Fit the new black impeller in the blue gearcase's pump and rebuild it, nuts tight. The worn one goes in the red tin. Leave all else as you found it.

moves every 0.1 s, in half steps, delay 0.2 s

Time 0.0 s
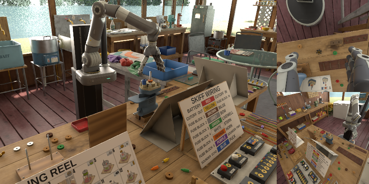C522 R520612623500600500585500552153t500408676i530590678m500590678r470590678e431513653

hold
R500496500
R500490500e500490500
R500480500e500478500
R500470500e500468500
R500460500e500462500
R500452500e497458501
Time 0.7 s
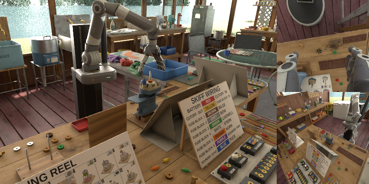C522 R521609623500600500585500552153t500408676i530590678m500590678r470590678e431511653

R498448499e496458502
R498454499e499460502
R500460500e500460500
R500460500e500460500
R500462500e500460500
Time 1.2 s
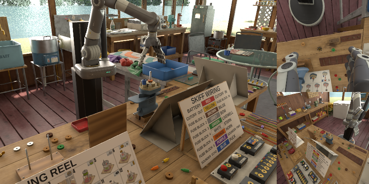C522 R520596623500600500585500552153t500408676i530590678m500590678r470590678e430500653

R500460500e500460500
R500462500e500460500
R500460500e500460500
R499462502e500460500
R500460500e500460500
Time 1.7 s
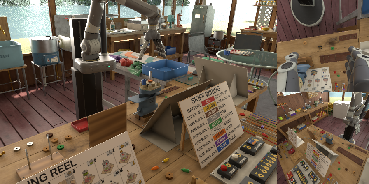C522 R520585623500600500585500552153t500408676i530590678m500590678r470590678e430489653

R500458500e500460500
R500462500e500460500
R500462500e500460500
R500460500e500460500
R500460500e500460500
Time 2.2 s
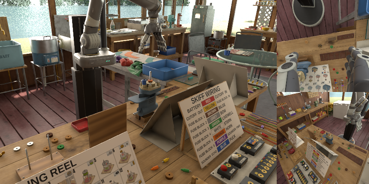C522 R520574623500600500585500552153t500408676i530590678m500590678r470590678e430478653

R498458499e500460500
R498460499e500460500
R500462500e500460500
R500464500e501460498
R500470500e502460497
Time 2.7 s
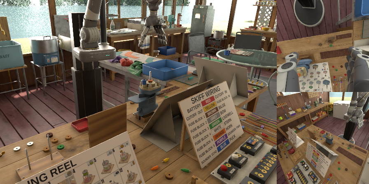C522 R520562623500600500585500552153t500408676i530590678m500590678r470590678e430467653

R500482500e502472497
R500492500e500488500
hold
hold
B503500500
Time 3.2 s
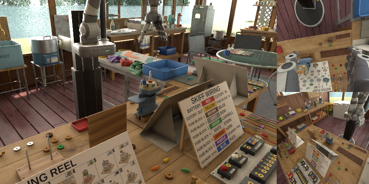C522 R521557623500600500585500552153t500408676i530590678m500590678r470590678e431458653

B514500500
B529500500
B542500501
B548500501
B545500501
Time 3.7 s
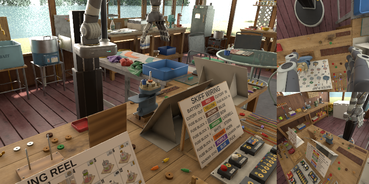C522 R525557616500600500585500552153t500408676i530590678m500590678r470590678e434459647

B536500501
B521500500
hold
hold
hold
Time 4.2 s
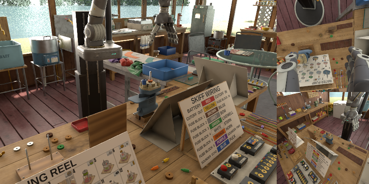C522 R535557599500600500585500552153t500408676i530590678m500590678r470590678e445459630

hold
hold
hold
hold
Ri500502499r500502499
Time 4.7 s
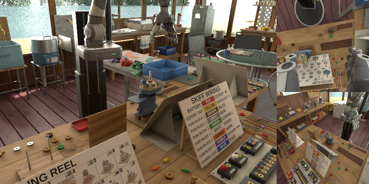C522 R535557600500600500585500552153t500408676i530590678m500590678r470590678e445459630

Ri500511495r500511495
Ri500517491r500517491
Ri500523487r500523487
Ri500521487r500521487
Ri500518487r500518487
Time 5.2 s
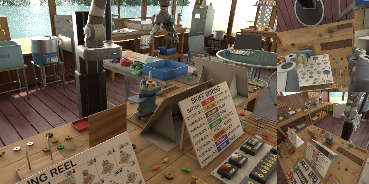C522 R535557600500600500585500552153t500408676i530602672m500590678r470602672e445459630

Ri500511491r500511491
hold
hold
R498502496500502500500t500509500m500492500
R496504492500506500500t500512500m500488500
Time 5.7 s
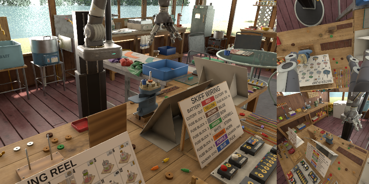C522 R535557600500600500585500552153t500407676i530624657m500590678r470624657e445459630

R491506484500510500500t500511500m500489500
R490508476500514500500t500509499m500490499
R486510468500518500500t500508499m500489499
R481512460500524500500t500507500m500489500
R479516454500528500500t500506500m500488500
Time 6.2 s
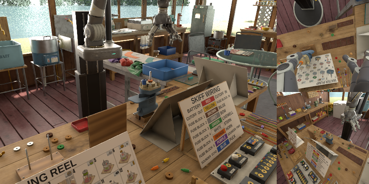C522 R533559596500600500590500544130t500422676i530625657m500574678r470625657e445459629

R476518450500530500500t500507500m500488500
R476518447500532500500t500507500m500488500
R476518447500532500500t500508499m500488500
R476518447500532500500t500508499m500488500
R475518449500532500500t500509500m500488500
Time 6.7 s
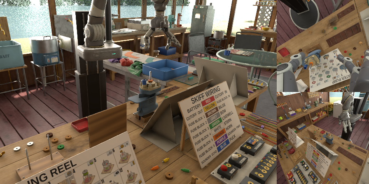C522 R527563582500600500599500517102t500431676i530625657m500556678r470625657e445459626

R475518449498532499500t500509500m500488500
R476518447498532499500t500510500m500488500
R476518447500532500500t500510500m500488500
R476518447500532500500t500510500m500488500
R476518447499530502500t500512500m500488500
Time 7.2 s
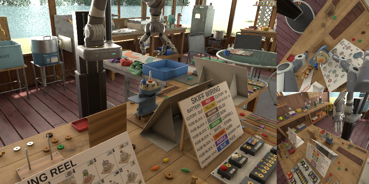C522 R520568568500600500599500486072t500444676i530625657m500539678r470625657e446461621

R475518449499530502500t500512500m500495500
R475518449498532499500t500512500m500495500
R476518447498532499500t500512500m500497500
R476518447500532500500t500512500m500497500
R476518450500532500500t500512500
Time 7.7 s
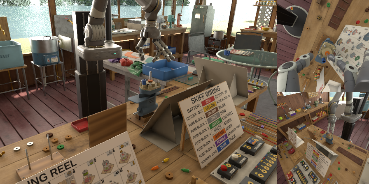C522 R513574553500600500590500456044t500459676i530625657m500527678r470625657e448463615

R479518454498528499500t500503499i500499501m500494498r500499501
R481514458498524499500t500510497i500495505m500481494r500495505
R482510466500520500500t500502499i500499500m500498499r500499500
R487508474500516500500t500511498i500497503m500490497r500497503
R493506483500512500500t500501501i500503497m500511503r500503497
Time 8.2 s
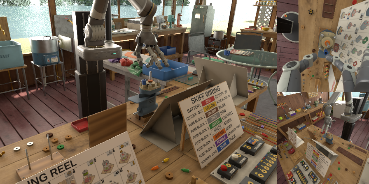C522 R507578540500600500575500434019t500472675i530622659m500514675r470622659e450467609

R497504491
R498502496497502501500m500510503
Rt500498501i500504496r500504496
R499498502500500500500
Ri500505496r500505496
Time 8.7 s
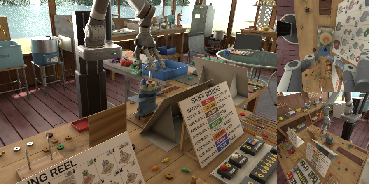C522 R506580536500600500569500428026t500475675i530620661m500523678r470620661e451468607

Ri500505496r500505496
R501500498
R503504492i500501499r500501499
R505510486
R506528485
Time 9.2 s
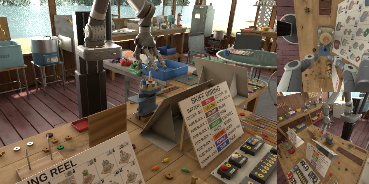C522 R506579536500600500569500428027t500474676i530624658m500524678r470624658e451468606

R504548488
R502558494
R501558498498500499500
R500546500
R500534500
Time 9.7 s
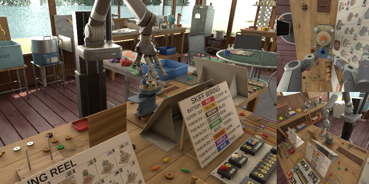C522 R507591533500600500569500428027t500474676i530624658m500524678r470624658e454472601

R500526500
R500520500
R500510500
hold
hold
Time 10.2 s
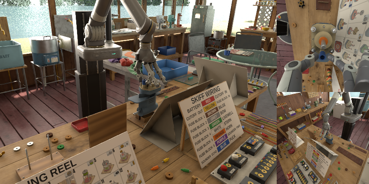C522 R507599533500600500569500428027t500474676i530624658m500524678r470624658e456475598

hold
R501498503t500504500m500496500
Rm500495500
R501498503t500505500
R502500501t500505500m500495500
R502500501t500501500i500501499m500498500
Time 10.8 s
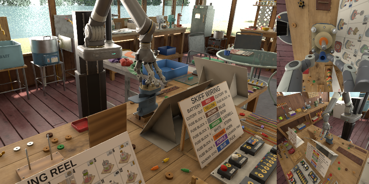C522 R507599534500600500569500428022t500476676i530624658m500521678r470624658e456475599

R502498501t500510496i500499501m500484493r500499501
R502496501t500520491i500496504m500469484r500496504
Rt500527487i500492506m500459477r500492507
R500494500i500491507m500461478r500491507
R499490502t500527487i500492506m500461478r500492506
R501488503i500492505r500492506
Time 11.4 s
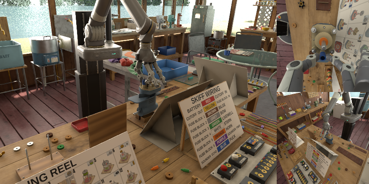C522 R507599534500600500569500428015t500479675i530617663m500518677r470618663e456475599

R499492502i500492505r500492505
R500496500t500526488i500492505r500493504
R500494500i500492505r500497502
R500494500i500492504r500495503
R498494499
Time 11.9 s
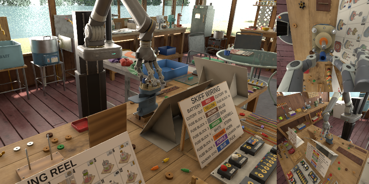C522 R507597534500600500569500428015t500480675i530605671m500518677r470606671e456474599

R498490499i500496502r500497502
R500486500i500496502r500498501
R500484500
R500486500
R500492500
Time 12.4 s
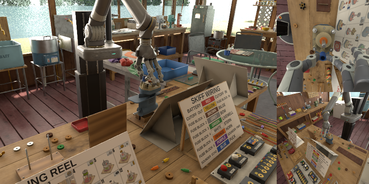C522 R507594534500600500569500428015t500480675i530597676m500518677r470602674e455473600

Ri500499500r500499500
hold
Rr500498501
R500498500t500524489m500463481r500496501
R500486500t500519492i500499500m500471486r500496502
R498472503500502500500t500515494m500477490r500496501
R491458523500506500500t500512495m500480492r500497501
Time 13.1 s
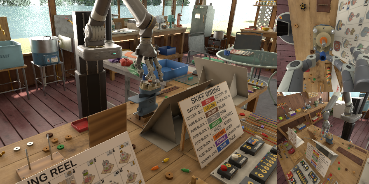C522 R507592534500600500569500428015t500480675i530594676m500518677r470599675e455472601

R487448547502510501500t500510497m500483494
R485452575502514501500t500509497i500501500m500485494
R483470595500518500500t500508498m500486495
R483488605500522500500m500487495
R485504606502522501500t500507498m500488496
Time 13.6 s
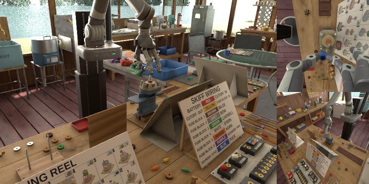C522 R505581544500600500564500423017t500479675i530594676m500519678r470594676e449465611

R487522600502522501500m500489496
R489540597502522501500
R494558593502518501500r500501500
R501570586502512501500t500507498m500490497
R507580578502510501500
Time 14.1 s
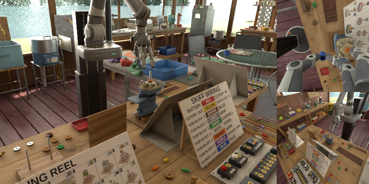C522 R501584572500600499546499411017t500478676i530594676m500519678r470594676e441458627

R506588572501510498500
R507594563501510498500t500506498
R509598557501512498500m500489496
R509602550500512500500
R509604547498512499500
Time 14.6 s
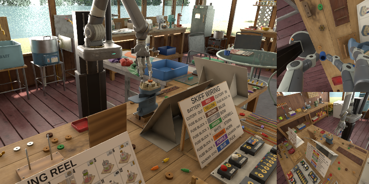C522 R502607593500600500536500407017t500479676i530594676m500519678r470595676e450461626

R509604543499510497500
R508604537499508497500
R505598525499506497500
R503584514501504498500
R502560504
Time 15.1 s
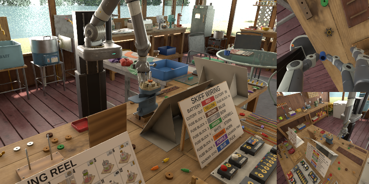C522 R505637606499600500526500403017t500479676i530594676m500519678r470595676e474475620

R500536500
R500516500
R500504500498500499500
hold
hold
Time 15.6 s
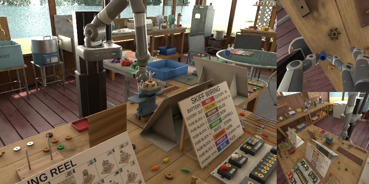C522 R505651608500600501524501403017t500479676i530594676m500519678r470595676e485486616

R501508498
R501518498
R501522498
R501518498
R498516499
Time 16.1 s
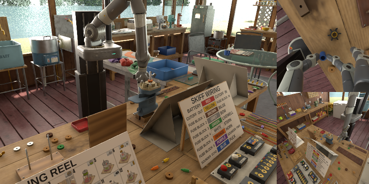C522 R505653608500600500524500403017t500479676i530594676m500519678r470595676e487487616

R498512499
R500506500
hold
hold
Rt500505498m500492497
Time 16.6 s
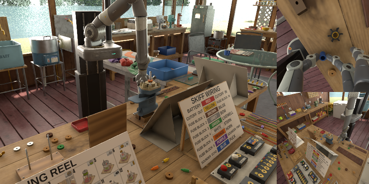C522 R505657608500600500524500403017t500479676i530594676m500519678r470595676e489491615

R500498500t500502499m500497499
Rt500499500m500501500
R499498502t500498500m500502500
R499490502t500497500m500503500
R500478500t500495500m500504500
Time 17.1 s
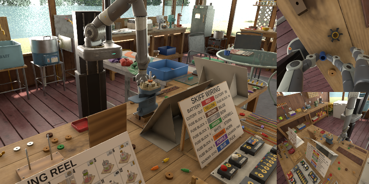C522 R505657608500600500524500403019t500478676i530594676m500520678r470595676e489490615

R498458499t500495500i500515492m500505500r500514492
R498446499i500517491r500517491
R500452500i500517490r500520488
R500470500i500516489r500516489
R501486498i500514490r500512490
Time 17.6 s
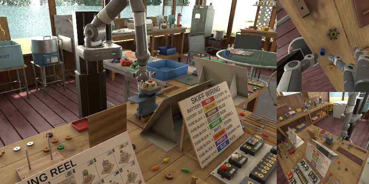C522 R505648608500600500524500403030t500472676i530605671m500526678r470605671e483483618

Ri500510492r500508493
Rr500505496
Ri500502498
Rt500499500i500505496
Rt500490504m500509503
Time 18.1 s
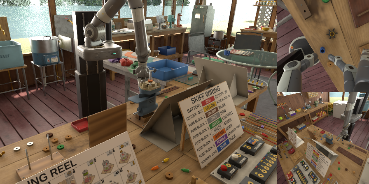C522 R505644608500600500524500403032t500472676i530621660m500526678r470624658e480480619

Rt500470507i500503497m500530506
Rt500450504m500548503
Rt500446497m500549497
Rt500463494m500537493
Rt500479494m500520495
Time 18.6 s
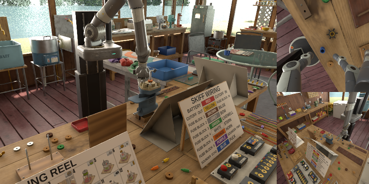C522 R505644608500600500524500403083t500447683i530625657m500553684r470625657e480480619

Rt500489496
hold
R500498500t500501499m500496500
R499496497500502500500t500511499m500488500
R497492493500504500500m500488500
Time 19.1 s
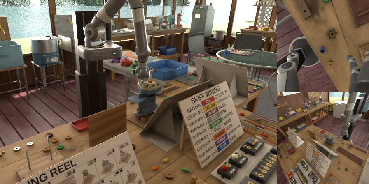C522 R505644608500600500524500403153t500408676i530625657m500590678r470625657e480480619

R496486488500510500500t500510499m500489499
R495478482498514499500t500508499m500489499
R493470475498518499500t500508500m500489500
R492462470500522500500t500507500m500488500
R491456464500526500500t500507500m500487500
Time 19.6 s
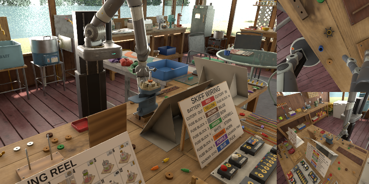C522 R504641605500600499517499401128t500422676i530625657m500573678r470625657e477478619

R491454460499530502500t500507500m500488500
R491452460499530502500t500508500m500488500
R491452460497530501500t500508500m500488499
R491452457497528501500t500509500m500488495
R491452457499528502500t500510500m500488489
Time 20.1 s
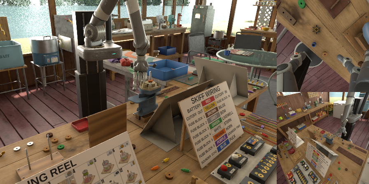C522 R502629595500600499491499400100t500432676i530625657m500555678r470625657e468470621

R492452455499528502500t500510500m500487484
R495452455499528502500t500510499m500489487
R496454453499526502500t500510500m500490493
R498456450499524502500t500511493m500490498
R500456447497520501500t500512488m500487499
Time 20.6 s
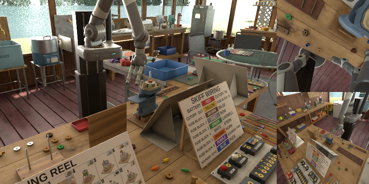C522 R500615583499600497464497407066t500445676i530625657m500534662r470625657e460465624

R504456445497518501500t500512485m500489500
R506458446499518502500t500512487m500495500
R507460441499518502500t500510492m500497500
R508460440499516502500t500507497m500498500
R508460440499514502500t500505500
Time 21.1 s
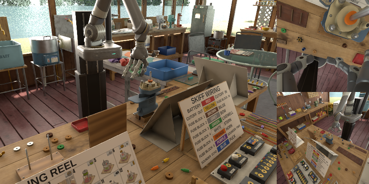C522 R500603568498600496446496416033t500463661i530625657m500519660r470625657e457464624

R509462441499514502500t500505501
R509466441499516502500t500508500
R509474445499514502500
R507482451497512501500t500506500
R506500460497510501500t500505500
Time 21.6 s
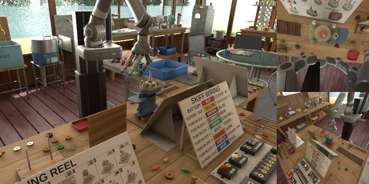C522 R503592552496600496434495425022t500473658i530625657m500518660r470625657e459466620

R505516472499506502500t500500499i500499501m500499499
R504528483500504500500t500501499i500496504m500496498r500498502
R502532494i500499500m500499499r500500499
R497526501t500502499i500497502m500497499r500498501
R500514500t500502500i500501499m500502501r500502498
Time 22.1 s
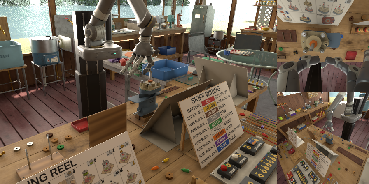C522 R504593542495600496428493431015t500478657i530624657m500516659r470624657e464470615

Ri500503497r500503497
Rt500501501i500503497r500503497
R499500502i500505496r500505496
Ri500503497
R500502500i500503497r500505496
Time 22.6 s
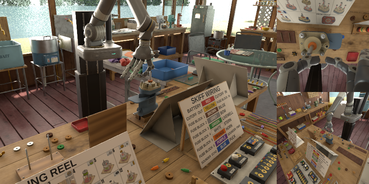C522 R504597542495600496428493431014t500480657i530619662m500517660r470620661e465471614

R500506500499498502500i500505496r500504496
R500514500i500505496r500502498
R500520500
R500524500i500504496
R500520500
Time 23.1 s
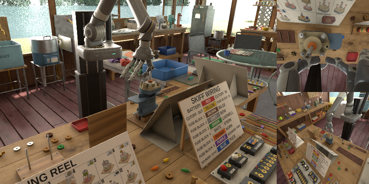C522 R504599542495600495429493430014t500480658i530621661m500517660r470624657e466472614

R500516500
hold
hold
hold
Rt500504500m500496501
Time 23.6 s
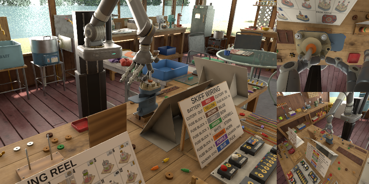C522 R504604542494600495428493431014t500480658i530624657m500517660r470624657e468474612

Rt500505500
Rt500505500m500495500
Rt500504500m500494500
Rt500499500m500494500
Rt500501499i500499501m500496498r500499501
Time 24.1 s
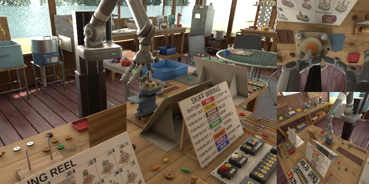C522 R504604542495600495428493431006t500484658i530624657m500513661r470624657e468474612

Rt500504497i500495505m500493495r500494505
Rt500507495i500493506m500490492r500493506
Ri500493506m500489493r500492506
R500500500500498500500t500508496i500492506m500487493r500492506
Ri500492506r500492506
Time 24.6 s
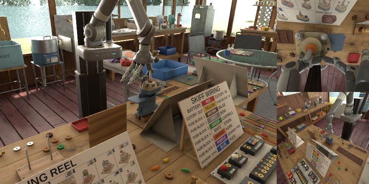C522 R504604542495600495428493431006t500484658i530619662m500513661r470619662e468474612

R500500500500496500500i500492506r500492505
R500500500500494500500i500492505r500492505
R500500500500488500500i500492505r500492505
R500500500500472500500i500494504r500492505
R500500500500438500500i500493504r500492505
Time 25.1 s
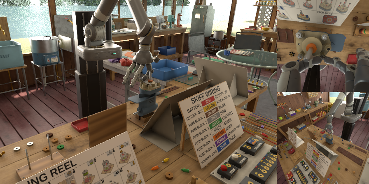C522 R504604542495600495432493427005t500484658i530608670m500513661r470607670e467474612

R500500500500406500500
R500500500501396498500i500498501m500487492
R500500500501398498500i500498501r500499500
R500500500500400500500
R502500501500400500500
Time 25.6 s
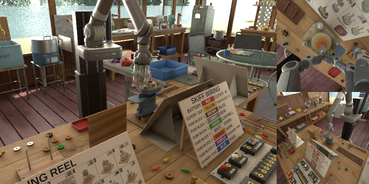C522 R504603542500600493499493400005t500484658i530601674m500513661r470598675e461471609

R502500501500400500500r500498501
R502500501500398500500
R502500501500418500500
R502500501500460500500
hold
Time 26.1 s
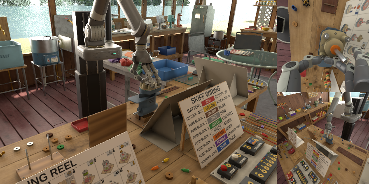C522 R504603542506600495581493442005t500484658i530599675m500513661r470596676e451470602

hold
Rt500506497i500499500m500489494r500499500
R502498501500506500500t500502499m500496498
R502496501500532500500t500499500i500501500m500501500r500501500
R502494501500560500500t500498500i500501500m500502500r500501500
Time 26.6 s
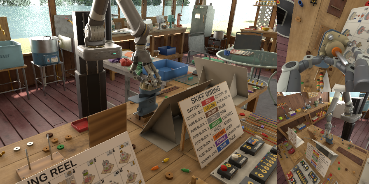C522 R504603542506600496586493450005t500484658i530598675m500513661r470595676e450470601

R500494500500582500500t500496500m500504500
R500496500500596500500m500504500
R498498499500600500500t500498500i500510494r500512494
R500498500500600500500t500500499i500514491m500501499r500520488
R500500500500602500500i500514491r500519487
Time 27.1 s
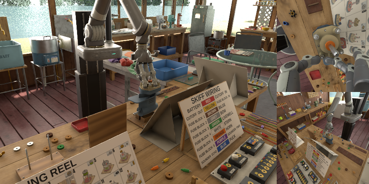C522 R505602542503600493535493406012t500481659i530600675m500516661r470597676e455470606

R500502500500604500500i500513490
R500504500500604500500i500512490r500508494
R500506500500606500500i500510492r500507495
R500506500499598502500
R500504500499558502500r500505496
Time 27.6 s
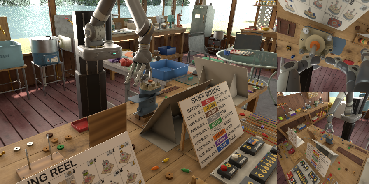C522 R504603542496600495440493421013t500481658i530620661m500517660r470615665e464472611

Rr500506494
hold
Rr500504496
Rt500505500m500495500r500504496
hold
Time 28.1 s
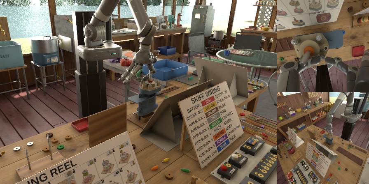C522 R504603542494600496415493447013t500481658i530625657m500517660r470620661e469474613

R498500499500498500500m500495500
R500500500500496500500t500504500m500499500
R500502500500490500500t500501499m500496498r500504496
R498502499500468500500t500503497i500496503m500492495r500501499
R498500499500442500500t500506495i500492507m500487492r500497502
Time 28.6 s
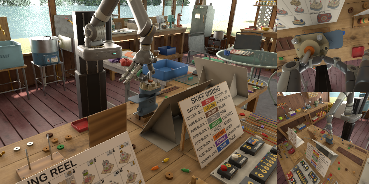C522 R504603542494600496417493445006t500485659i530625657m500514661r470620661e469474613

R500500500501418498500i500492506m500488493r500494504
R500500500500398500500t500507496i500492506m500488493r500494504
R500500500500392500500i500492506r500497502
R500500500500394500500i500492505
R500500500500398500500i500492505r500502499
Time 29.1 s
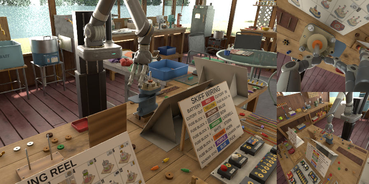C522 R504604542498600493474493404006t500484658i530614665m500513660r470607671e463472610

R500500500500400500500i500492505
R500500500500400500500i500492505
R500500500502400501500i500492504
R500500500502412501500
R500500500500452500500
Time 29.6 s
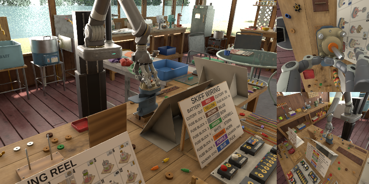C522 R504604542505600494567493426006t500484658i530603673m500513660r470608670e453470604

Rt500507496i500496502
R500500500500500500500
hold
Rt500505497i500499500m500492496
R500498500t500501499i500501499m500498499
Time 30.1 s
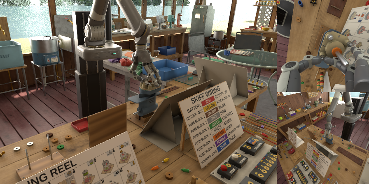C522 R504604542506600496586493450006t500484658i530595676m500513660r470608670e450471601

R500496500501508498500t500499500i500502499m500501500
R500494500501536498500t500497500m500503500
R500492500500564500500t500497500
R502496501499584502500i500508496m500503500r500505497
R500498500500596500500t500499500i500516491r500507495
R500500500500600500500i500519489
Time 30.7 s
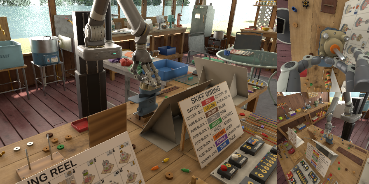C522 R504602542505600495570493429010t500482658i530597675m500515660r470608670e452470603

R500500500500600500500i500516489r500511491
R500500500500600500500i500512490r500509492
R500502500500602500500i500505495r500509492
R500504500499606502500i500503497r500509492
R500506500499608502500
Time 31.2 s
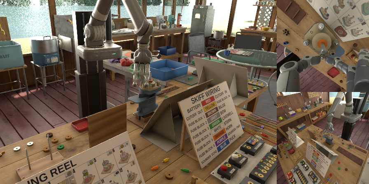C522 R504602542499600493482493402012t500481658i530617664m500516660r470617664e460471609

R500506500500592500500i500504496r500505496
R500504500500548500500i500506495r500505496
hold
Rr500501498
Ri500505496r500501499
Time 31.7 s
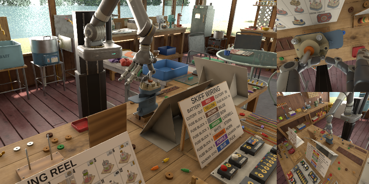C522 R504604542494600496415493448012t500481658i530615665m500516660r470623658e469474612

Ri500505496r500503498
Rt500505500i500507494m500495500r500503497
hold
R500500500500498500500t500505500m500495500
R500500500500496500500t500504500m500498500
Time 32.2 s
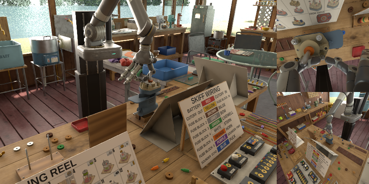C522 R504603542494600496415493447011t500482658i530622660m500516660r470624658e469474613

R500500500500486500500t500501498i500499500m500496497r500499501
R498502499500464500500t500503497i500496504m500491495r500494505
R498502499500438500500t500506495i500493506m500487492r500493506
R499500502500410500500t500506496i500492506m500488493r500492506
R499500502500396500500t500507496i500492506r500492506
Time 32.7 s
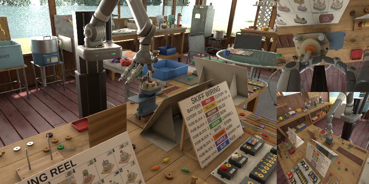C522 R504603542495600495424493436006t500484658i530623658m500513660r470623658e468474612

R500500500500394500500i500492506r500492506
R500500500500394500500i500492505r500492505
R500500500500398500500i500492505r500492505
R500500500500400500500i500492505r500492505
R500500500500400500500i500492505r500492505
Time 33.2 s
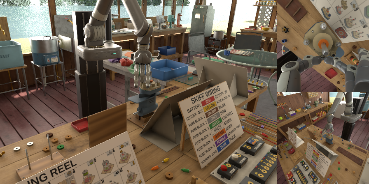C522 R504603542501600493509493401006t500484658i530611668m500513660r470611668e459471607

R500500500502400501500i500492505r500492505
R500500500502420501500i500494503r500492504
R500500500501460498500
hold
R500500500500500500500i500497501r500498501
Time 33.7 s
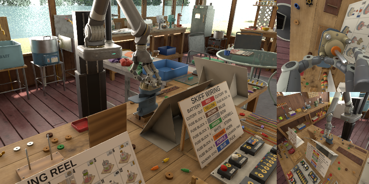C522 R505603542505600496584493446006t500484658i530599675m500513660r470599675e450471601

hold
hold
R500498500t500504498m500493497
R500498500500506500500t500501500i500501500m500499500r500501500
R500494500500530500500t500499500m500501500
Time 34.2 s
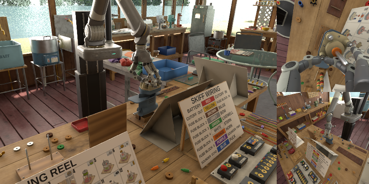C522 R505603542506600496586493450006t500484658i530595676m500513660r470595676e450471601

R500492500500558500500t500497500m500503500
R500494500500580500500m500503500
R500498500500594500500i500507496m500503500r500506496
R500498500500600500500i500516491r500514492
R500500500500600500500i500517490r500520487
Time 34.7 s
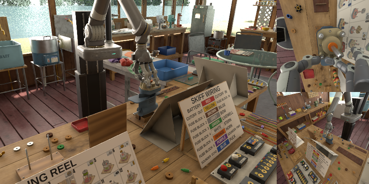C522 R504602542504600494552493415011t500482658i530597676m500515661r470596676e453470604

R500502500499600502500i500516489r500518488
R500502500499604502500i500512490r500515489
R500502500500606500500i500510492
R500506500500608500500i500507494r500506495
R500508500500598500500
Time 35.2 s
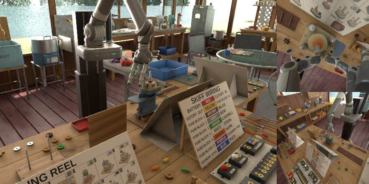C522 R504602542497600494457493410012t500481658i530619662m500516661r470621660e462471610

R500504500500556500500
R500500500499516502500i500501499
hold
hold
Rt500505500m500494500
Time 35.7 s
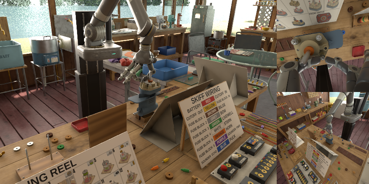C522 R504603542494600496415493448012t500481658i530624657m500516661r470625657e469474612

R500500500500498500500
R500500500501496498500t500505500
R500500500501492498500t500501500m500499499
R500502500500470500500t500502498i500499501m500494497r500498501
R500502500498444499500t500504496i500495505m500490494r500493506
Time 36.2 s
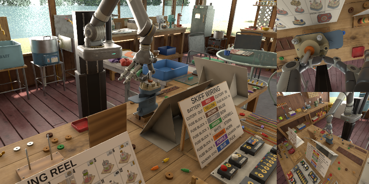C522 R504603542494600496416493445006t500484659i530624657m500513661r470625657e469474612

R500500500498418499500t500506496i500493506m500487493r500493506
R499500502500400500500t500506496i500492506r500492506
R500500500500394500500t500507496i500492506r500492506
R500500500500394500500i500492506r500492506
R500500500500396500500i500492505r500492505
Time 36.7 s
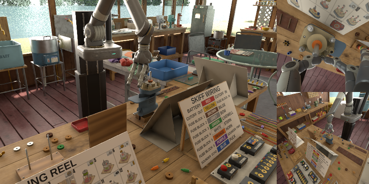C522 R504603542499600493472493404006t500484658i530616664m500513661r470616664e463472610

R500500500500398500500i500492505r500492505
R500500500500400500500i500492505r500492505
R500500500500400500500i500492505r500492505
R500500500500410500500i500492505r500492504
R500500500500448500500
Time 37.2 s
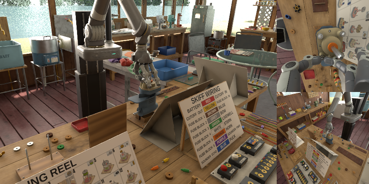C522 R505603542505600494565493425006t500484658i530605671m500513661r470604672e453470604

hold
Rr500496501
hold
R500500500500500500500t500505497m500491495r500499501
Rt500501499m500497499r500502500
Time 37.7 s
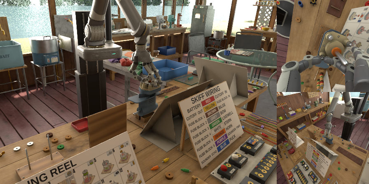C522 R505603542506600496586493450006t500484658i530598675m500513661r470595676e449470601

R500498500500506500500t500499500m500501500r500503499
R500494500500532500500t500497500m500503500
R500494500500562500500t500496500m500504500
R500496500500584500500t500497500i500502499m500504500r500502499
R500498500500596500500t500499500i500514492r500514492
R500498500500600500500i500519487r500517490
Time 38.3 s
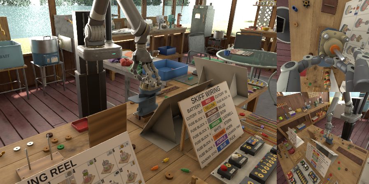C522 R505602542505600495571493430010t500482658i530598675m500515661r470597675e451470603

R500498500500600500500i500517488r500516490
R500500500500600500500i500513490r500514490
R500502500500602500500i500509493m500500499r500511492
R500504500500604500500i500506495r500508494
R500506500500608500500
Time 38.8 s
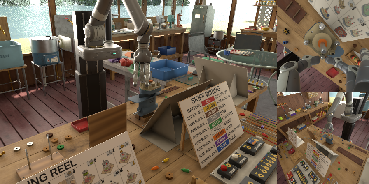C522 R504602542499600493484493401013t500481658i530619662m500517661r470616664e460471609

R500508500500596500500
R500504500499552502500r500501499
R500502500499514502500
hold
hold
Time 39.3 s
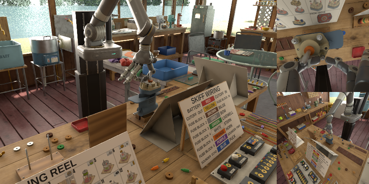C522 R504603542494600496415493447013t500481658i530623658m500517660r470624658e468474612

Rt500505500m500495500
R500498500500498500500
R498498499500496500500t500505500
R498500499500490500500t500504500m500499500
R500500500500470500500t500500499m500498499
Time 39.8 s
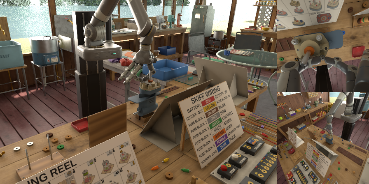C522 R504603542494600496416493447007t500483658i530623658m500514660r470624657e469474612

R498500499500446500500t500503497i500498501m500493496r500496503
R498500499500420500500t500505496i500494505m500489494r500493506
R500500500500400500500t500506495i500491507m500488493r500493506
R500500500500392500500t500507496i500493506m500488494r500492506
R500500500500394500500i500495504r500492506
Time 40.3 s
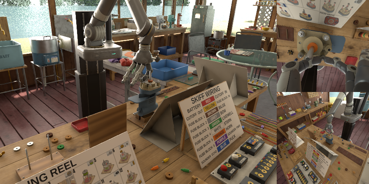C522 R504603542496600494444493418006t500484658i530619662m500513660r470621660e465473611

R500500500500396500500i500497502r500492506
R500500500502398501500r500492505
R500500500502400501500i500498501r500492505
R500500500500400500500i500498501r500493504
R500500500500410500500i500497502r500492504
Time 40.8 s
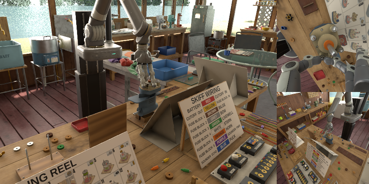C522 R505603542503600493541493409006t500484658i530609669m500513660r470610669e455470605

R500500500500448500500i500495503
Rr500494503
Ri500498501r500495502
Ri500498501r500495502
Rt500505497i500499500m500492496r500498501
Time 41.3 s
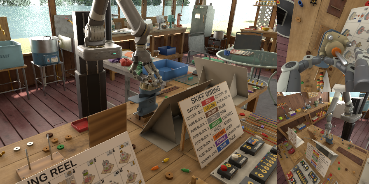C522 R505603542506600496587493450006t500484658i530604673m500512660r470599674e449470601

Rt500502499i500501500m500498499r500502499
R500498500500506500500t500499500m500501500r500503499
R500494500500532500500t500497500i500501500m500503500
R500492500501560498500t500496500m500504500
R500494500500582500500t500497500i500502499r500502499
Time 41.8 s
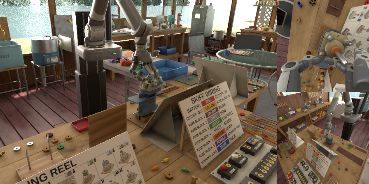C522 R505603542506600496583493445006t500483658i530605672m500513660r470597675e450470601

R498498499500596500500t500499500i500505496r500514492
R500500500500600500500i500513491r500516490
R500500500500600500500r500518489
R500500500500602500500r500514489
R500502500500604500500i500512490r500510492
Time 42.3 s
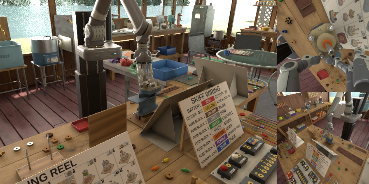C522 R504602542501600493514493401013t500481658i530609670m500516660r470611668e456470607

R500504500500604500500r500506495
R500506500500606500500i500508493r500504497
R500506500500594500500i500505496e530514506
R500504500500552500500i500505496
R500502500499516502500
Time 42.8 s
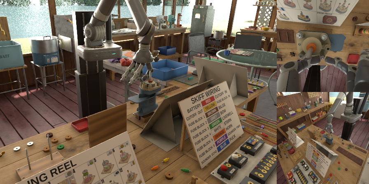C522 R504603542495600495424493435013t500481658i530621660m500516660r470625657e466473611

hold
R500500500500498500500
hold
hold
Rt500505500m500494500
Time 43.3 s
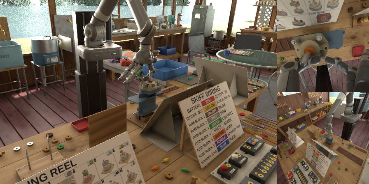C522 R504603542494600496415493447013t500481658i530623658m500516660r470625657e468474612

R502498501500498500500
R500498500500496500500t500505500
R500500500500492500500t500504499m500499499
R500502500500470500500t500501498i500501499m500496497
R500502500500444500500t500503497i500498502m500491495r500496503
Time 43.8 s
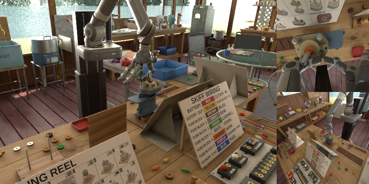C522 R504603542494600496417493445006t500484659i530623658m500513661r470625657e468474612

R498500499500420500500t500505496i500494505m500487493r500492507
R500500500500400500500t500506496i500491507m500487493
R500500500500394500500t500507496i500491507r500492506
R500500500500394500500i500494505r500492506
R500500500500396500500i500497502r500492506
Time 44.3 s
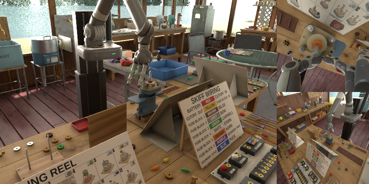C522 R504603542498600493472493404006t500484658i530614666m500513661r470618663e462472609

R500500500500398500500r500492505
R500500500500400500500i500498501
R500500500500404500500i500497502r500497502
R500500500500412500500i500497502r500495503
R500500500500446500500i500496502
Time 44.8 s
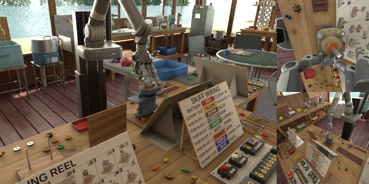C522 R505603542505600494565492425006t500484658i530608670m500512661r470606671e453470603

R500500500502482501500i500499501r500497502
Ri500499500r500498501
Ri500499501
Rt500505497i500500499m500490495r500500499
R500498500t500502499i500503498m500497498r500501499
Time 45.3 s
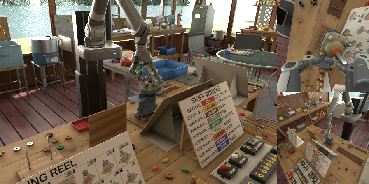C522 R505603542506600497587493450006t500484658i530604673m500513661r470602674e449471600

R500498500500506500500t500499500m500501500
R500494500498530499500t500498500m500502500r500501500
R500492500498558499500t500496500m500504500
R500494500500580500500
R500498500502594501500t500499500i500510493m500503500r500508495
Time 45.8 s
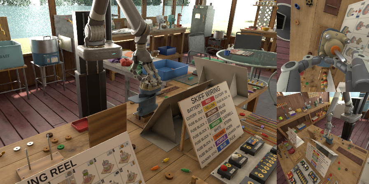C522 R505602542506600495577492437008t500483658i530602674m500514661r470603673e450470601

R500500500500600500500i500517488r500513491
R500500500500602500500i500516489r500517488
R500500500500602500500
R500502500500602500500i500512490r500509493
R500504500500604500500r500505496
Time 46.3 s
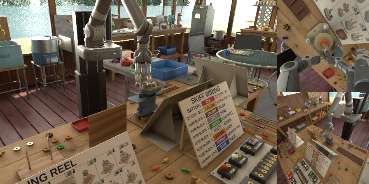C522 R504602542500600493496493400013t500481658i530614666m500517661r470617663e457470607

R500506500500606500500i500505496
R500506500499598502500i500505496r500502498
R500504500499558502500i500504496
Rr500501499
Ri500503497
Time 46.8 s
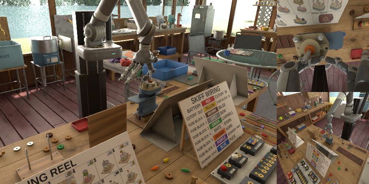C522 R504603542494600496417493445013t500481658i530623659m500517661r470624658e467473611

hold
R500500500500500500500t500505500i500503497m500494500
hold
R500500500500498500500t500505500
R500500500500496500500t500501499
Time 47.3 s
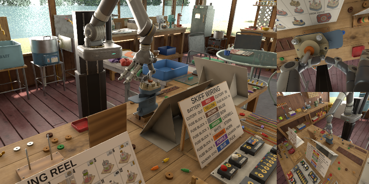C522 R504603542494600496415493447009t500483658i530622660m500515661r470624657e468474612

R500500500500490500500t500502498i500503497m500495497r500499501
R500500500500468500500t500504496i500499500m500490494r500494505
R500500500500442500500t500506495i500496504m500487492r500493506
R500500500500416500500t500506496i500494505r500492506
R500500500500398500500t500507496i500494504r500492506
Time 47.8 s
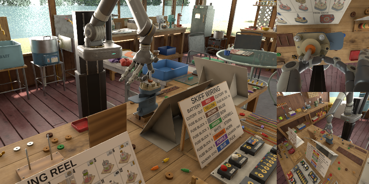C522 R504603542495600495427493433006t500484658i530617663m500513661r470621660e467473611

R500500500500394500500i500494504r500492506
R500500500501394498500i500495504r500492505
R500500500501396498500i500493504r500492505
R500500500500400500500r500492505
R500500500500402500500r500492505
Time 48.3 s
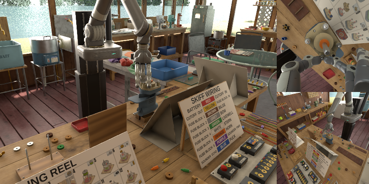C522 R504603542501600493515493401006t500484658i530609669m500513661r470609669e458471607

R500500500500402500500i500495502r500492504
R500500500500414500500i500495503
R500500500500450500500i500494503r500496502
Ri500495502r500496502
hold
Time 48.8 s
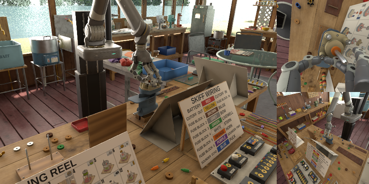C522 R505603542506600496585493448006t500484658i530600674m500513661r470598675e449470601

hold
R501498498500500500500t500505497i500499500m500491495r500499500
R501498498500504500500t500501499i500501500m500497499r500501500
R500494500500530500500t500499500i500501500m500501500r500502499
R500492500500560500500t500498500m500503500
R500494500500580500500t500497500m500504500
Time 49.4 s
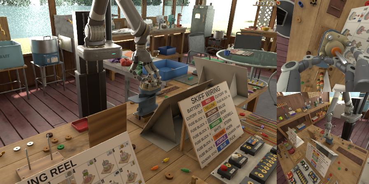C522 R505603542506600496586493449006t500484658i530595676m500512661r470595676e449470600

R500498500500594500500t500498500i500506497m500504500r500507497
R500498500500600500500i500517490r500516491
R500498500500602500500i500518489r500521487
R500500500500600500500i500516489r500518487
R500504500500602500500i500513490r500512490
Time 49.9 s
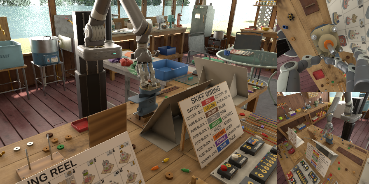C522 R504602542502600493525493403012t500481658i530603673m500517661r470603673e455470606

R500506500500606500500i500510492r500508494
R500506500500608500500r500505496
R500506500499598502500
R500504500499556502500i500502499r500501499
R500502500500516500500
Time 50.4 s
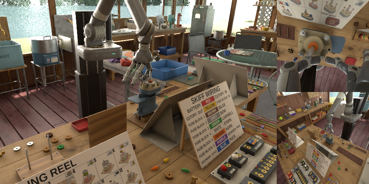C522 R504602542496600495431494428013t500481658i530623658m500517661r470624658e465473611

hold
hold
Rt500505500m500494499
R501498503500498500500
R499498502500496500500t500505500
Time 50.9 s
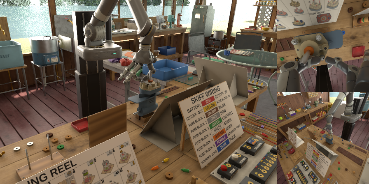C522 R504603542494600496415493447013t500481658i530625657m500517661r470624657e468474612

R500500500500492500500t500501500m500499500
R500500500500470500500t500501498i500498502m500495497r500499501
R500500500500444500500t500504497i500494505m500491495r500494505
R498500499500418500500t500506496i500493506m500488493r500493506
R500500500500400500500i500493506r500492506
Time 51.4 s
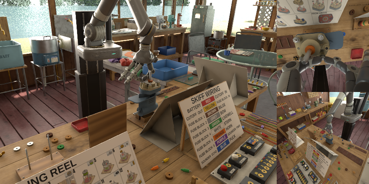C522 R504603542495600496422493438006t500484658i530625657m500514661r470624657e467473611

R500500500500394500500t500507496i500492506m500488493r500492506
R500500500500394500500i500492506r500492506
R500500500500398500500i500492506r500492505
R500500500500400500500i500492505r500492505
R498500499500400500500r500492505
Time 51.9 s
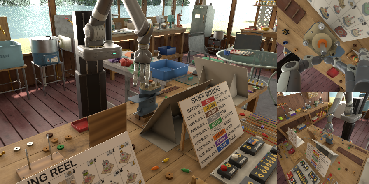C522 R505603542500600493503493400006t500484658i530613666m500513660r470613666e458471607

R498500499500402500500i500497502r500492505
R500500500500410500500i500496502r500492505
R501500498500446500500r500492504
hold
R501500498500498500500i500497502
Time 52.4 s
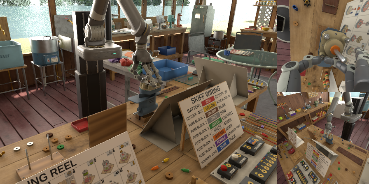C522 R505603542506600495583493444006t500484658i530606672m500513660r470601673e449470601

Ri500496502r500498501
hold
Rt500506497i500499500m500491495
R501498498t500502499i500502499m500497498r500501500
R501498498500508500500t500499500i500503499m500501500
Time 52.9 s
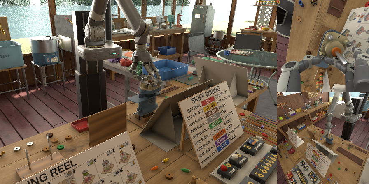C522 R505603542506600496587493451006t500484658i530598675m500513660r470595676e449470600

R501494498500532500500t500498500m500502500
R500492500501558498500t500497500m500504500
R499494502501582498500
R499498502500596500500i500506496r500508496
R500500500500600500500i500512492r500515491
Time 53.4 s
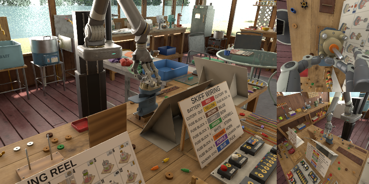C522 R505602542505600495567492426010t500482658i530601674m500515660r470596676e450470602

R500500500500600500500i500513491r500520487e527506517
R500500500500600500500i500514490r500518487
R500502500500602500500i500513490r500514490
R500504500500604500500r500509493
R500506500502608501500i500505495
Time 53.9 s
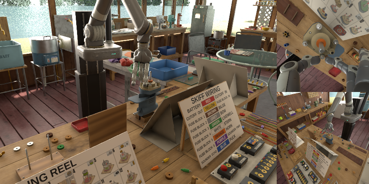C522 R504601542499600493477493403013t500481658i530617663m500516660r470618663e458470608

R500506500500598500500
R500504500499556502500
R500500500500518500500
hold
Ri500501500
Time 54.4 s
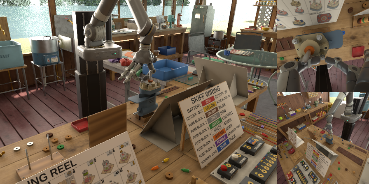C522 R504603542494600496415493447013t500481658i530624657m500516660r470624657e467474611

Rt500505500m500495500
R500502500499498502500
R500502500499496502500t500505500m500495500
R500500500500496500500t500504500m500495500
R500500500500490500500t500501499m500496498
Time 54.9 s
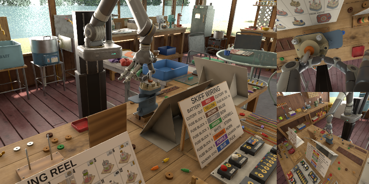C522 R504603542494600496416493447006t500484658i530625657m500513660r470624657e467474611

R498502499500468500500t500503497i500496503m500492495r500497503
R500502500500442500500t500506495i500492507m500488492r500492506
R500500500500416500500i500490508r500491508
R500500500500398500500t500508496i500492506m500487493r500492506
R500500500500394500500i500493505r500492506
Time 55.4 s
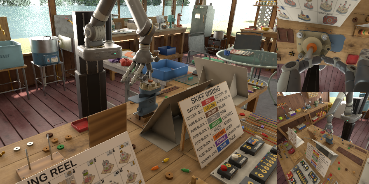C522 R504603542496600494438493422006t500484658i530618663m500513661r470619662e465473610

R500500500500394500500i500493505r500492505
R500500500502396501500i500493504r500492505
R500500500502400501500r500492505
R500500500500402500500i500497502r500492505
R500500500500402500500i500495503r500492504
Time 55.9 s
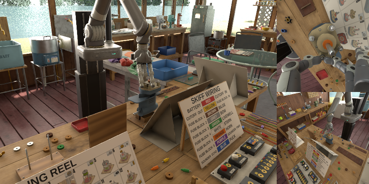C522 R504603542502600493534493406006t500484659i530606671m500513661r470607670e455470605

R500500500500414500500
R500500500501450498500i500498501
Ri500499500r500496502
hold
Ri500498501
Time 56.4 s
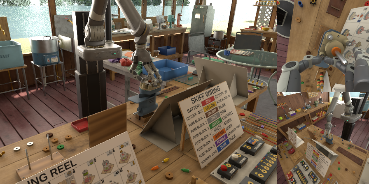C522 R505603542507600496587492451005t500484659i530601674m500513661r470598675e448470600

Rt500505497m500491495r500499500
Rt500502499i500500501m500497499r500501499
R500498500500506500500t500499500i500501500m500501500r500502499
R500494500500532500500t500497500m500503500
R500494500500560500500t500496500i500500499m500504500
R500496500500582500500i500503498m500504500r500504498
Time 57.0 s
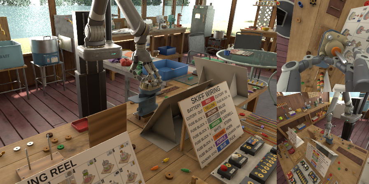C522 R505603542507600496585492448006t500484659i530601674m500513661r470596676e448470600

R500498500500596500500t500499500i500511493r500515492
R500498500500600500500t500500499i500518488m500501499r500519489
R500498500500600500500i500517487r500516489
R500500500500602500500i500512491r500511491
R500502500500604500500i500508494r500509492
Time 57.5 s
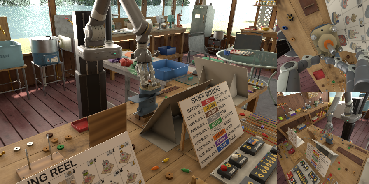C522 R504601542502600493524493403013t500481658i530610668m500517661r470610669e455470606

R500504500500604500500r500508494
R500506500502608501500i500502498
R500506500500596500500i500502498
R500504500499552502500
R500500500499514502500i500503497
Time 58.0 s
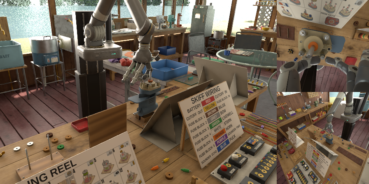C522 R504602542496600495430494429013t500481658i530622659m500517660r470625657e464473610

hold
hold
R498502499t500505500m500495500
R498500499500496500500i500503497
Rm500495500
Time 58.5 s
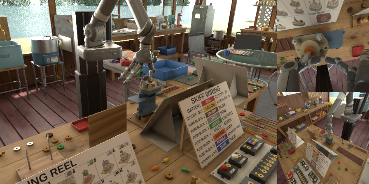C522 R504603542494600496415493447013t500481658i530622660m500517660r470625657e467474612

R500500500500494500500t500499500m500495500
R500500500500486500500t500501499i500503497m500498499
R500500500500472500500t500503497i500500499m500494496r500497502
R500502500500440500500t500506496i500496503m500492494r500493506
R500500500500410500500i500493505m500491494r500493506
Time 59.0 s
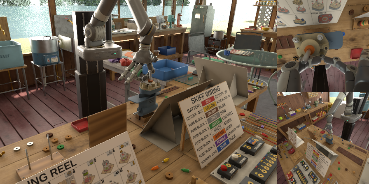C522 R504603542494600495421493440006t500483658i530621660m500512661r470624657e466473611

R500500500500398500500t500506497i500494504m500490495r500492506
R500500500500396500500i500496502r500492506
R499500502500396500500r500492506
R500500500500404500500i500502499r500492505
R498494499502440501500r500492505
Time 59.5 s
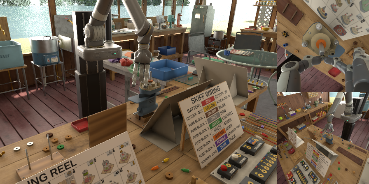C522 R505603542500600492497492400006t500484658i530605672m500513660r470613666e459471608

R498486499502478501500r500493504
R500472500r500493504
R499458504
R500440514501498498500r500495502
R505430528501492498500
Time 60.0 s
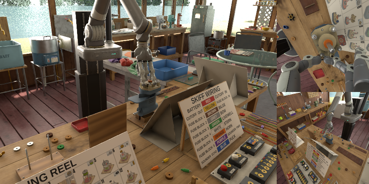C522 R504598542502600493534493406006t500484658i530608671m500512660r470602673e453469606

R521440546500484500500r500497501
R541464560501480503500r500496502
R559496570501478503500
R568522574500478500500
R562540582500482500500
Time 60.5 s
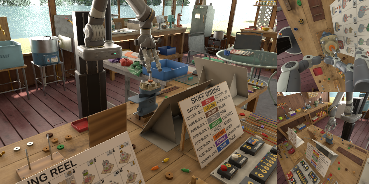C522 R511584553503600493546492411006t500484658i530608670m500512660r470596676e448463616

R552548590500486500500
R546554595501488498500
R541556596501492498500
R537556598500494500500
R537556598500494500500
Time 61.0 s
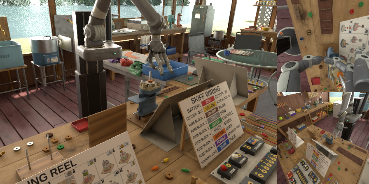C522 R526597578504600494558493419006t500484658i530608670m500512660r470594677e456465619

R537556598501494498500
R537558598501494498500
R537558598501494498500
R537556598501494498500
R535556597500494500500
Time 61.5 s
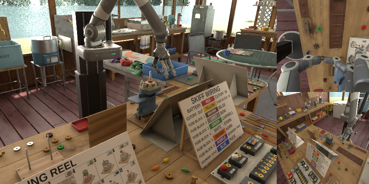C522 R536613605504600494563493423006t500484658i530608670m500512660r470594677e468470625

R535558597500494500500
R537558598501494498500
R537558598499494497500
R534562594
R531568589501496498500e554552545
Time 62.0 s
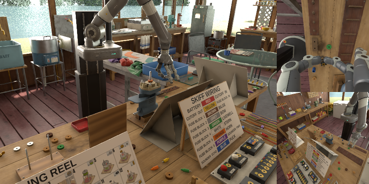C522 R547629632504600495567493426006t500484658i530608670m500512660r470594677e484479635

R524574568501496498500e550556532
R516576543
R508560520501498498500
R501538506
R499518497
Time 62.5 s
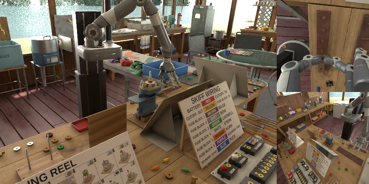C522 R553649651504600495569493428006t500484658i530608670m500512660r470594677e499494647

hold
hold
hold
R501504498
R502510497
R502514497
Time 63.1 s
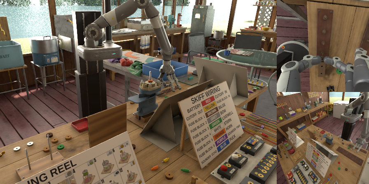C522 R554653651505600495569493428006t500484658i530608670m500512660r470594677e501498647

R501516498
R500516500
R500514500
R500512500
R500510500
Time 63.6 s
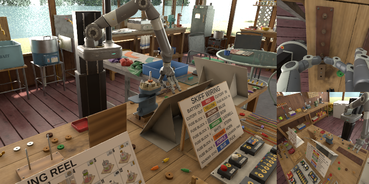C522 R554657651505600495569493428006t500484658i530608670m500512660r470594677e503501648

R500506500498500499500
hold
hold
hold
hold
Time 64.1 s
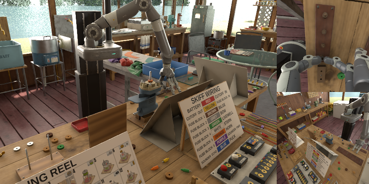C522 R554659651505600494569492428006t500484658i530608670m500512660r470594677e504503649

R500498500t500505498m500492496
Rt500502499m500497498
R498498499t500499500m500501500
R498496499t500498500m500502500
R500488500t500496500m500504500
R501476498t500497500i500505496m500505500r500510495
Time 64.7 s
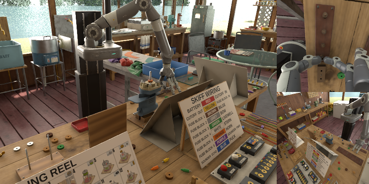C522 R554659651505600494569492428006t500483658i530608670m500512660r470594677e504503649

R498454492i500507495r500517491
R493436483502498501500i500513490r500519489
R484426457503494502500r500516489
R475424427502490504500i500509493r500513490
R469430411502490504500i500505496r500510492
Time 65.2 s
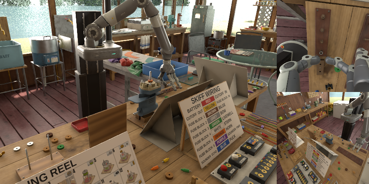C522 R553649649505600495570493429014t500480658i530613667m500517660r470609669e499495646

R467438407502490504500i500505496r500507494
R467442404502488504500
R468442402502488504500
R467442404502488504500
R467442404502488504500
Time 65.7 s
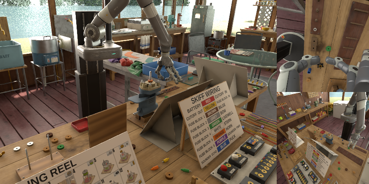C522 R546630626504600497577495436015t500480658i530623658m500518660r470624658e485481628

R467442404502488504500
R469442404501488503500
R469442404501488503500
R468442405502488504500
R467442404502490504500
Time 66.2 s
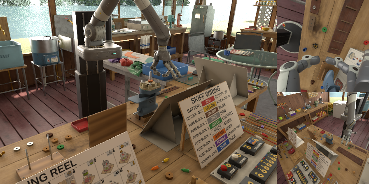C522 R536614599502600499584498446015t500480658i530624657m500518660r470624657e469473616

R467442404501490503500
R467440404501488503500
R468442405501488503500
R469444404501488503500
R469446401502488504500
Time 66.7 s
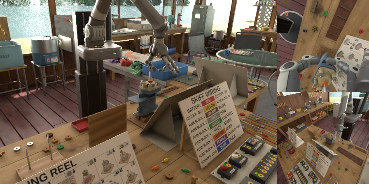C522 R527597572500600500590500456015t500480658i530624657m500518660r470624657e457469609

R467452400501488506500
R470464399499488504500
R476492405501490503500
R483520415501492503500
R489550439501494503500
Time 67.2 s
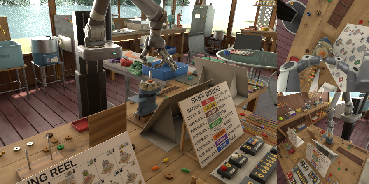C522 R519583545497600501595503467015t500480658i530624657m500518660r470624657e452471601

R498564464499496502500
R500554486
R499534497
R499516502
hold
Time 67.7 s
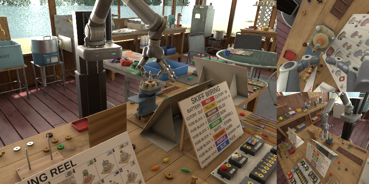C522 R516595530495600502596505472015t500480658i530624657m500518660r470624657e456481590

R500500500
hold
R500502500
R500508500
R500514500
R498520499
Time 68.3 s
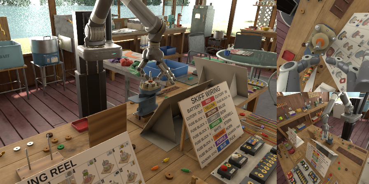C522 R516597530495600501596505472015t500480658i530624657m500518660r470624657e456481589

R498524499
R500522500
R500516500
hold
hold
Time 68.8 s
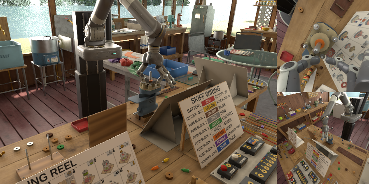C522 R516603530495600501596505472015t500480658i530624657m500518660r470624657e457483588

hold
hold
Rt500501500m500499500
Rt500505500m500495500
hold
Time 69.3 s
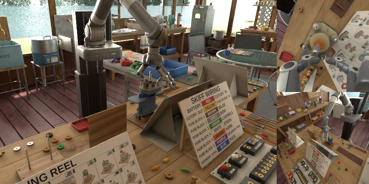C522 R516604530495600501596505472015t500480658i530624657m500518660r470624657e457483587

Rt500505500m500495500
Rt500499500m500495500
Rm500495500
Rt500501498m500497498
Rt500505497i500496503m500494496r500495504
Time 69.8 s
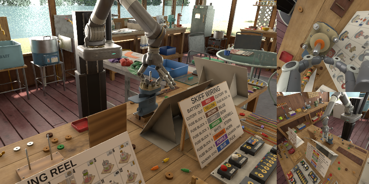C522 R516603530495600501596505472006t500483659i530624657m500512661r470624657e457483587

Rt500508496i500493506m500491494r500493506
R499500502i500493506m500489493r500492506
R499500502502498501500t500508496i500492506r500492506
Ri500492506m500488493r500492506
R501502503500496500500i500492506r500492505
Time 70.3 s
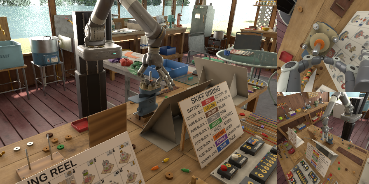C522 R516604530495600501596505472006t500483658i530618663m500512661r470617663e457483587

R501502503500490500500i500492505r500492505
R501502503500482500500i500492505r500492505
R501502503500456500500i500494504r500492505
R501502503500424500500i500493504r500492505e480502486
R501502503500406500500i500495503r500491504
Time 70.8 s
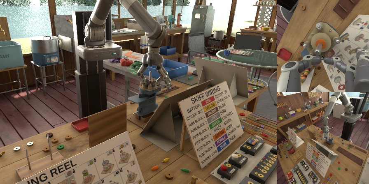C522 R516604530495600501599505485006t500483658i530606671m500512660r470605671e457483587

R499502502500402500500i500498501r500493503
R499502502500402500500i500498501
R499502502502402501500
R499502502502428501500
R499502502500468500500
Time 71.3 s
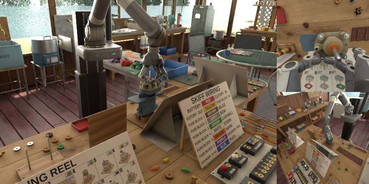C522 R516603531496600496574505567006t500483658i530600674m500512660r470595676e451483584

hold
hold
hold
R500500500t500506497m500491495
R500498500500504500500t500502499m500497499
R500496500500526500500t500499500m500501500
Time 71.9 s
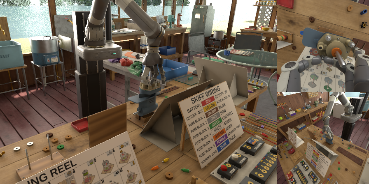C522 R516603531497600495556505583006t500483658i530600675m500512660r470595676e449483583

R500494500500552500500t500497500m500503500
R501492498500580500500t500496500m500504500
R501494498500600500500t500498500i500506497m500504500r500507497
R501498498500608500500i500514491r500516492
R499500497500610500500i500519487r500517491
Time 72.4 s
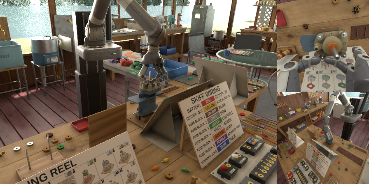C522 R516602531495600498588505547011t500481658i530600675m500515661r470595676e451483585

R498502499500610500500i500516488r500516490
R498504499500610500500i500512491r500513490
R501504498500610500500i500507494r500511491
R498506499500610500500r500508493
R497506501500580500500i500502498
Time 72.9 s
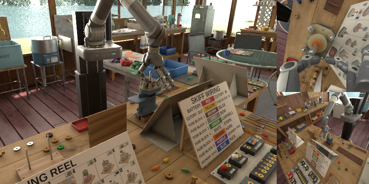C522 R516603530496600503584505445013t500481658i530622660m500517661r470618662e458483588

R498502499500534500500
R500500500
Rt500501500
Rm500498500
Rt500505500m500494500
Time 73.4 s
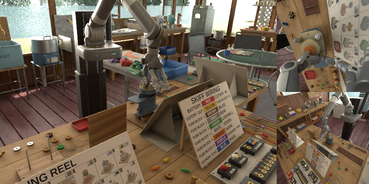C522 R516604530497600505549506413013t500481658i530624657m500517661r470624657e461483590

R500500500500498500500t500505500
R500500500500496500500t500505500m500494500
R500500500500494500500t500500499m500498498
R500500500500482500500t500502497i500498502m500494496r500498502
R500502500500462500500t500505495i500493506m500490493r500493506
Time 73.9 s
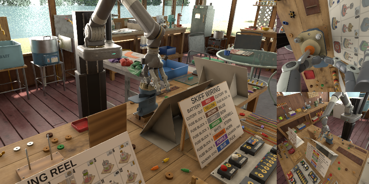C522 R516603530497600505551505414006t500484659i530624657m500513662r470624657e461483590

R499500502500436500500t500507495m500488493
R501500503500408500500i500492506r500492506
R501500503500394500500i500492506r500492506
R499500502500390500500i500492506r500492506
R499500502500390500500i500492505r500492505
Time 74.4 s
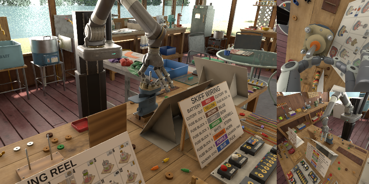C522 R516604530495600502591505458006t500483658i530616664m500512660r470616664e459484588

R499500502500390500500i500492505r500492505
R499500502502392501500i500492505r500492505e471502482
R500500500502392501500i500492505r500492505
R500500500501404498500i500492504r500492504
R500500500500446500500
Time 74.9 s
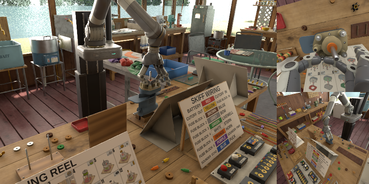C522 R516604531495600497581506559006t500483658i530604672m500512660r470604672e452483585

R500500500500486500500
Ri500497501r500496501
hold
Rt500505497m500492496r500499501
R503498499t500501499i500501500m500498499r500502499
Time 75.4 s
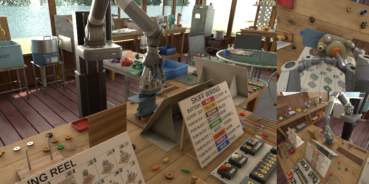C522 R515604531497600496556505583006t500483658i530596676m500512660r470595676e448483583

R503496499500508500500t500499500i500502499m500501500r500503499
R501494498500530500500t500497500m500503500
R500492500500558500500t500497500
R500494500500586500500t500498500i500508496m500504500r500508496
R501498498500602500500i500515491r500516491
R499500497500608500500i500516490r500519488
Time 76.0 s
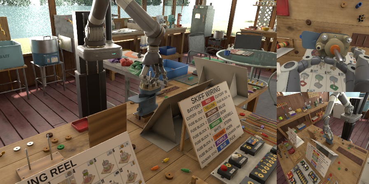C522 R516602531496600497574505567010t500481658i530597675m500514660r470598675e450483584

R499500497500610500500t500501500i500516489r500516489
R498500499500610500500i500511492r500512491
R500502500500610500500i500508494r500508494
R500504500500610500500i500506495r500504496
R498508499500606500500i500505496
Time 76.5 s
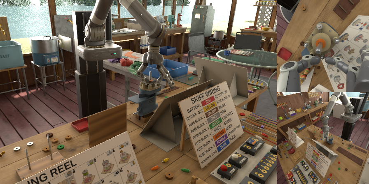C522 R516602530495600501595505471013t500481658i530618662m500517660r470620661e457483587

R498506499500572500500r500503498
R498502499500526500500
hold
Rr500502498
Rt500502500m500497500
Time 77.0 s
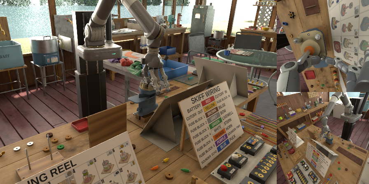C522 R516604530497600504549505413012t500481658i530624657m500517660r470623658e461483590

Rt500505500m500495500
R500500500500498500500m500495500
R500498500500496500500t500504500m500495500
R500500500500494500500t500500499m500498499r500499501
R500500500500480500500t500503497i500497503m500494496r500496504
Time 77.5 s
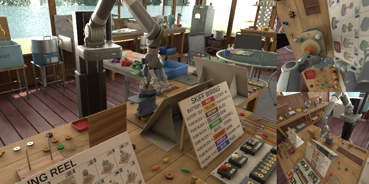C522 R516604530497600504550505414006t500484658i530624657m500513660r470625656e460483590

R500500500500458500500t500505496i500493506m500490494r500493506
R502500501501428498500t500507495i500493506m500489493r500493506
R502500501500404500500t500508496i500492506m500488494r500492506
R501500503500394500500i500492506r500492506
R501500503500390500500i500492506r500492506
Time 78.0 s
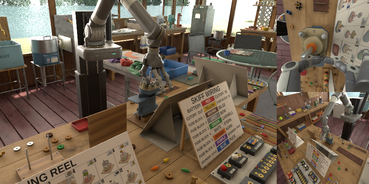C522 R516603530496600503577505436006t500484658i530619662m500512660r470619662e459483588

R501500503500390500500i500492505r500492505
R499500502500390500500i500492505r500492505
R500500500502390501500i500492505r500492505
R500500500502390501500t500508495i500492505r500492505e469504481
R500500500500412500500i500492504r500493504
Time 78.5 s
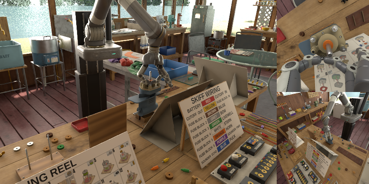C522 R516603531495600498594505535006t500484658i530607670m500512660r470607670e453483585

R500500500500456500500
hold
Ri500497501
hold
Rt500504497i500499500m500493496
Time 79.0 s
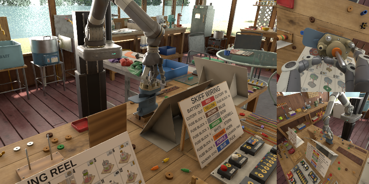C522 R515603531497600495555505583005t500484659i530597675m500512660r470599675e448483583

Rt500501500i500502499m500499500
R503496499500512500500t500499500m500501500
R503494499500536500500t500497500m500503500
R500494500500564500500t500496500m500504500
R500496500500590500500i500502499m500504500r500502499
R499498497500606500500t500499500i500513493r500513492
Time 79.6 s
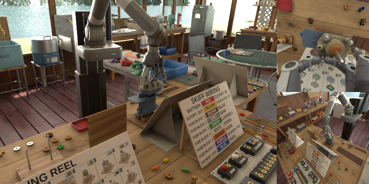C522 R516603531496600496566505575007t500483659i530597675m500513661r470599675e449483583

R499498497500610500500i500520488r500519488
R499500497500610500500t500501499i500519488r500519487
R498502499500610500500i500514490r500513490
R498504499500610500500i500509493r500508493
R500504500500608500500i500506495
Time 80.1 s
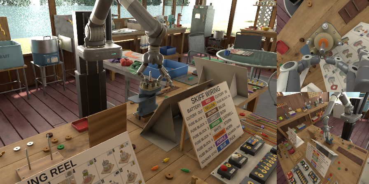C522 R516602530495600501599505487013t500480658i530615665m500517661r470616664e456483587

R500506500500600500500r500503497
R498504499500562500500
R498502499500520500500
hold
R499500502
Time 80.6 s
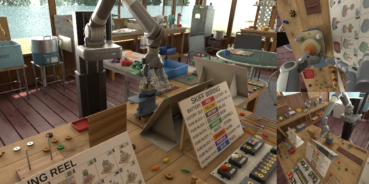C522 R516603530497600505551506414013t500481658i530624658m500517661r470624657e460484589

Rt500504500m500495500
Rt500505500m500494500
R500500500500498500500
R500500500500496500500t500504500m500494499
R500500500500492500500t500501498i500499501m500495497r500499501
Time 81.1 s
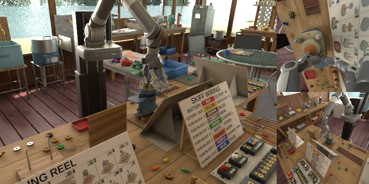C522 R516603530497600505550505414007t500483658i530624657m500514661r470624657e460483590

R500500500500474500500t500504496i500495504m500491494r500495504
R500502500500452500500t500506495i500493506m500488492r500493506
R499500502500424500500i500492506m500489493r500492506
R501500503500402500500t500508496i500492506m500488494r500492506
R501500503500392500500i500492506r500492506
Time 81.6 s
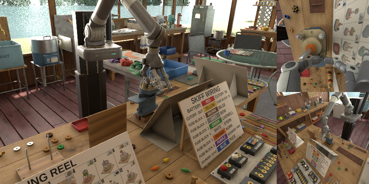C522 R516603530496600504567505426006t500483658i530620661m500512660r470620660e459484589

R499500502501390498500i500492505r500492505
R499500502500390500500i500492505r500492505
R499500502500390500500i500492505r500492505
R499500502502390501500i500492505r500492505
R500500500502390501500i500492505r500492504e469502481
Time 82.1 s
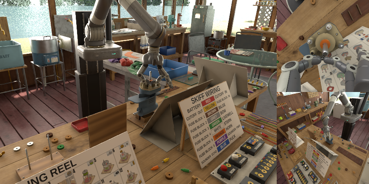C522 R516603531495600499598505518006t500483658i530608669m500512661r470608669e454483586

R500500500500420500500i500494503r500491504
R500500500500466500500
hold
Rt500508495i500498501r500498501
Ri500498501m500489494
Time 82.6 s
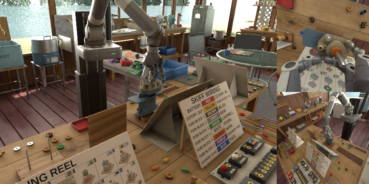C522 R515603531497600495555505583005t500483658i530598675m500512661r470596675e448483583

Rt500504498i500499500m500494497
R501498498t500499500i500501499m500500501r500501500
R501496498500516500500t500498500m500502500
R501494498500540500500t500497500m500503500
R500494500500570500500t500497500i500502499m500505499r500502499
R500496500500594500500i500513493r500515492
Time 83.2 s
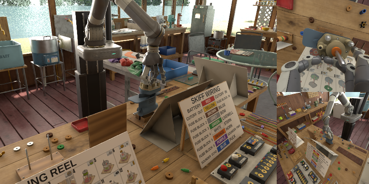C522 R516603531497600496560505580006t500483658i530597675m500512661r470596676e449483583

R500498500500606500500t500500499i500520488r500520489
R501498498500610500500i500519488m500501500r500519488
R499500497500610500500i500515489r500514490
R498502499500610500500i500509493r500509492
R498504499500610500500i500505495r500506494
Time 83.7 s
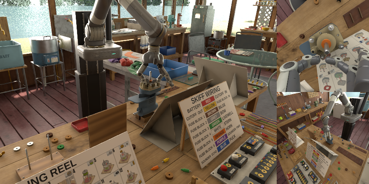C522 R516602531495600500600505504013t500481658i530615665m500517660r470614666e455483586

R498506499500610500500
R498506499500594500500i500501499r500503497
R500504500500552500500i500503497r500503497
Ri500503497r500503497
Ri500505496r500503497
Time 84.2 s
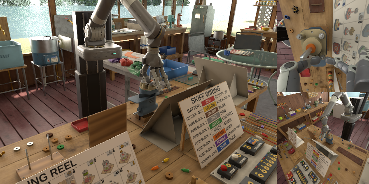C522 R516603530497600504556505417013t500481658i530620661m500517660r470619662e460483589

R498500499r500503497
R498500499500500500500i500505496
Rt500501500m500498500r500508493
Rt500505500m500495500r500509492
R500500500500498500500m500495500
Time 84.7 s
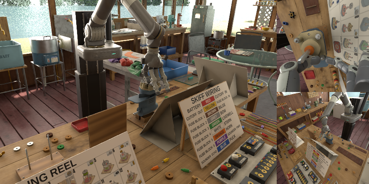C522 R516603530497600505550505414013t500481658i530623659m500517660r470616665e460483589

R500500500500496500500m500495500
R500500500500496500500t500499500m500495500
R500500500500482500500t500501499i500499501m500496498r500504496
R500500500500460500500t500504497i500496504m500492495r500501499
R499500502500432500500t500508495i500493506m500489492r500497503
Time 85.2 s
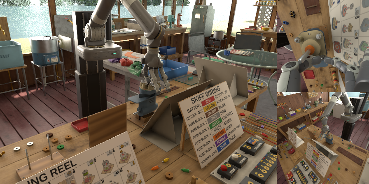C522 R516603530497600505552505415006t500483658i530624657m500513661r470620661e460483589

R501500503500406500500i500492507m500489493r500494505
R501500503500392500500t500508496i500492506m500488493r500493505
R501500503500390500500i500492506r500493505
R499500502500390500500i500492506
R499500502500390500500i500492505r500495503e473502483
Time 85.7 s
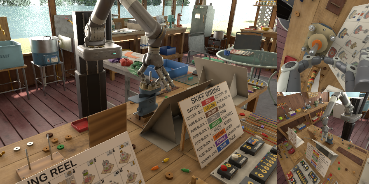C522 R516603530495600501595505470006t500483658i530616664m500512660r470614666e457483587

R499500502500390500500
R499500502502390501500i500497502r500495503
R500500500502408501500i500495503r500495503
R500500500500454500500
R500500500500488500500i500498501r500496502
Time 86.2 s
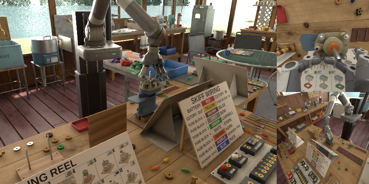C522 R516603531496600496572506569006t500484658i530606671m500512660r470606671e450483584

Ri500499500
hold
Rt500505497m500493496
Rt500501500m500499500r500501500
R500496500501510498500t500499500m500501500
R501494498500534500500t500497500m500503500
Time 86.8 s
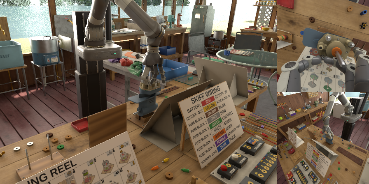C522 R516603531497600496556506583006t500484658i530602673m500512660r470601674e448483583

R501494498500562500500t500496500m500504500
R502496501500588500500t500498500i500503499m500504500r500503498
R500498500500604500500i500513492r500510493
R499498497500608500500i500515490r500515489
R499498497500610500500r500517488
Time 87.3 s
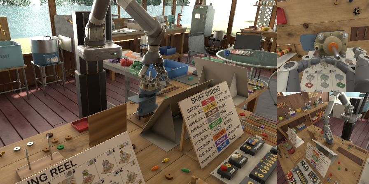C522 R516602531496600498586505550012t500481658i530603673m500516661r470602674e451483585

R498502499500610500500i500511491r500513490
R498504499500610500500i500508493r500508493
R498504499500610500500i500506494m500499499r500503497
R498506499500604500500r500503497
R500504500500566500500i500502498r500503497
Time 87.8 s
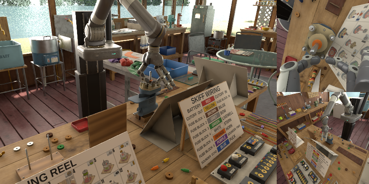C522 R516602530496600503586505449013t500481658i530621660m500517661r470620661e458483588

R500502500500522500500
Ri500501500r500503497
Rr500503497
R500500500500500500500t500504499m500497500r500507494
R500500500500500500500t500505499m500495500
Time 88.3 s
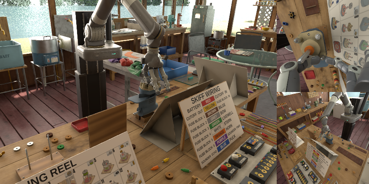C522 R516603530497600505550505413013t500481658i530625656m500516660r470618663e460483590

R500500500500498500500t500505500
R500500500500496500500t500499500m500495500
R498500499500492500500t500500499m500499499
R500500500500476500500t500503498i500498502m500495497r500498501
R499500502500456500500t500506496i500494505m500491494r500494505
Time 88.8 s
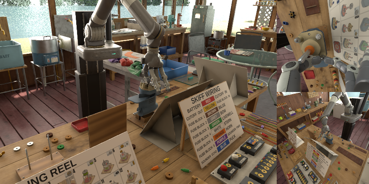C522 R516603530497600504551505414006t500483659i530625657m500513661r470624657e460483590

R501500503500426500500t500507496i500491507m500489494r500491508
R501500503500402500500t500508496i500492507m500488494r500492506
R501500503500392500500i500492506r500494504
R500500500500390500500i500492506r500495504
R500500500502390501500i500492505r500493505e474502482
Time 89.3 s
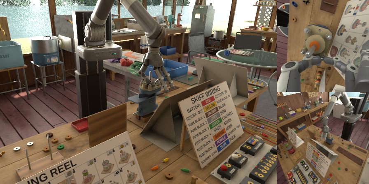C522 R516603530495600502589505454006t500483658i530617664m500512660r470614666e458483588

R500500500500390500500i500492505r500493504
R500500500500392500500i500493504r500497502
R500500500500390500500i500493504
R500500500502416501500i500494503r500498501
R501500498500462500500i500495502r500498501
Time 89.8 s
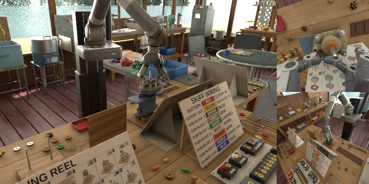C522 R516603531496600497583506556006t500484658i530605671m500512660r470605672e451483584

R501500498500492500500i500496502m500488493
Ri500496502r500498501
hold
Rt500504498i500499500m500494497r500499500
R501498498t500499500i500502499m500499500r500501499
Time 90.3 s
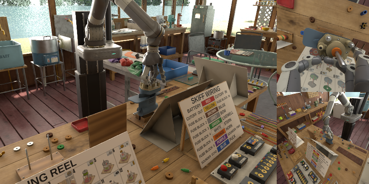C522 R515603531497600495555506583006t500484658i530598675m500512660r470604673e448483583

R501496498500516500500t500498500m500502500r500502499
R501494498500540500500t500497500m500503500
R501494498500566500500t500497500m500504500
R501496498500592500500i500511494r500508495
R500498500500606500500i500516490m500502500r500513491
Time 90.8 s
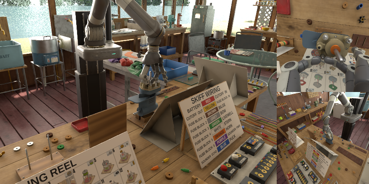C522 R516602531496600496572506570009t500482658i530598675m500514661r470604672e449483583

R500498500500610500500t500500499i500516490r500513491
R499500497500610500500i500515489r500511491
R498502499500610500500i500512491m500500499r500508493
R498504499500610500500
R498506499500610500500i500504496r500506495
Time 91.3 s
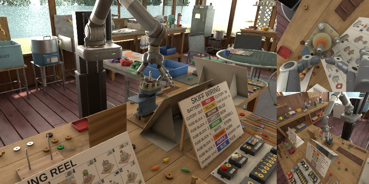C522 R516602530495600501597505475013t500481658i530618662m500517661r470619662e456483587

R498506499500598500500
R500504500500558500500i500501499
Ri500503497r500503497
Ri500503497
Ri500505496
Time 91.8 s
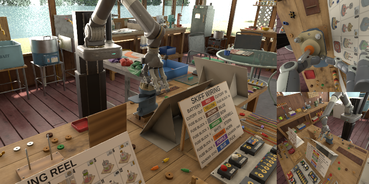C522 R516603530497600505549506413012t500481657i530621661m500516660r470624658e460483589

Rt500505500i500504496m500495500
hold
R500500500500498500500
R498500499500496500500t500499500m500495500
R498500499500490500500t500501499i500504496m500497498r500503498
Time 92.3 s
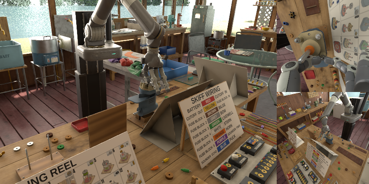C522 R516603530497600505550506414007t500484658i530620661m500513660r470621660e460483589

R500500500500472500500t500504497i500501499m500493495r500499500
R500500500500450500500t500507496i500497503m500489493r500495504
R502500501500422500500i500494505r500492506
R501500503500400500500t500508496i500493505r500492506
R501500503500390500500i500493505r500492506
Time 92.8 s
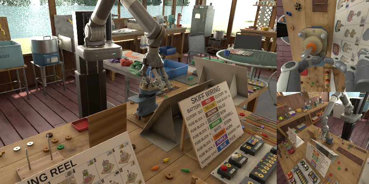C522 R516603530496600504574506433006t500483658i530617664m500512660r470619661e459483588

R501500503500390500500r500492505e473500483
R501500503501390498500i500495503r500492505
R499500502503390499500i500495503r500492505
R499500502500390500500i500495503r500492505
R499500502500392500500t500507496i500495503r500492505
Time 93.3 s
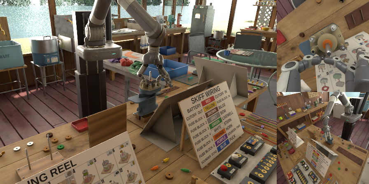C522 R516603531495600498595505531006t500484658i530608670m500512660r470607670e453483585

R499500502500424500500
R500500500500470500500
hold
Ri500498501
Rm500489494
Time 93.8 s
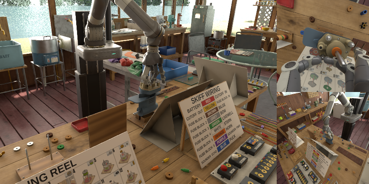C522 R516603531497600495555505583006t500484658i530603673m500512660r470598675e448483582

Rt500503499i500499500m500495498
R500498500t500499500i500501499m500501500
R500496500500518500500t500498500i500502499m500502500
R500494500500544500500t500496500m500504500
R501494498500572500500t500497500i500503498m500504500r500503498
R501496498500596500500t500499500i500512492r500514491
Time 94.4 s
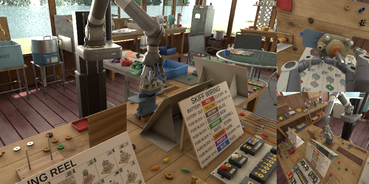C522 R516602531497600496564505577008t500483658i530603673m500513660r470598676e448483583

R501498498500608500500i500515490r500520487
R499498497500610500500i500516489r500519487
R498500499500610500500i500511491r500514490
R498502499500610500500i500507494r500508494
R499504497500610500500r500505496
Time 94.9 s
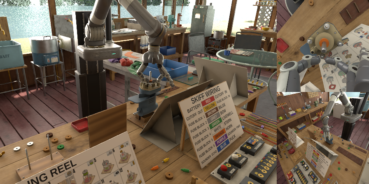C522 R516602530495600500600505491013t500481658i530619662m500517660r470618663e454483586

R500506500500610500500
R500506500500592500500i500501499
R498504499500548500500
hold
hold
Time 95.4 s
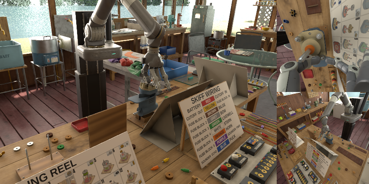C522 R516603530497600504551505414013t500481658i530624657m500517660r470624657e460483589

hold
Rt500505500m500495500
R499498502500498500500
R499498502500496500500t500505500m500495500
R500500500500492500500t500499500m500495500
R500500500500474500500t500501498m500497498
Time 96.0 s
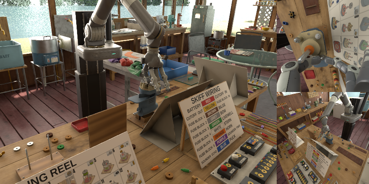C522 R516603530497600505550505414007t500483658i530624657m500514660r470624657e460483589

R502502501500452500500t500504497i500495504m500493496r500497502
R501502503500424500500t500507495i500493506m500490493r500493506
R501500503500400500500t500508495i500493506m500489493r500492506
R500500500500392500500t500508496i500492506m500488494r500492506
R500500500500390500500i500492506r500492506
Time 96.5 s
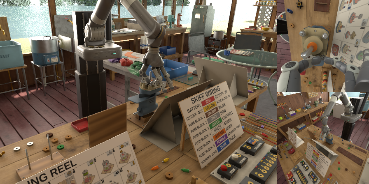C522 R516603530496600503579505439006t500484658i530621660m500512660r470621660e458483588

R499500502500390500500i500492506r500492505
R499500502502390501500i500492505m500488493r500492505
R499500502502390501500i500492505r500492505e469504481
R500500500500392500500i500492505r500492505
R500500500501420498500i500492504r500492505
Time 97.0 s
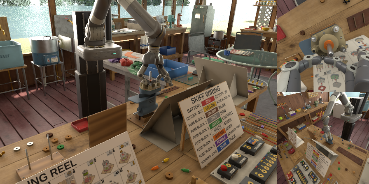C522 R516603531495600498592505539005t500484658i530610669m500512661r470609669e453483585

R500500500500466500500r500493504
R500500500500494500500
Ri500495502
Rm500489493
Rt500504498i500499501m500494497
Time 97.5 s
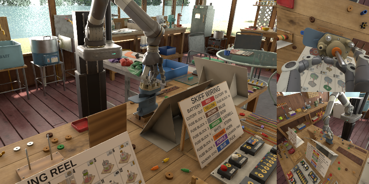C522 R515603531497600495555505583005t500484658i530599674m500512661r470598675e447483583

R500498500t500499500i500503499m500500501r500501500
R501496498500516500500t500498500m500502500
R501494498500542500500t500497500m500503500
R501494498500570500500t500497500m500504500
R503496499500594500500i500506496r500506496
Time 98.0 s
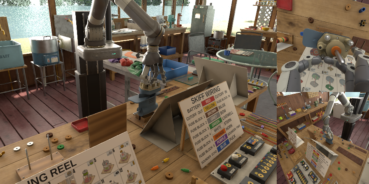C522 R516602531497600496564505577007t500483658i530598675m500513661r470599675e448483583

R500498500502606501500i500516491m500502499r500512493
R500498500502610501500t500500499i500516490m500501499r500514491
R499500497500610500500i500516489r500513491
R499502497500610500500i500506495r500507494
R498504499500610500500i500506495r500508493
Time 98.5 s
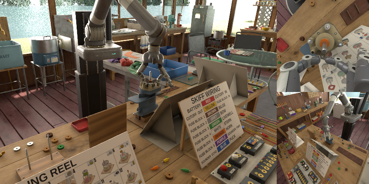C522 R516601531495600501600505493013t500481658i530614666m500517660r470611668e454483586

R498506499500608500500i500506495r500507495
R498506499500594500500
R500502500500554500500r500507495
Ri500505496
Ri500505496r500505495
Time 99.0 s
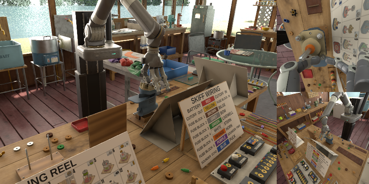C522 R516603530497600505552506415013t500481658i530618663m500517660r470616665e459483589

Ri500505496r500506494
Rt500505500i500504496m500495500
R499502502500498500500
Rm500495500
R500500500500496500500t500499500m500495500
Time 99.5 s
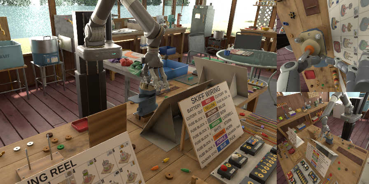C522 R516603530497600505550505414009t500483658i530622659m500515660r470624657e459483589

R500500500500488500500t500501499i500503497m500496498r500499501
R500500500500470500500t500504497i500500499m500492495r500497503
R499500502500446500500t500507496i500496503m500489493r500494505
R499500502500418500500i500494505r500492506
R501500503500398500500t500508496i500495504m500488494r500492506
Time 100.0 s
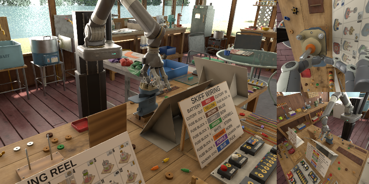C522 R516603530497600504564505424006t500483658i530618663m500512660r470623658e459483589

R501500503500392500500i500496503r500492506
R499500502500390500500r500492505
R499500502500390500500i500497502m500488493r500492505
R499500502500390500500r500492505
R499500502500390500500i500498501r500493504e469502481
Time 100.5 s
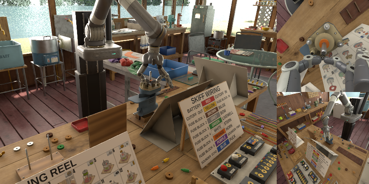C522 R516603531495600499599505512006t500484658i530610669m500512661r470610667e455483586

R500500500502394501500r500493504
R500500500502430501500t500508495i500498501r500494504
R500500500500474500500i500496502r500495503
Ri500496502r500494503
Ri500496502r500495503
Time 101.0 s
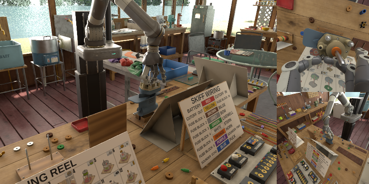C522 R515603531497600496556505583005t500484658i530607671m500512661r470601673e448483582

Rt500507496i500497502m500490494r500497502
Rt500503499i500499500m500496498r500501500
R500498500t500499500i500502499m500501500r500503498
R501496498500520500500t500498500m500502500
R501494498500548500500t500496500m500504500
R500494500500576500500t500497500
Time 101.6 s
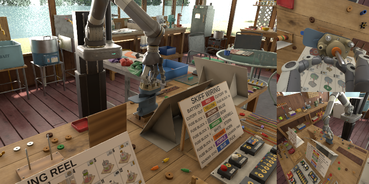C522 R516603531497600496556505583006t500484659i530602673m500512661r470597675e448483582

R500496500500598500500i500507495m500503500r500510495
R501498498500606500500i500513491r500515491
R501498498500610500500t500500499i500514490r500516490
R498500499500610500500i500513490r500515490
R498502499500608500500i500508493r500511492
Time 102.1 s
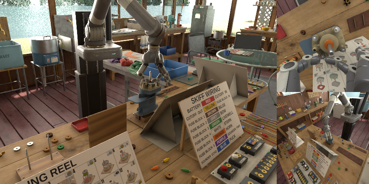C522 R516601530495600499598505522013t500481658i530610668m500517661r470607670e453483585

R499504497500610500500i500506495r500508494
R499508497500610500500
R500508500500588500500r500503497
R499502502500544500500
hold
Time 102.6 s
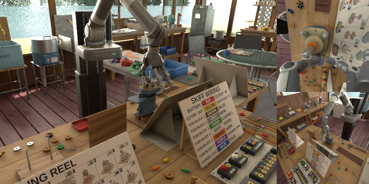C522 R516602530496600504566506425013t500481658i530624657m500517661r470623659e459483588

Rr500501499
hold
Rt500505500m500494499
R500500500500498500500
R500500500500496500500
R500500500500496500500t500499500m500499500
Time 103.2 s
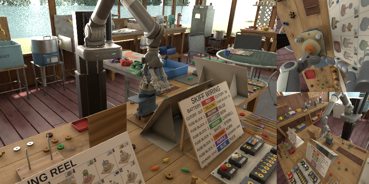C522 R516603530497600505550506413012t500481658i530625657m500516660r470625657e459483589

R500502500500492500500t500501499i500499501m500496498r500499501
R500502500500484500500t500503497i500494505m500493496r500493506
R500500500500460500500t500506497i500493506m500490495
R500500500500424500500i500493506m500491495r500492506
R499500502500398500500i500492506m500490495r500492506
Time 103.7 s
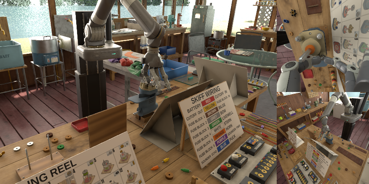C522 R516603530497600504556505418006t500483658i530623658m500513660r470623658e459483589

R499500502500388500500t500507496i500492506r500492506
R499500502500388500500i500492506r500492505
R499500502500390500500i500492505r500492505
R499500502500390500500i500493505r500492505
R500500500500390500500r500492505
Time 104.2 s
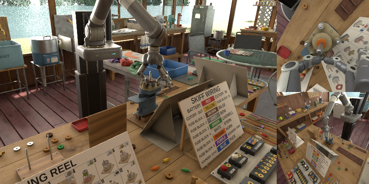C522 R516603531495600500600505496006t500483658i530612668m500512660r470611668e455483586

R500500500502402501500i500496502r500492505e471504482
R500494500500444500500i500502499r500494503
R500484500500484500500
R503470499i500499500
R509460504501504498500i500499500r500498501
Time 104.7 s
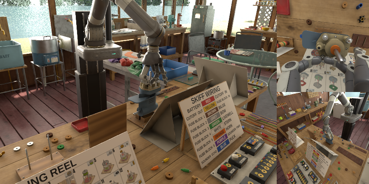C522 R516602531497600496566505575006t500484658i530604673m500512660r470599675e448483583

R525448513501510498500
R539442527503516499500i500496502r500497501
R552450551503524499500
R555464568501528498500
R547482579501530498500i500496502
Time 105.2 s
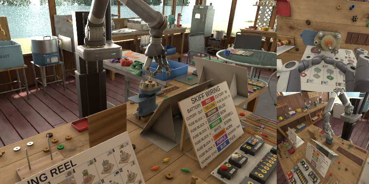C522 R521590534497600497570504571006t500484658i530605672m500512660r470596676e449480587

R540500586501530498500
R532518588501530498500
R525530588501530498500i500497501
R521538585502532497500
R520542584502532497500
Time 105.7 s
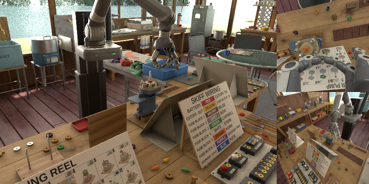C522 R533587556498600498588503548006t500484658i530599675m500512660r470594676e455475597

R520544584501530498500i500498501
R520544584501530498500
R519544586502530497500
R520544584502530497500
R520544584499530497500
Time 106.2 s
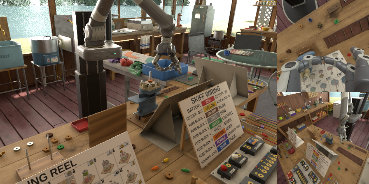C522 R539599579499600500598501520006t500484658i530595676m500512660r470594676e461474604

R520544584499530497500
R521544585499530497500
R522544584499530497500
R522544584501530496500
R524542585501530496500
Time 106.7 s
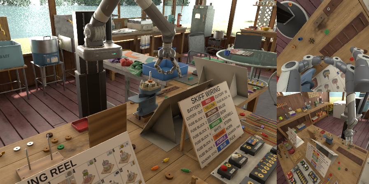C522 R545612603501600499600499490006t500484658i530594677m500512660r470594676e471476612

R522542584499530497500
R523542586499530497500
R524542585499530497500
R525542583499532497500
R522544584499532497500
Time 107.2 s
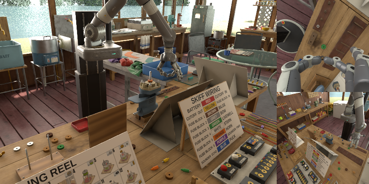C522 R551624626503600499592497461006t500484658i530594677m500512660r470594676e483481624

R522546584499530497500
R524550582498528496500
R522556574498526496500
R516566555499520497500
R512568532499512497500
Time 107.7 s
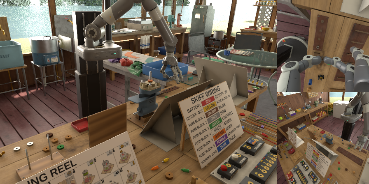C522 R558637650504600497577495436006t500484658i530594677m500512660r470594676e495490641

R504552515
R501532503
R498514499
hold
hold
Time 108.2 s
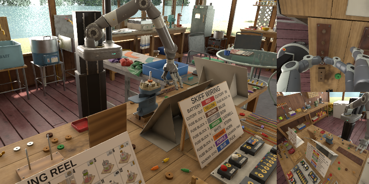C522 R561652658505600495569493428006t500484658i530594677m500512660r470594676e503501650

hold
hold
R502504497
R504510498
R504514498
R503516499
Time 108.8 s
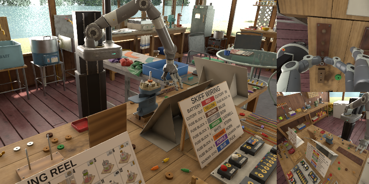C522 R561653658505600495569493428006t500484658i530594677m500512660r470594676e503502650

R498518499
R497516501
R500512500498502499500
R500510500
R500506500500500500500
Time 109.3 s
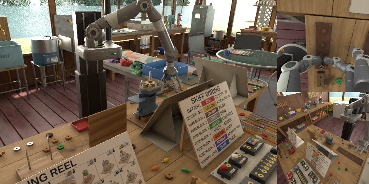C522 R561657658505600495569493428006t500484658i530594677m500512660r470594676e505505650

hold
hold
hold
Rt500503498m500495497
R500498500t500500501m500499500
Rt500498500m500502500
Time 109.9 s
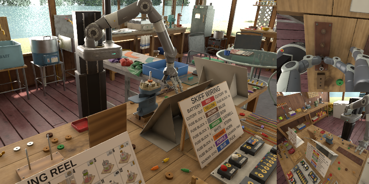C522 R561659658505600495569493428006t500484658i530594677m500512660r470594676e506506651

R500496500t500497500m500503500
R500488500t500496500m500505500
R498474499t500498500i500515492r500515492
R496452492500502500500i500522487r500517491
R494434481500508500500i500522486r500517490e472452481
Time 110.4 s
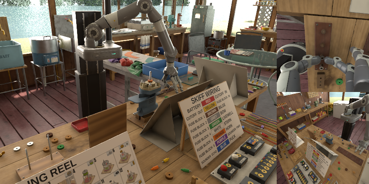C522 R562658658505600495569493428011t500481658i530594677m500515660r470594676e505505651

R488426458500520500500i500515489r500516489e464444471
R479424435499530502500i500510492r500514490
R474430421501536503500i500507495r500510492
R475436417502538501500r500505495
R475440412500540500500
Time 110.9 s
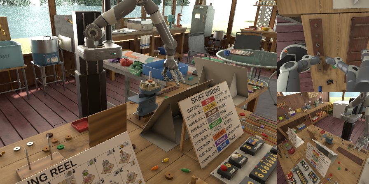C522 R559640649505600494558492419014t500480658i530620661m500517660r470619662e497492645

R473440413499540502500i500500499
R473440413501540503500i500502498
R473442413502540501500i500504497r500501500
R474442411499540502500i500503497
R473440413499540502500i500503497
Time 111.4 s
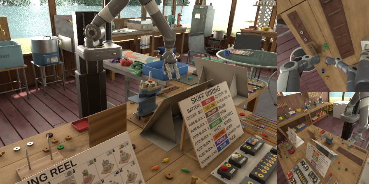C522 R551623625502600493524493403014t500480658i530621660m500517660r470624657e485480637

R474440414499538502500i500501499
R474442414500538500500
R473442413500540500500
R473440413499538502500
R473440413501538503500
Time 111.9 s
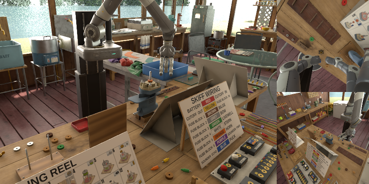C522 R544606601500600493486493401014t500480658i530625657m500517660r470625657e474472631

R472442410499538502500
R473448406500536500500
R475454402500534500500
R477466396499530502500
R477480392499524502500
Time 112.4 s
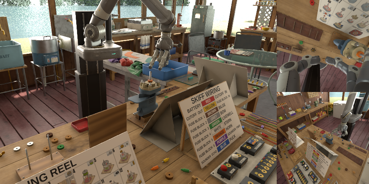C522 R536590576497600494451493413014t500480658i530625657m500517660r470625657e468469626

R476498394500522500500
R477514404500520500500
R480536430500514500500
R486554461498510499500
R491550484
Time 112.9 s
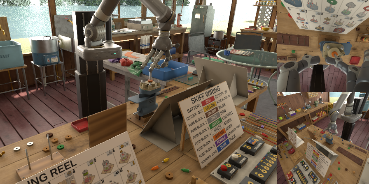C522 R530587547495600495431493428014t500480658i530625657m500517660r470625657e471475615

R497534498
R499516502
R501506503500500500500
hold
hold
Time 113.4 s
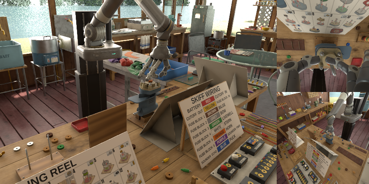C522 R527597542495600495428493431014t500480658i530625657m500517660r470625657e474479610

R500506500
R500514500
R500522500
R498524499
R497520501
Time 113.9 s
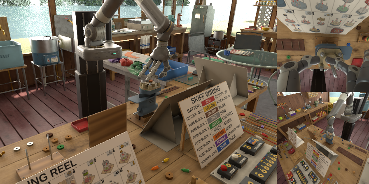C522 R528599542495600495428493431014t500480658i530625657m500517660r470625657e475480610

R500516500
R500508500
R500502500
hold
hold
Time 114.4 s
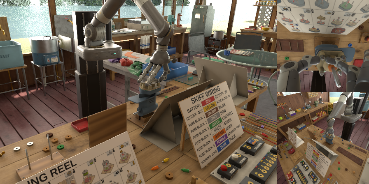C522 R528604542495600495428493431014t500480658i530625657m500517660r470625657e476482609

Rt500505500m500495500
hold
Rt500505500m500495500
Rt500504500m500495500
Rt500500499m500499499
Rt500502498i500498502m500494497r500499501
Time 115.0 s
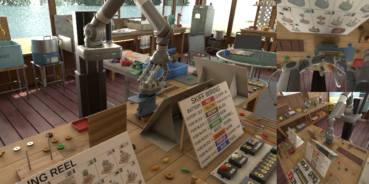C522 R528604542495600495428493431006t500484659i530625657m500513661r470625657e476482609

Rt500504496i500493506m500490494r500495504
Rt500507496i500493506m500488493r500491508
Ri500492506
Ri500492506m500487493r500492506
R500500500500498500500i500492506r500492506
R500500500500496500500i500492505r500492506
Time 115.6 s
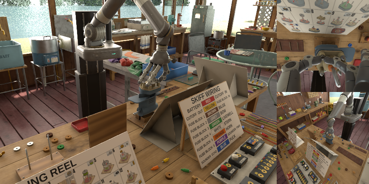C522 R528604542495600495428493431006t500484658i530618663m500513661r470617663e476482609

R500500500500490500500i500492505r500492505
R500500500500482500500i500492505r500496502
R500500500500458500500i500492505
R500500500500420500500i500492504r500496502
R500500500500398500500r500494503
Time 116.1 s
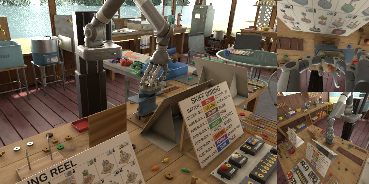C522 R528604542496600495434493425006t500484658i530606671m500513661r470606671e476481608

R500500500500394500500r500493504
R500500500500396500500i500496502r500495503
R500500500500396500500r500495502
R500500500500398500500
R500500500500400500500
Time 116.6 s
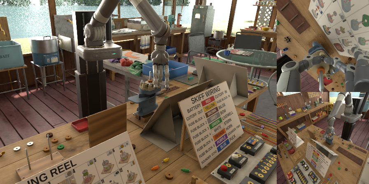C522 R528604542501600493518493402005t500484658i530597675m500513661r470600674e468479603

R500500500500410500500r500498501
R500500500502448501500
R500500500502484501500
hold
hold
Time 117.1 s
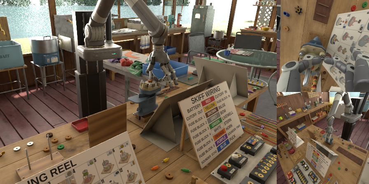C522 R528603542506600496584493446005t500484658i530594677m500513661r470595676e461478596

Rt500505497m500491495
R500498500500506500500t500502499m500497499
R500496500500530500500t500499500m500501500
R500492500498558499500t500497500m500503500
R500492500498582499500t500496500m500504500
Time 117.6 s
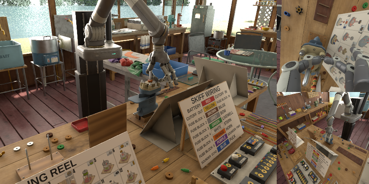C522 R528603542505600496582494443006t500484659i530594677m500512661r470594677e461479596

R499496502500596500500
R500500500500600500500t500499500i500515492r500515492
R500500500500604500500i500520488m500501499r500522487e528506522
R500500500500606500500t500501499i500521487r500523486
R500502500500608500500i500516489r500516489
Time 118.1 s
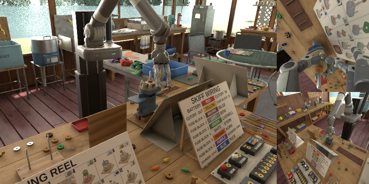C522 R528602542501600493511493401013t500480659i530602673m500516661r470602673e467478603

R500504500499610502500i500511491r500510492
R500508500499612502500i500507494
R500508500498592499500r500503497
R500504500500546500500i500503497r500504497
Ri500505496r500504496
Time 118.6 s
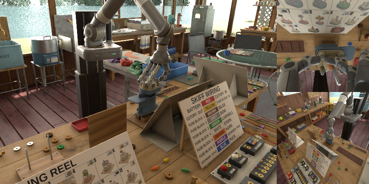C522 R528603542494600496420493441013t500481658i530620661m500517660r470622660e476482609

Rr500503497
Rr500501499
Rt500505500i500503497m500495500
R500500500500498500500
R500500500500496500500m500495500
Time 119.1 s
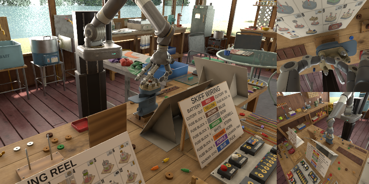C522 R528604542494600497413493451012t500481658i530623659m500517660r470625657e478483609

R499500502500496500500t500501500m500499500
R497500501500484500500t500501498i500502498m500495497r500498501
R500500500500460500500t500504497i500499501m500491495r500493506
R500500500500434500500t500506496i500495504m500488493r500493506
R500500500500410500500i500493506r500492506
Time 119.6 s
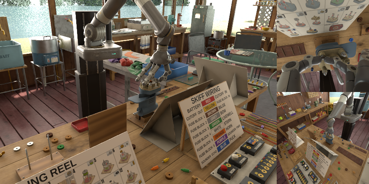C522 R528604542494600496419493441007t500484658i530621661m500513660r470623658e478482609

R500500500500396500500t500507496i500492506m500488493r500492506
R500500500500394500500i500493505r500492506
R500500500500396500500i500495504r500492505
R500500500500396500500r500492505
R500500500501398498500r500492505
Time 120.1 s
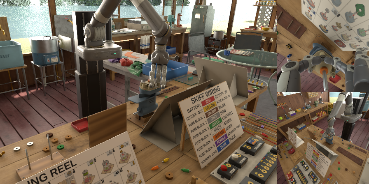C522 R528604542499600493497493400006t500484658i530609670m500513660r470612667e471479605

R500500500502400501500r500492505
R500500500502402501500i500499500r500492504
R500500500500424500500
R500500500500464500500i500497501r500496502
Ri500494503r500496502
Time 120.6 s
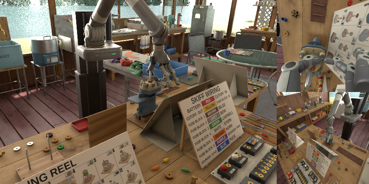C522 R528604542505600496580493440006t500484658i530607670m500513660r470599674e462478597

Ri500493504
Ri500493504
Rt500504498i500499501m500494497r500500499
R500498500t500499500i500504498m500499500r500502499
R500496500501516498500t500498500i500505497m500502500
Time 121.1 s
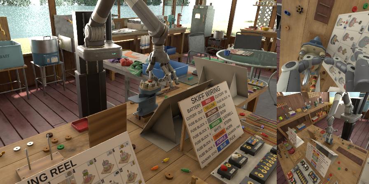C522 R528604542505600496585493447006t500484658i530599675m500513660r470595677e460479596

R500492500500544500500t500497500m500503500
R500492500500570500500t500497500
R502496501500590500500t500498500i500511493m500503500r500513493
R500500500500598500500i500515490r500517490
R500500500498602499500i500515489r500516490
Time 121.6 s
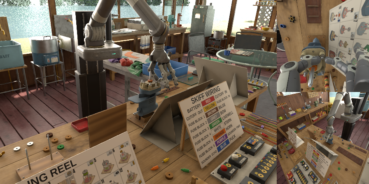C522 R528602542504600495557493418011t500481658i530604672m500515660r470597675e463478599

R500500500499604502500i500511491r500516489
R499500502500608500500r500512491e531510519
R500504500500610500500i500504496r500508493
R498506499500612500500r500503497
R500508500499608502500i500502499r500504496
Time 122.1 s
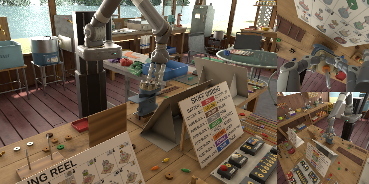C522 R528602542498600494460493409013t500481658i530623659m500517660r470622660e471479606

R502504501499568502500r500505496
R500502500500522500500
R498498499498502499500r500504496
Rr500501499
hold
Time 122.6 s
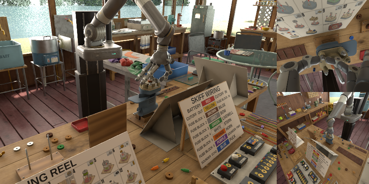C522 R528603542494600497413493451013t500481658i530625657m500517660r470624658e478483609

Rt500503500m500496500
Rt500505500m500495500
R500500500500498500500m500495500
R500502500500496500500t500504500m500495500
R500502500500494500500t500499500m500498499
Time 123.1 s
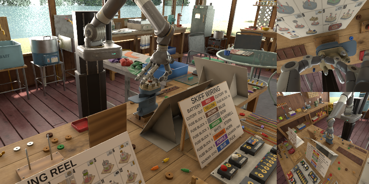C522 R528603542494600496414493450007t500484658i530625657m500514660r470625657e478482610

R500502500502474501500t500502498i500497502m500493496r500497502
R500502500502448501500t500505496i500493506m500489493r500493506
R500500500500420500500t500506496i500493506m500488493r500493506
R500500500500400500500t500507496i500492506r500492506
R500500500500394500500i500492506r500492506
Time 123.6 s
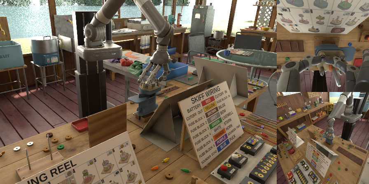C522 R528604542495600495432493427006t500484658i530621660m500513660r470620661e476482608

R500500500500394500500i500492506r500492506
R500500500500396500500i500492505m500488493r500492505
R500500500503400499500i500492505r500492505
R500500500503400499500i500492505r500492505
R500500500500400500500i500492505r500492505
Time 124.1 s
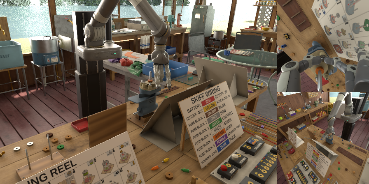C522 R528603542502600493527493404006t500484658i530608669m500513660r470608670e467478603

R500500500500408500500
R500500500500444500500
R500500500500482500500
R502500501500498500500
hold
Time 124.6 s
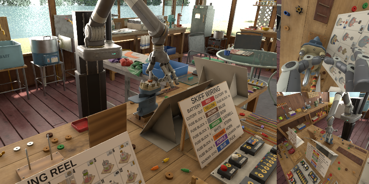C522 R528603542506600496585493447006t500484658i530600675m500513660r470599675e460478596

Rt500505497m500491495r500500499
Rt500502499m500497499r500500499
R500498500500506500500t500499500m500501500r500501500
R500494500500530500500t500498500m500502500r500501500
R500492500500558500500t500496500m500504500
R500494500500580500500t500497500m500503500
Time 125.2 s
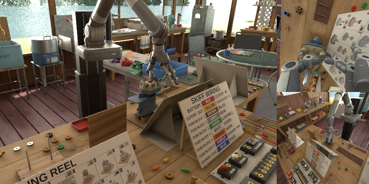C522 R528603542505600496582493443006t500484658i530599675m500513660r470600674e460478596

R500498500500594500500t500499500i500511493r500511493
R500500500500602500500i500518488m500501500r500515491
R500500500500604500500i500519487r500516490
R500500500500606500500i500515489r500513490
R500502500499608502500i500509493r500507494
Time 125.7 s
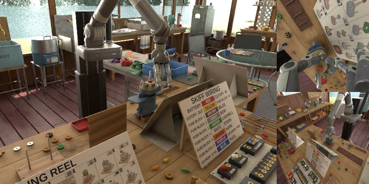C522 R528602542501600494511493401012t500481658i530612667m500516660r470611668e467478603

R500504500499610502500i500505496r500508493e532514517
R500508500499612502500i500503498
R498506499498592499500
R500504500498544499500
R500500500500510500500i500501499r500504496
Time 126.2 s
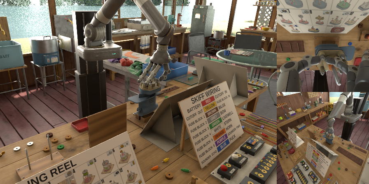C522 R528603542494600496420493441012t500481658i530624658m500517660r470621661e476482608

hold
Rr500504496
Rt500505500m500494500r500503497
R499498502500498500500
R498498499500496500500t500505500
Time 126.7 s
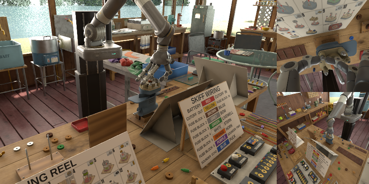C522 R528604542494600497413493450012t500481658i530623658m500517660r470621660e478483609

R500500500500496500500t500501500m500500499
R500502500500486500500t500502498i500501499m500495497r500503497
R498502499500462500500t500504496i500497503m500490494r500499500
R498500499500434500500t500506496i500493506m500487493r500495504
R500500500500408500500i500490508r500494505
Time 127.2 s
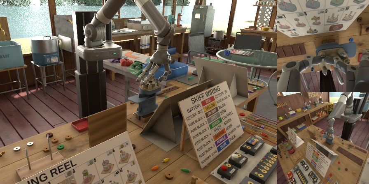C522 R528603542494600496419493442006t500484658i530623659m500513661r470620661e477482609

R500500500500396500500t500507496i500491507r500495504
R500500500500394500500i500492506r500496503
R500500500500394500500i500494504
R500500500500398500500
R500500500500400500500r500498501
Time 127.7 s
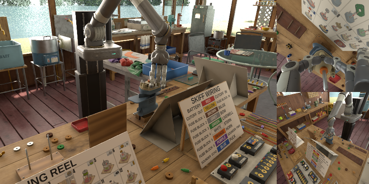C522 R528603542499600493497493400006t500484658i530611668m500513660r470611668e470479604

R500500500502400501500i500497502r500498501
R500500500502400501500i500496502
R500500500501422498500r500497502
R500500500501464498500i500497501r500495503
Ri500496502r500496502
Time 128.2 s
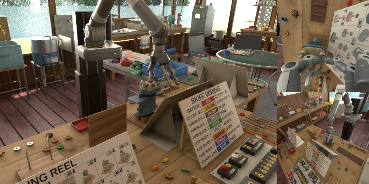C522 R528603542505600495580493440006t500484658i530605672m500513660r470608670e461478597

Ri500495503
Ri500494503r500498501
Rt500504498i500499500m500494497r500499500
R500498500t500500499i500503498m500499500r500501500
R500496500500516500500t500498500m500502500
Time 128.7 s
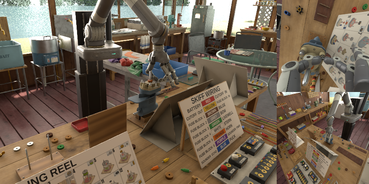C522 R528603542506600496585493447006t500484658i530598675m500513660r470603673e460479595

R500494500500544500500t500497500m500503500r500501500
R500492500500570500500t500497500m500504500
R500496500499590502500t500498500i500511494r500509494
R500498500499600502500i500516490r500510493
R500500500500602500500i500515490r500510493
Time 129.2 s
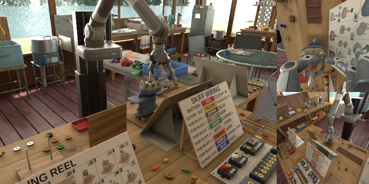C522 R528602542504600494557493418011t500481658i530602673m500516661r470604673e462478598

R500500500500604500500i500509493r500510492
R499502502500606500500i500508493r500511491
R500502500498608499500
R500506500497612501500r500506495
R500508500499608502500t500501500i500505496e531518512
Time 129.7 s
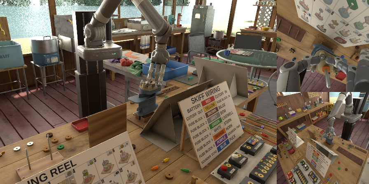C522 R528602542497600494461494408013t500481658i530619662m500517661r470621661e471479606

R500504500500570500500e517512504
R498502499i500505496
R500500500500502500500i500502498
hold
R500500500t500503500m500496499
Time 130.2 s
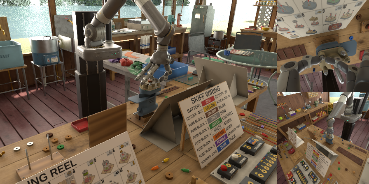C522 R528603542494600497413493450012t500481658i530625657m500517661r470625657e477482609

Rt500505500m500494499
R498498499500498500500
R500500500500496500500t500504500m500495500
R500500500500494500500t500501499i500502498m500497498r500499501
R500500500500474500500t500503497i500499501m500492495r500496503
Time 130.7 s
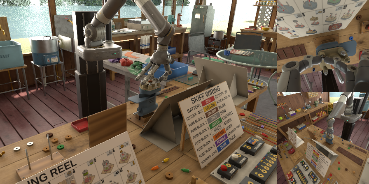C522 R528603542494600496414493449006t500484658i530622659m500513661r470625657e477483609

R500502500500448500500t500506495i500495504m500488492r500492507
R500500500500420500500i500492506r500492506
R500500500500400500500t500507496i500491507m500488493r500492506
R500500500500394500500i500492506r500492506
R500500500500394500500i500492505r500492505
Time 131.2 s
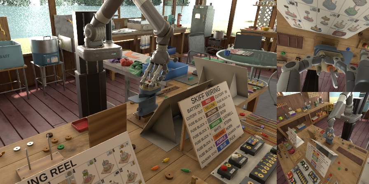C522 R528603542496600494448493415006t500484658i530615665m500513660r470617664e474481607

R500500500502396501500i500495503r500492505
R500500500502398501500i500496503r500492505
R500500500501400498500i500494503r500492505
R500500500501400498500i500495503r500492504
R500500500500408500500i500501499
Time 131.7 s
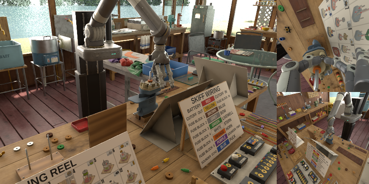C522 R528603542503600493545493411006t500484658i530607671m500513660r470605671e465478601

R500500500500444500500
R500500500500480500500r500496502
hold
hold
R500498500t500506497i500504498m500491495r500499500
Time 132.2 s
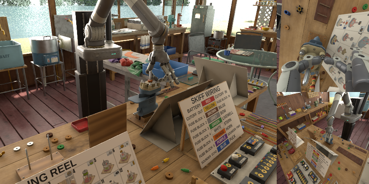C522 R528603542506600496585493448006t500484658i530603674m500513660r470597675e459478596

R500498500500506500500t500502499i500501499m500497498r500501499
R500494500500530500500t500499500i500499500m500501500r500502499
R500492500500560500500t500498500i500499501m500502500
R500494500500582500500t500496500i500496503m500504500
R500498500500594500500t500497500i500499501r500504498
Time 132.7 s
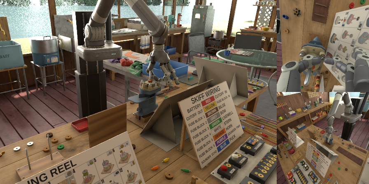C522 R528603542505600495575493434006t500484658i530603673m500513660r470596675e460478597

R500498500500600500500t500499500i500512492r500515492
R500498500500604500500i500515490r500517490
R500502500500606500500i500511492r500516490
R500504500499608502500i500511491r500514490
R500504500499610502500r500511492
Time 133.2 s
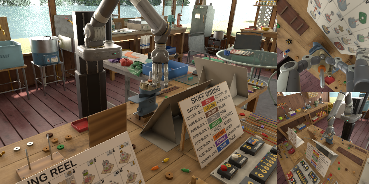C522 R528602542499600493491493401013t500481658i530613667m500517660r470611668e468478604

R499506502498612499500i500509492r500507494e531514514
R500506500498592499500
R500504500500546500500r500502498
R500502500
hold
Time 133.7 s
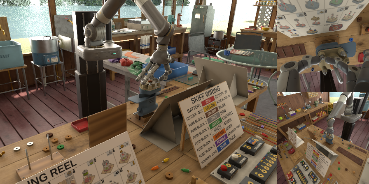C522 R528603542494600496414493449013t500481658i530623658m500517660r470622659e477482609

Rr500503497
R500500500500500500500
R500500500t500503500m500496500r500502498
Rt500505500m500495500
R500498500500498500500t500505500m500495500
R500498500500496500500t500504500m500494500
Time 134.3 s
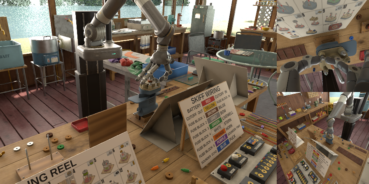C522 R528603542494600497413493450012t500482658i530624657m500516660r470622659e477482609

R500500500500492500500t500501499m500497498
R498502499500474500500t500503497i500496503m500492495r500500499
R500502500500448500500t500506495i500493506m500489492r500496503
R500500500500420500500i500492506m500488492r500493506
R500500500500400500500t500508496i500492506m500487493r500494505
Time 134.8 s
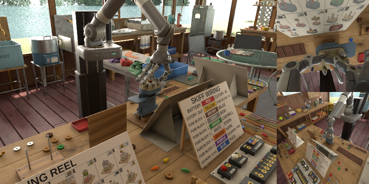C522 R528603542494600496419493442006t500484659i530623657m500513661r470621661e477482608

R500500500500394500500i500492506r500495503
R500500500500394500500i500492505r500496503
R500500500500396500500i500492505r500497502
R500500500500398500500i500492505
R500500500502400501500i500493504
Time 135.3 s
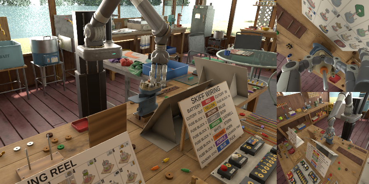C522 R528603542500600493497493400006t500484658i530611667m500513661r470608671e469479604

R500500500502402501500i500493504
R500500500500408500500i500493504r500499501
R500500500501442498500
Ri500494503r500499500
hold
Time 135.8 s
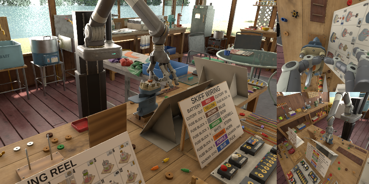C522 R528603542505600495580493440005t500484658i530601673m500513661r470608670e460478596

hold
R500500500500500500500t500504498i500500501m500494497r500504498
R500498500500504500500t500500499i500502499m500499500r500504498
R500496500500530500500t500498500m500502500
R500492500500560500500t500497500m500503500
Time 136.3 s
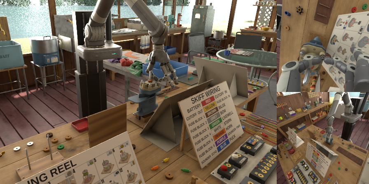C522 R528603542506600496585493447006t500484658i530595676m500513661r470602674e459478595

R500494500500582500500t500496500m500504500
R500496500499594502500t500498500i500512494m500503500r500509494
R500498500499600502500i500516491r500512492
R500500500500604500500i500516490m500501499r500516488
R500502500500606500500i500515489m500500499
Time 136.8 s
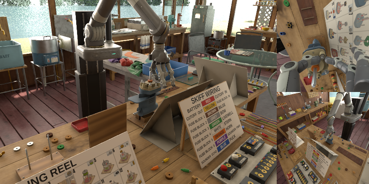C522 R528602542503600494540493409012t500481658i530599674m500516661r470605672e464478601

R500502500497608501500i500512491r500509493e529510518
R500504500497608501500
R498508499500608500500i500505496r500505496
R500506500500592500500
R500504500500548500500
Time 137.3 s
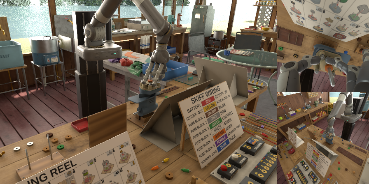C522 R528602542496600494442493419013t500481658i530622659m500517660r470621660e473480607

R500502500500512500500i500501499r500502498
hold
R500498500
hold
hold
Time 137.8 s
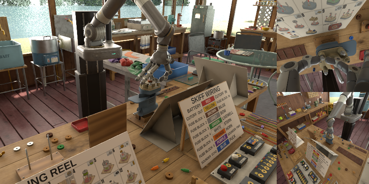C522 R528603542494600497413493450013t500481658i530624657m500517660r470623659e477482608

hold
hold
Rt500505500m500495500r500502498
R499498502500498500500
Rt500505499m500495500
R500500500500492500500t500504500m500495500
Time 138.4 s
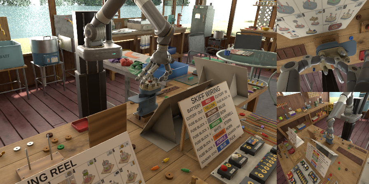C522 R528603542494600497414493450009t500483658i530624657m500515660r470623659e477482608

R500500500500470500500t500501498i500499501m500497498r500502498
R500500500500446500500t500503497i500495504m500492495r500499501
R500502500500418500500t500506495i500493506m500488492r500495504
R500500500500398500500i500492506r500492506
R500500500500394500500t500507496i500492506m500487493r500491507
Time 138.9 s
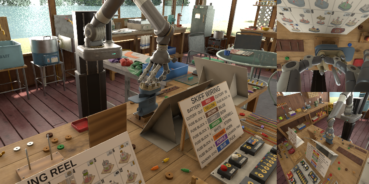C522 R528603542495600495434493426006t500484658i530622659m500513661r470621661e475481607

R500500500500394500500i500492506r500492506
R500500500500396500500i500492505r500492505
R500500500503400499500i500492505
R500500500502400501500i500492505r500496503
R500500500500400500500i500492505r500493504
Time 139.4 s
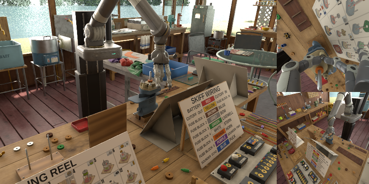C522 R528603542502600493529492404006t500484658i530610668m500513661r470608670e466478602

R500500500500410500500i500492504r500494503
R500500500500448500500i500491504r500499500
Ri500493503r500498500
R502500501500498500500m500487492r500496502
hold
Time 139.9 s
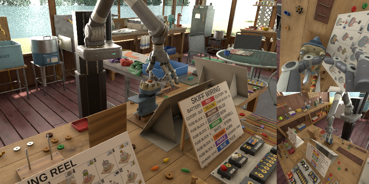C522 R528603542506600496585493447006t500484658i530597675m500513661r470602673e459478595

Rr500494502
Rt500505498m500491495r500498501
R500498500t500501499m500497498r500501499
R500496500500508500500t500499500m500501500r500504498
R500494500500534500500t500497500m500503500r500503499
R500492500500562500500t500496500m500504500
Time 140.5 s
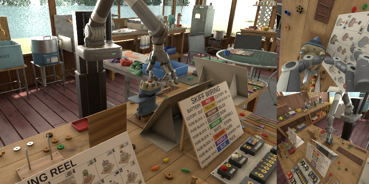C522 R528603542506600496585493448006t500484658i530595676m500513661r470596676e459478595

R500494500500582500500t500498500i500507497m500504500r500506497
R500498500500596500500i500518490m500502500r500515491
R500500500500602500500i500520489r500516490
R500500500500602500500i500519487r500516489
R500502500500606500500i500513491r500512491
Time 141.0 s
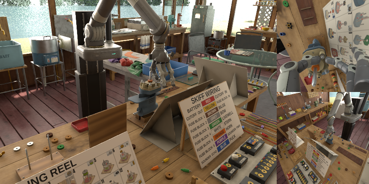C522 R528601542502600494538493408013t500481658i530602673m500517661r470605671e464478601

R500502500498608499500i500509493r500508493
R500504500499610502500i500505496
R499506502500610500500i500502498r500503497
R500506500500586500500
R500504500499542502500i500502498
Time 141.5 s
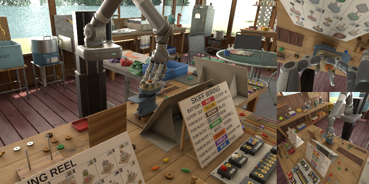C522 R527602542496600495440493420013t500481658i530624658m500517661r470621661e474480607

R500502500i500503497
Rr500505496
hold
Rr500503497
Rt500503500i500502498m500496500
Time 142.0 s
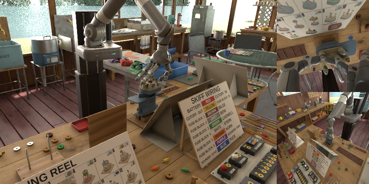C522 R528603542493600496413492450013t500481658i530622659m500517661r470622659e478482609

Rt500505500m500494500
Rt500505500
R500500500501498498500t500504500i500503497m500494499r500499501
R500500500501492498500t500500499m500497498
R498502499500472500500t500503497i500501499m500492495r500495504
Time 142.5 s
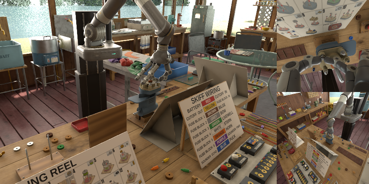C522 R528603542493600496414492450006t500484658i530621660m500513661r470625656e478482609

R500502500500448500500t500505496i500497502m500488493r500493506
R500500500500422500500t500507496i500494505m500488493r500493506
R500500500500400500500i500493505m500487493r500492506
R500500500500392500500i500495504r500492506
R500500500500394500500i500496503r500492506
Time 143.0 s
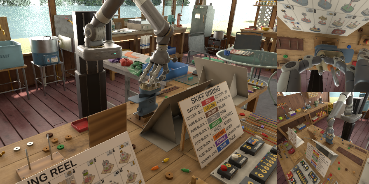C522 R528603542496600495439493421006t500484658i530615665m500513661r470619662e474481607

R500500500500398500500i500494504r500492505e462492471
R500500500500398500500i500497502r500492505
R500500500500400500500r500492505
R500500500502400501500i500499501r500492505
R500500500502408501500
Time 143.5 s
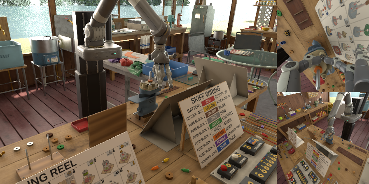C522 R528603542502600493536493407005t500484658i530607671m500512661r470607670e464478600

R500500500501444498500
R500500500501482498500i500501499r500499500
R500500500500498500500
hold
Rt500506497i500499501m500490495r500499500
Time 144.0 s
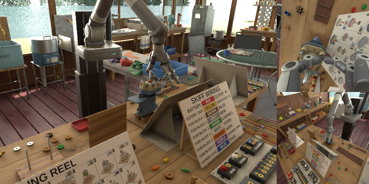C522 R528603542506600496585493447005t500484658i530606671m500512661r470599675e459478595

Rt500502499i500499501m500497498
R500498500500506500500t500499500m500501500r500500501
R500494500500530500500t500498500m500502500r500501500
R500492500500558500500t500496500m500504500
R500494500500580500500i500503498m500505500r500504497
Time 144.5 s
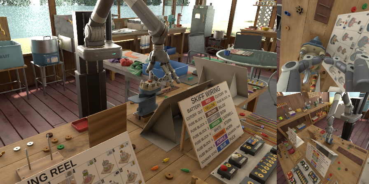C522 R528603542506600496584493446006t500484658i530607671m500512661r470598675e459478595

R500498500500594500500t500499500i500510493m500503500r500514491
R500500500500602500500i500509494m500501499r500516490
R500500500500604500500r500518488
R500500500500606500500i500509492r500513490
R500502500499608502500i500508494r500509493
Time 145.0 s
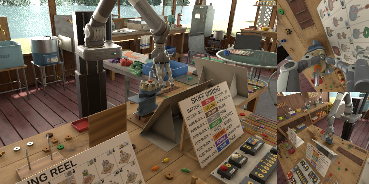C522 R528601542502600493521493403013t500481658i530614666m500517661r470610668e465478602

R500504500499610502500i500508493
R499508502500608500500r500505496
R500506500498590499500
R500502500499548502500r500502498
Ri500501499
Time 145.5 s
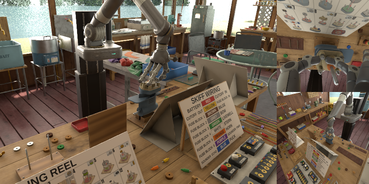C522 R528602542495600496426493433012t500481658i530623658m500517660r470623659e475481608

R500500500500500500500
hold
R498500499t500505499m500495500
R498500499500498500500
R500500500500496500500t500505500m500495500
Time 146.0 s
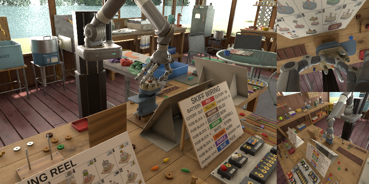C522 R528603542494600497413493451012t500481658i530624657m500517660r470625657e477482609

R500500500500496500500t500499500m500495500
R498500499500486500500t500501499i500499501m500496498r500499501
R498502499500464500500t500504497i500494505m500492495r500494505
R500502500500438500500t500507495i500493506m500489492r500493506
R500500500500412500500i500492506m500489493r500493506
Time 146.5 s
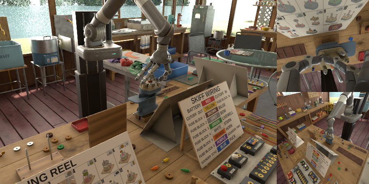C522 R527603542494600496416493446006t500483658i530624657m500512661r470625657e477482608

R500500500500396500500t500508496i500492506m500488493r500492506
R500500500501392498500i500492506r500492506
R500500500501394498500i500492505r500492506
R500500500500398500500i500492505r500492505
R500500500500400500500i500492505r500492505
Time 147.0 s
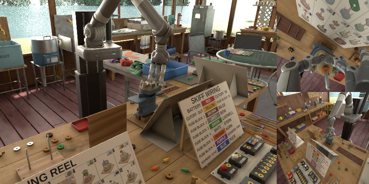C522 R528603542499600493485493401006t500484658i530613666m500513660r470614666e469479604

R500500500500400500500i500492505r500495503
R500500500500400500500i500492505r500494503e465502463
R500500500500420500500i500492504
R500500500500460500500
Rr500496502
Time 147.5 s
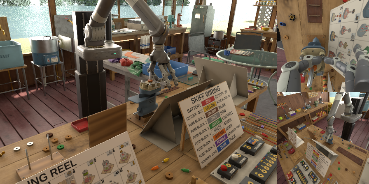C522 R528603542505600495574493433006t500484658i530601673m500513661r470604672e460478596

Ri500498501r500496502
hold
hold
Ri500499500r500498501
R501502498
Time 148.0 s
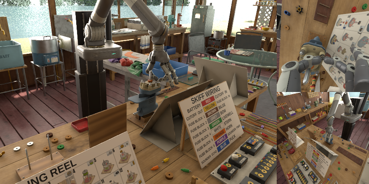C522 R528603542506600496585493447006t500484658i530595676m500513661r470597676e459478595

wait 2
R501500498t500504498m500493496
R501498498500504500500t500501500m500499500
R501496498500530500500t500499500m500501500
R500494500500558500500t500497500m500503500
R500494500500580500500t500497499m500504500
R500496500500594500500i500502499m500504500r500502499
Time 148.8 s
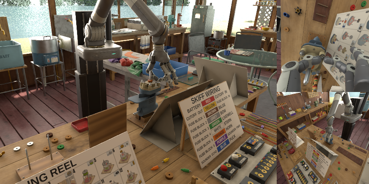C522 R528602542505600495579493439006t500483659i530594676m500512661r470596676e459478596

R500498500500602500500t500499500i500514493r500515491
R500500500500604500500i500517491r500520488
R500502500500606500500i500520488r500520487
R498504499500608500500i500517488r500514490
R498504499500608500500i500513490r500510492
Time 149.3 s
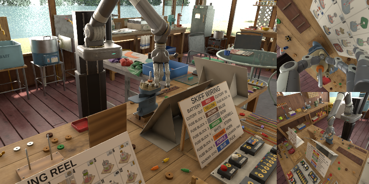C522 R528601542500600493501493400013t500481658i530605671m500517661r470607670e467478603

R499506502499608502500
R502506501499592502500t500501500i500504497r500504496
R500504500498548499500i500502498
R498502499498512499500
R498498499500500500500r500501499
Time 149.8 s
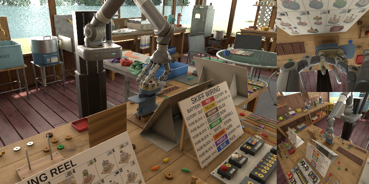C522 R528603542494600496417493445013t500481658i530624658m500517661r470623658e476482608

hold
hold
Rt500505500m500494500
R499500502500498500500
R501500503500496500500t500505500
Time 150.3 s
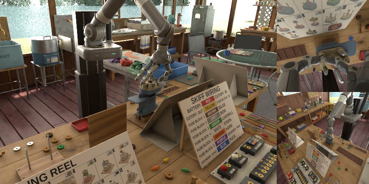C522 R528603542494600497413493450013t500481658i530624657m500517661r470624657e477482608

R500500500500494500500t500500499m500499499
R500502500500486500500t500501498i500499502m500495497r500500501
R498502499500472500500t500502497i500495504m500493496r500498502
R500500500500440500500t500503498i500493506m500494497r500494505
R500500500500408500500r500493506
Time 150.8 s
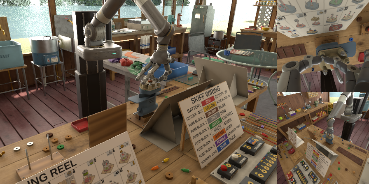C522 R528603542494600496417493445006t500484658i530625657m500513661r470625656e476482608

R500500500500394500500t500504498i500498501m500493497r500492506
R500500500500392500500i500499500r500492506
R499500502500394500500t500505497m500492496r500492506
R500500500500402500500i500501499r500492505
R498494499500438500500t500506497i500502499m500491495r500492505
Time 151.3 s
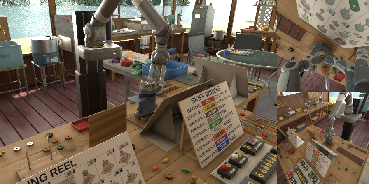C522 R528603542499600493485493401006t500484658i530611668m500513660r470615665e469479604

R498486499i500501499m500490495r500492505
R500474500500498500500i500501499r500492505
R502466504i500499500r500492504
R509468526502498501500i500495503r500494503
R519476550502494501500i500494504r500495502
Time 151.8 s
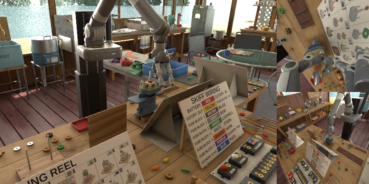C522 R528600542502600493533492406006t500484658i530609670m500512660r470603672e464477602

R528498575500492500500i500493504r500496502
R533520593500490500500i500496502
R534534602500488500500
R535538600500488500500i500498501
R533540600500490500500
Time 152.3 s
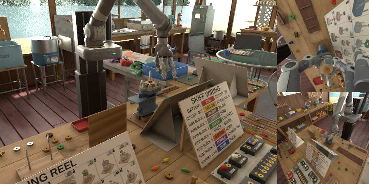C522 R534597558503600493538493408006t500484658i530601674m500512660r470595676e464473609

R532542602500490500500
R533542603500490500500
R533542603500490500500
R532542602501490498500
R533540600501490498500e532518524
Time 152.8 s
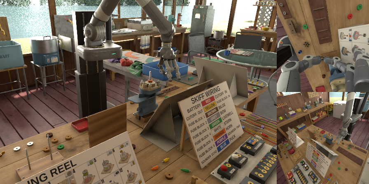C522 R543608586503600493548493412006t500484658i530599675m500512660r470595676e472474618

R533540600502490501500
R533540600500490500500
R533542603501490498500
R533540603501490498500
R533540600500490500500
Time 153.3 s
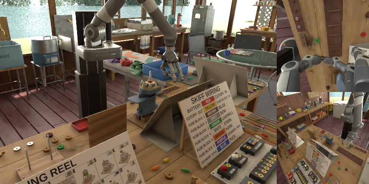C522 R552620614503600494556493417006t500484658i530599675m500512660r470595676e482479627

R532540602500490500500
R532542602501490498500
R531544599501490498500
R531548596501490498500
R530554594499490497500
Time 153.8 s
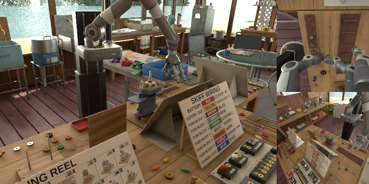C522 R561632643504600495563494423006t500484658i530599675m500512660r470595676e494488640

R522562571499492497500
R512566542
R506554516
R502536504
R498518499
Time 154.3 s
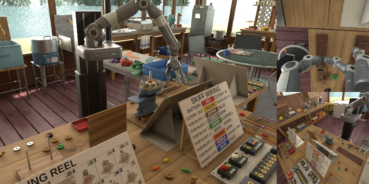C522 R568648664504600494569493428006t500484658i530599675m500512660r470595676e504503652

hold
hold
hold
hold
hold
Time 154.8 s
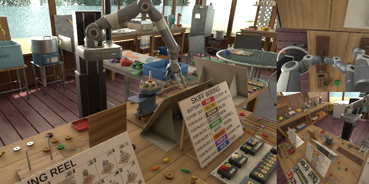C522 R568653665505600495569493428006t500484658i530599675m500512660r470595676e505506653

R502504501500498500500
R503510499
R503516499
R501516498
R500514500
R499514502
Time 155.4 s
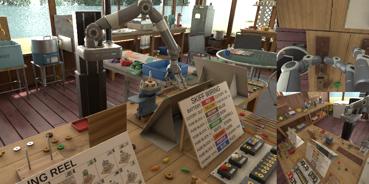C522 R569655665505600495570493428006t500484658i530599675m500512660r470595676e506508653

R499514502
R500510500
hold
R498500499
hold
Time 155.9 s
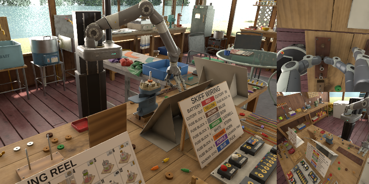C522 R569659665505600495569493428006t500484658i530599675m500512660r470595676e508511654

R500500500
Rt500505497i500499500m500493497
R500498500t500502499m500498499
Rt500499500i500501500m500501500
Rt500497500i500501500m500502500
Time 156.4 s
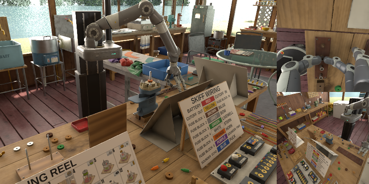C522 R569659665505600495569493428006t500484658i530598675m500512661r470595676e508511654

R500496500t500496500m500504500
R500488500i500508495m500505500r500510495
R498474499i500513492r500518490
R494452491i500514491r500523486
R489436480499498502500i500514490
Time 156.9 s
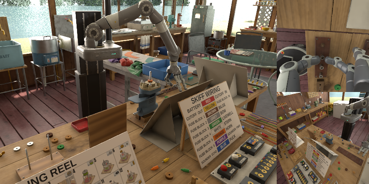C522 R569657665505600495569493428013t500480658i530603673m500516661r470599674e507510653

R479428454501494503500i500512491r500512490
R466430426502490501500i500510492r500507494
R459436408500488500500r500505495
R456442406499488502500t500501500i500503497r500503497
R456446406501488503500
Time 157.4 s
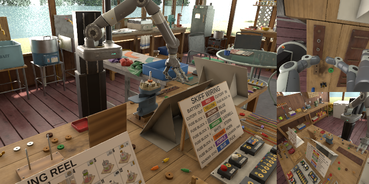C522 R563639652506600495573492433015t500480658i530623659m500518661r470622659e499495646

R455448403501486503500i500501499e447454429
R455448400501486503500i500504497r500501500
R453448402502488501500
R455448403500488500500i500502498
R455448403499488502500
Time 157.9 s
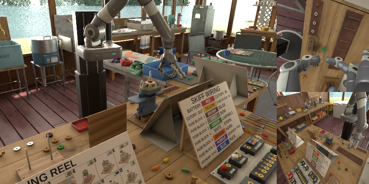C522 R551624625506600496582493443014t500481658i530624658m500518661r470625656e484481628

R455448403501488503500
R455448403501488503500
R455448403501488503500
R457448404500488500500
R457448404500488500500
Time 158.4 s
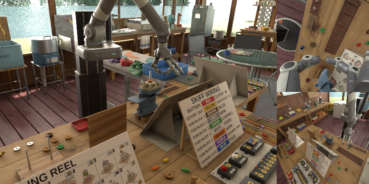C522 R538609599506600497588493453014t500481658i530625657m500518661r470625657e467471616

R455448403501488503500
R455450403501488503500
R456452402500488500500
R456458406500488500500
R460470414499488502500
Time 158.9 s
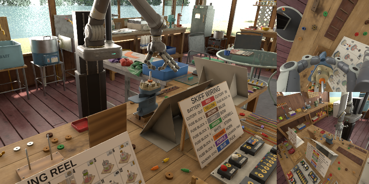C522 R526595572507600498593493464014t500481658i530625657m500518661r470625657e452467610

R472500435499490502500
R481530458
R490538479500498500500
R497530493
R499516502
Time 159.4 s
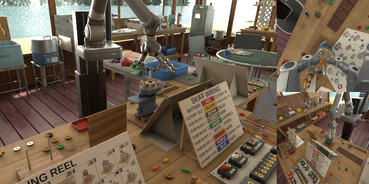C522 R518594554507600498596493472014t500481658i530625657m500518661r470625657e447468603

hold
hold
hold
R497508501
R494516501500502500500
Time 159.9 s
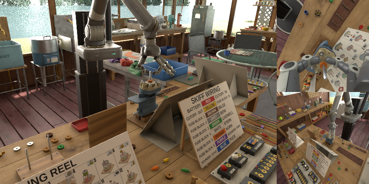C522 R517597554507600498596493473014t500481658i530625657m500518661r470625657e448470601

R497522501
R500524500
R500520500
R500514500
R499508502
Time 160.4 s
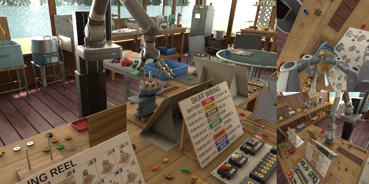C522 R517602554507600498596493472014t500481658i530625657m500518661r470625657e449471600

hold
R500500500
hold
Rt500504500m500495500
Rt500505500
Rm500494500
Rt500504500m500494499
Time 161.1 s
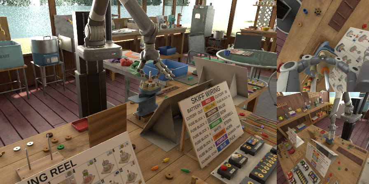C522 R517604554507600498596493472013t500481658i530625657m500517661r470625657e450472599

Rt500499500m500499499
Rt500502498i500497503m500495497r500498501
Rt500504496i500493506m500491494r500494505
Rt500506496i500493506m500488493r500491507
Ri500492506r500492506
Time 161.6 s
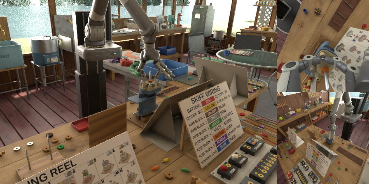C522 R517604554507600498596493472006t500484658i530624658m500513660r470622659e450472599

R500500500500498500500t500507496i500492506r500495504
Ri500492506r500498501
R500500500500498500500i500492505
R500500500500494500500i500492505r500499500
R500500500500486500500i500492505
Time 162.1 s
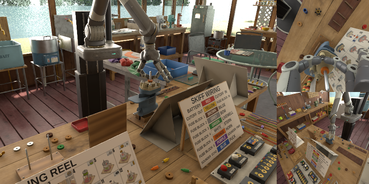C522 R517604554507600498596493473006t500484658i530612667m500513660r470607671e450472599

R500500500500474500500i500492505
R500500500500444500500
R500500500500416500500
R500500500500404500500
R500500500500402500500
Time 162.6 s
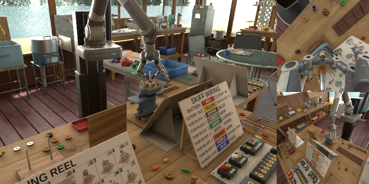C522 R517604554507600500600493506006t500484658i530601674m500513660r470602674e448473596

R500500500500402500500
R500500500500410500500
R500500500500444500500
hold
hold
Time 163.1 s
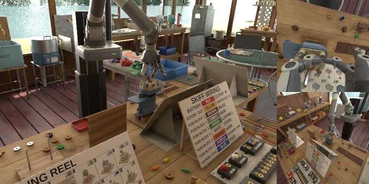C522 R517604554504600505559493581006t500484658i530600675m500513660r470602674e443477588

hold
R500498500t500504498m500494497r500503498
R500498500500504500500t500499500m500499500r500501500
R500494500500526500500t500498500m500502500
R500492500500552500500t500497500m500503500
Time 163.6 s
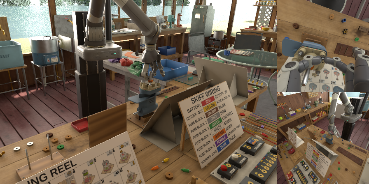C522 R517604554504600505557493582006t500484658i530600675m500513660r470601675e443477588

R500494500500576500500m500503500
R500498500500592500500i500509494m500503500r500509495
R500498500498598499500i500514491r500512492
R500498500498598499500i500519487r500517487
R499500502500596500500i500516489r500512491
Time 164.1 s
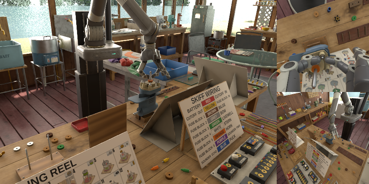C522 R517603554506600502595494531012t500481658i530604672m500516660r470606671e445474593

R500502500500594500500i500511491r500508494
R500502500500594500500i500506495r500505496
R499504502500596500500r500505496
R500506500498596499500i500502498r500505496
R500504500498574499500r500505496e517500514
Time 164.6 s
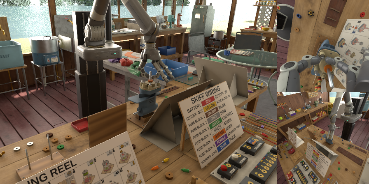C522 R517603554505600496581493442013t500481658i530623658m500517660r470619662e452471602

R500502500500534500500r500504497
hold
hold
hold
Rt500505500m500494500
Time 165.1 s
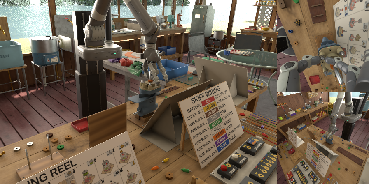C522 R517604553503600494549493413013t500481658i530624657m500517660r470624658e455471605

R500500500500498500500
R500500500500496500500t500505500
R500500500500492500500t500500499m500499499
R500500500500474500500t500502498i500498502m500495497r500499500
R500500500500452500500t500505496i500494505m500491494r500496503
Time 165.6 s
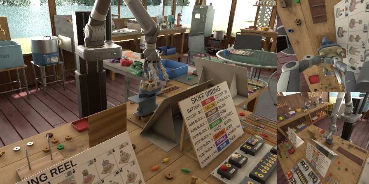C522 R517604554503600494552493415006t500484659i530624657m500513661r470624658e455471605

R500500500500430500500t500507496i500493506m500488493r500493506
R500500500500412500500i500492506r500493505
R500500500500404500500i500492506r500494504
R500500500500404500500i500492506r500495504
R500500500500404500500t500508496i500492505m500488494r500492505
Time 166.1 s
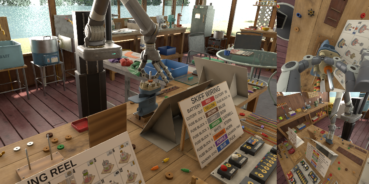C522 R517604554506600497592493461006t500484658i530617663m500513660r470613666e451471601

R500500500502402501500i500492505r500492505
R500500500502400501500i500492505r500495503
R500500500500400500500i500492505m500488493r500495502
R500500500500400500500i500492505r500496502
R500500500500428500500i500493504r500496502
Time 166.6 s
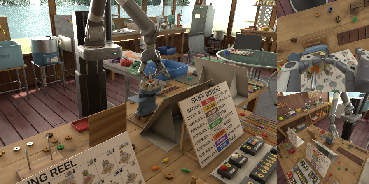C522 R517603554506600503585493552005t500484658i530605671m500512661r470604672e445475592

R500500500500470500500r500495502
R500500500500494500500
hold
Rt500507495r500497501
Rt500503498m500494497r500499500
R500498500t500499500m500500501r500501500
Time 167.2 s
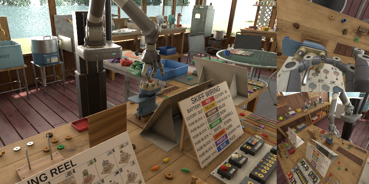C522 R517603554504600505556493583005t500484658i530597676m500512661r470596675e442477587

R500496500500516500500t500498500m500502500
R500494500500542500500t500497500m500503500
R500494500500566500500t500497500m500504499
R500496500500586500500i500514492r500513492
R500498500500598500500i500517490r500517490
R500498500500598500500t500500499i500516490r500516490
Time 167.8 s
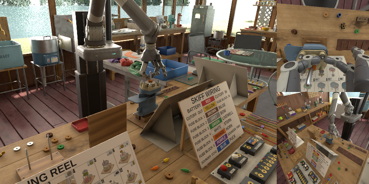C522 R517602554505600504578493563010t500481658i530597676m500515661r470597675e444475590

R500498500498596499500i500514490r500514490
R499502502498596499500i500512491r500512491
R500502500500596500500i500509493r500509493
R500504500500596500500r500505496
R500506500500596500500
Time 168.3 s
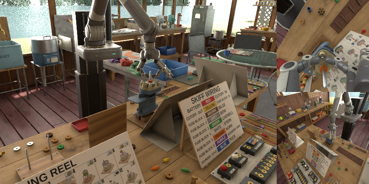C522 R517602554507600498596493474012t500481658i530620661m500516660r470619661e449471599

R500504500498586499500r500501499
R500502500498550499500i500501499
hold
hold
hold
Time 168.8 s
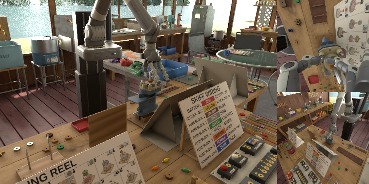C522 R517603554504600494550493414012t500481658i530624658m500516660r470624657e456470605

Rt500505500m500495500
hold
R500500500500496500500m500495500
R500500500500492500500t500499500m500495500
R500500500500474500500t500501498i500499501m500495497r500499501
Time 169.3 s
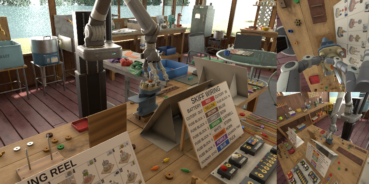C522 R517603554504600494550493414007t500483658i530625657m500513660r470624657e456470606

R500502500502452501500t500504497i500494505m500492494r500493505
R499502502502430501500t500507496i500493506m500489492r500493506
R500500500500412500500i500493506m500489493r500492506
R500500500500406500500t500507497i500492506m500488494r500492506e469508467
R500500500500404500500i500492506r500492506
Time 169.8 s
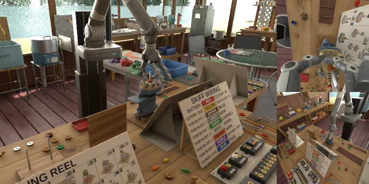C522 R517604554505600496578493437006t500483657i530620661m500512660r470619661e453471602

R500500500500404500500i500492506r500492505
R500500500500402500500i500492505m500488493r500492505
R500500500502400501500i500493504r500492505
R500500500502400501500t500507496i500496502r500492505
R501500498501400498500i500495503r500492504
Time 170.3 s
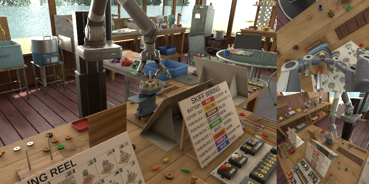C522 R517603554506600501597493525006t500484658i530609669m500512661r470608669e446474594

R501500498501428498500i500494503r500494503
R501500498500470500500r500495502
Rr500496502
R501500498500500500500i500496501
hold
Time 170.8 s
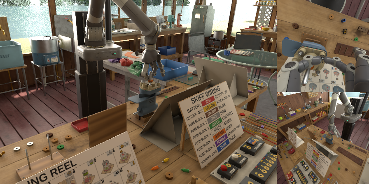C522 R517603554504600506556493583006t500484658i530600674m500512661r470598675e442477587

Ri500497501m500489493
Rt500503498i500501500m500494497
Rt500499500i500502499m500500501r500501500
R501496498500518500500t500498500m500502500
R501494498500542500500t500497500m500503500
R499494502500566500500i500501500m500504499
R499496502500588500500i500511495r500512493
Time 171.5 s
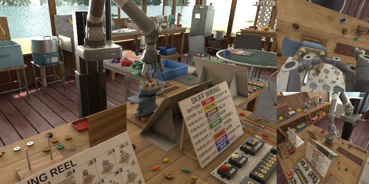C522 R517603554504600506560493580007t500483658i530597675m500513661r470596676e442477587

R501498503500598500500i500519489r500516491
R502498501500598500500i500518489r500517490
R500498500500596500500i500514490r500516489
R498502499500596500500i500510492r500512490
R500502500499596502500r500509492
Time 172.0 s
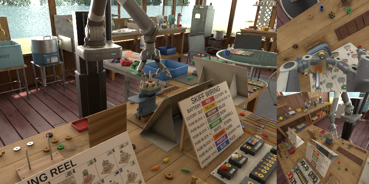C522 R517602554507600501599493511013t500481658i530614666m500517660r470610668e446473595

R500504500499596502500i500504496r500506495
R500506500498596499500t500501500
R500504500498586499500i500502498
R500502500500550500500i500504496
hold
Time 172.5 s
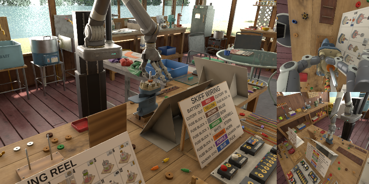C522 R517603554505600495568493427013t500481658i530622660m500517660r470625657e454471603

hold
hold
Rt500505500i500503497m500495500
R499500502500498500500
R497500501500496500500m500495500
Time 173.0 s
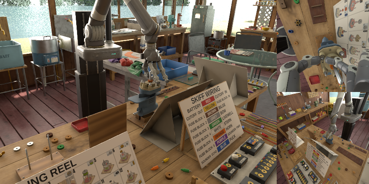C522 R517603554503600494550493413012t500481658i530622660m500517660r470625657e455471605

R498500499498492499500t500499500m500498500
R500500500500474500500t500501498i500503498m500495497r500499501
R500500500500452500500t500504497i500499501m500491495r500495504
R500500500500430500500t500507496i500494504m500488493r500491507
R500500500500412500500i500492506r500492507
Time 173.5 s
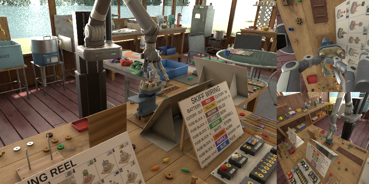C522 R517603554504600494558493419007t500484658i530621660m500513661r470624657e454471605

R500500500500406500500t500508496i500492506m500488493r500492506
R498500499500404500500i500492505r500492506e472510463
R500500500500404500500i500492505r500492505
R500500500502402501500i500492505r500492505
R500500500502400501500i500492505r500492505
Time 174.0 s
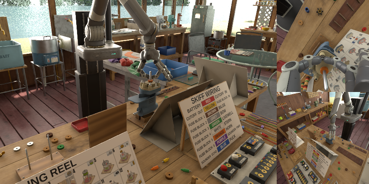C522 R517603554507600499599493488006t500484658i530612667m500513661r470613667e448472597

R501500498500400500500i500492505r500492505
R501500498500400500500i500492504
R501500498500428500500
R503500499500470500500
R502500501500494500500i500497501
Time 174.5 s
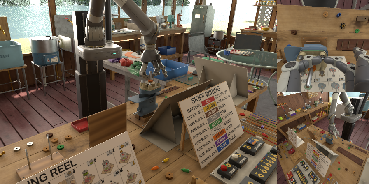C522 R517603554504600505567494574006t500484658i530600674m500513661r470601674e443477588

hold
Rt500507496
Rt500503498m500494497
Rt500499500i500502499m500501500
R502496501500516500500t500498500m500502500
R501494498500542500500t500497500m500504500
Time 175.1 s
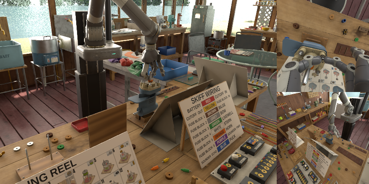C522 R517603554504600506556493583006t500484658i530595676m500513661r470600675e442477587

R500494500500568500500t500497500
R499496502500588500500t500498500i500509495m500503500r500508495
R499498502500596500500i500518490r500514491
R500498500498598499500i500520488r500518487
R501498498498596499500i500517488r500514490
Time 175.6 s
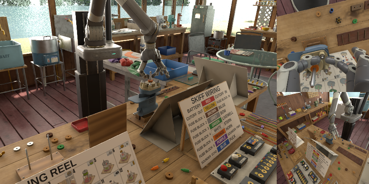C522 R517602554506600503592493539013t500481658i530601673m500517661r470603673e444474592

R500500500500596500500i500511491r500512491
R498502499500596500500i500507494
R500504500500596500500t500501500i500504497r500504496
R499506502500596500500i500503498
R500506500498586499500
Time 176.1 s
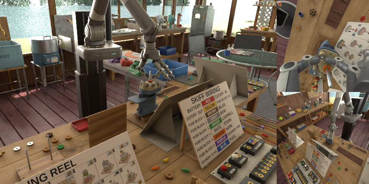C522 R517602554506600496585493448013t500481658i530623658m500517661r470623658e450471600

R500502500498550499500
hold
hold
hold
R500502500t500505500m500494499
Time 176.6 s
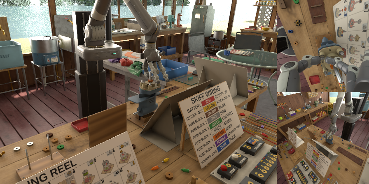C522 R517603554504600494549493413013t500481658i530625657m500517661r470624657e455470605

R500502500500498500500
R500500500500496500500
R500500500500492500500t500499500m500498500
R500500500500474500500t500502498i500499501m500496498r500499502
R500500500502452501500t500504496i500495504m500492495r500496504
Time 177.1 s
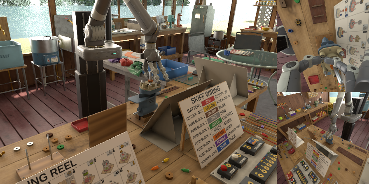C522 R517603554504600494552493415006t500484659i530625657m500513661r470624657e455470605

R498500499502430501500t500507495i500492507m500488493r500493506
R498500499500412500500t500507496i500493506r500493506
R498500499500406500500i500492506r500492506e469508467
R500500500500404500500i500492506r500492506
R500500500500404500500t500507496i500492506r500492506
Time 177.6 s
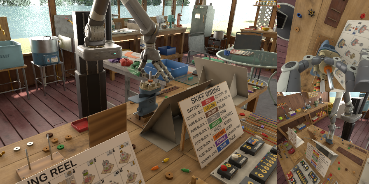C522 R517603554506600497592493461006t500484658i530618663m500513660r470618663e451471601

R500500500500402500500i500492505r500492505
R500500500500400500500i500494504r500492505
R500500500502400501500i500497502r500493504
R500500500502402501500i500496502r500492504
R500500500500428500500
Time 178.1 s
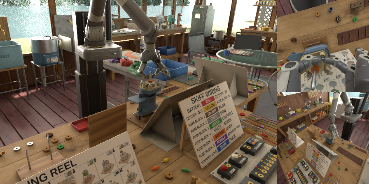C522 R517603554506600503585494552006t500484658i530606671m500513660r470606671e444475592

R500500500500468500500i500498501r500494503
Ri500497502r500495502
hold
Ri500497501r500497501
Rt500503498i500500499m500494497r500501500
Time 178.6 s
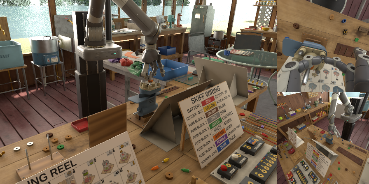C522 R517603554503600506556494583006t500484658i530602673m500513660r470596675e442477587

R500498500t500499500i500503498m500500501r500502499
R500496500500516500500t500498500m500502500r500502499
R500494500500540500500t500497500m500503500
R500494500498566499500i500503499m500504500r500504498
R500496500498588499500i500511493m500503500r500514492
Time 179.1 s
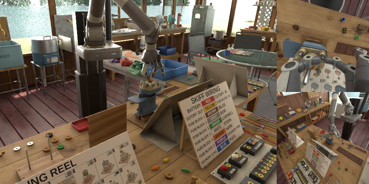C522 R517603554504600505563494577007t500483658i530603673m500513661r470597675e442477587

R499496502500598500500i500514491r500517490
R500498500501598498500i500515489r500516490
R500500500498596499500i500510492r500513491
R499502502500596500500i500507494r500511492
R502502501500596500500i500504496r500508494
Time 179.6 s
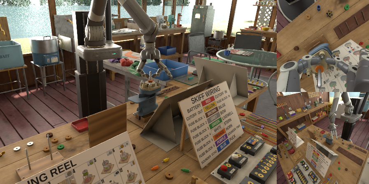C522 R517602554507600500600493502013t500481658i530619662m500517660r470615665e446473595

R500504500500596500500
R500504500500596500500i500502498
R500504500498586499500r500501499
R500502500498550499500
hold
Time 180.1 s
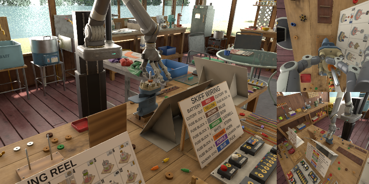C522 R517603554504600495561493421013t500481658i530624657m500517660r470623658e453471603

hold
hold
Rt500505500m500494500
hold
R500502500500496500500t500505500
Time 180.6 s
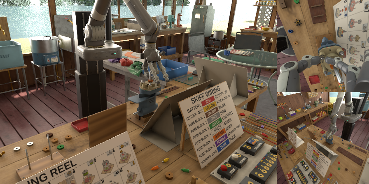C522 R517603554504600494550493414013t500481658i530625657m500517660r470623658e455470605

R500502500500492500500t500499500
R500502500500474500500t500502498i500498502m500495497r500500499
R500502500502452501500t500504496i500493506m500491494r500497503
R499500502502430501500t500507496m500488493r500493506
R500500500500412500500i500492506r500492506
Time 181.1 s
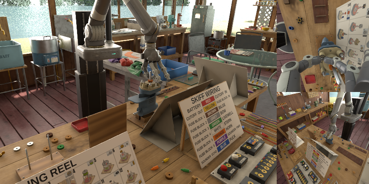C522 R517603554505600494563493422006t500483658i530624658m500513661r470622660e454470604

R498500499500406500500i500492506r500491506e469508467
R498500499500404500500i500492506r500493505
R498500499500402500500i500492505r500492505
R500500500500402500500i500492505r500492505
R500500500500402500500i500492505r500493504
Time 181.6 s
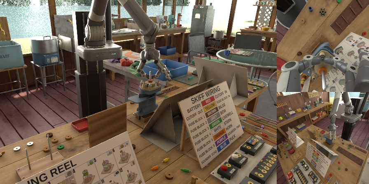C522 R517603554507600500600493497006t500484658i530612667m500513660r470611668e448472597

R500500500502400501500t500507496i500492505r500494503
R501500498502400501500i500492505r500495503
R501500498500426500500i500494503r500495502
R501500498500468500500
hold
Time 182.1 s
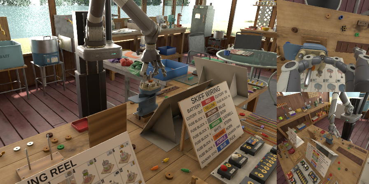C522 R517603554504600505561493579006t500484658i530600674m500512660r470601674e442477588

Ri500498501r500497501
Ri500497501
Rt500503498i500499500m500494497r500499500
Rt500499500i500501499m500500501r500502499
R501496498498516499500t500498500m500502500r500502499
R501494498498542499500t500497500m500503500
R499494502500568500500i500501500m500503499
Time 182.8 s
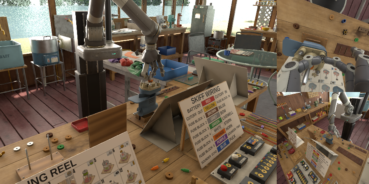C522 R517603554503600506556494583006t500483658i530596676m500512661r470596675e442478587

R499496502501588498500i500511494m500503500r500511494
R500498500500598500500i500516491m500502500r500519489
R500498500500598500500i500516490r500520488
R502498501500596500500i500515490r500516489
R499502502500596500500i500512491r500510492
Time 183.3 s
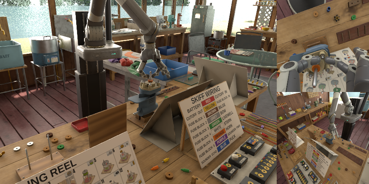C522 R517602554506600502595494529012t500481658i530606671m500516660r470606670e445474593

R500502500498596499500i500509493r500506495
R500504500498596499500
R500504500500596500500i500503497
R500506500500586500500t500501500
R500504500500550500500
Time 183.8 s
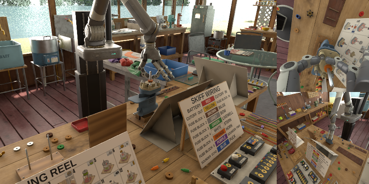C522 R517602554506600496580493441013t500481658i530623658m500517661r470624658e451471602

Rr500500499
hold
Rr500501499
Rt500505500m500494500
hold
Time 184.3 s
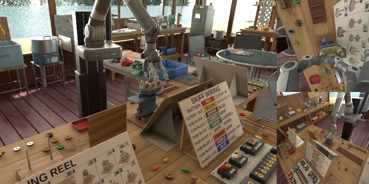C522 R517603554503600494550493413012t500481658i530625657m500517661r470623658e455471605

R500498500499498502500
R500500500499496502500t500500499m500498499
R500502500500490500500t500502497i500497503m500494496r500497503
R500500500500472500500t500505496i500494505m500490494r500493506
R500500500500452500500t500507496i500493506m500488493r500493506
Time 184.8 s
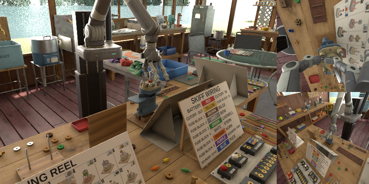C522 R517603554503600494551493414006t500484659i530625657m500513661r470625657e455471605

R499500502500428500500i500492506r500492506e472502473
R497500501500410500500t500508496i500492506r500492506
R498500499503404499500i500492506r500492506
R500500500502404501500i500492505r500492505
R500500500500404500500i500492505r500492505
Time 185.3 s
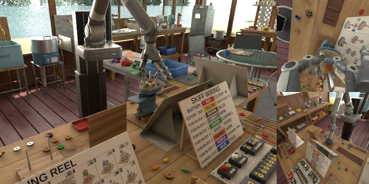C522 R517603554506600496588493454006t500484658i530615664m500513660r470615665e450471600

R500500500500402500500i500492505r500492505
R501500498502400501500i500492505r500492505
R501500498502400501500i500492504r500493504
R501500498501402498500i500493503
R501500498501432498500
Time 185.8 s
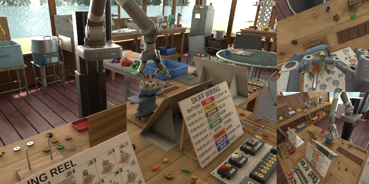C522 R517603554505600503589494545006t500484658i530603672m500513660r470603673e444475591

R503500499500472500500i500496502r500498501
hold
hold
Rt500505497m500492496
R503498499500506500500t500501499i500501499m500498499r500501500
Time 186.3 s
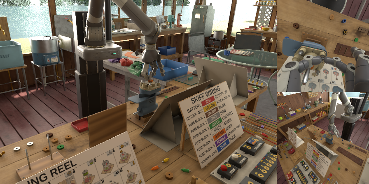C522 R517603554504600505555493583006t500484658i530595676m500513661r470598675e441478586

R503494499500528500500t500499500m500501500
R503492499500554500500t500497500m500503500
R499494502500576500500t500496500m500504500
R499498502500592500500t500498500i500506498m500504500r500504497
R500498500500598500500i500514493r500511493
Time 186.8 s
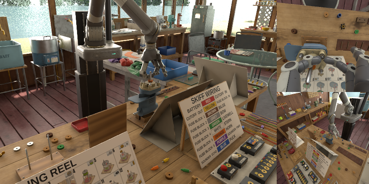C522 R517602554505600504577493564009t500482658i530595675m500514661r470599675e442476588

R500498500500598500500i500517490r500514491
R500500500498596499500i500516490r500516489
R497502501498596499500i500515489r500514489
R500502500500596500500i500511491r500511491
R500504500500596500500i500508494m500499500r500507494
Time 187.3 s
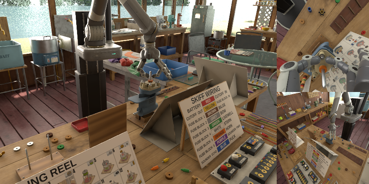C522 R517602554507600498597493476013t500481658i530615665m500517661r470615665e447472597

R500506500500596500500r500504497
R500504500500572500500
R500502500499532502500
R498500499499508502500
R500500500
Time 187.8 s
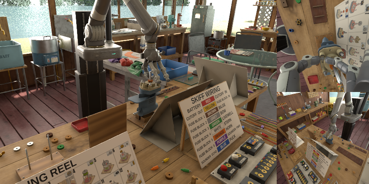C522 R517603554503600494551493414013t500481658i530625657m500516661r470625657e454471604

hold
Rt500505500m500494500
R500500500500496500500
Rt500505500
R499500502500496500500t500500499m500498499
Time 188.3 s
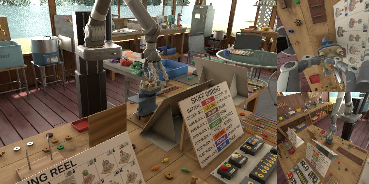C522 R517603554503600494550493414008t500483658i530624657m500514661r470625657e455471605

R500500500500484500500t500502497i500498502m500494496r500499501
R500502500500464500500t500505496i500494505m500490494r500495504
R500500500500442500500t500507496i500493506m500487493r500492507
R497500501500420500500i500492506m500488493r500493506
R497500501501408498500i500492506m500488493r500492506
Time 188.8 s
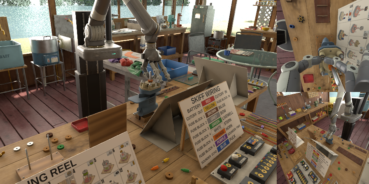C522 R517603554504600494567493426006t500483658i530621660m500513661r470622660e454471604

R498500499503404499500i500492506r500492506e467510463
R498500499502404501500i500492505r500492505
R500500500500402500500i500492505r500492505
R500500500500400500500t500507496i500492505r500493504
R501500498500400500500i500492505r500492505
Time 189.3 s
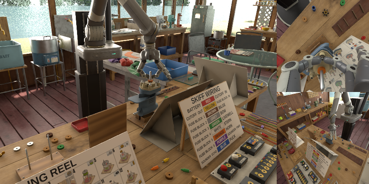C522 R517603554506600500600494506006t500484658i530609669m500512661r470610669e447473596

R501500498500400500500
R501500498500410500500i500496502r500494503
R501500498500448500500r500498501
hold
Ri500498501r500498501
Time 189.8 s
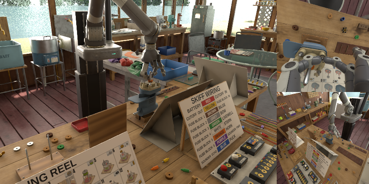C522 R517603554504600505557494582006t500484658i530600675m500512661r470600675e442477587

hold
Rt500505497m500491495r500499500
Rt500501499i500501500m500497499r500501499
R503498499500506500500t500499500i500501499m500501500r500502499
R503494499500528500500t500497500m500503500
R501492498500556500500t500496500m500504500
R499494502500580500500t500498500i500508496m500504500r500507496
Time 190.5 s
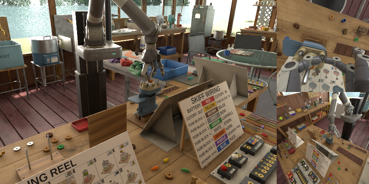C522 R517603554504600505557494582006t500483658i530599675m500512661r470599675e441477587

R499498502500594500500i500515491r500516490
R500500500500598500500i500518489r500516490
R500500500500596500500i500515489r500515489
R500500500498596499500i500512491r500510492
R500500500498596499500i500505495r500508493
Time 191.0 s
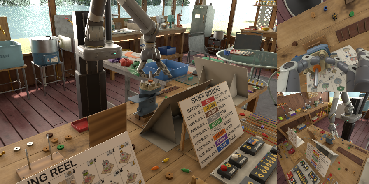C522 R517602554506600501598494520013t500481658i530612667m500517661r470613667e445473594

R500502500500596500500i500508493
R500504500500596500500i500505496
R500506500500596500500i500505496
R499504502498570499500
R500502500498530499500
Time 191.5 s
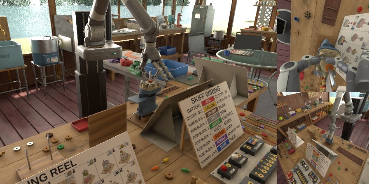C522 R517602554505600495574493433013t500481658i530623659m500517661r470624657e452471602

Ri500501499
Ri500502498
Rt500501500i500502498m500499500
Rt500505500m500494500
R499500502500498500500
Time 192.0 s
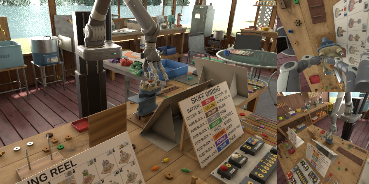C522 R517603554504600494549493413013t500481658i530623659m500517661r470624657e455470605

R499500502500496500500t500505500i500502498m500494499
R500500500502494501500t500499500m500499499
R500500500502482501500t500502498i500501499m500494497r500498502e492502487
R500500500500462500500t500504496i500498502m500490494r500493506
R497500501500440500500t500507496i500494505m500488493
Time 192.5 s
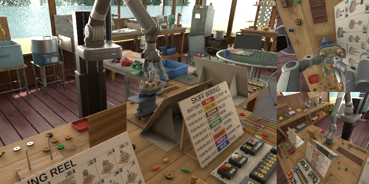C522 R517603554503600494554493416006t500484658i530622660m500513661r470624657e455470605

R497500501500418500500i500491507r500492506
R498500499500406500500i500491506m500487493r500492506
R498500499500404500500i500494504r500492506
R500500500500404500500t500507496i500498501r500492505
R500500500502402501500i500501499r500492505
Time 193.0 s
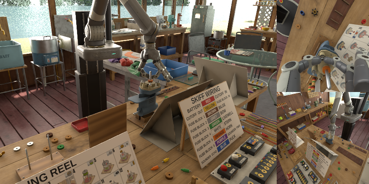C522 R517603554506600498596493471006t500484658i530609670m500513661r470614666e449471599

R501500498502400501500r500492505
R501500498500400500500r500492505
R501500498501400498500r500492504
R501500498501414498500
R501500498500452500500
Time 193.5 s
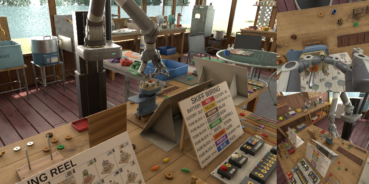C522 R517603554505600504578494562006t500484658i530603674m500512661r470602673e443475590

Rr500496501
hold
hold
R503500499500500500500t500505497i500504498m500492495r500501500
R503498499500504500500t500501499i500501499m500498499
R503496499500526500500t500499500i500499500m500501500
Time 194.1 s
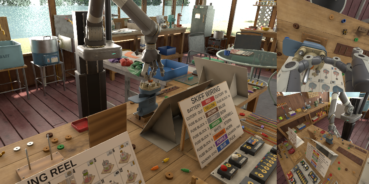C522 R516603554504600506556493583006t500484658i530603674m500512661r470594676e441477587

R503492499500552500500t500497500i500499501m500503500
R500492500500576500500t500496500i500496502m500504500
R499496502500594500500i500498501m500504500r500502499
R499500502498600499500t500499500i500512492r500515492e514484529
R500500500498598499500i500516490r500519489
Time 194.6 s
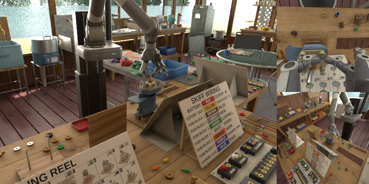C522 R517602554505600504582493557010t500481658i530602674m500514661r470596676e443475590

R498500499500596500500t500501500i500515490r500519488
R500502500500596500500i500510492m500500499r500515489
R500502500500596500500r500511492
R500504500500596500500i500505496
R500506500500596500500i500505496r500503497
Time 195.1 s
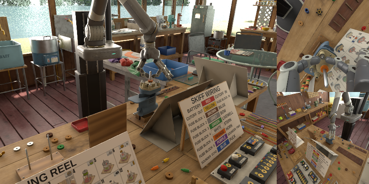C522 R517602554506600498594493467013t500481658i530617664m500517661r470617663e448471598

R500504500498572499500
R500500500497532501500i500505495r500503497
Rr500503497
R500500500500500500500i500503497
Ri500505496
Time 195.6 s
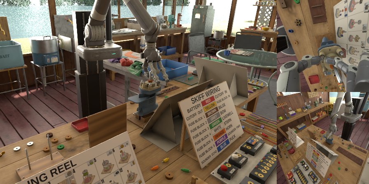C522 R517603554503600494550493414013t500481658i530622660m500517660r470621661e454470604

Rt500505500i500504496m500495500r500504496
R498500499500498500500
R498502499500496500500t500505500
R500502500500496500500t500499500i500501499m500495500
R500500500500490500500t500501498i500500501m500497498r500504496
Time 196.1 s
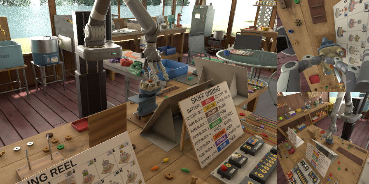C522 R517603554503600494550493414007t500483658i530623658m500514660r470620661e454470604

R500500500500482500500t500503497i500495504m500493496r500501499
R499502502500460500500t500506496i500493506m500491494r500497503
R499500502502428501500i500492506r500494505
R500500500502406501500t500506497i500492506m500490495r500493505
R500500500500400500500i500492506r500493505
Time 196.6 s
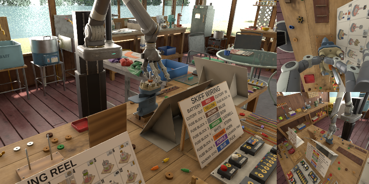C522 R517603554505600494565493424006t500484658i530620660m500513660r470617663e453470603

R500500500500400500500i500492505
R500500500500400500500i500492505r500495503
R500500500501400498500i500492505
R500500500502402501500i500492505r500496503
R501500498502402501500i500492505r500495503e478522461
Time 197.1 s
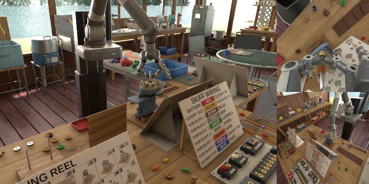C522 R517603554507600500599493508006t500484658i530608669m500512660r470609669e446473595

R501498498500416500500i500492504r500497502
R500492500500456500500r500501499
R502482501i500496502r500500499
R501468503
R502464511500506500500i500498501r500497502
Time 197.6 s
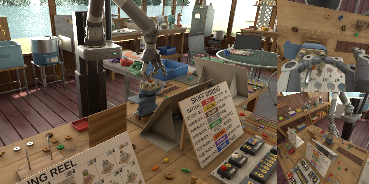C522 R517602554504600505565493575006t500484658i530597675m500512660r470604673e441477587

R510470531500514500500r500494503
R523484555500522500500
R533504572500528500500m500491494r500498501
R537522579500532500500r500498501
R539530581500534500500
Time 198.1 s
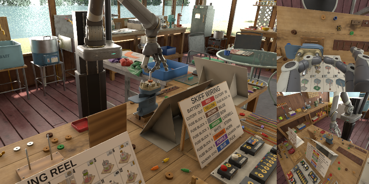C522 R519595561505600504572493569006t500483658i530594677m500512660r470598675e441472594

R541532582500532500500
R540534583501532498500
R540536583501532498500
R539534581500532500500
R541534582500532500500
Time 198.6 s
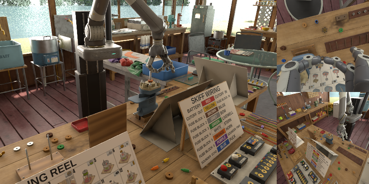C522 R530603583506600503590493543006t500483658i530594677m500512660r470597676e452471601

R541534582501532498500
R539534581499532497500
R540534579498532499500
R541534582500532500500
R541534582500532500500
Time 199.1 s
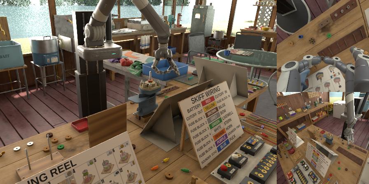C522 R542613606507600501599493512006t500483658i530594677m500512660r470597676e467474609

R541532582499532497500
R541532582499532497500
R541532582500532500500
R542532580500532500500
R539534581499532497500
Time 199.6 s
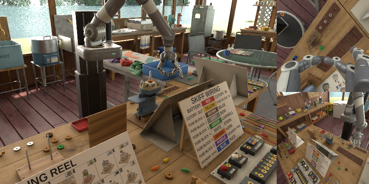C522 R553622629506600499598494481006t500483658i530594677m500512660r470597676e482480622

R539534581499532497500
R541532582499532497500
R541534582500532500500
R540538579500532500500
R539544578499530497500
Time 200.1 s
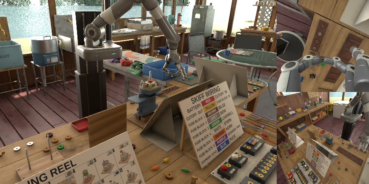C522 R564632651506600496587493451006t500483658i530594677m500512660r470597676e495490639

R534550570499526497500e534556550
R525562551499520497500
R517564529501512498500
R506548512
R500528500
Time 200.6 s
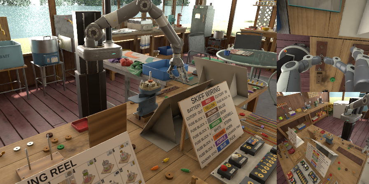C522 R574645671504600495571493430006t500483658i530594677m500512660r470597676e505506654

hold
R498502499
R500500500
hold
R501502498
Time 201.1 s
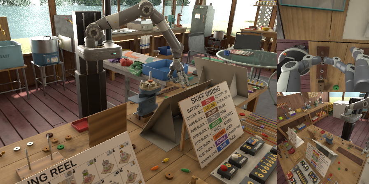C522 R575653672504600495569493428006t500483658i530594677m500512660r470597676e508511655

R505506496
R505510496498500499500
R502514497
R500516500
R500516500
R500514500
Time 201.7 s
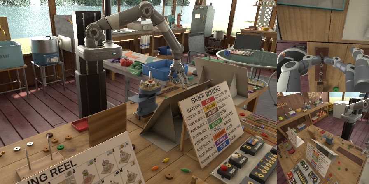C522 R576655671505600494569493428006t500483658i530594677m500512660r470597676e509513656

R500512500
R500510500
hold
hold
R499498502m500492496r500499500
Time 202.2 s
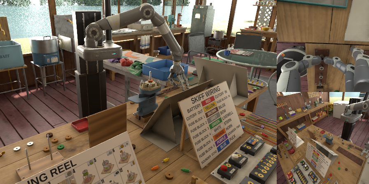C522 R576659671505600494569493428006t500483658i530594677m500512660r470597676e510516656

Rt500502499m500497499
R500498500t500499500m500501500r500501500
R500496500t500498500m500502500r500501500
R500486500t500496500m500504500
R500474500t500497500i500510495m500504500r500509495
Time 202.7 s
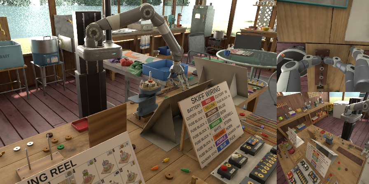C522 R576659672505600494569493428006t500483658i530594677m500512660r470596676e510516656

R500454500i500517491m500503500r500515491
R498440499i500517490m500502500r500520487
R498446499i500516489r500518487
R500464500i500514489r500513490
R500484500i500511491r500508494
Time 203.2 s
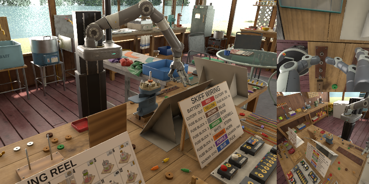C522 R576649672505600494569492428013t500480658i530609669m500517660r470610668e507509656

Ri500507494r500504496
R498500499i500504497r500502498
hold
hold
Rt500492508i500495504m500509507r500496503
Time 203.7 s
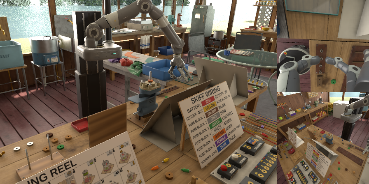C522 R576644672505600494569493428014t500480658i530624657m500517660r470623658e505506655

Rt500472519i500485512m500531519r500485512
Rt500445520i500474517m500550519r500474517
Rt500441512i500472517m500557511r500471517
Rt500451501i500479511
Rt500473496m500520498
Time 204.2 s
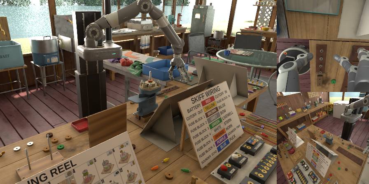C522 R576644672505600494569493428087t500446679i530606671m500555680r470606671e505506655

Rt500488496m500512497
hold
R498498499t500502499i500495500m500499499r500495501
R495494489t500510499i500487500m500489499r500487500
R490488476t500511500r500488500
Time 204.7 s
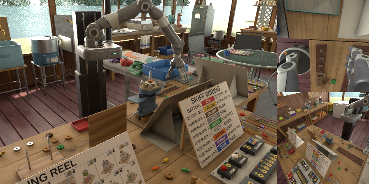C522 R576644672505600494569493428153t500409676i530591678m500590678r470591678e505506655

R479478454t500510499i500489499m500490499r500489499
R469466435502500501500t500508500i500489500m500489500r500489500
R460458417t500507499i500488500m500488500r500488500
R458454406502500501500t500506499i500488500m500488500r500488500
R456454402t500507500i500488500m500488500r500488500
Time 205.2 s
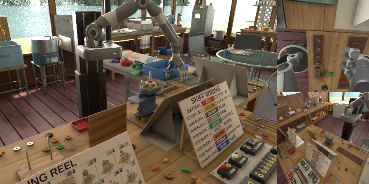C522 R570638660505600495569493428125t500423676i530572678m500571678r470572678e502499649

R455454403501500503500t500507500i500488500m500488500r500488500
R455452403502500504500t500509500i500495500m500495500r500495500
R455452403t500510500i500495500m500495500r500495500
R456452402t500510500i500496500m500496500r500496500
R457452404501502503500t500511500
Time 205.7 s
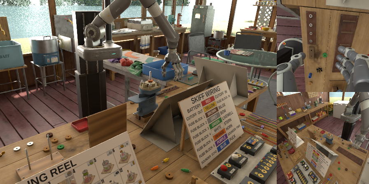C522 R558625633504600496570495428100t500433676i530557678m500556678r470557678e490485633

R457452404t500501500i500498500m500498500r500498500
R455454403501500503500t500503500i500496500m500496500r500496500
R455452403t500503500i500499500m500499500r500499500
R455452403501500503500t500501500e450480460
R455452403t500504500i500499500m500499500r500499500e450484463
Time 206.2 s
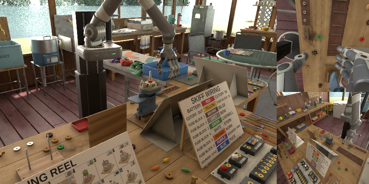C522 R546612606503600497569496428087t500441676i530552678m500552678r470552678e475475622

R456452402502500501500i500501500m500501500r500501500e456486472
R457452404503500502500i500499500m500499500r500499500
R457452404t500501500i500501500m500501500r500501500
R457452404501502503500
R455452403
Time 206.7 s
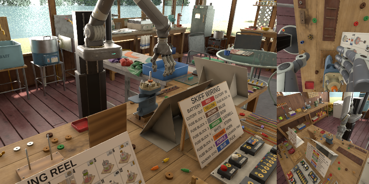C522 R534598579502600499570498428083t500445676i530551678m500551678r470552678e461470613

R456454402
R456458402501500503500
R459470408
R464486422502500501500
R474514446
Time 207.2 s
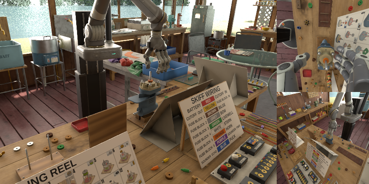C522 R521586552501600499569499428084t500445676i530552678m500552678r470552678e453469607

R486540468
R495544487
R499532497499500502500
R499516502
hold
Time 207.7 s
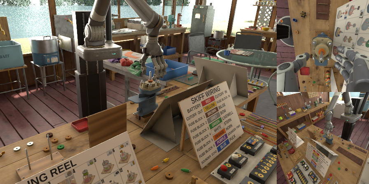C522 R517592541500600500569500428084t500445676i530552678m500552678r470552678e453473599

hold
hold
R502508501
R502518501
R502532501
R501538498
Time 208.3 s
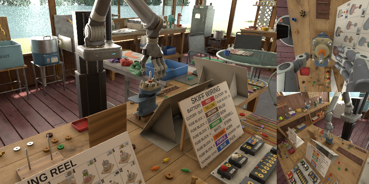C522 R517594541500600500569500428084t500445676i530552678m500552678r470552678e454474599

R500534500
R500526500
R500518500
R500512500
R500506500
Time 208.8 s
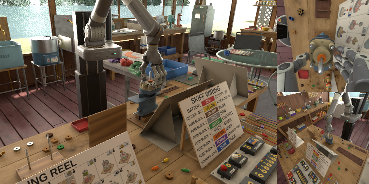C522 R517603541500600500569500428084t500445676i530552678m500552678r470552678e457477596

hold
R499500502
hold
Rt500504500i500496500m500496500r500496500
Ri500495500m500495500r500495500
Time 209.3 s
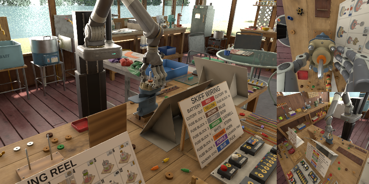C522 R517605541500600500569500428084t500445676i530552678m500552678r470552678e457478595

Rt500505500i500495500m500495500r500495500
Rt500505500i500495500m500495500r500495500
Rt500505500i500495500m500495500r500495500
Rt500505500i500495500m500495500r500495500
Rt500505500i500501500m500495500r500499500
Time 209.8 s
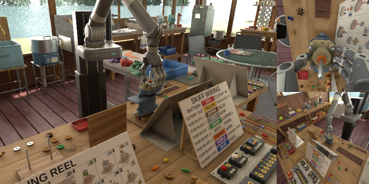C522 R517605542500600500569500428074t500449676i530547678m500547678r470547678e457477595

Rt500505500i500502500m500495500r500501500
Rt500500499m500495500
Rm500495500
Rt500501500m500499500
Rt500506500i500498500m500498500r500498500
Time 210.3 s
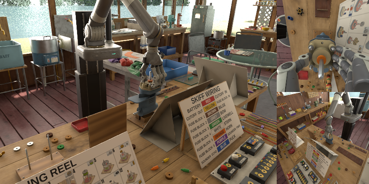C522 R517605542500600500569500428063t500454676i530547678m500540678r470546678e457477595

Rt500507500i500497500r500497500
Rt500507499m500497499
Rt500507499i500496499m500495499r500496499
Rt500508499
Rt500509498i500496499m500494499r500495499
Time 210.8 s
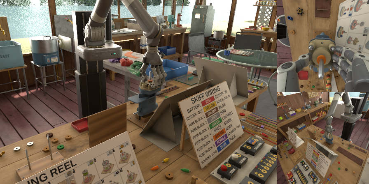C522 R517605542500600500569500428062t500455676i530546678m500540678r470545678e457477595

Rt500510499i500496500
hold
R500494500
R500486500
R500482500t500510498i500493499r500493500
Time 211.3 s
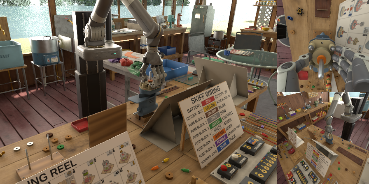C522 R517605542500600500569500428061t500455676i530546678m500540678r470545678e457477595

R500480500
R500474500
R500468500
R498470499
R498474499
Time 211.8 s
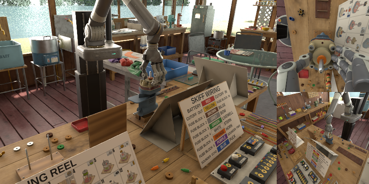C522 R517600542500600500569500428056t500456676i530546678m500536677r470545678e456476597

hold
R500496500
hold
hold
R500494500
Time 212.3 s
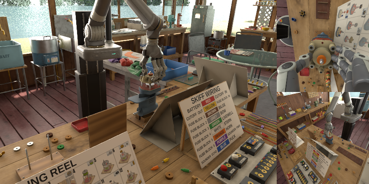C522 R517595541500600500569500428056t500456676i530546678m500536677r470545678e455474599

R500486500
R500474500
R500466500
R500458500
R500452500
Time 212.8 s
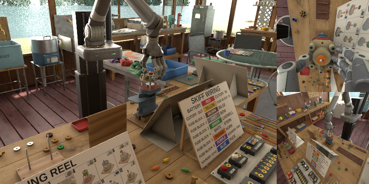C522 R517592541500600500569500428056t500456676i530546678m500536677r470545678e454473599

R499450502
R496452502
R488460506500494500500
R479470512500488500500
R470482518502482501500
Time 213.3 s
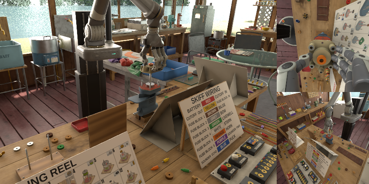C522 R517579542500600500569500428056t500456676i530546678m500536677r470545678e451469604

R464494524502478501500
R456508528500474500500
R452516530500470500500
R451524532502468501500
R451530529502468501500
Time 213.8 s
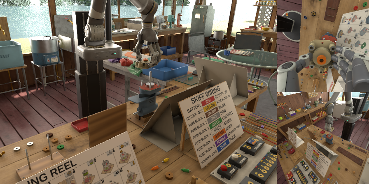C522 R508576547500600500581500442056t500456676i530546678m500536677r470545678e444464610

R455536527500468500500
R457538526500466500500
R460542526502466501500
R464544524502468501500
R469548520500468500500
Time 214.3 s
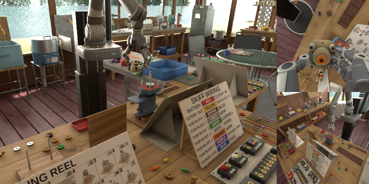C522 R495585555500600500596500471056t500456676i530546678m500536677r470545678e438461614

R472548519500466500500
R475552515500466500500
R480556511500466500500
R483558507500466500500
R485558507500466500500
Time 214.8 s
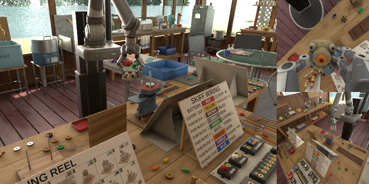C522 R487599561500600500600500503056t500456676i530546678m500536677r470545678e436462612

R487560505500466500500
R489560502498466499500
R489560502498468499500
R491562503500468500500
R492564502500468500500
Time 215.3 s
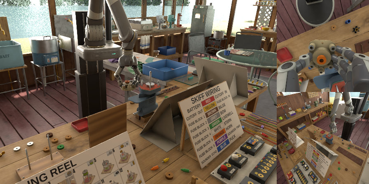C522 R483616562500600501593500536056t500456676i530546678m500536677r470545678e439467601

R492566502498470499500
R492566502498472499500
R492564502498476499500
R496560499500482500500
R497556501499490502500
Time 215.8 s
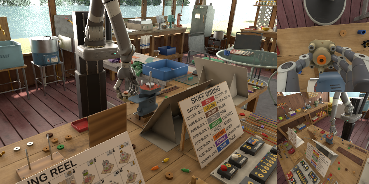C522 R480634563500600501579499562056t500456676i530546678m500536677r470545678e444477588

R499548502497496501500
R499536502498498499500
R500524500
R498514499
hold
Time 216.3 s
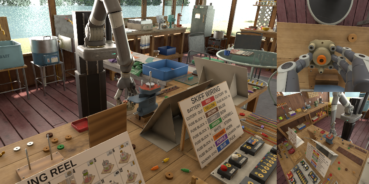C522 R480649563500600500572500569056t500456676i530546678m500536677r470545678e452487581

R500500500
hold
R500500500
hold
R499508502
R500516500
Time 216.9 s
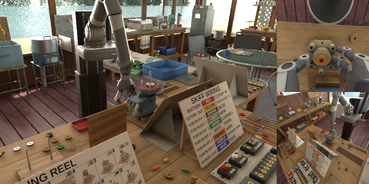C522 R479651562500600500572500569056t500456676i530546678m500536677r470545678e453488580

R500520500
R500520500
R500516500
R500512500
hold
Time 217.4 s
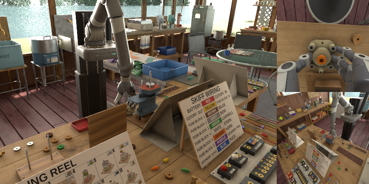C522 R479655563500600500572500569056t500456676i530546678m500536677r470545678e456491579

hold
hold
R500500500
Rt500507499i500495500m500498500r500494499
Rt500502500i500498500m500499500r500498500
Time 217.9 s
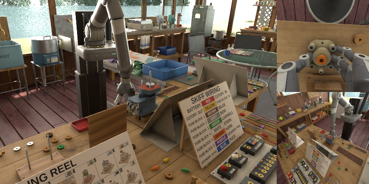C522 R479657563500600500572500569056t500456676i530546678m500536677r470545678e457493578

R500498500t500499500i500501500m500501500r500501500
Rt500498500i500502500m500502500r500502500
R500496500t500497500i500504500m500504500r500504500
R500488500t500496500i500504500m500505500r500505500
R500476500t500491500i500507500m500514500r500508500
R500460500i500504500r500504500
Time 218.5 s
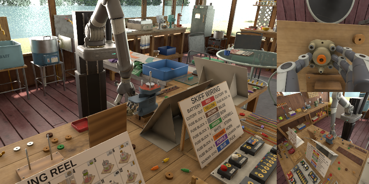C522 R480656563500600500572500569062t500454676i530549678m500538678r470548678e457493578

R499448502i500501500
R498454499m500505501
R498468499
R500486500m500501500
hold
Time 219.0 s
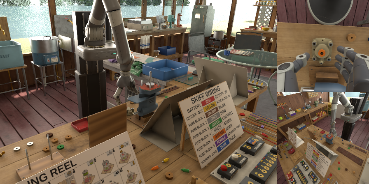C522 R479645562500600500572500569083t500446676i530553678m500552678r470553678e450484582

R500500500
hold
Ri500501500m500501500
Rt500494502i500511501m500506502r500511501
Rt500484504i500528499m500518503r500528499
Rt500469501i500556488m500530501r500551491
Rt500471499i500550486m500530498r500552484
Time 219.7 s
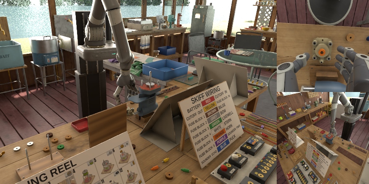C522 R479644563500600500572500569086t500444676i530555679m500554678r470555679e449483583

Rt500476496i500539483m500521497r500539483
Rt500488497i500521486r500521487
Ri500512491r500510492
Rt500497499r500507494
R500498500t500503500m500495500
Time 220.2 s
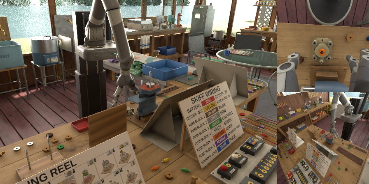C522 R479644563500600500572500569153t500410677i530620661m500590678r470618663e449483583

R503488502500502500500t500512500m500488500
R509474504500506500500t500512500m500488500
R517452504500514500500t500511500m500489500
R525432505500520500500t500508500m500489500
R533412506500524500500t500507500m500489500
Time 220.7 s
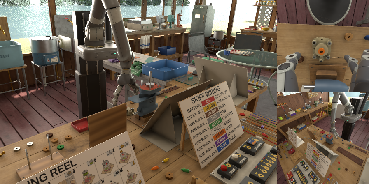C522 R480641563500600500574500568139t500418676i530623659m500580678r470624657e448481585

R537402506500528500500t500506500m500489500
R539400503502532501500t500506499m500489500
R541404494502536501500t500507499m500489500
R546410483502542501500t500508500m500489500
R549418475502548501500t500508500m500488500
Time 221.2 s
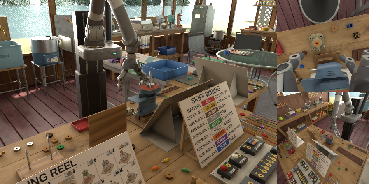C522 R489617564500600499588500547113t500428677i530623659m500563678r470624657e442469600

R552432463502552501500t500509500m500488500
R555444453500556500500t500509500m500488500
R555452445500558500500t500509500m500495500
R555460445500558500500t500509500m500495500
R551472448500556500500t500509500
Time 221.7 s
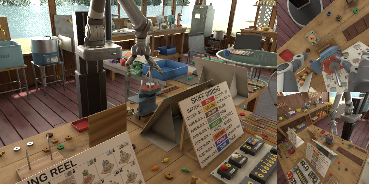C522 R503596556500600500600500502084t500439676i530623659m500546678r470624657e444466607

R543488452500552500500t500510500
R529518464498536499500t500506500
R516542480498520499500t500502499i500501499m500494499r500499501
R507544490t500503500i500502498m500499500r500501500
R502532497t500501500
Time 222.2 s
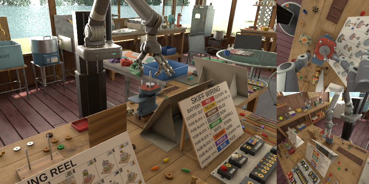C522 R515592543499600500589501454067t500451676i530623659m500542678r470624657e453472601

R499516502t500505499i500501499m500496499r500498502
Rt500503500i500502498m500502500r500499500
Rt500503500i500502498m500497500r500499501
R500500500t500502500i500504497m500503500r500501499
R500502500m500502500r500501499
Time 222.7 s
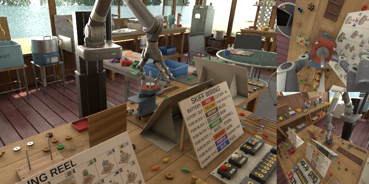C522 R516599542500600500587500451060t500455675i530622660m500538678r470623658e455475598

R500510500t500501500i500502498
R500520500i500501499
R500526500
R500528500
R500522500
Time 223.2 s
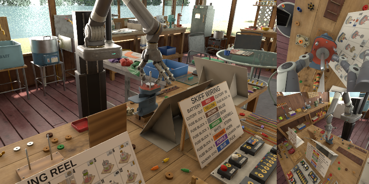C522 R516601542500600500587500451061t500456676i530625657m500540678r470624657e456476597

R500516500
hold
hold
Rt500504500m500496500
Rt500505500
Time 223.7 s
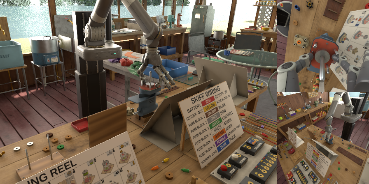C522 R516606542500600500587500451061t500457676i530625657m500540678r470624657e458478595

hold
Rt500499500m500496500
Rm500496500
Rm500496500
Rm500496500
Rm500496500
Rm500496500
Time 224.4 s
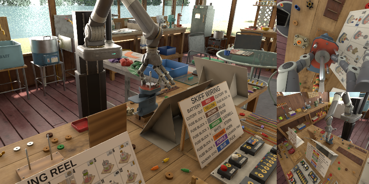C522 R516606542500600500587500451054t500458676i530625657m500535678r470624657e457478595

Rm500496500
Rm500496500
Rm500496500
Rm500496500
Rt500502500i500499501m500497500r500499501
Rt500505499i500493506m500493498r500495504
Rr500493506
Rt500505499i500492506m500493498r500492506
Rt500504500i500492506m500493499r500492506
Ri500492506r500492506
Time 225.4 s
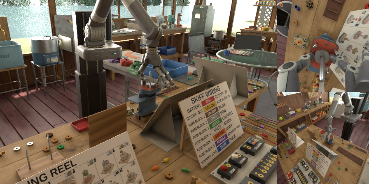C522 R516606542500600500587500451047t500461675i530620661m500531677r470621660e457478595

Ri500492505r500492505
Ri500492505r500492505
Ri500493504r500492505
Ri500492504
R497494501r500495503
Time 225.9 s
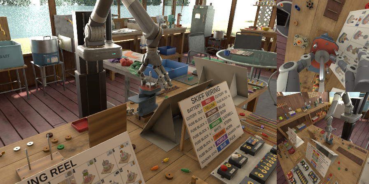C522 R516606542500600500587500451046t500462675i530608669m500531678r470609668e457478595

R497486501r500495503
R500478500m500492498
R500470500
R499456502501500498500t500503500m500492499
R500444500t500504500m500495500
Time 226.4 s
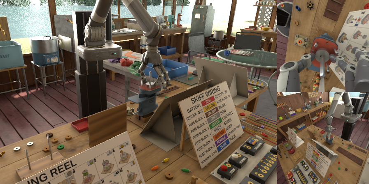C522 R516604542500600500587500451043t500464675i530600673m500529678r470601673e457477596

R500438500t500502501i500524484m500501502r500525483
R500444500t500504501m500499502
R501468498t500504500i500520486m500498501
Rt500505500m500496500
Rt500505500m500495500
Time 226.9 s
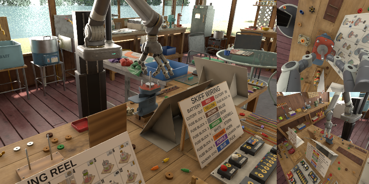C522 R516589542501600500587499451033t500467676i530618663m500523678r470618663e452472601

Rt500505500m500495500
Rt500505500m500495500
Rt500505500m500495500
Rt500505500m500495500
Rt500505500m500495500
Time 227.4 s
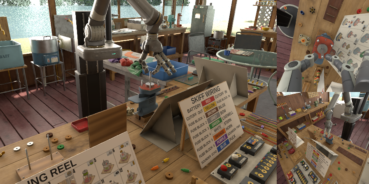C522 R516588542501600500587500451019t500474676i530625657m500516678r470624657e452471601

Rt500505500m500499500
Rt500505500
Rt500505500m500500499
Rt500505500
Rt500499500m500499500
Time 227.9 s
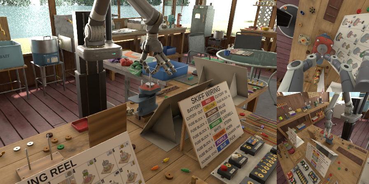C522 R516588542500600500587500451010t500481676i530625657m500514679r470624657e453472601

Rm500499500
Rm500501500
Rt500497500m500502500
Rt500496500m500504500
Rt500492500m500509500
Rt500485500m500516500
Rt500479500m500522500
Rm500518500
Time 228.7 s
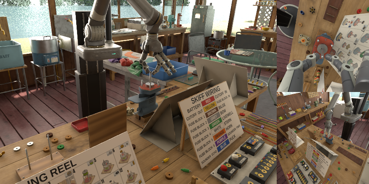C522 R516588542500600500587500451018t500477676i530625657m500518679r470624657e452472601

hold
hold
hold
hold
hold
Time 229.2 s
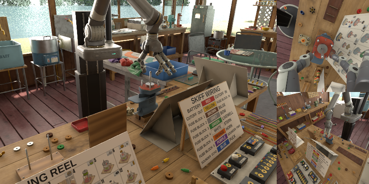C522 R516588542500600500587500451061t500457676i530625657m500541679r470624657e452471601

R500502500
R500508500
R500518500
R499524502
R499528502
R500528500
R500526500
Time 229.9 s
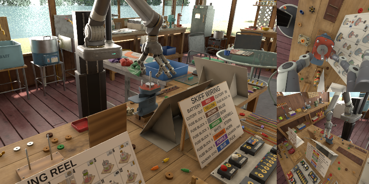C522 R516592542500600501587500451061t500456676i530625657m500541679r470624657e453473600

R500524500
R499518502
hold
hold
hold
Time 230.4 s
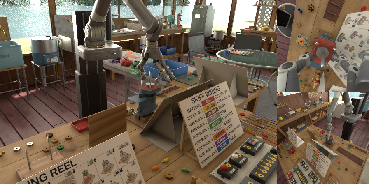C522 R516599542500600500587500451061t500456676i530625657m500541679r470624657e455475598

hold
R498510499499500502500
R498520499
R500528500
R500530500
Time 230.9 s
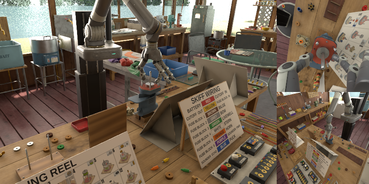C522 R516600542500600500587500451061t500456676i530625657m500541679r470624657e455475597

R499524502
R500516500
R500508500
Rm500501500
hold
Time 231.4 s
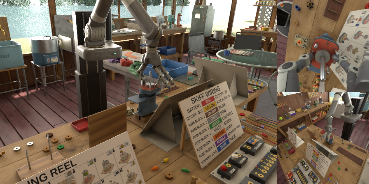C522 R516606542500600500587500451061t500456676i530625657m500540678r470624657e457477595

hold
Rt500505499m500495500
R500500500
Rt500501499
Rt500499500m500495500
Rm500495500
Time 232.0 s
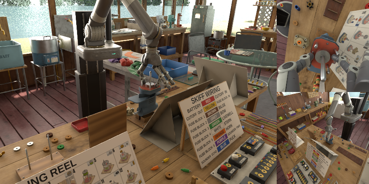C522 R516606542500600500587500451055t500459676i530625657m500537678r470624657e457477595

R497500501m500495500
Rm500495500
Rm500499500
Rt500503500i500499501m500496499r500499501
Rt500505499i500495504m500493498r500494505
Ri500492507r500493506
Rt500505499i500492506m500492498r500493506
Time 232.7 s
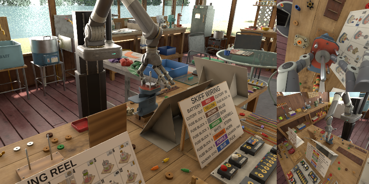C522 R516606542500600500587500451051t500459676i530625657m500533678r470624657e457477595

Ri500492506m500492499r500492506
Ri500492506r500492506
Ri500492505
R499496502t500502500i500492505r500494504
R499490502
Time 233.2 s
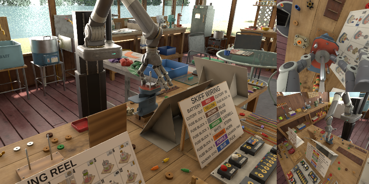C522 R516606542500600500587500451046t500463675i530613667m500532678r470612667e457477595

R497486501i500494503m500492498
R497484501i500494503r500497502
R497482501i500495503r500497502
R499482502t500503500m500491498
R500482500
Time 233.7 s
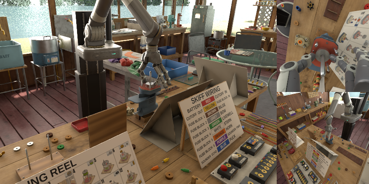C522 R516603542500600500587500451041t500464675i530602673m500528677r470607671e457476596

R501484498t500504500m500496500
Rt500503501i500524483m500499502r500520485
R500498500t500503501
Rt500503501m500498502
Rt500504500m500496500
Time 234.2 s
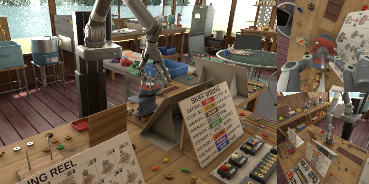C522 R516600542500600500587500451031t500468675i530612667m500522677r470615665e456475598

Rt500505500m500495500
Rt500505500m500495500
Rt500505500m500495500
Rt500494500m500514500
Rt500484500m500523500
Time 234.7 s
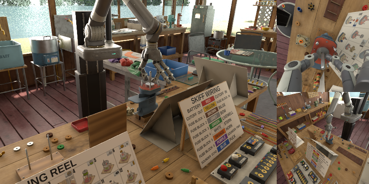C522 R516600542500600500587500451020t500474676i530624657m500517678r470625657e456475598

Rt500483500m500523500
hold
hold
hold
hold
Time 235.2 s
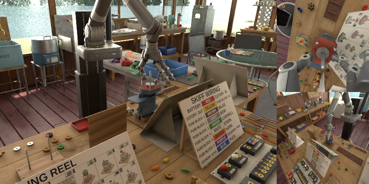C522 R516600542500600500587500451058t500459676i530624657m500540678r470625657e456475598

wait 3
R500500500500498500500
R500500500500494500500
R500500500500492500500
R500500500500490500500
R500500500500492500500
hold
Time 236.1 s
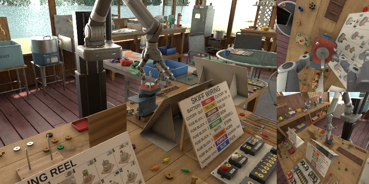C522 R516600542500600500589500455060t500457676i530624657m500541678r470625657e455475597

hold
R500508500
R499516502501500498500
R499522502
R500522500
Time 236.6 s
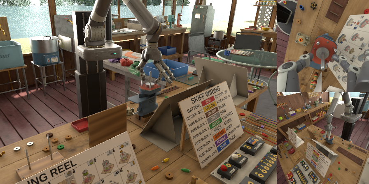C522 R516600542500600500591500458060t500457676i530624657m500541678r470625657e455475597

R502520501
R502514501
R500506500
R498502499
hold
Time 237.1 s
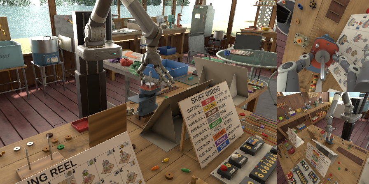C522 R516606543500600500591500458060t500457676i530624657m500541678r470625657e457477595

hold
Rt500504500m500496500
Rt500505500m500495500
Rt500505500m500495500
Rt500505500m500495500
Rt500505500m500495500
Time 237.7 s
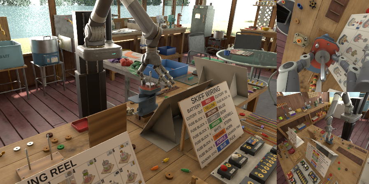C522 R516606542501600500591499458055t500460676i530624657m500538678r470625657e457477595

Rt500505500m500495500
Rt500505500m500495500
Rt500502499m500497499
Rt500504499i500496504m500493498r500497502
Rt500505499i500493506m500492498r500493506
Rt500505499m500492498r500492506
Ri500492506r500492506
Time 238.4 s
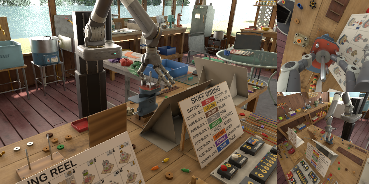C522 R516606542500600500591500458046t500464676i530624657m500534678r470624658e457477595

Ri500492506r500492506
Ri500492506r500492505
Ri500492505r500492505
Ri500493504r500492505
Ri500495503r500492505
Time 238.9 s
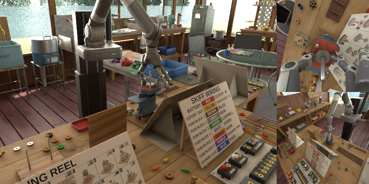C522 R516606542500600500591500458046t500465676i530612667m500533678r470612667e457477595

Ri500494503r500493504
hold
hold
R500494500
R500490500
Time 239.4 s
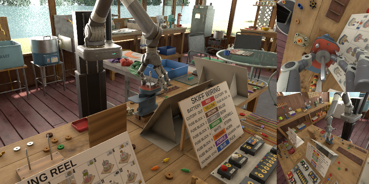C522 R516606542500600500591500458046t500465676i530602673m500533678r470601673e457477595

R500486500
R500484500
R500480500
R500478500
R500480500
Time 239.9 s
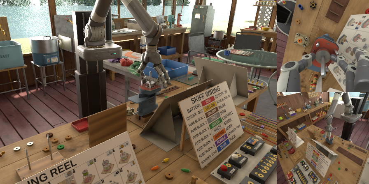C522 R516603542500600500591500458046t500465676i530601673m500533678r470600674e456476596

R500482500
hold
R500496500
hold
hold
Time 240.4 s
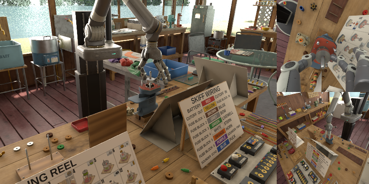C522 R516598542501600500591500458046t500465676i530601673m500533678r470600674e455475597

R498492499
R498482499
R500466500
R500452500
R499446502
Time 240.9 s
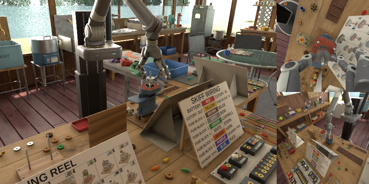C522 R516596542501600500591500458046t500465676i530601673m500533678r470600674e454474598

R498444499
R497446498
R492450497502502501500
R476466493502508501500
R459484486500514500500
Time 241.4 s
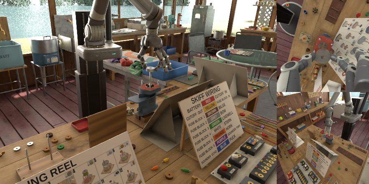C522 R515581542501600500591499458046t500465676i530601673m500533678r470600674e450470603

R445508481500518500500
R434526479500522500500
R430540478502522501500
R427548479502524501500
R429554483500524500500
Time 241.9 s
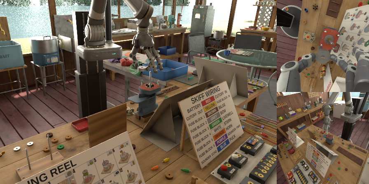C522 R502582538501600500583500444046t500465676i530601673m500533678r470600674e445467605

R428556484499522502500
R429558487499522502500
R430560488500520500500
R431562491500518500500
R429566494500518500500
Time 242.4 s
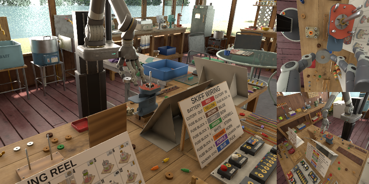C522 R482597533500600501568501427046t500465676i530601673m500533678r470600674e442468601

R431568498498516499500
R432568499497514501500
R434572503499512502500
R438578506500510500500
R443584509500506500500
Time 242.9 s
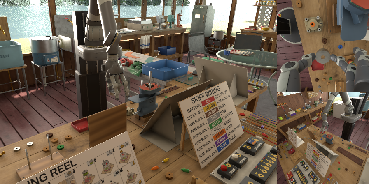C522 R463616532500600500556500417046t500465676i530601673m500533678r470600674e439472593

R448586512500504500500
R459586510
R467582509498502499500
R481572506
R493556503
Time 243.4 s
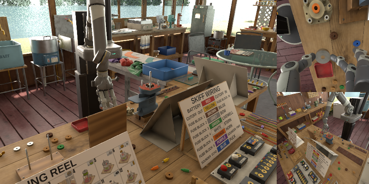C522 R449640534500600501552501415046t500465676i530601673m500533678r470600674e436482580

R499538502499500502500
R500522500
R500508500
hold
hold
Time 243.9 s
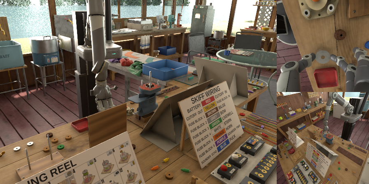C522 R447652535500600501552501414046t500465676i530601673m500533678r470600674e437491571

R502500501
R502502501
R500508500
R501516498
R501520498
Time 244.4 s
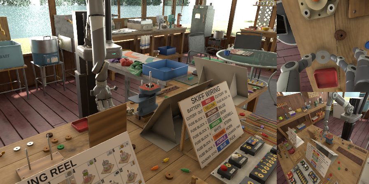C522 R447652535500600500552500414046t500465676i530601673m500533678r470600674e437492571

R500520500498500499500
R499518502
R499512502
R500506500
hold
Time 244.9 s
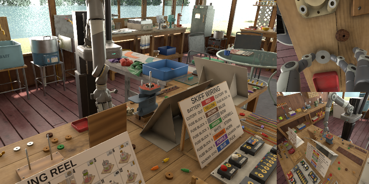C522 R447658535500600500551500414046t500465676i530601673m500533678r470600674e438496569

R500500500
hold
Rt500504499i500499501m500495499
Rt500501500i500499500m500498500
R500498500t500499500i500500499m500501500
Rt500498500i500501500m500502500
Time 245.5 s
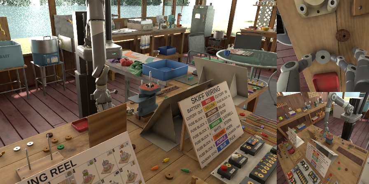C522 R447658535500600500552500414046t500465676i530601673m500533678r470600674e438496568

R500498500t500496500m500503500
R500490500t500495500m500504500
R500478500t500494500i500510493m500505500r500512493
R500458500i500515490r500516490
R503438499i500516489r500516489
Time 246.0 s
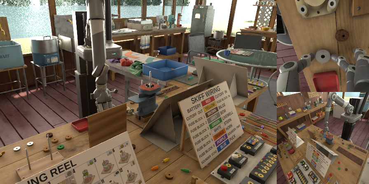C522 R447656535500600500552500414054t500461676i530602673m500537678r470600674e438495569

R517420497i500512491r500514490
R535408495i500509493m500501500r500510493
R553406493i500506495r500506495
R565410491i500504497
R573414490
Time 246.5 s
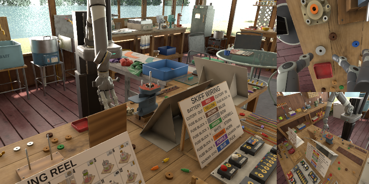C522 R453636534501600499552499414060t500457676i530622659m500540678r470623659e437482580

R576418489502498501500r500501499
R579420491502494501500
R582420494503494499500
R581422495500494500500
R583424496500492500500
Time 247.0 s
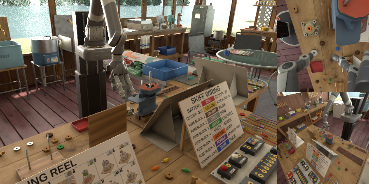C522 R473612532500600500554500416061t500457676i530625657m500541678r470624657e443473593

R585426500500490500500
R586430506500490500500
R590442518502490501500
R592458529502488501500
R586482538500486500500
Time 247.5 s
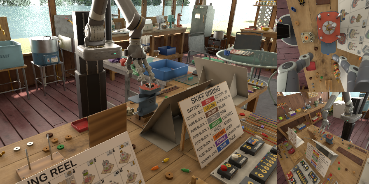C522 R497592532500600499560500420061t500457676i530625657m500541678r470624657e448470601

R574506541501486498500
R548532533501490498500
R525550517498494499500
R507548507
R501532503
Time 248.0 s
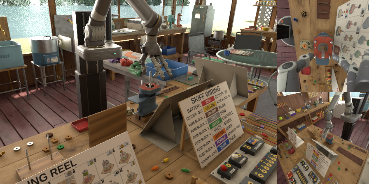C522 R515593542500600500569500428061t500457676i530625657m500541678r470624657e455472602

R499516502501500498500
hold
hold
hold
Rt500504500m500496500
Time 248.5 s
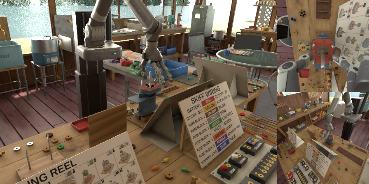C522 R516599542500600500569500428061t500457676i530625657m500541678r470624657e458474600

Rt500512500m500488500
Rt500512500m500488500
Rt500504500m500498500
Rt500504499i500498501m500495499r500497503
Rt500504500i500500499m500497500r500501500
Rt500503499i500500499m500496499r500499501
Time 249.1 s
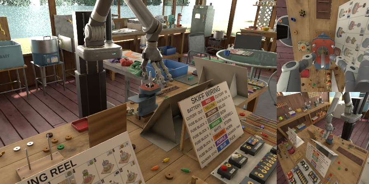C522 R516599542500600500569500428042t500466676i530625657m500532678r470624657e458474600

Rt500504499i500495504m500495499r500497503
Rt500501500i500501500m500499500r500500499
Rt500503499i500499501m500496499r500500499
Rt500500501i500503498m500501501r500503497
Rt500503500i500497502m500496500r500498502
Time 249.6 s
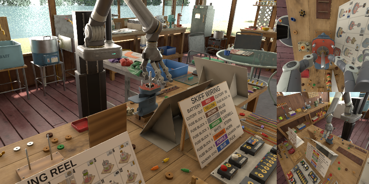C522 R516599542500600500569500428033t500470675i530623659m500526677r470622660e458474600

R500502500t500500501i500502499m500500501r500502499
R500510500t500503499i500498502m500495499r500496503
R498518499t500499501i500505496m500502501r500502498
R498526499t500499500
R500528500i500503497
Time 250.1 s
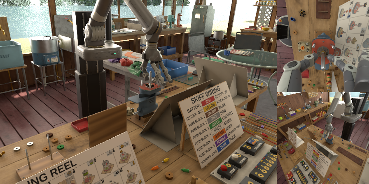C522 R516600542500600500569500428028t500472675i530621660m500523677r470621660e458475600

R500524500
R500514500i500503497m500501500
R500506500
hold
Rt500499501
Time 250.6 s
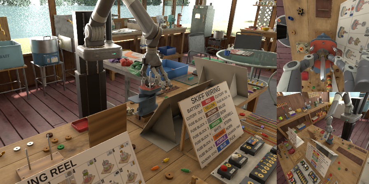C522 R516606542500600500569500428031t500472675i530622660m500526678r470624657e460477598

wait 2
Rt500502501i500502498m500496500
Rt500504500m500495500
Rt500499500m500495500
Rt500499500i500503497m500494500
Rt500502499m500498499
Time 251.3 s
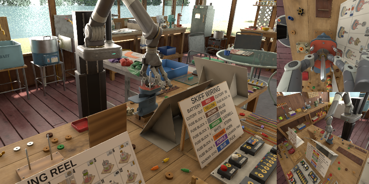C522 R516606542500600500569500428028t500473676i530621660m500524678r470624657e460477597

Rt500505499i500501499m500494498r500497503
Rt500506499i500498501r500493506
Ri500496503
Ri500497503m500494498r500492506
R500502500i500499500m500493498r500492506
Ri500501499r500492506
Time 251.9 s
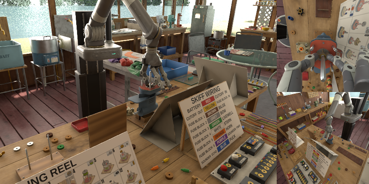C522 R516606542500600500569500428025t500474676i530615665m500523678r470619662e460477597

R500498500i500499501r500492505
R500492500i500494504
R500486500i500496503
R500484500i500499500r500498501
R500482500i500499500
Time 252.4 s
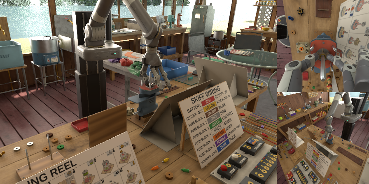C522 R516605542500600500569500428025t500474676i530613667m500522678r470607670e459477598

R500480500
R500478500t500504499i500496503
R500480500
R500488500
Ri500499500
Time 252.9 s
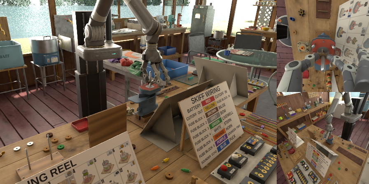C522 R516600542501600500569500428025t500475676i530609669m500522678r470606670e458475600

Ri500501499
hold
R500498500i500499500
R500490500
R500480500
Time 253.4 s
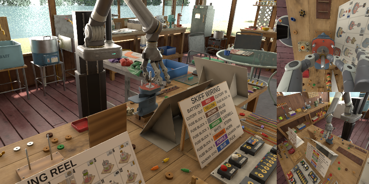C522 R516599542500600500569500428025t500475676i530607670m500522678r470606670e458474600

R499464502
R500450500
R500442500
R498440499
R489444498
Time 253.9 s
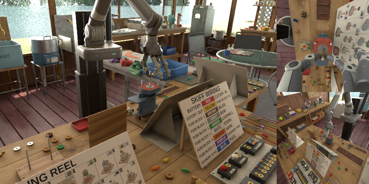C522 R516589542501600500569500428024t500475676i530605671m500522678r470606671e455472603

R479454495499500502500
R462478488
R441504483498500499500
R419528476
R407542472
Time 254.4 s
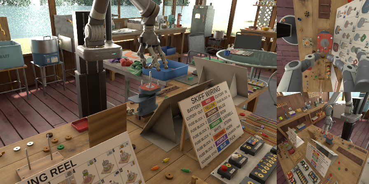C522 R510579541500600499570499428024t500475676i530605671m500522678r470606671e450467607

R406552471499500497500
R406556471
R403558472498500499500
R403558472
R403558472498502499500
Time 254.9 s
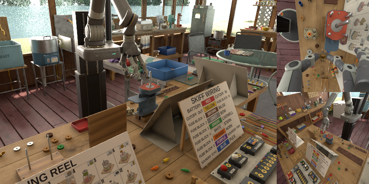C522 R484592533502600498570497428024t500475676i530605671m500522678r470606671e442466605

R404558470497502498500
R404558470
R406558471
R404558473498500499500
R404558473497500498500
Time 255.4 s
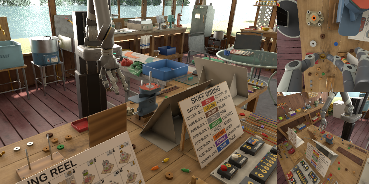C522 R457608525504600497569495428024t500475676i530605671m500522678r470606671e435469595

R406560471
R408562471
R415568475497500498500
R425570478
R447568485
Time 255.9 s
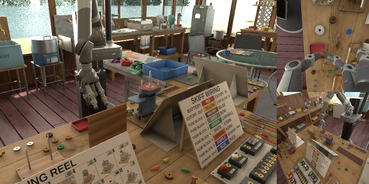C522 R432626516505600496569493428024t500475676i530605671m500522678r470606671e423478582

R474564492497500501500
R492548497
R499528502
R501512503
hold
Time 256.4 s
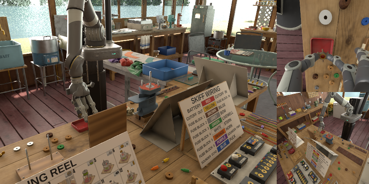C522 R422642514506600494569492428024t500475676i530605671m500522678r470606671e415489571

hold
hold
R506502499
R511508495
R509524497
R506538499
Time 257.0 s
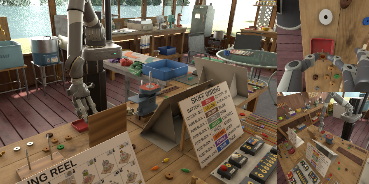C522 R422643514506600494569491428024t500475676i530605671m500522678r470606671e415490570

R503542499
R501540498
R500532500498500499500
R500522500
R500514500
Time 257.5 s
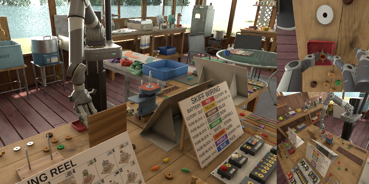C522 R424653513506600494569492428024t500475676i530605671m500522678r470606671e416497565

R500510500
hold
hold
hold
R500500500t500502499i500505497m500496498r500505497
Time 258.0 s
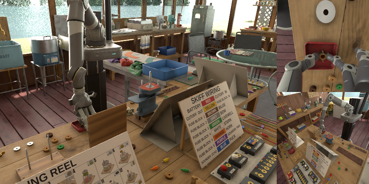C522 R424657513506600494569491428024t500475676i530605671m500522678r470606671e415500563

Rt500498500i500512492m500501499r500512492
R500498500t500496500i500515490m500505500r500515489
R500488500t500496500i500513491m500505500r500513490
R500476500t500496500i500509493m500505500r500509493
R500460500t500498500m500502500
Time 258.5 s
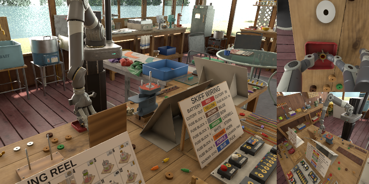C522 R424656513506600494569491428029t500473676i530618662m500525678r470618662e415500564

R502448504
R514444519502506501500
R529448539502512501500
R549462563502518501500
R562480582503522502500
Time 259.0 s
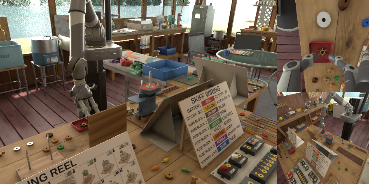C522 R426644516506600493567491426035t500470676i530624657m500528678r470625657e417491570

R570492592503526502500
R570498592503526502500
R570500592502526501500
R570500592502526501500
R573502592504524501500
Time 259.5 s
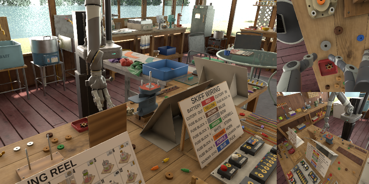C522 R443639539503600494548493413035t500470676i530624657m500528678r470625657e433480581

R578502588504522501500
R581500583502522501500
R589498579502522501500
R590496577503520499500
R590496577503516499500
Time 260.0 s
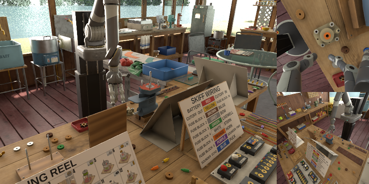C522 R465640564501600495526495404035t500470676i530624657m500528678r470625657e453476594

R589494576503516499500
R590492577503516499500
R589490579503514499500
R588490580502514501500
R589490579502514501500
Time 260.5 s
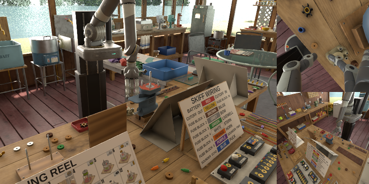C522 R490638585501600497509497400035t500470676i530624657m500528678r470625657e471475613

R593490574503514499500
R593496555503512499500
R591506534503510499500
R571528513503506499500
R547546499501504498500
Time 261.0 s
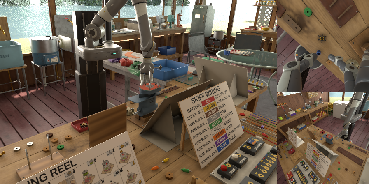C522 R515636604500600499496499400035t500470676i530624657m500528678r470625657e483478636

R522544493
R505532496501500498500
R500516500
hold
R498500499
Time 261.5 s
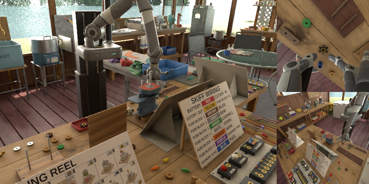C522 R524646604499600500493500400035t500470676i530624657m500528678r470625657e493488636

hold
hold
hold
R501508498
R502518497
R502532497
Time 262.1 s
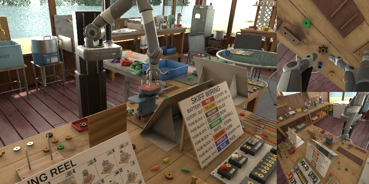C522 R524646604500600500493500400035t500470676i530624657m500528678r470625657e493488635

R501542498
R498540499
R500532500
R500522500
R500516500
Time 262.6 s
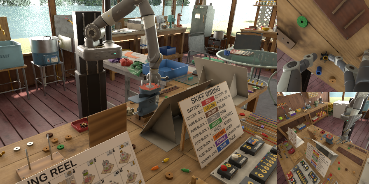C522 R525655604499600500493500400035t500470676i530624657m500528678r470625657e497495631

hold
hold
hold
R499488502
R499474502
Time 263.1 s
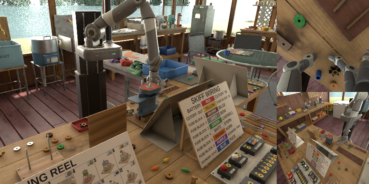C522 R525658604500600500493500400035t500470676i530624657m500528678r470625657e499497630

R500458500500498500500
R498450499500498500500
R498456499
R499470502
R499486502
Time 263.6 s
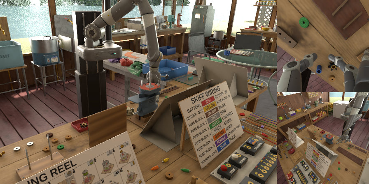C522 R525650604500600500494500400035t500470676i530624657m500528678r470625657e495491633

hold
R500500500
hold
R500500500500498500500
R496500502500490500500
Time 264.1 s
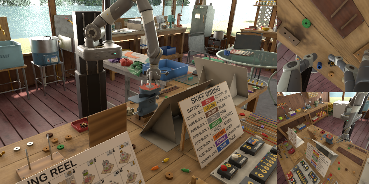C522 R524646604500600500494500400035t500470676i530624657m500528678r470625657e493488635

R491500506500476500500
R483500507500454500500
R477500506500434500500
R472498498500418500500
R470498487500410500500
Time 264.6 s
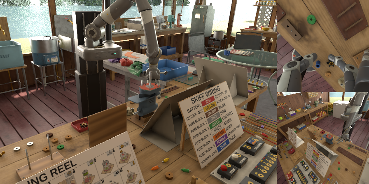C522 R522646605500600500514500401035t500470676i530624657m500528678r470625657e491487632

R471500475500408500500
R473500469502408501500
R471500468502408501500
R471500468500410500500
R474500470500418500500
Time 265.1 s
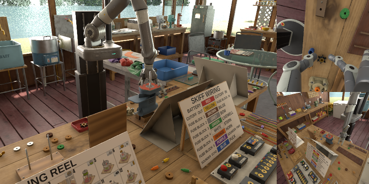C522 R515646601500600500584500446035t500470676i530624657m500528678r470625657e485484619

R479500474500428500500
R485500480500448500500
R491500489500470500500
R496500495500488500500
hold
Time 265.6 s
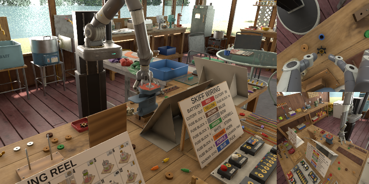C522 R509646593501600500599499516035t500470676i530624657m500528678r470625657e478484607

hold
hold
R497508501499500502500
R497518501499498502500
R499532502
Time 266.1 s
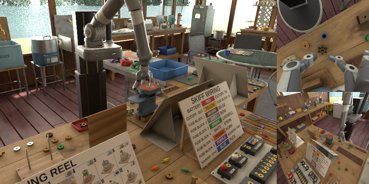C522 R508646592501600500598499522035t500470676i530624657m500528678r470625657e477484606

R500542500
R500540500
R500530500
R499520502
R500514500
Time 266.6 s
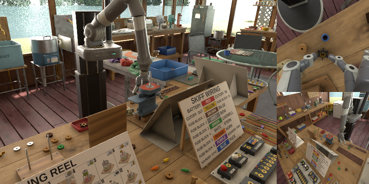C522 R508655593500600500597500522035t500470676i530624657m500528678r470625657e483490604

R501508498
hold
hold
hold
Rt500505500m500496500
hold
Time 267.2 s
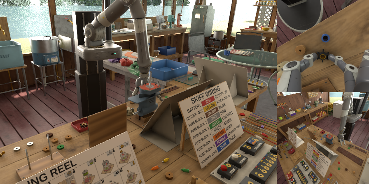C522 R508658593500600499597500522035t500470676i530624657m500528678r470625657e485493603

Rt500505500m500496500
Rt500505500m500496500
Rt500499500m500495500
Rt500501499m500498499
Rt500504499i500498502m500494498r500496504
Ri500494505m500495498r500493506
Rt500505499i500493506r500493506
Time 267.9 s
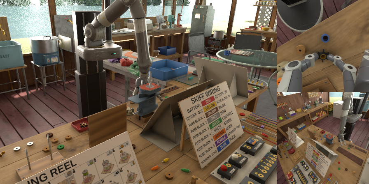C522 R508658593500600499597500522027t500473676i530624657m500524678r470625657e485493604

Ri500493506r500493505
R500496500i500494505r500494505
R500488500i500496503r500494504
R499472502r500494504
R500454500r500498501
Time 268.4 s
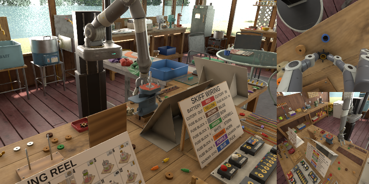C522 R508658593500600499597500522026t500475676i530616664m500523678r470615665e485493604

R500434493500504500500r500496502
R503416482502512501500
R505406472502522501500r500495503e438440520
R506404463502528501500e441446525
R508404460502530501500e444452525
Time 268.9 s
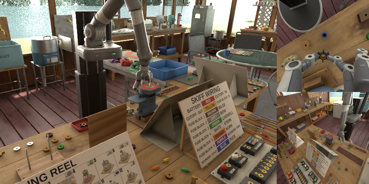C522 R508643591500600499598500518026t500475676i530611668m500523678r470608669e475482606

R509406455500532500500e451458525
R507408454500532500500
R509410455502532501500
R509412452502534501500
R510412451500534500500
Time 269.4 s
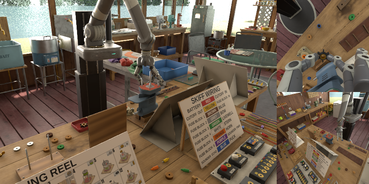C522 R510617580501600500600499490025t500475676i530611668m500523678r470605671e460469614

R508414450500532500500
R509416445501532503500
R510420439501534503500
R512426433500534500500
R510434429500532500500
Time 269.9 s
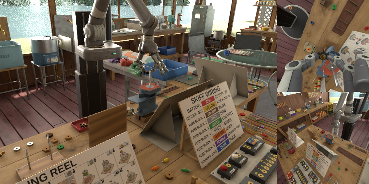C522 R513592566500600500591500459025t500475676i530611668m500523678r470605671e453464618

R508442425500532500500
R511466432500530500500
R508498442500524500500
R505522462500516500500
R501530484
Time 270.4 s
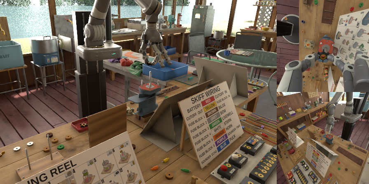C522 R515576547500600500574500433025t500475676i530611668m500523678r470605671e454466614

R499522497
R499510502
hold
hold
hold
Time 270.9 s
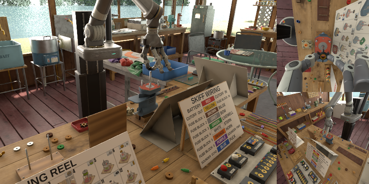C522 R516581542500600500569500428025t500475676i530611668m500523678r470605671e458469610

R500504500
R499510502
R497516501500502500500
R498520499
R500522500
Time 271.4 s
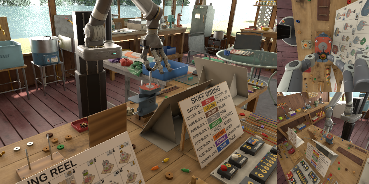C522 R516583542500600500569500428025t500475676i530611668m500523678r470605671e458469610

R500526500
R499536502
R500544500
R500546500
R500546500
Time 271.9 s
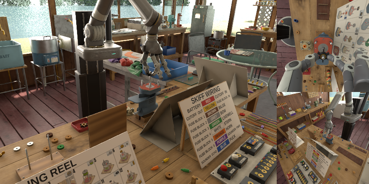C522 R516591542500600500569500427025t500475676i530611668m500523678r470605671e460471607

R500538500
R500530500
R500520500
R497516501
R497516501
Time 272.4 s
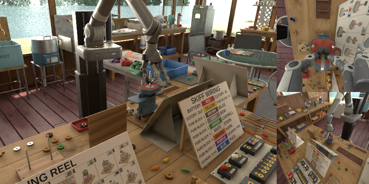C522 R516601542500600500569500427025t500475676i530611668m500523678r470605671e463475604

R500514500
R502514501
R500510500
R500506500
hold
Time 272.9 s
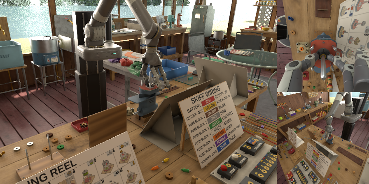C522 R516606542500600500569500427025t500475676i530611668m500523678r470605671e464477602

hold
R500500500t500502499i500502499m500497499
R500498500t500499500i500501500m500499500
Rt500498500m500501500
R500498500t500498500m500502500
R500492500
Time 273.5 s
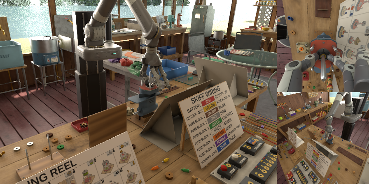C522 R516606542500600500569500427027t500474676i530612668m500524678r470605671e465477602

R500484500
R500472500t500499500r500501499
R500464500i500508494r500510494
R500468500i500507495r500514490
R500478500r500514490
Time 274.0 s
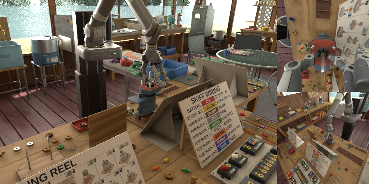C522 R516601542501600500569499427030t500472676i530610669m500526678r470606671e463475604

R498490499i500506495r500510492
Ri500506494r500507495
R500500500i500507494
hold
R500498500t500496500i500503497m500504500r500501499
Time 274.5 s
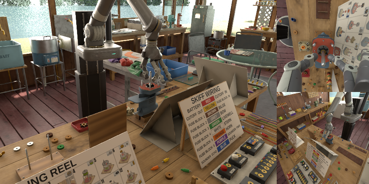C522 R516597542501600500569500427030t500472676i530620661m500526678r470624658e462473605

R498488499t500488500m500513500
R495476497t500485500i500501499m500515500
R479466481499504502500i500503497
R459464464499508502500i500503497
R435484450500512500500i500504496
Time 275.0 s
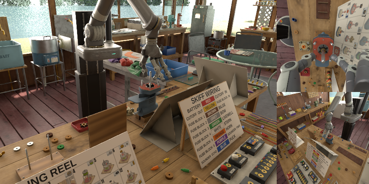C522 R515593542500600500568500427053t500461676i530621660m500538678r470623659e461473606

R415512446502514501500
R407540462502512501500i500505496
R404558485500508500500
R405566500498506499500
R406570506500508500500i500501499
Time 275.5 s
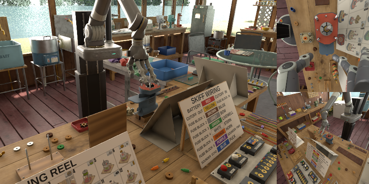C522 R494596530500600500560501420061t500457676i530623659m500541678r470623659e455472602

R407572508500506500500
R408574510500506500500
R412574512500506500500
R412576512500506500500
R414580511499506502500
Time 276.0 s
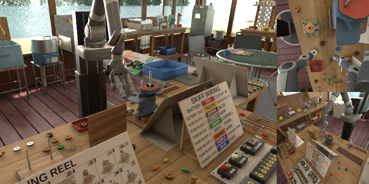C522 R468616532500600500555500417061t500457676i530625657m500541678r470623659e448473596

R423582510
R443582509498502499500
R464578507500502500500
R483558500
R496536499
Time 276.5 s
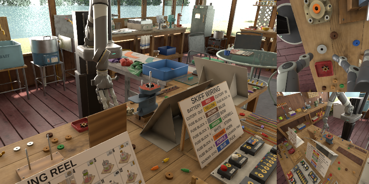C522 R448639535500600500552500415061t500457676i530625657m500541678r470623659e442481582

R502514501
hold
R500500500
hold
hold
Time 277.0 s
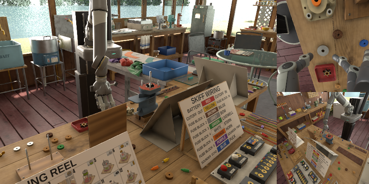C522 R447645535499600500552501414061t500457676i530625657m500541678r470623659e442487576

R500506500498502499500
R500518500
R500534500
R500544500
R500540500
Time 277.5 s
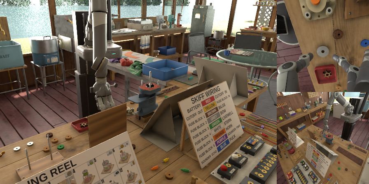C522 R447648534500600500551500414061t500457676i530625657m500541678r470623659e442488575

R500530500
R500522500
R500516500
hold
R500502500
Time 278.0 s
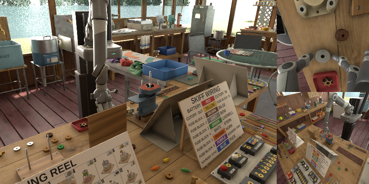C522 R447658534500600500551500414061t500457676i530625657m500541678r470623659e443496570

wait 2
Rt500505500m500495500
hold
Rt500505500m500495500
Rt500505500m500495500
Rt500505500m500495500
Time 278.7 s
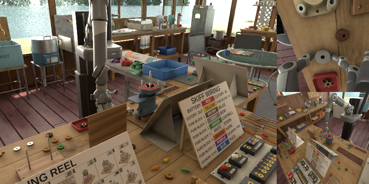C522 R447658535500600500551500414056t500459676i530625657m500538678r470623659e443496569

Rt500506500m500495500
Rt500501500m500499500
Rt500503499i500498501m500495499r500501499
Rt500505499i500494505m500491498r500497503
Ri500493506r500493506
Rt500506499i500492506r500492507
Ri500492506r500492506
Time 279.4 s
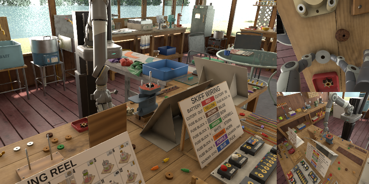C522 R447658534500600500551500414046t500464676i530622659m500533678r470622659e443496569

Ri500492506
Ri500492505r500496503
R500496500i500492505r500495503
R500488500i500493504
R500476500i500493504r500497502
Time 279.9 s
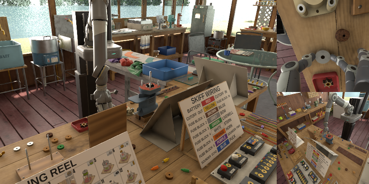C522 R447658535500600500551500414045t500465676i530610668m500533678r470612667e443496569

R499464502r500496502
R504446501e506462533
R513426495
R527410492r500496502
R540400488502498501500
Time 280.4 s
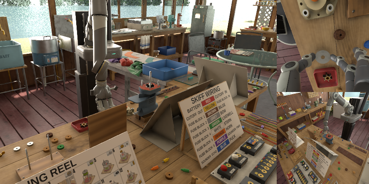C522 R447650534500600499551499414045t500465676i530601673m500533678r470605671e443490574

R548398487
R555402487502496501500
R563406490502492501500
R569412495502490501500
R575418501500486500500
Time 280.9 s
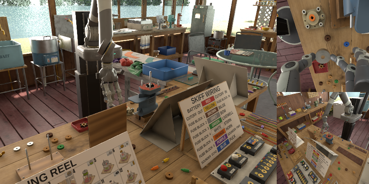C522 R459623532500600499553500415045t500465676i530601674m500533678r470601673e446476591

R576424506500482500500
R576428509502480501500
R577430512502478501500
R579432513501476498500
R576434516501476498500
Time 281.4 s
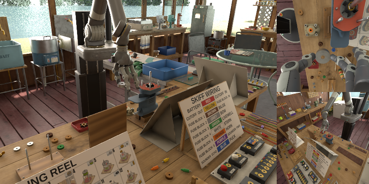C522 R479601532500600500565500424045t500465676i530601674m500533678r470601673e448469603

R574436520500476500500
R576438521500474500500
R576444523502474501500
R575450522502474501500
R565472518500478500500
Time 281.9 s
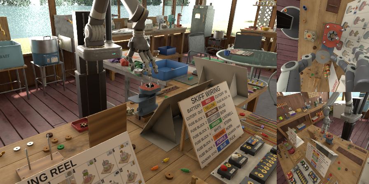C522 R500582537500600499581500441045t500465676i530601674m500533678r470601673e450466609

R552502516500484500500
R532524510501490498500
R513528502
R500522500
hold
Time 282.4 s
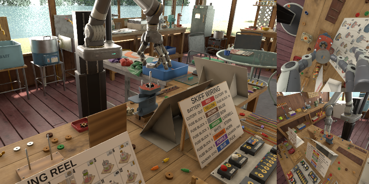C522 R516578542500600500590500457045t500465676i530601674m500533678r470601673e455469609

hold
hold
hold
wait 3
R498504499
R498510499500498500500
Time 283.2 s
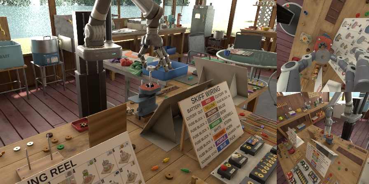C522 R516581542500600500590500457045t500465676i530601674m500533678r470601673e456469608

R500516500
R500520500
R500520500
R500520500
R500520500
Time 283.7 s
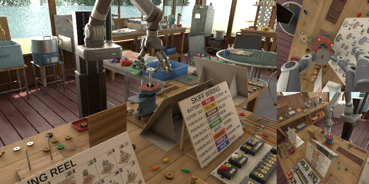C522 R516585542500600500591500458045t500465676i530601674m500533678r470601673e456470607

R500520500
R498528499
R497536501
R500542500
R500542500
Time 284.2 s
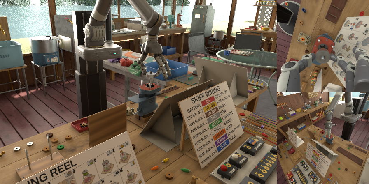C522 R516592542500600500591500458045t500465676i530601674m500533678r470601673e458472605

R500534500
R499526502
R499518502
R500516500
R500516500
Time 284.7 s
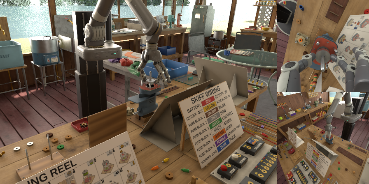C522 R516601542500600500591500458045t500465676i530601674m500533678r470601673e461475602

R500514500
R500512500
R500510500
hold
hold
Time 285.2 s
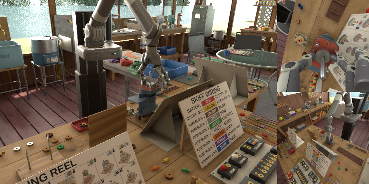C522 R516605542500600500591500458045t500465676i530601674m500533678r470601673e462477600

hold
Rt500503499m500496499
Rt500499500m500499500
R500498500t500498500m500501500
R500496500t500497500m500503500
R500486500t500496500m500504500
R498474499t500494500i500507496m500506500r500507496
R498452499i500515491r500515491
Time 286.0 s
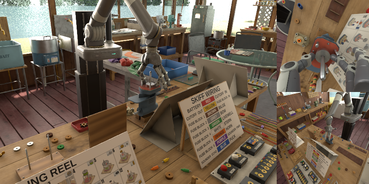C522 R516605542500600500591500458050t500462676i530601674m500535678r470601673e462477600

R500438500i500516490r500516489
R499444502i500515489r500514490
R499464502i500510492r500510492
R501482498i500507494
Rr500503497
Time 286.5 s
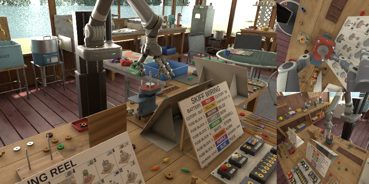C522 R516592542501600500591499458060t500457676i530619662m500540678r470620661e458472604

Ri500502498
hold
Rr500503497
Rt500493502i500496503m500508502r500499500
Rt500476505i500485511m500522504r500492506
Rt500461503i500474517m500539502r500482512
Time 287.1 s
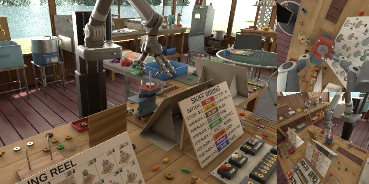C522 R516591542500600500591500458060t500457676i530624657m500540678r470621660e458472605

Rt500458498i500472517m500539498r500477513
Rt500472496i500480511m500525497r500483508
Rt500485496m500514496
Rt500491497m500507498
Rt500495498r500500499
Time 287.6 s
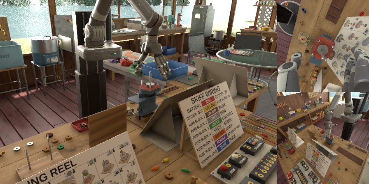C522 R516591542500600500591500458146t500415679i530595676m500584680r470593679e458472605

R499500502t500502499i500495501m500497500r500496500
R496500509500492500500t500512500i500487500m500488500r500488500
R492498519500482500500r500489500
R485498536500466500500t500510499i500490499m500490499r500490499
R478500553500450500500t500507499i500489499m500489499r500490499
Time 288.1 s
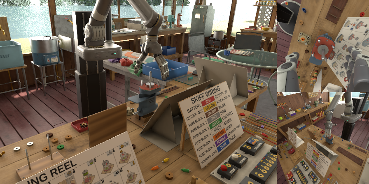C522 R516591543500600500592500460149t500412677i530585679m500585679r470585679e457471605

R467508565499438502500t500506500i500488500m500489500r500489500
R459520566500434500500t500506500i500488500m500488500r500488500
R452536562502434501500t500507499i500487500m500487500r500488500
R445550552502438501500t500508499i500488500m500488500r500488500
R441566537502446501500t500508499i500490500m500490500r500489500
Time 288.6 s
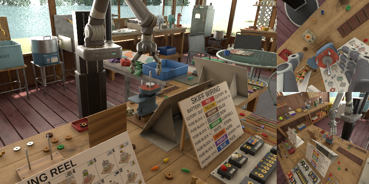C522 R508593557500600499600500508119t500425677i530567678m500567678r470568678e449465612

R438578523500454500500t500509500i500495500m500495500r500495500
R437588507500464500500t500510500i500497500m500496500r500496500
R439594494500470500500t500511500i500498500m500498500
R443600487500474500500t500501500i500498500m500498500r500498500e519538438
R448602484500478500500t500502500i500496500m500497500r500496500e524546434
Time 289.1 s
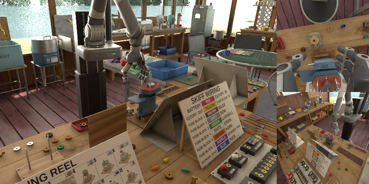C522 R492612566500600500584500555095t500436676i530554678m500554678r470555678e446466608

R462598488500484500500t500504500i500499500m500499500r500499500
R476588493500490500500t500503500r500499500
R488564496t500506500i500499500m500498500r500498500
R497538498t500501500i500501500m500501500r500501500
R500516500t500502500
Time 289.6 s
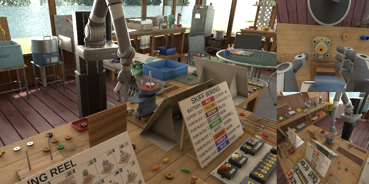C522 R480639563500600501572500570086t500443676i530551678m500551678r470552678e452479589

hold
hold
hold
R500508500
R501518498498502499500
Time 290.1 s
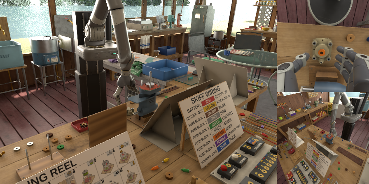C522 R480645563500600500572500570084t500445676i530552678m500552678r470552678e455483587

R501532498
R500544500
R500540500
R500530500
R500522500
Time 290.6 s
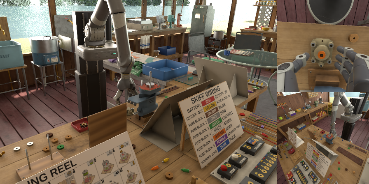C522 R480651563500600500572500569084t500445676i530552678m500552678r470552678e459488583

R500516500
hold
R500502500
hold
hold
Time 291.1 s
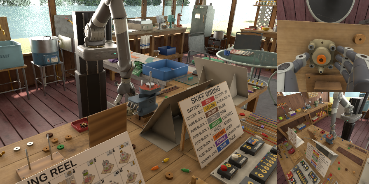C522 R480657562500600500572500569084t500445676i530552678m500552678r470552678e462492581

Rt500504500i500496500m500496500r500496500
Rt500505500i500495500m500495500r500495500
Rt500505500i500495500m500495500r500495500
Rt500505500i500495500m500495500r500495500
Rt500505500i500495500m500495500r500495500
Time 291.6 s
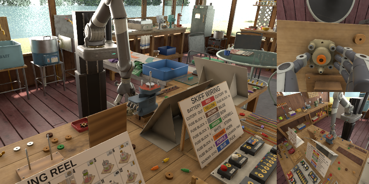C522 R480657562500600500572500569078t500448676i530549678m500549678r470549678e462493581

Rt500505500i500495500m500495500r500495500
Rt500505500i500495500m500495500r500495500
Rt500500499i500499500m500495500r500499500
Rt500499500m500495500
Ri500501500m500495500
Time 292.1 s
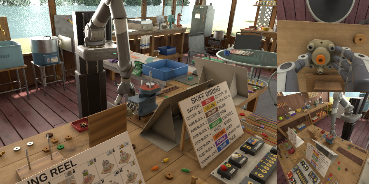C522 R480657562500600500572500569066t500453676i530544678m500542678r470544678e462493581

Rm500495500
Rm500495500
Rt500502500i500499500m500499500r500499500
Rt500506500i500497500m500498500r500497500
Rt500506499m500498499
Rt500507499i500497499m500497499r500496499
R500500500t500507499i500496499m500495499
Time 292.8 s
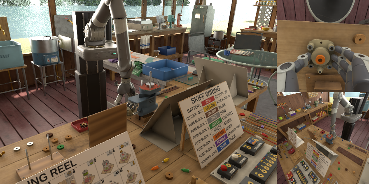C522 R480657562500600500572500569062t500452676i530543678m500537678r470543678e461492581

Rt500508499r500495499
Rt500509499i500495500
Ri500494500m500498500r500494500
R500498500t500510499i500493500m500497500r500493500
R500494500
R500488500
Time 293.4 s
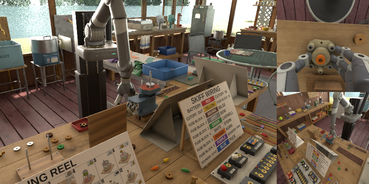C522 R480657562500600500572500569057t500453676i530543678m500533678r470543678e462493581

R500482500
R500478500
R500476500
R500478500
hold
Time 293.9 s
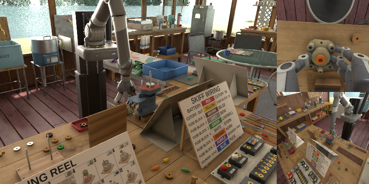C522 R480653562500600500572500569056t500454676i530543678m500533678r470543679e460490582

hold
hold
R500498500
hold
hold
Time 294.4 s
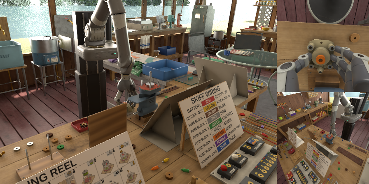C522 R480651562500600500572500569056t500454676i530543678m500533678r470543679e458488584

R500494500
R500484500
R500470500500502500500
R500460500500506500500
R503448499500510500500
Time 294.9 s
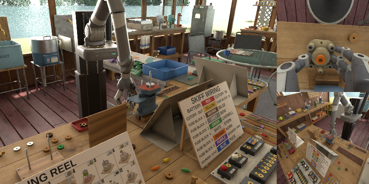C522 R480648562500600500572500569056t500454676i530543678m500533678r470543679e458486584

R504440501502516501500
R504434501502522501500
R506430502500528500500
R507428500500530500500
R508430498500530500500
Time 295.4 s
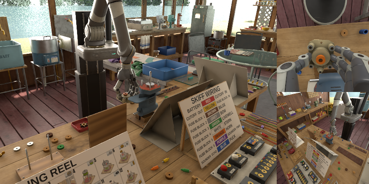C522 R481633562500600500582500557056t500454676i530543678m500533678r470543679e451476593

R508434498502532501500
R508434498502532501500
R509434497500532500500
R511434498500534500500
R512436496500534500500
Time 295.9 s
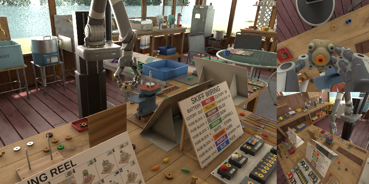C522 R483613562500600500595500530056t500454676i530543678m500533678r470543679e445466607

R515438493502532501500
R521440488502534501500
R523444484500534500500
R527448482500534500500
R529450479500534500500
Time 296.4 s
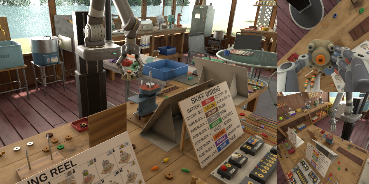C522 R488596560500600500600500497056t500454676i530543678m500533678r470543679e441461617

R534452475500532500500
R540454474500532500500
R544458472500534500500
R545462470500532500500
R548464470500532500500e531512490
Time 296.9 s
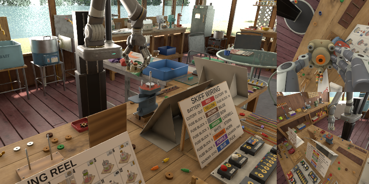C522 R497583554500600500594500465056t500454676i530543678m500533678r470543679e442461618

R549466471500532500500
R549472471500530500500
R547480471500528500500
R540492474500526500500
R532504481498520499500
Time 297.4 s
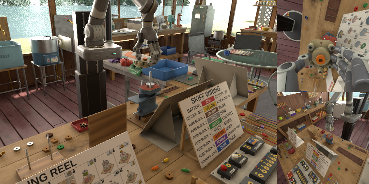C522 R510574546500600500579500438056t500454676i530543678m500533678r470543679e450464615

R521520488498512499500
R510530492498506499500
R504528498
R500518500
R500506500500500500500
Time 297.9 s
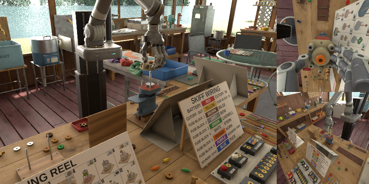C522 R517578542500600500569500428056t500454676i530543678m500533678r470543679e457469610

hold
hold
R501504498
R499508497498502499500
R499516497
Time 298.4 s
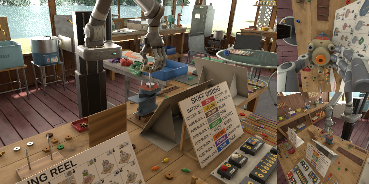C522 R517580542500600500569500428056t500454676i530543678m500533678r470543679e458470609

R500520500
R500522500
R500522500
R500522500
R500520500
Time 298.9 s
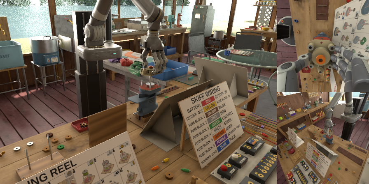C522 R517585541500600499569500427056t500454676i530543678m500533678r470543679e459471608

R500520500
R500522500
R499522502
R500520500
R500518500
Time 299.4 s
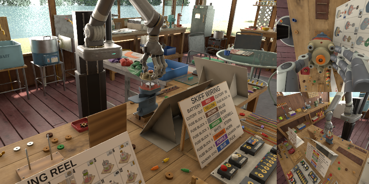C522 R517591541500600499569500427056t500454676i530543678m500533678r470543679e461472606

R500516500
R498516499
R497514501
R499514502
R500514500
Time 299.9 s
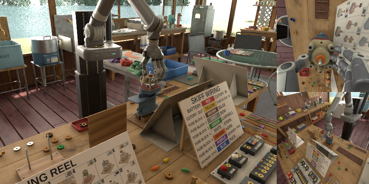C522 R517597541500600499569500427056t500454676i530543678m500533678r470543679e462474605

R500514500
R500514500
R500512500
R500510500
R500506500
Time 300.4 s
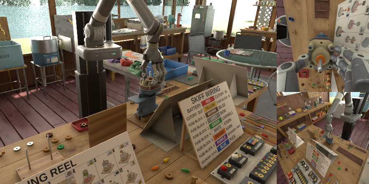C522 R517601541500600499569500427056t500454676i530543678m500533678r470543679e463476603

hold
hold
R500504500
R500508500
R500510500
R498510499
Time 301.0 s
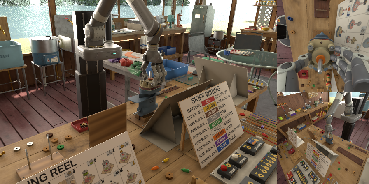C522 R517602541500600499569499427056t500454676i530543678m500533678r470543679e464476603

hold
R500502500
hold
hold
Rt500507499i500495499r500494499
R499496502t500502500i500498500m500499500r500498500
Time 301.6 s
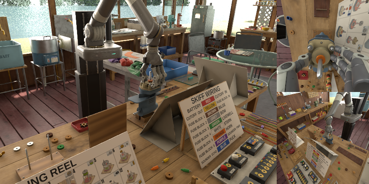C522 R517605541500600499569499427056t500454676i530543678m500533678r470543679e465477602

Rt500499500i500501500m500501500r500501500
Rt500498500i500502500m500502500r500502500
R498492499t500497500i500504500m500504500r500504500
R498480499t500496500i500505500m500505500r500505500
R500462500t500493500i500508500m500517500r500508500
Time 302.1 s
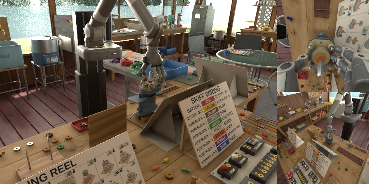C522 R517604541500600499569499427060t500451676i530544678m500534678r470545679e465477602

R500448500t500495500m500516500
R500440500502500501500
R500438500
R500454500
R500472500
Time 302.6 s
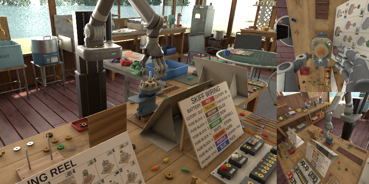C522 R517591541500600499569500427082t500446676i530552678m500551678r470553679e461473605

R500488500r500500499
hold
R500500500
hold
Rm500501500
Rt500494502i500511501m500506502r500509501
Rt500484504i500528499m500518503r500531499
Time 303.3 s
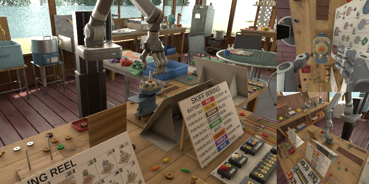C522 R517586541500600500569500427083t500445676i530552678m500552678r470553678e459471607

Rt500469502i500552491m500530502r500552492
Rt500471499i500557480m500531498r500557482
Rt500476496i500536485r500535485
Rt500488497i500519488r500517489
Ri500508494r500510491
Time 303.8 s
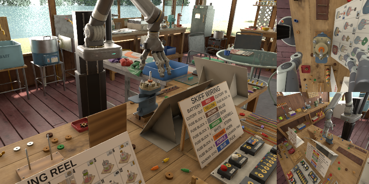C522 R517586541500600500569500427145t500416678i530609668m500585680r470610668e459471607

Rt500497499i500507495r500508493
Rt500503500i500506496m500496500
R502502504t500511500m500488500
R503504509t500511500m500488500
R506508519t500510499m500489499
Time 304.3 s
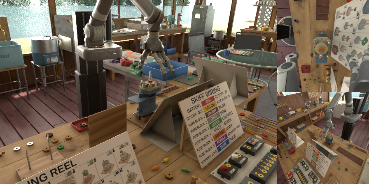C522 R517586541500600500569500427153t500410676i530625657m500587678r470624657e459471607

R511512530t500508499m500489499
R516518540498500499500t500507500m500489500
R519522547t500506500m500488500
R518524554498498499500t500507499m500487500
R521528561t500508499m500488500
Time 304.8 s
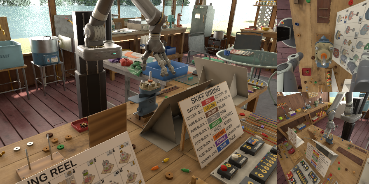C522 R520590549500600499568499427120t500425676i530623659m500568678r470624657e460470610

R522530564t500508499m500488500
R523532565501500498500t500509500m500488499
R522532564t500509500m500488494
R520530562498500499500t500510500m500488489
R520530562t500510500m500487484
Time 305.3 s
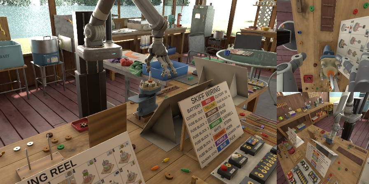C522 R526598566501600499569499428091t500435676i530623659m500549677r470624657e463470615

R522530564t500510500m500488488
R522532564t500510499m500489493
R520532562t500512493m500490498
R520532562499500497500t500512488m500488499
R520530562t500513484m500489500
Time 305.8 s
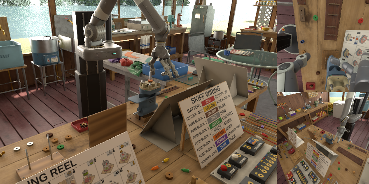C522 R532607583501600498569498428057t500449675i530623659m500530660r470624657e467470620

R520530562t500512488m500495500
R521532565498498499500t500509493m500497500
R521532565t500507498
R522530564t500505500
R520530562t500505500m500499500
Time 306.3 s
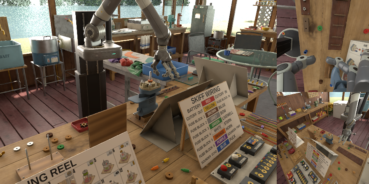C522 R538616601502600497569496428028t500468658i530623659m500519660r470624657e474473626

R520530562499500497500t500507500
R520530562t500506500
R519532564t500505500
R522532564t500505500
R522532564t500501499m500498499r500500501
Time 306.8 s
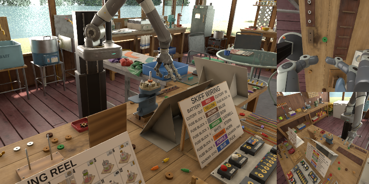C522 R543624619503600496569495428019t500476658i530623659m500518660r470624657e481477634

R520530562498500499500t500502499i500499500m500495498r500498502
R518532561t500500499i500502498m500499499r500500501
R520534560499500497500t500503499i500501499m500497499r500497503
R520536560t500502500m500503501r500501499
R518540559i500505496r500501499
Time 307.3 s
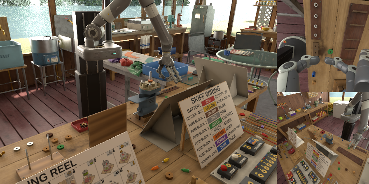C522 R549633636503600496569495428013t500479657i530620661m500515659r470624658e489483644

R517544553499500497500
R512546540r500504496
R509546526
R504542512
R501536506
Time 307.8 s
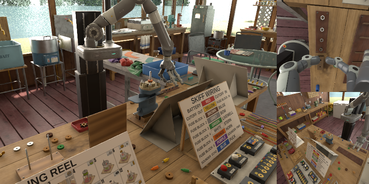C522 R554645650504600495569493428014t500480657i530625657m500517660r470622659e497492653

R499524502
R498514499
hold
hold
hold
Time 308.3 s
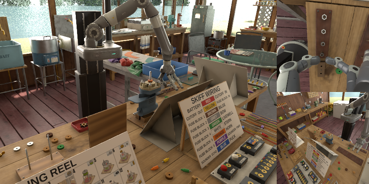C522 R554653651505600495569493428014t500480657i530625657m500517660r470622659e501498655

R499506502500498500500
R499514502500496500500
R500520500
R500520500
R500518500
R500514500
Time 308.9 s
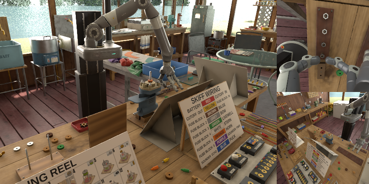C522 R554656651505600495570493429014t500480657i530625657m500517660r470622659e502500654

R500508500
hold
hold
Rt500504501m500496501r500502498
Rt500505501
Rm500495500
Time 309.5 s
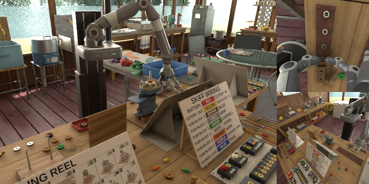C522 R554659651505600495570493429014t500480657i530625657m500517660r470622659e504503655

Rt500504500m500494500r500503497
Rt500504500m500495500
Rt500500499i500499501m500497498
Rt500502497i500496504m500494495r500501499
Rt500504496i500493506m500492494r500497503
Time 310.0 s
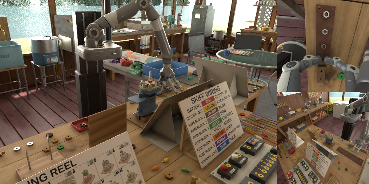C522 R554659651505600495570493429005t500485659i530625657m500513662r470621661e504503655

Ri500492507r500493505
Rt500506497i500490508m500492496r500492506
R498498499i500492506r500492505
R498492499r500492505
R500484500i500496503r500492505
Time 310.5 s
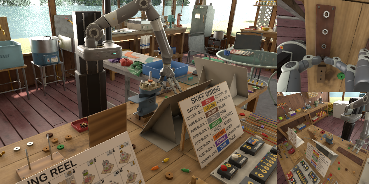C522 R554659651505600495570493429006t500484658i530616665m500512660r470614666e504503655

R500474500i500497502r500492505
R498462496497498501500r500492504
R492446480499490502500
R485432463500480500500
R478434444500472500500r500496502
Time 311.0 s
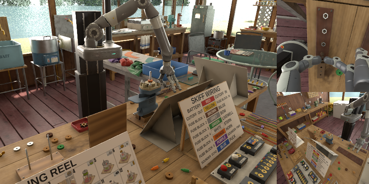C522 R554653651505600495571493430006t500484658i530608670m500513660r470602673e501498655

R473442433500466500500
R474448429501462503500
R472450427501462503500
R471452426502464501500
R471452426500464500500
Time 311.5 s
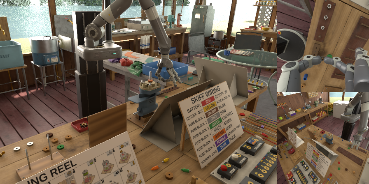C522 R548636636507600496587492452006t500484658i530608670m500513660r470596676e490484640

R472452427499462502500
R472454427501462503500
R472454427501464503500
R471454426500464500500
R472454427500462500500
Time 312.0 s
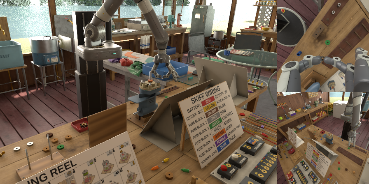C522 R540623615507600499599493487006t500484658i530608670m500513660r470595676e476475623

R472454427501462503500
R474454426501462503500
R474452426500462500500
R471452426500464500500
R471454429502464501500
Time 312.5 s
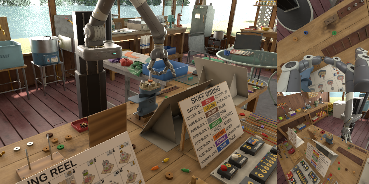C522 R532610595507600501597493523006t500484658i530608670m500513660r470595676e461470612

R474454426501462503500
R474454426499462502500
R472454427500462500500
R472456427502462501500
R472464427502462501500
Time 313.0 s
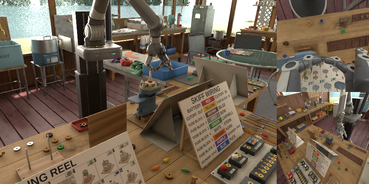C522 R525596575506600503582493557006t500484658i530608670m500513660r470595676e449468606

R475476431499466502500
R480502448499474502500
R488526465500482500500
R494536484500490500500
R497532493
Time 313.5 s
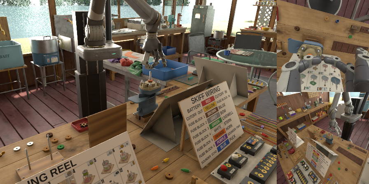C522 R518589556504600505559493580006t500484658i530608670m500513660r470595676e444469599

R499518502
hold
hold
hold
R498508499
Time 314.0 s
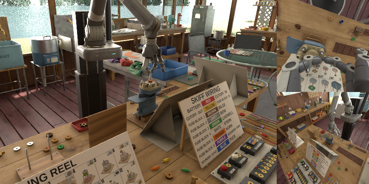C522 R517596554504600506556493583006t500484658i530608670m500513660r470595676e445472595

R498516499
R498520499
R498518499
R500516500
R500514500
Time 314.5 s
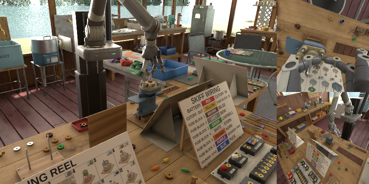C522 R517598554504600506556493583006t500484658i530608670m500513660r470595676e446473594

R500512500
R500510500
R500506500
hold
hold
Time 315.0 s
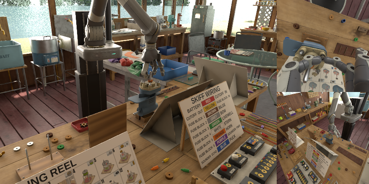C522 R516602554504600506556493583006t500484658i530608670m500513660r470595676e447474593

R500500500500546500500t500507496m500489494
R501500498500590500500t500508495i500499500
R501500498498602499500m500488493r500499500
R501500498498600499500i500498501
R501500498500600500500i500495503
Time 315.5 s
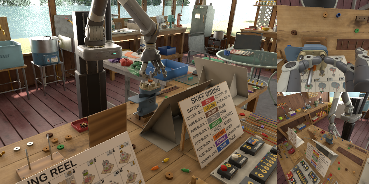C522 R517602554505600504580493559006t500484658i530607671m500513661r470595676e448473595

R501500498500600500500
R499500497500598500500
R499500497501598498500
R499500497500600500500
R499500497500600500500
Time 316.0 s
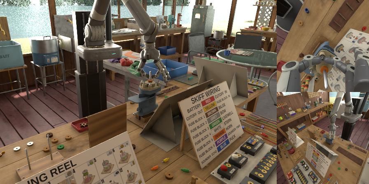C522 R517603554506600497594493467006t500484658i530602673m500513661r470594676e454470604

R498500499498572499500
R497500498498530499500
R497500498500506500500
hold
Rt500507496i500499500
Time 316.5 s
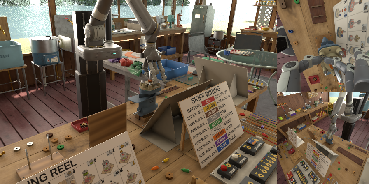C522 R517603554504600493549492413006t500484658i530602674m500513661r470594676e459470610

Rt500503498m500494497
R497498498t500499500i500501500m500501500
R497496498500482500500t500498500m500502500
R498494499500458500500t500497500m500504500
R500494500502434501500t500497500
R502496501502414501500t500498500i500507495m500503500r500510495
R500498500500406500500i500508495r500519489
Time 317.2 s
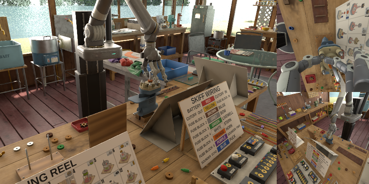C522 R517602553505600494562492422009t500483658i530603674m500514661r470594676e457469609

R499500502500404500500i500515489r500520488
R499500502500404500500i500515489r500519487
R500502500500402500500r500513490
R501502498500400500500i500509492r500508494
R500504500502402501500i500505496m500499500r500505496
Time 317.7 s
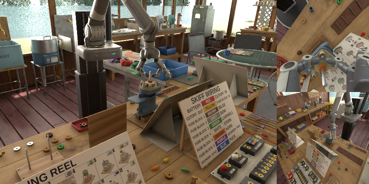C522 R517601554507600499600493498013t500481658i530614666m500517661r470615664e451470602

R500506500502402501500i500505496
R501506498500412500500
R498504499500452500500
R500500500500486500500i500502498
hold
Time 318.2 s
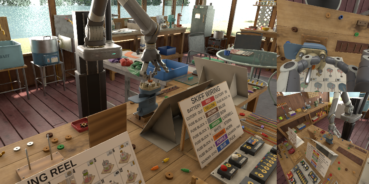C522 R517602554504600505561493579013t500481658i530623659m500516661r470624657e447474593

R500500500500502500500
Rt500505500m500494500
R499500502500502500500
R499502502500504500500t500505500m500494500
R500502500500504500500t500501500m500499499
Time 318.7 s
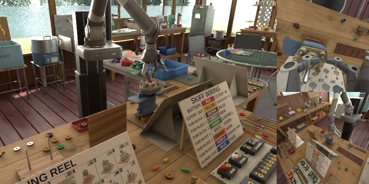C522 R517603554504600506556493583011t500481658i530625657m500515661r470624657e447475592

R500500500500510500500t500502498i500499501m500495497r500499501
R500500500500530500500t500504496i500493505m500491494r500494505
R500500500500552500500t500506495i500493506m500487492r500493506
R500500500500576500500i500492506r500492506
R500500500500594500500t500507496i500492506m500487493r500492506
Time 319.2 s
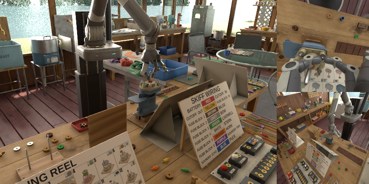C522 R517603554504600505566493575006t500484658i530623658m500513661r470623658e447474593

R500500500500600500500i500492506r500492506
R500500500500600500500i500492505r500492505
R499500502498598499500i500492505r500492505
R497500501498598499500i500492505r500492505
R497500501500598500500i500492505r500492505
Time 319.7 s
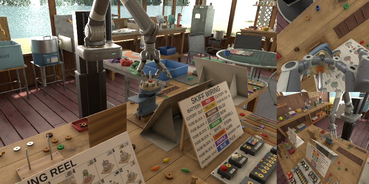C522 R517603554507600500600493498006t500484658i530611668m500512661r470611668e452471601

R499500502500598500500i500492505r500492505
R499500502500594500500i500493504r500493503
R499500502500560500500
R499500502500522500500
Ri500499500r500498501
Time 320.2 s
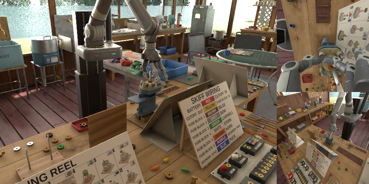C522 R517603554504600494557493418006t500484658i530599675m500512661r470599675e458470609

hold
Rt500506497m500490495
R499498502t500502499m500496498r500501500
R499496502500496500500t500499500m500501500r500501499
R499494502500476500500t500497500m500502500
R500492500500452500500t500496500m500504500
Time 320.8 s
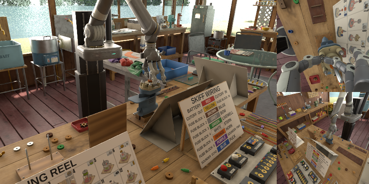C522 R517603554504600494549493413006t500484658i530596676m500512661r470595676e459470610

R498494499500428500500t500497500
R499498497500410500500t500499500i500511495r500511494
R500498500500406500500i500519489m500501499r500519489
R500498500502404501500r500518490
R500500500502402501500i500511492r500513491
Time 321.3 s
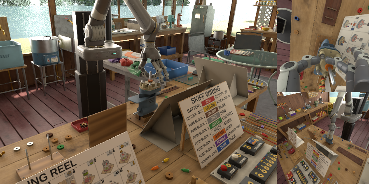C522 R517602554506600496586493450013t500481658i530599675m500516661r470598674e455470606

R501504498500402500500i500511491r500510492
R501504498500402500500i500509492r500509493
R500504500500400500500i500507494r500506496
R500506500500398500500r500504497e490516472
R498506499500424500500
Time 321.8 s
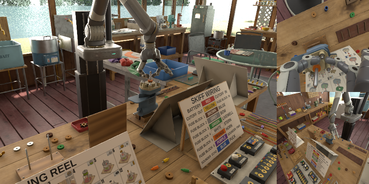C522 R517602554506600502591493541013t500481658i530621660m500517660r470621660e449472598

R500504500502466501500
R500500500r500503497
R500498500500502500500
Rt500501500m500499500r500503497
Rt500505500m500495500
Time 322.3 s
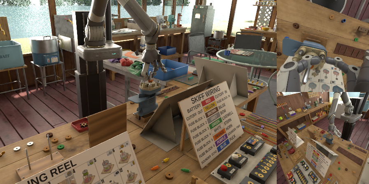C522 R517603554504600506555493583013t500481658i530625657m500517660r470622660e447475593

R497500501500502500500
R497500501500504500500t500505500m500495500
R499500502500504500500t500499500m500498500
R500500500500518500500t500502498i500498502m500495497r500503498
R500500500500538500500t500504496i500493506m500491494r500499501
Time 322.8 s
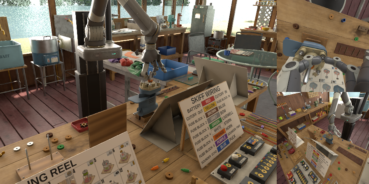C522 R517603554504600505557493582006t500484659i530625657m500513661r470621660e447474593

R500500500500562500500t500507496m500488493r500494505
R500500500500586500500i500492506r500492506
R500500500500598500500t500507496i500492506m500487493r500491507
R500500500500600500500i500492506r500492505
R500500500498600499500i500492505r500492505
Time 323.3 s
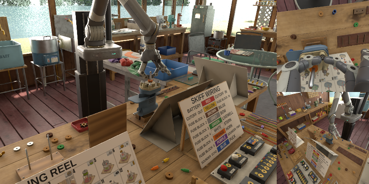C522 R517603554506600503588493546006t500484658i530618663m500513661r470617664e449473597

R498500499498598499500i500492505r500492505
R498500499500596500500i500492505r500492505
R498500499500596500500i500492505r500492504
R497500501500598500500i500492504
R497500501500584500500
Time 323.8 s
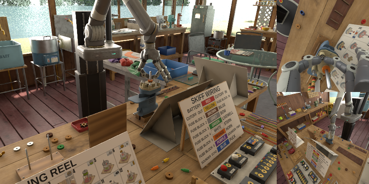C522 R517603554506600497589493454006t500484658i530606671m500513661r470605672e455470606

R497500501500546500500m500487492r500495502
Ri500496501
hold
hold
R497498501t500504498i500501500m500492496
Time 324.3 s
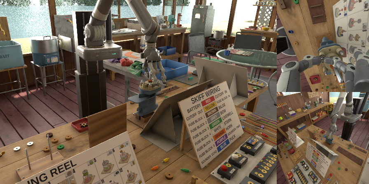C522 R517603554503600494548493413006t500484658i530597675m500513661r470596675e460470610

R497498501500494500500t500501499m500499499r500501500
R497494501500474500500t500499500m500501500
R497492501500448500500t500497500m500503500
R500494500500424500500t500496500m500504500
R500496500500408500500t500498500i500512494m500504500r500511494
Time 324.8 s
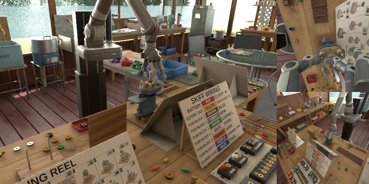C522 R517602554504600494560493420006t500484658i530596676m500513661r470596676e459470610

R500498500500404500500t500499500i500517491m500502499r500517490
R500500500502404501500i500516490r500516490
R500500500502404501500i500514490r500516489
R501502498500402500500i500512491r500513491
R501504498500400500500i500510492r500510492
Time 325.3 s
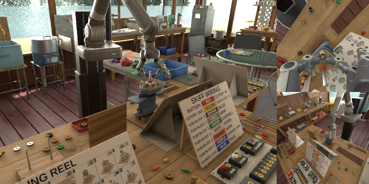C522 R517601554507600499600493496013t500481658i530612667m500517660r470612667e452470603

R500506500502398501500i500506495
R500506500502398501500r500503497
R500504500500428500500i500504496r500503497
R499502502500472500500i500503497
hold
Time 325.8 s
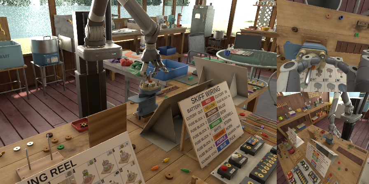C522 R517603554504600505561493579013t500481658i530622659m500517660r470621660e448474594

Ri500504497
Rt500502500i500503497m500498500
Rt500505500i500502498m500495500r500505496
R500500500501502498500
R501500498501504498500t500504500m500495500
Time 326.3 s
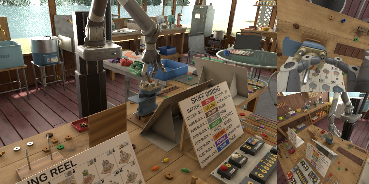C522 R517603554504600506556493582011t500482658i530624657m500516660r470620661e447475593

R500500500500506500500t500499500m500495500
R500502500500520500500t500501499i500499501m500496498
R500502500500540500500t500504497i500494505m500492495r500496503
R498500499500564500500t500507495i500493506m500489492r500493506
R500500500500586500500i500493506m500489493r500493506
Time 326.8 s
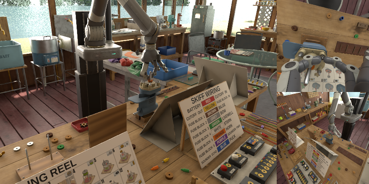C522 R517603554505600505566493575006t500483658i530624657m500512661r470625657e447474593

R500500500500598500500t500508496i500492506m500488493r500492506
R500498500500602500500i500492506r500492506
R499500502500600500500i500492506r500492506
R499500502500598500500i500492505r500492505
R500500500500596500500i500492505r500492505
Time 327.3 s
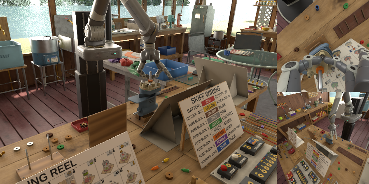C522 R517603554507600500600493498006t500484658i530613667m500513661r470613666e451471600

R500500500500596500500r500493504
R500500500500600500500i500494504r500493504
R500500500500580500500
R499500502500538500500i500497502r500495502
R497500501500510500500i500500499m500487492r500496502
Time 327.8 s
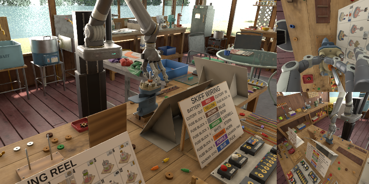C522 R517603554504600494557493418005t500484658i530603673m500513661r470602673e458470609

hold
Ri500500499r500496502
Rt500504498i500500501m500493496r500498500
R500498500t500501500m500499500r500501499
R500496500500488500500t500498500i500499501m500501500
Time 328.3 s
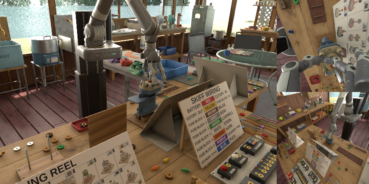C522 R517603554504600494549493413005t500484658i530601673m500513661r470596676e460470610

R499494502500464500500t500497500m500503500
R499492502500438500500t500496500m500504500
R498494499500418500500i500502499m500504500r500502499
R499498497500408500500t500499500i500512492r500513493
R501500498500404500500i500517488m500501499r500517490
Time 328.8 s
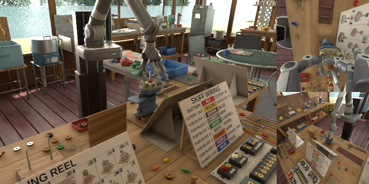C522 R517602554505600496576493435011t500481659i530600675m500516661r470598675e457470609

R500500500500404500500i500517488m500500499r500516490
R500500500500402500500i500514490r500515489
R500502500500400500500i500508493r500511492
R500504500500400500500i500504496r500507494
R500506500500398500500i500503497r500503497
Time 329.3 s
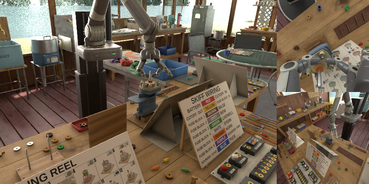C522 R517602554507600501597493523013t500481658i530622660m500517660r470619662e451471601

R500506500500406500500r500502498
R500504500500446500500i500505496r500505496
R500502500500484500500i500505496
Rr500503497
Ri500501499
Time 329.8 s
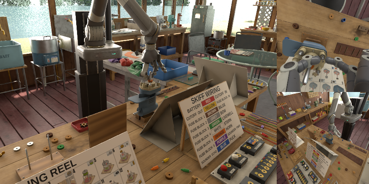C522 R517603554504600505556493582013t500481658i530622659m500517660r470623658e447474593

Rt500505499m500495500
hold
R500500500500502500500t500505500m500495500
R500500500502504501500t500499500m500495500
R500500500502510501500t500500499m500497498r500499501
R500500500500528500500t500503497i500499501m500493496r500494505
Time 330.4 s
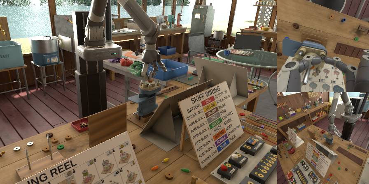C522 R517603554504600505557493582006t500484658i530623659m500513660r470625657e447475593

R498500499498550499500t500507496i500495504m500490493r500493506
R498500499500574500500i500491507m500489493r500493506
R499500502500592500500t500508496i500491507m500488493r500492506
R499500502500600500500i500492506r500492506
R499500502500602500500i500492505r500492506
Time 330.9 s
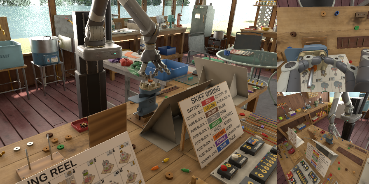C522 R517603554506600504583493555006t500484658i530618663m500513660r470619662e449473596

R499500502500600500500t500507496i500492505r500492505
R499500502500596500500i500493504r500492505
R500500500500596500500i500492504r500492505
R499500502500598500500i500493504r500492504
R499500502500596500500i500494503
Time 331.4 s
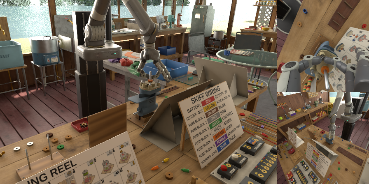C522 R517603554507600497593493463006t500484658i530606671m500513661r470607670e454470605

R500500500500566500500i500494503r500496502
Ri500496501r500495502
hold
R499500502500500500500i500498501
hold
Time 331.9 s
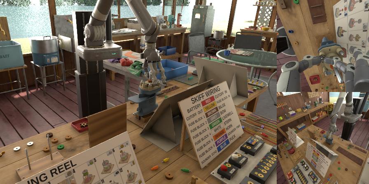C522 R517603554504600494549493413006t500484658i530596676m500513661r470598675e460470610

hold
R500498500t500506497m500489494
R500496500500494500500t500502499m500495498
R499494502500474500500t500499500i500501499m500501500
R499492502500450500500t500498500m500502500
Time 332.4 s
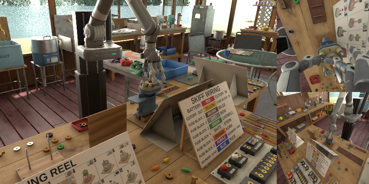C522 R517603554503600494549493413006t500484658i530594677m500513661r470595676e460470610

R498494499500426500500t500496500m500504500
R498496499500410500500t500497500i500509496m500504500r500509496
R500498500500404500500i500516491r500517491
R500500500500404500500i500517490m500501499r500517490
R500500500500404500500i500516489r500516489
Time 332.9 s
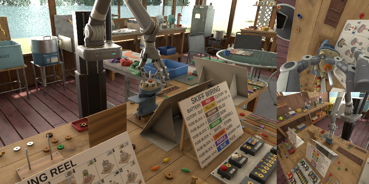C522 R517602554506600497591493460012t500481658i530599674m500516661r470599674e455470606

R501502498500402500500i500513491r500514489
R501504498500400500500i500510493r500511492
R500506500502398501500i500507495r500507494e489514470
R500506500502398501500i500504497
R500504500500428500500t500501500
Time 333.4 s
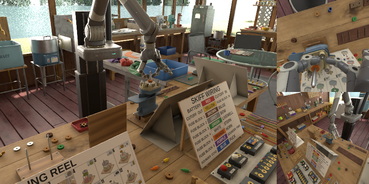C522 R517602554506600503585493551013t500481658i530622659m500517660r470623658e449472598

R498502499500472500500r500505496
Rr500505496
Ri500501499
R502500501500500500500
Rr500501499
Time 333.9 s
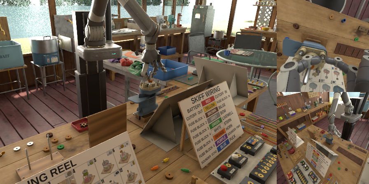C522 R517603554504600506556493582012t500481658i530624658m500517660r470623658e448475593

Rt500505500m500495500
R500500500501502498500
Rm500495500
R499500502500504500500t500499500m500495500
R499502502500512500500t500501498i500501499m500496497r500499501
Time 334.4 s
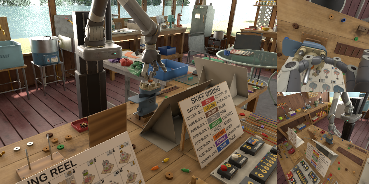C522 R517603554504600506557493582007t500484658i530623658m500514660r470625657e448475593

R499502502500530500500t500504497i500498502m500492495r500495504
R500500500500552500500t500508496i500493505m500489493r500493506
R500500500500576500500i500491507r500493506
R500500500500594500500t500508496i500491507m500488493r500492506
R500500500500600500500i500495503r500492506
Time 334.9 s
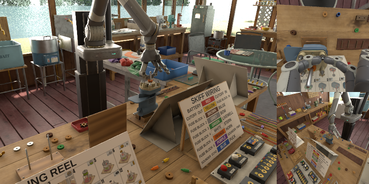C522 R517603554506600504579493560006t500483658i530617663m500513660r470620661e449474595

R500500500500600500500i500498501r500492506
R500500500500600500500r500492505
R500500500500600500500r500493505
R499500502500600500500
R497500501500600500500i500504497r500496502
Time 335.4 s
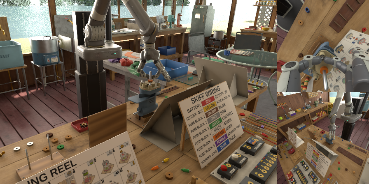C522 R517603554507600498595493469006t500484658i530604673m500513660r470608670e454471604

R497500501500594500500r500501499
R499500502500558500500
Rr500498501
hold
hold
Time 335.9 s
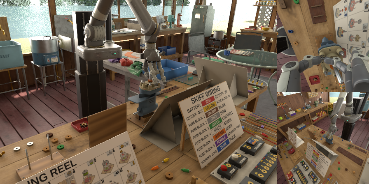C522 R517603554504600494549493413006t500484658i530602674m500513660r470606671e460470611

R497498501t500504498i500503498m500493497r500501500
R497496501500496500500t500499500i500501500m500499500r500503498
R499494502500474500500t500498500m500501500
R500492500500448500500t500496500m500503499r500503498
R498494499500426500500m500503499r500504497
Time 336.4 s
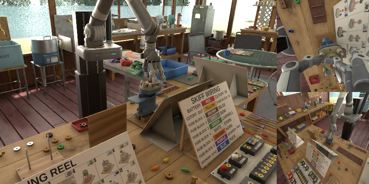C522 R517603554504600494552493415006t500484658i530601675m500513661r470604673e460470611

R498496499500410500500t500498500i500509494m500503500r500515490
R500498500500404500500i500512492m500502500r500511492
R501500498500404500500i500512492r500518486
R501502498500404500500i500511492r500510492
R500502500500402500500i500509493r500510492
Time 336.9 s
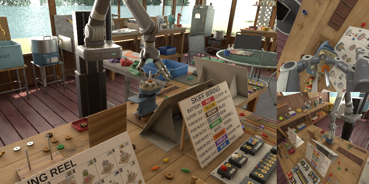C522 R517602554507600498597493478013t500481658i530611668m500517660r470612667e454470605

R500502500500400500500
R500504500500398500500i500505495r500503497
R500508500500398500500i500505496
R499506497500428500500i500504496r500501499
R500502500502472501500r500504496
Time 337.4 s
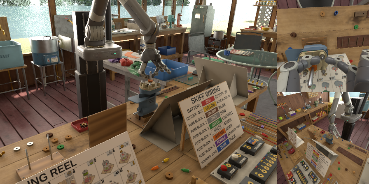C522 R517603554505600504573493568013t500481658i530620661m500517660r470623659e449473596

Ri500505496
Rr500504496
Rt500502500i500503497m500498500r500503497
R498500499t500505500m500495500
Rt500505500m500495500r500503497
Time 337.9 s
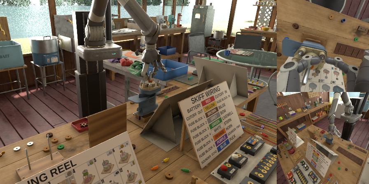C522 R517603554504600506556493582013t500481658i530624657m500517660r470622660e448475593

R500500500500502500500t500505500m500495500
R499500502500506500500t500499500m500495500
R499500502500520500500t500501498i500499501m500496497r500503497
R500502500500540500500t500504496i500493506m500492494r500499500
R500500500500566500500t500507495m500489492r500496503
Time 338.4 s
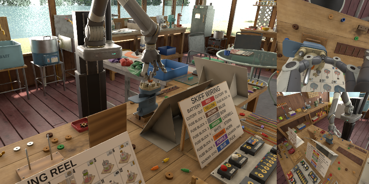C522 R517603554504600506560493580006t500484659i530624657m500513661r470621660e448474593

R500500500500588500500i500492506r500494505
R500498500500598500500t500507496i500492506m500488493r500495504
R500498500498598499500i500492506r500496503
R498498499498600499500i500492505
R498498499500600500500i500492505r500497502
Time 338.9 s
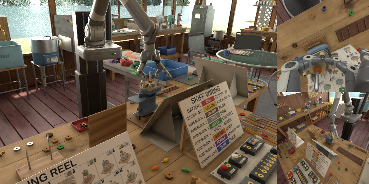C522 R517603554507600502598493517006t500484658i530614665m500513660r470612668e451472599

R498500499500600500500t500507496i500492505
R497500501500600500500i500492505
R497500501500600500500i500492505r500499500
R497498501500578500500
R497498501500536500500r500497502
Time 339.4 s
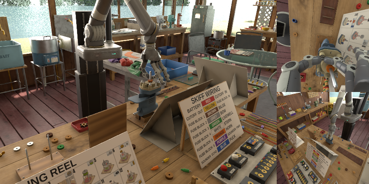C522 R517603554505600495570493429006t500484658i530602673m500513660r470608670e457470608

Ri500499500r500494503
hold
Rr500497501
Rt500504498m500493496r500502499
Rt500499500m500499500r500504498
R497496501500486500500t500498500m500502500r500503499
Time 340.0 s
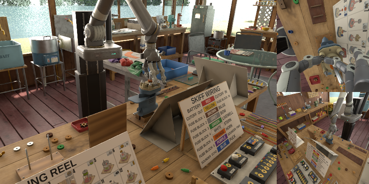C522 R517603554504600494549493413006t500484658i530598675m500513661r470602673e460470611

R497492501500460500500t500497500i500500501m500503500
R499494502500434500500t500497500m500504500
R502496501500416500500i500508496m500503500r500506496
R501498498500408500500i500516489r500511492
R500498500500404500500i500517489r500515489
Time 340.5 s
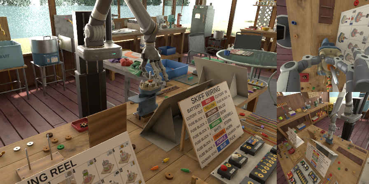C522 R517602554506600495577493437011t500481658i530599675m500516661r470605672e457470609

R500500500500404500500i500513491m500500499
R500502500502402501500i500512491r500509493
R500504500502400501500
R501504498500400500500i500505496r500503497
R498506499500398500500i500505496r500503497
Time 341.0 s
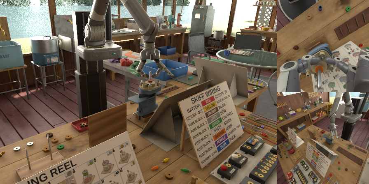C522 R517602554507600502597493525013t500481658i530619662m500517660r470622660e451471601

R500504500500410500500i500503497e493512475
R500504500500450500500r500504496
Ri500502498
Ri500504496r500505496
Ri500504496
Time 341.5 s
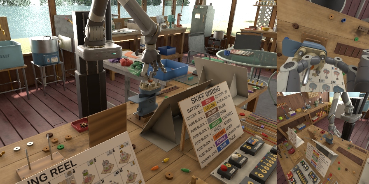C522 R517603554504600506556493583013t500481658i530622660m500517660r470621660e448474594

Rt500505500i500503497m500495500r500503497
hold
R500498500500502500500t500505500
R500498500500504500500t500499500m500495500
R500500500500510500500t500501498i500503497m500497498r500499501
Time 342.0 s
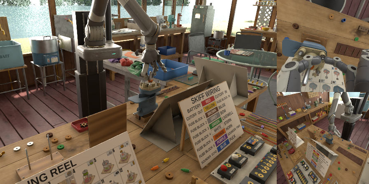C522 R517603554504600505557493582007t500484658i530621660m500513660r470625657e448474594

R500500500500530500500t500504497i500499500m500493496r500493506
R498500499500552500500t500507495i500496504m500490493
R498500499500576500500t500507496i500493505m500489493r500493506
R499500502500594500500t500508496i500494505m500488493r500492506
R499500502500600500500i500492505r500492506
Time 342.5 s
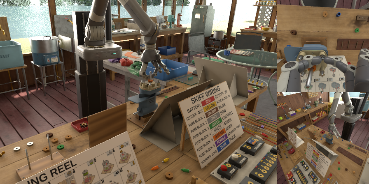C522 R517603554505600504579493561006t500484658i530617664m500513660r470619661e449473596

R499500502500600500500i500492505r500492506
R499500502500600500500t500507496i500493505r500492505
R500500500500600500500i500492504r500492505
R500500500500600500500
R497500501500600500500i500499500r500493504
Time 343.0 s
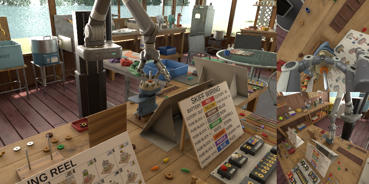C522 R517603554506600498595493469006t500484658i530607671m500513660r470608670e454471604

R497500501500594500500i500496502
R497500501500558500500i500494503
Ri500495502r500497501
Ri500497501
Ri500498501r500497501
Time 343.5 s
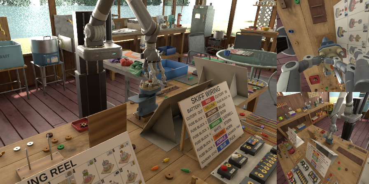C522 R517603554504600494549493413006t500484658i530597675m500513660r470600674e461470611

Rt500505498m500490495
R497498501500500500500t500502499i500499500m500497498r500501500
R497498501500496500500t500499500i500501499m500501500
R499494502500472500500t500497500m500502500
R500492500500448500500t500496500m500503500
R500494500500426500500t500497500i500504498m500503500r500503498
R500498500500410500500t500499500i500514493r500514491
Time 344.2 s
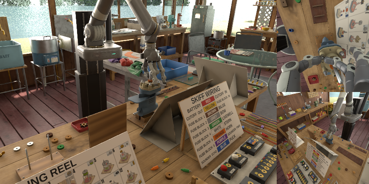C522 R517603554504600494556493418007t500483658i530595676m500514661r470599675e460470610

R498500499500404500500i500517491r500519487
R500500500500404500500i500516490
R500500500500402500500i500515489m500500499r500512491
R500502500500402500500i500512491r500507495
R501502498501402498500i500508493r500505496
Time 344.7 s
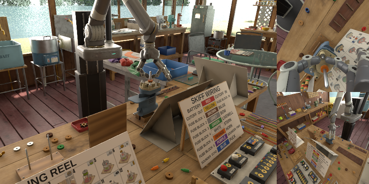C522 R517602554507600499599493486012t500481658i530612667m500516661r470615664e453470604

R500504500502398501500i500504497r500504497
R500508500500398500500
R501506498500428500500
R500502500500470500500
hold
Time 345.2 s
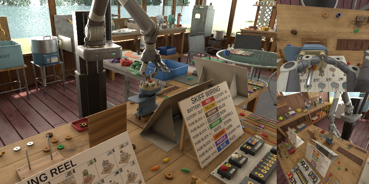C522 R517603554505600505566493574012t500481658i530624657m500516660r470624657e448474595

hold
R500500500500504500500t500502500m500499500
R498500499t500505500m500495500
R499500502500504500500
R500500500500508500500t500505500m500495500
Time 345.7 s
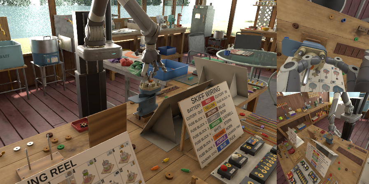C522 R517603554504600506557493582012t500481658i530624657m500516660r470624657e448474593

R500500500500524500500t500500499m500499500
R500500500500548500500t500502498i500499501m500495497r500498502
R499500502500574500500t500504496i500495505m500491494r500493506
R500500500500592500500t500507496i500492506m500488493
R500500500500598500500i500492507r500492506
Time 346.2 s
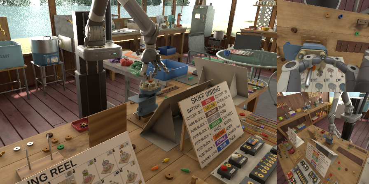C522 R517603554505600505572493569006t500484658i530624657m500513661r470624657e449474595

R500500500500600500500i500492506r500492506
R500500500500600500500i500492506r500492506
R500500500500600500500i500492506r500492505
R498500499500600500500i500492505r500492505
R498500499500600500500i500494504r500492505
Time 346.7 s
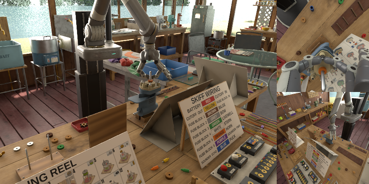C522 R517603554507600499598493482006t500484658i530613667m500513660r470613667e454471603

R498500499500598500500i500497501r500492505
R497500501500564500500i500497502m500488493r500493504
R497500501500524500500
Ri500495502
Ri500498501
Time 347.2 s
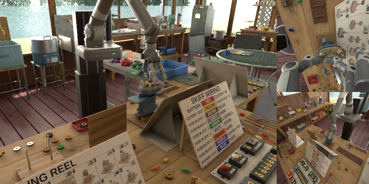C522 R517604554504600494551493414006t500484658i530605672m500513660r470601674e460470610

Rt500506497m500490494r500499500
R497498501t500502499i500502499m500495498
R497496501500498500500t500499500m500501500r500501500
R497494501500478500500t500498500i500501500m500502500
R500494500500452500500t500496500m500503500
R500496500500428500500t500497500i500505497m500503500r500505497
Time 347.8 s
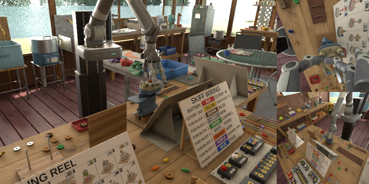C522 R517603554504600494551493414006t500484658i530602673m500513660r470599675e460470611

R500496500500412500500i500509494r500512492
R500498500500406500500r500513492
R500498500501404498500i500514489r500514490
R500500500500404500500i500512490r500513490e484506474
R500502500500402500500i500509493r500510492
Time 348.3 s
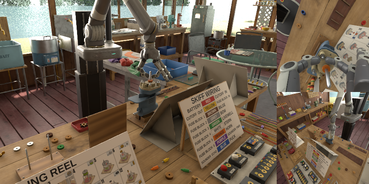C522 R517602554507600498596493474012t500481658i530612668m500516660r470612667e455470605

R502504501500400500500i500506495r500508494
R499504497500398500500i500503497
R498506499502398501500
R500506500500422500500r500502498
R500504500500464500500i500501499
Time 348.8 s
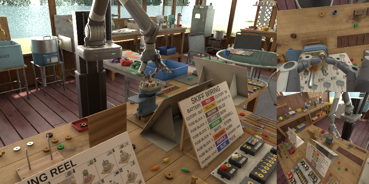C522 R517603554505600504576493565012t500481658i530623658m500516660r470623659e450472597

hold
R500498500500500500500
hold
R500500500
Rt500505500m500495500r500502498
hold
Rt500505500m500495500
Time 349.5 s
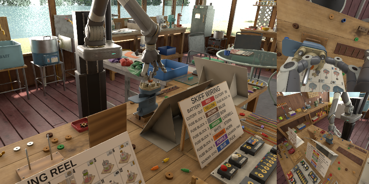C522 R517603554504600506556493582012t500481658i530624657m500516660r470623659e448474594

Rt500499500m500494500
Rt500502498i500499501m500494496r500502498
Rt500509494i500495504m500484489r500499501
Rt500516490i500493506m500476482r500495504
Rt500517489i500492506m500474480r500492506
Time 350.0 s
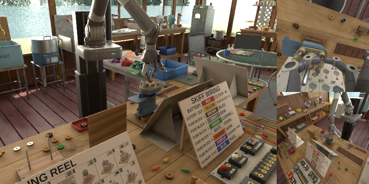C522 R517603554504600506556493582006t500483658i530624657m500512661r470622660e448474594

Rt500518489i500492506m500472480r500491507
R500500500500502500500i500492506r500492506
R500500500500504500500i500492505r500492505
R500500500501504498500i500492505r500494504
R500500500501508498500i500492505m500472479r500495503
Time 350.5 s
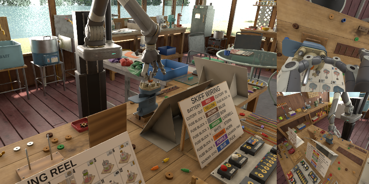C522 R517603554504600505557493582005t500484658i530612666m500512661r470611668e449474594

R500500500500518500500i500492505r500494503
R500500500500540500500i500492504r500496502
R500500500500570500500i500491504r500496502
R500500500500590500500i500493503r500495502
R500500500500596500500
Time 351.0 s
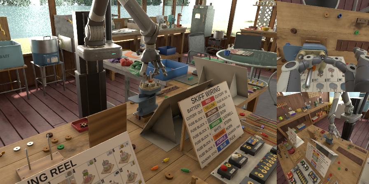C522 R517603554506600505575493565005t500484658i530600673m500512661r470602673e449474595

R500500500500596500500
R500500500500596500500i500499501r500496502
R498500499500596500500
R498500499500596500500
R498500499500574500500
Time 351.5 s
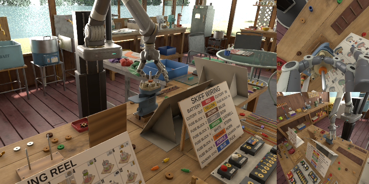C522 R517603554507600498598493480005t500484658i530595676m500512661r470596676e454471603

R499500502500536500500
hold
hold
Rt500514491m500477484
R499500502t500505497m500491495
R499498502t500499500m500501500
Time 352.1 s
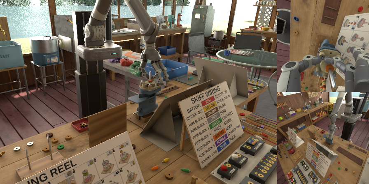C522 R517603554506600496580493441006t500484659i530594676m500513662r470594677e458470608

R500496500t500498500m500502500
R500488500t500496500m500504500
R500482500t500494500i500504498m500506500r500504498
R500480500t500497500i500516492m500504499r500516491
R500480500t500499499i500517491r500517491
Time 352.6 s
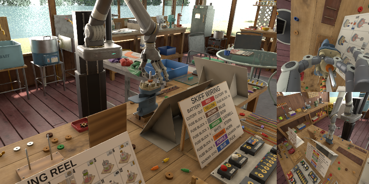C522 R517602554506600496580493441009t500482659i530594676m500515662r470594677e457470608

Ri500516490m500500498r500516490
Ri500514490m500499499r500515489
Rt500501500i500513490r500513490
hold
R500496500i500505496r500505496
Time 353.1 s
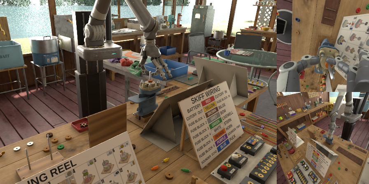C522 R517598554506600496580493441016t500479658i530615665m500518660r470614665e456468610

R500486500
R502478504
R510474524i500501499
R520478548500502500500
R532500570500504500500
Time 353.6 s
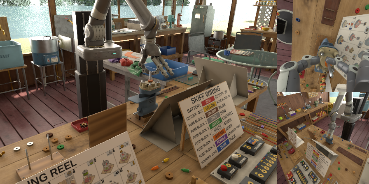C522 R517596554506600496580493441014t500480658i530623658m500518660r470625657e455467611

R537524587500504500500
R540540593500504500500
R542544594500504500500
R542546597500504500500
R542548597501504498500
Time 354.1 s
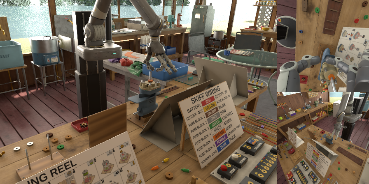C522 R526598574506600495578493438014t500480658i530623658m500518660r470625657e458466618

R541548596501504498500
R542546594500504500500
R541548596500504500500
R541548596501504498500
R542546594501504498500
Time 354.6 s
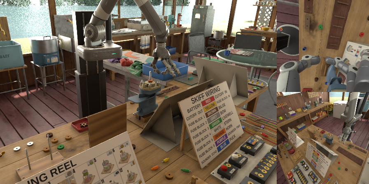C522 R537611601505600495576493435014t500480658i530623658m500518660r470625657e470470626

R542546594501504498500
R541548596500504500500
R541546596500504500500
R541548596499504497500
R540550593499506497500
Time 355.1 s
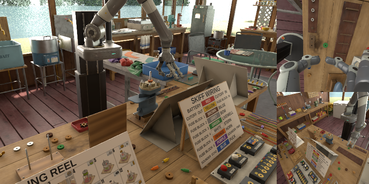C522 R549625627504600495573494431014t500480658i530623658m500518660r470625657e484479637

R538556589
R535562583501504498500
R526568561
R515566537
R507552515501500498500
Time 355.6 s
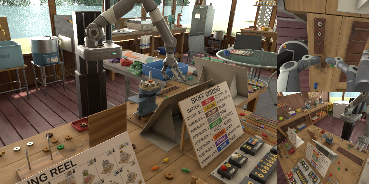C522 R560640653504600495569493428014t500480658i530623658m500518660r470625657e497492653

R502534501
R498516499
hold
hold
hold
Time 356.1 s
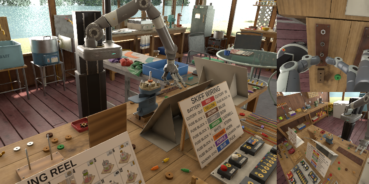C522 R562653658505600495569493428014t500480658i530623658m500518660r470625657e503502656

R499506497
R499514497
R500520500
R500522500
R500520500
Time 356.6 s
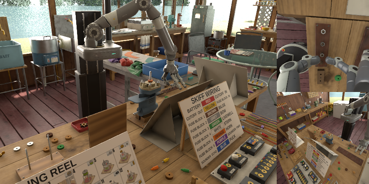C522 R562654658505600495569493428014t500480658i530623658m500518660r470625657e504503656

R500514500
hold
hold
hold
Rt500505500m500495500
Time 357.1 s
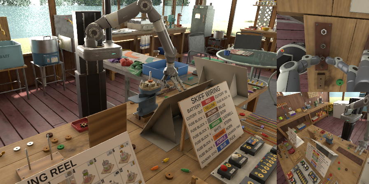C522 R562659658505600495569493428014t500480658i530623658m500518660r470625657e505506657

hold
Rt500505500m500495500
Rt500504500m500495500
Rt500499500m500499500
Rt500501498i500500499m500496497r500499501
Rt500503497i500497503m500493495r500495504
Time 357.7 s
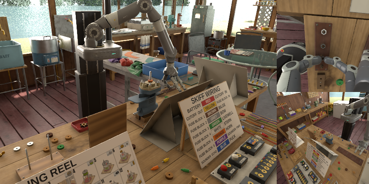C522 R562659658505600495569493428006t500484659i530623658m500513661r470625657e505506657

Rt500504497i500493506m500493496r500491507
Ri500492506r500492506
Rt500505497i500491507m500492496r500492506
R500496500i500493505r500492505
R500490500i500493505r500492505
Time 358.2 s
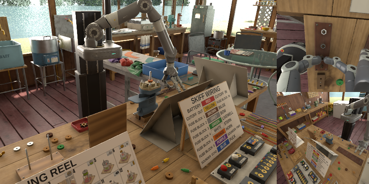C522 R562659658505600495569493428006t500484658i530617664m500512660r470617663e505506657

R498480499i500496502r500492505
R498470499i500497502r500492505
R496454488500496500500i500498501r500492505
R489440470500488500500i500496502r500492504
R481432450500480500500i500497502r500493504
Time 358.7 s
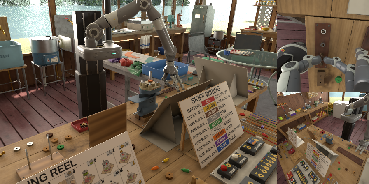C522 R562654658505600495569493428006t500484658i530607671m500512660r470605671e504503656

R473436433501476503500t500506497i500496502r500494503
R470444423501472503500
R469450418501470503500
R468450420501470503500i500497501
R469452418501470503500
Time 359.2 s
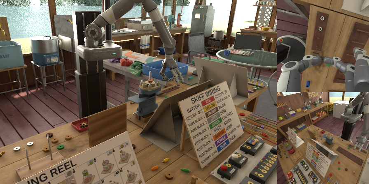C522 R556638643506600496581493442006t500484658i530602673m500512660r470596676e494488644

R469452418501470503500i500497501
R469452418502470501500i500496502
R466452418501470503500
R469452418501470503500
R471452419501470503500
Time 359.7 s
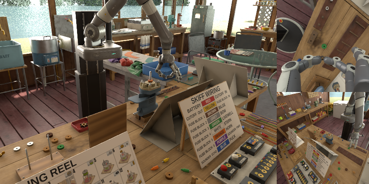C522 R547624621506600498595494469006t500484658i530598675m500512660r470595676e481478626

R471452419501470503500
R469450418499470502500
R471450419499470502500
R473450420501470503500
R472450417501470503500
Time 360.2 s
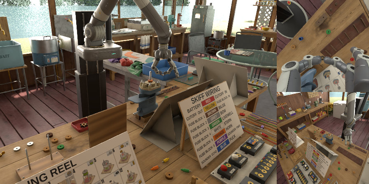C522 R539610598505600500600495498006t500484658i530595676m500512660r470595676e467472615

R472450417500470500500
R474450419500470500500
R473450420501470503500
R474450419501470503500
R475452417499470502500
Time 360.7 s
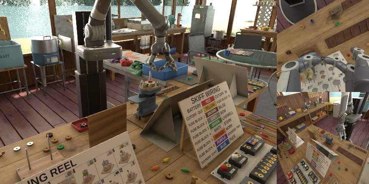C522 R531596575505600501596495528006t500484658i530595676m500512660r470595676e455469608

R473456416499470502500
R473464413499470502500
R472474410499468502500
R471492412499468502500t500506496i500499500m500493497
R469514415499470502500
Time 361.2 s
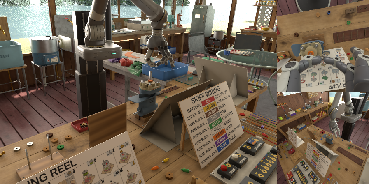C522 R524583552503600502584497554006t500484658i530595676m500512660r470595676e449470601

R470536431499474502500
R479556454497482501500
R488558475497490501500
R495544494
R500526500
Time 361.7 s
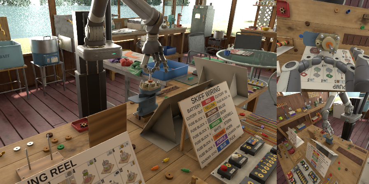C522 R516589532501600502567498574006t500484658i530594676m500513661r470595676e448478589

hold
hold
hold
hold
hold
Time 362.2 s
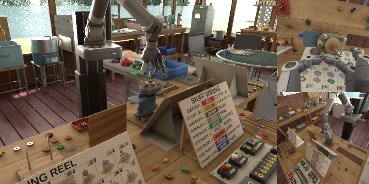C522 R515596531501600501566498575006t500484658i530594676m500513661r470595676e449480586

R499510502
R499518502
R500518500
R500516500t500505497m500491495
R499516502
R500516500
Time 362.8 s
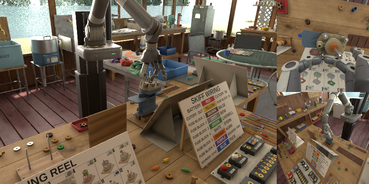C522 R515599531501600501566498575006t500484658i530594676m500513661r470595676e449481586

R498512499
R498510499
R500506500
hold
hold
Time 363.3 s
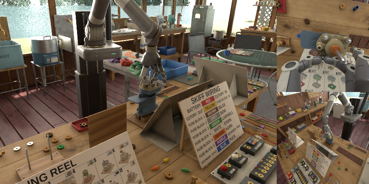C522 R515602531501600501566498575006t500484658i530594676m500513661r470595676e450482584

R502504501497538505500t500506497i500501500m500489494
R502504501493578510500t500507496m500488493
R503502499493592510500
R503502499497596505500i500499500
R501502498500600500500
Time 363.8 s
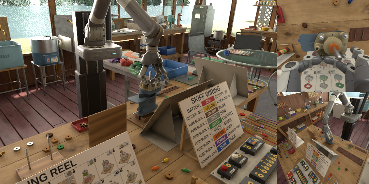C522 R515602531498600499584503553006t500484658i530595676m500513660r470595676e454482587

R499502497500600500500
R499502497500600500500
R498502499500598500500
R498502499500598500500
R498502499500596500500
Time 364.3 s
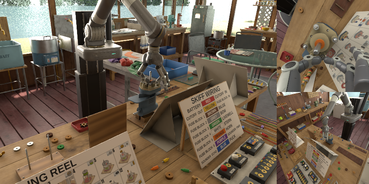C522 R516603530496600502593505463006t500484658i530594676m500513660r470595676e460482591

R498502499500564500500
R498502499500524500500
hold
hold
Rt500504498m500493496
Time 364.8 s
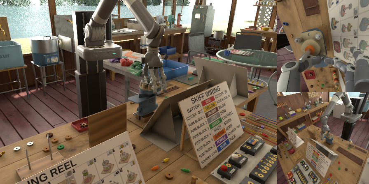C522 R516603530498600505549505413006t500484658i530594676m500513660r470595676e464483593

R497500501500494500500t500501500m500499500
R499496502500474500500t500499500m500501500
R499494502500448500500t500497500m500503500
R500494500500416500500t500496500
R502496501500394500500t500497500
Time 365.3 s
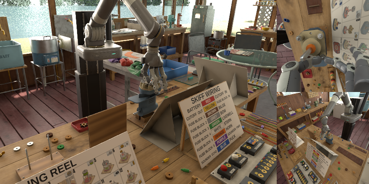C522 R516602530497600504561505421007t500484658i530594676m500514661r470595676e463482593

R502498501500386500500t500499500i500514493m500502500r500514492
R499500502500386500500i500520489r500519489
R499502502500388500500i500522486r500520488
R499504502500388500500i500516489r500517488
R499506502500390500500i500511491r500512491
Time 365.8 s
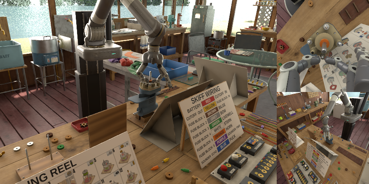C522 R516602531495600500599505511013t500481658i530609669m500517660r470609669e458482590

R499506502498394499500i500507494
R499504502498428499500r500504497
R500500500500474500500
hold
hold
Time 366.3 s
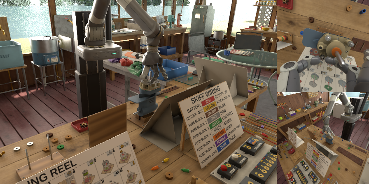C522 R515603531498600496556505583013t500481658i530624658m500517660r470624658e451481586

Rt500503500m500497500
R500500500500502500500t500505500m500495500
R501500498499504502500t500505500m500495500
R500500500499508502500t500501500m500495500
R502500501500526500500m500499499
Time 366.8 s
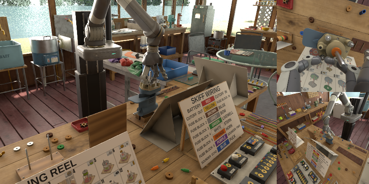C522 R515603531497600496557505582007t500483658i530624657m500514660r470623659e452482586

R500502500500548500500t500502498i500498502m500495497r500500499
R501502498500576500500t500506496i500494505m500491495r500497503
R501500498500600500500t500508495i500493506m500488493r500493506
R501500498500608500500i500492506r500492506
R499500497500610500500i500492506r500491506
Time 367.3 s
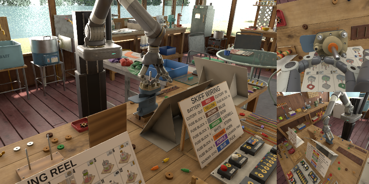C522 R516603531495600498588505547006t500483658i530621660m500513660r470620662e455482587

R499500497498612499500i500492506r500493505
R498500499498614499500i500492505r500492505
R498500499500614500500i500492505m500488494r500492505
R498500499500612500500i500492505
R497500501500574500500i500492505r500495503
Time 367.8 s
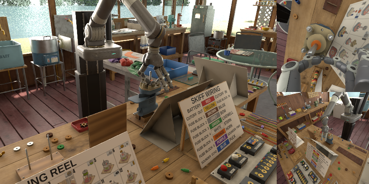C522 R516603530496600503582505443006t500484658i530609669m500512660r470608670e461483591

R497500501500526500500i500492504r500496502
R499500502500504500500
Ri500496502r500497501
Rt500507496i500497501m500490495r500498501
R499498502t500503499i500499500m500496498r500500501
R499498502500498500500t500499500i500502499m500501500r500502499
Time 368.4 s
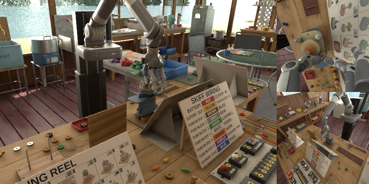C522 R516603530498600504549505413006t500484658i530597675m500512660r470599675e464483593

R499496502500478500500t500498500i500503499m500502500
R500492500500452500500t500496500m500503500
R500494500500424500500t500497500
R502496501500398500500i500508495m500502500r500508495
R501498503500386500500i500516490r500516490
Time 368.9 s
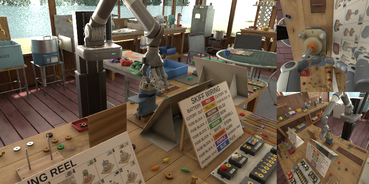C522 R516602530497600504570505429010t500482658i530599674m500515660r470601674e463482592

R501498503500384500500i500518488r500516489
R500502500499386502500i500517489r500515489
R500504500499390502500r500510492
R499506502500392500500i500507495
R499506502500390500500t500501500i500503497r500503497
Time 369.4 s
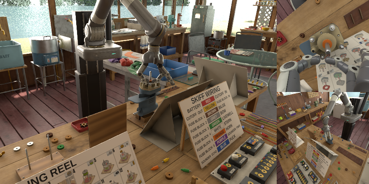C522 R516602531495600498596505528012t500481658i530619661m500516661r470619661e457482589

R499504502500420500500i500502498
R500502500500466500500r500501499
hold
hold
Rt500501500m500499500
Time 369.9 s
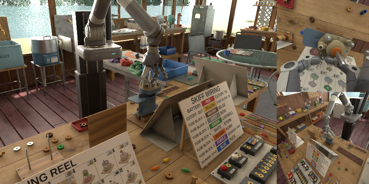C522 R516603531497600495556505583012t500481658i530624657m500516661r470624657e452481586

Rt500505500m500494500
R499500502500502500500
R499500502500504500500t500505500m500494500
R499500502500508500500t500501499m500497499
R500502500500526500500t500503497i500496503m500493496r500496503
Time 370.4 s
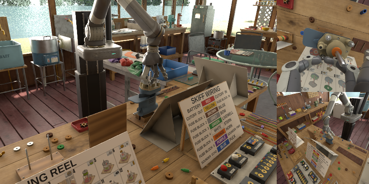C522 R515603531497600495557505582006t500484659i530624657m500513661r470624657e452481586

R500502500500548500500t500506495i500493506m500489493r500493506
R500502500500576500500t500507495i500492506m500488493r500492506
R500500500500600500500t500509495i500492506m500488493r500492506
R498500499500608500500i500492506r500492506
R498500499500610500500i500492505r500492505
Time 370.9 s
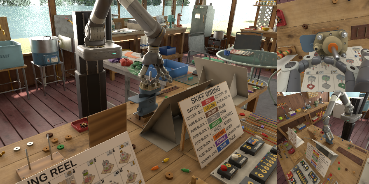C522 R516603531495600497588505547006t500483658i530617663m500512661r470617663e455482588

R498500499500612500500t500508495i500492505r500492505
R498500499500614500500i500492505r500492505
R498500499500616500500i500492505m500487493r500492505
R497500501498612499500i500492505r500492504
R497500501498574499500i500491504r500491504
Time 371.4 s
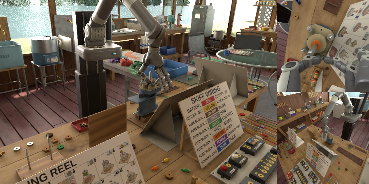C522 R516603530496600503582506443005t500484659i530605671m500512661r470606670e462483591

R497500501500528500500
Ri500495502r500496503
hold
Rt500507496m500489494r500499501
Rt500503499i500501500m500495498
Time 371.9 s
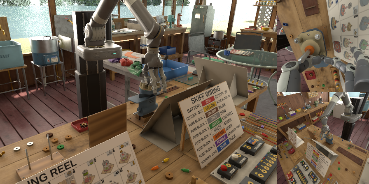C522 R516603530498600505548505413005t500484658i530595676m500512661r470596676e464483593

R499498502500496500500t500499500m500501500r500501499
R499496502500478500500t500498500m500502500
R499494502500452500500t500496500m500503500r500501499
R499494502500422500500m500503500
R502496501500398500500i500505497m500503500r500505497
R502498501500386500500t500500499i500516491m500502499r500516491
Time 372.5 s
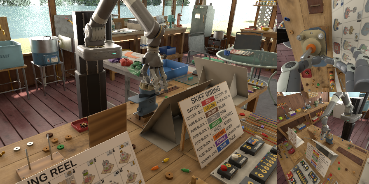C522 R515602530497600504563505423009t500482659i530596676m500514661r470596676e463482592

R500498500500384500500i500517490r500520488
R499500502500386500500i500516490r500516490
R499502502500390500500i500513490r500512492
R499506502500390500500i500511492r500509494
R499508502500390500500i500508494r500507495
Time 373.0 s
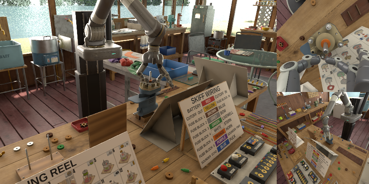C522 R516602531495600499598505518013t500481658i530612666m500517660r470614665e457482589

R499506502500420500500
R500502500498466499500i500501499
hold
R500500500500502500500r500501499
R500500500i500502498
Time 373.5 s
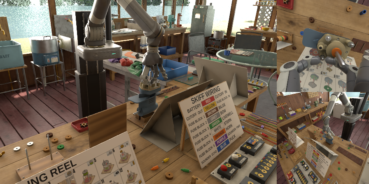C522 R515603531497600496556505583013t500481658i530624657m500517660r470624658e452481586

Rt500501500i500502498m500499500
Rt500505500m500495500
R500500500500502500500
R498500499500504500500m500495500
R499500502500504500500t500499500m500495500
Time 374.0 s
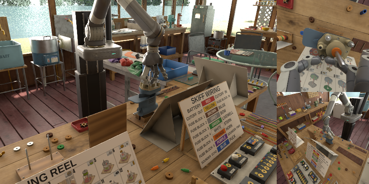C522 R516603531497600495556505582009t500483658i530622660m500515660r470625657e452481586

R501500503500518500500t500501499m500497499r500499501
R500500500500538500500t500504497i500499500m500493496r500495504
R499500497500566500500t500508495i500496504m500490493r500493506
R499500497500592500500i500493506r500493506
R499500497500606500500t500509495i500493505m500488493r500492506
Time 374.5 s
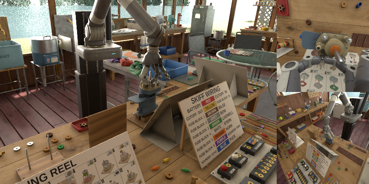C522 R516603531496600496573505568006t500483658i530619662m500512661r470622659e453481587

R499500497500610500500i500493505r500492506
R499500497500610500500t500508496i500493505r500492506
R498500499500612500500i500493505r500492505
R498500499500614500500r500492505
R497500498500616500500i500499501r500493504
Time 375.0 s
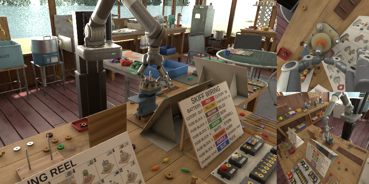C522 R516603531495600502596505471006t500484658i530610669m500512660r470611668e460483590

R496500499500594500500i500501499r500493504
R497500501500546500500
hold
Rr500497501
hold
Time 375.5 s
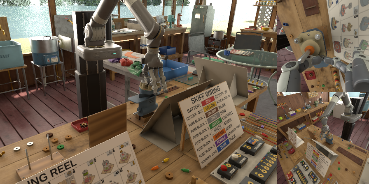C522 R516603530498600505548506413006t500484658i530604673m500513660r470601674e464483593

Rt500504498i500503498m500493497r500499500
R497498501t500501500i500501500m500499500r500502499
R497496501500486500500t500499500m500501500
R499494502500462500500t500497500m500503500
R499494502500434500500t500496500m500504500r500501500
R502494501500406500500i500498501
R502496501500390500500t500499500i500510493r500512493
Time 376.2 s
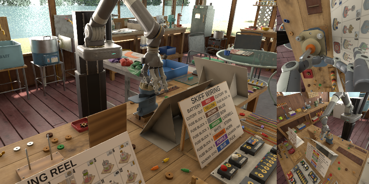C522 R515602530497600505560505420007t500483658i530603673m500514661r470600674e463483592

R501498503500384500500t500500499i500514491m500501499r500516490
R499500502500386500500i500517487r500519487
R499502502500388500500i500513490
R501506503500390500500i500509493r500508493
R499508502500390500500i500505496r500505496
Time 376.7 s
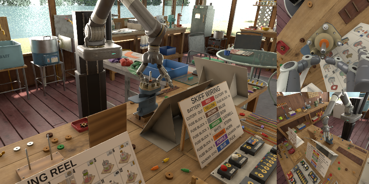C522 R515602531495600500599505509013t500481658i530615665m500517660r470615665e458482589

R500506500500404500500
R500504500500448500500i500501499r500504496
R500500500r500502498
R500500500500500500500
hold
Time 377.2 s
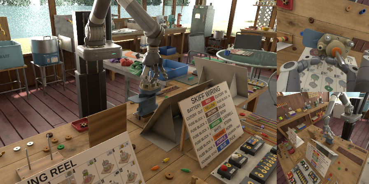C522 R515603531497600496557505582013t500481658i530624658m500517660r470624658e452482586

R500500500t500505500m500495500
hold
R500500500500502500500m500495500
R500500500500504500500t500499500m500495500
R502500501500510500500t500500499m500498499
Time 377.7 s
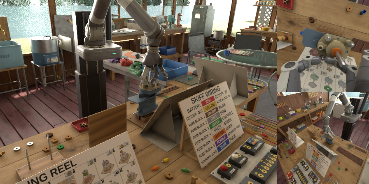C522 R515603531497600496557505582008t500483658i530623658m500514660r470625657e452482586

R500500500500530500500t500503498i500499501m500494497r500496504
R498500499498554499500t500507496i500495504m500491494r500493506
R500500500500582500500t500508496i500491507m500490494r500493506
R501500498500602500500i500491507m500488493r500492506
R499500497500612500500t500508496i500492506r500492506
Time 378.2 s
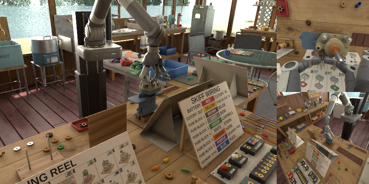C522 R516603531496600496575505566006t500483658i530622660m500512660r470622660e454482587

R499500497500614500500i500492505r500492506
R498500499500616500500i500492505r500492505
R498500499500616500500i500492505r500492505
R497500498500614500500i500492505r500492505
R496500499499604502500i500493504r500492505
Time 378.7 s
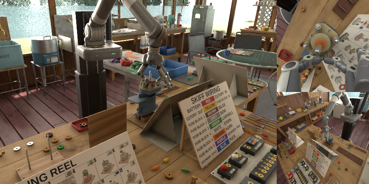C522 R516603531495600502594505467006t500484658i530608669m500512660r470610668e461483590

R497500501499562502500
R497500501
Ri500497501r500499500
hold
Rt500505497i500499500m500491495
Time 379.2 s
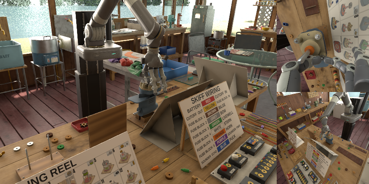C522 R516603530497600505549506413005t500484658i530600674m500512660r470600675e464483593

Rt500502499i500502499m500497499
R497498501500492500500t500499500m500501500
R497494501500470500500t500497500m500503500
R499492502500444500500t500496500m500504500
R501494503500414500500t500497500i500502499m500504500r500502500
R502498501500392500500i500513492m500502500r500512493
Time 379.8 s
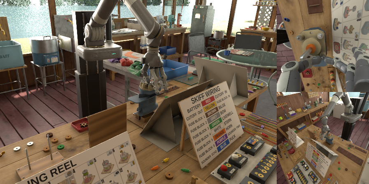C522 R515602530497600504562505422008t500483658i530599674m500514661r470600674e464483593

R502498501500386500500i500518489r500516490
R501500503500386500500i500518488r500516488
R499502502500388500500t500501500i500513490r500513489
R499504502500388500500i500508493r500508493
R500506500500390500500i500505495
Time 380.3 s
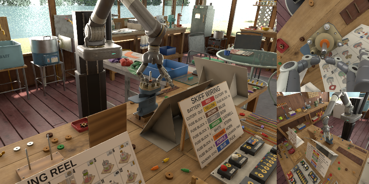C522 R516602531495600499599505513013t500481658i530617663m500517661r470616664e458482590

R499506502500396500500i500503497r500507494
R499504502500434500500
R500502500500478500500r500505496
Ri500501500
R500500500
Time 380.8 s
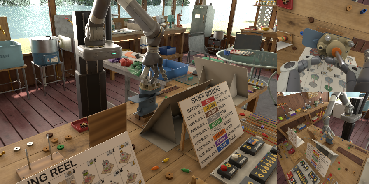C522 R515603531497600495557505582012t500481658i530624657m500517661r470622660e452481586

Rt500503500m500496500r500501499
Rt500505500m500494500
hold
R500500500500502500500t500500499m500494499
R500500500500508500500t500501498m500497498
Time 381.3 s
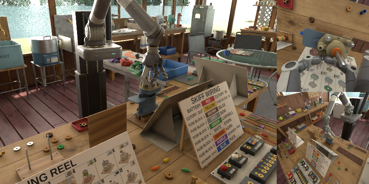C522 R515603531497600496557505582006t500484659i530625657m500513661r470625657e452482586

R500500500500524500500t500504497i500497502m500493496r500496503
R500500500500546500500t500507495i500493506m500490493r500493506
R501500498500574500500t500508496i500492506m500488493r500493506
R501500498500598500500i500492506r500492506
R499500497500610500500i500492506r500492506
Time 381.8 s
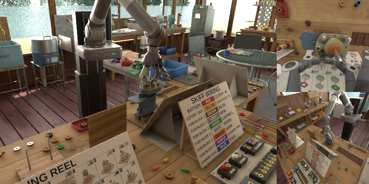C522 R516603531496600497577505564006t500483658i530620661m500512660r470620661e454482587

R499500497500614500500i500492505r500492506
R499500497500614500500i500492505r500492505
R497500498500616500500i500492505r500492505
R497500498499616502500i500492505r500492505
R497500498499612502500i500492505r500492505
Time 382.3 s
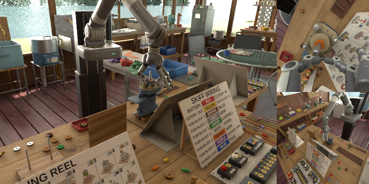C522 R516603531495600503593505463006t500484658i530608669m500512661r470608670e461483590

R496500499500574500500i500492504r500494503
R497500501498526499500
hold
R497500501500498500500i500497501r500497501
hold
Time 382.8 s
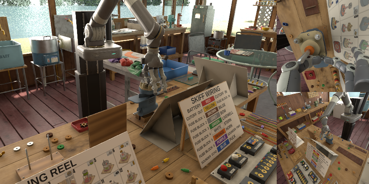C522 R516603530498600504549505413005t500484658i530597675m500512661r470599675e464483593

Rt500507496m500489494r500497501
Rt500503499i500501500m500495498r500501500
R497498501t500499500m500501500r500502499
R497496501500478500500t500498500m500502500
R499494502500452500500t500496500m500504500
R501494503500422500500
R502496501500396500500t500498500i500510495m500503500r500509495
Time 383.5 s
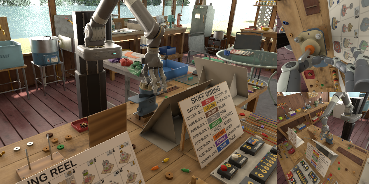C522 R515603530497600505554505416007t500483658i530596676m500513661r470598675e464483593

R502498501500386500500i500517490r500516491
R499498502500386500500t500501499i500520487m500501499r500516490
R499500502500386500500i500516489r500515489
R499502502500388500500i500512491r500512491
R499506502500390500500i500508494r500509493
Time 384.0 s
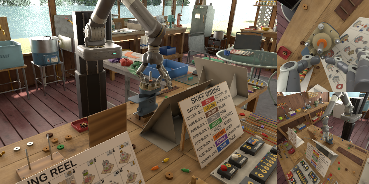C522 R516602531495600500600505496013t500480658i530611668m500517661r470611667e459482590

R500506500500392500500r500505496
R499506502500420500500i500503498
R500502500500466500500r500503497
hold
R502500501
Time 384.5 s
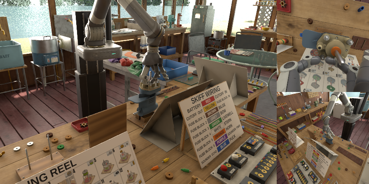C522 R515603531497600496559505581013t500481658i530624657m500517660r470622659e452482586

hold
hold
Rt500505500m500495500r500502498
R500500500500502500500
R498500499500504500500m500495500
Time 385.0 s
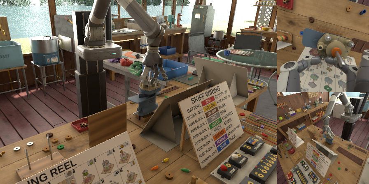C522 R516603531497600496557505582013t500481658i530623658m500517660r470622659e452482586

R499500502500508500500t500499500m500495500r500503497
R501500503500524500500t500501499m500497499
R500500500500548500500t500504497i500498501m500494496r500501499
R501500498500576500500t500507495i500494505m500491493r500497503
R499500497500600500500t500508495i500491507m500489493r500493505
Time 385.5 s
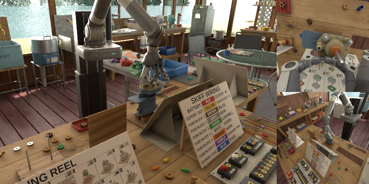C522 R515603531496600497568505573006t500483659i530623658m500512661r470621660e453482587

R499500497500612500500i500493505r500492506
R499500497500614500500i500495504r500492506
R498500499499614502500i500498501r500492505
R498500499499614502500r500493505
R497500498500616500500
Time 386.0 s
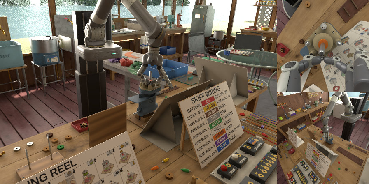C522 R516603531495600501598505482006t500484658i530608670m500513660r470612668e459483590

R496500499500610500500i500496502r500496502
R496500499500570500500i500494504r500501499
R497500501500526500500i500493504r500501499
Rr500498501
hold
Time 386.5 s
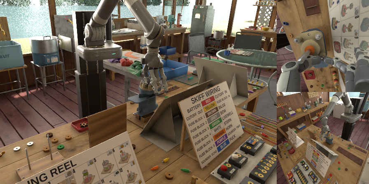C522 R516603530498600505549506413006t500484658i530604672m500513660r470605672e464483593

Rt500506497m500490495
R497498501t500502499i500501500m500496498r500501499
R497498501500494500500t500499500m500501500r500503498
R497494501500474500500t500498500m500502500
R499492502500448500500t500496500m500503500
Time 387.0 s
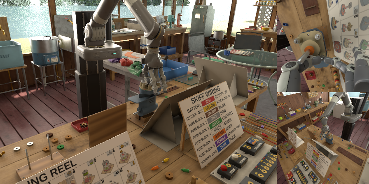C522 R516603530497600505549506413006t500484658i530602674m500513660r470603673e464483593

R501494503500420500500t500497500m500503500
R501498503500396500500i500509494r500509494
R502498501500386500500i500515490r500514490
R500498500500384500500i500513491r500515489
R499502502500386500500t500501500i500510492r500511492
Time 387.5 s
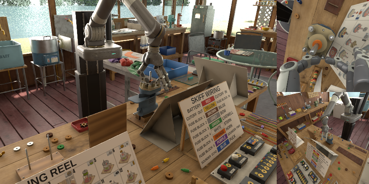C522 R515602531495600502594505465012t500481658i530606672m500516660r470610669e461482591

R499504502500390500500i500508493r500506495
R499506502500390500500i500509493r500503497
R499506502500392500500r500502498
R499506502500426500500r500505496
R500502500500470500500i500501499
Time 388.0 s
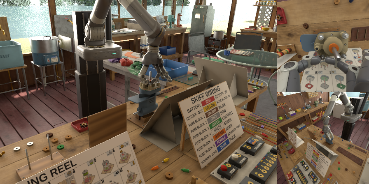C522 R515603531496600497574505567012t500481658i530622659m500516660r470621660e455482588

Rr500503497
hold
Rt500502500m500498500
Rt500505500m500495500
R500500500500502500500m500495500
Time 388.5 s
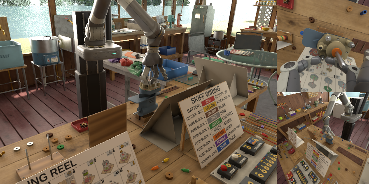C522 R515603531497600496556505583012t500482658i530624657m500516660r470625657e452482586

R500500500500504500500t500501500m500494500
R502500501500506500500m500499499
R502500501500520500500t500503497i500498502m500495496r500497503
R501500498500540500500t500506496i500493506m500491494r500493506
R501500498500568500500t500508495m500489493
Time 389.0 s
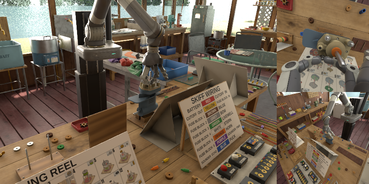C522 R515603531497600496560505580006t500483659i530624657m500512661r470625657e453482586

R501500498498594499500i500492506m500489494r500492506
R501500498498608499500i500492506r500492506
R499500497500614500500i500492506r500492506
R499500497500614500500i500492505m500488494r500492505
R498500499500614500500i500492505r500492505
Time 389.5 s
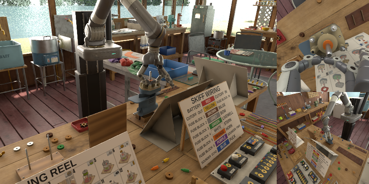C522 R516603531495600499599505511006t500484658i530614666m500512660r470614665e458482589

R498500499500616500500i500492505r500492505
R497500498500616500500i500492505r500492505
R497500501500584500500i500493504r500492504
R497500501500536500500
Rr500496502
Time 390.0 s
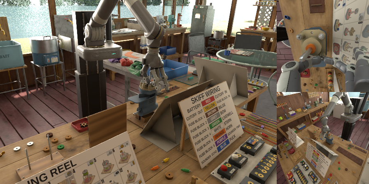C522 R516603530497600505556505417006t500484658i530602673m500512660r470602673e464483592

Ri500498501r500496502
Rm500489494
Rt500504498i500499500m500494497r500499500
R497498501t500499500i500501500m500500501r500502499
R499496502500482500500t500498500m500502500
R499494502500456500500t500496500m500503500
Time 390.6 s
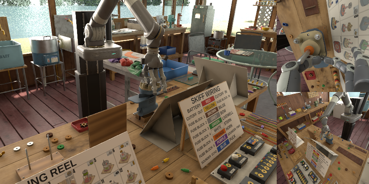C522 R516603530498600505548505413006t500484658i530598675m500512660r470595676e464483593

R501494503500428500500t500497500m500503499
R500494500500402500500i500504497m500503500r500506497
R500496500500388500500i500514491m500502500r500516491
R499500502500384500500i500517489r500516490
R501502503500386500500i500518487r500516489
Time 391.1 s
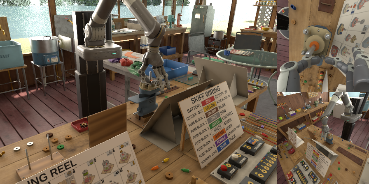C522 R516602531496600503586505449012t500481658i530600675m500516660r470598675e461482591

R501502503500388500500i500512490r500513490
R499504502500390500500i500508493r500510492
R499506502498390499500t500501500i500505496r500506495
R499506502500412500500
R500502500500456500500i500501499
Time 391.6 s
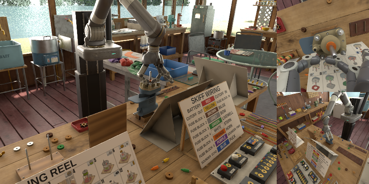C522 R516603531496600498584505553013t500481658i530621659m500517660r470621660e455482588

Rr500501499
hold
hold
Rt500505500m500494500
R500502500500504500500
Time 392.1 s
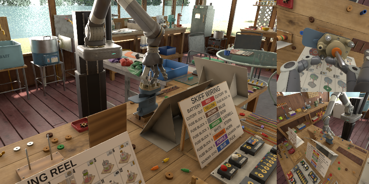C522 R516603531497600496556505583012t500481658i530624657m500517660r470624657e452482586

hold
R499500502500508500500t500499499m500494499
R500500500500526500500t500502498i500499501m500495497r500499501
R500502500500548500500t500505496i500494505m500492495r500494505
R500500500500576500500t500508495i500493506m500489493r500493506
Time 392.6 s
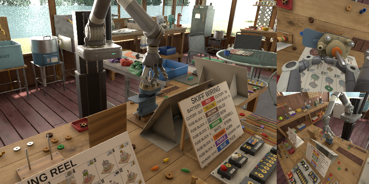C522 R515603531497600496559505580006t500483659i530624657m500512661r470624657e452482586

R499500497500600500500i500492506r500492506
R499500497500612500500t500508495i500492506m500488493r500492506
R499500497500614500500t500508496i500492506r500492506
R498500499500614500500i500492505r500492505
R497500498499614502500i500492505r500492505
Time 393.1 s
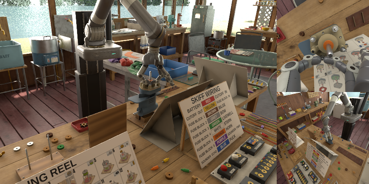C522 R516604531495600499599505515006t500483658i530615664m500512660r470616664e458482589

R497500498499616502500i500492505r500492505
R496500499500610500500i500492505r500492505
R497500501500570500500i500492505r500492505
R497500501500524500500i500492504r500492504
hold
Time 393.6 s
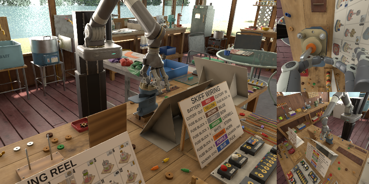C522 R516604530497600504558505419006t500484658i530604672m500512661r470604672e464483593

hold
hold
Rt500504497m500493496
R497498501500494500500t500501500i500501500m500499500r500501500
R497494501500474500500t500499500m500501500
R499492502500446500500t500497500m500503500
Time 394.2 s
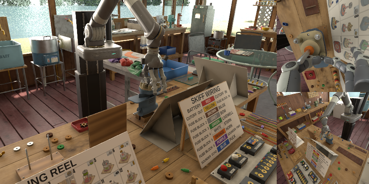C522 R516604530497600505549505413005t500484658i530596676m500512661r470596676e465483593

R501494503500416500500t500496500m500504500
R501498503500394500500t500497500i500503498m500504500r500503498
R502498501500386500500t500499500i500515491r500514491
R500498500500386500500i500517490m500501499r500517490
R499500502500386500500i500516490m500500499r500519488
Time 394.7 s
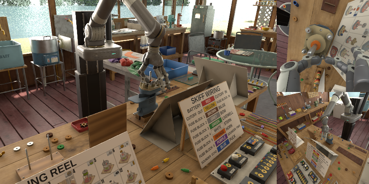C522 R516602531495600502590505457012t500481658i530597675m500516661r470597675e461482591

R499504502500388500500i500514489r500515489
R499506502500390500500i500511491r500510492
R499508502500394500500
R499506502500430500500
R500502500500474500500r500501499
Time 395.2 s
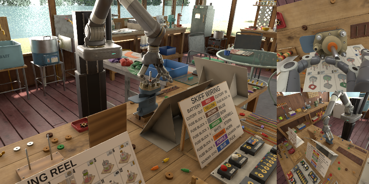C522 R516603531496600497579505560013t500481658i530620660m500517660r470621660e455482588

Ri500501499
hold
Rt500503499m500497500
Rt500505499m500495500
Rm500495500
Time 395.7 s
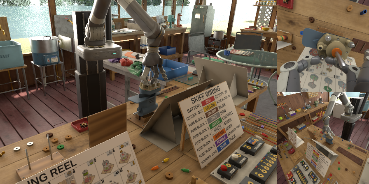C522 R515604531497600496556505583013t500481658i530624657m500517660r470623658e452482586

Rt500504500m500495500
Rt500499500m500495500
Rt500504497i500498502m500492495r500501499
Rt500510493i500494505m500483489r500497502
Rt500517489i500493506m500476481r500494505
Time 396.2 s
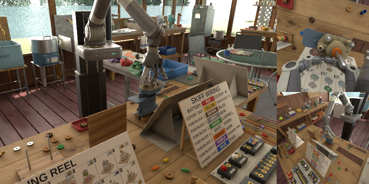C522 R515604531497600496557505582005t500484659i530625657m500512661r470623659e452482586

Ri500492506m500476482r500492507
R500500500t500518489i500492506m500474482r500494505
R500500500500502500500i500492506m500476484r500495504
R500500500500504500500i500492505r500495503
R500502500500504500500i500492505
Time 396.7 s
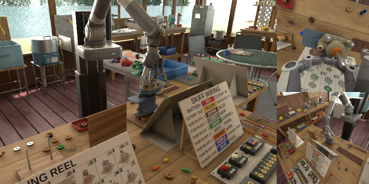C522 R515603531497600496557505582002t500484658i530615664m500509658r470613666e452482586

R500502500500512500500i500492505m500475483r500498501
R500502500500522500500i500492505r500495503
R501502498500552500500i500492505r500494504
R501502498500586500500i500493503r500494503
R501502498500602500500
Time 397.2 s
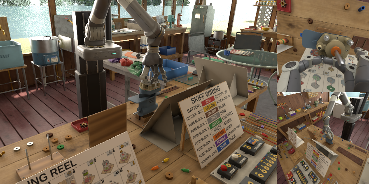C522 R515603531496600496564506576002t500485658i530604672m500509659r470607670e453482587

R499502497500604500500
R499502497500606500500i500498501r500497502
R498502496500606500500r500495502
R498502496498606499500
R498502496498602499500t500518487r500498500
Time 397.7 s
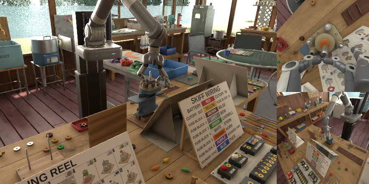C522 R516603531494600500600506496002t500484659i530596675m500510659r470601674e460483590

R497502498501570498500r500498501
R497504498501528498500
hold
R497502501
Rt500516489m500478485
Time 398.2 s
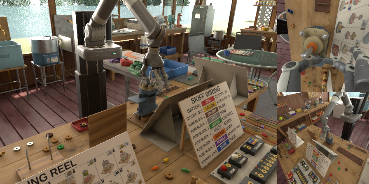C522 R516603530496600504573505431003t500484660i530595676m500510659r470595676e463483592

Rt500507496m500490495
Rt500499500m500500501
R497500501t500498500m500502500
R497498501t500496500m500503500
R497492501t500495500m500505500
R498484499t500496499i500512494m500507500r500513493
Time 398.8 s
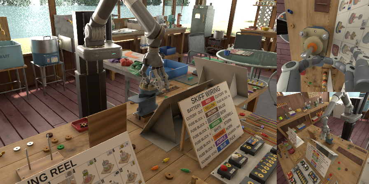C522 R516603530496600504573505431005t500483659i530595676m500511660r470595677e463483592

R500480500t500499499i500517491r500518490
R500480500i500520488m500503501r500523486
R500488500t500501499i500516489r500516489
R500496500i500513490r500512491
Ri500509493
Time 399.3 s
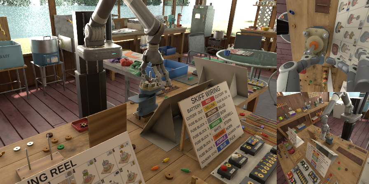C522 R515599530497600504573505431015t500479659i530613666m500518660r470615665e462481593

hold
R500498500r500505496
R500490500i500501499
R498476499
R495454504500498500500r500501499
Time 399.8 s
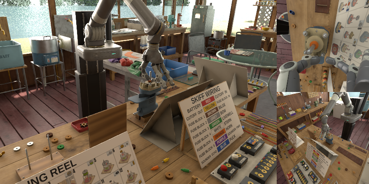C522 R515598530497600504573505431015t500480658i530624658m500518660r470623659e462481593

R493434510498496499500
R502438533498496499500
R515454559
R532484583498498499500
R542510597
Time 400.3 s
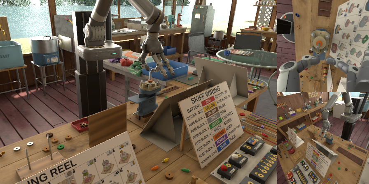C522 R515585535498600503574504433015t500480658i530625657m500518660r470625657e458475599

R543530603498500499500
R543542600498502499500
R541548599
R541548599499502497500
R541550599
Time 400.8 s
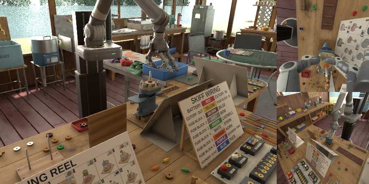C522 R527591562498600501574502433015t500480658i530625657m500518660r470625657e459469611

R541550599498502499500
R541550599498502499500
R541550599499502497500
R539548598499502497500
R539548598499502497500
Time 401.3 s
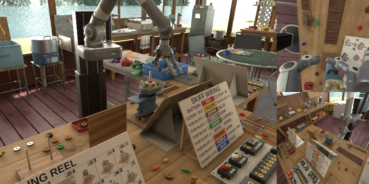C522 R538605590500600499573500431015t500480658i530625657m500518660r470625657e468471618

R543548600498502496500
R543548600
R541546599499502497500
R541546599499502497500
R539548598498502496500
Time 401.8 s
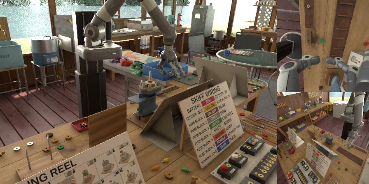C522 R550618618501600498571498430015t500480658i530625657m500518660r470625657e480477628

R541546599
R540546601
R541548599498502496500
R541554596
R538558592498502496500
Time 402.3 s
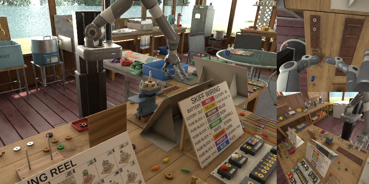C522 R561632645502600497570496429015t500480658i530625657m500518660r470625657e493487642

R527566570
R517570546499500497500
R508558520
R502538504
R499518497
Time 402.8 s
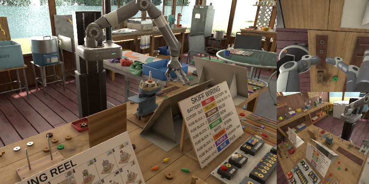C522 R569649665504600495569494428015t500480658i530625657m500518660r470625657e503503657

hold
hold
hold
R497506501
R497514501498498499500
R497520501
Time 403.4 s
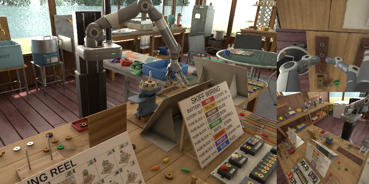C522 R569653665505600495569493428015t500480658i530625657m500518660r470625657e505506658

R500522500
R500520500
R498514499
R500506500
hold
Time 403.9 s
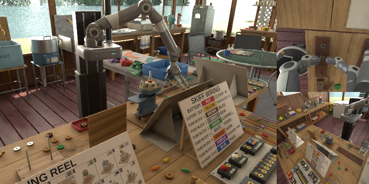C522 R569658665505600494569493428015t500480658i530625657m500518660r470625657e507510659

hold
Rt500504500m500495500
Rt500505500
Rm500494500
Rt500504500m500494499
Rt500501500m500498500
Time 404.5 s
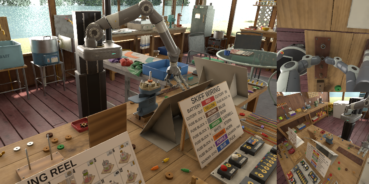C522 R569659665505600494569492428009t500482658i530625657m500514661r470625657e507510659

Rt500500499i500499501m500497498r500499501
Rt500502498i500495504m500494496r500495504
Rt500504497i500493506m500492495r500493506
Ri500493506r500493506
Rt500505497i500492506m500492495r500492506
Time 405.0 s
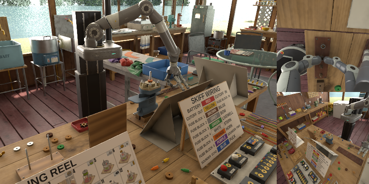C522 R569659665505600494569492428006t500483658i530622659m500512660r470622659e507510659

Ri500492506r500492506
R500494500i500492506r500492506
R500486500i500492505r500492505
R498474499i500492505m500492496r500492505
R496462495
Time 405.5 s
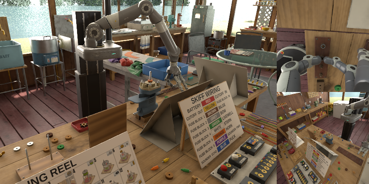C522 R569658665505600494569492428006t500483658i530611668m500512660r470611668e507510659

R491444474502498501500i500494503r500493504
R484430450
R475430424500496500500i500495502
R468438410500494500500i500495502r500497501
R466444401501494503500
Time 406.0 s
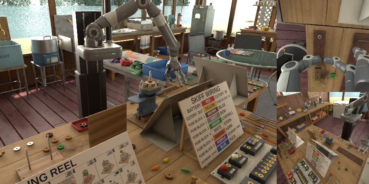C522 R566644657506600495570493429006t500483658i530601674m500512660r470600674e502500654

R466446398501496503500i500496502r500498501
R464448397500496500500r500497501
R464448397499494502500
R467448397499494502500
R467450397501494503500
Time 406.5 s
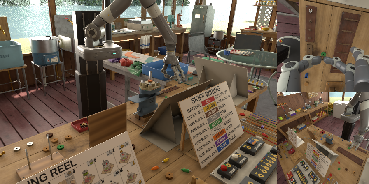C522 R557628629506600495574492433006t500483658i530595676m500512660r470596676e490485638

R466450398501494503500
R466448398500496500500
R466448398500496500500
R466448398499494502500
R466448398499494502500
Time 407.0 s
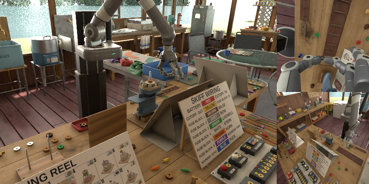C522 R547614601506600496578492438006t500483658i530595676m500512660r470595676e477476623

R466448398500496500500
R466448398502496501500
R466448398501494503500
R466450398499494502500
R466452398500496500500
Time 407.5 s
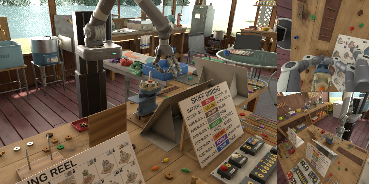C522 R538599573506600496581493442006t500483658i530595676m500512660r470595676e465471614

R466458401500496500500
R469472408499496502500
R477502431499496502500
R486528456
R495536479
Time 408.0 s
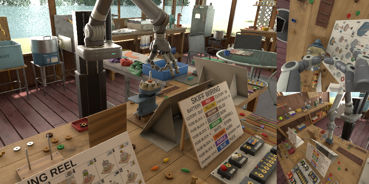C522 R529589546506600496584493446006t500483658i530595676m500512660r470595676e458472605

R498532496
R499518502
hold
hold
hold
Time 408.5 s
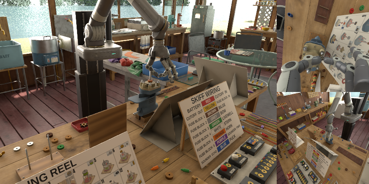C522 R528596542506600496584493447006t500483658i530595676m500512660r470595676e460475600

hold
hold
R502500501
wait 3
R500508500
R501516498
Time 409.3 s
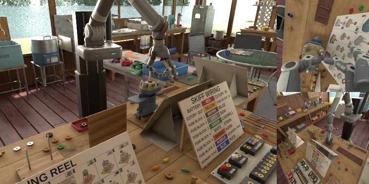C522 R528596542506600496584493446006t500483658i530595676m500512660r470595676e460475600

R501518498
R500514500
R499514502
R500514500
R501512498
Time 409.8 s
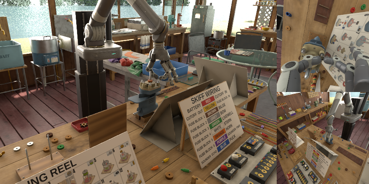C522 R528600542506600496584493446006t500483658i530595676m500512660r470595676e461477599

R500510500
hold
hold
R499502502501536498500t500506496m500491495
R499500502501574498500t500507495m500489494
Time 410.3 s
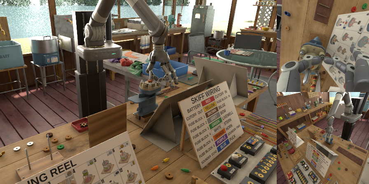C522 R528603542506600496584493447006t500484658i530595676m500512661r470595676e462478598

R499500502500588500500t500508496m500488494
R499500502500588500500
R499500502500588500500
R499502502500582500500
R499502502499550502500
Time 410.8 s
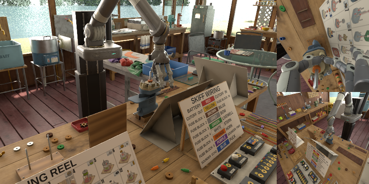C522 R528603542503600494530493405005t500484658i530595676m500513661r470595676e467478603

hold
R499502502500502500500
hold
Rt500505496m500490495
R499500502t500502499m500497499
R499498502502498501500t500499500m500501500
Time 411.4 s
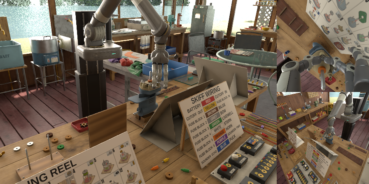C522 R528603542501600493499493400005t500484658i530595676m500513661r470595676e471478607

R499496502502490501500t500498500m500502500
R499494502500478500500t500496500m500504500
R498494499498452499500
R498496499500430500500t500498500i500511494m500503499r500511494
R498500499500422500500i500519490m500501499r500519489
R501504498500422500500i500520488r500520488
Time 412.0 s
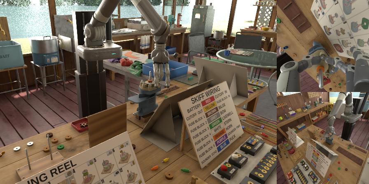C522 R528602542502600493520493402012t500481658i530595676m500516661r470595676e469477605

R500506500500422500500i500516489r500518488
R500506500500426500500i500507495r500511492
R500504500500456500500i500507495r500508494
R500502500501486498500
R500500500i500506495
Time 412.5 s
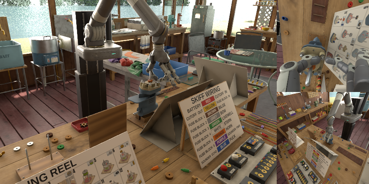C522 R528603542506600495581493442013t500481658i530615665m500517660r470620661e462477599

Rr500501499
Rt500504500i500505495m500495500
R500500500502502501500t500505500
Rt500505500m500495500
R500500500499504502500t500504500m500495500
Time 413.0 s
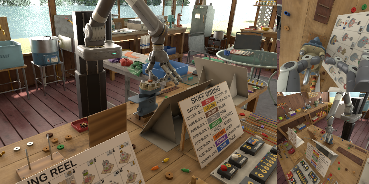C522 R528603542507600496584492447012t500481658i530622659m500516660r470624657e462478598

R500498500499510502500t500500499m500497498
R500500500500530500500t500503498i500502498m500493496r500496503
R498502499500554500500t500505496i500498501m500489493r500493506
R497500501500576500500t500506496i500495504m500488493r500493506
R499500502500594500500t500507496i500494504m500487493r500492506
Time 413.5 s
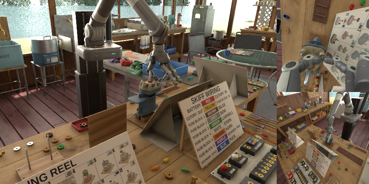C522 R528603542505600496577493437006t500484658i530619662m500513661r470624658e463478599

R499500502500602500500i500496503r500492506
R499500502500604500500i500498501r500492506
R497500501499606502500r500492505
R499500502499608502500i500501499r500492505
R499500502500612500500r500492505
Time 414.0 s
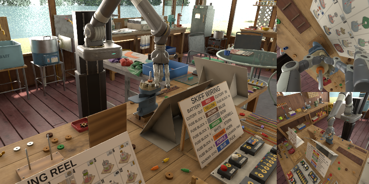C522 R528603542500600494501494400006t500484658i530608671m500513661r470612667e471479606

R499500502500614500500r500492504
R499500502499592502500
R499500502499546502500
Ri500504497r500495502
hold
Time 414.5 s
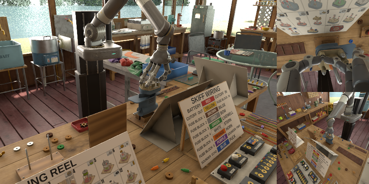C522 R528603542494600497416493447005t500484658i530604673m500513661r470599674e480483612

hold
Rt500504497i500503498m500493496r500499500
R498498503500494500500t500501500i500502499m500499500r500502499
R498494503500470500500t500498500i500502499m500501500
R499492502500440500500t500497500m500503500
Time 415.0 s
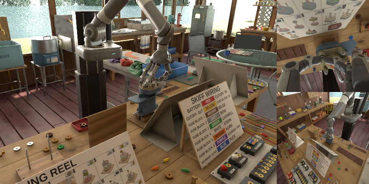C522 R528603542494600497413493451006t500484658i530602674m500513661r470595676e481483612

R500494500501412498500t500496500i500503498m500505500r500503499
R501498498501396498500t500498500i500510493m500504500r500513493
R499498497500392500500i500515489m500502499r500519488
R500498500500392500500i500513491r500518488
R500500500500396500500r500514490
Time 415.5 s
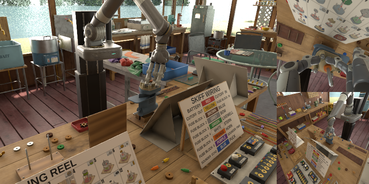C522 R528602542498600494468493406013t500481658i530606672m500517661r470605671e475480610

R500502500501400498500i500512490r500509494
R499504502501400498500i500509492r500506495
R498506499500400500500i500505496
R500506500500410500500i500505496r500502498
R500504500500448500500r500503497
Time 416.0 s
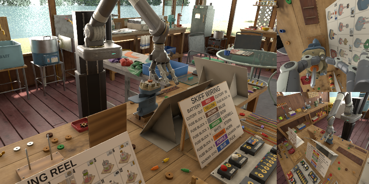C522 R528602542504600494562493422013t500481658i530621661m500517660r470622659e466477602

R500500500502484501500r500503497
Rr500505496
Rr500503497
R498500499t500505500i500502498m500495500r500505496
R498500499498502499500
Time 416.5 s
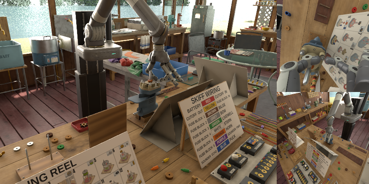C522 R528603542505600497585494447013t500481658i530623659m500517660r470621660e462478598

R500500500498504499500t500505500m500495500
R500500500500504500500t500504500m500495500
R500500500500510500500t500501498i500502498m500497498r500502498
R500500500500532500500t500503496i500499501m500493495r500499501
R500502500500556500500t500506495i500495504m500489493r500494505
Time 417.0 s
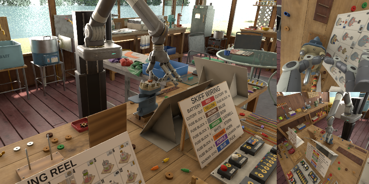C522 R528603542506600496583493444006t500484659i530622659m500513661r470623659e462478599

R500500500500580500500i500492506m500488493r500491507
R500500500500594500500t500507496i500491507r500491507
R500500500500600500500i500492506r500492506
R500500500500604500500i500492505r500492505
R500500500500606500500i500494504r500494504
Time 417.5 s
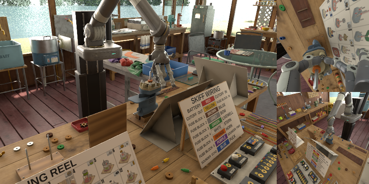C522 R528603542502600494529493404006t500484658i530614666m500513660r470614666e468478604

R499500502500608500500i500495503r500495503
R499500502499610502500i500494503r500494503
R499500502499614502500
R499500502498588499500i500496502r500495502
R499500502498540499500i500495502r500495502
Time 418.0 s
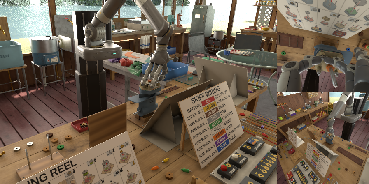C522 R528603542495600496431493428006t500484658i530603673m500513660r470603672e477481610

Ri500495502r500494503
R500500500502500501500
Ri500496502r500496502
hold
Rt500504498i500499500m500494497r500499500
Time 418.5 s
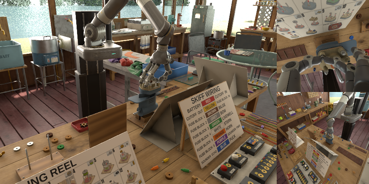C522 R528603542494600497413494451006t500484658i530597675m500513660r470596676e481483612

R499498502t500501500i500502499m500499500r500501499
R499496502498484499500t500498500m500502500r500502499
R500494500498456499500t500497500m500503500
R500492500500426500500t500496500m500503500
R505492493500402500500t500498500i500509495m500503500r500509496
R501500496500392500500i500516491r500515492
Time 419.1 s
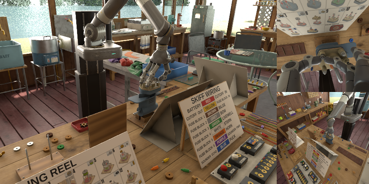C522 R527603543495600496421494439008t500483658i530597675m500514660r470597675e479482612

R498498499500392500500i500516490r500518489
R499498502500394500500i500515490r500514490
R502502501500398500500i500512491r500512491
R500504500500398500500i500509493r500509493
R498504499500400500500i500507495r500506495
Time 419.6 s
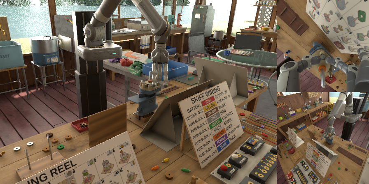C522 R528602542500600493508493401013t500481658i530614665m500517661r470615665e470478606

R498504499501402498500
R500504500503428499500r500501499
R500502500500468500500r500502498
R502500501500494500500
R499500502
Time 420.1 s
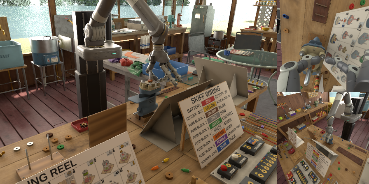C522 R528603542506600496583493444013t500481658i530625657m500517661r470623659e463478599

hold
hold
Rt500505500m500494500r500502498
R500498500500502500500
R500500500500504500500t500505500
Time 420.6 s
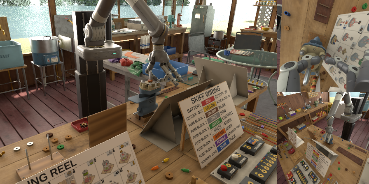C522 R528603542506600496584493447013t500481658i530625657m500517661r470623659e462478598

R500500500500508500500t500504500
R500500500500530500500t500501498i500499501m500495497r500502498
R501502498500554500500t500504496i500495504m500491494r500498501
R501502498500576500500t500506495i500493506m500487492r500494505
R500500500500594500500i500493506r500493506
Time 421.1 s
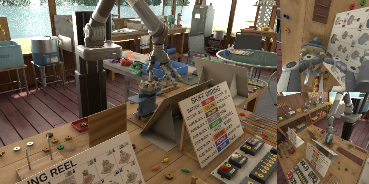C522 R528603542506600496577493437006t500485659i530624657m500513661r470622660e463478600

R500500500500602500500i500492506r500494504
R500500500500604500500i500492506r500495504
R500500500499604502500i500492506r500495503
R500500500499608502500i500492505r500494504
R500500500500610500500
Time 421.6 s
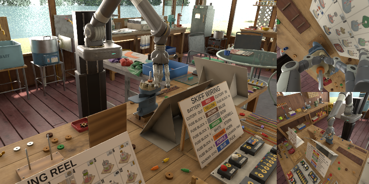C522 R528603542500600494500494400006t500484658i530614666m500513660r470611668e471479606

R500500500500612500500r500495503
R500500500499592502500i500495503
R500500500499546502500i500493503
Ri500494503r500498501
hold
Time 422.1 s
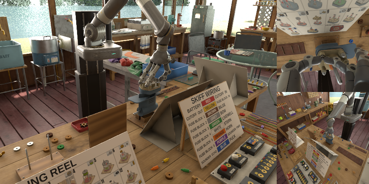C522 R528603542494600497416493447006t500484658i530605672m500513661r470604673e481483612

Ri500495502r500498501
Rt500504498i500497501m500493497r500499500
R500498500t500501500i500501500m500499500r500501500
R500496500500486500500t500498500i500503499m500501500
R500494500498458499500t500497500m500503500
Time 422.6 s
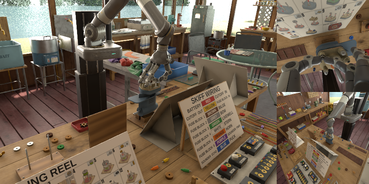C522 R528603542494600497413493451006t500484658i530596676m500513661r470601674e481484613

R498492499500430500500t500496500m500503500
R497494501500408500500t500498500i500506496m500503500r500504497
R500498500500396500500i500515491r500511492
R499500502500392500500i500516490m500501499
R500500500500394500500i500517488r500512491
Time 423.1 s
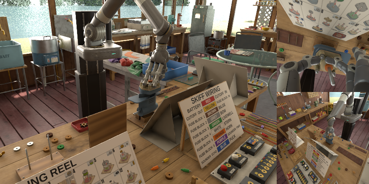C522 R528602542497600493456493410012t500481658i530602673m500516661r470605672e476480611

R500500500501396498500i500512491r500512491
R500502500503396499500i500509493r500510492
R498504499500398500500
R500508500500400500500r500502498
R500506500500426500500r500503497
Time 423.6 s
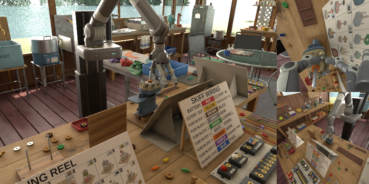C522 R528602542504600494554493416013t500481658i530624658m500516660r470623659e467477604

R498502499500468500500i500500499
hold
Ri500501499
Rt500501500m500499500r500503498
R500500500t500505500m500495500
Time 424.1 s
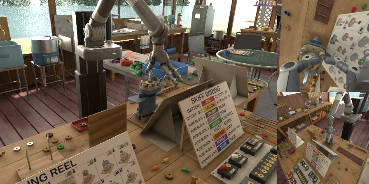C522 R528603542506600496584493447013t500481658i530623657m500516660r470622659e463478599

R502500501500502500500
R502500501500504500500t500505500m500495500
R500500500500504500500t500499500m500495500
R500500500500520500500t500501499i500499501m500496498r500499501
R500502500500544500500t500504497i500494505m500492495r500494505
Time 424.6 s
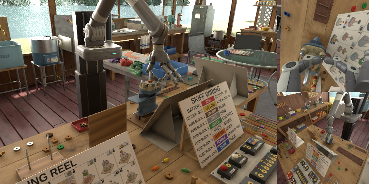C522 R528603542506600496583493445006t500484659i530625657m500513661r470624657e463478599

R499502502500570500500t500507495i500493506m500489492r500493506
R499500502500588500500i500493506m500489493r500492506
R500500500500598500500t500508496i500492506m500488493r500492506
R500500500500604500500i500492506r500492506
R499500502500606500500i500492506r500492505
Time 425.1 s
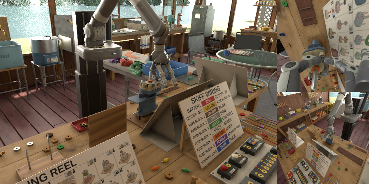C522 R528603542503600494538493408006t500484658i530618663m500513660r470617663e467478603

R499500502500606500500i500492505r500492505
R500500500500608500500i500492505m500487493r500492505
R499500502500612500500r500492505
R499500502499606502500i500494503r500492505
R499500502499566502500i500495503r500492504
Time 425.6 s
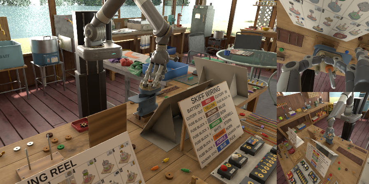C522 R528603542496600495439494421005t500484658i530606671m500513661r470605671e477481610

hold
Ri500496502m500487492
R499500502500498500500i500498501r500498501
Rt500505497m500490494
Rt500502499i500502499m500496498r500499500
R499498502500492500500t500499500m500501500r500501500
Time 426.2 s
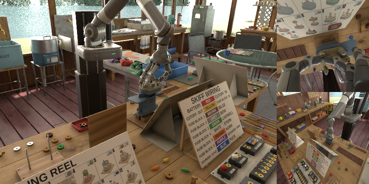C522 R528603542494600497413493452005t500484658i530599675m500513661r470596676e482484613

R499494502500468500500t500498500m500502500
R500492500500440500500t500496500m500504500
R499494497500414500500i500504498m500504500r500504498
R503496495500394500500t500498500i500510494m500503500r500510494
R499500497500390500500i500515490m500501499r500518489
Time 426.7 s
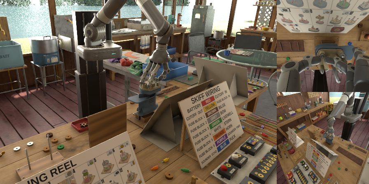C522 R527602543495600495432493427010t500482658i530600674m500515661r470598676e479482612

R499498502501392498500i500514490r500519487
R500500500501394498500i500514489r500515489
R501502498500396500500i500510492r500510492
R500504500500398500500t500501500i500507494r500507495
R499504502500398500500
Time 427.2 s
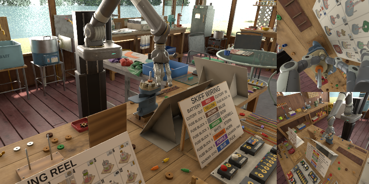C522 R528602542502600493529493404013t500481658i530619661m500517660r470619661e470478606

R498506499500412500500
R498504499501452498500i500501499r500500499
Rr500502498
Rr500504497
Rr500503497
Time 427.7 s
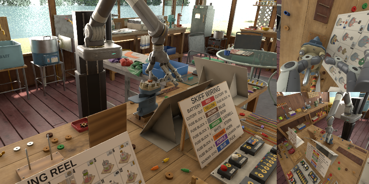C522 R528603542506600496584493447012t500481658i530624657m500517660r470622660e463478599

Rt500505500m500495500
R500500500r500501499
R502500501500502500500t500505500m500495500
R502500501500504500500t500500499m500495500
R500500500500512500500t500501498i500499501m500497498r500499501
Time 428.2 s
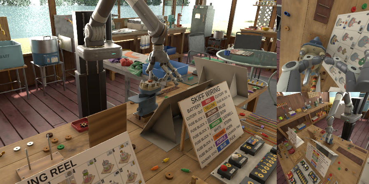C522 R528603542506600496584493446006t500484659i530624657m500513660r470624657e463478599

R500500500500534500500t500504496i500496504m500493495r500494505
R500500500502558501500t500507496i500493506m500489493r500493506
R500500500500582500500t500507496i500492506r500492506
R500500500499596502500t500508496i500492506m500488493r500492506
R500500500499602502500i500492506r500492506
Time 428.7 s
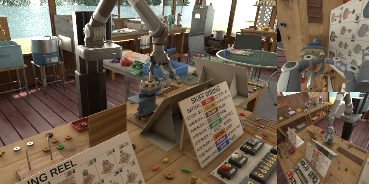C522 R528603542505600495561493421006t500484658i530620661m500513660r470619661e465478601

R500500500500604500500i500492505r500492505
R500500500500606500500i500492505r500492505
R500500500500608500500i500492505r500492505
R499500502499610502500i500492505r500492505
R499500502499612502500t500507496i500492505r500492505
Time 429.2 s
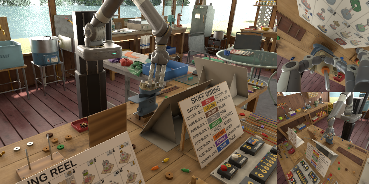C522 R528603542498600494465494406006t500484658i530608669m500513661r470607670e474480608

R499500502500584500500i500491504r500493504
R499500502500536500500
hold
hold
Rt500505497m500491495
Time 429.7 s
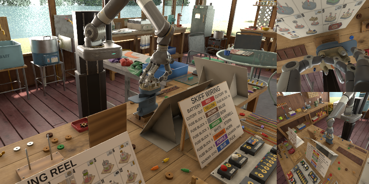C522 R528603542494600497413493452006t500484658i530595675m500513661r470598675e482484613

R499498502500494500500t500501499m500497498
R499494502500470500500t500499500m500501500r500501500
R499492502500440500500t500497500m500503500
R499492497498412499500t500496500i500504498m500504500r500503498
R501496498500394500500t500497500i500511495r500508495
R500498500500392500500i500519490r500514492
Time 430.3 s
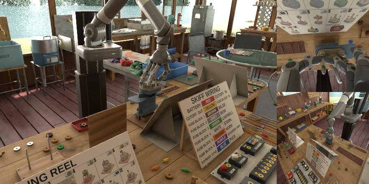C522 R527602542495600496426493433007t500484658i530595676m500514661r470599675e479482612

R500498500500394500500i500517490r500516490
R500500500500394500500i500516489m500500499r500513491
R500504500501394498500i500511491r500510491
R498504499501398498500i500508493r500509493
R498504499500398500500r500505496
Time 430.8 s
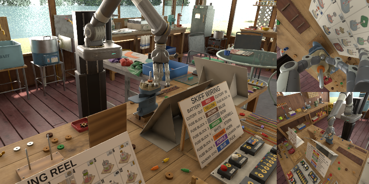C522 R528602542501600493519493402013t500481658i530616664m500517661r470615665e470478606

R500506500500412500500i500503498r500505496
R500504500502452501500r500503497
hold
R502500501500500500500r500502498
Rr500504496
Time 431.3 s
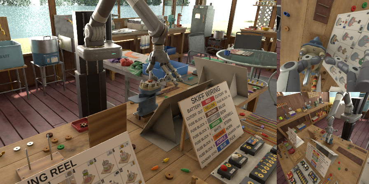C522 R528603542506600496584493446013t500481658i530625657m500517660r470623659e463478599

hold
Rt500505500m500495500r500503497
R498500499500502500500
Rt500505500
R500500500501504498500t500499500m500495500
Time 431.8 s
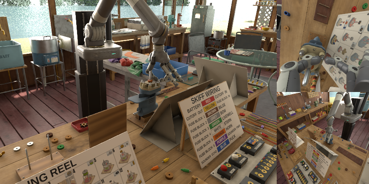C522 R528603542506600496584493446009t500483658i530625657m500515660r470621660e463478599

R500500500501512498500t500501499m500497499
R500500500500534500500t500504497i500497503m500493496r500501499
R499500502499558502500t500507495i500493506m500490493r500497503
R499500502500582500500i500491507m500489493r500493505
R500500500500596500500t500508496i500490508m500488493r500492506
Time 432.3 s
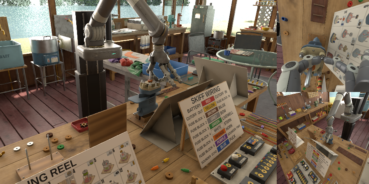C522 R528603542505600495572493431006t500484658i530623658m500513661r470620661e464478600

R500500500500602500500i500493505r500492505
R500500500500604500500i500496502r500492505
R500500500500606500500i500498502r500492505
R500500500499608502500i500495503r500492505
R500500500499610502500i500493504r500492504
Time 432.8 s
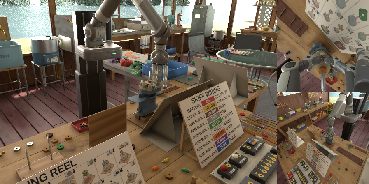C522 R528603542500600494486494401006t500484658i530609669m500513660r470608670e472479607

R500500500500612500500
R500500500500584500500
R500500500499536502500i500496502r500495502
Ri500496502m500490495r500495502
Rt500508496i500496502
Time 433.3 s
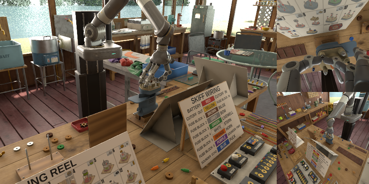C522 R528603542494600497413494451002t500485658i530602673m500510659r470599674e481483613

Rt500507496i500497501m500491496
Rt500503498i500499500m500495498r500501500
R499500502t500499500i500502499m500499500r500502499
R499498502500482500500t500498500m500502500
R500494500500452500500t500497500m500503500
R500494500500424500500t500496500m500504500
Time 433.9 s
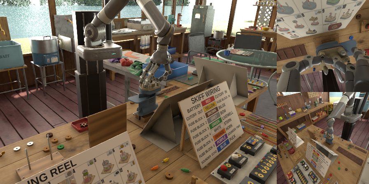C522 R528603542494600497414493449003t500484658i530599675m500511659r470596675e482484613

R503494495501402498500t500497500i500503498r500502499
R499500497500392500500t500499500i500514492m500503501r500513493
R498498499500392500500i500516490r500516490
R499498502501394498500i500516489r500516490
R500502500501396498500i500511492m500501500r500513491
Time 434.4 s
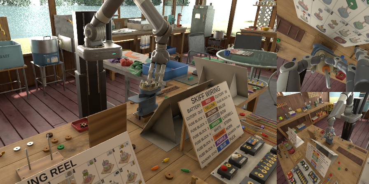C522 R528602542498600493480493402011t500481658i530608670m500515660r470605671e475480610

R498504499500396500500i500509493r500509494
R500504500500398500500i500505495r500508494
R500506500500402500500i500503497r500505496
R498504499500434500500
Rr500501499
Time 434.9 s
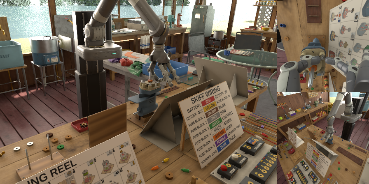C522 R528603542505600495572493431012t500481658i530623659m500516660r470623659e466478602

R502500501
R502500501
R500500500500500500500t500503500m500498500
Rt500505500m500495500
R500500500500502500500t500505500
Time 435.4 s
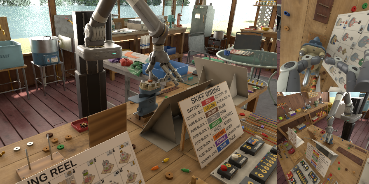C522 R528603542506600496584493446012t500481658i530624657m500516660r470625657e463478599

R500500500500504500500t500505500m500495500
R500500500501506498500t500500499m500499499
R500502500500524500500t500503497i500497503m500494496r500497503
R500502500500548500500t500505496i500493506m500490494r500493506
R502500501500574500500t500507495m500488493r500493506
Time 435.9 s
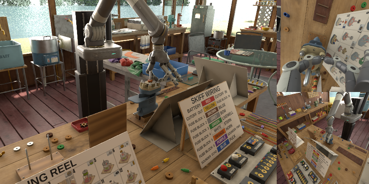C522 R528603542506600496581493442006t500484659i530624657m500513661r470625657e463478599

R500500500500592500500i500492506r500492506
R500500500500600500500i500492506r500492506
R500500500500602500500t500507496i500492506r500492506
R500500500500606500500i500492505r500492505
R500500500500608500500i500492505r500492505
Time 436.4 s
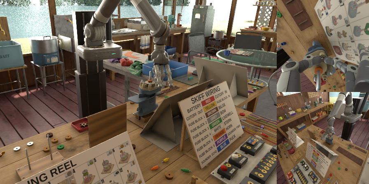C522 R528603542501600493515493401006t500484658i530614666m500513660r470614666e470478605

R500500500500610500500i500492505r500493504
R500500500499612502500i500492505r500492504
R500500500499598502500
R500500500500556500500r500494503
Rr500494503
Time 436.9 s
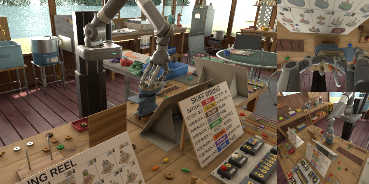C522 R528603542495600496422493438006t500484658i530602673m500513660r470602673e480482612

hold
hold
Rt500505497m500492496r500499500
R500498500500494500500t500501499m500498499r500501499
R500494500500470500500t500499500m500501500r500502499
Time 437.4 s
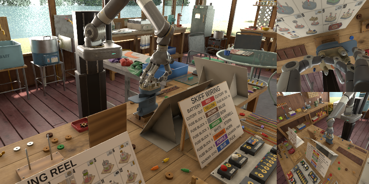C522 R528603542494600497413493451006t500484658i530600675m500513660r470595676e482484613

R500492500500442500500t500497500m500503500
R502492497498414499500i500505497m500503500r500506497
R506496495500392500500t500497500i500511493r500511494
R498500499500390500500i500515491r500518489
R497498501500394500500i500515490r500519488
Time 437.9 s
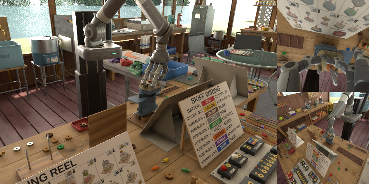C522 R528602542497600494448493415011t500482658i530602673m500516660r470599674e478481612

R497500501500394500500i500513490r500514490
R500504500500394500500i500508493r500509493
R500504500500396500500i500505496r500504496
R500504500500400500500i500503497r500504497
R500506500503414499500r500503497
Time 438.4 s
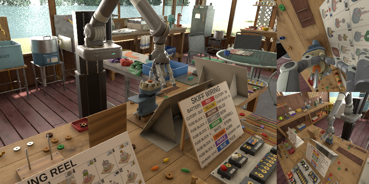C522 R528603542503600493547493412012t500481658i530618662m500516660r470622660e468478605

R500504500503452499500i500505496
R500500500500486500500i500503497
hold
Ri500505496
Rt500505500i500507494m500495500
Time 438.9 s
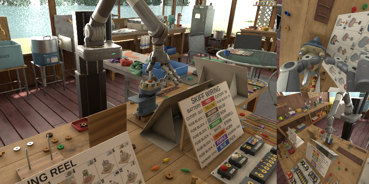C522 R528603542506600496584493447012t500481658i530619662m500516660r470625657e463478599

R498500499500502500500
Rt500505500m500495500
R500500500500504500500t500499500
R500502500500512500500t500501498m500495497r500498502
R500502500500534500500t500504497i500497503m500491495r500493506
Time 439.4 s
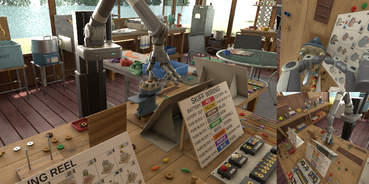C522 R528603542506600496584493446006t500484659i530624658m500513661r470625657e463478599

R500500500500560500500t500507496i500492506m500488493
R500500500500582500500i500490508m500488493r500492506
R500500500500594500500t500508496i500492506m500487493r500492506
R499500502500600500500i500492506r500492506
R499500502500604500500i500492505r500492505
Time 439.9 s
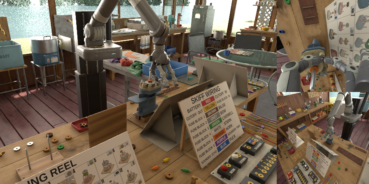C522 R528603542503600494545493411006t500484658i530616664m500512661r470617663e467478603

R500500500500606500500i500492505r500492505
R500500500499608502500i500492505r500492505
R500500500499612502500i500492505r500492505
R499502502500614500500i500493504r500492505
R499500502500584500500
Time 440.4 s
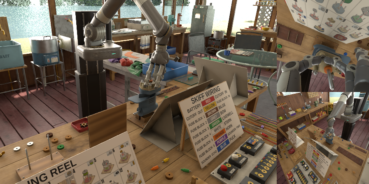C522 R528603542496600494447493416005t500484658i530604672m500513661r470605671e477481610

R500500500500536500500
hold
hold
Rt500505497i500499500m500490495
R500498500499494502500t500502499m500497498
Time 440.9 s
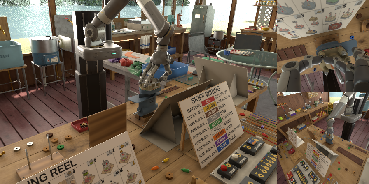C522 R528603542494600497413494452005t500484658i530599675m500512661r470598675e482484613

R500496500500470500500t500499500i500501500m500501500
R500494500500440500500t500497500i500501500m500503500
R500492500498414499500t500496500m500504500
R500496500500396500500t500497500i500508495m500504500r500508496
R500498500500392500500i500514491m500502499r500515491
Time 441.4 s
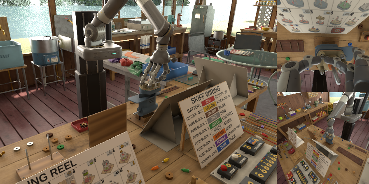C522 R528602542495600495433493426008t500483658i530599675m500514661r470599675e480482613

R498500499500394500500i500519487r500518488
R498500499500394500500t500500499i500515489r500511492
R500502500500396500500i500512491r500507494
R500504500503398499500i500507494r500505496
R500506500503398499500i500504496r500505496
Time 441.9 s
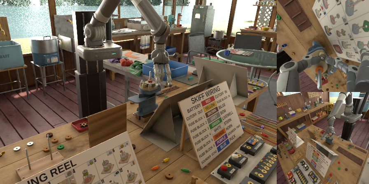C522 R528602542502600493529493405013t500481658i530618662m500517660r470616664e470478607

R498506499500412500500i500501499
R498502499500452500500i500505496r500505496
Ri500505496r500505496
R502500501
hold
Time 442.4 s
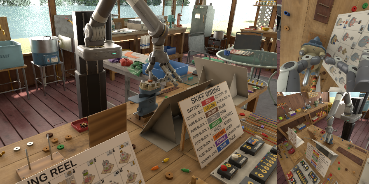C522 R528603542506600496584493447013t500481657i530623658m500517660r470621660e463478599

Rt500505501m500495500
hold
R500500500500502500500m500495500
R500500500500504500500t500499500m500495500
R500500500500506500500t500501498i500501499m500496498r500499501
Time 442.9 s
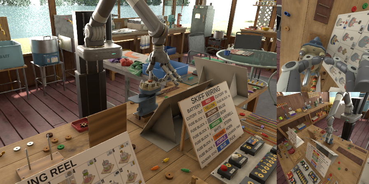C522 R528604542506600497584493446007t500484659i530623658m500513660r470625657e463478599

R500502500500514500500t500504496i500498502m500492495r500495504
R499502502500532500500t500508495i500494505m500489492r500493506
R499500502500564500500i500491507m500489493r500493506
R500500500500590500500i500490507m500488493r500492506
R500500500500602500500i500493505r500492506
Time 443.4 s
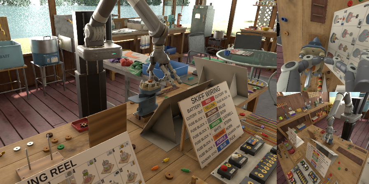C522 R528604542505600495571493430006t500484658i530619662m500513660r470620661e465478600

R499500502500602500500r500492506
R499500502500572500500i500501499r500492505
R499500502499528502500t500507496r500492505
hold
R500500500500500500500r500494503
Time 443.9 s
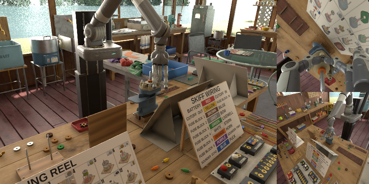C522 R528604542500600494499494400006t500484658i530605672m500513660r470608670e472479607

hold
Rt500506497m500489494r500496502
Rt500503498i500502499m500495497r500501500
R499498502t500499500i500501500m500501500r500503499
R499496502500492500500t500498500m500502500
R500492500500482500500t500496500m500503500
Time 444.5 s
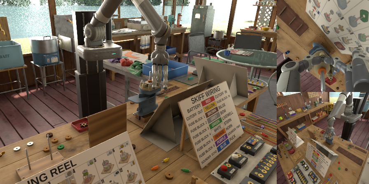C522 R528604542500600493499493400006t500484658i530603674m500513660r470602673e473479607

R500492500500460500500t500497500i500499500m500503500
R500496500500436500500t500499500i500510493m500503500r500510493
R498500499500424500500i500514491r500515489
R500502500500422500500i500515490r500516488
R500504500500422500500i500513490r500512491
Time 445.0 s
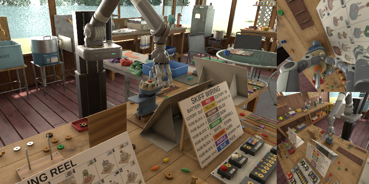C522 R528602542502600494536493407012t500481658i530607670m500516661r470608670e469478605

R500506500501422498500i500509493r500507494
R500506500501446498500r500504497
R498502499500478500500i500503497r500501499
R500500500r500504496
Rr500503497
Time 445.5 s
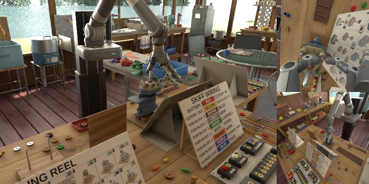C522 R528604542506600496584493446013t500481658i530623658m500517661r470622660e463478599

Rt500502500m500498499
Rt500505500m500494499
hold
Rt500504500m500495500
Rt500500499m500499499
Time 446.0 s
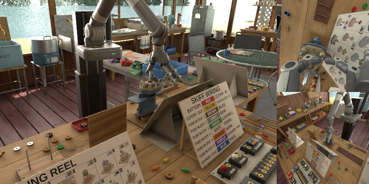C522 R528604542506600496584493447007t500484658i530624657m500514660r470622660e463478599

Rt500506495i500496503m500488493r500500499
Rt500513491i500493506m500479486r500497503
Rt500516489i500492506m500474482r500494505
Ri500492506r500493505
Rt500517489i500492506m500473481r500493505
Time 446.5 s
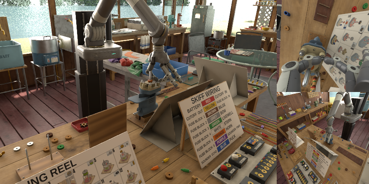C522 R528604542506600496584493446006t500484658i530620661m500513660r470618663e463478599

R500500500500502500500i500492505r500494504
R500500500500504500500i500492505r500492505
R500500500500504500500i500492505r500492505
R500500500500510500500i500492505r500493504
R500500500500520500500i500492505r500495503
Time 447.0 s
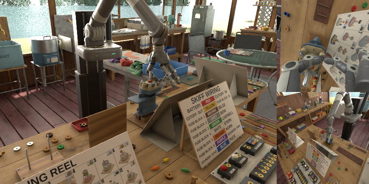C522 R528604542506600496583493445006t500484658i530608669m500513660r470608670e464478599

R500500500498546499500i500491504r500496502
R500500500498576499500
R500500500500590500500i500495502r500497501
R500500500500592500500
R500500500500592500500r500497501
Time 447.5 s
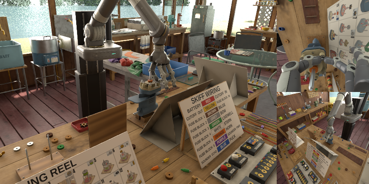C522 R528604542504600494551493414006t500484658i530595676m500513660r470600674e467478602

R500500500500594500500r500496502
R500500500500594500500
R500500500500592500500
R499500502500564500500
R499500502499526502500
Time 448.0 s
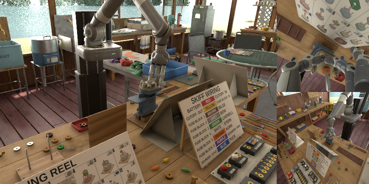C522 R528604542498600494465494407006t500484658i530594676m500513660r470596676e475480609

hold
hold
hold
R499500502498502499500t500512493m500480488
R499498502t500503499m500495498
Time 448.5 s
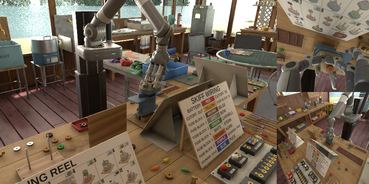C522 R528604542496600494447493416006t500484658i530594676m500513661r470595676e478482611

Rt500499500m500501500
R500496500t500497500m500503500
R500488500t500496500m500504500
R500482500t500496500i500507497m500504500r500507497
R500480500i500516491r500517491
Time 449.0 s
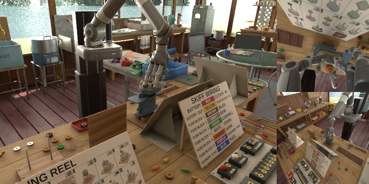C522 R528603542496600494446493416009t500483659i530594676m500515661r470595676e478481611

R500480500t500499499i500517491m500501499r500521487
Ri500516490r500518488
R498496499i500514490r500513489
Ri500512491r500509493
Ri500509493r500506495
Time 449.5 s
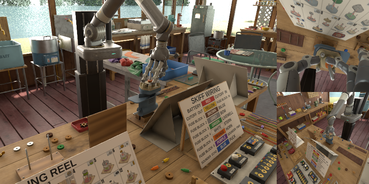C522 R528599542497600494446493416014t500480658i530613666m500518660r470617664e476479613

R500500500500498500500
R500500500500492500500
R500500500502486501500
R500500500502478501500
R500500500500470500500
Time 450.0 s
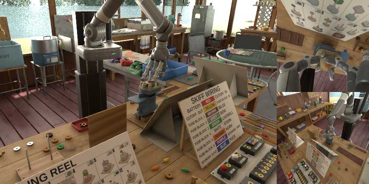C522 R528599542497600494450493414014t500480658i530624657m500518660r470625657e476479612

R500500500498466499500
R499500502500466500500
R499500502500466500500
R500500500501466498500
R498500499501468498500
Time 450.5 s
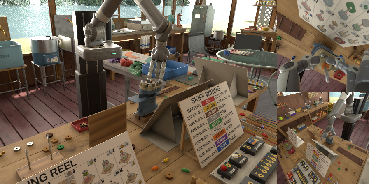C522 R528599542498600493477493403014t500480658i530624657m500518660r470625657e474478611

R498500499500468500500
R500500500500466500500
R502502501500466500500
R500502500500468500500
R498502499500468500500
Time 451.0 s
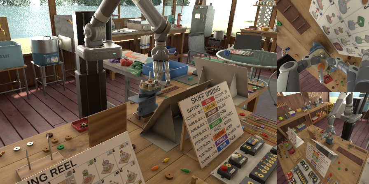C522 R528599542501600493510493401014t500480658i530624657m500518660r470625657e470477608

R498502499500466500500
R500502500500466500500
R500502500500468500500
R500504500500468500500
R500508500500474500500
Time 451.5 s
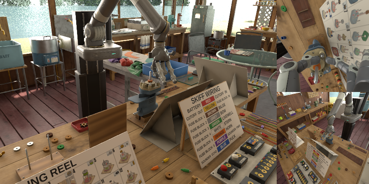C522 R528600542503600493541493409014t500480658i530624657m500518660r470625657e468477606

R500514500500482500500
R500518500500490500500
R500516500
R500508500
R500502500
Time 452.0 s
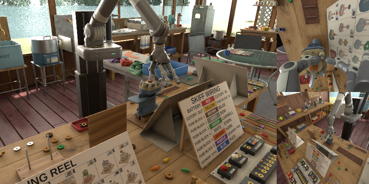C522 R528603542504600494558493419014t500480658i530624657m500518660r470625657e467478603

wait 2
Rt500505500m500495500
hold
Rm500495500
Rt500504500m500495500
Rt500499500m500495500
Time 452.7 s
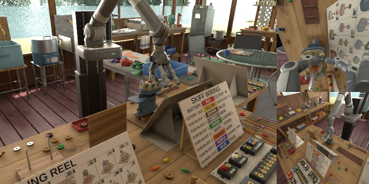C522 R528604542504600494557493418008t500483658i530624657m500514660r470625657e467478603

Rt500502498m500494497
Rt500509494i500496503m500485490r500496503
Rt500515490i500493506m500477483r500493506
Rt500517489i500490508m500474481r500492506
R497500501500502500500t500518489i500493506m500473480r500492506
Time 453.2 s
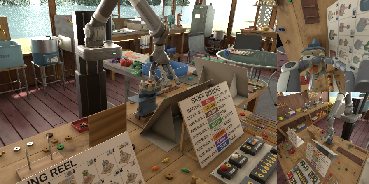C522 R528604542504600494557493418006t500483658i530623658m500512661r470624658e467478603

R497500501500504500500i500494504r500492506
R497500501500504500500i500497502m500472480r500492505
R499500502500510500500i500497502r500492505
R499500502500518500500i500495503r500492505
R499502502500532500500i500496502m500472479r500492505
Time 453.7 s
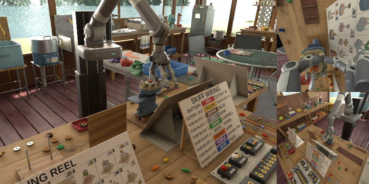C522 R528604542504600494556493417005t500484658i530610669m500512661r470611667e467478603

R499502502500552500500i500497502r500492505
R500502500500562500500i500496502r500493504
R500502500500566500500
R497502501500552500500
R499502502500524500500i500497501
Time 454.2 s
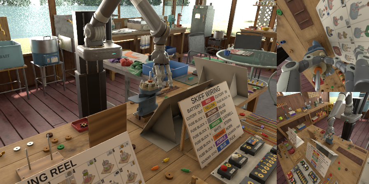C522 R528603542502600493523493403006t500484659i530605672m500513662r470600675e471479606

hold
Ri500496501
Ri500496502
Rt500510494i500499501m500484490
R500500500t500499500i500502499m500499500
Rt500498500m500501500
R499498502t500497500m500503500
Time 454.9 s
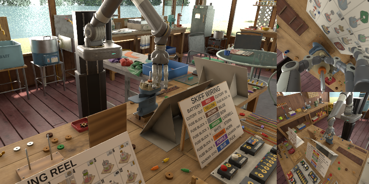C522 R528603542500600493500493400007t500483659i530598675m500513662r470598676e473479608

R499492502t500496500m500505500
R500486500i500508496m500505500r500508496
R501480498t500498499i500514492m500503499r500516491
R501478498t500500499i500516490r500520487
R500484500i500516489m500500498r500515489
Ri500512491m500499499r500509492
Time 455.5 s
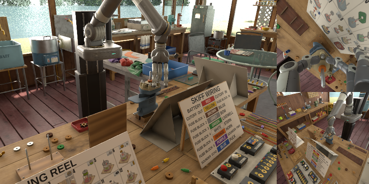C522 R528601542500600493500493400016t500480659i530606671m500518662r470605672e472478609

Ri500508493r500509492
R500500500r500508493
Ri500504496
R500492500i500505496r500506494
R500482500r500503497
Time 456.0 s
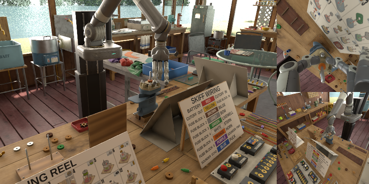C522 R528599542500600493500493400015t500480658i530620661m500518660r470618663e471477609

R504474512500498500500i500505496r500503497
R512470535500494500500i500502498r500503497
R524484560500490500500r500506495
R531508582500486500500i500501499
R537526594500484500500r500505496
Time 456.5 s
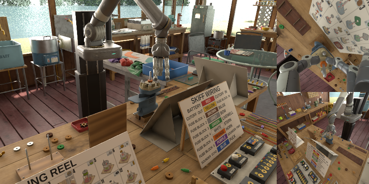C522 R529593546500600493502493400015t500480658i530624657m500518660r470618663e469475612

R538536597500484500500r500503497
R538538599500482500500
R538540599500482500500
R537540598500484500500
R537540598502484501500
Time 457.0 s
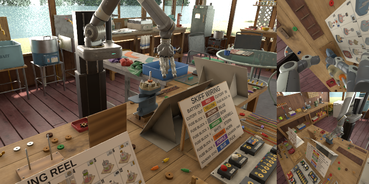C522 R539600571501600493517493402015t500480658i530623659m500518660r470624658e472473621

R537540598502484501500
R538540599501482498500
R537540598501482498500
R537538598500484500500
R538538599500484500500
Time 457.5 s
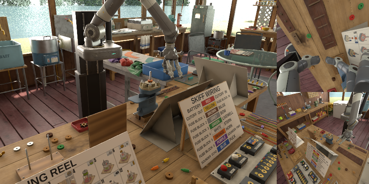C522 R549612598502600493533493406015t500480658i530623658m500518660r470625657e480476630

R538538599501484498500
R537540598501484498500
R537538598499484497500
R535538600498482499500
R535538600500482500500
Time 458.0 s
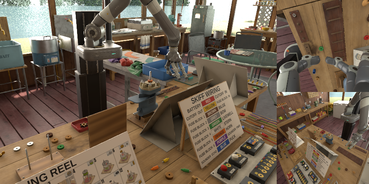C522 R560623626503600494547493412015t500480658i530623658m500518660r470625657e489483640

R537538598501484498500
R538540597501484498500
R535544597501484498500
R533550593501484498500
R528558575501488498500
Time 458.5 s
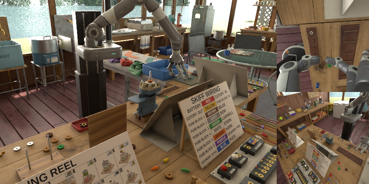C522 R570633654504600494561493421015t500480658i530623658m500518660r470625657e498494653

R517566549501492498500
R510560524
R504542508
R500522500
R498508499
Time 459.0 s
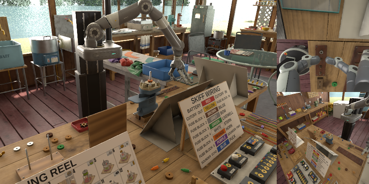C522 R577650671504600495568494427015t500480658i530623658m500518660r470625657e506509662

hold
hold
hold
hold
R498504499500496500500
R496512499500494500500
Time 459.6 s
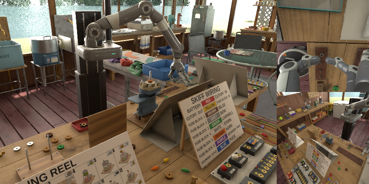C522 R577653672505600495568493427015t500480658i530623658m500518660r470625657e507511662

R496520499
R497524501
R500520500
R500514500
R500508500
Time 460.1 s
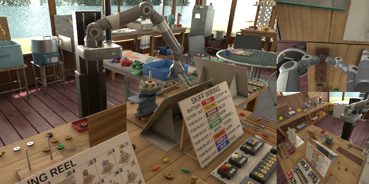C522 R576657671505600495570493429015t500480658i530623658m500518660r470625657e508514662

hold
hold
hold
Rt500505500m500495500
hold
Rt500505500m500495500
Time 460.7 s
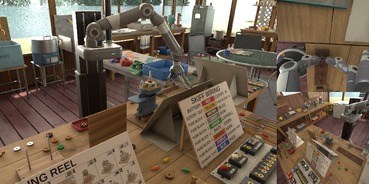C522 R576659672505600496570493429014t500480658i530623658m500517660r470625657e509515662

Rt500504500m500495500
Rt500499500m500499500
Rt500500499i500501499m500496498r500499501
Rt500502497i500497502m500494495r500493506
Rt500504497i500493506m500493495
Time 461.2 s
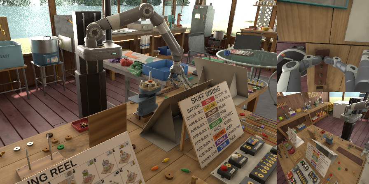C522 R576659672505600496570493429006t500484659i530623658m500513661r470625657e509515662

Ri500491507m500493496r500492506
Rt500506497i500493505r500492506
R500496500i500494504r500492506
R498490499i500494504r500492505
R498482499i500493504r500492505
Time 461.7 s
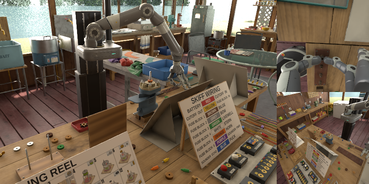C522 R576659672505600496570493429006t500483658i530612668m500512660r470614665e509515662

R498472499i500493504r500492505
R492458490499498502500i500495503r500492505
R483440471i500495503r500492505
R472432449500498500500
R460436428500496500500
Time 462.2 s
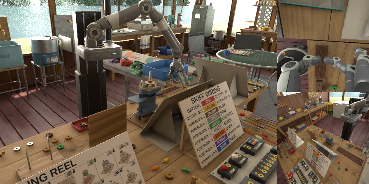C522 R575651670505600495571493430006t500483658i530603673m500512660r470602673e506510662

R450444414499494502500
R448448410499494502500
R449450409499494502500
R447452408499494502500
R447454408501496503500
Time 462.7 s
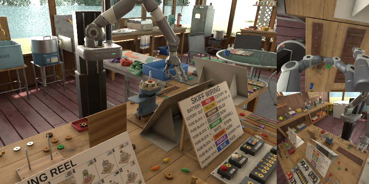C522 R563634649506600495574492433006t500483658i530600674m500512660r470598676e496491650

R447454408501496503500
R447452408499494502500
R448452410499494502500
R448452410501494503500
R449452409501494503500
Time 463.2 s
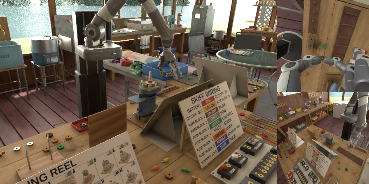C522 R548621623506600495578492437006t500484658i530600675m500512660r470598676e482477635

R449452409500496500500
R448452410500496500500
R448450410499494502500
R450450410499494502500
R450450410501496503500
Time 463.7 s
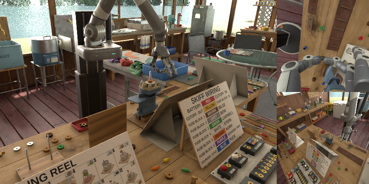C522 R534607598507600496581492442006t500484658i530600675m500512660r470598676e466468625

R448452410502496501500
R448452410500496500500
R449450409499494502500
R449454409499494502500
R448458406499496502500
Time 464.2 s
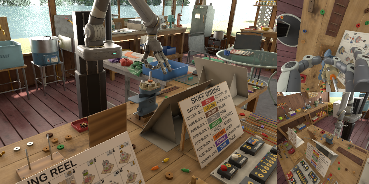C522 R519593573507600496584492446006t500484658i530600675m500512660r470598676e452463620

R451470405500496500500
R456488409
R466516423499498502500
R480540448
R492548473
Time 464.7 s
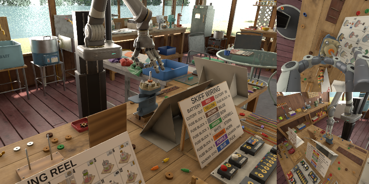C522 R506586547507600496586492449006t500484658i530600675m500512660r470598676e446463613

R497540491
R500524500
hold
hold
hold
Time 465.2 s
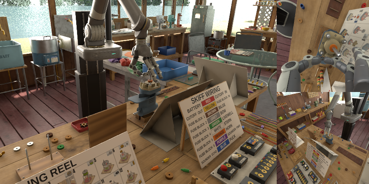C522 R505596542506600496586493450006t500484658i530600675m500512660r470598676e449468605

hold
R500510500
R500518500
R500520500
R500518500
R500516500
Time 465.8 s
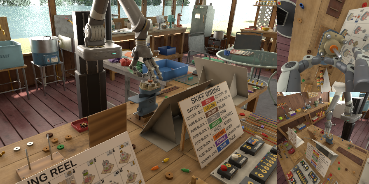C522 R505598542506600496586493450006t500484658i530600675m500512660r470598676e450468605

R500514500501500498500
R500512500
R498512499
hold
R500502500
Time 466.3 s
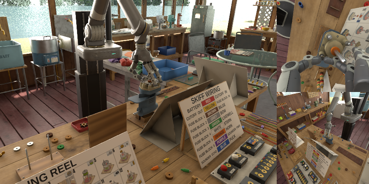C522 R505602542507600496586493450006t500484658i530600675m500512660r470598676e451470603

hold
hold
R500502500500542500500t500507495m500490495r500501499
R499500502500584500500t500508495m500489495
R499500502502598501500r500500499
R497500501502600501500r500498500
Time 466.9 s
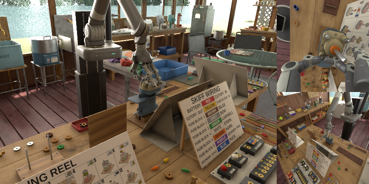C522 R505603542506600495573492432006t500484658i530600675m500513660r470598675e452470603

R497502501500602500500r500497501
R499502502500602500500
R499500502500602500500
R497500501500604500500
R497502501499606502500
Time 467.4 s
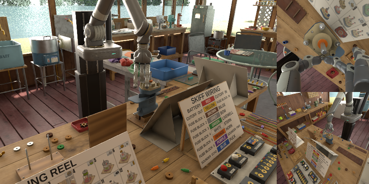C522 R504603542500600493485493401006t500484658i530600675m500513661r470596676e461471610

R497502501502606501500
R499502502500578500500
R499502502500534500500
hold
hold
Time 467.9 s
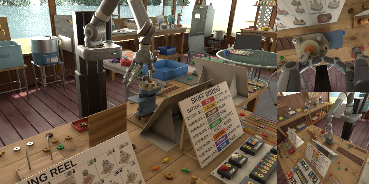C522 R504603542495600496415493447006t500484658i530600675m500513661r470595676e470474614

R499500502t500505497m500492496
R499498502500494500500t500502499m500497499
R499496502500470500500t500499500m500501500
R497494501500440500500t500497500m500503500
R498492499500414500500t500496500m500504500
R500496500500396500500
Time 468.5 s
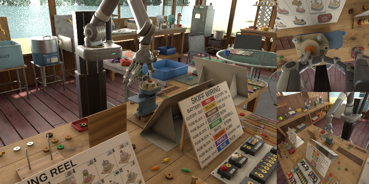C522 R504603542495600496420493440006t500484658i530600675m500513661r470595676e470474614

R500498500500392500500t500499500i500511493m500502500r500513493
R500498500500394500500i500518488m500501499r500517491
R500500500500396500500i500519487m500500499r500517490
R500502500500398500500i500514489r500516489
R500504500501400498500i500508493r500513490
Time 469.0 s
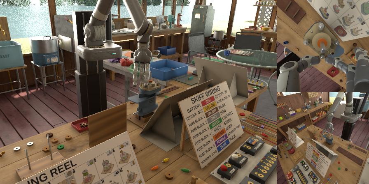C522 R504602542500600493502493400013t500481658i530609669m500517661r470605671e460470610

R498506499501402498500i500505496r500510492
R498506499500410500500
R500504500500446500500
hold
Rr500501499
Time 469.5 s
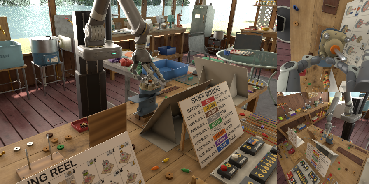C522 R504603542506600496583493444013t500481658i530624657m500517660r470623658e452470603

Ri500500499
Rt500505500m500495500
R500500500500502500500i500501499
Rt500505500m500495500
R500500500502504501500t500501500m500498500
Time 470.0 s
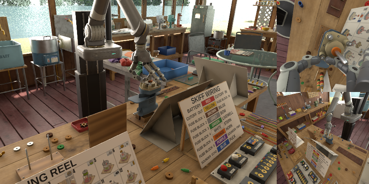C522 R504603542506600496586493450011t500482658i530623658m500516660r470625657e451470602

R500500500502512501500t500502498i500498502m500495497r500498502
R500502500500532500500t500504496i500493506m500491494r500493506
R500500500498556499500t500506496i500493506m500488493
R499500502500578500500i500492506r500492506
R499500502500594500500t500507496i500492506r500492506
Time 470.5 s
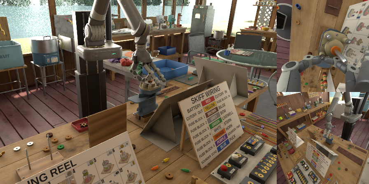C522 R504603542506600496579493439006t500484658i530623658m500513660r470623659e452470603

R500500500499600502500i500492506r500492506
R500500500499600502500i500492505r500492505
R500500500500602500500i500492505m500488493r500492505
R500500500500604500500i500492505r500492505
R499500502500606500500i500492505r500492505
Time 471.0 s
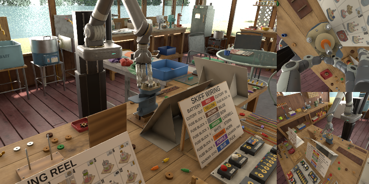C522 R504603542500600493504493400006t500484658i530611668m500513660r470611668e461471609

R499500502499610502500i500492505r500492505
R499500502499594502500
R500500500500550500500
R500500500500514500500
hold
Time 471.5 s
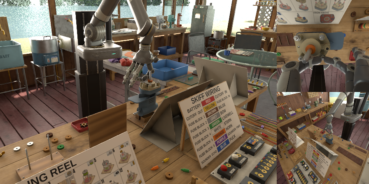C522 R504603542494600496418493443006t500484658i530599675m500513660r470599675e470474614

hold
R499498502t500504498m500492496
R497496501500494500500t500501500m500499500
R499494502500470500500t500499500m500501500
R500492500500440500500t500497500m500503500
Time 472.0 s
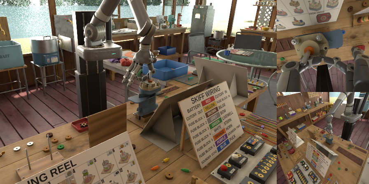C522 R504603542494600497415493448006t500484658i530598676m500513660r470598676e471475614

R500494500500414500500m500503500
R498496499500398500500i500506496m500503500r500506496
R498498499501394498500i500514491r500514491
R500498500501394498500i500516490r500516490
R500502500500396500500i500516489r500516489
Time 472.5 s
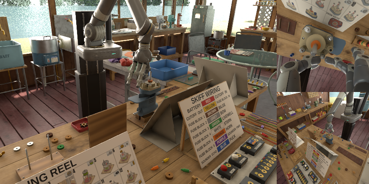C522 R504602542497600494462493408011t500481658i530599675m500516661r470599675e464472612

R500502500500400500500i500514490r500514490
R500504500501400498500i500510492r500510492
R498506499501400498500r500506495
R498506499500410500500r500502498
R500504500500448500500i500501499r500504497
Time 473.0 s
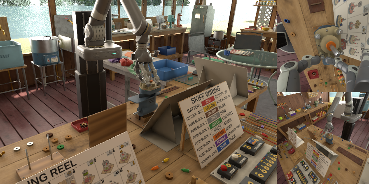C522 R504602542504600494557493418013t500481658i530622660m500517661r470623659e455470606

Ri500501499
Rr500502498
hold
R500500500500500500500t500505500m500494500
R500500500500500500500
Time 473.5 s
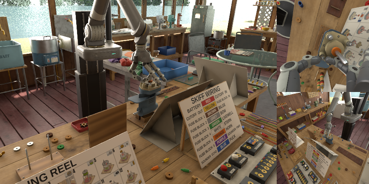C522 R504603542506600496586493450013t500481658i530624657m500517661r470625657e451470602

R500500500500502500500t500505500
R500500500500504500500t500499500m500499499
R500500500500510500500t500502498i500498502m500494497r500498502
R500500500500532500500t500505496i500493506m500490494r500493506
R499500502500556500500t500507495m500488493
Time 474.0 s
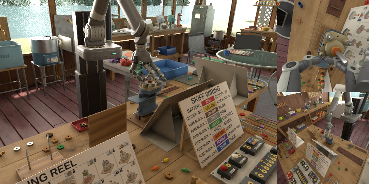C522 R504603542506600496585493448006t500484659i530624657m500513661r470625657e451470602

R499500502500580500500i500492506r500492506
R499500502500594500500t500507496i500492506m500487493r500492506
R499500502500600500500i500492506r500492506
R500500500500600500500i500492505r500492505
R500500500500602500500i500492505r500492505
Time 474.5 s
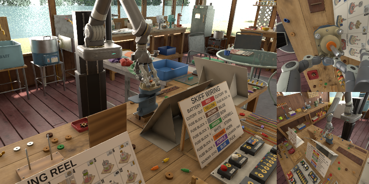C522 R504603542503600494541493409006t500484658i530615665m500513661r470615665e457470607

R500500500500604500500i500492505r500492505
R500500500499606502500i500492505r500492505
R500500500499610502500i500492504r500492504
R500500500500596500500
R500500500500550500500
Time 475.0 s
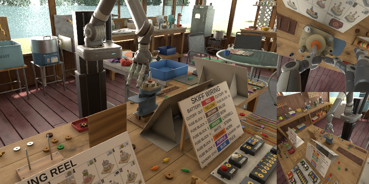C522 R504603542496600494446493416006t500484658i530603673m500513661r470603673e466473612

Ri500496501r500496501
hold
hold
R500500500500500500500t500505497i500501500m500492496r500501500
R500498500500496500500t500501500m500499500
R500494500500470500500t500499500m500501500
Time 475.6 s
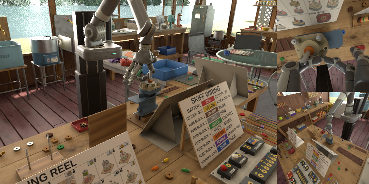C522 R504603542494600496415493448006t500484658i530594676m500513661r470594676e471475614

R500492500500440500500t500497500m500503500
R500494500500414500500t500496500m500504500
R499496502500398500500t500497500i500507497m500504500r500507496
R497498501500394500500t500499500i500517491r500517491
R500498500501394498500i500517490m500501499r500520488
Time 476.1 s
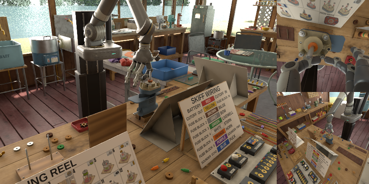C522 R504602542496600494444493418010t500482658i530596676m500515661r470596676e466472613

R500502500501396498500i500515490m500500499r500518488
R499502497500398500500i500512491r500512490
R500504500500400500500i500511491r500509493
R500506500500400500500
R498506499500412500500r500503498
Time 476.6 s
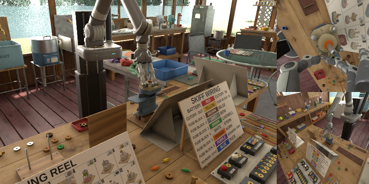C522 R504602542503600494541493409013t500481658i530617663m500517660r470619662e456470607

R498504499502448501500i500504496
hold
R502500501
hold
Rt500505500i500503497m500495500
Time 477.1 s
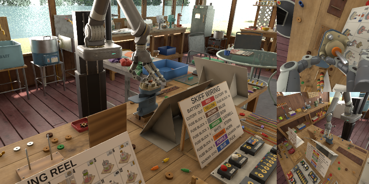C522 R504603542505600497586494450013t500481658i530622660m500517660r470624657e452470602

hold
R500500500499502497500t500505500m500495500
R500500500499504497500t500504500m500495500
R500500500500510500500t500501498m500497498
R502500501502532501500t500503496i500501499m500492495r500497503
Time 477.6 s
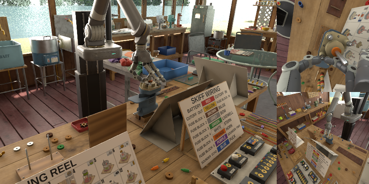C522 R504603542506600497586493449006t500484659i530621661m500513661r470624657e451470602

R502502501500558500500t500506495i500497503m500488493r500493506
R499500502500580500500i500493505m500489493r500493506
R499500502500594500500t500508496i500492506m500488493r500492506
R499500502500600500500i500492506r500492506
R499500502500600500500i500492505r500492506
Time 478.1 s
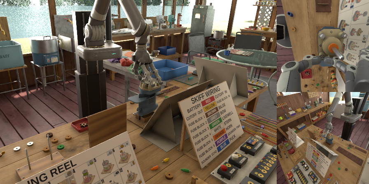C522 R504603542505600494558493418006t500484658i530617664m500513660r470619662e455470605

R499500502502602501500r500492505
R499500502501604503500i500497502r500492505
R499500502499606502500i500495503
R499500502500610500500i500494503r500493504
R499500502500596500500i500497502
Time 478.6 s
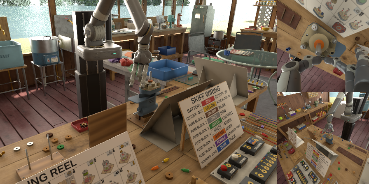C522 R504603542498600494464494407006t500484658i530606671m500513661r470607670e464472611

R499500502499550502500i500497501
R499500502499514502500i500497501r500497501
R499500502500500500500i500499500r500497501
Ri500497501r500497501
Ri500496502r500496501
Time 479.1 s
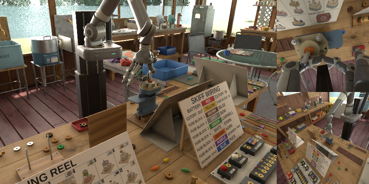C522 R504603542494600496415493449006t500484658i530600674m500513661r470600674e471475614

Rt500504498i500498501m500492496r500498501
R499498502t500501499i500501499m500499499r500501500
R499496502500488500500t500499500i500503499m500501500r500503499
R499494502500462500500t500497500m500503500
R500494500500432500500t500496500m500504500
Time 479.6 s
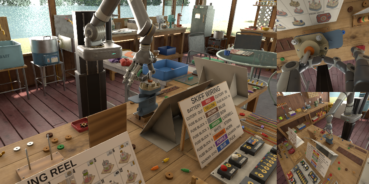C522 R504603542494600496415493448006t500484658i530597675m500513661r470596676e471475614

R498494499500408500500
R498496499500394500500i500512493r500513493
R500498500500392500500t500500499i500515491r500516490
R500500500500396500500i500514491r500516490
R500502500501398498500i500510492m500500499r500514490
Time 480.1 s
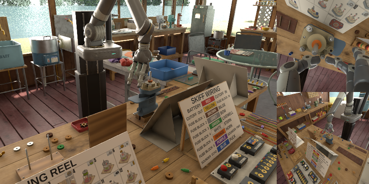C522 R504602542498600493468493406013t500481658i530602673m500517661r470601674e464471612

R500502500501400498500r500511491
R498504499500400500500i500506495r500507494
R500506500500400500500t500500501r500503497
R500506500500420500500i500506495r500503497
R498502499500460500500i500505496
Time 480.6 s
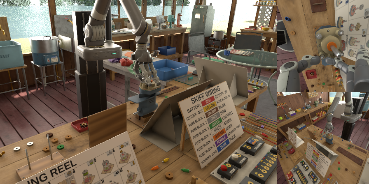C522 R504602542504600494562493422013t500481657i530614666m500517660r470620661e454470605

Ri500505496
R502500501i500505496r500503497
Ri500505495r500503497
Rt500505499m500495500r500506495
Rr500507494
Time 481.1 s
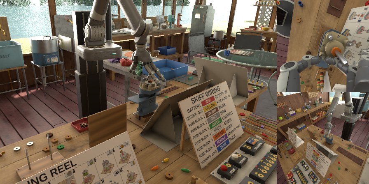C522 R505603542506600496586493450013t500481658i530621660m500517660r470619662e451470602

R499500502500504500500t500505500m500495500
Rt500501500m500495500
R502500501500516500500t500500499m500498498r500501499
R502502501503540499500t500502498i500502498m500493496r500498502
R500502500502564501500t500505496i500498501m500490493r500493506
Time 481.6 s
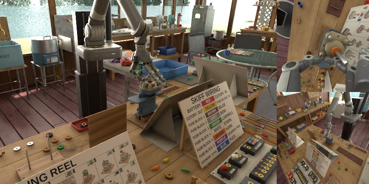C522 R504603542506600496585493448006t500484658i530619662m500513661r470624657e451470602

R500500500500584500500t500506496i500495504m500489493r500492507
R500500500498596499500t500507496i500494504m500488493r500492507
R499500502500600500500i500496503r500492506
R499500502500600500500i500498501r500492506
R499500502499602502500r500493505
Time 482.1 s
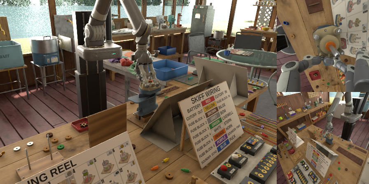C522 R505603542503600494536493407006t500484658i530611668m500513660r470617664e457470607

R499500502499604502500i500501499r500494504
R499500502500608500500r500498501
R499500502500612500500i500503498r500499501
R499500502500584500500r500498501
R499500502500536500500
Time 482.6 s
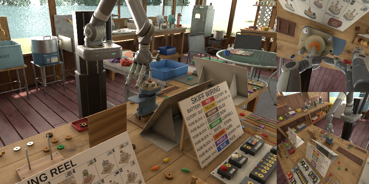C522 R504603542496600495440493420006t500484658i530604673m500513660r470607671e467473612

hold
Rr500497501
Ri500505497m500489494r500497501
Rt500503498i500502499m500494497r500499500
R499498502t500499500i500499500m500499500r500502499
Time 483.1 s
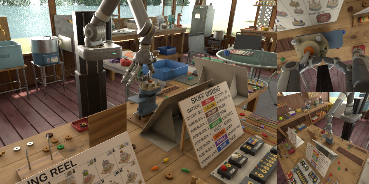C522 R504603542495600497415494448005t500485657i530604673m500512660r470604672e471475614

R499496502500480500500t500498500i500498501m500502500r500503499
R501494503500452500500t500497500m500503500
R500492500500424500500t500497500
R498494499500402500500t500498500i500503498m500502499r500502499
R498498499500394500500i500511492r500510493
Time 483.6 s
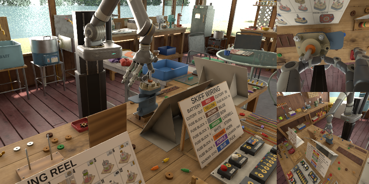C522 R504603542495600496425493434008t500483658i530604673m500514660r470605672e469474614

R500498500500394500500i500514490m500501500r500511492
R500500500500396500500i500514490r500511492
R500502500501398498500i500511491r500511491
R500504500501400498500i500507494
R498506499500400500500r500505496
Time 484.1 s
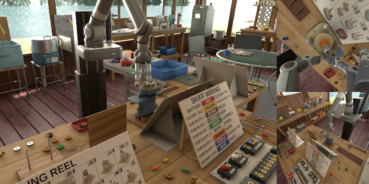C522 R504602542501600493514493401012t500481657i530617664m500516660r470616664e459470609

R500506500500400500500i500505496r500505496
R500504500500432500500
R498502499501474498500r500501499
Ri500501499r500501499
hold
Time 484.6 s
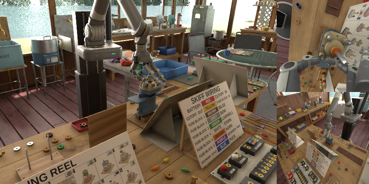C522 R505603542506600496585493448012t500481657i530624658m500516660r470624658e452470602

Rt500501500m500498500
Rt500505500m500495500
hold
R500498500499504502500m500495500
R500500500499506502500t500499500m500499499
R502500501500522500500t500502498i500497502m500494496r500499500
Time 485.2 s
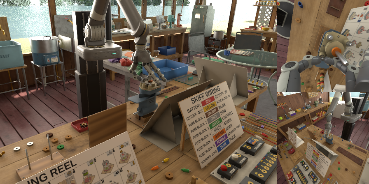C522 R504603542507600497586493449006t500484658i530625657m500513660r470623658e451470602

R500500500500546500500t500505497i500493506m500491494r500496504
R500500500500570500500t500507496i500493506m500489493r500492506
R499500502500590500500i500492506r500492506
R499500502500598500500t500507496i500492506m500488493r500492506
R499500502500600500500i500492506r500492505e538506529
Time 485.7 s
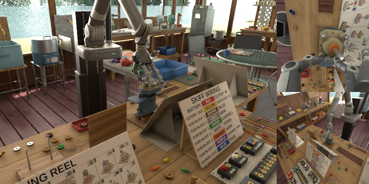C522 R505603542504600495563493423006t500484658i530619662m500513660r470618663e454470605

R499500502500602500500i500492505r500492505
R499500502500602500500i500492505r500494504
R499500502499604502500i500492505r500493504
R499500502499610502500i500492505
R499500502500608500500
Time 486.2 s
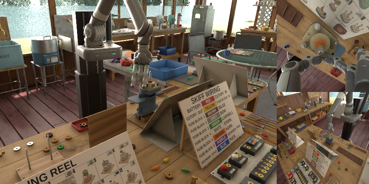C522 R504603542499600494472494404006t500484658i530607670m500513660r470606671e464472611

R499500502500570500500i500497502r500497501
Ri500499500r500497501
R499500502500502500500r500497501
Rt500507496r500496502
Rt500506497i500499500m500490495r500497501
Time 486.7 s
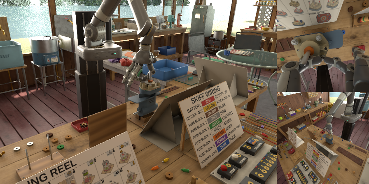C522 R504603542494600497415493448005t500484658i530600675m500513660r470599675e472475615

R501498503t500502499m500496498r500499500
R501498503500496500500t500499500i500500501m500501500r500502499
R499496502500474500500t500498500i500501500m500502500
R499492502500444500500t500496500m500503500
R500492500500416500500t500497500
R501496498500398500500i500507496m500502500r500508496
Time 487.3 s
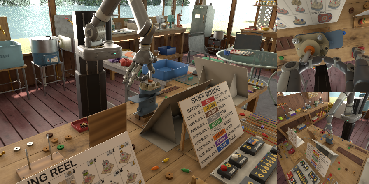C522 R504603542495600496420493441007t500484658i530599675m500514661r470597675e471475615

R498500499500394500500i500515491r500516491
R498498499500394500500i500516490r500519488
R500500500500396500500i500513490r500516489
R500502500501398498500i500510492r500512491
R500504500501400498500i500509492r500508494
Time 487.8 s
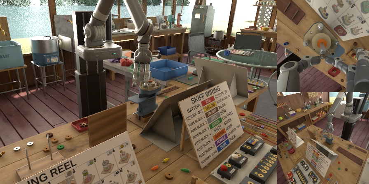C522 R504602542500600493500493400012t500481658i530611668m500516661r470611667e461471610

R498506499500400500500i500507494r500504496
R500506500500408500500
R500504500501444498500r500503497
Ri500501499
R499500502500498500500r500505496
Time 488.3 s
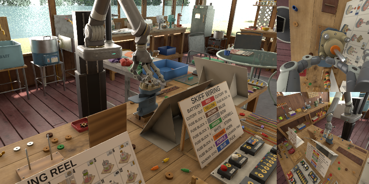C522 R505603542506600496582493443012t500481658i530623658m500516661r470621661e453470603

Rr500505496
Rt500504500m500495499r500503497
R500500500502502501500t500505500
R500500500502504501500m500495499
R500500500500504500500t500504500m500499500r500502498
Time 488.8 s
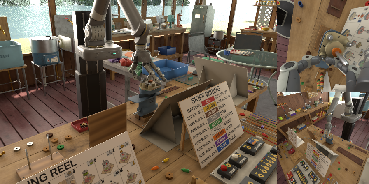C522 R505603542506600496586493450011t500482658i530624657m500516660r470624657e452470603

R500500500498508499500t500500499i500500501m500497498r500502498
R501500498500530500500t500503497i500496503m500493496r500499500
R501500498500554500500t500505496i500493506m500489493r500496504
R500500500500576500500t500506496i500493506m500488494r500493506
R500500500500594500500t500507496i500492506r500493505
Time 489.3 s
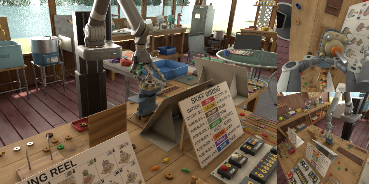C522 R505603542506600496579493440006t500484658i530624658m500513660r470621661e453470603

R500500500500600500500i500492506r500493505
R499500502499600502500i500492506r500493504
R499500502499600502500i500492505r500493505
R499500502500604500500i500492505r500493504
R499500502500606500500i500492505r500494504
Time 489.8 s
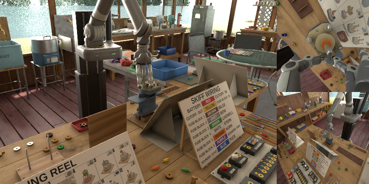C522 R505603542500600493505493400006t500484658i530612667m500513660r470610669e461471609

R499500502500610500500i500492505r500499501
R499500502499598502500i500492504r500498501
R499500502499556502500i500495502r500500499
R499500502500516500500i500497501r500502499
Rt500508496i500497501m500487493r500499500
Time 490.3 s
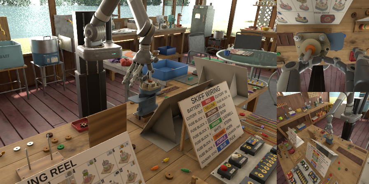C522 R504603542494600496419493442006t500484658i530600674m500513660r470604673e471475614

Rr500497502
Rr500499500
Rt500505498m500492496r500501499
R499500502t500501499i500501500m500498499
R499498502500490500500t500499500m500501500r500501500
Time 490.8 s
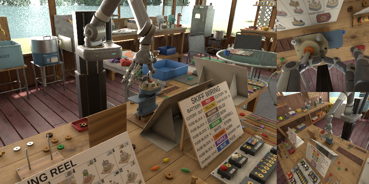C522 R504603542494600497415493448004t500485658i530595676m500512660r470602673e472475615

R499496502500464500500t500497500m500502500
R500494500500436500500t500496500m500503500
R500494500500410500500t500497500
R500496500500396500500i500513493m500503500r500509494
R500498500500394500500i500517490r500514490
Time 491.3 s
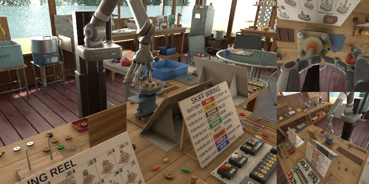C522 R504602542496600495438493421010t500482658i530596676m500515661r470604673e469474614

R498498499501394498500i500516490r500512491
R498500499501396498500i500515489m500500499r500509493
R501502498500400500500i500513490r500509493
R500504500500400500500r500507494
R500506500501400498500i500505496
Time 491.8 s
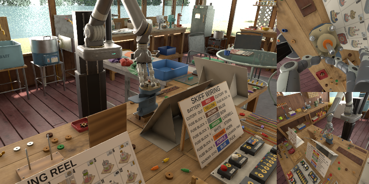C522 R504602542502600493535493407012t500481658i530617663m500516660r470618663e458470609

R498506499501416498500r500503498
R498504499500456500500i500501499r500505496
Rr500503497
hold
hold
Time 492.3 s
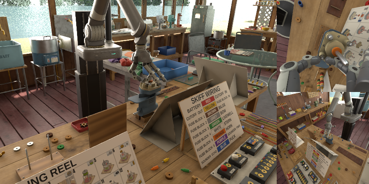C522 R505603542506600496586493450012t500481658i530624657m500516660r470624657e452470602

hold
Rt500502500m500498500
R499500502500502500500t500505500m500495500
R499500502500504500500
R500500500500510500500t500504500m500495500
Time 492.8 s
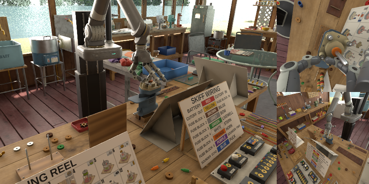C522 R505603542506600496586493449011t500482658i530624657m500515660r470624657e452470602

R500500500500530500500t500499500m500499500
R500500500500554500500t500502498i500498502m500495497r500498502
R500500500500576500500t500505496i500493506m500491494r500493506
R500500500500592500500t500507496m500488493
R500500500500600500500i500492506r500492506
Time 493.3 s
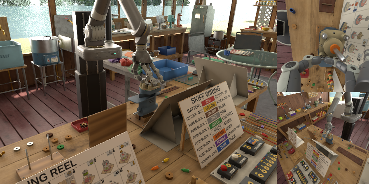C522 R504603542505600495566493425006t500484658i530623658m500513661r470624658e454470604

R500500500500600500500t500507496i500492506m500488493r500492506
R500500500500600500500i500492506r500492506
R500500500500604500500i500492505r500492505
R500500500499606502500i500492505r500492505
R500500500499610502500i500492505r500492505
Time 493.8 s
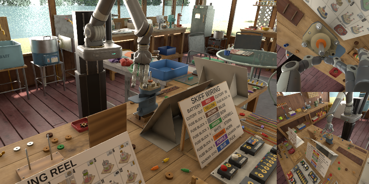C522 R504603542499600494476494403006t500484658i530611667m500513660r470611667e463472610

R500500500500598500500i500492505r500492505e540518520
R500500500500556500500i500492504r500492504
hold
hold
Ri500496501r500496501
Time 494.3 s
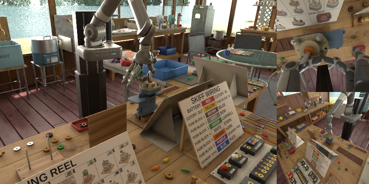C522 R504604542494600497414493449005t500484658i530599675m500512660r470599675e472476615

hold
Rt500505498i500499501m500492496r500499501
R500498500t500501499i500502500m500497499r500502499
R500498500500494500500t500499500i500503499m500501500r500503499
R500494500500468500500t500497500i500501499m500502500
R500492500500438500500t500496500m500503500
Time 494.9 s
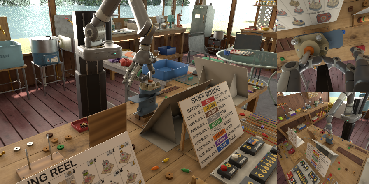C522 R504603542494600497415493447005t500484658i530596676m500512660r470596676e472476615

R499494502500412500500t500498500i500502499m500503500r500502499
R497498501500396500500t500499500i500514493r500514492
R498500499500392500500i500520488r500517490
R501498498500394500500i500518488r500516490
R500500500501398498500i500514490r500514490
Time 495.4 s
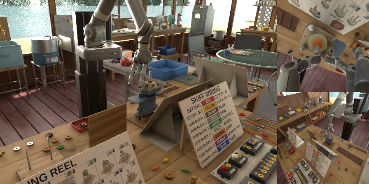C522 R504602542498600493474493404011t500481658i530605672m500516661r470605671e465472613

R500502500501400498500i500509493r500511492
R500504500500400500500i500506495
R500506500500400500500r500503497
R499506502500412500500i500502498r500502498
R497504501500452500500r500503497
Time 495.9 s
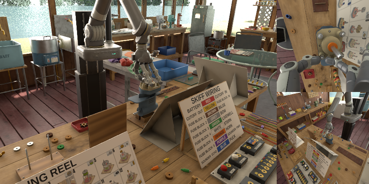C522 R505603542505600494566493425012t500481658i530623658m500516661r470622659e456470606

Rr500504496
R502500501503500499500r500504496
hold
Rr500505496
hold
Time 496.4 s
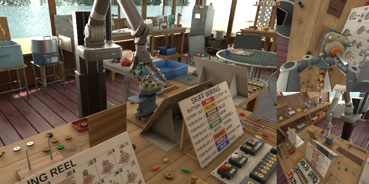C522 R505604542506600497586493449012t500481658i530624657m500516661r470622660e452471603

Rt500502500m500498499r500503498
Rt500505500m500494499
R498500499500502500500
Rt500504500m500495500
R500500500500504500500t500500499m500498499
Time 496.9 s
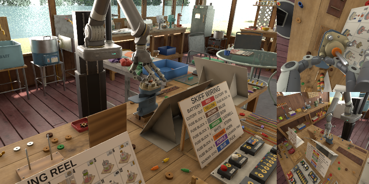C522 R505604542506600497586493449007t500484658i530624657m500513660r470625657e452471603

R500500500500524500500t500502498i500496503m500494496r500499501
R500500500499548502500t500505496i500493506m500490493r500495505
R500500500499570502500t500506496i500492506m500489493r500491508
R500500500500590500500t500507496i500492506m500488493r500491507
R500500500498598499500i500492506r500492506
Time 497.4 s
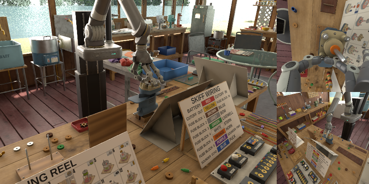C522 R505604542504600495569494428006t500484658i530620661m500513660r470620661e454471604

R500500500498600499500i500492505r500492506
R500500500500600500500i500492505r500492505
R500500500500602500500i500492505r500494504
R500500500499604502500i500492505r500497502
R499500502499608502500i500492504r500496502
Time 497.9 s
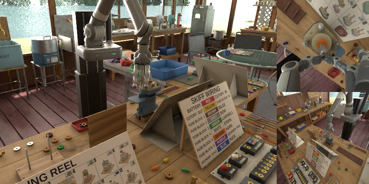C522 R504604542499600494481494402006t500484658i530608669m500513660r470607670e463472610

R499500502500608500500i500492504r500497502
R499500502500570500500i500493504r500498501
R499500502500524500500r500498501
hold
hold
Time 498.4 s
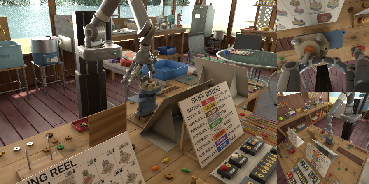C522 R504604542494600497415493448005t500484658i530597675m500513660r470604673e472475615

R500500500t500505497m500492496r500499500
R500498500499494502500t500502499m500497499
R500496500499470502500t500499500i500501500m500501500r500501500
R500494500500440500500t500498500m500502500
R500494500501414498500t500496500m500504500
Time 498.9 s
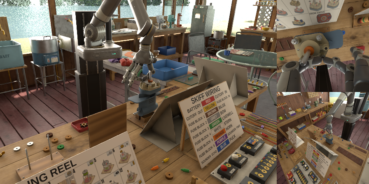C522 R504603542494600496417493444003t500485658i530595676m500511659r470601674e472475615

R498496499500398500500t500497500i500503498r500502498
R498498499500394500500i500514492m500503501r500509494
R500498500500394500500i500516490m500502501r500511492
R499502502500396500500i500516490m500502501r500514490
R500502500501398498500i500515489r500513490
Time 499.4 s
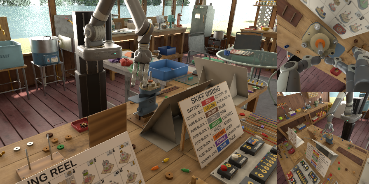C522 R504602542499600493491493401010t500482658i530604672m500515659r470607670e463472612

R500502500501400498500i500513490r500511491
R498506499500400500500
R500508500500410500500r500504497
R500504500502448501500i500502498
hold
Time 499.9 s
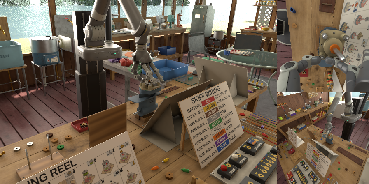C522 R504603542505600495578493438012t500482657i530623658m500516660r470623658e454470605

hold
hold
Rt500505500m500495500
hold
Rm500495500
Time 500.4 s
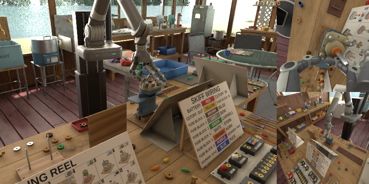C522 R504604542506600497586493449011t500482657i530624657m500516660r470625657e452471602

Rt500499500m500499499
Rt500506496i500496503m500489493r500498502
Rt500512492i500493506m500479486r500494505
Rt500516489i500492506m500474481r500491507
Ri500492506r500492507
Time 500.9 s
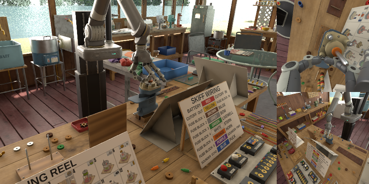C522 R504604542506600497586493449006t500484658i530622659m500513660r470624658e452471603

R500500500498502499500t500517489i500492506m500473481r500492506
R500500500498504499500i500492505r500492506
R500500500500506500500i500492505r500492505
R500500500500514500500i500492505r500492505
R500500500500528500500i500492504r500493504
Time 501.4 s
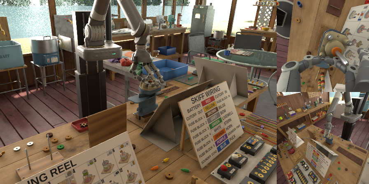C522 R504603542506600496585493447006t500484658i530610668m500513660r470611668e452470603

R500500500500558500500i500492504r500493504
R500500500500584500500i500493504r500494503
R500500500500594500500
R500500500500596500500i500496503r500496502
R500500500500596500500i500496502r500496502
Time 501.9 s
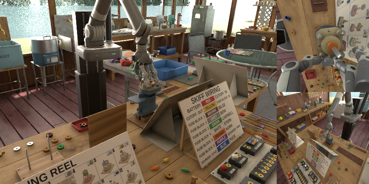C522 R504603542503600494547493412006t500484658i530599674m500513660r470601674e456471606

R500500500500596500500
R500500500500596500500
R500500500499586502500e537512523
R500500500499550502500
R500500500498516499500r500498500
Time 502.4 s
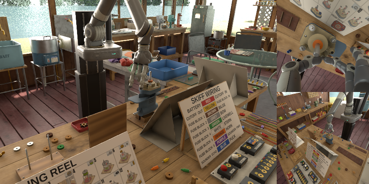C522 R504603542497600494459494409006t500484658i530595676m500513661r470597676e465473611

hold
hold
Rt500512492m500479487
R500498500t500504498m500493497
Rt500499500m500501500
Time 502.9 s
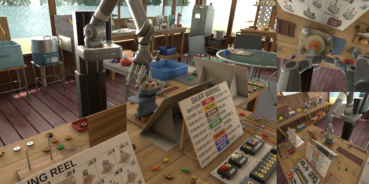C522 R504603542497600494447493416006t500484658i530595676m500513661r470594676e468473613

R500496500t500497500m500502500
R500488500t500496500m500504500
R500482500t500496500i500506497m500505500r500506498
R500480500i500516491r500518491
R500482500i500517491m500501499r500518490
R500488500i500516490r500516490
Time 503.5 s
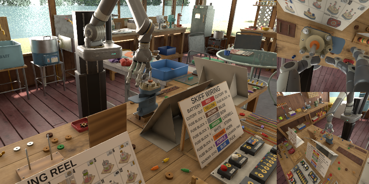C522 R504601542497600494446493416014t500480658i530597675m500517661r470598675e467472614

Ri500514491r500514490
Rt500501500i500512491r500511491
Ri500509493r500507494
hold
R500500500500494500500r500502498
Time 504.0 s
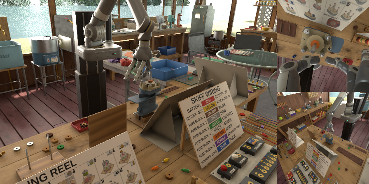C522 R504598542497600494446493416015t500480658i530622660m500518660r470622660e466472615

R500500500500484500500
R497500501500476500500
R497500501500470500500
R500500500500466500500
R500500500500464500500
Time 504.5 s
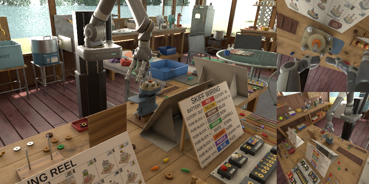C522 R504599542497600494459493409014t500481658i530624657m500518660r470624657e465471615

R500500500500464500500
R500500500500466500500
R500500500500466500500
R500500500500466500500
R500502500500466500500
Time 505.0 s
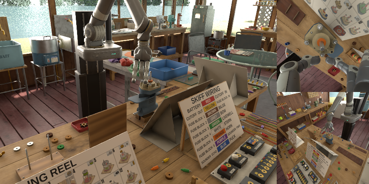C522 R504599542500600493492493401014t500481658i530624657m500518660r470624657e462470613

R500502500500466500500
R498500499500466500500
R499500502500466500500
R500502500500466500500
R500502500500466500500
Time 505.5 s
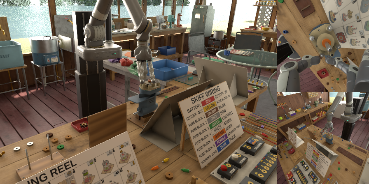C522 R504599542502600493525493404014t500481658i530624657m500518660r470624657e459469611

R498502499500466500500
R498504499500468500500
R500510500501474498500
R500516500501480498500
R500518500500490500500
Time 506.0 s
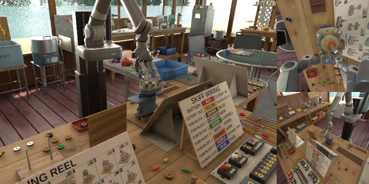C522 R504600542504600494555493417014t500481658i530624657m500518660r470624657e456469609

R500516500
hold
hold
R499500502500500500500
hold
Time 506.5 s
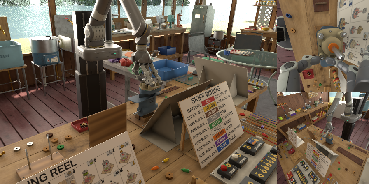C522 R505604542504600494560493420014t500481658i530624657m500518660r470624657e456471606

R500500500t500504500m500496500
Rt500505500m500495500
Rm500495500
Rt500504500m500495500
Rt500499500m500498500
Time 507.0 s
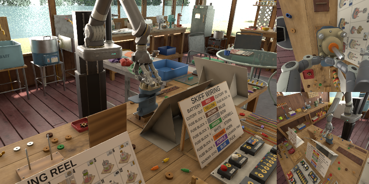C522 R504604542504600494560493421007t500484658i530624657m500514660r470624657e456471606

Rt500505496i500499501m500490494r500497503
Rt500511492i500495504m500480487r500494505
Rt500516489i500491507m500474481r500493506
Ri500492507r500492506
Rt500517489i500492506m500472481r500492506
R500500500500502500500i500492506r500492506
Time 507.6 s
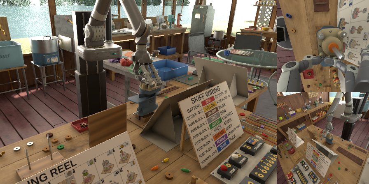C522 R504604542504600494560493421006t500484658i530618663m500513661r470619662e456471606

R500500500500504500500i500492505r500492505
R500500500500506500500i500492505m500472480r500492505
R500500500500514500500i500493504r500492505
R500500500500524500500i500493504r500492505
R500500500500540500500i500494503r500492504
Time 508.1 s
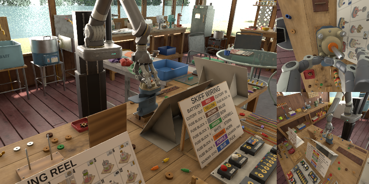C522 R504604542504600494557493418005t500484658i530606671m500513661r470607670e457471606

R500502500500558500500
R500502500500564500500t500518488i500496502r500496502
R500502500500560500500i500496502m500471479r500496502
R500502500500538500500
hold
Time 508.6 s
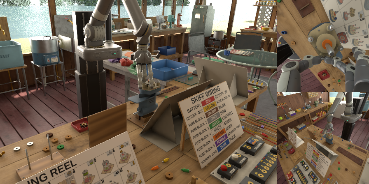C522 R504603542501600494515493401007t500484659i530599675m500514662r470597675e461471609

hold
R500500500t500514491i500499500m500477485
Rt500505497m500491495
R500498500t500499500i500501500m500501500r500501500
R500496500t500498500m500502500
R500490500t500496500m500504500
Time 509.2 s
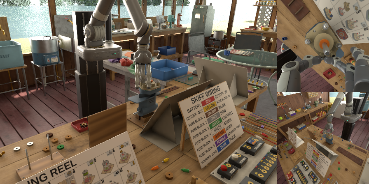C522 R504603542500600493504493400007t500484659i530595676m500513662r470595677e462472610

R500482500t500495500i500503498m500506500r500503498
R500480500t500497499i500514492m500504499r500514492
R500480500t500499499i500516490m500501499r500521487
Ri500516490m500499499r500522486
Ri500514490m500499499r500515489
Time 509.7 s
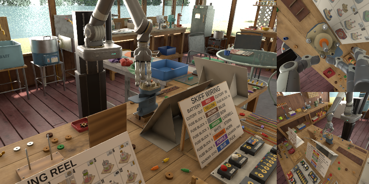C522 R504600542501600493504493400016t500480659i530605672m500519661r470603672e461470611

R500500500i500511491r500509493
Ri500507494r500505496
Rt500501500i500504496
R500490500r500501499
R500476500
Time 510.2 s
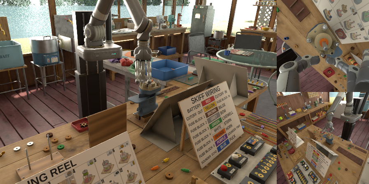C522 R504599542500600493504493400015t500480658i530623659m500518660r470624658e460470612

R499456502i500501499
R499442502r500502498
R500436500
R501436498
R498452499
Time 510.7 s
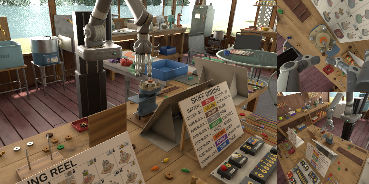C522 R504588542501600493504493400014t500480658i530624657m500518660r470623659e457467615

R498472499r500503497
R501486498
hold
hold
hold
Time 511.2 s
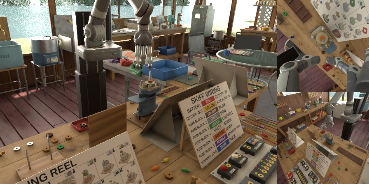C522 R504578542501600493504493400014t500480658i530624657m500518660r470622659e453464618

hold
B500500495
B501500486
B502500476
R497500498 B503500468
R497500498 B504500459
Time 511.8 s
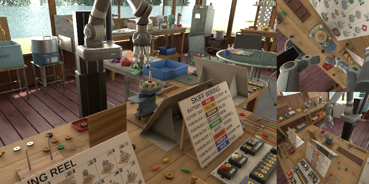C522 R501578539500600493502493400014t500480658i530624657m500518660r470622659e453464617

R498500499500502500500 B504500451
R498500499 B504500443
R498500499 B505500437
B506500432
R498500499 B507500427
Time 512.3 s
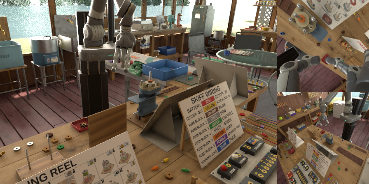C522 R479579523499600493483493402014t500480658i530624657m500518660r470622659e446464609

B507500423
B506500421
B506500420
B507499420
B507500421
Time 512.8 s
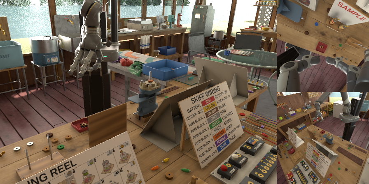C522 R438579506497600494455493411014t500480658i530624657m500518660r470622659e432464599

B507500424
B506500428
B506500432
B505500438
B505500445
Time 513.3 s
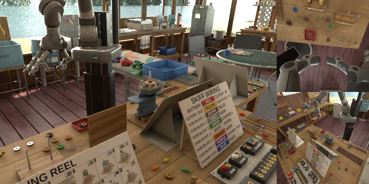C522 R394579502496600495431494427014t500480658i530624657m500518660r470622659e415464592

B504500453
R502500499 B504500461
B503500470
R502500499 B502500479
B501500488
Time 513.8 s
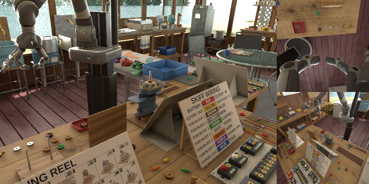C522 R367579506495600496419494441014t500480658i530624657m500518660r470622659e402464591

R504498500 B503500497
B513500501
B527500501
B540500499
B550500498
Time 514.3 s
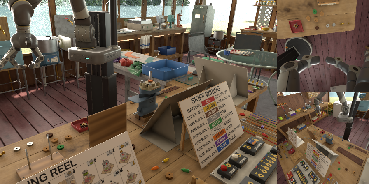C522 R362578504494600496418493444014t500480658i530624657m500518660r470622659e399464589

B556500498
B558500499
B555500499
B548500499
B537500500
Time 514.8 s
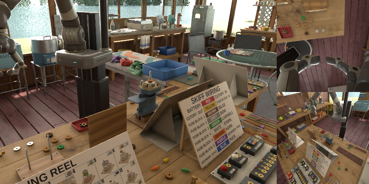C522 R348579477494600496418493444014t500480658i530624657m500518660r470622659e387464564

R502498504 B523500500
B509500501
B502500507
B501500517
B502500528
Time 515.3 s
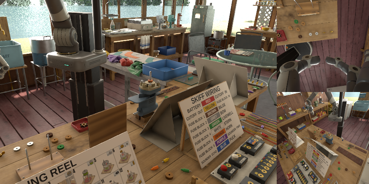C522 R342579465495600497417494444014t500480658i530624657m500518660r470622659e379464548

R501502497500498500500 B503500538
B504500547
R503498501 B505500555
B506500562
B506500567
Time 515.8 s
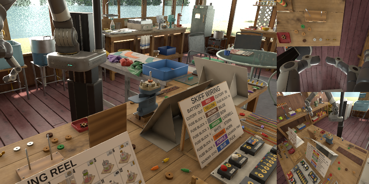C522 R361578458495600495426493433014t500480658i530624657m500518660r470622659e385464546

B507500572
R502500502 B507500576
B508500578
B508500578
B507500577
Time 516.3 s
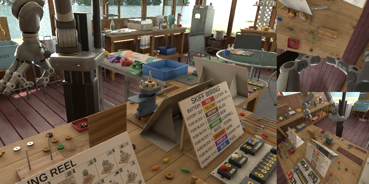C522 R401579451497600494447493415014t500480658i530624657m500518660r470622659e400464543

B507500575
B507500571
B506500566
R498500499 B506500560
B505500552
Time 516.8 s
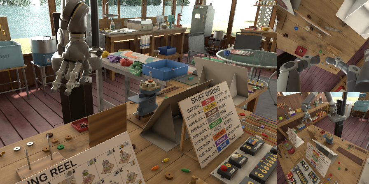C522 R443579457498600494473493404014t500480658i530624657m500518660r470622659e416464544

B504500544
R498500499 B504500534
R496500498 B503500524
B501500514
R496500498
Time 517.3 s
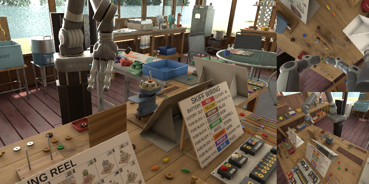C522 R467578465499600493490493401014t500480658i530624657m500518660r470622659e426464548

hold
hold
hold
hold
R496504491500494500500t500497500m500502500
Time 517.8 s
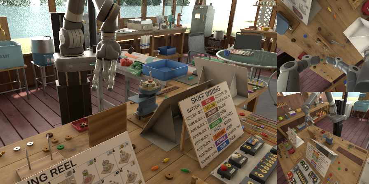C522 R469579466500600493492493401014t500480658i530624657m500518660r470622659e428464548

R491510477500486500500t500496500m500503500
R487520460500474500500m500503500
R483528442500460500500t500498500
R475536426502452501500
R473540418500446500500
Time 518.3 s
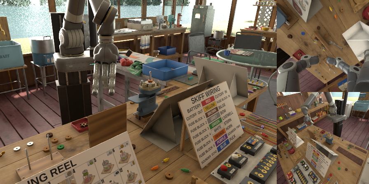C522 R467582460500600494507494400020t500477658i530624657m500520660r470622659e428466544

R472542415501444498500
R472542415501444498500
R473546418500446500500
R474550419498446499500
R479558424498446499500
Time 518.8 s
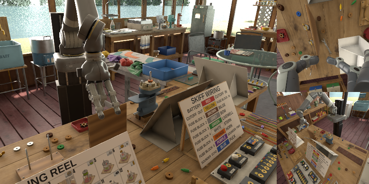C522 R459593437503600496556496418021t500477658i530624657m500521660r470622659e427478524

R480568431498450499500
R485584443498458499500
R491592457498466499500
R497586476497480501500
R500578491497494501500
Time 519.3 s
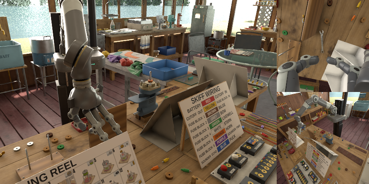C522 R454613418504600499587496452021t500477658i530624657m500521660r470622659e424496504

R502572501
R501572503
R500570500
R500570500
R502570501
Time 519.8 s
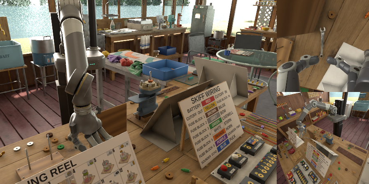C522 R454634416504600499590496457021t500477658i530624657m500521660r470622659e424510496

R500568500
R500552500
R499534502
R499516502
hold
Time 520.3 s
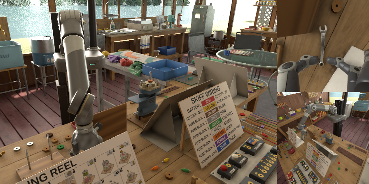C522 R454651416504600499590496456021t500477658i530624657m500521660r470622659e426521492

hold
R500500500
hold
R502506501
R502514501500498500500
R500524500
R500532500
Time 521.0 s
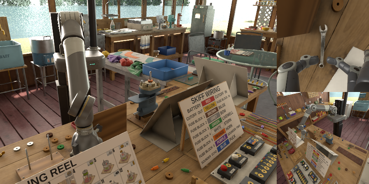C522 R454653416504600498590496457021t500477658i530624657m500521660r470622659e426523491

R500532500
R500528500
R500520500
R500514500
R500510500
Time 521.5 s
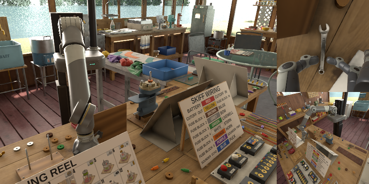C522 R454661416504600498590496457021t500477658i530624657m500521660r470622659e426529490

R500508500
R500506500
hold
hold
Rt500505501m500495500r500502498
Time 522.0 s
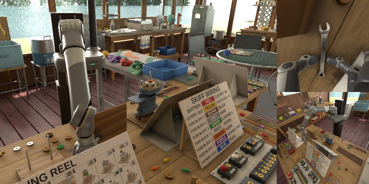C522 R454663416504600498590496457021t500477658i530624657m500521660r470622659e426531489

hold
Rm500495500
Rt500504500m500495500r500503497
Rm500495500
Rt500503500m500495500
Rt500498500m500499499
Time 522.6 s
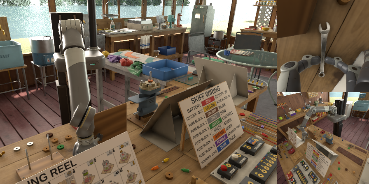C522 R454663416504600498590496457010t500482658i530624657m500515660r470621660e426531489

Rt500500499i500498502m500497498r500503498
Rt500501499i500494505m500495497r500498501
Rt500502499i500493506r500495504
Ri500492506r500492506
Rt500503499i500492506r500492506
R499500502i500492506r500492506
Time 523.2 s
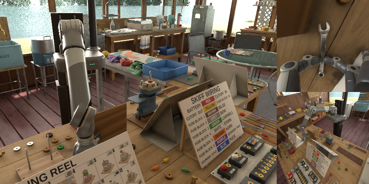C522 R454663416504600498590496457007t500482657i530620661m500512659r470619661e426531489

R499494502i500492505r500492505
R499488502i500492505r500492505
R500484500i500492505m500496498r500492505
R500484500i500493504r500492505
R500484500t500503499i500494503r500492504
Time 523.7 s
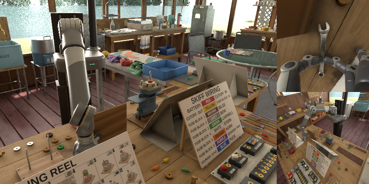C522 R454662416504600498590495457006t500483657i530608669m500512660r470610668e426529490

R500488500
R500492500
hold
hold
hold
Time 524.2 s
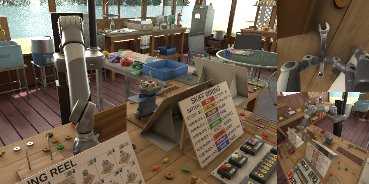C522 R454659416504600498590496457005t500483657i530600673m500512660r470600673e426527490

R500492500
R500482500
R500464500
R499450502
R500434500
R499426502
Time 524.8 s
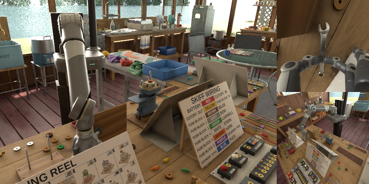C522 R454655416504600498590496457005t500483657i530600673m500512660r470600673e426524491

R498420499
R500420500
R504418500
R512418502
R528416512502498501500
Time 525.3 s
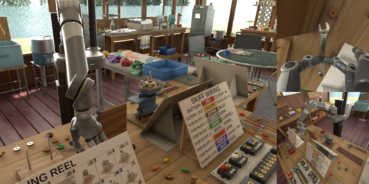C522 R454634416504600497590495457005t500483657i530600673m500512660r470600673e424510496

R544416523502494501500
R558420539502492501500
R566426555502492501500
R568434569502492501500
R564442581502492501500
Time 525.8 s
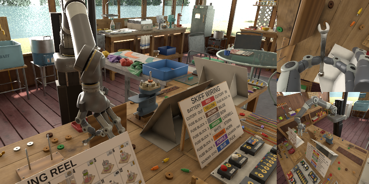C522 R463611421504600498592496461005t500483657i530600673m500512660r470600673e427498504

R558452589502490501500
R553460593502486501500
R549470597502482501500
R544476602502482501500
R541478603503482499500
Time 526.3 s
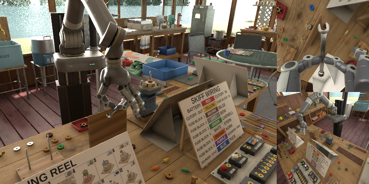C522 R480596444504600498595496470005t500483657i530600673m500512660r470600673e431482520

R540478602501480498500
R540480602500480500500
R540482602502480501500
R541482603502480501500
R540482602502482501500
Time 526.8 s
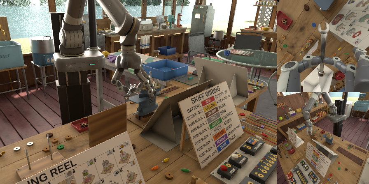C522 R492590472504600499599495488005t500483657i530600673m500512660r470600673e430471535

R541480603502482501500
R541480603502480501500
R541482603502480501500
R540484602502482501500
R541482603500482500500
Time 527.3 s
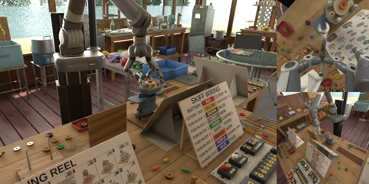C522 R503585501504600500600496507005t500483657i530600673m500512660r470600673e430465548

R541484603500482500500
R543488604502482501500
R543494604502482501500
R544504602502482501500
R547514601503482499500
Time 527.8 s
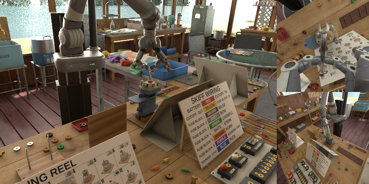C522 R515581530503600500597497524005t500483657i530600673m500512660r470600673e431463557

R547528596501482498500e540514519
R545542591500482500500
R547550588500482500500
R547556583501482498500
R545560582501480498500
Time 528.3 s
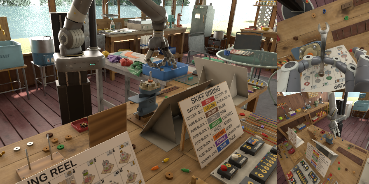C522 R527587557502600501591497541005t500483657i530600673m500512660r470600673e441466562

R545560582501480498500
R545562582501482498500
R543562581501482498500
R544562579501482498500
R544562579501480498500
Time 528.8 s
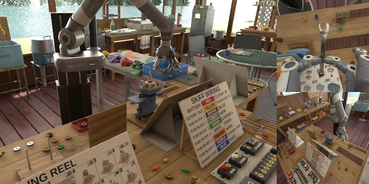C522 R540604581502600502582498557005t500483657i530600673m500512660r470600673e459478565

R546564580499480497500
R546564580499482497500m500496499
R544564579501482498500
R544564577502482496500
R544566577502482496500
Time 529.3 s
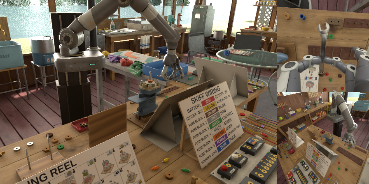C522 R553622603501600502571498570005t500483657i530600673m500512660r470600673e477495575

R543568574501484498500
R537568562501486498500
R530566547499488497500
R519558528
R511550514502496496500
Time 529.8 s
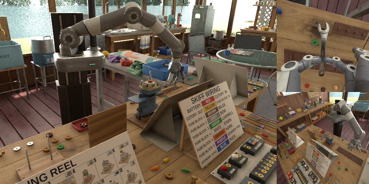C522 R564641624500600502559498581005t500483657i530600673m500512661r470600673e489517587

R505536503
R501522498
hold
hold
hold
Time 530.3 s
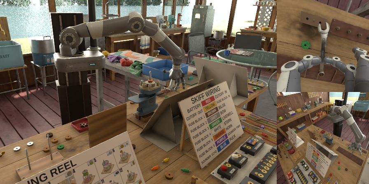C522 R567653629501600503556497583005t500484657i530600673m500512661r470600673e492529591

hold
R497504496
R497512494
R498518495499502502500
R499520497
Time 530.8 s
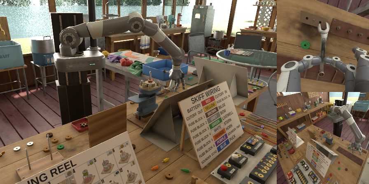C522 R567654628502600503556497583005t500484657i530600673m500512661r470600673e492529591

R500518500
R500514500
R500508500
R500506500
hold
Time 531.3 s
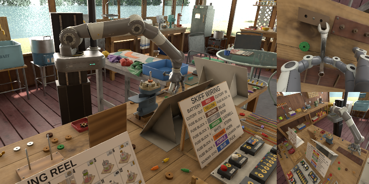C522 R566659628501600502556498583005t500484657i530600673m500512661r470600673e492533592

hold
hold
Rt500502499m500498499
Rt500499500m500499500
Rt500498500m500502500
R500496500t500497500m500503500
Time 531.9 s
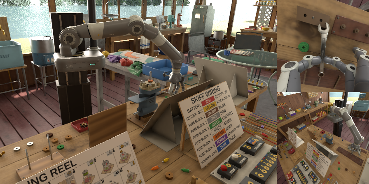C522 R567660628501600502556498583005t500484657i530600673m500512661r470600673e493533592

R500486500t500496500m500505500
R498472499t500494500i500510494m500509500r500510494
R498450499t500496500i500517490r500514491
R497436501i500519488m500505499r500515491
R499442502i500514490r500511493
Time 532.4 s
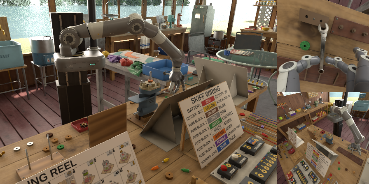C522 R567655627501600502556497583017t500479657i530605671m500518661r470604671e492531591

R500462500i500508493r500508494
R500482500i500505496r500508494
Ri500503497r500507495
hold
hold
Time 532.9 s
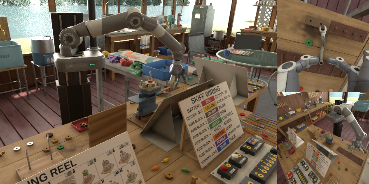C522 R566644628501600502556497583022t500477657i530624658m500521660r470622659e490522590

Rt500500501i500504497m500500501
Rt500492509i500501499m500507507r500496503
Rt500473519i500494505m500529519r500489509
Rt500448520i500479513m500547519r500478515
Rt500445511i500473515m500554510r500474514
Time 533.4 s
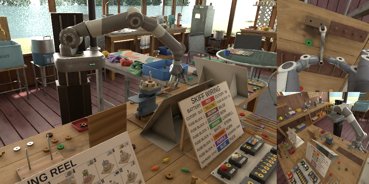C522 R566644628501600502556497583029t500473662i530620661m500525664r470620661e490522590

Rt500454501
Ri500489505
Rt500487497m500511498r500498500
Ri500498501
Rt500503499i500495500m500497499r500495500
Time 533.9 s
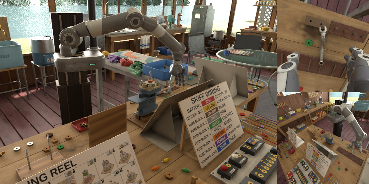C522 R566644628501600502556498583151t500410677i530592678m500584679r470591678e490522590

Rt500512499i500487500m500489499r500487500
Rt500511499m500489500r500488500
Rt500509499i500489500m500489500r500489500
Rt500508500i500489500m500488500r500489500
Rt500507500i500488500m500488500r500488500
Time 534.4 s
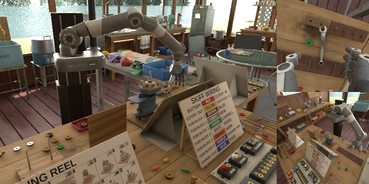C522 R566644628501600502556497583136t500419676i530579678m500578678r470578678e490522590

Rt500507500i500489500m500489500r500489500
Rt500507500i500489500m500488500r500489500
Rt500508500i500488500m500488500r500488500
Rt500508500i500488500m500488500r500488500
Rt500509499i500488500m500488500r500488500
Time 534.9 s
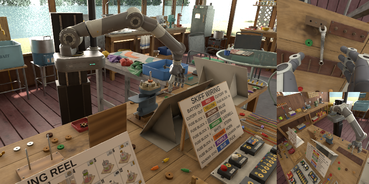C522 R566644628501600502556497583108t500428676i530562678m500560678r470562678e490522590

Rt500510499i500488500m500488500r500488500
Rt500511500i500488500m500488500r500488500
Rt500511500i500488500m500488500r500488500
Rt500511500i500488500m500488500r500488500
Rt500511500i500488500m500488500r500488500
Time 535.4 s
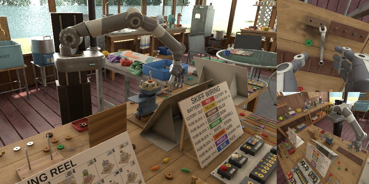C522 R566644628501600502556497583078t500441676i530544678m500542678r470543678e490522590

Rt500512500i500488500m500488500r500488500
Rt500512500i500489500m500495500r500489500
Rt500512500i500495500m500495500r500494500
Rt500512500i500496500m500497500r500496500
Rt500512500m500497500
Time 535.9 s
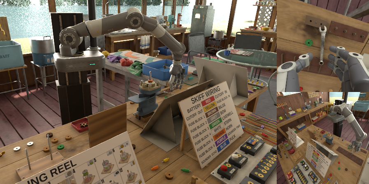C522 R566644628501600502556497583047t500457676i530527678m500527678r470526678e490522590

Rt500512500i500498500
Rt500506498i500495499m500496499r500496499
Rt500503500i500499500m500499500r500499500
Rt500505498i500497499m500497499r500497499
Rt500512496i500495498m500494498r500495498
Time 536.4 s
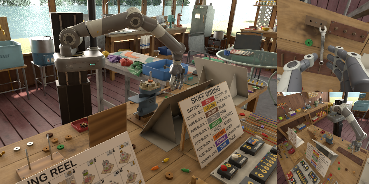C522 R566644628501600502556497583028t500472675i530522678m500523678r470522678e490522590

R500502500t500501500i500501500m500501500r500501500
Rt500499502i500503501r500503501
R498502499501500498500
R498502499
R498502499
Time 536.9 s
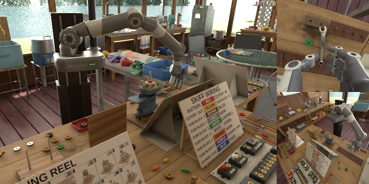C522 R567645628501600502556497583024t500475675i530522678m500522678r470522678e490523590

R500504500
R500506500501500498500
R498504499
R498504499
R500504500503498499500
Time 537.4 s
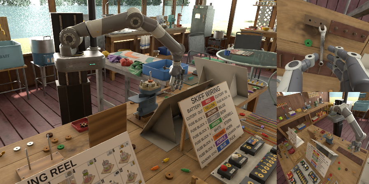C522 R566646628503600503556496583025t500474676i530523678m500523678r470523678e490523590

R501506498
R499504497
R498504499501500498500
R500504500
R500504500503500499500
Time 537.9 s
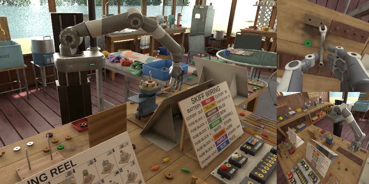C522 R566647628503600504555495583026t500474676i530523678m500523678r470523678e490523589

R500506500
R498506499
R498504499501500498500
R500502500
R500502500
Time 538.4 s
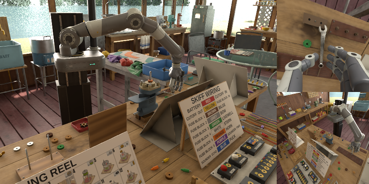C522 R566649627504600506555493583026t500474676i530523678m500523678r470523678e491524588

R499504502
R500504500501500498500
R498502499
R498500499
R500500500
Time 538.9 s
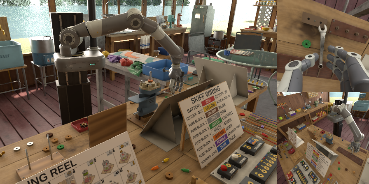C522 R566650627505600506555492583026t500474676i530523678m500523678r470523678e491524588

R500502500502500501500
hold
hold
hold
R500504500499500497500
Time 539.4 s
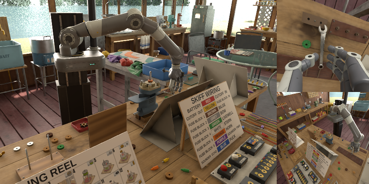C522 R566650627505600507555491583026t500474676i530523678m500523678r470523678e491524587

R500512500499502497500
R498520499
R498524499498500499500
R500522500
R500516500499500497500
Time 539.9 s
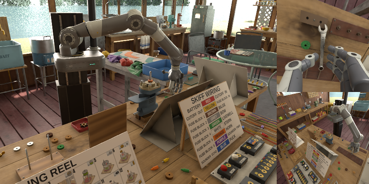C522 R566654627506600507556491582026t500474676i530523678m500523678r470523678e491525588

R498512499
R498510499
hold
hold
hold
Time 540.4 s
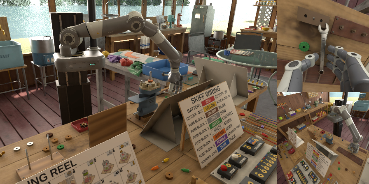C522 R566658627507600506556491582025t500474676i530523678m500523678r470523678e492528589

Rt500505500i500496500m500497500r500496500
Rt500506500i500495500m500496500r500495500
Ri500495500m500496500r500495500
Rt500506500i500495500m500496500r500495500
Rt500506500i500495500m500496500r500495500
Rt500506500i500495500m500496500r500495500
Rt500501500i500499500m500496501r500495500
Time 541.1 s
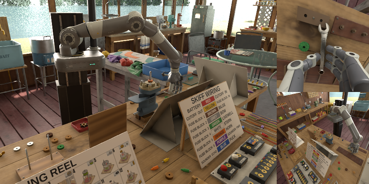C522 R566658627507600506556491582016t500480676i530518678m500519678r470518678e492528589

R500500500498500499500m500496500r500500499
Rt500506498i500497499m500499500r500497499
Rt500512495i500494498m500497498r500495498
Rt500517493i500491497m500495497r500492497
Rm500493497
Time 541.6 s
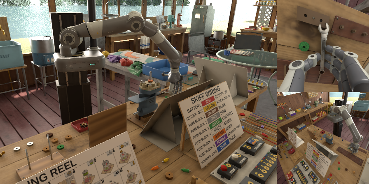C522 R566658627507600505556492583010t500482677i530516679m500515679r470515678e492528589

Ri500491497r500491497
hold
R500498500
R498490499502500501500
R498482499
R501474498
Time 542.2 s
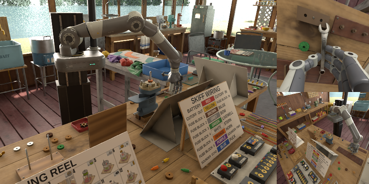C522 R566658627507600505556492583008t500484676i530516678m500516678r470515678e492528589

R499468497501500503500
R497456485
R496442469
R492434446502498501500
R488434428
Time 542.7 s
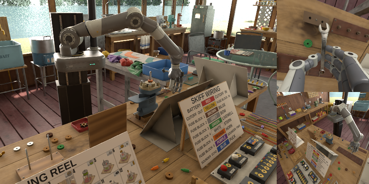C522 R566648625506600506556491582008t500484676i530516678m500516678r470515678e490522587

R486438414501498503500
R485440411501496503500
R486442409
R486444409499498502500
R485446407499498502500
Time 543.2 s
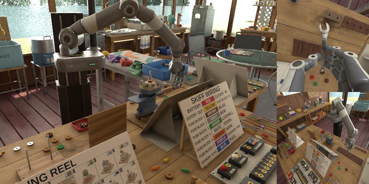C522 R563631604506600507554491584008t500484676i530516678m500516678r470515678e484506572

R484446409
R484444409499498502500
R486444409499496502500
R487446408
R485446407501498503500
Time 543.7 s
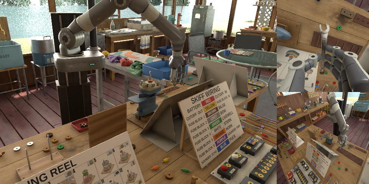C522 R559615578505600507552491585008t500484676i530516678m500516678r470515678e474495559

R484446409
R486446409500498500500
R487446408500496500500
R487450408
R486460414499498502500
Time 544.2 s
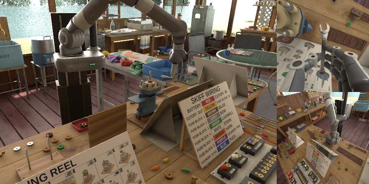C522 R555600553505600508550491586008t500484676i530516678m500516678r470515678e464488548

R488474424
R492500442
R495524461
R499530481500498500500
R499524497
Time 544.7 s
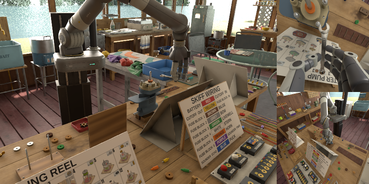C522 R552595532504600508549491587008t500484676i530516678m500516678r470515678e459487540

R499512502
hold
hold
hold
R501504498
R501510498500498500500
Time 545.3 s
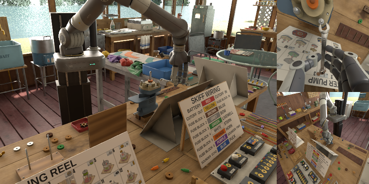C522 R552599531504600508548491587008t500484676i530516678m500516678r470515678e460489538

R501512498
R497508501
R495504502
R493500501
R495498497
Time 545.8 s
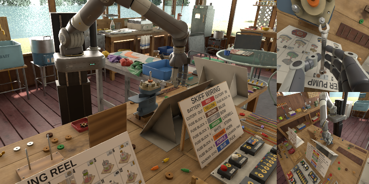C522 R552601531504600508547491588008t500484676i530516678m500516678r470515678e460490538

R496498495
R495500497
R495500497
R492500494500506500500
R490498488500514500500
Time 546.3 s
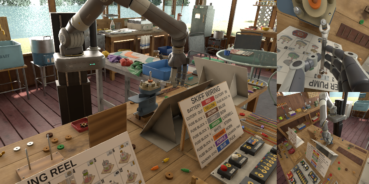C522 R551601531504600508547491588008t500484676i530516679m500516678r470514678e459489537

R488498485500520500500
R487498486500522500500t500514494i500490496m500492497r500493497
R487500491500518500500
R488500494500512500500
R494498495500506500500
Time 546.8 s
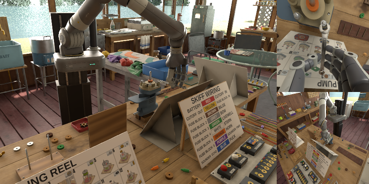C522 R548601527506600507561491579008t500484676i530516679m500515678r470514678e457488537

hold
R500500500
hold
hold
R495498502500502500500
R490500502500504500500
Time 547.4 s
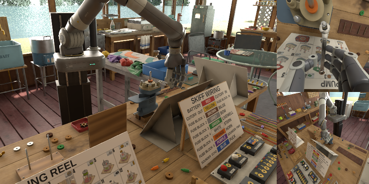C522 R547601527506600507564491577008t500484676i530516679m500515678r470514678e456487538

R489500503
R491498504
R493498501500504500500
R493500496500508500500
R492500494500510500500
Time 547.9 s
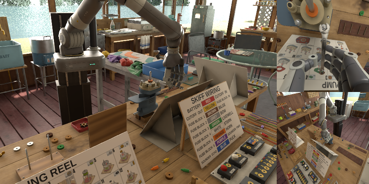C522 R545601527506600506565491575008t500484676i530516678m500515678r470515678e455485538

R489498490500514500500
R484498487500522500500
R479500484500528500500
R473500482499530502500
R472498481499530502500t500512495m500491496r500489496
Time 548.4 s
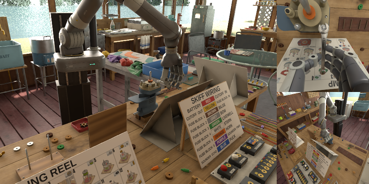C522 R543601525508600505576491564008t500485676i530516678m500516678r470516678e454483539

R470500484500532500500
R467500485502532501500
R467498485501532503500
R465500489501532503500
R466500491499532502500
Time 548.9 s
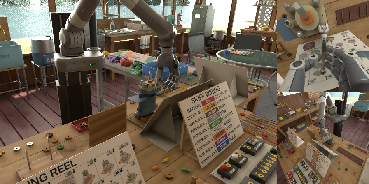C522 R537601522509600503591490540008t500485676i530516678m500516678r470517678e450479541

R465500493500532500500
R464500495502530501500
R463500497501530503500
R462500499501532503500
R463500501501530503500
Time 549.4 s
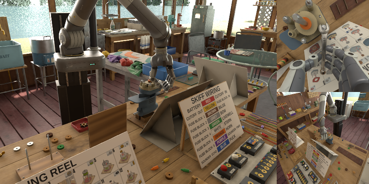C522 R531601520510600501599490511008t500486676i530517679m500517678r470517678e447475544

R468500501501524503500
R476500503501516503500
R481500501501508503500
Rt500510496i500488495m500488495r500487495
R486500502
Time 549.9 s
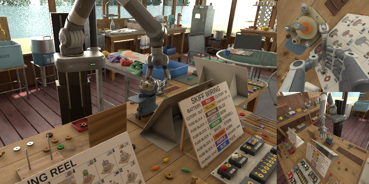C522 R526601520509600499599490491008t500486675i530517679m500518678r470518679e445473547

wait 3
R488500501
R490500502
R490500502502498501500
R490500502
R493500501
R493500501499498502500
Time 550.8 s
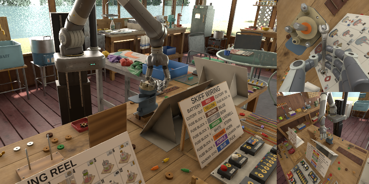C522 R526601520509600499599491491008t500486676i530517678m500517678r470517678e445473547

R493500501
hold
R495500502502498501500
hold
R496500500
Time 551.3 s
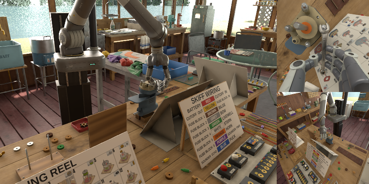C522 R526601520509600499599491492008t500486676i530517678m500517678r470517678e445473547

R496500503500498500500
R496500503
R497498501
R499500502502498501500
R499500502
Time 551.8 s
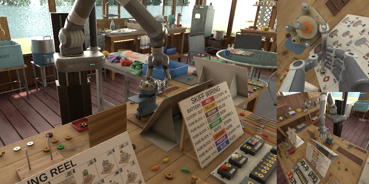C522 R526601520509600499599491494008t500485676i530517678m500517677r470516678e445473547

R499500502500498500500
R499498502
R501498503500498500500
R502500501
R502500501500498500500
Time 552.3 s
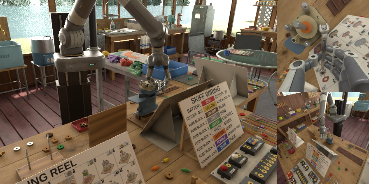C522 R527601520509600499599491495008t500485676i530516678m500516677r470516678e445473547

R504500502500494500500i500490497m500491497r500490497
R506498501500492500500
R505500498500494500500
R504500497500494500500
R504498493
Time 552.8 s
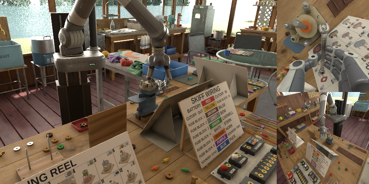C522 R528601520509600499600491499008t500484676i530515678m500515677r470515678e446474546

R503498486
R502500483
R504500484
R502498488
R500498491
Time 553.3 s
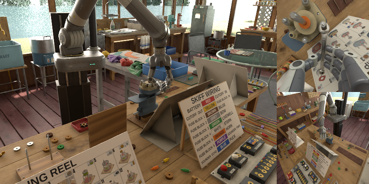C522 R529601517509600500600491502008t500484676i530515678m500515677r470514678e447475545

R500490496
R503478499
R506466501500492500500
R508460502500480500500
R512464502500468500500
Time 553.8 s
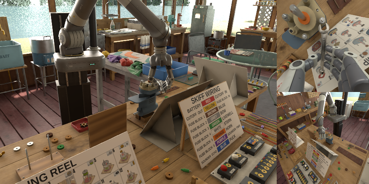C522 R530599515509600500600491501008t500483676i530515678m500515677r470514678e446475544

R519472503500456500500
R521482504502452501500
R521488507502450501500
R517494507500450500500
R516496508500450500500
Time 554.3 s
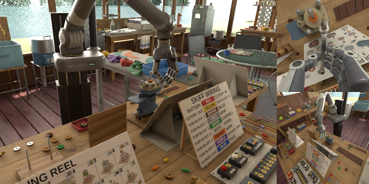C522 R534591516509600503594491534008t500483676i530515678m500515677r470514678e445475542

R518496509500450500500
R514502512500450500500
R511508513500450500500
R511514513500454500500
R510526512500464500500
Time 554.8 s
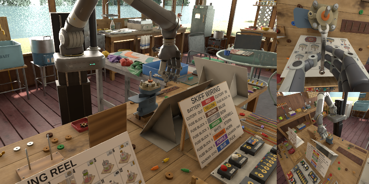C522 R538590519506600506566491574008t500483676i530515678m500515677r470514678e447479538

R505538507500476500500
R503534504500488500500
R499524502
R499512502
hold
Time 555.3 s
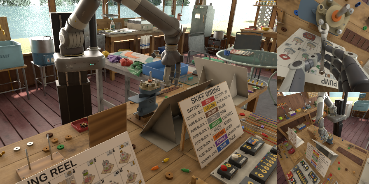C522 R540597521503600508541491591008t500483676i530515678m500515677r470514678e451484534

hold
hold
R501504498
R504510497500498500500
R501512498
R497508501
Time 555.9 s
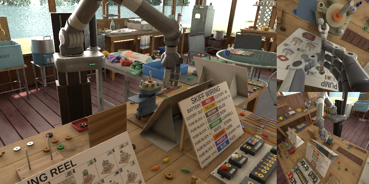C522 R540599521504600508542492591008t500483676i530515678m500515677r470514678e452485534

R495504502
R494500499
R495498497
R495498497t500514494m500493497r500492497
R495500497
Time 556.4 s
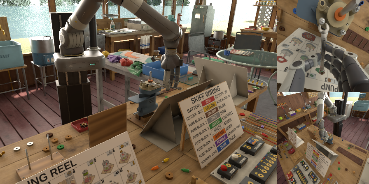C522 R540602521504600508541492591008t500483676i530515678m500515677r470514678e452486533

R496500495
R495500493500506500500
R491498486500514500500
R488498485500520500500
R488500485500520500500
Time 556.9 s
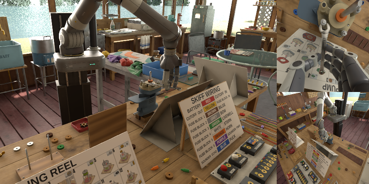C522 R539602520504600508543491590008t500484676i530516679m500515677r470514678e451485533

R486500488500518500500
R486500493500514500500
hold
hold
R494500503502500501500t500513495i500489495r500493498
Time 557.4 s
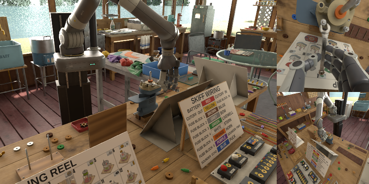C522 R537601516506600507558491581008t500484676i530516679m500515677r470514678e449483533

hold
hold
R504498500
R512500499
R512498502500496500500
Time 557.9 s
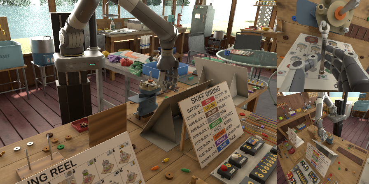C522 R536601516505600507559491580008t500484676i530516678m500515677r470514678e449483533

R508494506500490500500
R504494509500488500500
R506496510500488500500
R506496510500488500500
R506494510500488500500
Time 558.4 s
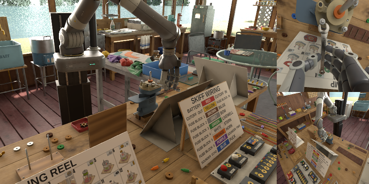C522 R538601517505600507554491584008t500484676i530515678m500515677r470515678e450484533

R504494509500488500500
R504496509500490500500
R504496509500490500500
R504496509500492500500
R502498505500494500500i500491497r500491496
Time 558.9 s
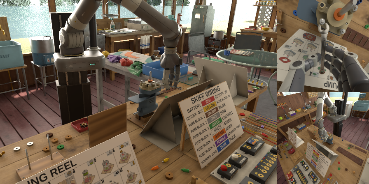C522 R540600520504600508544491589008t500484676i530515678m500515677r470515678e451485533

hold
hold
R501504498
R503508499500502500500
R500510500
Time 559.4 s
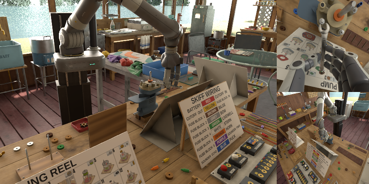C522 R540599521504600508540491591008t500484676i530515678m500515677r470514678e452485534

R497508501
R495504502
R494500499
R495498497
R495498497
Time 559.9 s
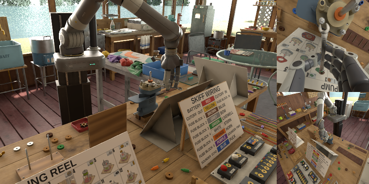C522 R540602521504600508541491591008t500484676i530515678m500515677r470514678e452486533

R496500498
R497500496
R495500493500508500500
R490498488500516500500
R488498485500520500500
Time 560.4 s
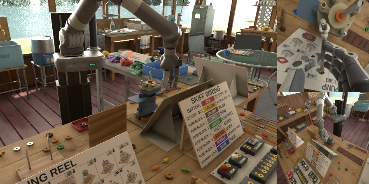C522 R539602521504600508541491591008t500484676i530516678m500515677r470514678e451485533

R488500485500520500500
R486500488500518500500
R486500493500514500500
R493498496500508500500
hold
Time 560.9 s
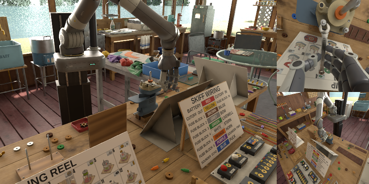C522 R537602517505600507556491582008t500484676i530516678m500515677r470514678e449484533

hold
R495500502
R491500504500502500500
R488498505
R491498504500502500500
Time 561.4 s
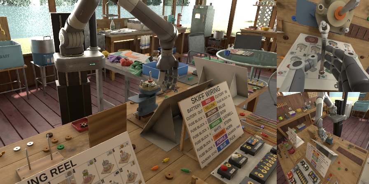C522 R535602516506600507559491580008t500484676i530516678m500515677r470514678e449483533

R493498501500504500500
R494500495500508500500
R491500491502512501500
R489498490502514501500
R485500485500520500500
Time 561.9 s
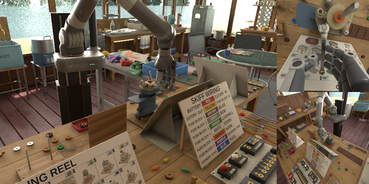C522 R533602517506600506562491578008t500484676i530515678m500515677r470514678e447481534

R481500484500528500500
R478498482500530500500
R477498484500530500500
R476500485500532500500
R475500487500532500500
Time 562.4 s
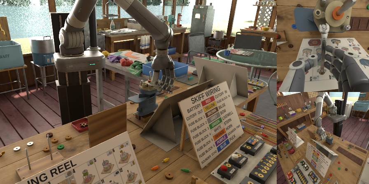C522 R530602513507600505577491563008t500484676i530516678m500515677r470514678e445479535

R472500488500530500500
R472500490499530502500
R472500490501532503500
R472500492502530501500
R470500493500530500500
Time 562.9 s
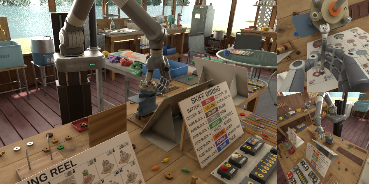C522 R524602509508600503592491537008t500484676i530516678m500515677r470514678e442476538

R469500495500532500500
R470500498500530500500
R469500499502530501500
R475500500502522501500
R481500501499514502500
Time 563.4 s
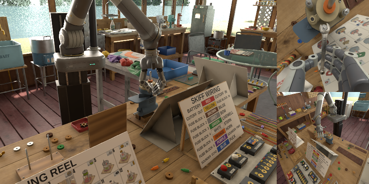C522 R517602508509600500599491509008t500484676i530516678m500516677r470515678e439473541

hold
R493500501502502501500
hold
hold
R490500502500504500500i500488496
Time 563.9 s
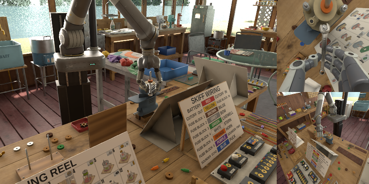C522 R514601508509600499600491496008t500485676i530517679m500516677r470515678e438471543

R486500502500510500500
R478500502500518500500
R473500504501524503500
R470500505501526503500
R471502508500528500500
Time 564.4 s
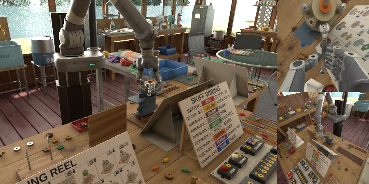C522 R513601508509600499599490489008t500485676i530516679m500516677r470516678e438470544

R470500509500530500500
R472500510502528501500
R477502509502518501500
R483502507501510503500
hold
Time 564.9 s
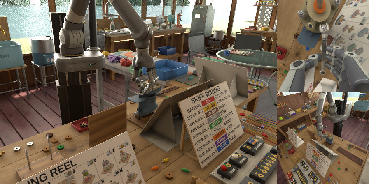C522 R507601509509600496593490464008t500485676i530516679m500517677r470516678e436468548

R491500504502502501500
hold
hold
R488502505500504500500
R486502506502510501500
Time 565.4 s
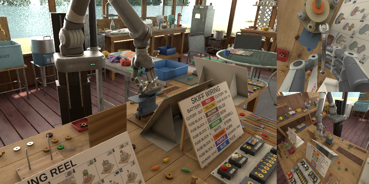C522 R506601510508600496591491459008t500485676i530517679m500517677r470517678e435467549

R478500511502518501500
R472500515501528503500
R470500518501532503500
R472502519502530501500
R478502516502520501500
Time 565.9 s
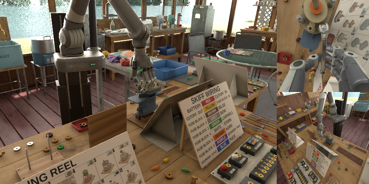C522 R504601511508600495585491448008t500486676i530516679m500517678r470517678e435466552

R485500512502512501500
Rt500510496i500488495r500487496
hold
hold
hold
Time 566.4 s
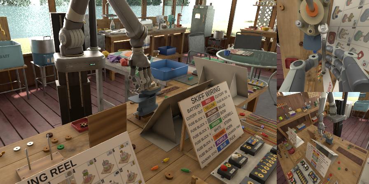C522 R501601513507600494575490435008t500486676i530516679m500517678r470518679e434465554

hold
R492502507502498501500
R493502505
R493500505
R494500503
R494500503502498501500
hold
R495500504
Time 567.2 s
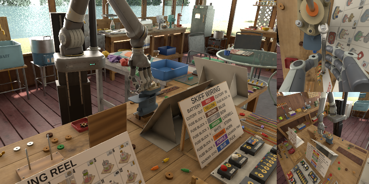C522 R501602513507600494576491436008t500486676i530516679m500517678r470517679e434465554

R496500503
R496500503500498500500
R496500503
R497500501
R497500501502498501500
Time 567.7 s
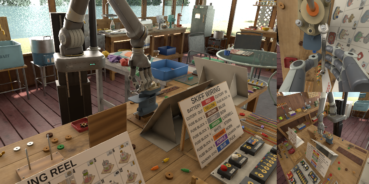C522 R502602513507600494577491437008t500485676i530516678m500517678r470517679e434465554

R497500501
R497500501500498500500
R500500500
hold
R500500500500498500500
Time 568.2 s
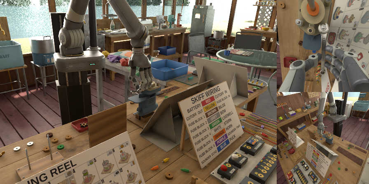C522 R502602512507600494578491438008t500485676i530516678m500516677r470516679e434465553

hold
R501498498500498500500
hold
R502500496500496500500
R505500496500492500500
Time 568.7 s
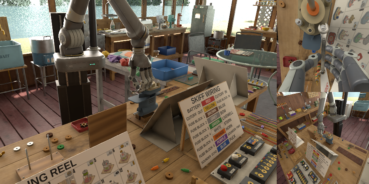C522 R502602512507600494579491439008t500484676i530515678m500516677r470515678e435466553

R503498495500492500500t500513495i500490496m500493498r500490496
R501498494
R498500490500498500500
R495500488
R496498487
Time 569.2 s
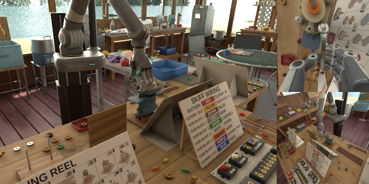C522 R503602511507600495582491443008t500484677i530515678m500515677r470515678e435466552

R496498487
R495500488
R497498489
R498490495
R498480499
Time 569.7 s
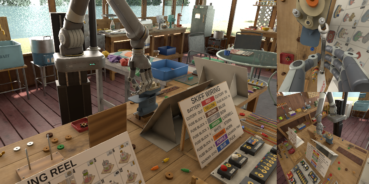C522 R502602507507600495582491444008t500484677i530515678m500515677r470515678e435466550

R498464504500506500500
R494452508500512500500
R480452521500518500500
R465458536500524500500
R453472548500528500500
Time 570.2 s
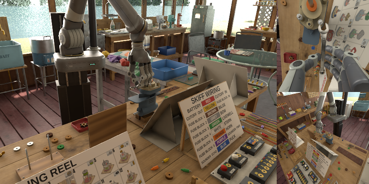C522 R500593508507600494578491439008t500484677i530515678m500515677r470515678e431464554

R446488556502528501500
R446508556502524501500
R454526550500520500500
R466540534502514501500
R481546519502508501500
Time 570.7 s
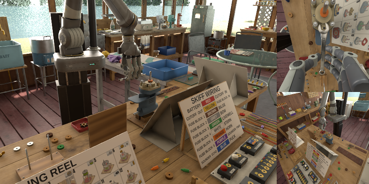C522 R487590522506600493561491421008t500484677i530515678m500515677r470515678e419457565

R492538507
R498524504
R499510502
hold
R498500499
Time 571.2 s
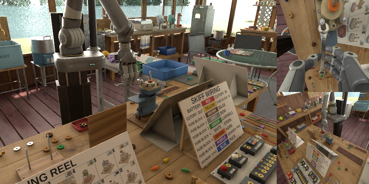C522 R483599526505600493557491418008t500484677i530515678m500515677r470515678e421458565

hold
R500500500500502500500
R499504497
R497508496500502500500
R498508499
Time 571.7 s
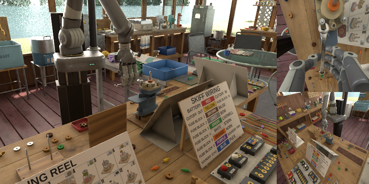C522 R483600526505600493556491418008t500484677i530515678m500515677r470515678e421458565

R501506503500502500500
R503504504
R503500504
R502498505
R499498506
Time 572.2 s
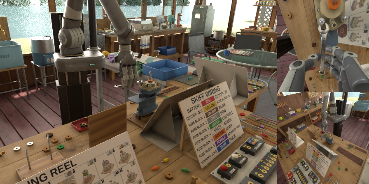C522 R483601526505600493555491417008t500484677i530515678m500515677r470515678e423459564

R499500506
R500500504
R496500507500506500500
R494500512500514500500
R493500517500520500500
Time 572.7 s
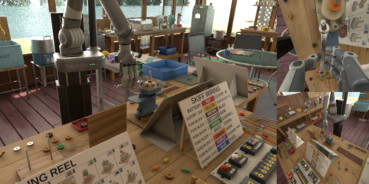C522 R483601527505600493554491416008t500484677i530515678m500515677r470514678e423459564

R493498519500522500500
R495498518500518500500
R500500513500514500500
R503500508
R501500503
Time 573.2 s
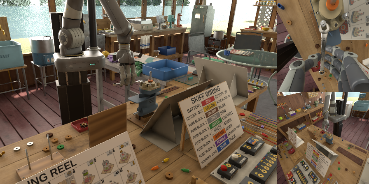C522 R482601532503600492538491408008t500484677i530515678m500515677r470514678e421458567

hold
hold
R504498502500502500500
R506498505500504500500
R508500506
R508500506500502500500
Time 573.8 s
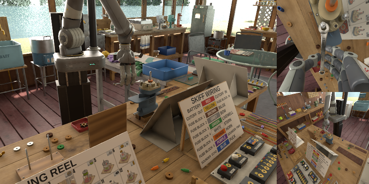C522 R482601533503600492536491407008t500484677i530515678m500515677r470514678e422458567

R503500506500504500500
R498500508500508500500t500514494i500491497m500494498
R497498510500512500500
R495498513500514500500
R494500520500520500500
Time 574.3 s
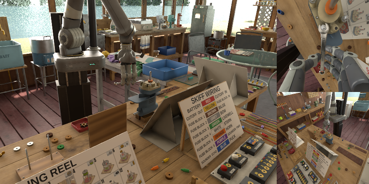C522 R483601534503600492531491405008t500484677i530515678m500515678r470515678e422458568

R495500527500528500500
R496500529500530500500
R498500530501530498500
R500502531501532498500
R501500532500532500500
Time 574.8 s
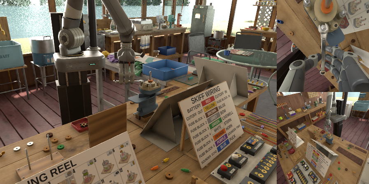C522 R482601539501600491509491401008t500485676i530515678m500516678r470516678e422458570

R504500531500532500500
R506500532502532501500
R508500533503530499500i500490496m500491497r500487496
R508500531501530498500
R510500532500532500500
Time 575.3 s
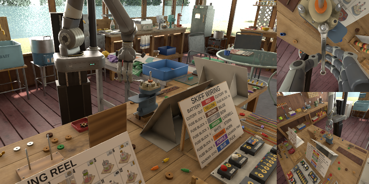C522 R482601546498600491479491403008t500485676i530516679m500517678r470517679e422457572

R513500532500532500500
R516500531501530498500
R517500529501530498500t500511495r500486494
R515500523501522498500
R512500520501514498500
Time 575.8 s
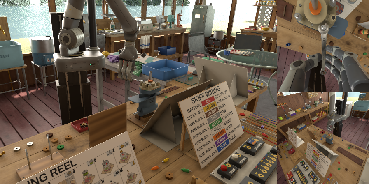C522 R484601552496600492452490413008t500486676i530516679m500517678r470518679e424458574

R511498514501508498500
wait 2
R507500508t500510496i500489495m500490496
R505500507
R505500507501498498500
R506500505
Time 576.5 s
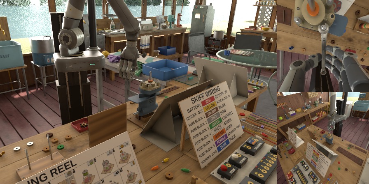C522 R486601554495600492444491418008t500486676i530516679m500517678r470518679e426458574

R504500505
hold
R503498504500498500500
hold
R503500504
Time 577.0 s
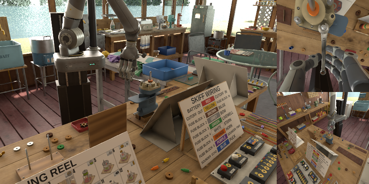C522 R485601554495600492445491417008t500486676i530516678m500517678r470517678e425458574

R504500502501498498500
hold
R502498501
hold
R502500501500498500500
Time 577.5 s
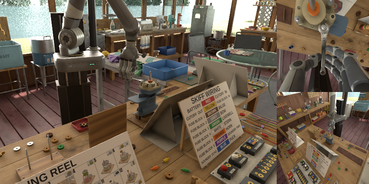C522 R485601554495600493446491416008t500485676i530516678m500516678r470517678e425458574

hold
R500500500
hold
R501500498500498500500i500490497r500488496
hold
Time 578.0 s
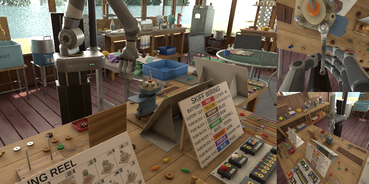C522 R485601554495600493447491416008t500485676i530516678m500516678r470516678e425458574

R499498497
R497498496500496500500
R497500494500492500500
R496500495498492499500
R495500497
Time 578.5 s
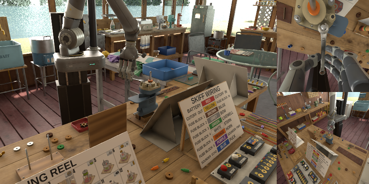C522 R485601553495600493449491414008t500484676i530515678m500515677r470515678e425458574

R491500500500498500500
R487500502t500513495i500492497m500493497r500491497
R485498503
R485498503
R487500502
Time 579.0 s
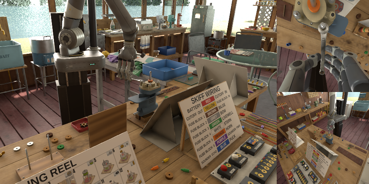C522 R482601553496600492452491413008t500483676i530515678m500515677r470515678e423458574

R490498502
R495490502
R497482501
R503472499500492500500
R507464499500484500500
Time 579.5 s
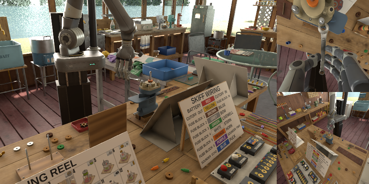C522 R480600553496600492452491413008t500483676i530515678m500515677r470514678e420457575

R513466498500472500500
R519474494500462500500
R522484491502458501500
R525492491500456500500
R526500489500456500500
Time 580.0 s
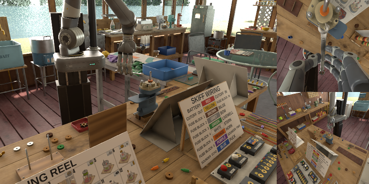C522 R483592552498600491475491404008t500483676i530515678m500515677r470514678e414456576

R526508489500460500500
R523522487500470500500
R514534489500482500500
R507532495
R503520499
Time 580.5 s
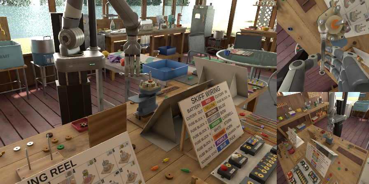C522 R490595549500600491510491401008t500483676i530515678m500515677r470514678e420457574

R497510501
hold
hold
R500498500500498500500
hold
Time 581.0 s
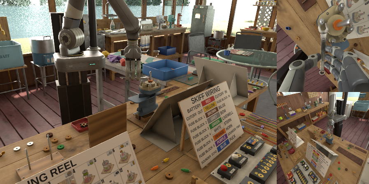C522 R490599549501600491512491401008t500483676i530515678m500515677r470514678e425458572

hold
R499504497
R498508495
R500508496500498500500
R503506499
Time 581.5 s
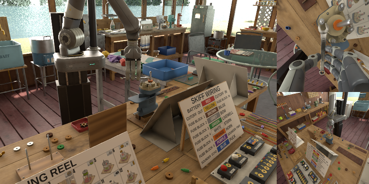C522 R490600549501600491513491401008t500483676i530515678m500515677r470514678e425458572

R504504502
R505502503
R504500505
R502498505
R500498504
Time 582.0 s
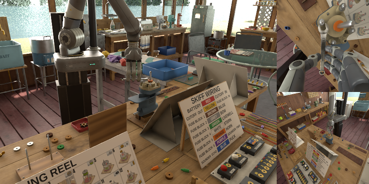C522 R491601549501600491513491401008t500483676i530515678m500515677r470514678e427459572

R500500504
R500500509501508498500
R500500513501516498500
R501498519500520500500
R503498520500520500500
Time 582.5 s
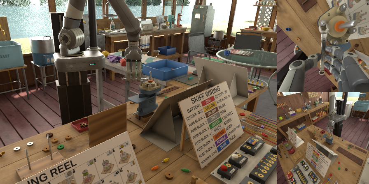C522 R491601550501600492509492401008t500483676i530515678m500515677r470514678e426459572

R505500516498518499500
R509500514498514499500
hold
hold
hold
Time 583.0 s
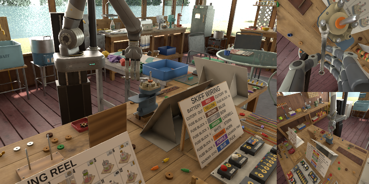C522 R491601555499600491493491401008t500483676i530516678m500515677r470514678e427459574

R504498497501500498500
R496498495
R491498491500496500500
R495494488500492500500
R500494487500490500500t500514495m500494498
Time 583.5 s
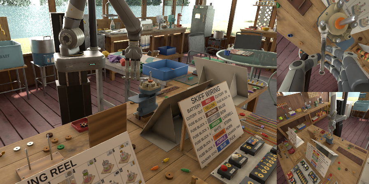C522 R491601554500600491493491401008t500483677i530515678m500515677r470514678e426459574

R501496489500488500500
R501496489500488500500
R499494488500490500500
R499496488500490500500
R501496489500488500500
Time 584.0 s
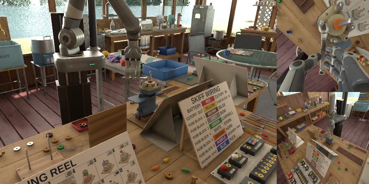C522 R491600551501600491503491400009t500483677i530515678m500515677r470514678e425458573

R500496491500488500500
R500496491500490500500
hold
hold
hold
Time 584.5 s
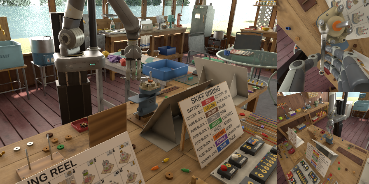C522 R491599548502600492513491401009t500483677i530515678m500515677r470514678e424458572

R496502498500498500500
R495508497500496500500
R497510496500496500500
R503508499500496500500
R504504502
R504500502
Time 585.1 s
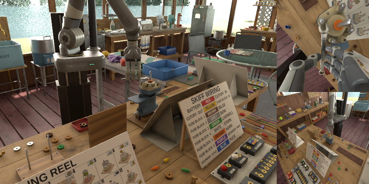C522 R490600548502600492516491402009t500483677i530515678m500515677r470514678e425458572

R503498504
R502500505
R502500505
R500500504
R500500509500508500500
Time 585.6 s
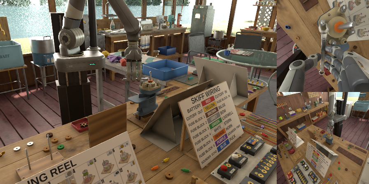C522 R491601549502600492517491402009t500483677i530515678m500515677r470514678e426459572

R499500515500514500500
R500498518500518500500
R501498519500522500500
R504500518500518500500
R507500513500514500500
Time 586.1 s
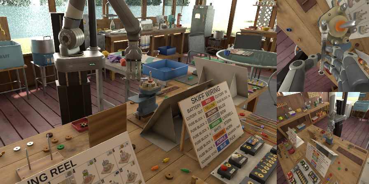C522 R491601552501600491507491401008t500483677i530516678m500515677r470514678e426459573

R507498508t500514494i500489496r500493497
hold
R500500500
hold
hold
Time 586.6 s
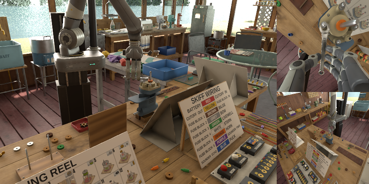C522 R492601555500600491496491400008t500484677i530516679m500515677r470514678e427459574

R504500500500502500500
R508500502500504500500
R511500501
R511498501
R504498505500504500500
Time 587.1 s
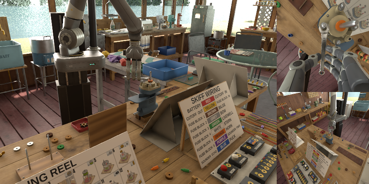C522 R493601555499600491495491401008t500484677i530515678m500515677r470514678e428459574

R500500509500508500500
R501500512500510500500
R502500514500514500500
R503500520500520500500
R505500525500526500500
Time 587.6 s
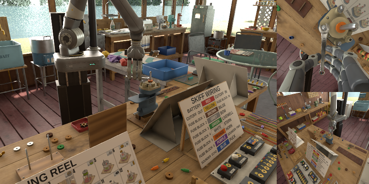C522 R494601556499600491489491401008t500484676i530515678m500515677r470514678e429459574

R508500529500530500500
R509500530501532498500
R512500529501530498500
R512498529500530500500e513504518
R515498528500530500500
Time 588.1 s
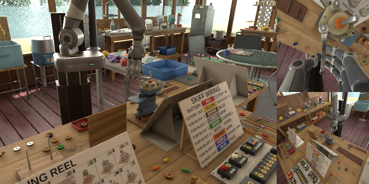C522 R496601562497600492465491407008t500484676i530516679m500516678r470516678e431460576

R517500529500530500500m500492497r500489496
R518500525501530498500
R520500526501530498500
R523498525501530498500
R526498525500530500500
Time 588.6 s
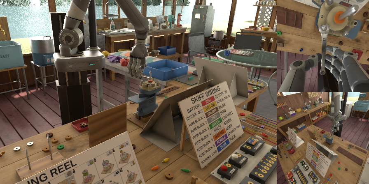C522 R499601567494600493439491421008t500485676i530516679m500516678r470516678e434461579

R526500523500532500500
R526500523501530498500
R522498518501522498500
R518498514499514497500
hold
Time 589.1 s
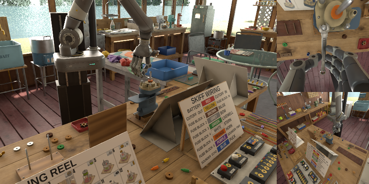C522 R503601572492600495419491442008t500486676i530517679m500517678r470517678e439463582

R510498507501502498500
hold
hold
hold
R506498505501498498500
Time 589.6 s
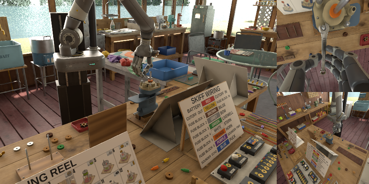C522 R505601573492600495415491448008t500486676i530517679m500517678r470517679e440463582

Rt500511495i500488495
hold
R504500505
hold
R504498502501498498500
hold
R503498504498498499500
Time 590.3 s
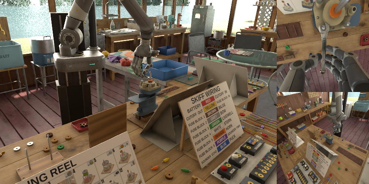C522 R504601573492600495416491447008t500485676i530516678m500517678r470517679e439463582

hold
R502498501500498500500
hold
R502498501501498498500
R500500500
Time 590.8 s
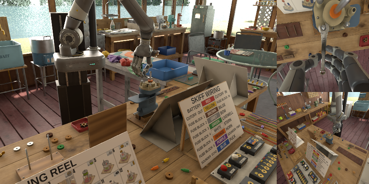C522 R504601572492600495416491446008t500485676i530516678m500516678r470516678e439463582

hold
R500498500
R500498500500498500500
R498498499
R496500498498496499500
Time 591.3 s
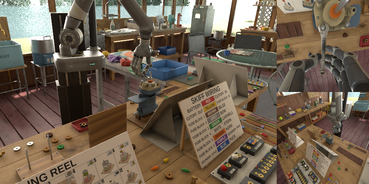C522 R504601572493600495417491445008t500484676i530515678m500516678r470516678e438463582

R495500497498492499500
R494498499500492500500
R493498501
R491500504500498500500
R489500508
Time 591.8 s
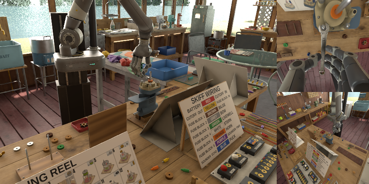C522 R503601572493600495420491441008t500484676i530515678m500515677r470515678e438462581

R486498509
R487498507
R490500506
R492500507
hold
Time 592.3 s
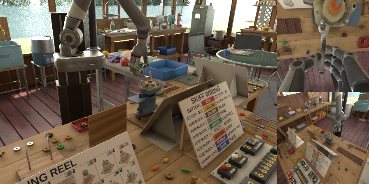C522 R500601574493600495420491440008t500484676i530515678m500515677r470515678e435461582

Ri500491497r500491497
hold
hold
R500490500
R496476498
R489460487500496500500
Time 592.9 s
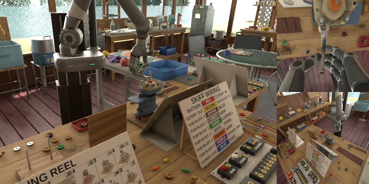C522 R499601575493600495420491440008t500484676i530515678m500515677r470515678e435461582

R477452475500492500500
R463458454500488500500
R454468433500482500500
R457478422499476502500
R466486414499472502500
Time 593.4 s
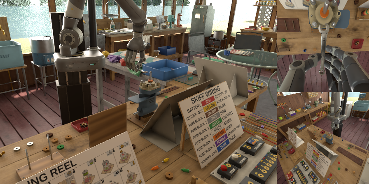C522 R493590567494600494425492434008t500484676i530515678m500515677r470515678e424457580

R474492412499472502500
R479496410499470502500
R482498409500470500500
R484502410500470500500
R484504410497470501500
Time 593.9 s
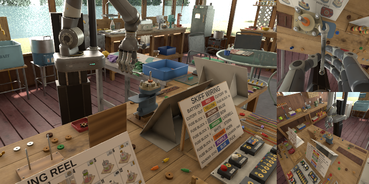C522 R485587543495600493446492416008t500484676i530515678m500515677r470515678e416456576

R485504411497470501500
R485504411500468500500
R485504411500468500500
R485504411498470499500
R487504412498470499500
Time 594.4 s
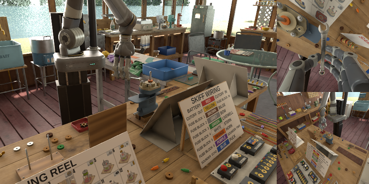C522 R480589518497600492473492404008t500484676i530515678m500515677r470515678e420457570

R485504411498468499500
R485504411498468499500
R485504411498470499500
R484504413500470500500
R485504411500468500500
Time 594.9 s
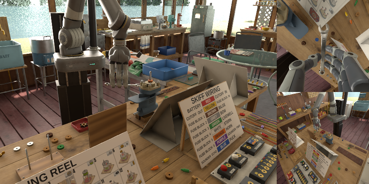C522 R477590493500600491503491400008t500484676i530515678m500515677r470515678e426460560

R485504411498468499500
R485504411498468499500
R484504413498470499500
R484504413498470499500
R484506413498468499500
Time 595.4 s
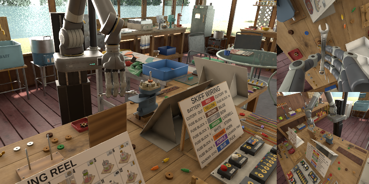C522 R473591468503600492532492406008t500484676i530515678m500515677r470515678e430466546

R484508413498468499500
R483512412498468499500
R481518416498468499500
R477524418500468500500
R475532422500468500500
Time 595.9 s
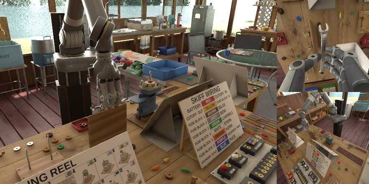C522 R468594444505600493559492420008t500484676i530515678m500515677r470515678e430475529

R472540424498470499500
R471548431498470499500
R470556437499470497500
R469566443499472497500
R469574450498476499500
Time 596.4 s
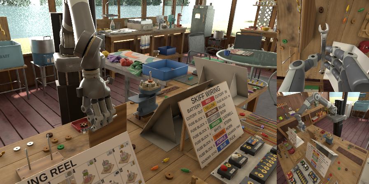C522 R461605423506600496581492442008t500484676i530515678m500515677r470515678e427490511

R479580467498482499500
R490582481498490499500
R495578493497496501500
R500572500
R502570501498500499500e511536488
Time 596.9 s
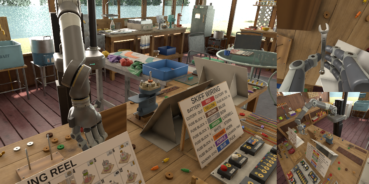C522 R455627413508600497590492456008t500484676i530515678m500515677r470515678e423507497

R502570501
R500568500
R500562500
R500546500
R501530503
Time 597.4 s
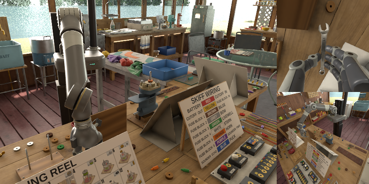C522 R455646413508600497590492457008t500484676i530515678m500515677r470515678e425519493

hold
R499502502
hold
R500500500
hold
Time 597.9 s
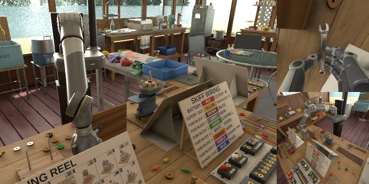C522 R455652413508600496590491457008t500484676i530515678m500515677r470515678e425524491

R502506501497500501500
R502510501495500502500
R502516501494500503500
R500518500492500503500
R500516500492500503500
R499512502494502503500
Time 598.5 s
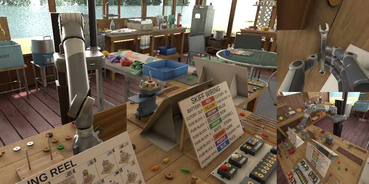C522 R456654413506600493590491457008t500484676i530515678m500515677r470515678e427524491

R501510503494502503500
R502508501494500503500
R500504500
hold
hold
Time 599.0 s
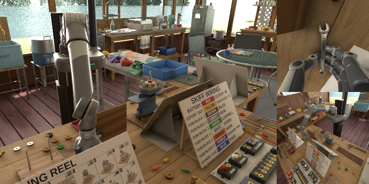C522 R456658413503599487590491457008t500484676i530515678m500515677r470515678e430524493

R500502500503500499500t500510496i500493497m500495498r500493497
R500500500504500497500t500503499i500497499m500498499r500498499
R500500500504500497500t500499500i500501500m500501500r500501500
R500498500t500498500i500502500m500502500r500502500
R500490500503500499500t500497500i500503500m500503500r500503500
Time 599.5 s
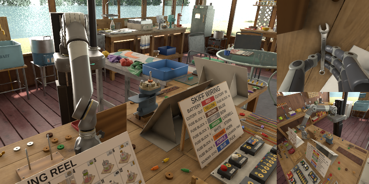C522 R456658413504599488590491457010t500483676i530516678m500516677r470515678e430524492

R498476499506500497500t500496500i500504500m500504500r500504500
R498454499506500497500t500493500i500505500m500506500r500506500
R498436499506498497500t500495500m500504501
R500424500506498497500
R498418499508500497500r500501500
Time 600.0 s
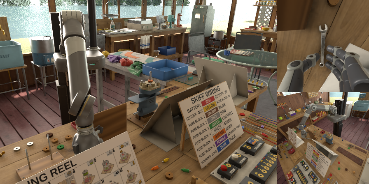C522 R456650413506599492590491457021t500477676i530521678m500521678r470521678e427522492

R498416499
R500416500
R502416501
R500416500
R500418500
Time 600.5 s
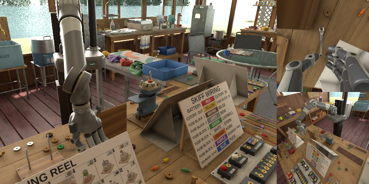C522 R455628413508600496590491457024t500476676i530522678m500523678r470523678e424509496

R500418500
R500420500
R499428502
R500446500
R500466500
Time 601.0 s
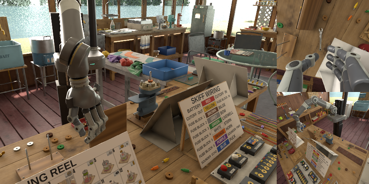C522 R455605413508600496590491457024t500475676i530522678m500523678r470523678e422498502

R500486500
R500496500
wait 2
Rt500499500i500501500r500501500
Rt500490503i500515504m500510503r500514504
Rt500468507i500543505m500531506r500547505
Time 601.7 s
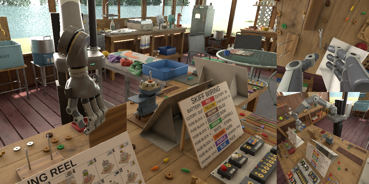C522 R455598413508600496590491457024t500475676i530522678m500523678r470523678e422495504

Rt500447504i500572495m500548503r500577493
Rt500442497i500575483m500556497r500582477
Rt500460494i500553481m500541494r500557475
Rt500477493i500527486r500529482
Rt500488495i500516489r500511491
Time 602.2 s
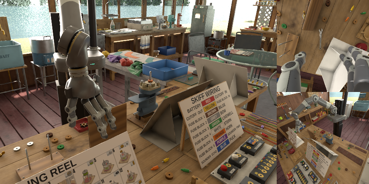C522 R455598413508600496590491457131t500423682i530599674m500577682r470605671e422495504

Rt500493497i500512490m500502499r500505496
Rt500501499m500496500
R502502513500502500500t500511500m500488500
R506502528500504500500t500512500
R513500552500506500500t500510499i500503497m500491499
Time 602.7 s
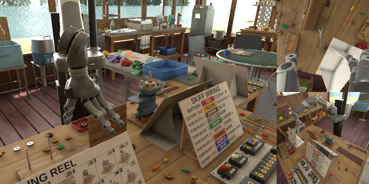C522 R455599413508600496590491456153t500409676i530622660m500587679r470625657e422495504

R519502575500508500500t500508499m500491499
R527506595499512502500t500507499m500490499
R533508605501514503500t500507500m500489500
R541508607502516501500t500507500m500488500
R546510603502516501500t500507500m500488500
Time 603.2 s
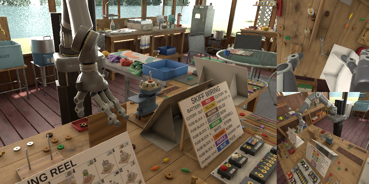C522 R461600433507600495586491449122t500425676i530621661m500570678r470625657e423484514

R550510603504516502500t500508500m500488500
R552510604504516502500t500508500m500488500
R552510604502516501500t500509500m500488500
R550510603502516501500t500509500m500488500
R547510601504518502500t500509500m500488500
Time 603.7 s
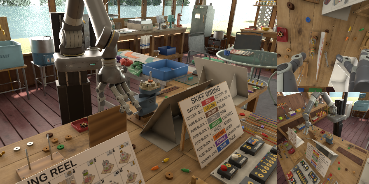C522 R474603462506600495576493436094t500435676i530620661m500552678r470625657e429474530

R541510603504520502500t500509500m500488500
R532510607502524501500t500510500m500488500
R522510609502526501500t500509500m500501500
R516508608502530501500t500511500
R510510607502532501500t500512500
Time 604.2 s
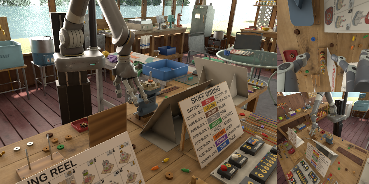C522 R485606491504600495561494421064t500447676i530620661m500535678r470625657e434468545

R505510607502536501500t500512500
R504510606502538501500t500512500
R502510605502540501500t500513500m500501500
R502510605502540501500t500502499m500494499r500499500
R503508603503542499500t500505498i500501499m500485498r500497503
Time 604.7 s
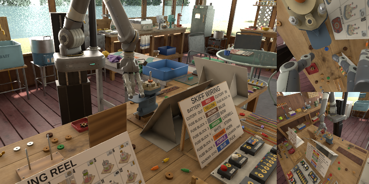C522 R487608521501600495532495405055t500463676i530620661m500541678r470625657e435464560

R503508603503544499500t500504500i500504496m500493500r500500499
R506510602502544501500t500501500m500495500e504498549
R506510600502542501500t500506499i500504497m500495499r500499501e506500548
R508512601503540499500t500502500i500505495m500498500r500503497e506500544
R509516604503536499500m500497501
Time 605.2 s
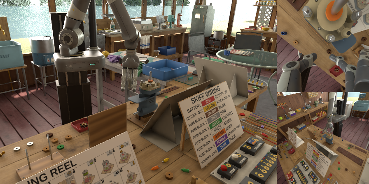C522 R488611549500600496490496401039t500469676i530620661m500531678r470621661e435462574

R514524607503522499500t500502500i500502498m500497500r500503497
R522532606503504499500t500508498i500495504m500487497r500499500
R529538596503482499500t500501500i500501500m500498500r500504496
R536542586503464499500t500498501m500502501r500503497
R538544583503456499500r500507494
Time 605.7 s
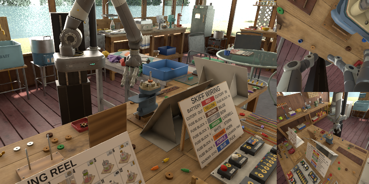C522 R493618578499600497472497404024t500475675i530622659m500522676r470618663e440464586

R538546583503456499500
R534550583503456499500
R530556577503460499500r500504496
R523564555503470499500
R516568535503482499500r500503497
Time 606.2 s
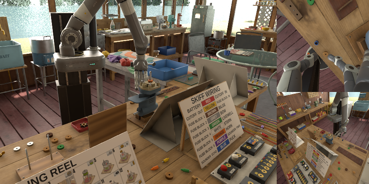C522 R502631602500600498512498401031t500472676i530625657m500526678r470623659e454474596

R508554515503492499500
R501534503
R499516497
R499504497501500498500
hold
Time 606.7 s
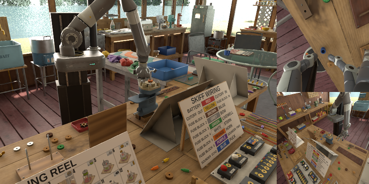C522 R505645609499600500524500403032t500471676i530625657m500526678r470622659e466485600

hold
R501508498
R501518498
R501532498
R500540500
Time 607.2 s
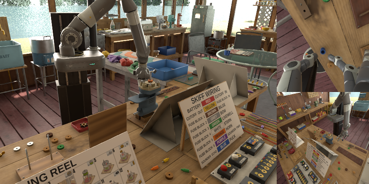C522 R505647608500600500524500403032t500471676i530625657m500526678r470622659e467486600

R500538500
R500530500
R498520499
R498514499
R500508500
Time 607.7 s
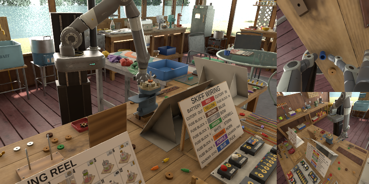C522 R505656608500600500524500403032t500471676i530625657m500526678r470622659e473493601

hold
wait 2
Rt500505500m500496500r500502498
hold
Rt500505500m500496500
Rt500505500m500496500r500503497
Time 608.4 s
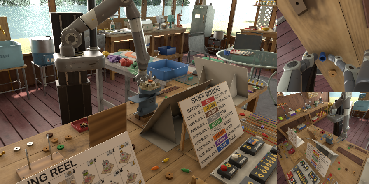C522 R505658608500600500524500403031t500472676i530625657m500526678r470622659e474495602

Rt500505500m500496500
Rt500505500m500496500
Rt500501500m500499500
Rt500503499i500497502m500494498r500502498
Rt500506497i500493506m500489496r500498502
Ri500493506r500494505
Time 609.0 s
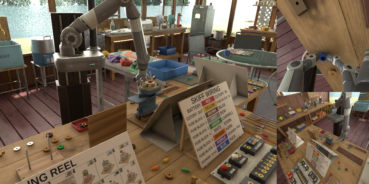C522 R505657608500600500524500403019t500479676i530625657m500521678r470621660e474495602

Rt500507497i500492506m500489496r500492506
Rt500507498i500492506r500492506
R500496500i500492506r500494504
R500486500i500492505r500494504
R498470499i500492505r500495503
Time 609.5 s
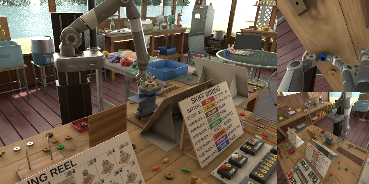C522 R505658608500600500524500403017t500479675i530614665m500520678r470613667e474495602

R498452499i500492505r500495503
R496432491500498500500i500492505r500496502
R493410483500494500500r500496502
R491396473500492500500r500496502
R489392465500490500500i500499500r500495502
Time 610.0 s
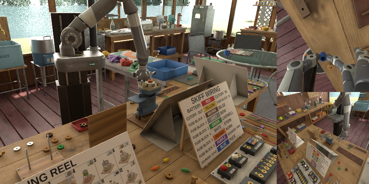C522 R505647608500600500525500403017t500480676i530603673m500520678r470605672e467486600

R487394460499488502500
R486396457499488502500i500499500r500496502
R487396455501488503500i500497501r500495502
R487398451501486503500
R491402444499488502500i500497501r500497501
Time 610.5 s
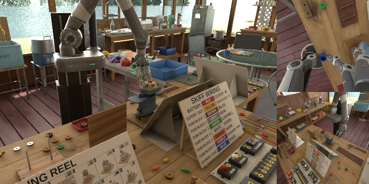C522 R502618598502600500534500406017t500480676i530599675m500520678r470598675e445467589

R492408433498490504500
R495416423498488504500
R500424414499488502500
R505434408499486502500
R512450403499482502500
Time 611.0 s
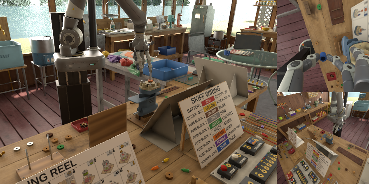C522 R500591581501600500545500410017t500480676i530595676m500520678r470594676e424457581

R520468397499478502500
R520486393499478502500
R519502395499482502500
R520516397499482502500
R519534415498484499500
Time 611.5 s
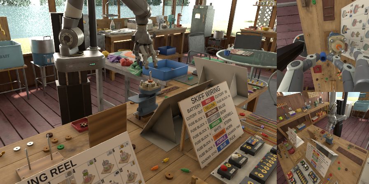C522 R503579554501600501560500420017t500480676i530595676m500520678r470594676e422457575

R514552442498490499500
R507554470498496499500
R502542492
R498524499
R497508501
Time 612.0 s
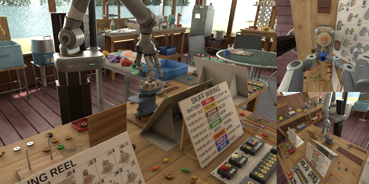C522 R507589534500600501569501428017t500480676i530595676m500520678r470594676e435462568

R500502500
hold
hold
R499506502
R500512500
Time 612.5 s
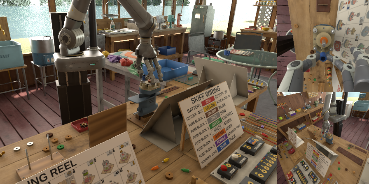C522 R507593534500600500569500427017t500480676i530595676m500520678r470594676e436463567

R500516500
R500516500
R500514500
R500514500
R500512500
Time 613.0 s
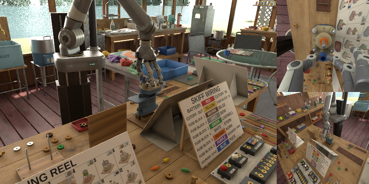C522 R507596534500600500569500427017t500480676i530595676m500520678r470594676e438464567

R500510500
Rt500504499m500494499r500501500
Rt500502499i500505498m500497499r500506497
Ri500509496m500496499r500509495
Ri500511495r500510495
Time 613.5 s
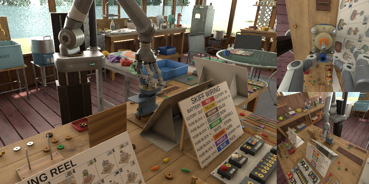C522 R507599534500600500569500427017t500480676i530595676m500520678r470595676e440465566

Rt500502499i500506497m500496499r500506497
R498500499t500501500i500497501m500499500r500498501
R496498498t500499500i500493503m500501500r500493504
Rt500498500i500494503m500502500
R498498499t500497500m500503500r500496502
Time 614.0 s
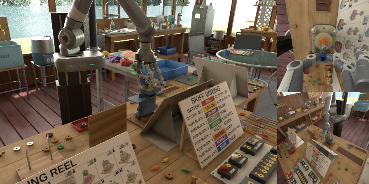C522 R507599534500600500569500427019t500479676i530602673m500521678r470603672e440465566

R500490500t500497500
R500478500t500497500i500506497m500501500r500506497
R503472499i500516491r500516491
R503474499i500516490r500519488
R502484501i500514490r500516489
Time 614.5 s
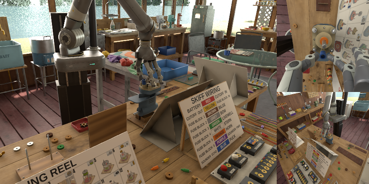C522 R507595534500600500569500427025t500475676i530601674m500523678r470601673e438464567

Ri500510492r500512491
R500500500i500510492r500508493
Rr500505496
Rt500505500i500504496m500495500r500503497
Ri500502498
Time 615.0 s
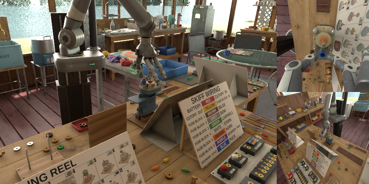C522 R507592534500600500569500427026t500474676i530622659m500523678r470622659e436463567

Rt500506500m500495500
Rt500506500m500495500
Rt500505500m500495500
Rt500505500m500495500
Rt500505500m500494500
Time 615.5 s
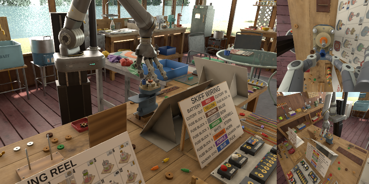C522 R507593534500600500569500427013t500481676i530625657m500517678r470620661e436463567

Rt500505500m500494500
Rt500505500m500494500
Rt500505500m500495500
Rt500507497i500498502m500490495r500504497
Rt500516492i500493506m500475487r500501499
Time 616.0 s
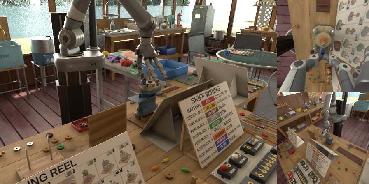C522 R507593534500600500569500427000t500487676i530625657m500509679r470620661e436463567

Rt500512494i500493506m500482491r500491507
Rt500505498i500492506m500492497r500492506
Rt500501500i500492506m500496499r500492506
R500502500t500501499i500492506m500497498r500494504
R501504498i500492505m500496498
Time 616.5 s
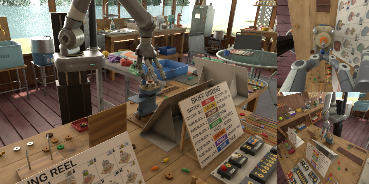C522 R507593534500600500569500427000t500489675i530617663m500508678r470614666e436463567

R501506498m500496498r500498501
R500508500i500498501r500499500
R497510501t500502499i500501499m500497499
R497514501t500507497i500503498m500490496r500501499
R497518501t500517492i500502499m500475487r500501500
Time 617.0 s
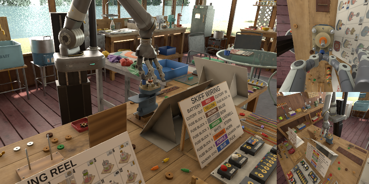C522 R508593534501600500569500427000t500488675i530608669m500508677r470609669e437463567

R496520503t500526485i500497502m500462476r500496502
R500518500t500527485i500493504m500464476r500492505
R500520500i500492505m500464477r500492505
R500520500499498502500i500492504r500492505
Rt500527486i500492504m500463477r500493503
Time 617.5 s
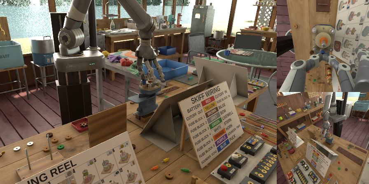C522 R507594534501600500569500427000t500490674i530605671m500505675r470605671e438463567

R500514500i500493503r500496502
R500508500r500497501
R500498500r500497501
R500488500500500500500i500499501
R500488500i500499501
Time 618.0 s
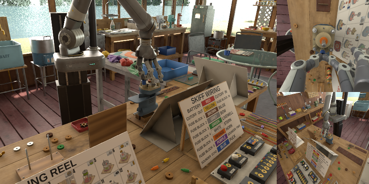C522 R507594534500600500569500428000t500489675i530596675m500505676r470597675e438463567

R500494500
Rm500462475
hold
Rm500462476
Rt500517491i500508496m500474485r500508496
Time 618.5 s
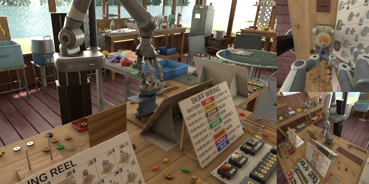C522 R508593534500600500569500428000t500490675i530595676m500506676r470594676e436463567

Rt500498498i500517491m500499497r500517491
Rt500484500i500522487m500517501r500523487
Rt500483501i500519487m500520502r500517489
Rt500486501i500514489m500517503r500515489
Rt500493501i500509492r500506495
Rm500502500r500509492
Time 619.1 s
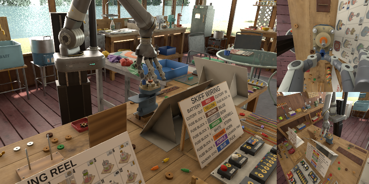C522 R508593534500600500569500428015t500479675i530616664m500517677r470617664e437463567

Rr500505496
Rr500503497
Rt500501500
R496506498m500499500
R495512497
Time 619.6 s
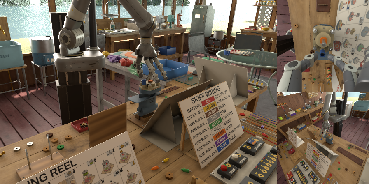C522 R507593534500600500569500428029t500473676i530625657m500525678r470624658e437463567

R496520498
R500524500
R500522500
R500516500
R498508499
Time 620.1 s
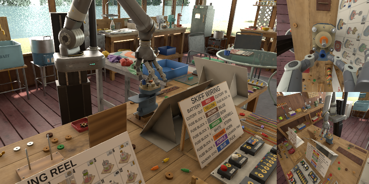C522 R507597533500600500569500428027t500474676i530625656m500524678r470625657e438464566

hold
hold
hold
R501500503t500504500m500496500
R503500504t500505500
R503500504t500505500m500495500
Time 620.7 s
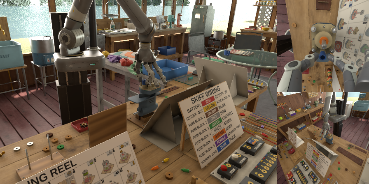C522 R507599533500600500569500428027t500474676i530625656m500524678r470625657e440465566

Rt500505500m500495500
R500498500t500499500m500499500
R500496500t500505498i500498502m500492497r500498502
R500496500t500511496i500495504m500483493r500493506
R500496500t500516494i500493506m500477490
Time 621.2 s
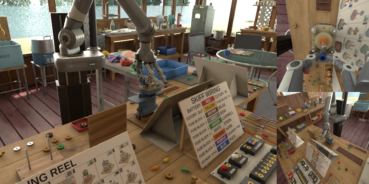C522 R507599534500600500569500428019t500478676i530625656m500520679r470625657e440465566

Ri500492506r500492506
Rt500516494i500492506m500477490r500492506
Ri500492506r500492506
Ri500492505r500492505
Rt500512496i500495503m500483493r500495503
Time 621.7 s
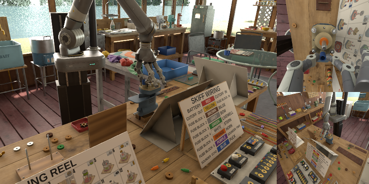C522 R507598534500600500569500428016t500479676i530616664m500518678r470616664e440465566

R500494500t500504499i500501499m500494498r500501499
Rt500499500i500506496m500501500r500506496
R500494500t500498500m500502500
R500492500t500497500m500503500
R500484500t500497499m500503499
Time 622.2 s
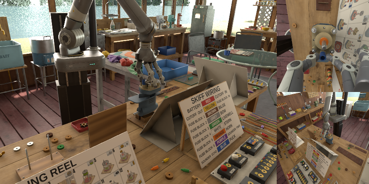C522 R507598534500600500569500428018t500478676i530611667m500519678r470611667e439464566

R500472500
R498446504i500503498m500502500r500503498
R495426509t500499500i500506496r500507495
R485430537i500507495r500508494
R474446568i500507495r500507494
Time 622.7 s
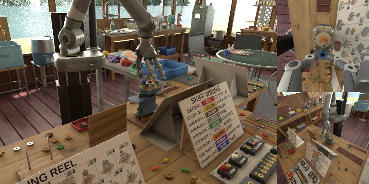C522 R507591534500600500569500428025t500474676i530615664m500523677r470614665e435462568

R468464583
R467476584i500503498r500503497
R475488566
R485494542
R495498518
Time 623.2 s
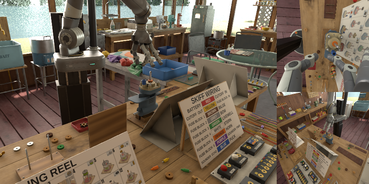C522 R501577551501600499569499428026t500474676i530624657m500523678r470623658e419456575

R500500504i500502498
hold
hold
hold
Ri500503497
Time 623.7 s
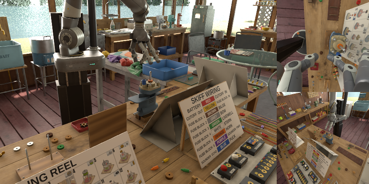C522 R499576557500600500569500428026t500474676i530623659m500523678r470624657e416456576

hold
hold
hold
hold
hold
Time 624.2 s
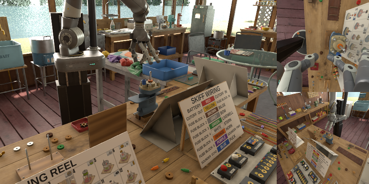C522 R499576557500600500569500428026t500474676i530622659m500523678r470624657e416456576

hold
hold
hold
hold
hold
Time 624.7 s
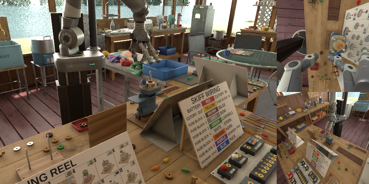C522 R499576557500600500569500428026t500474676i530622659m500523678r470624657e416456576

done
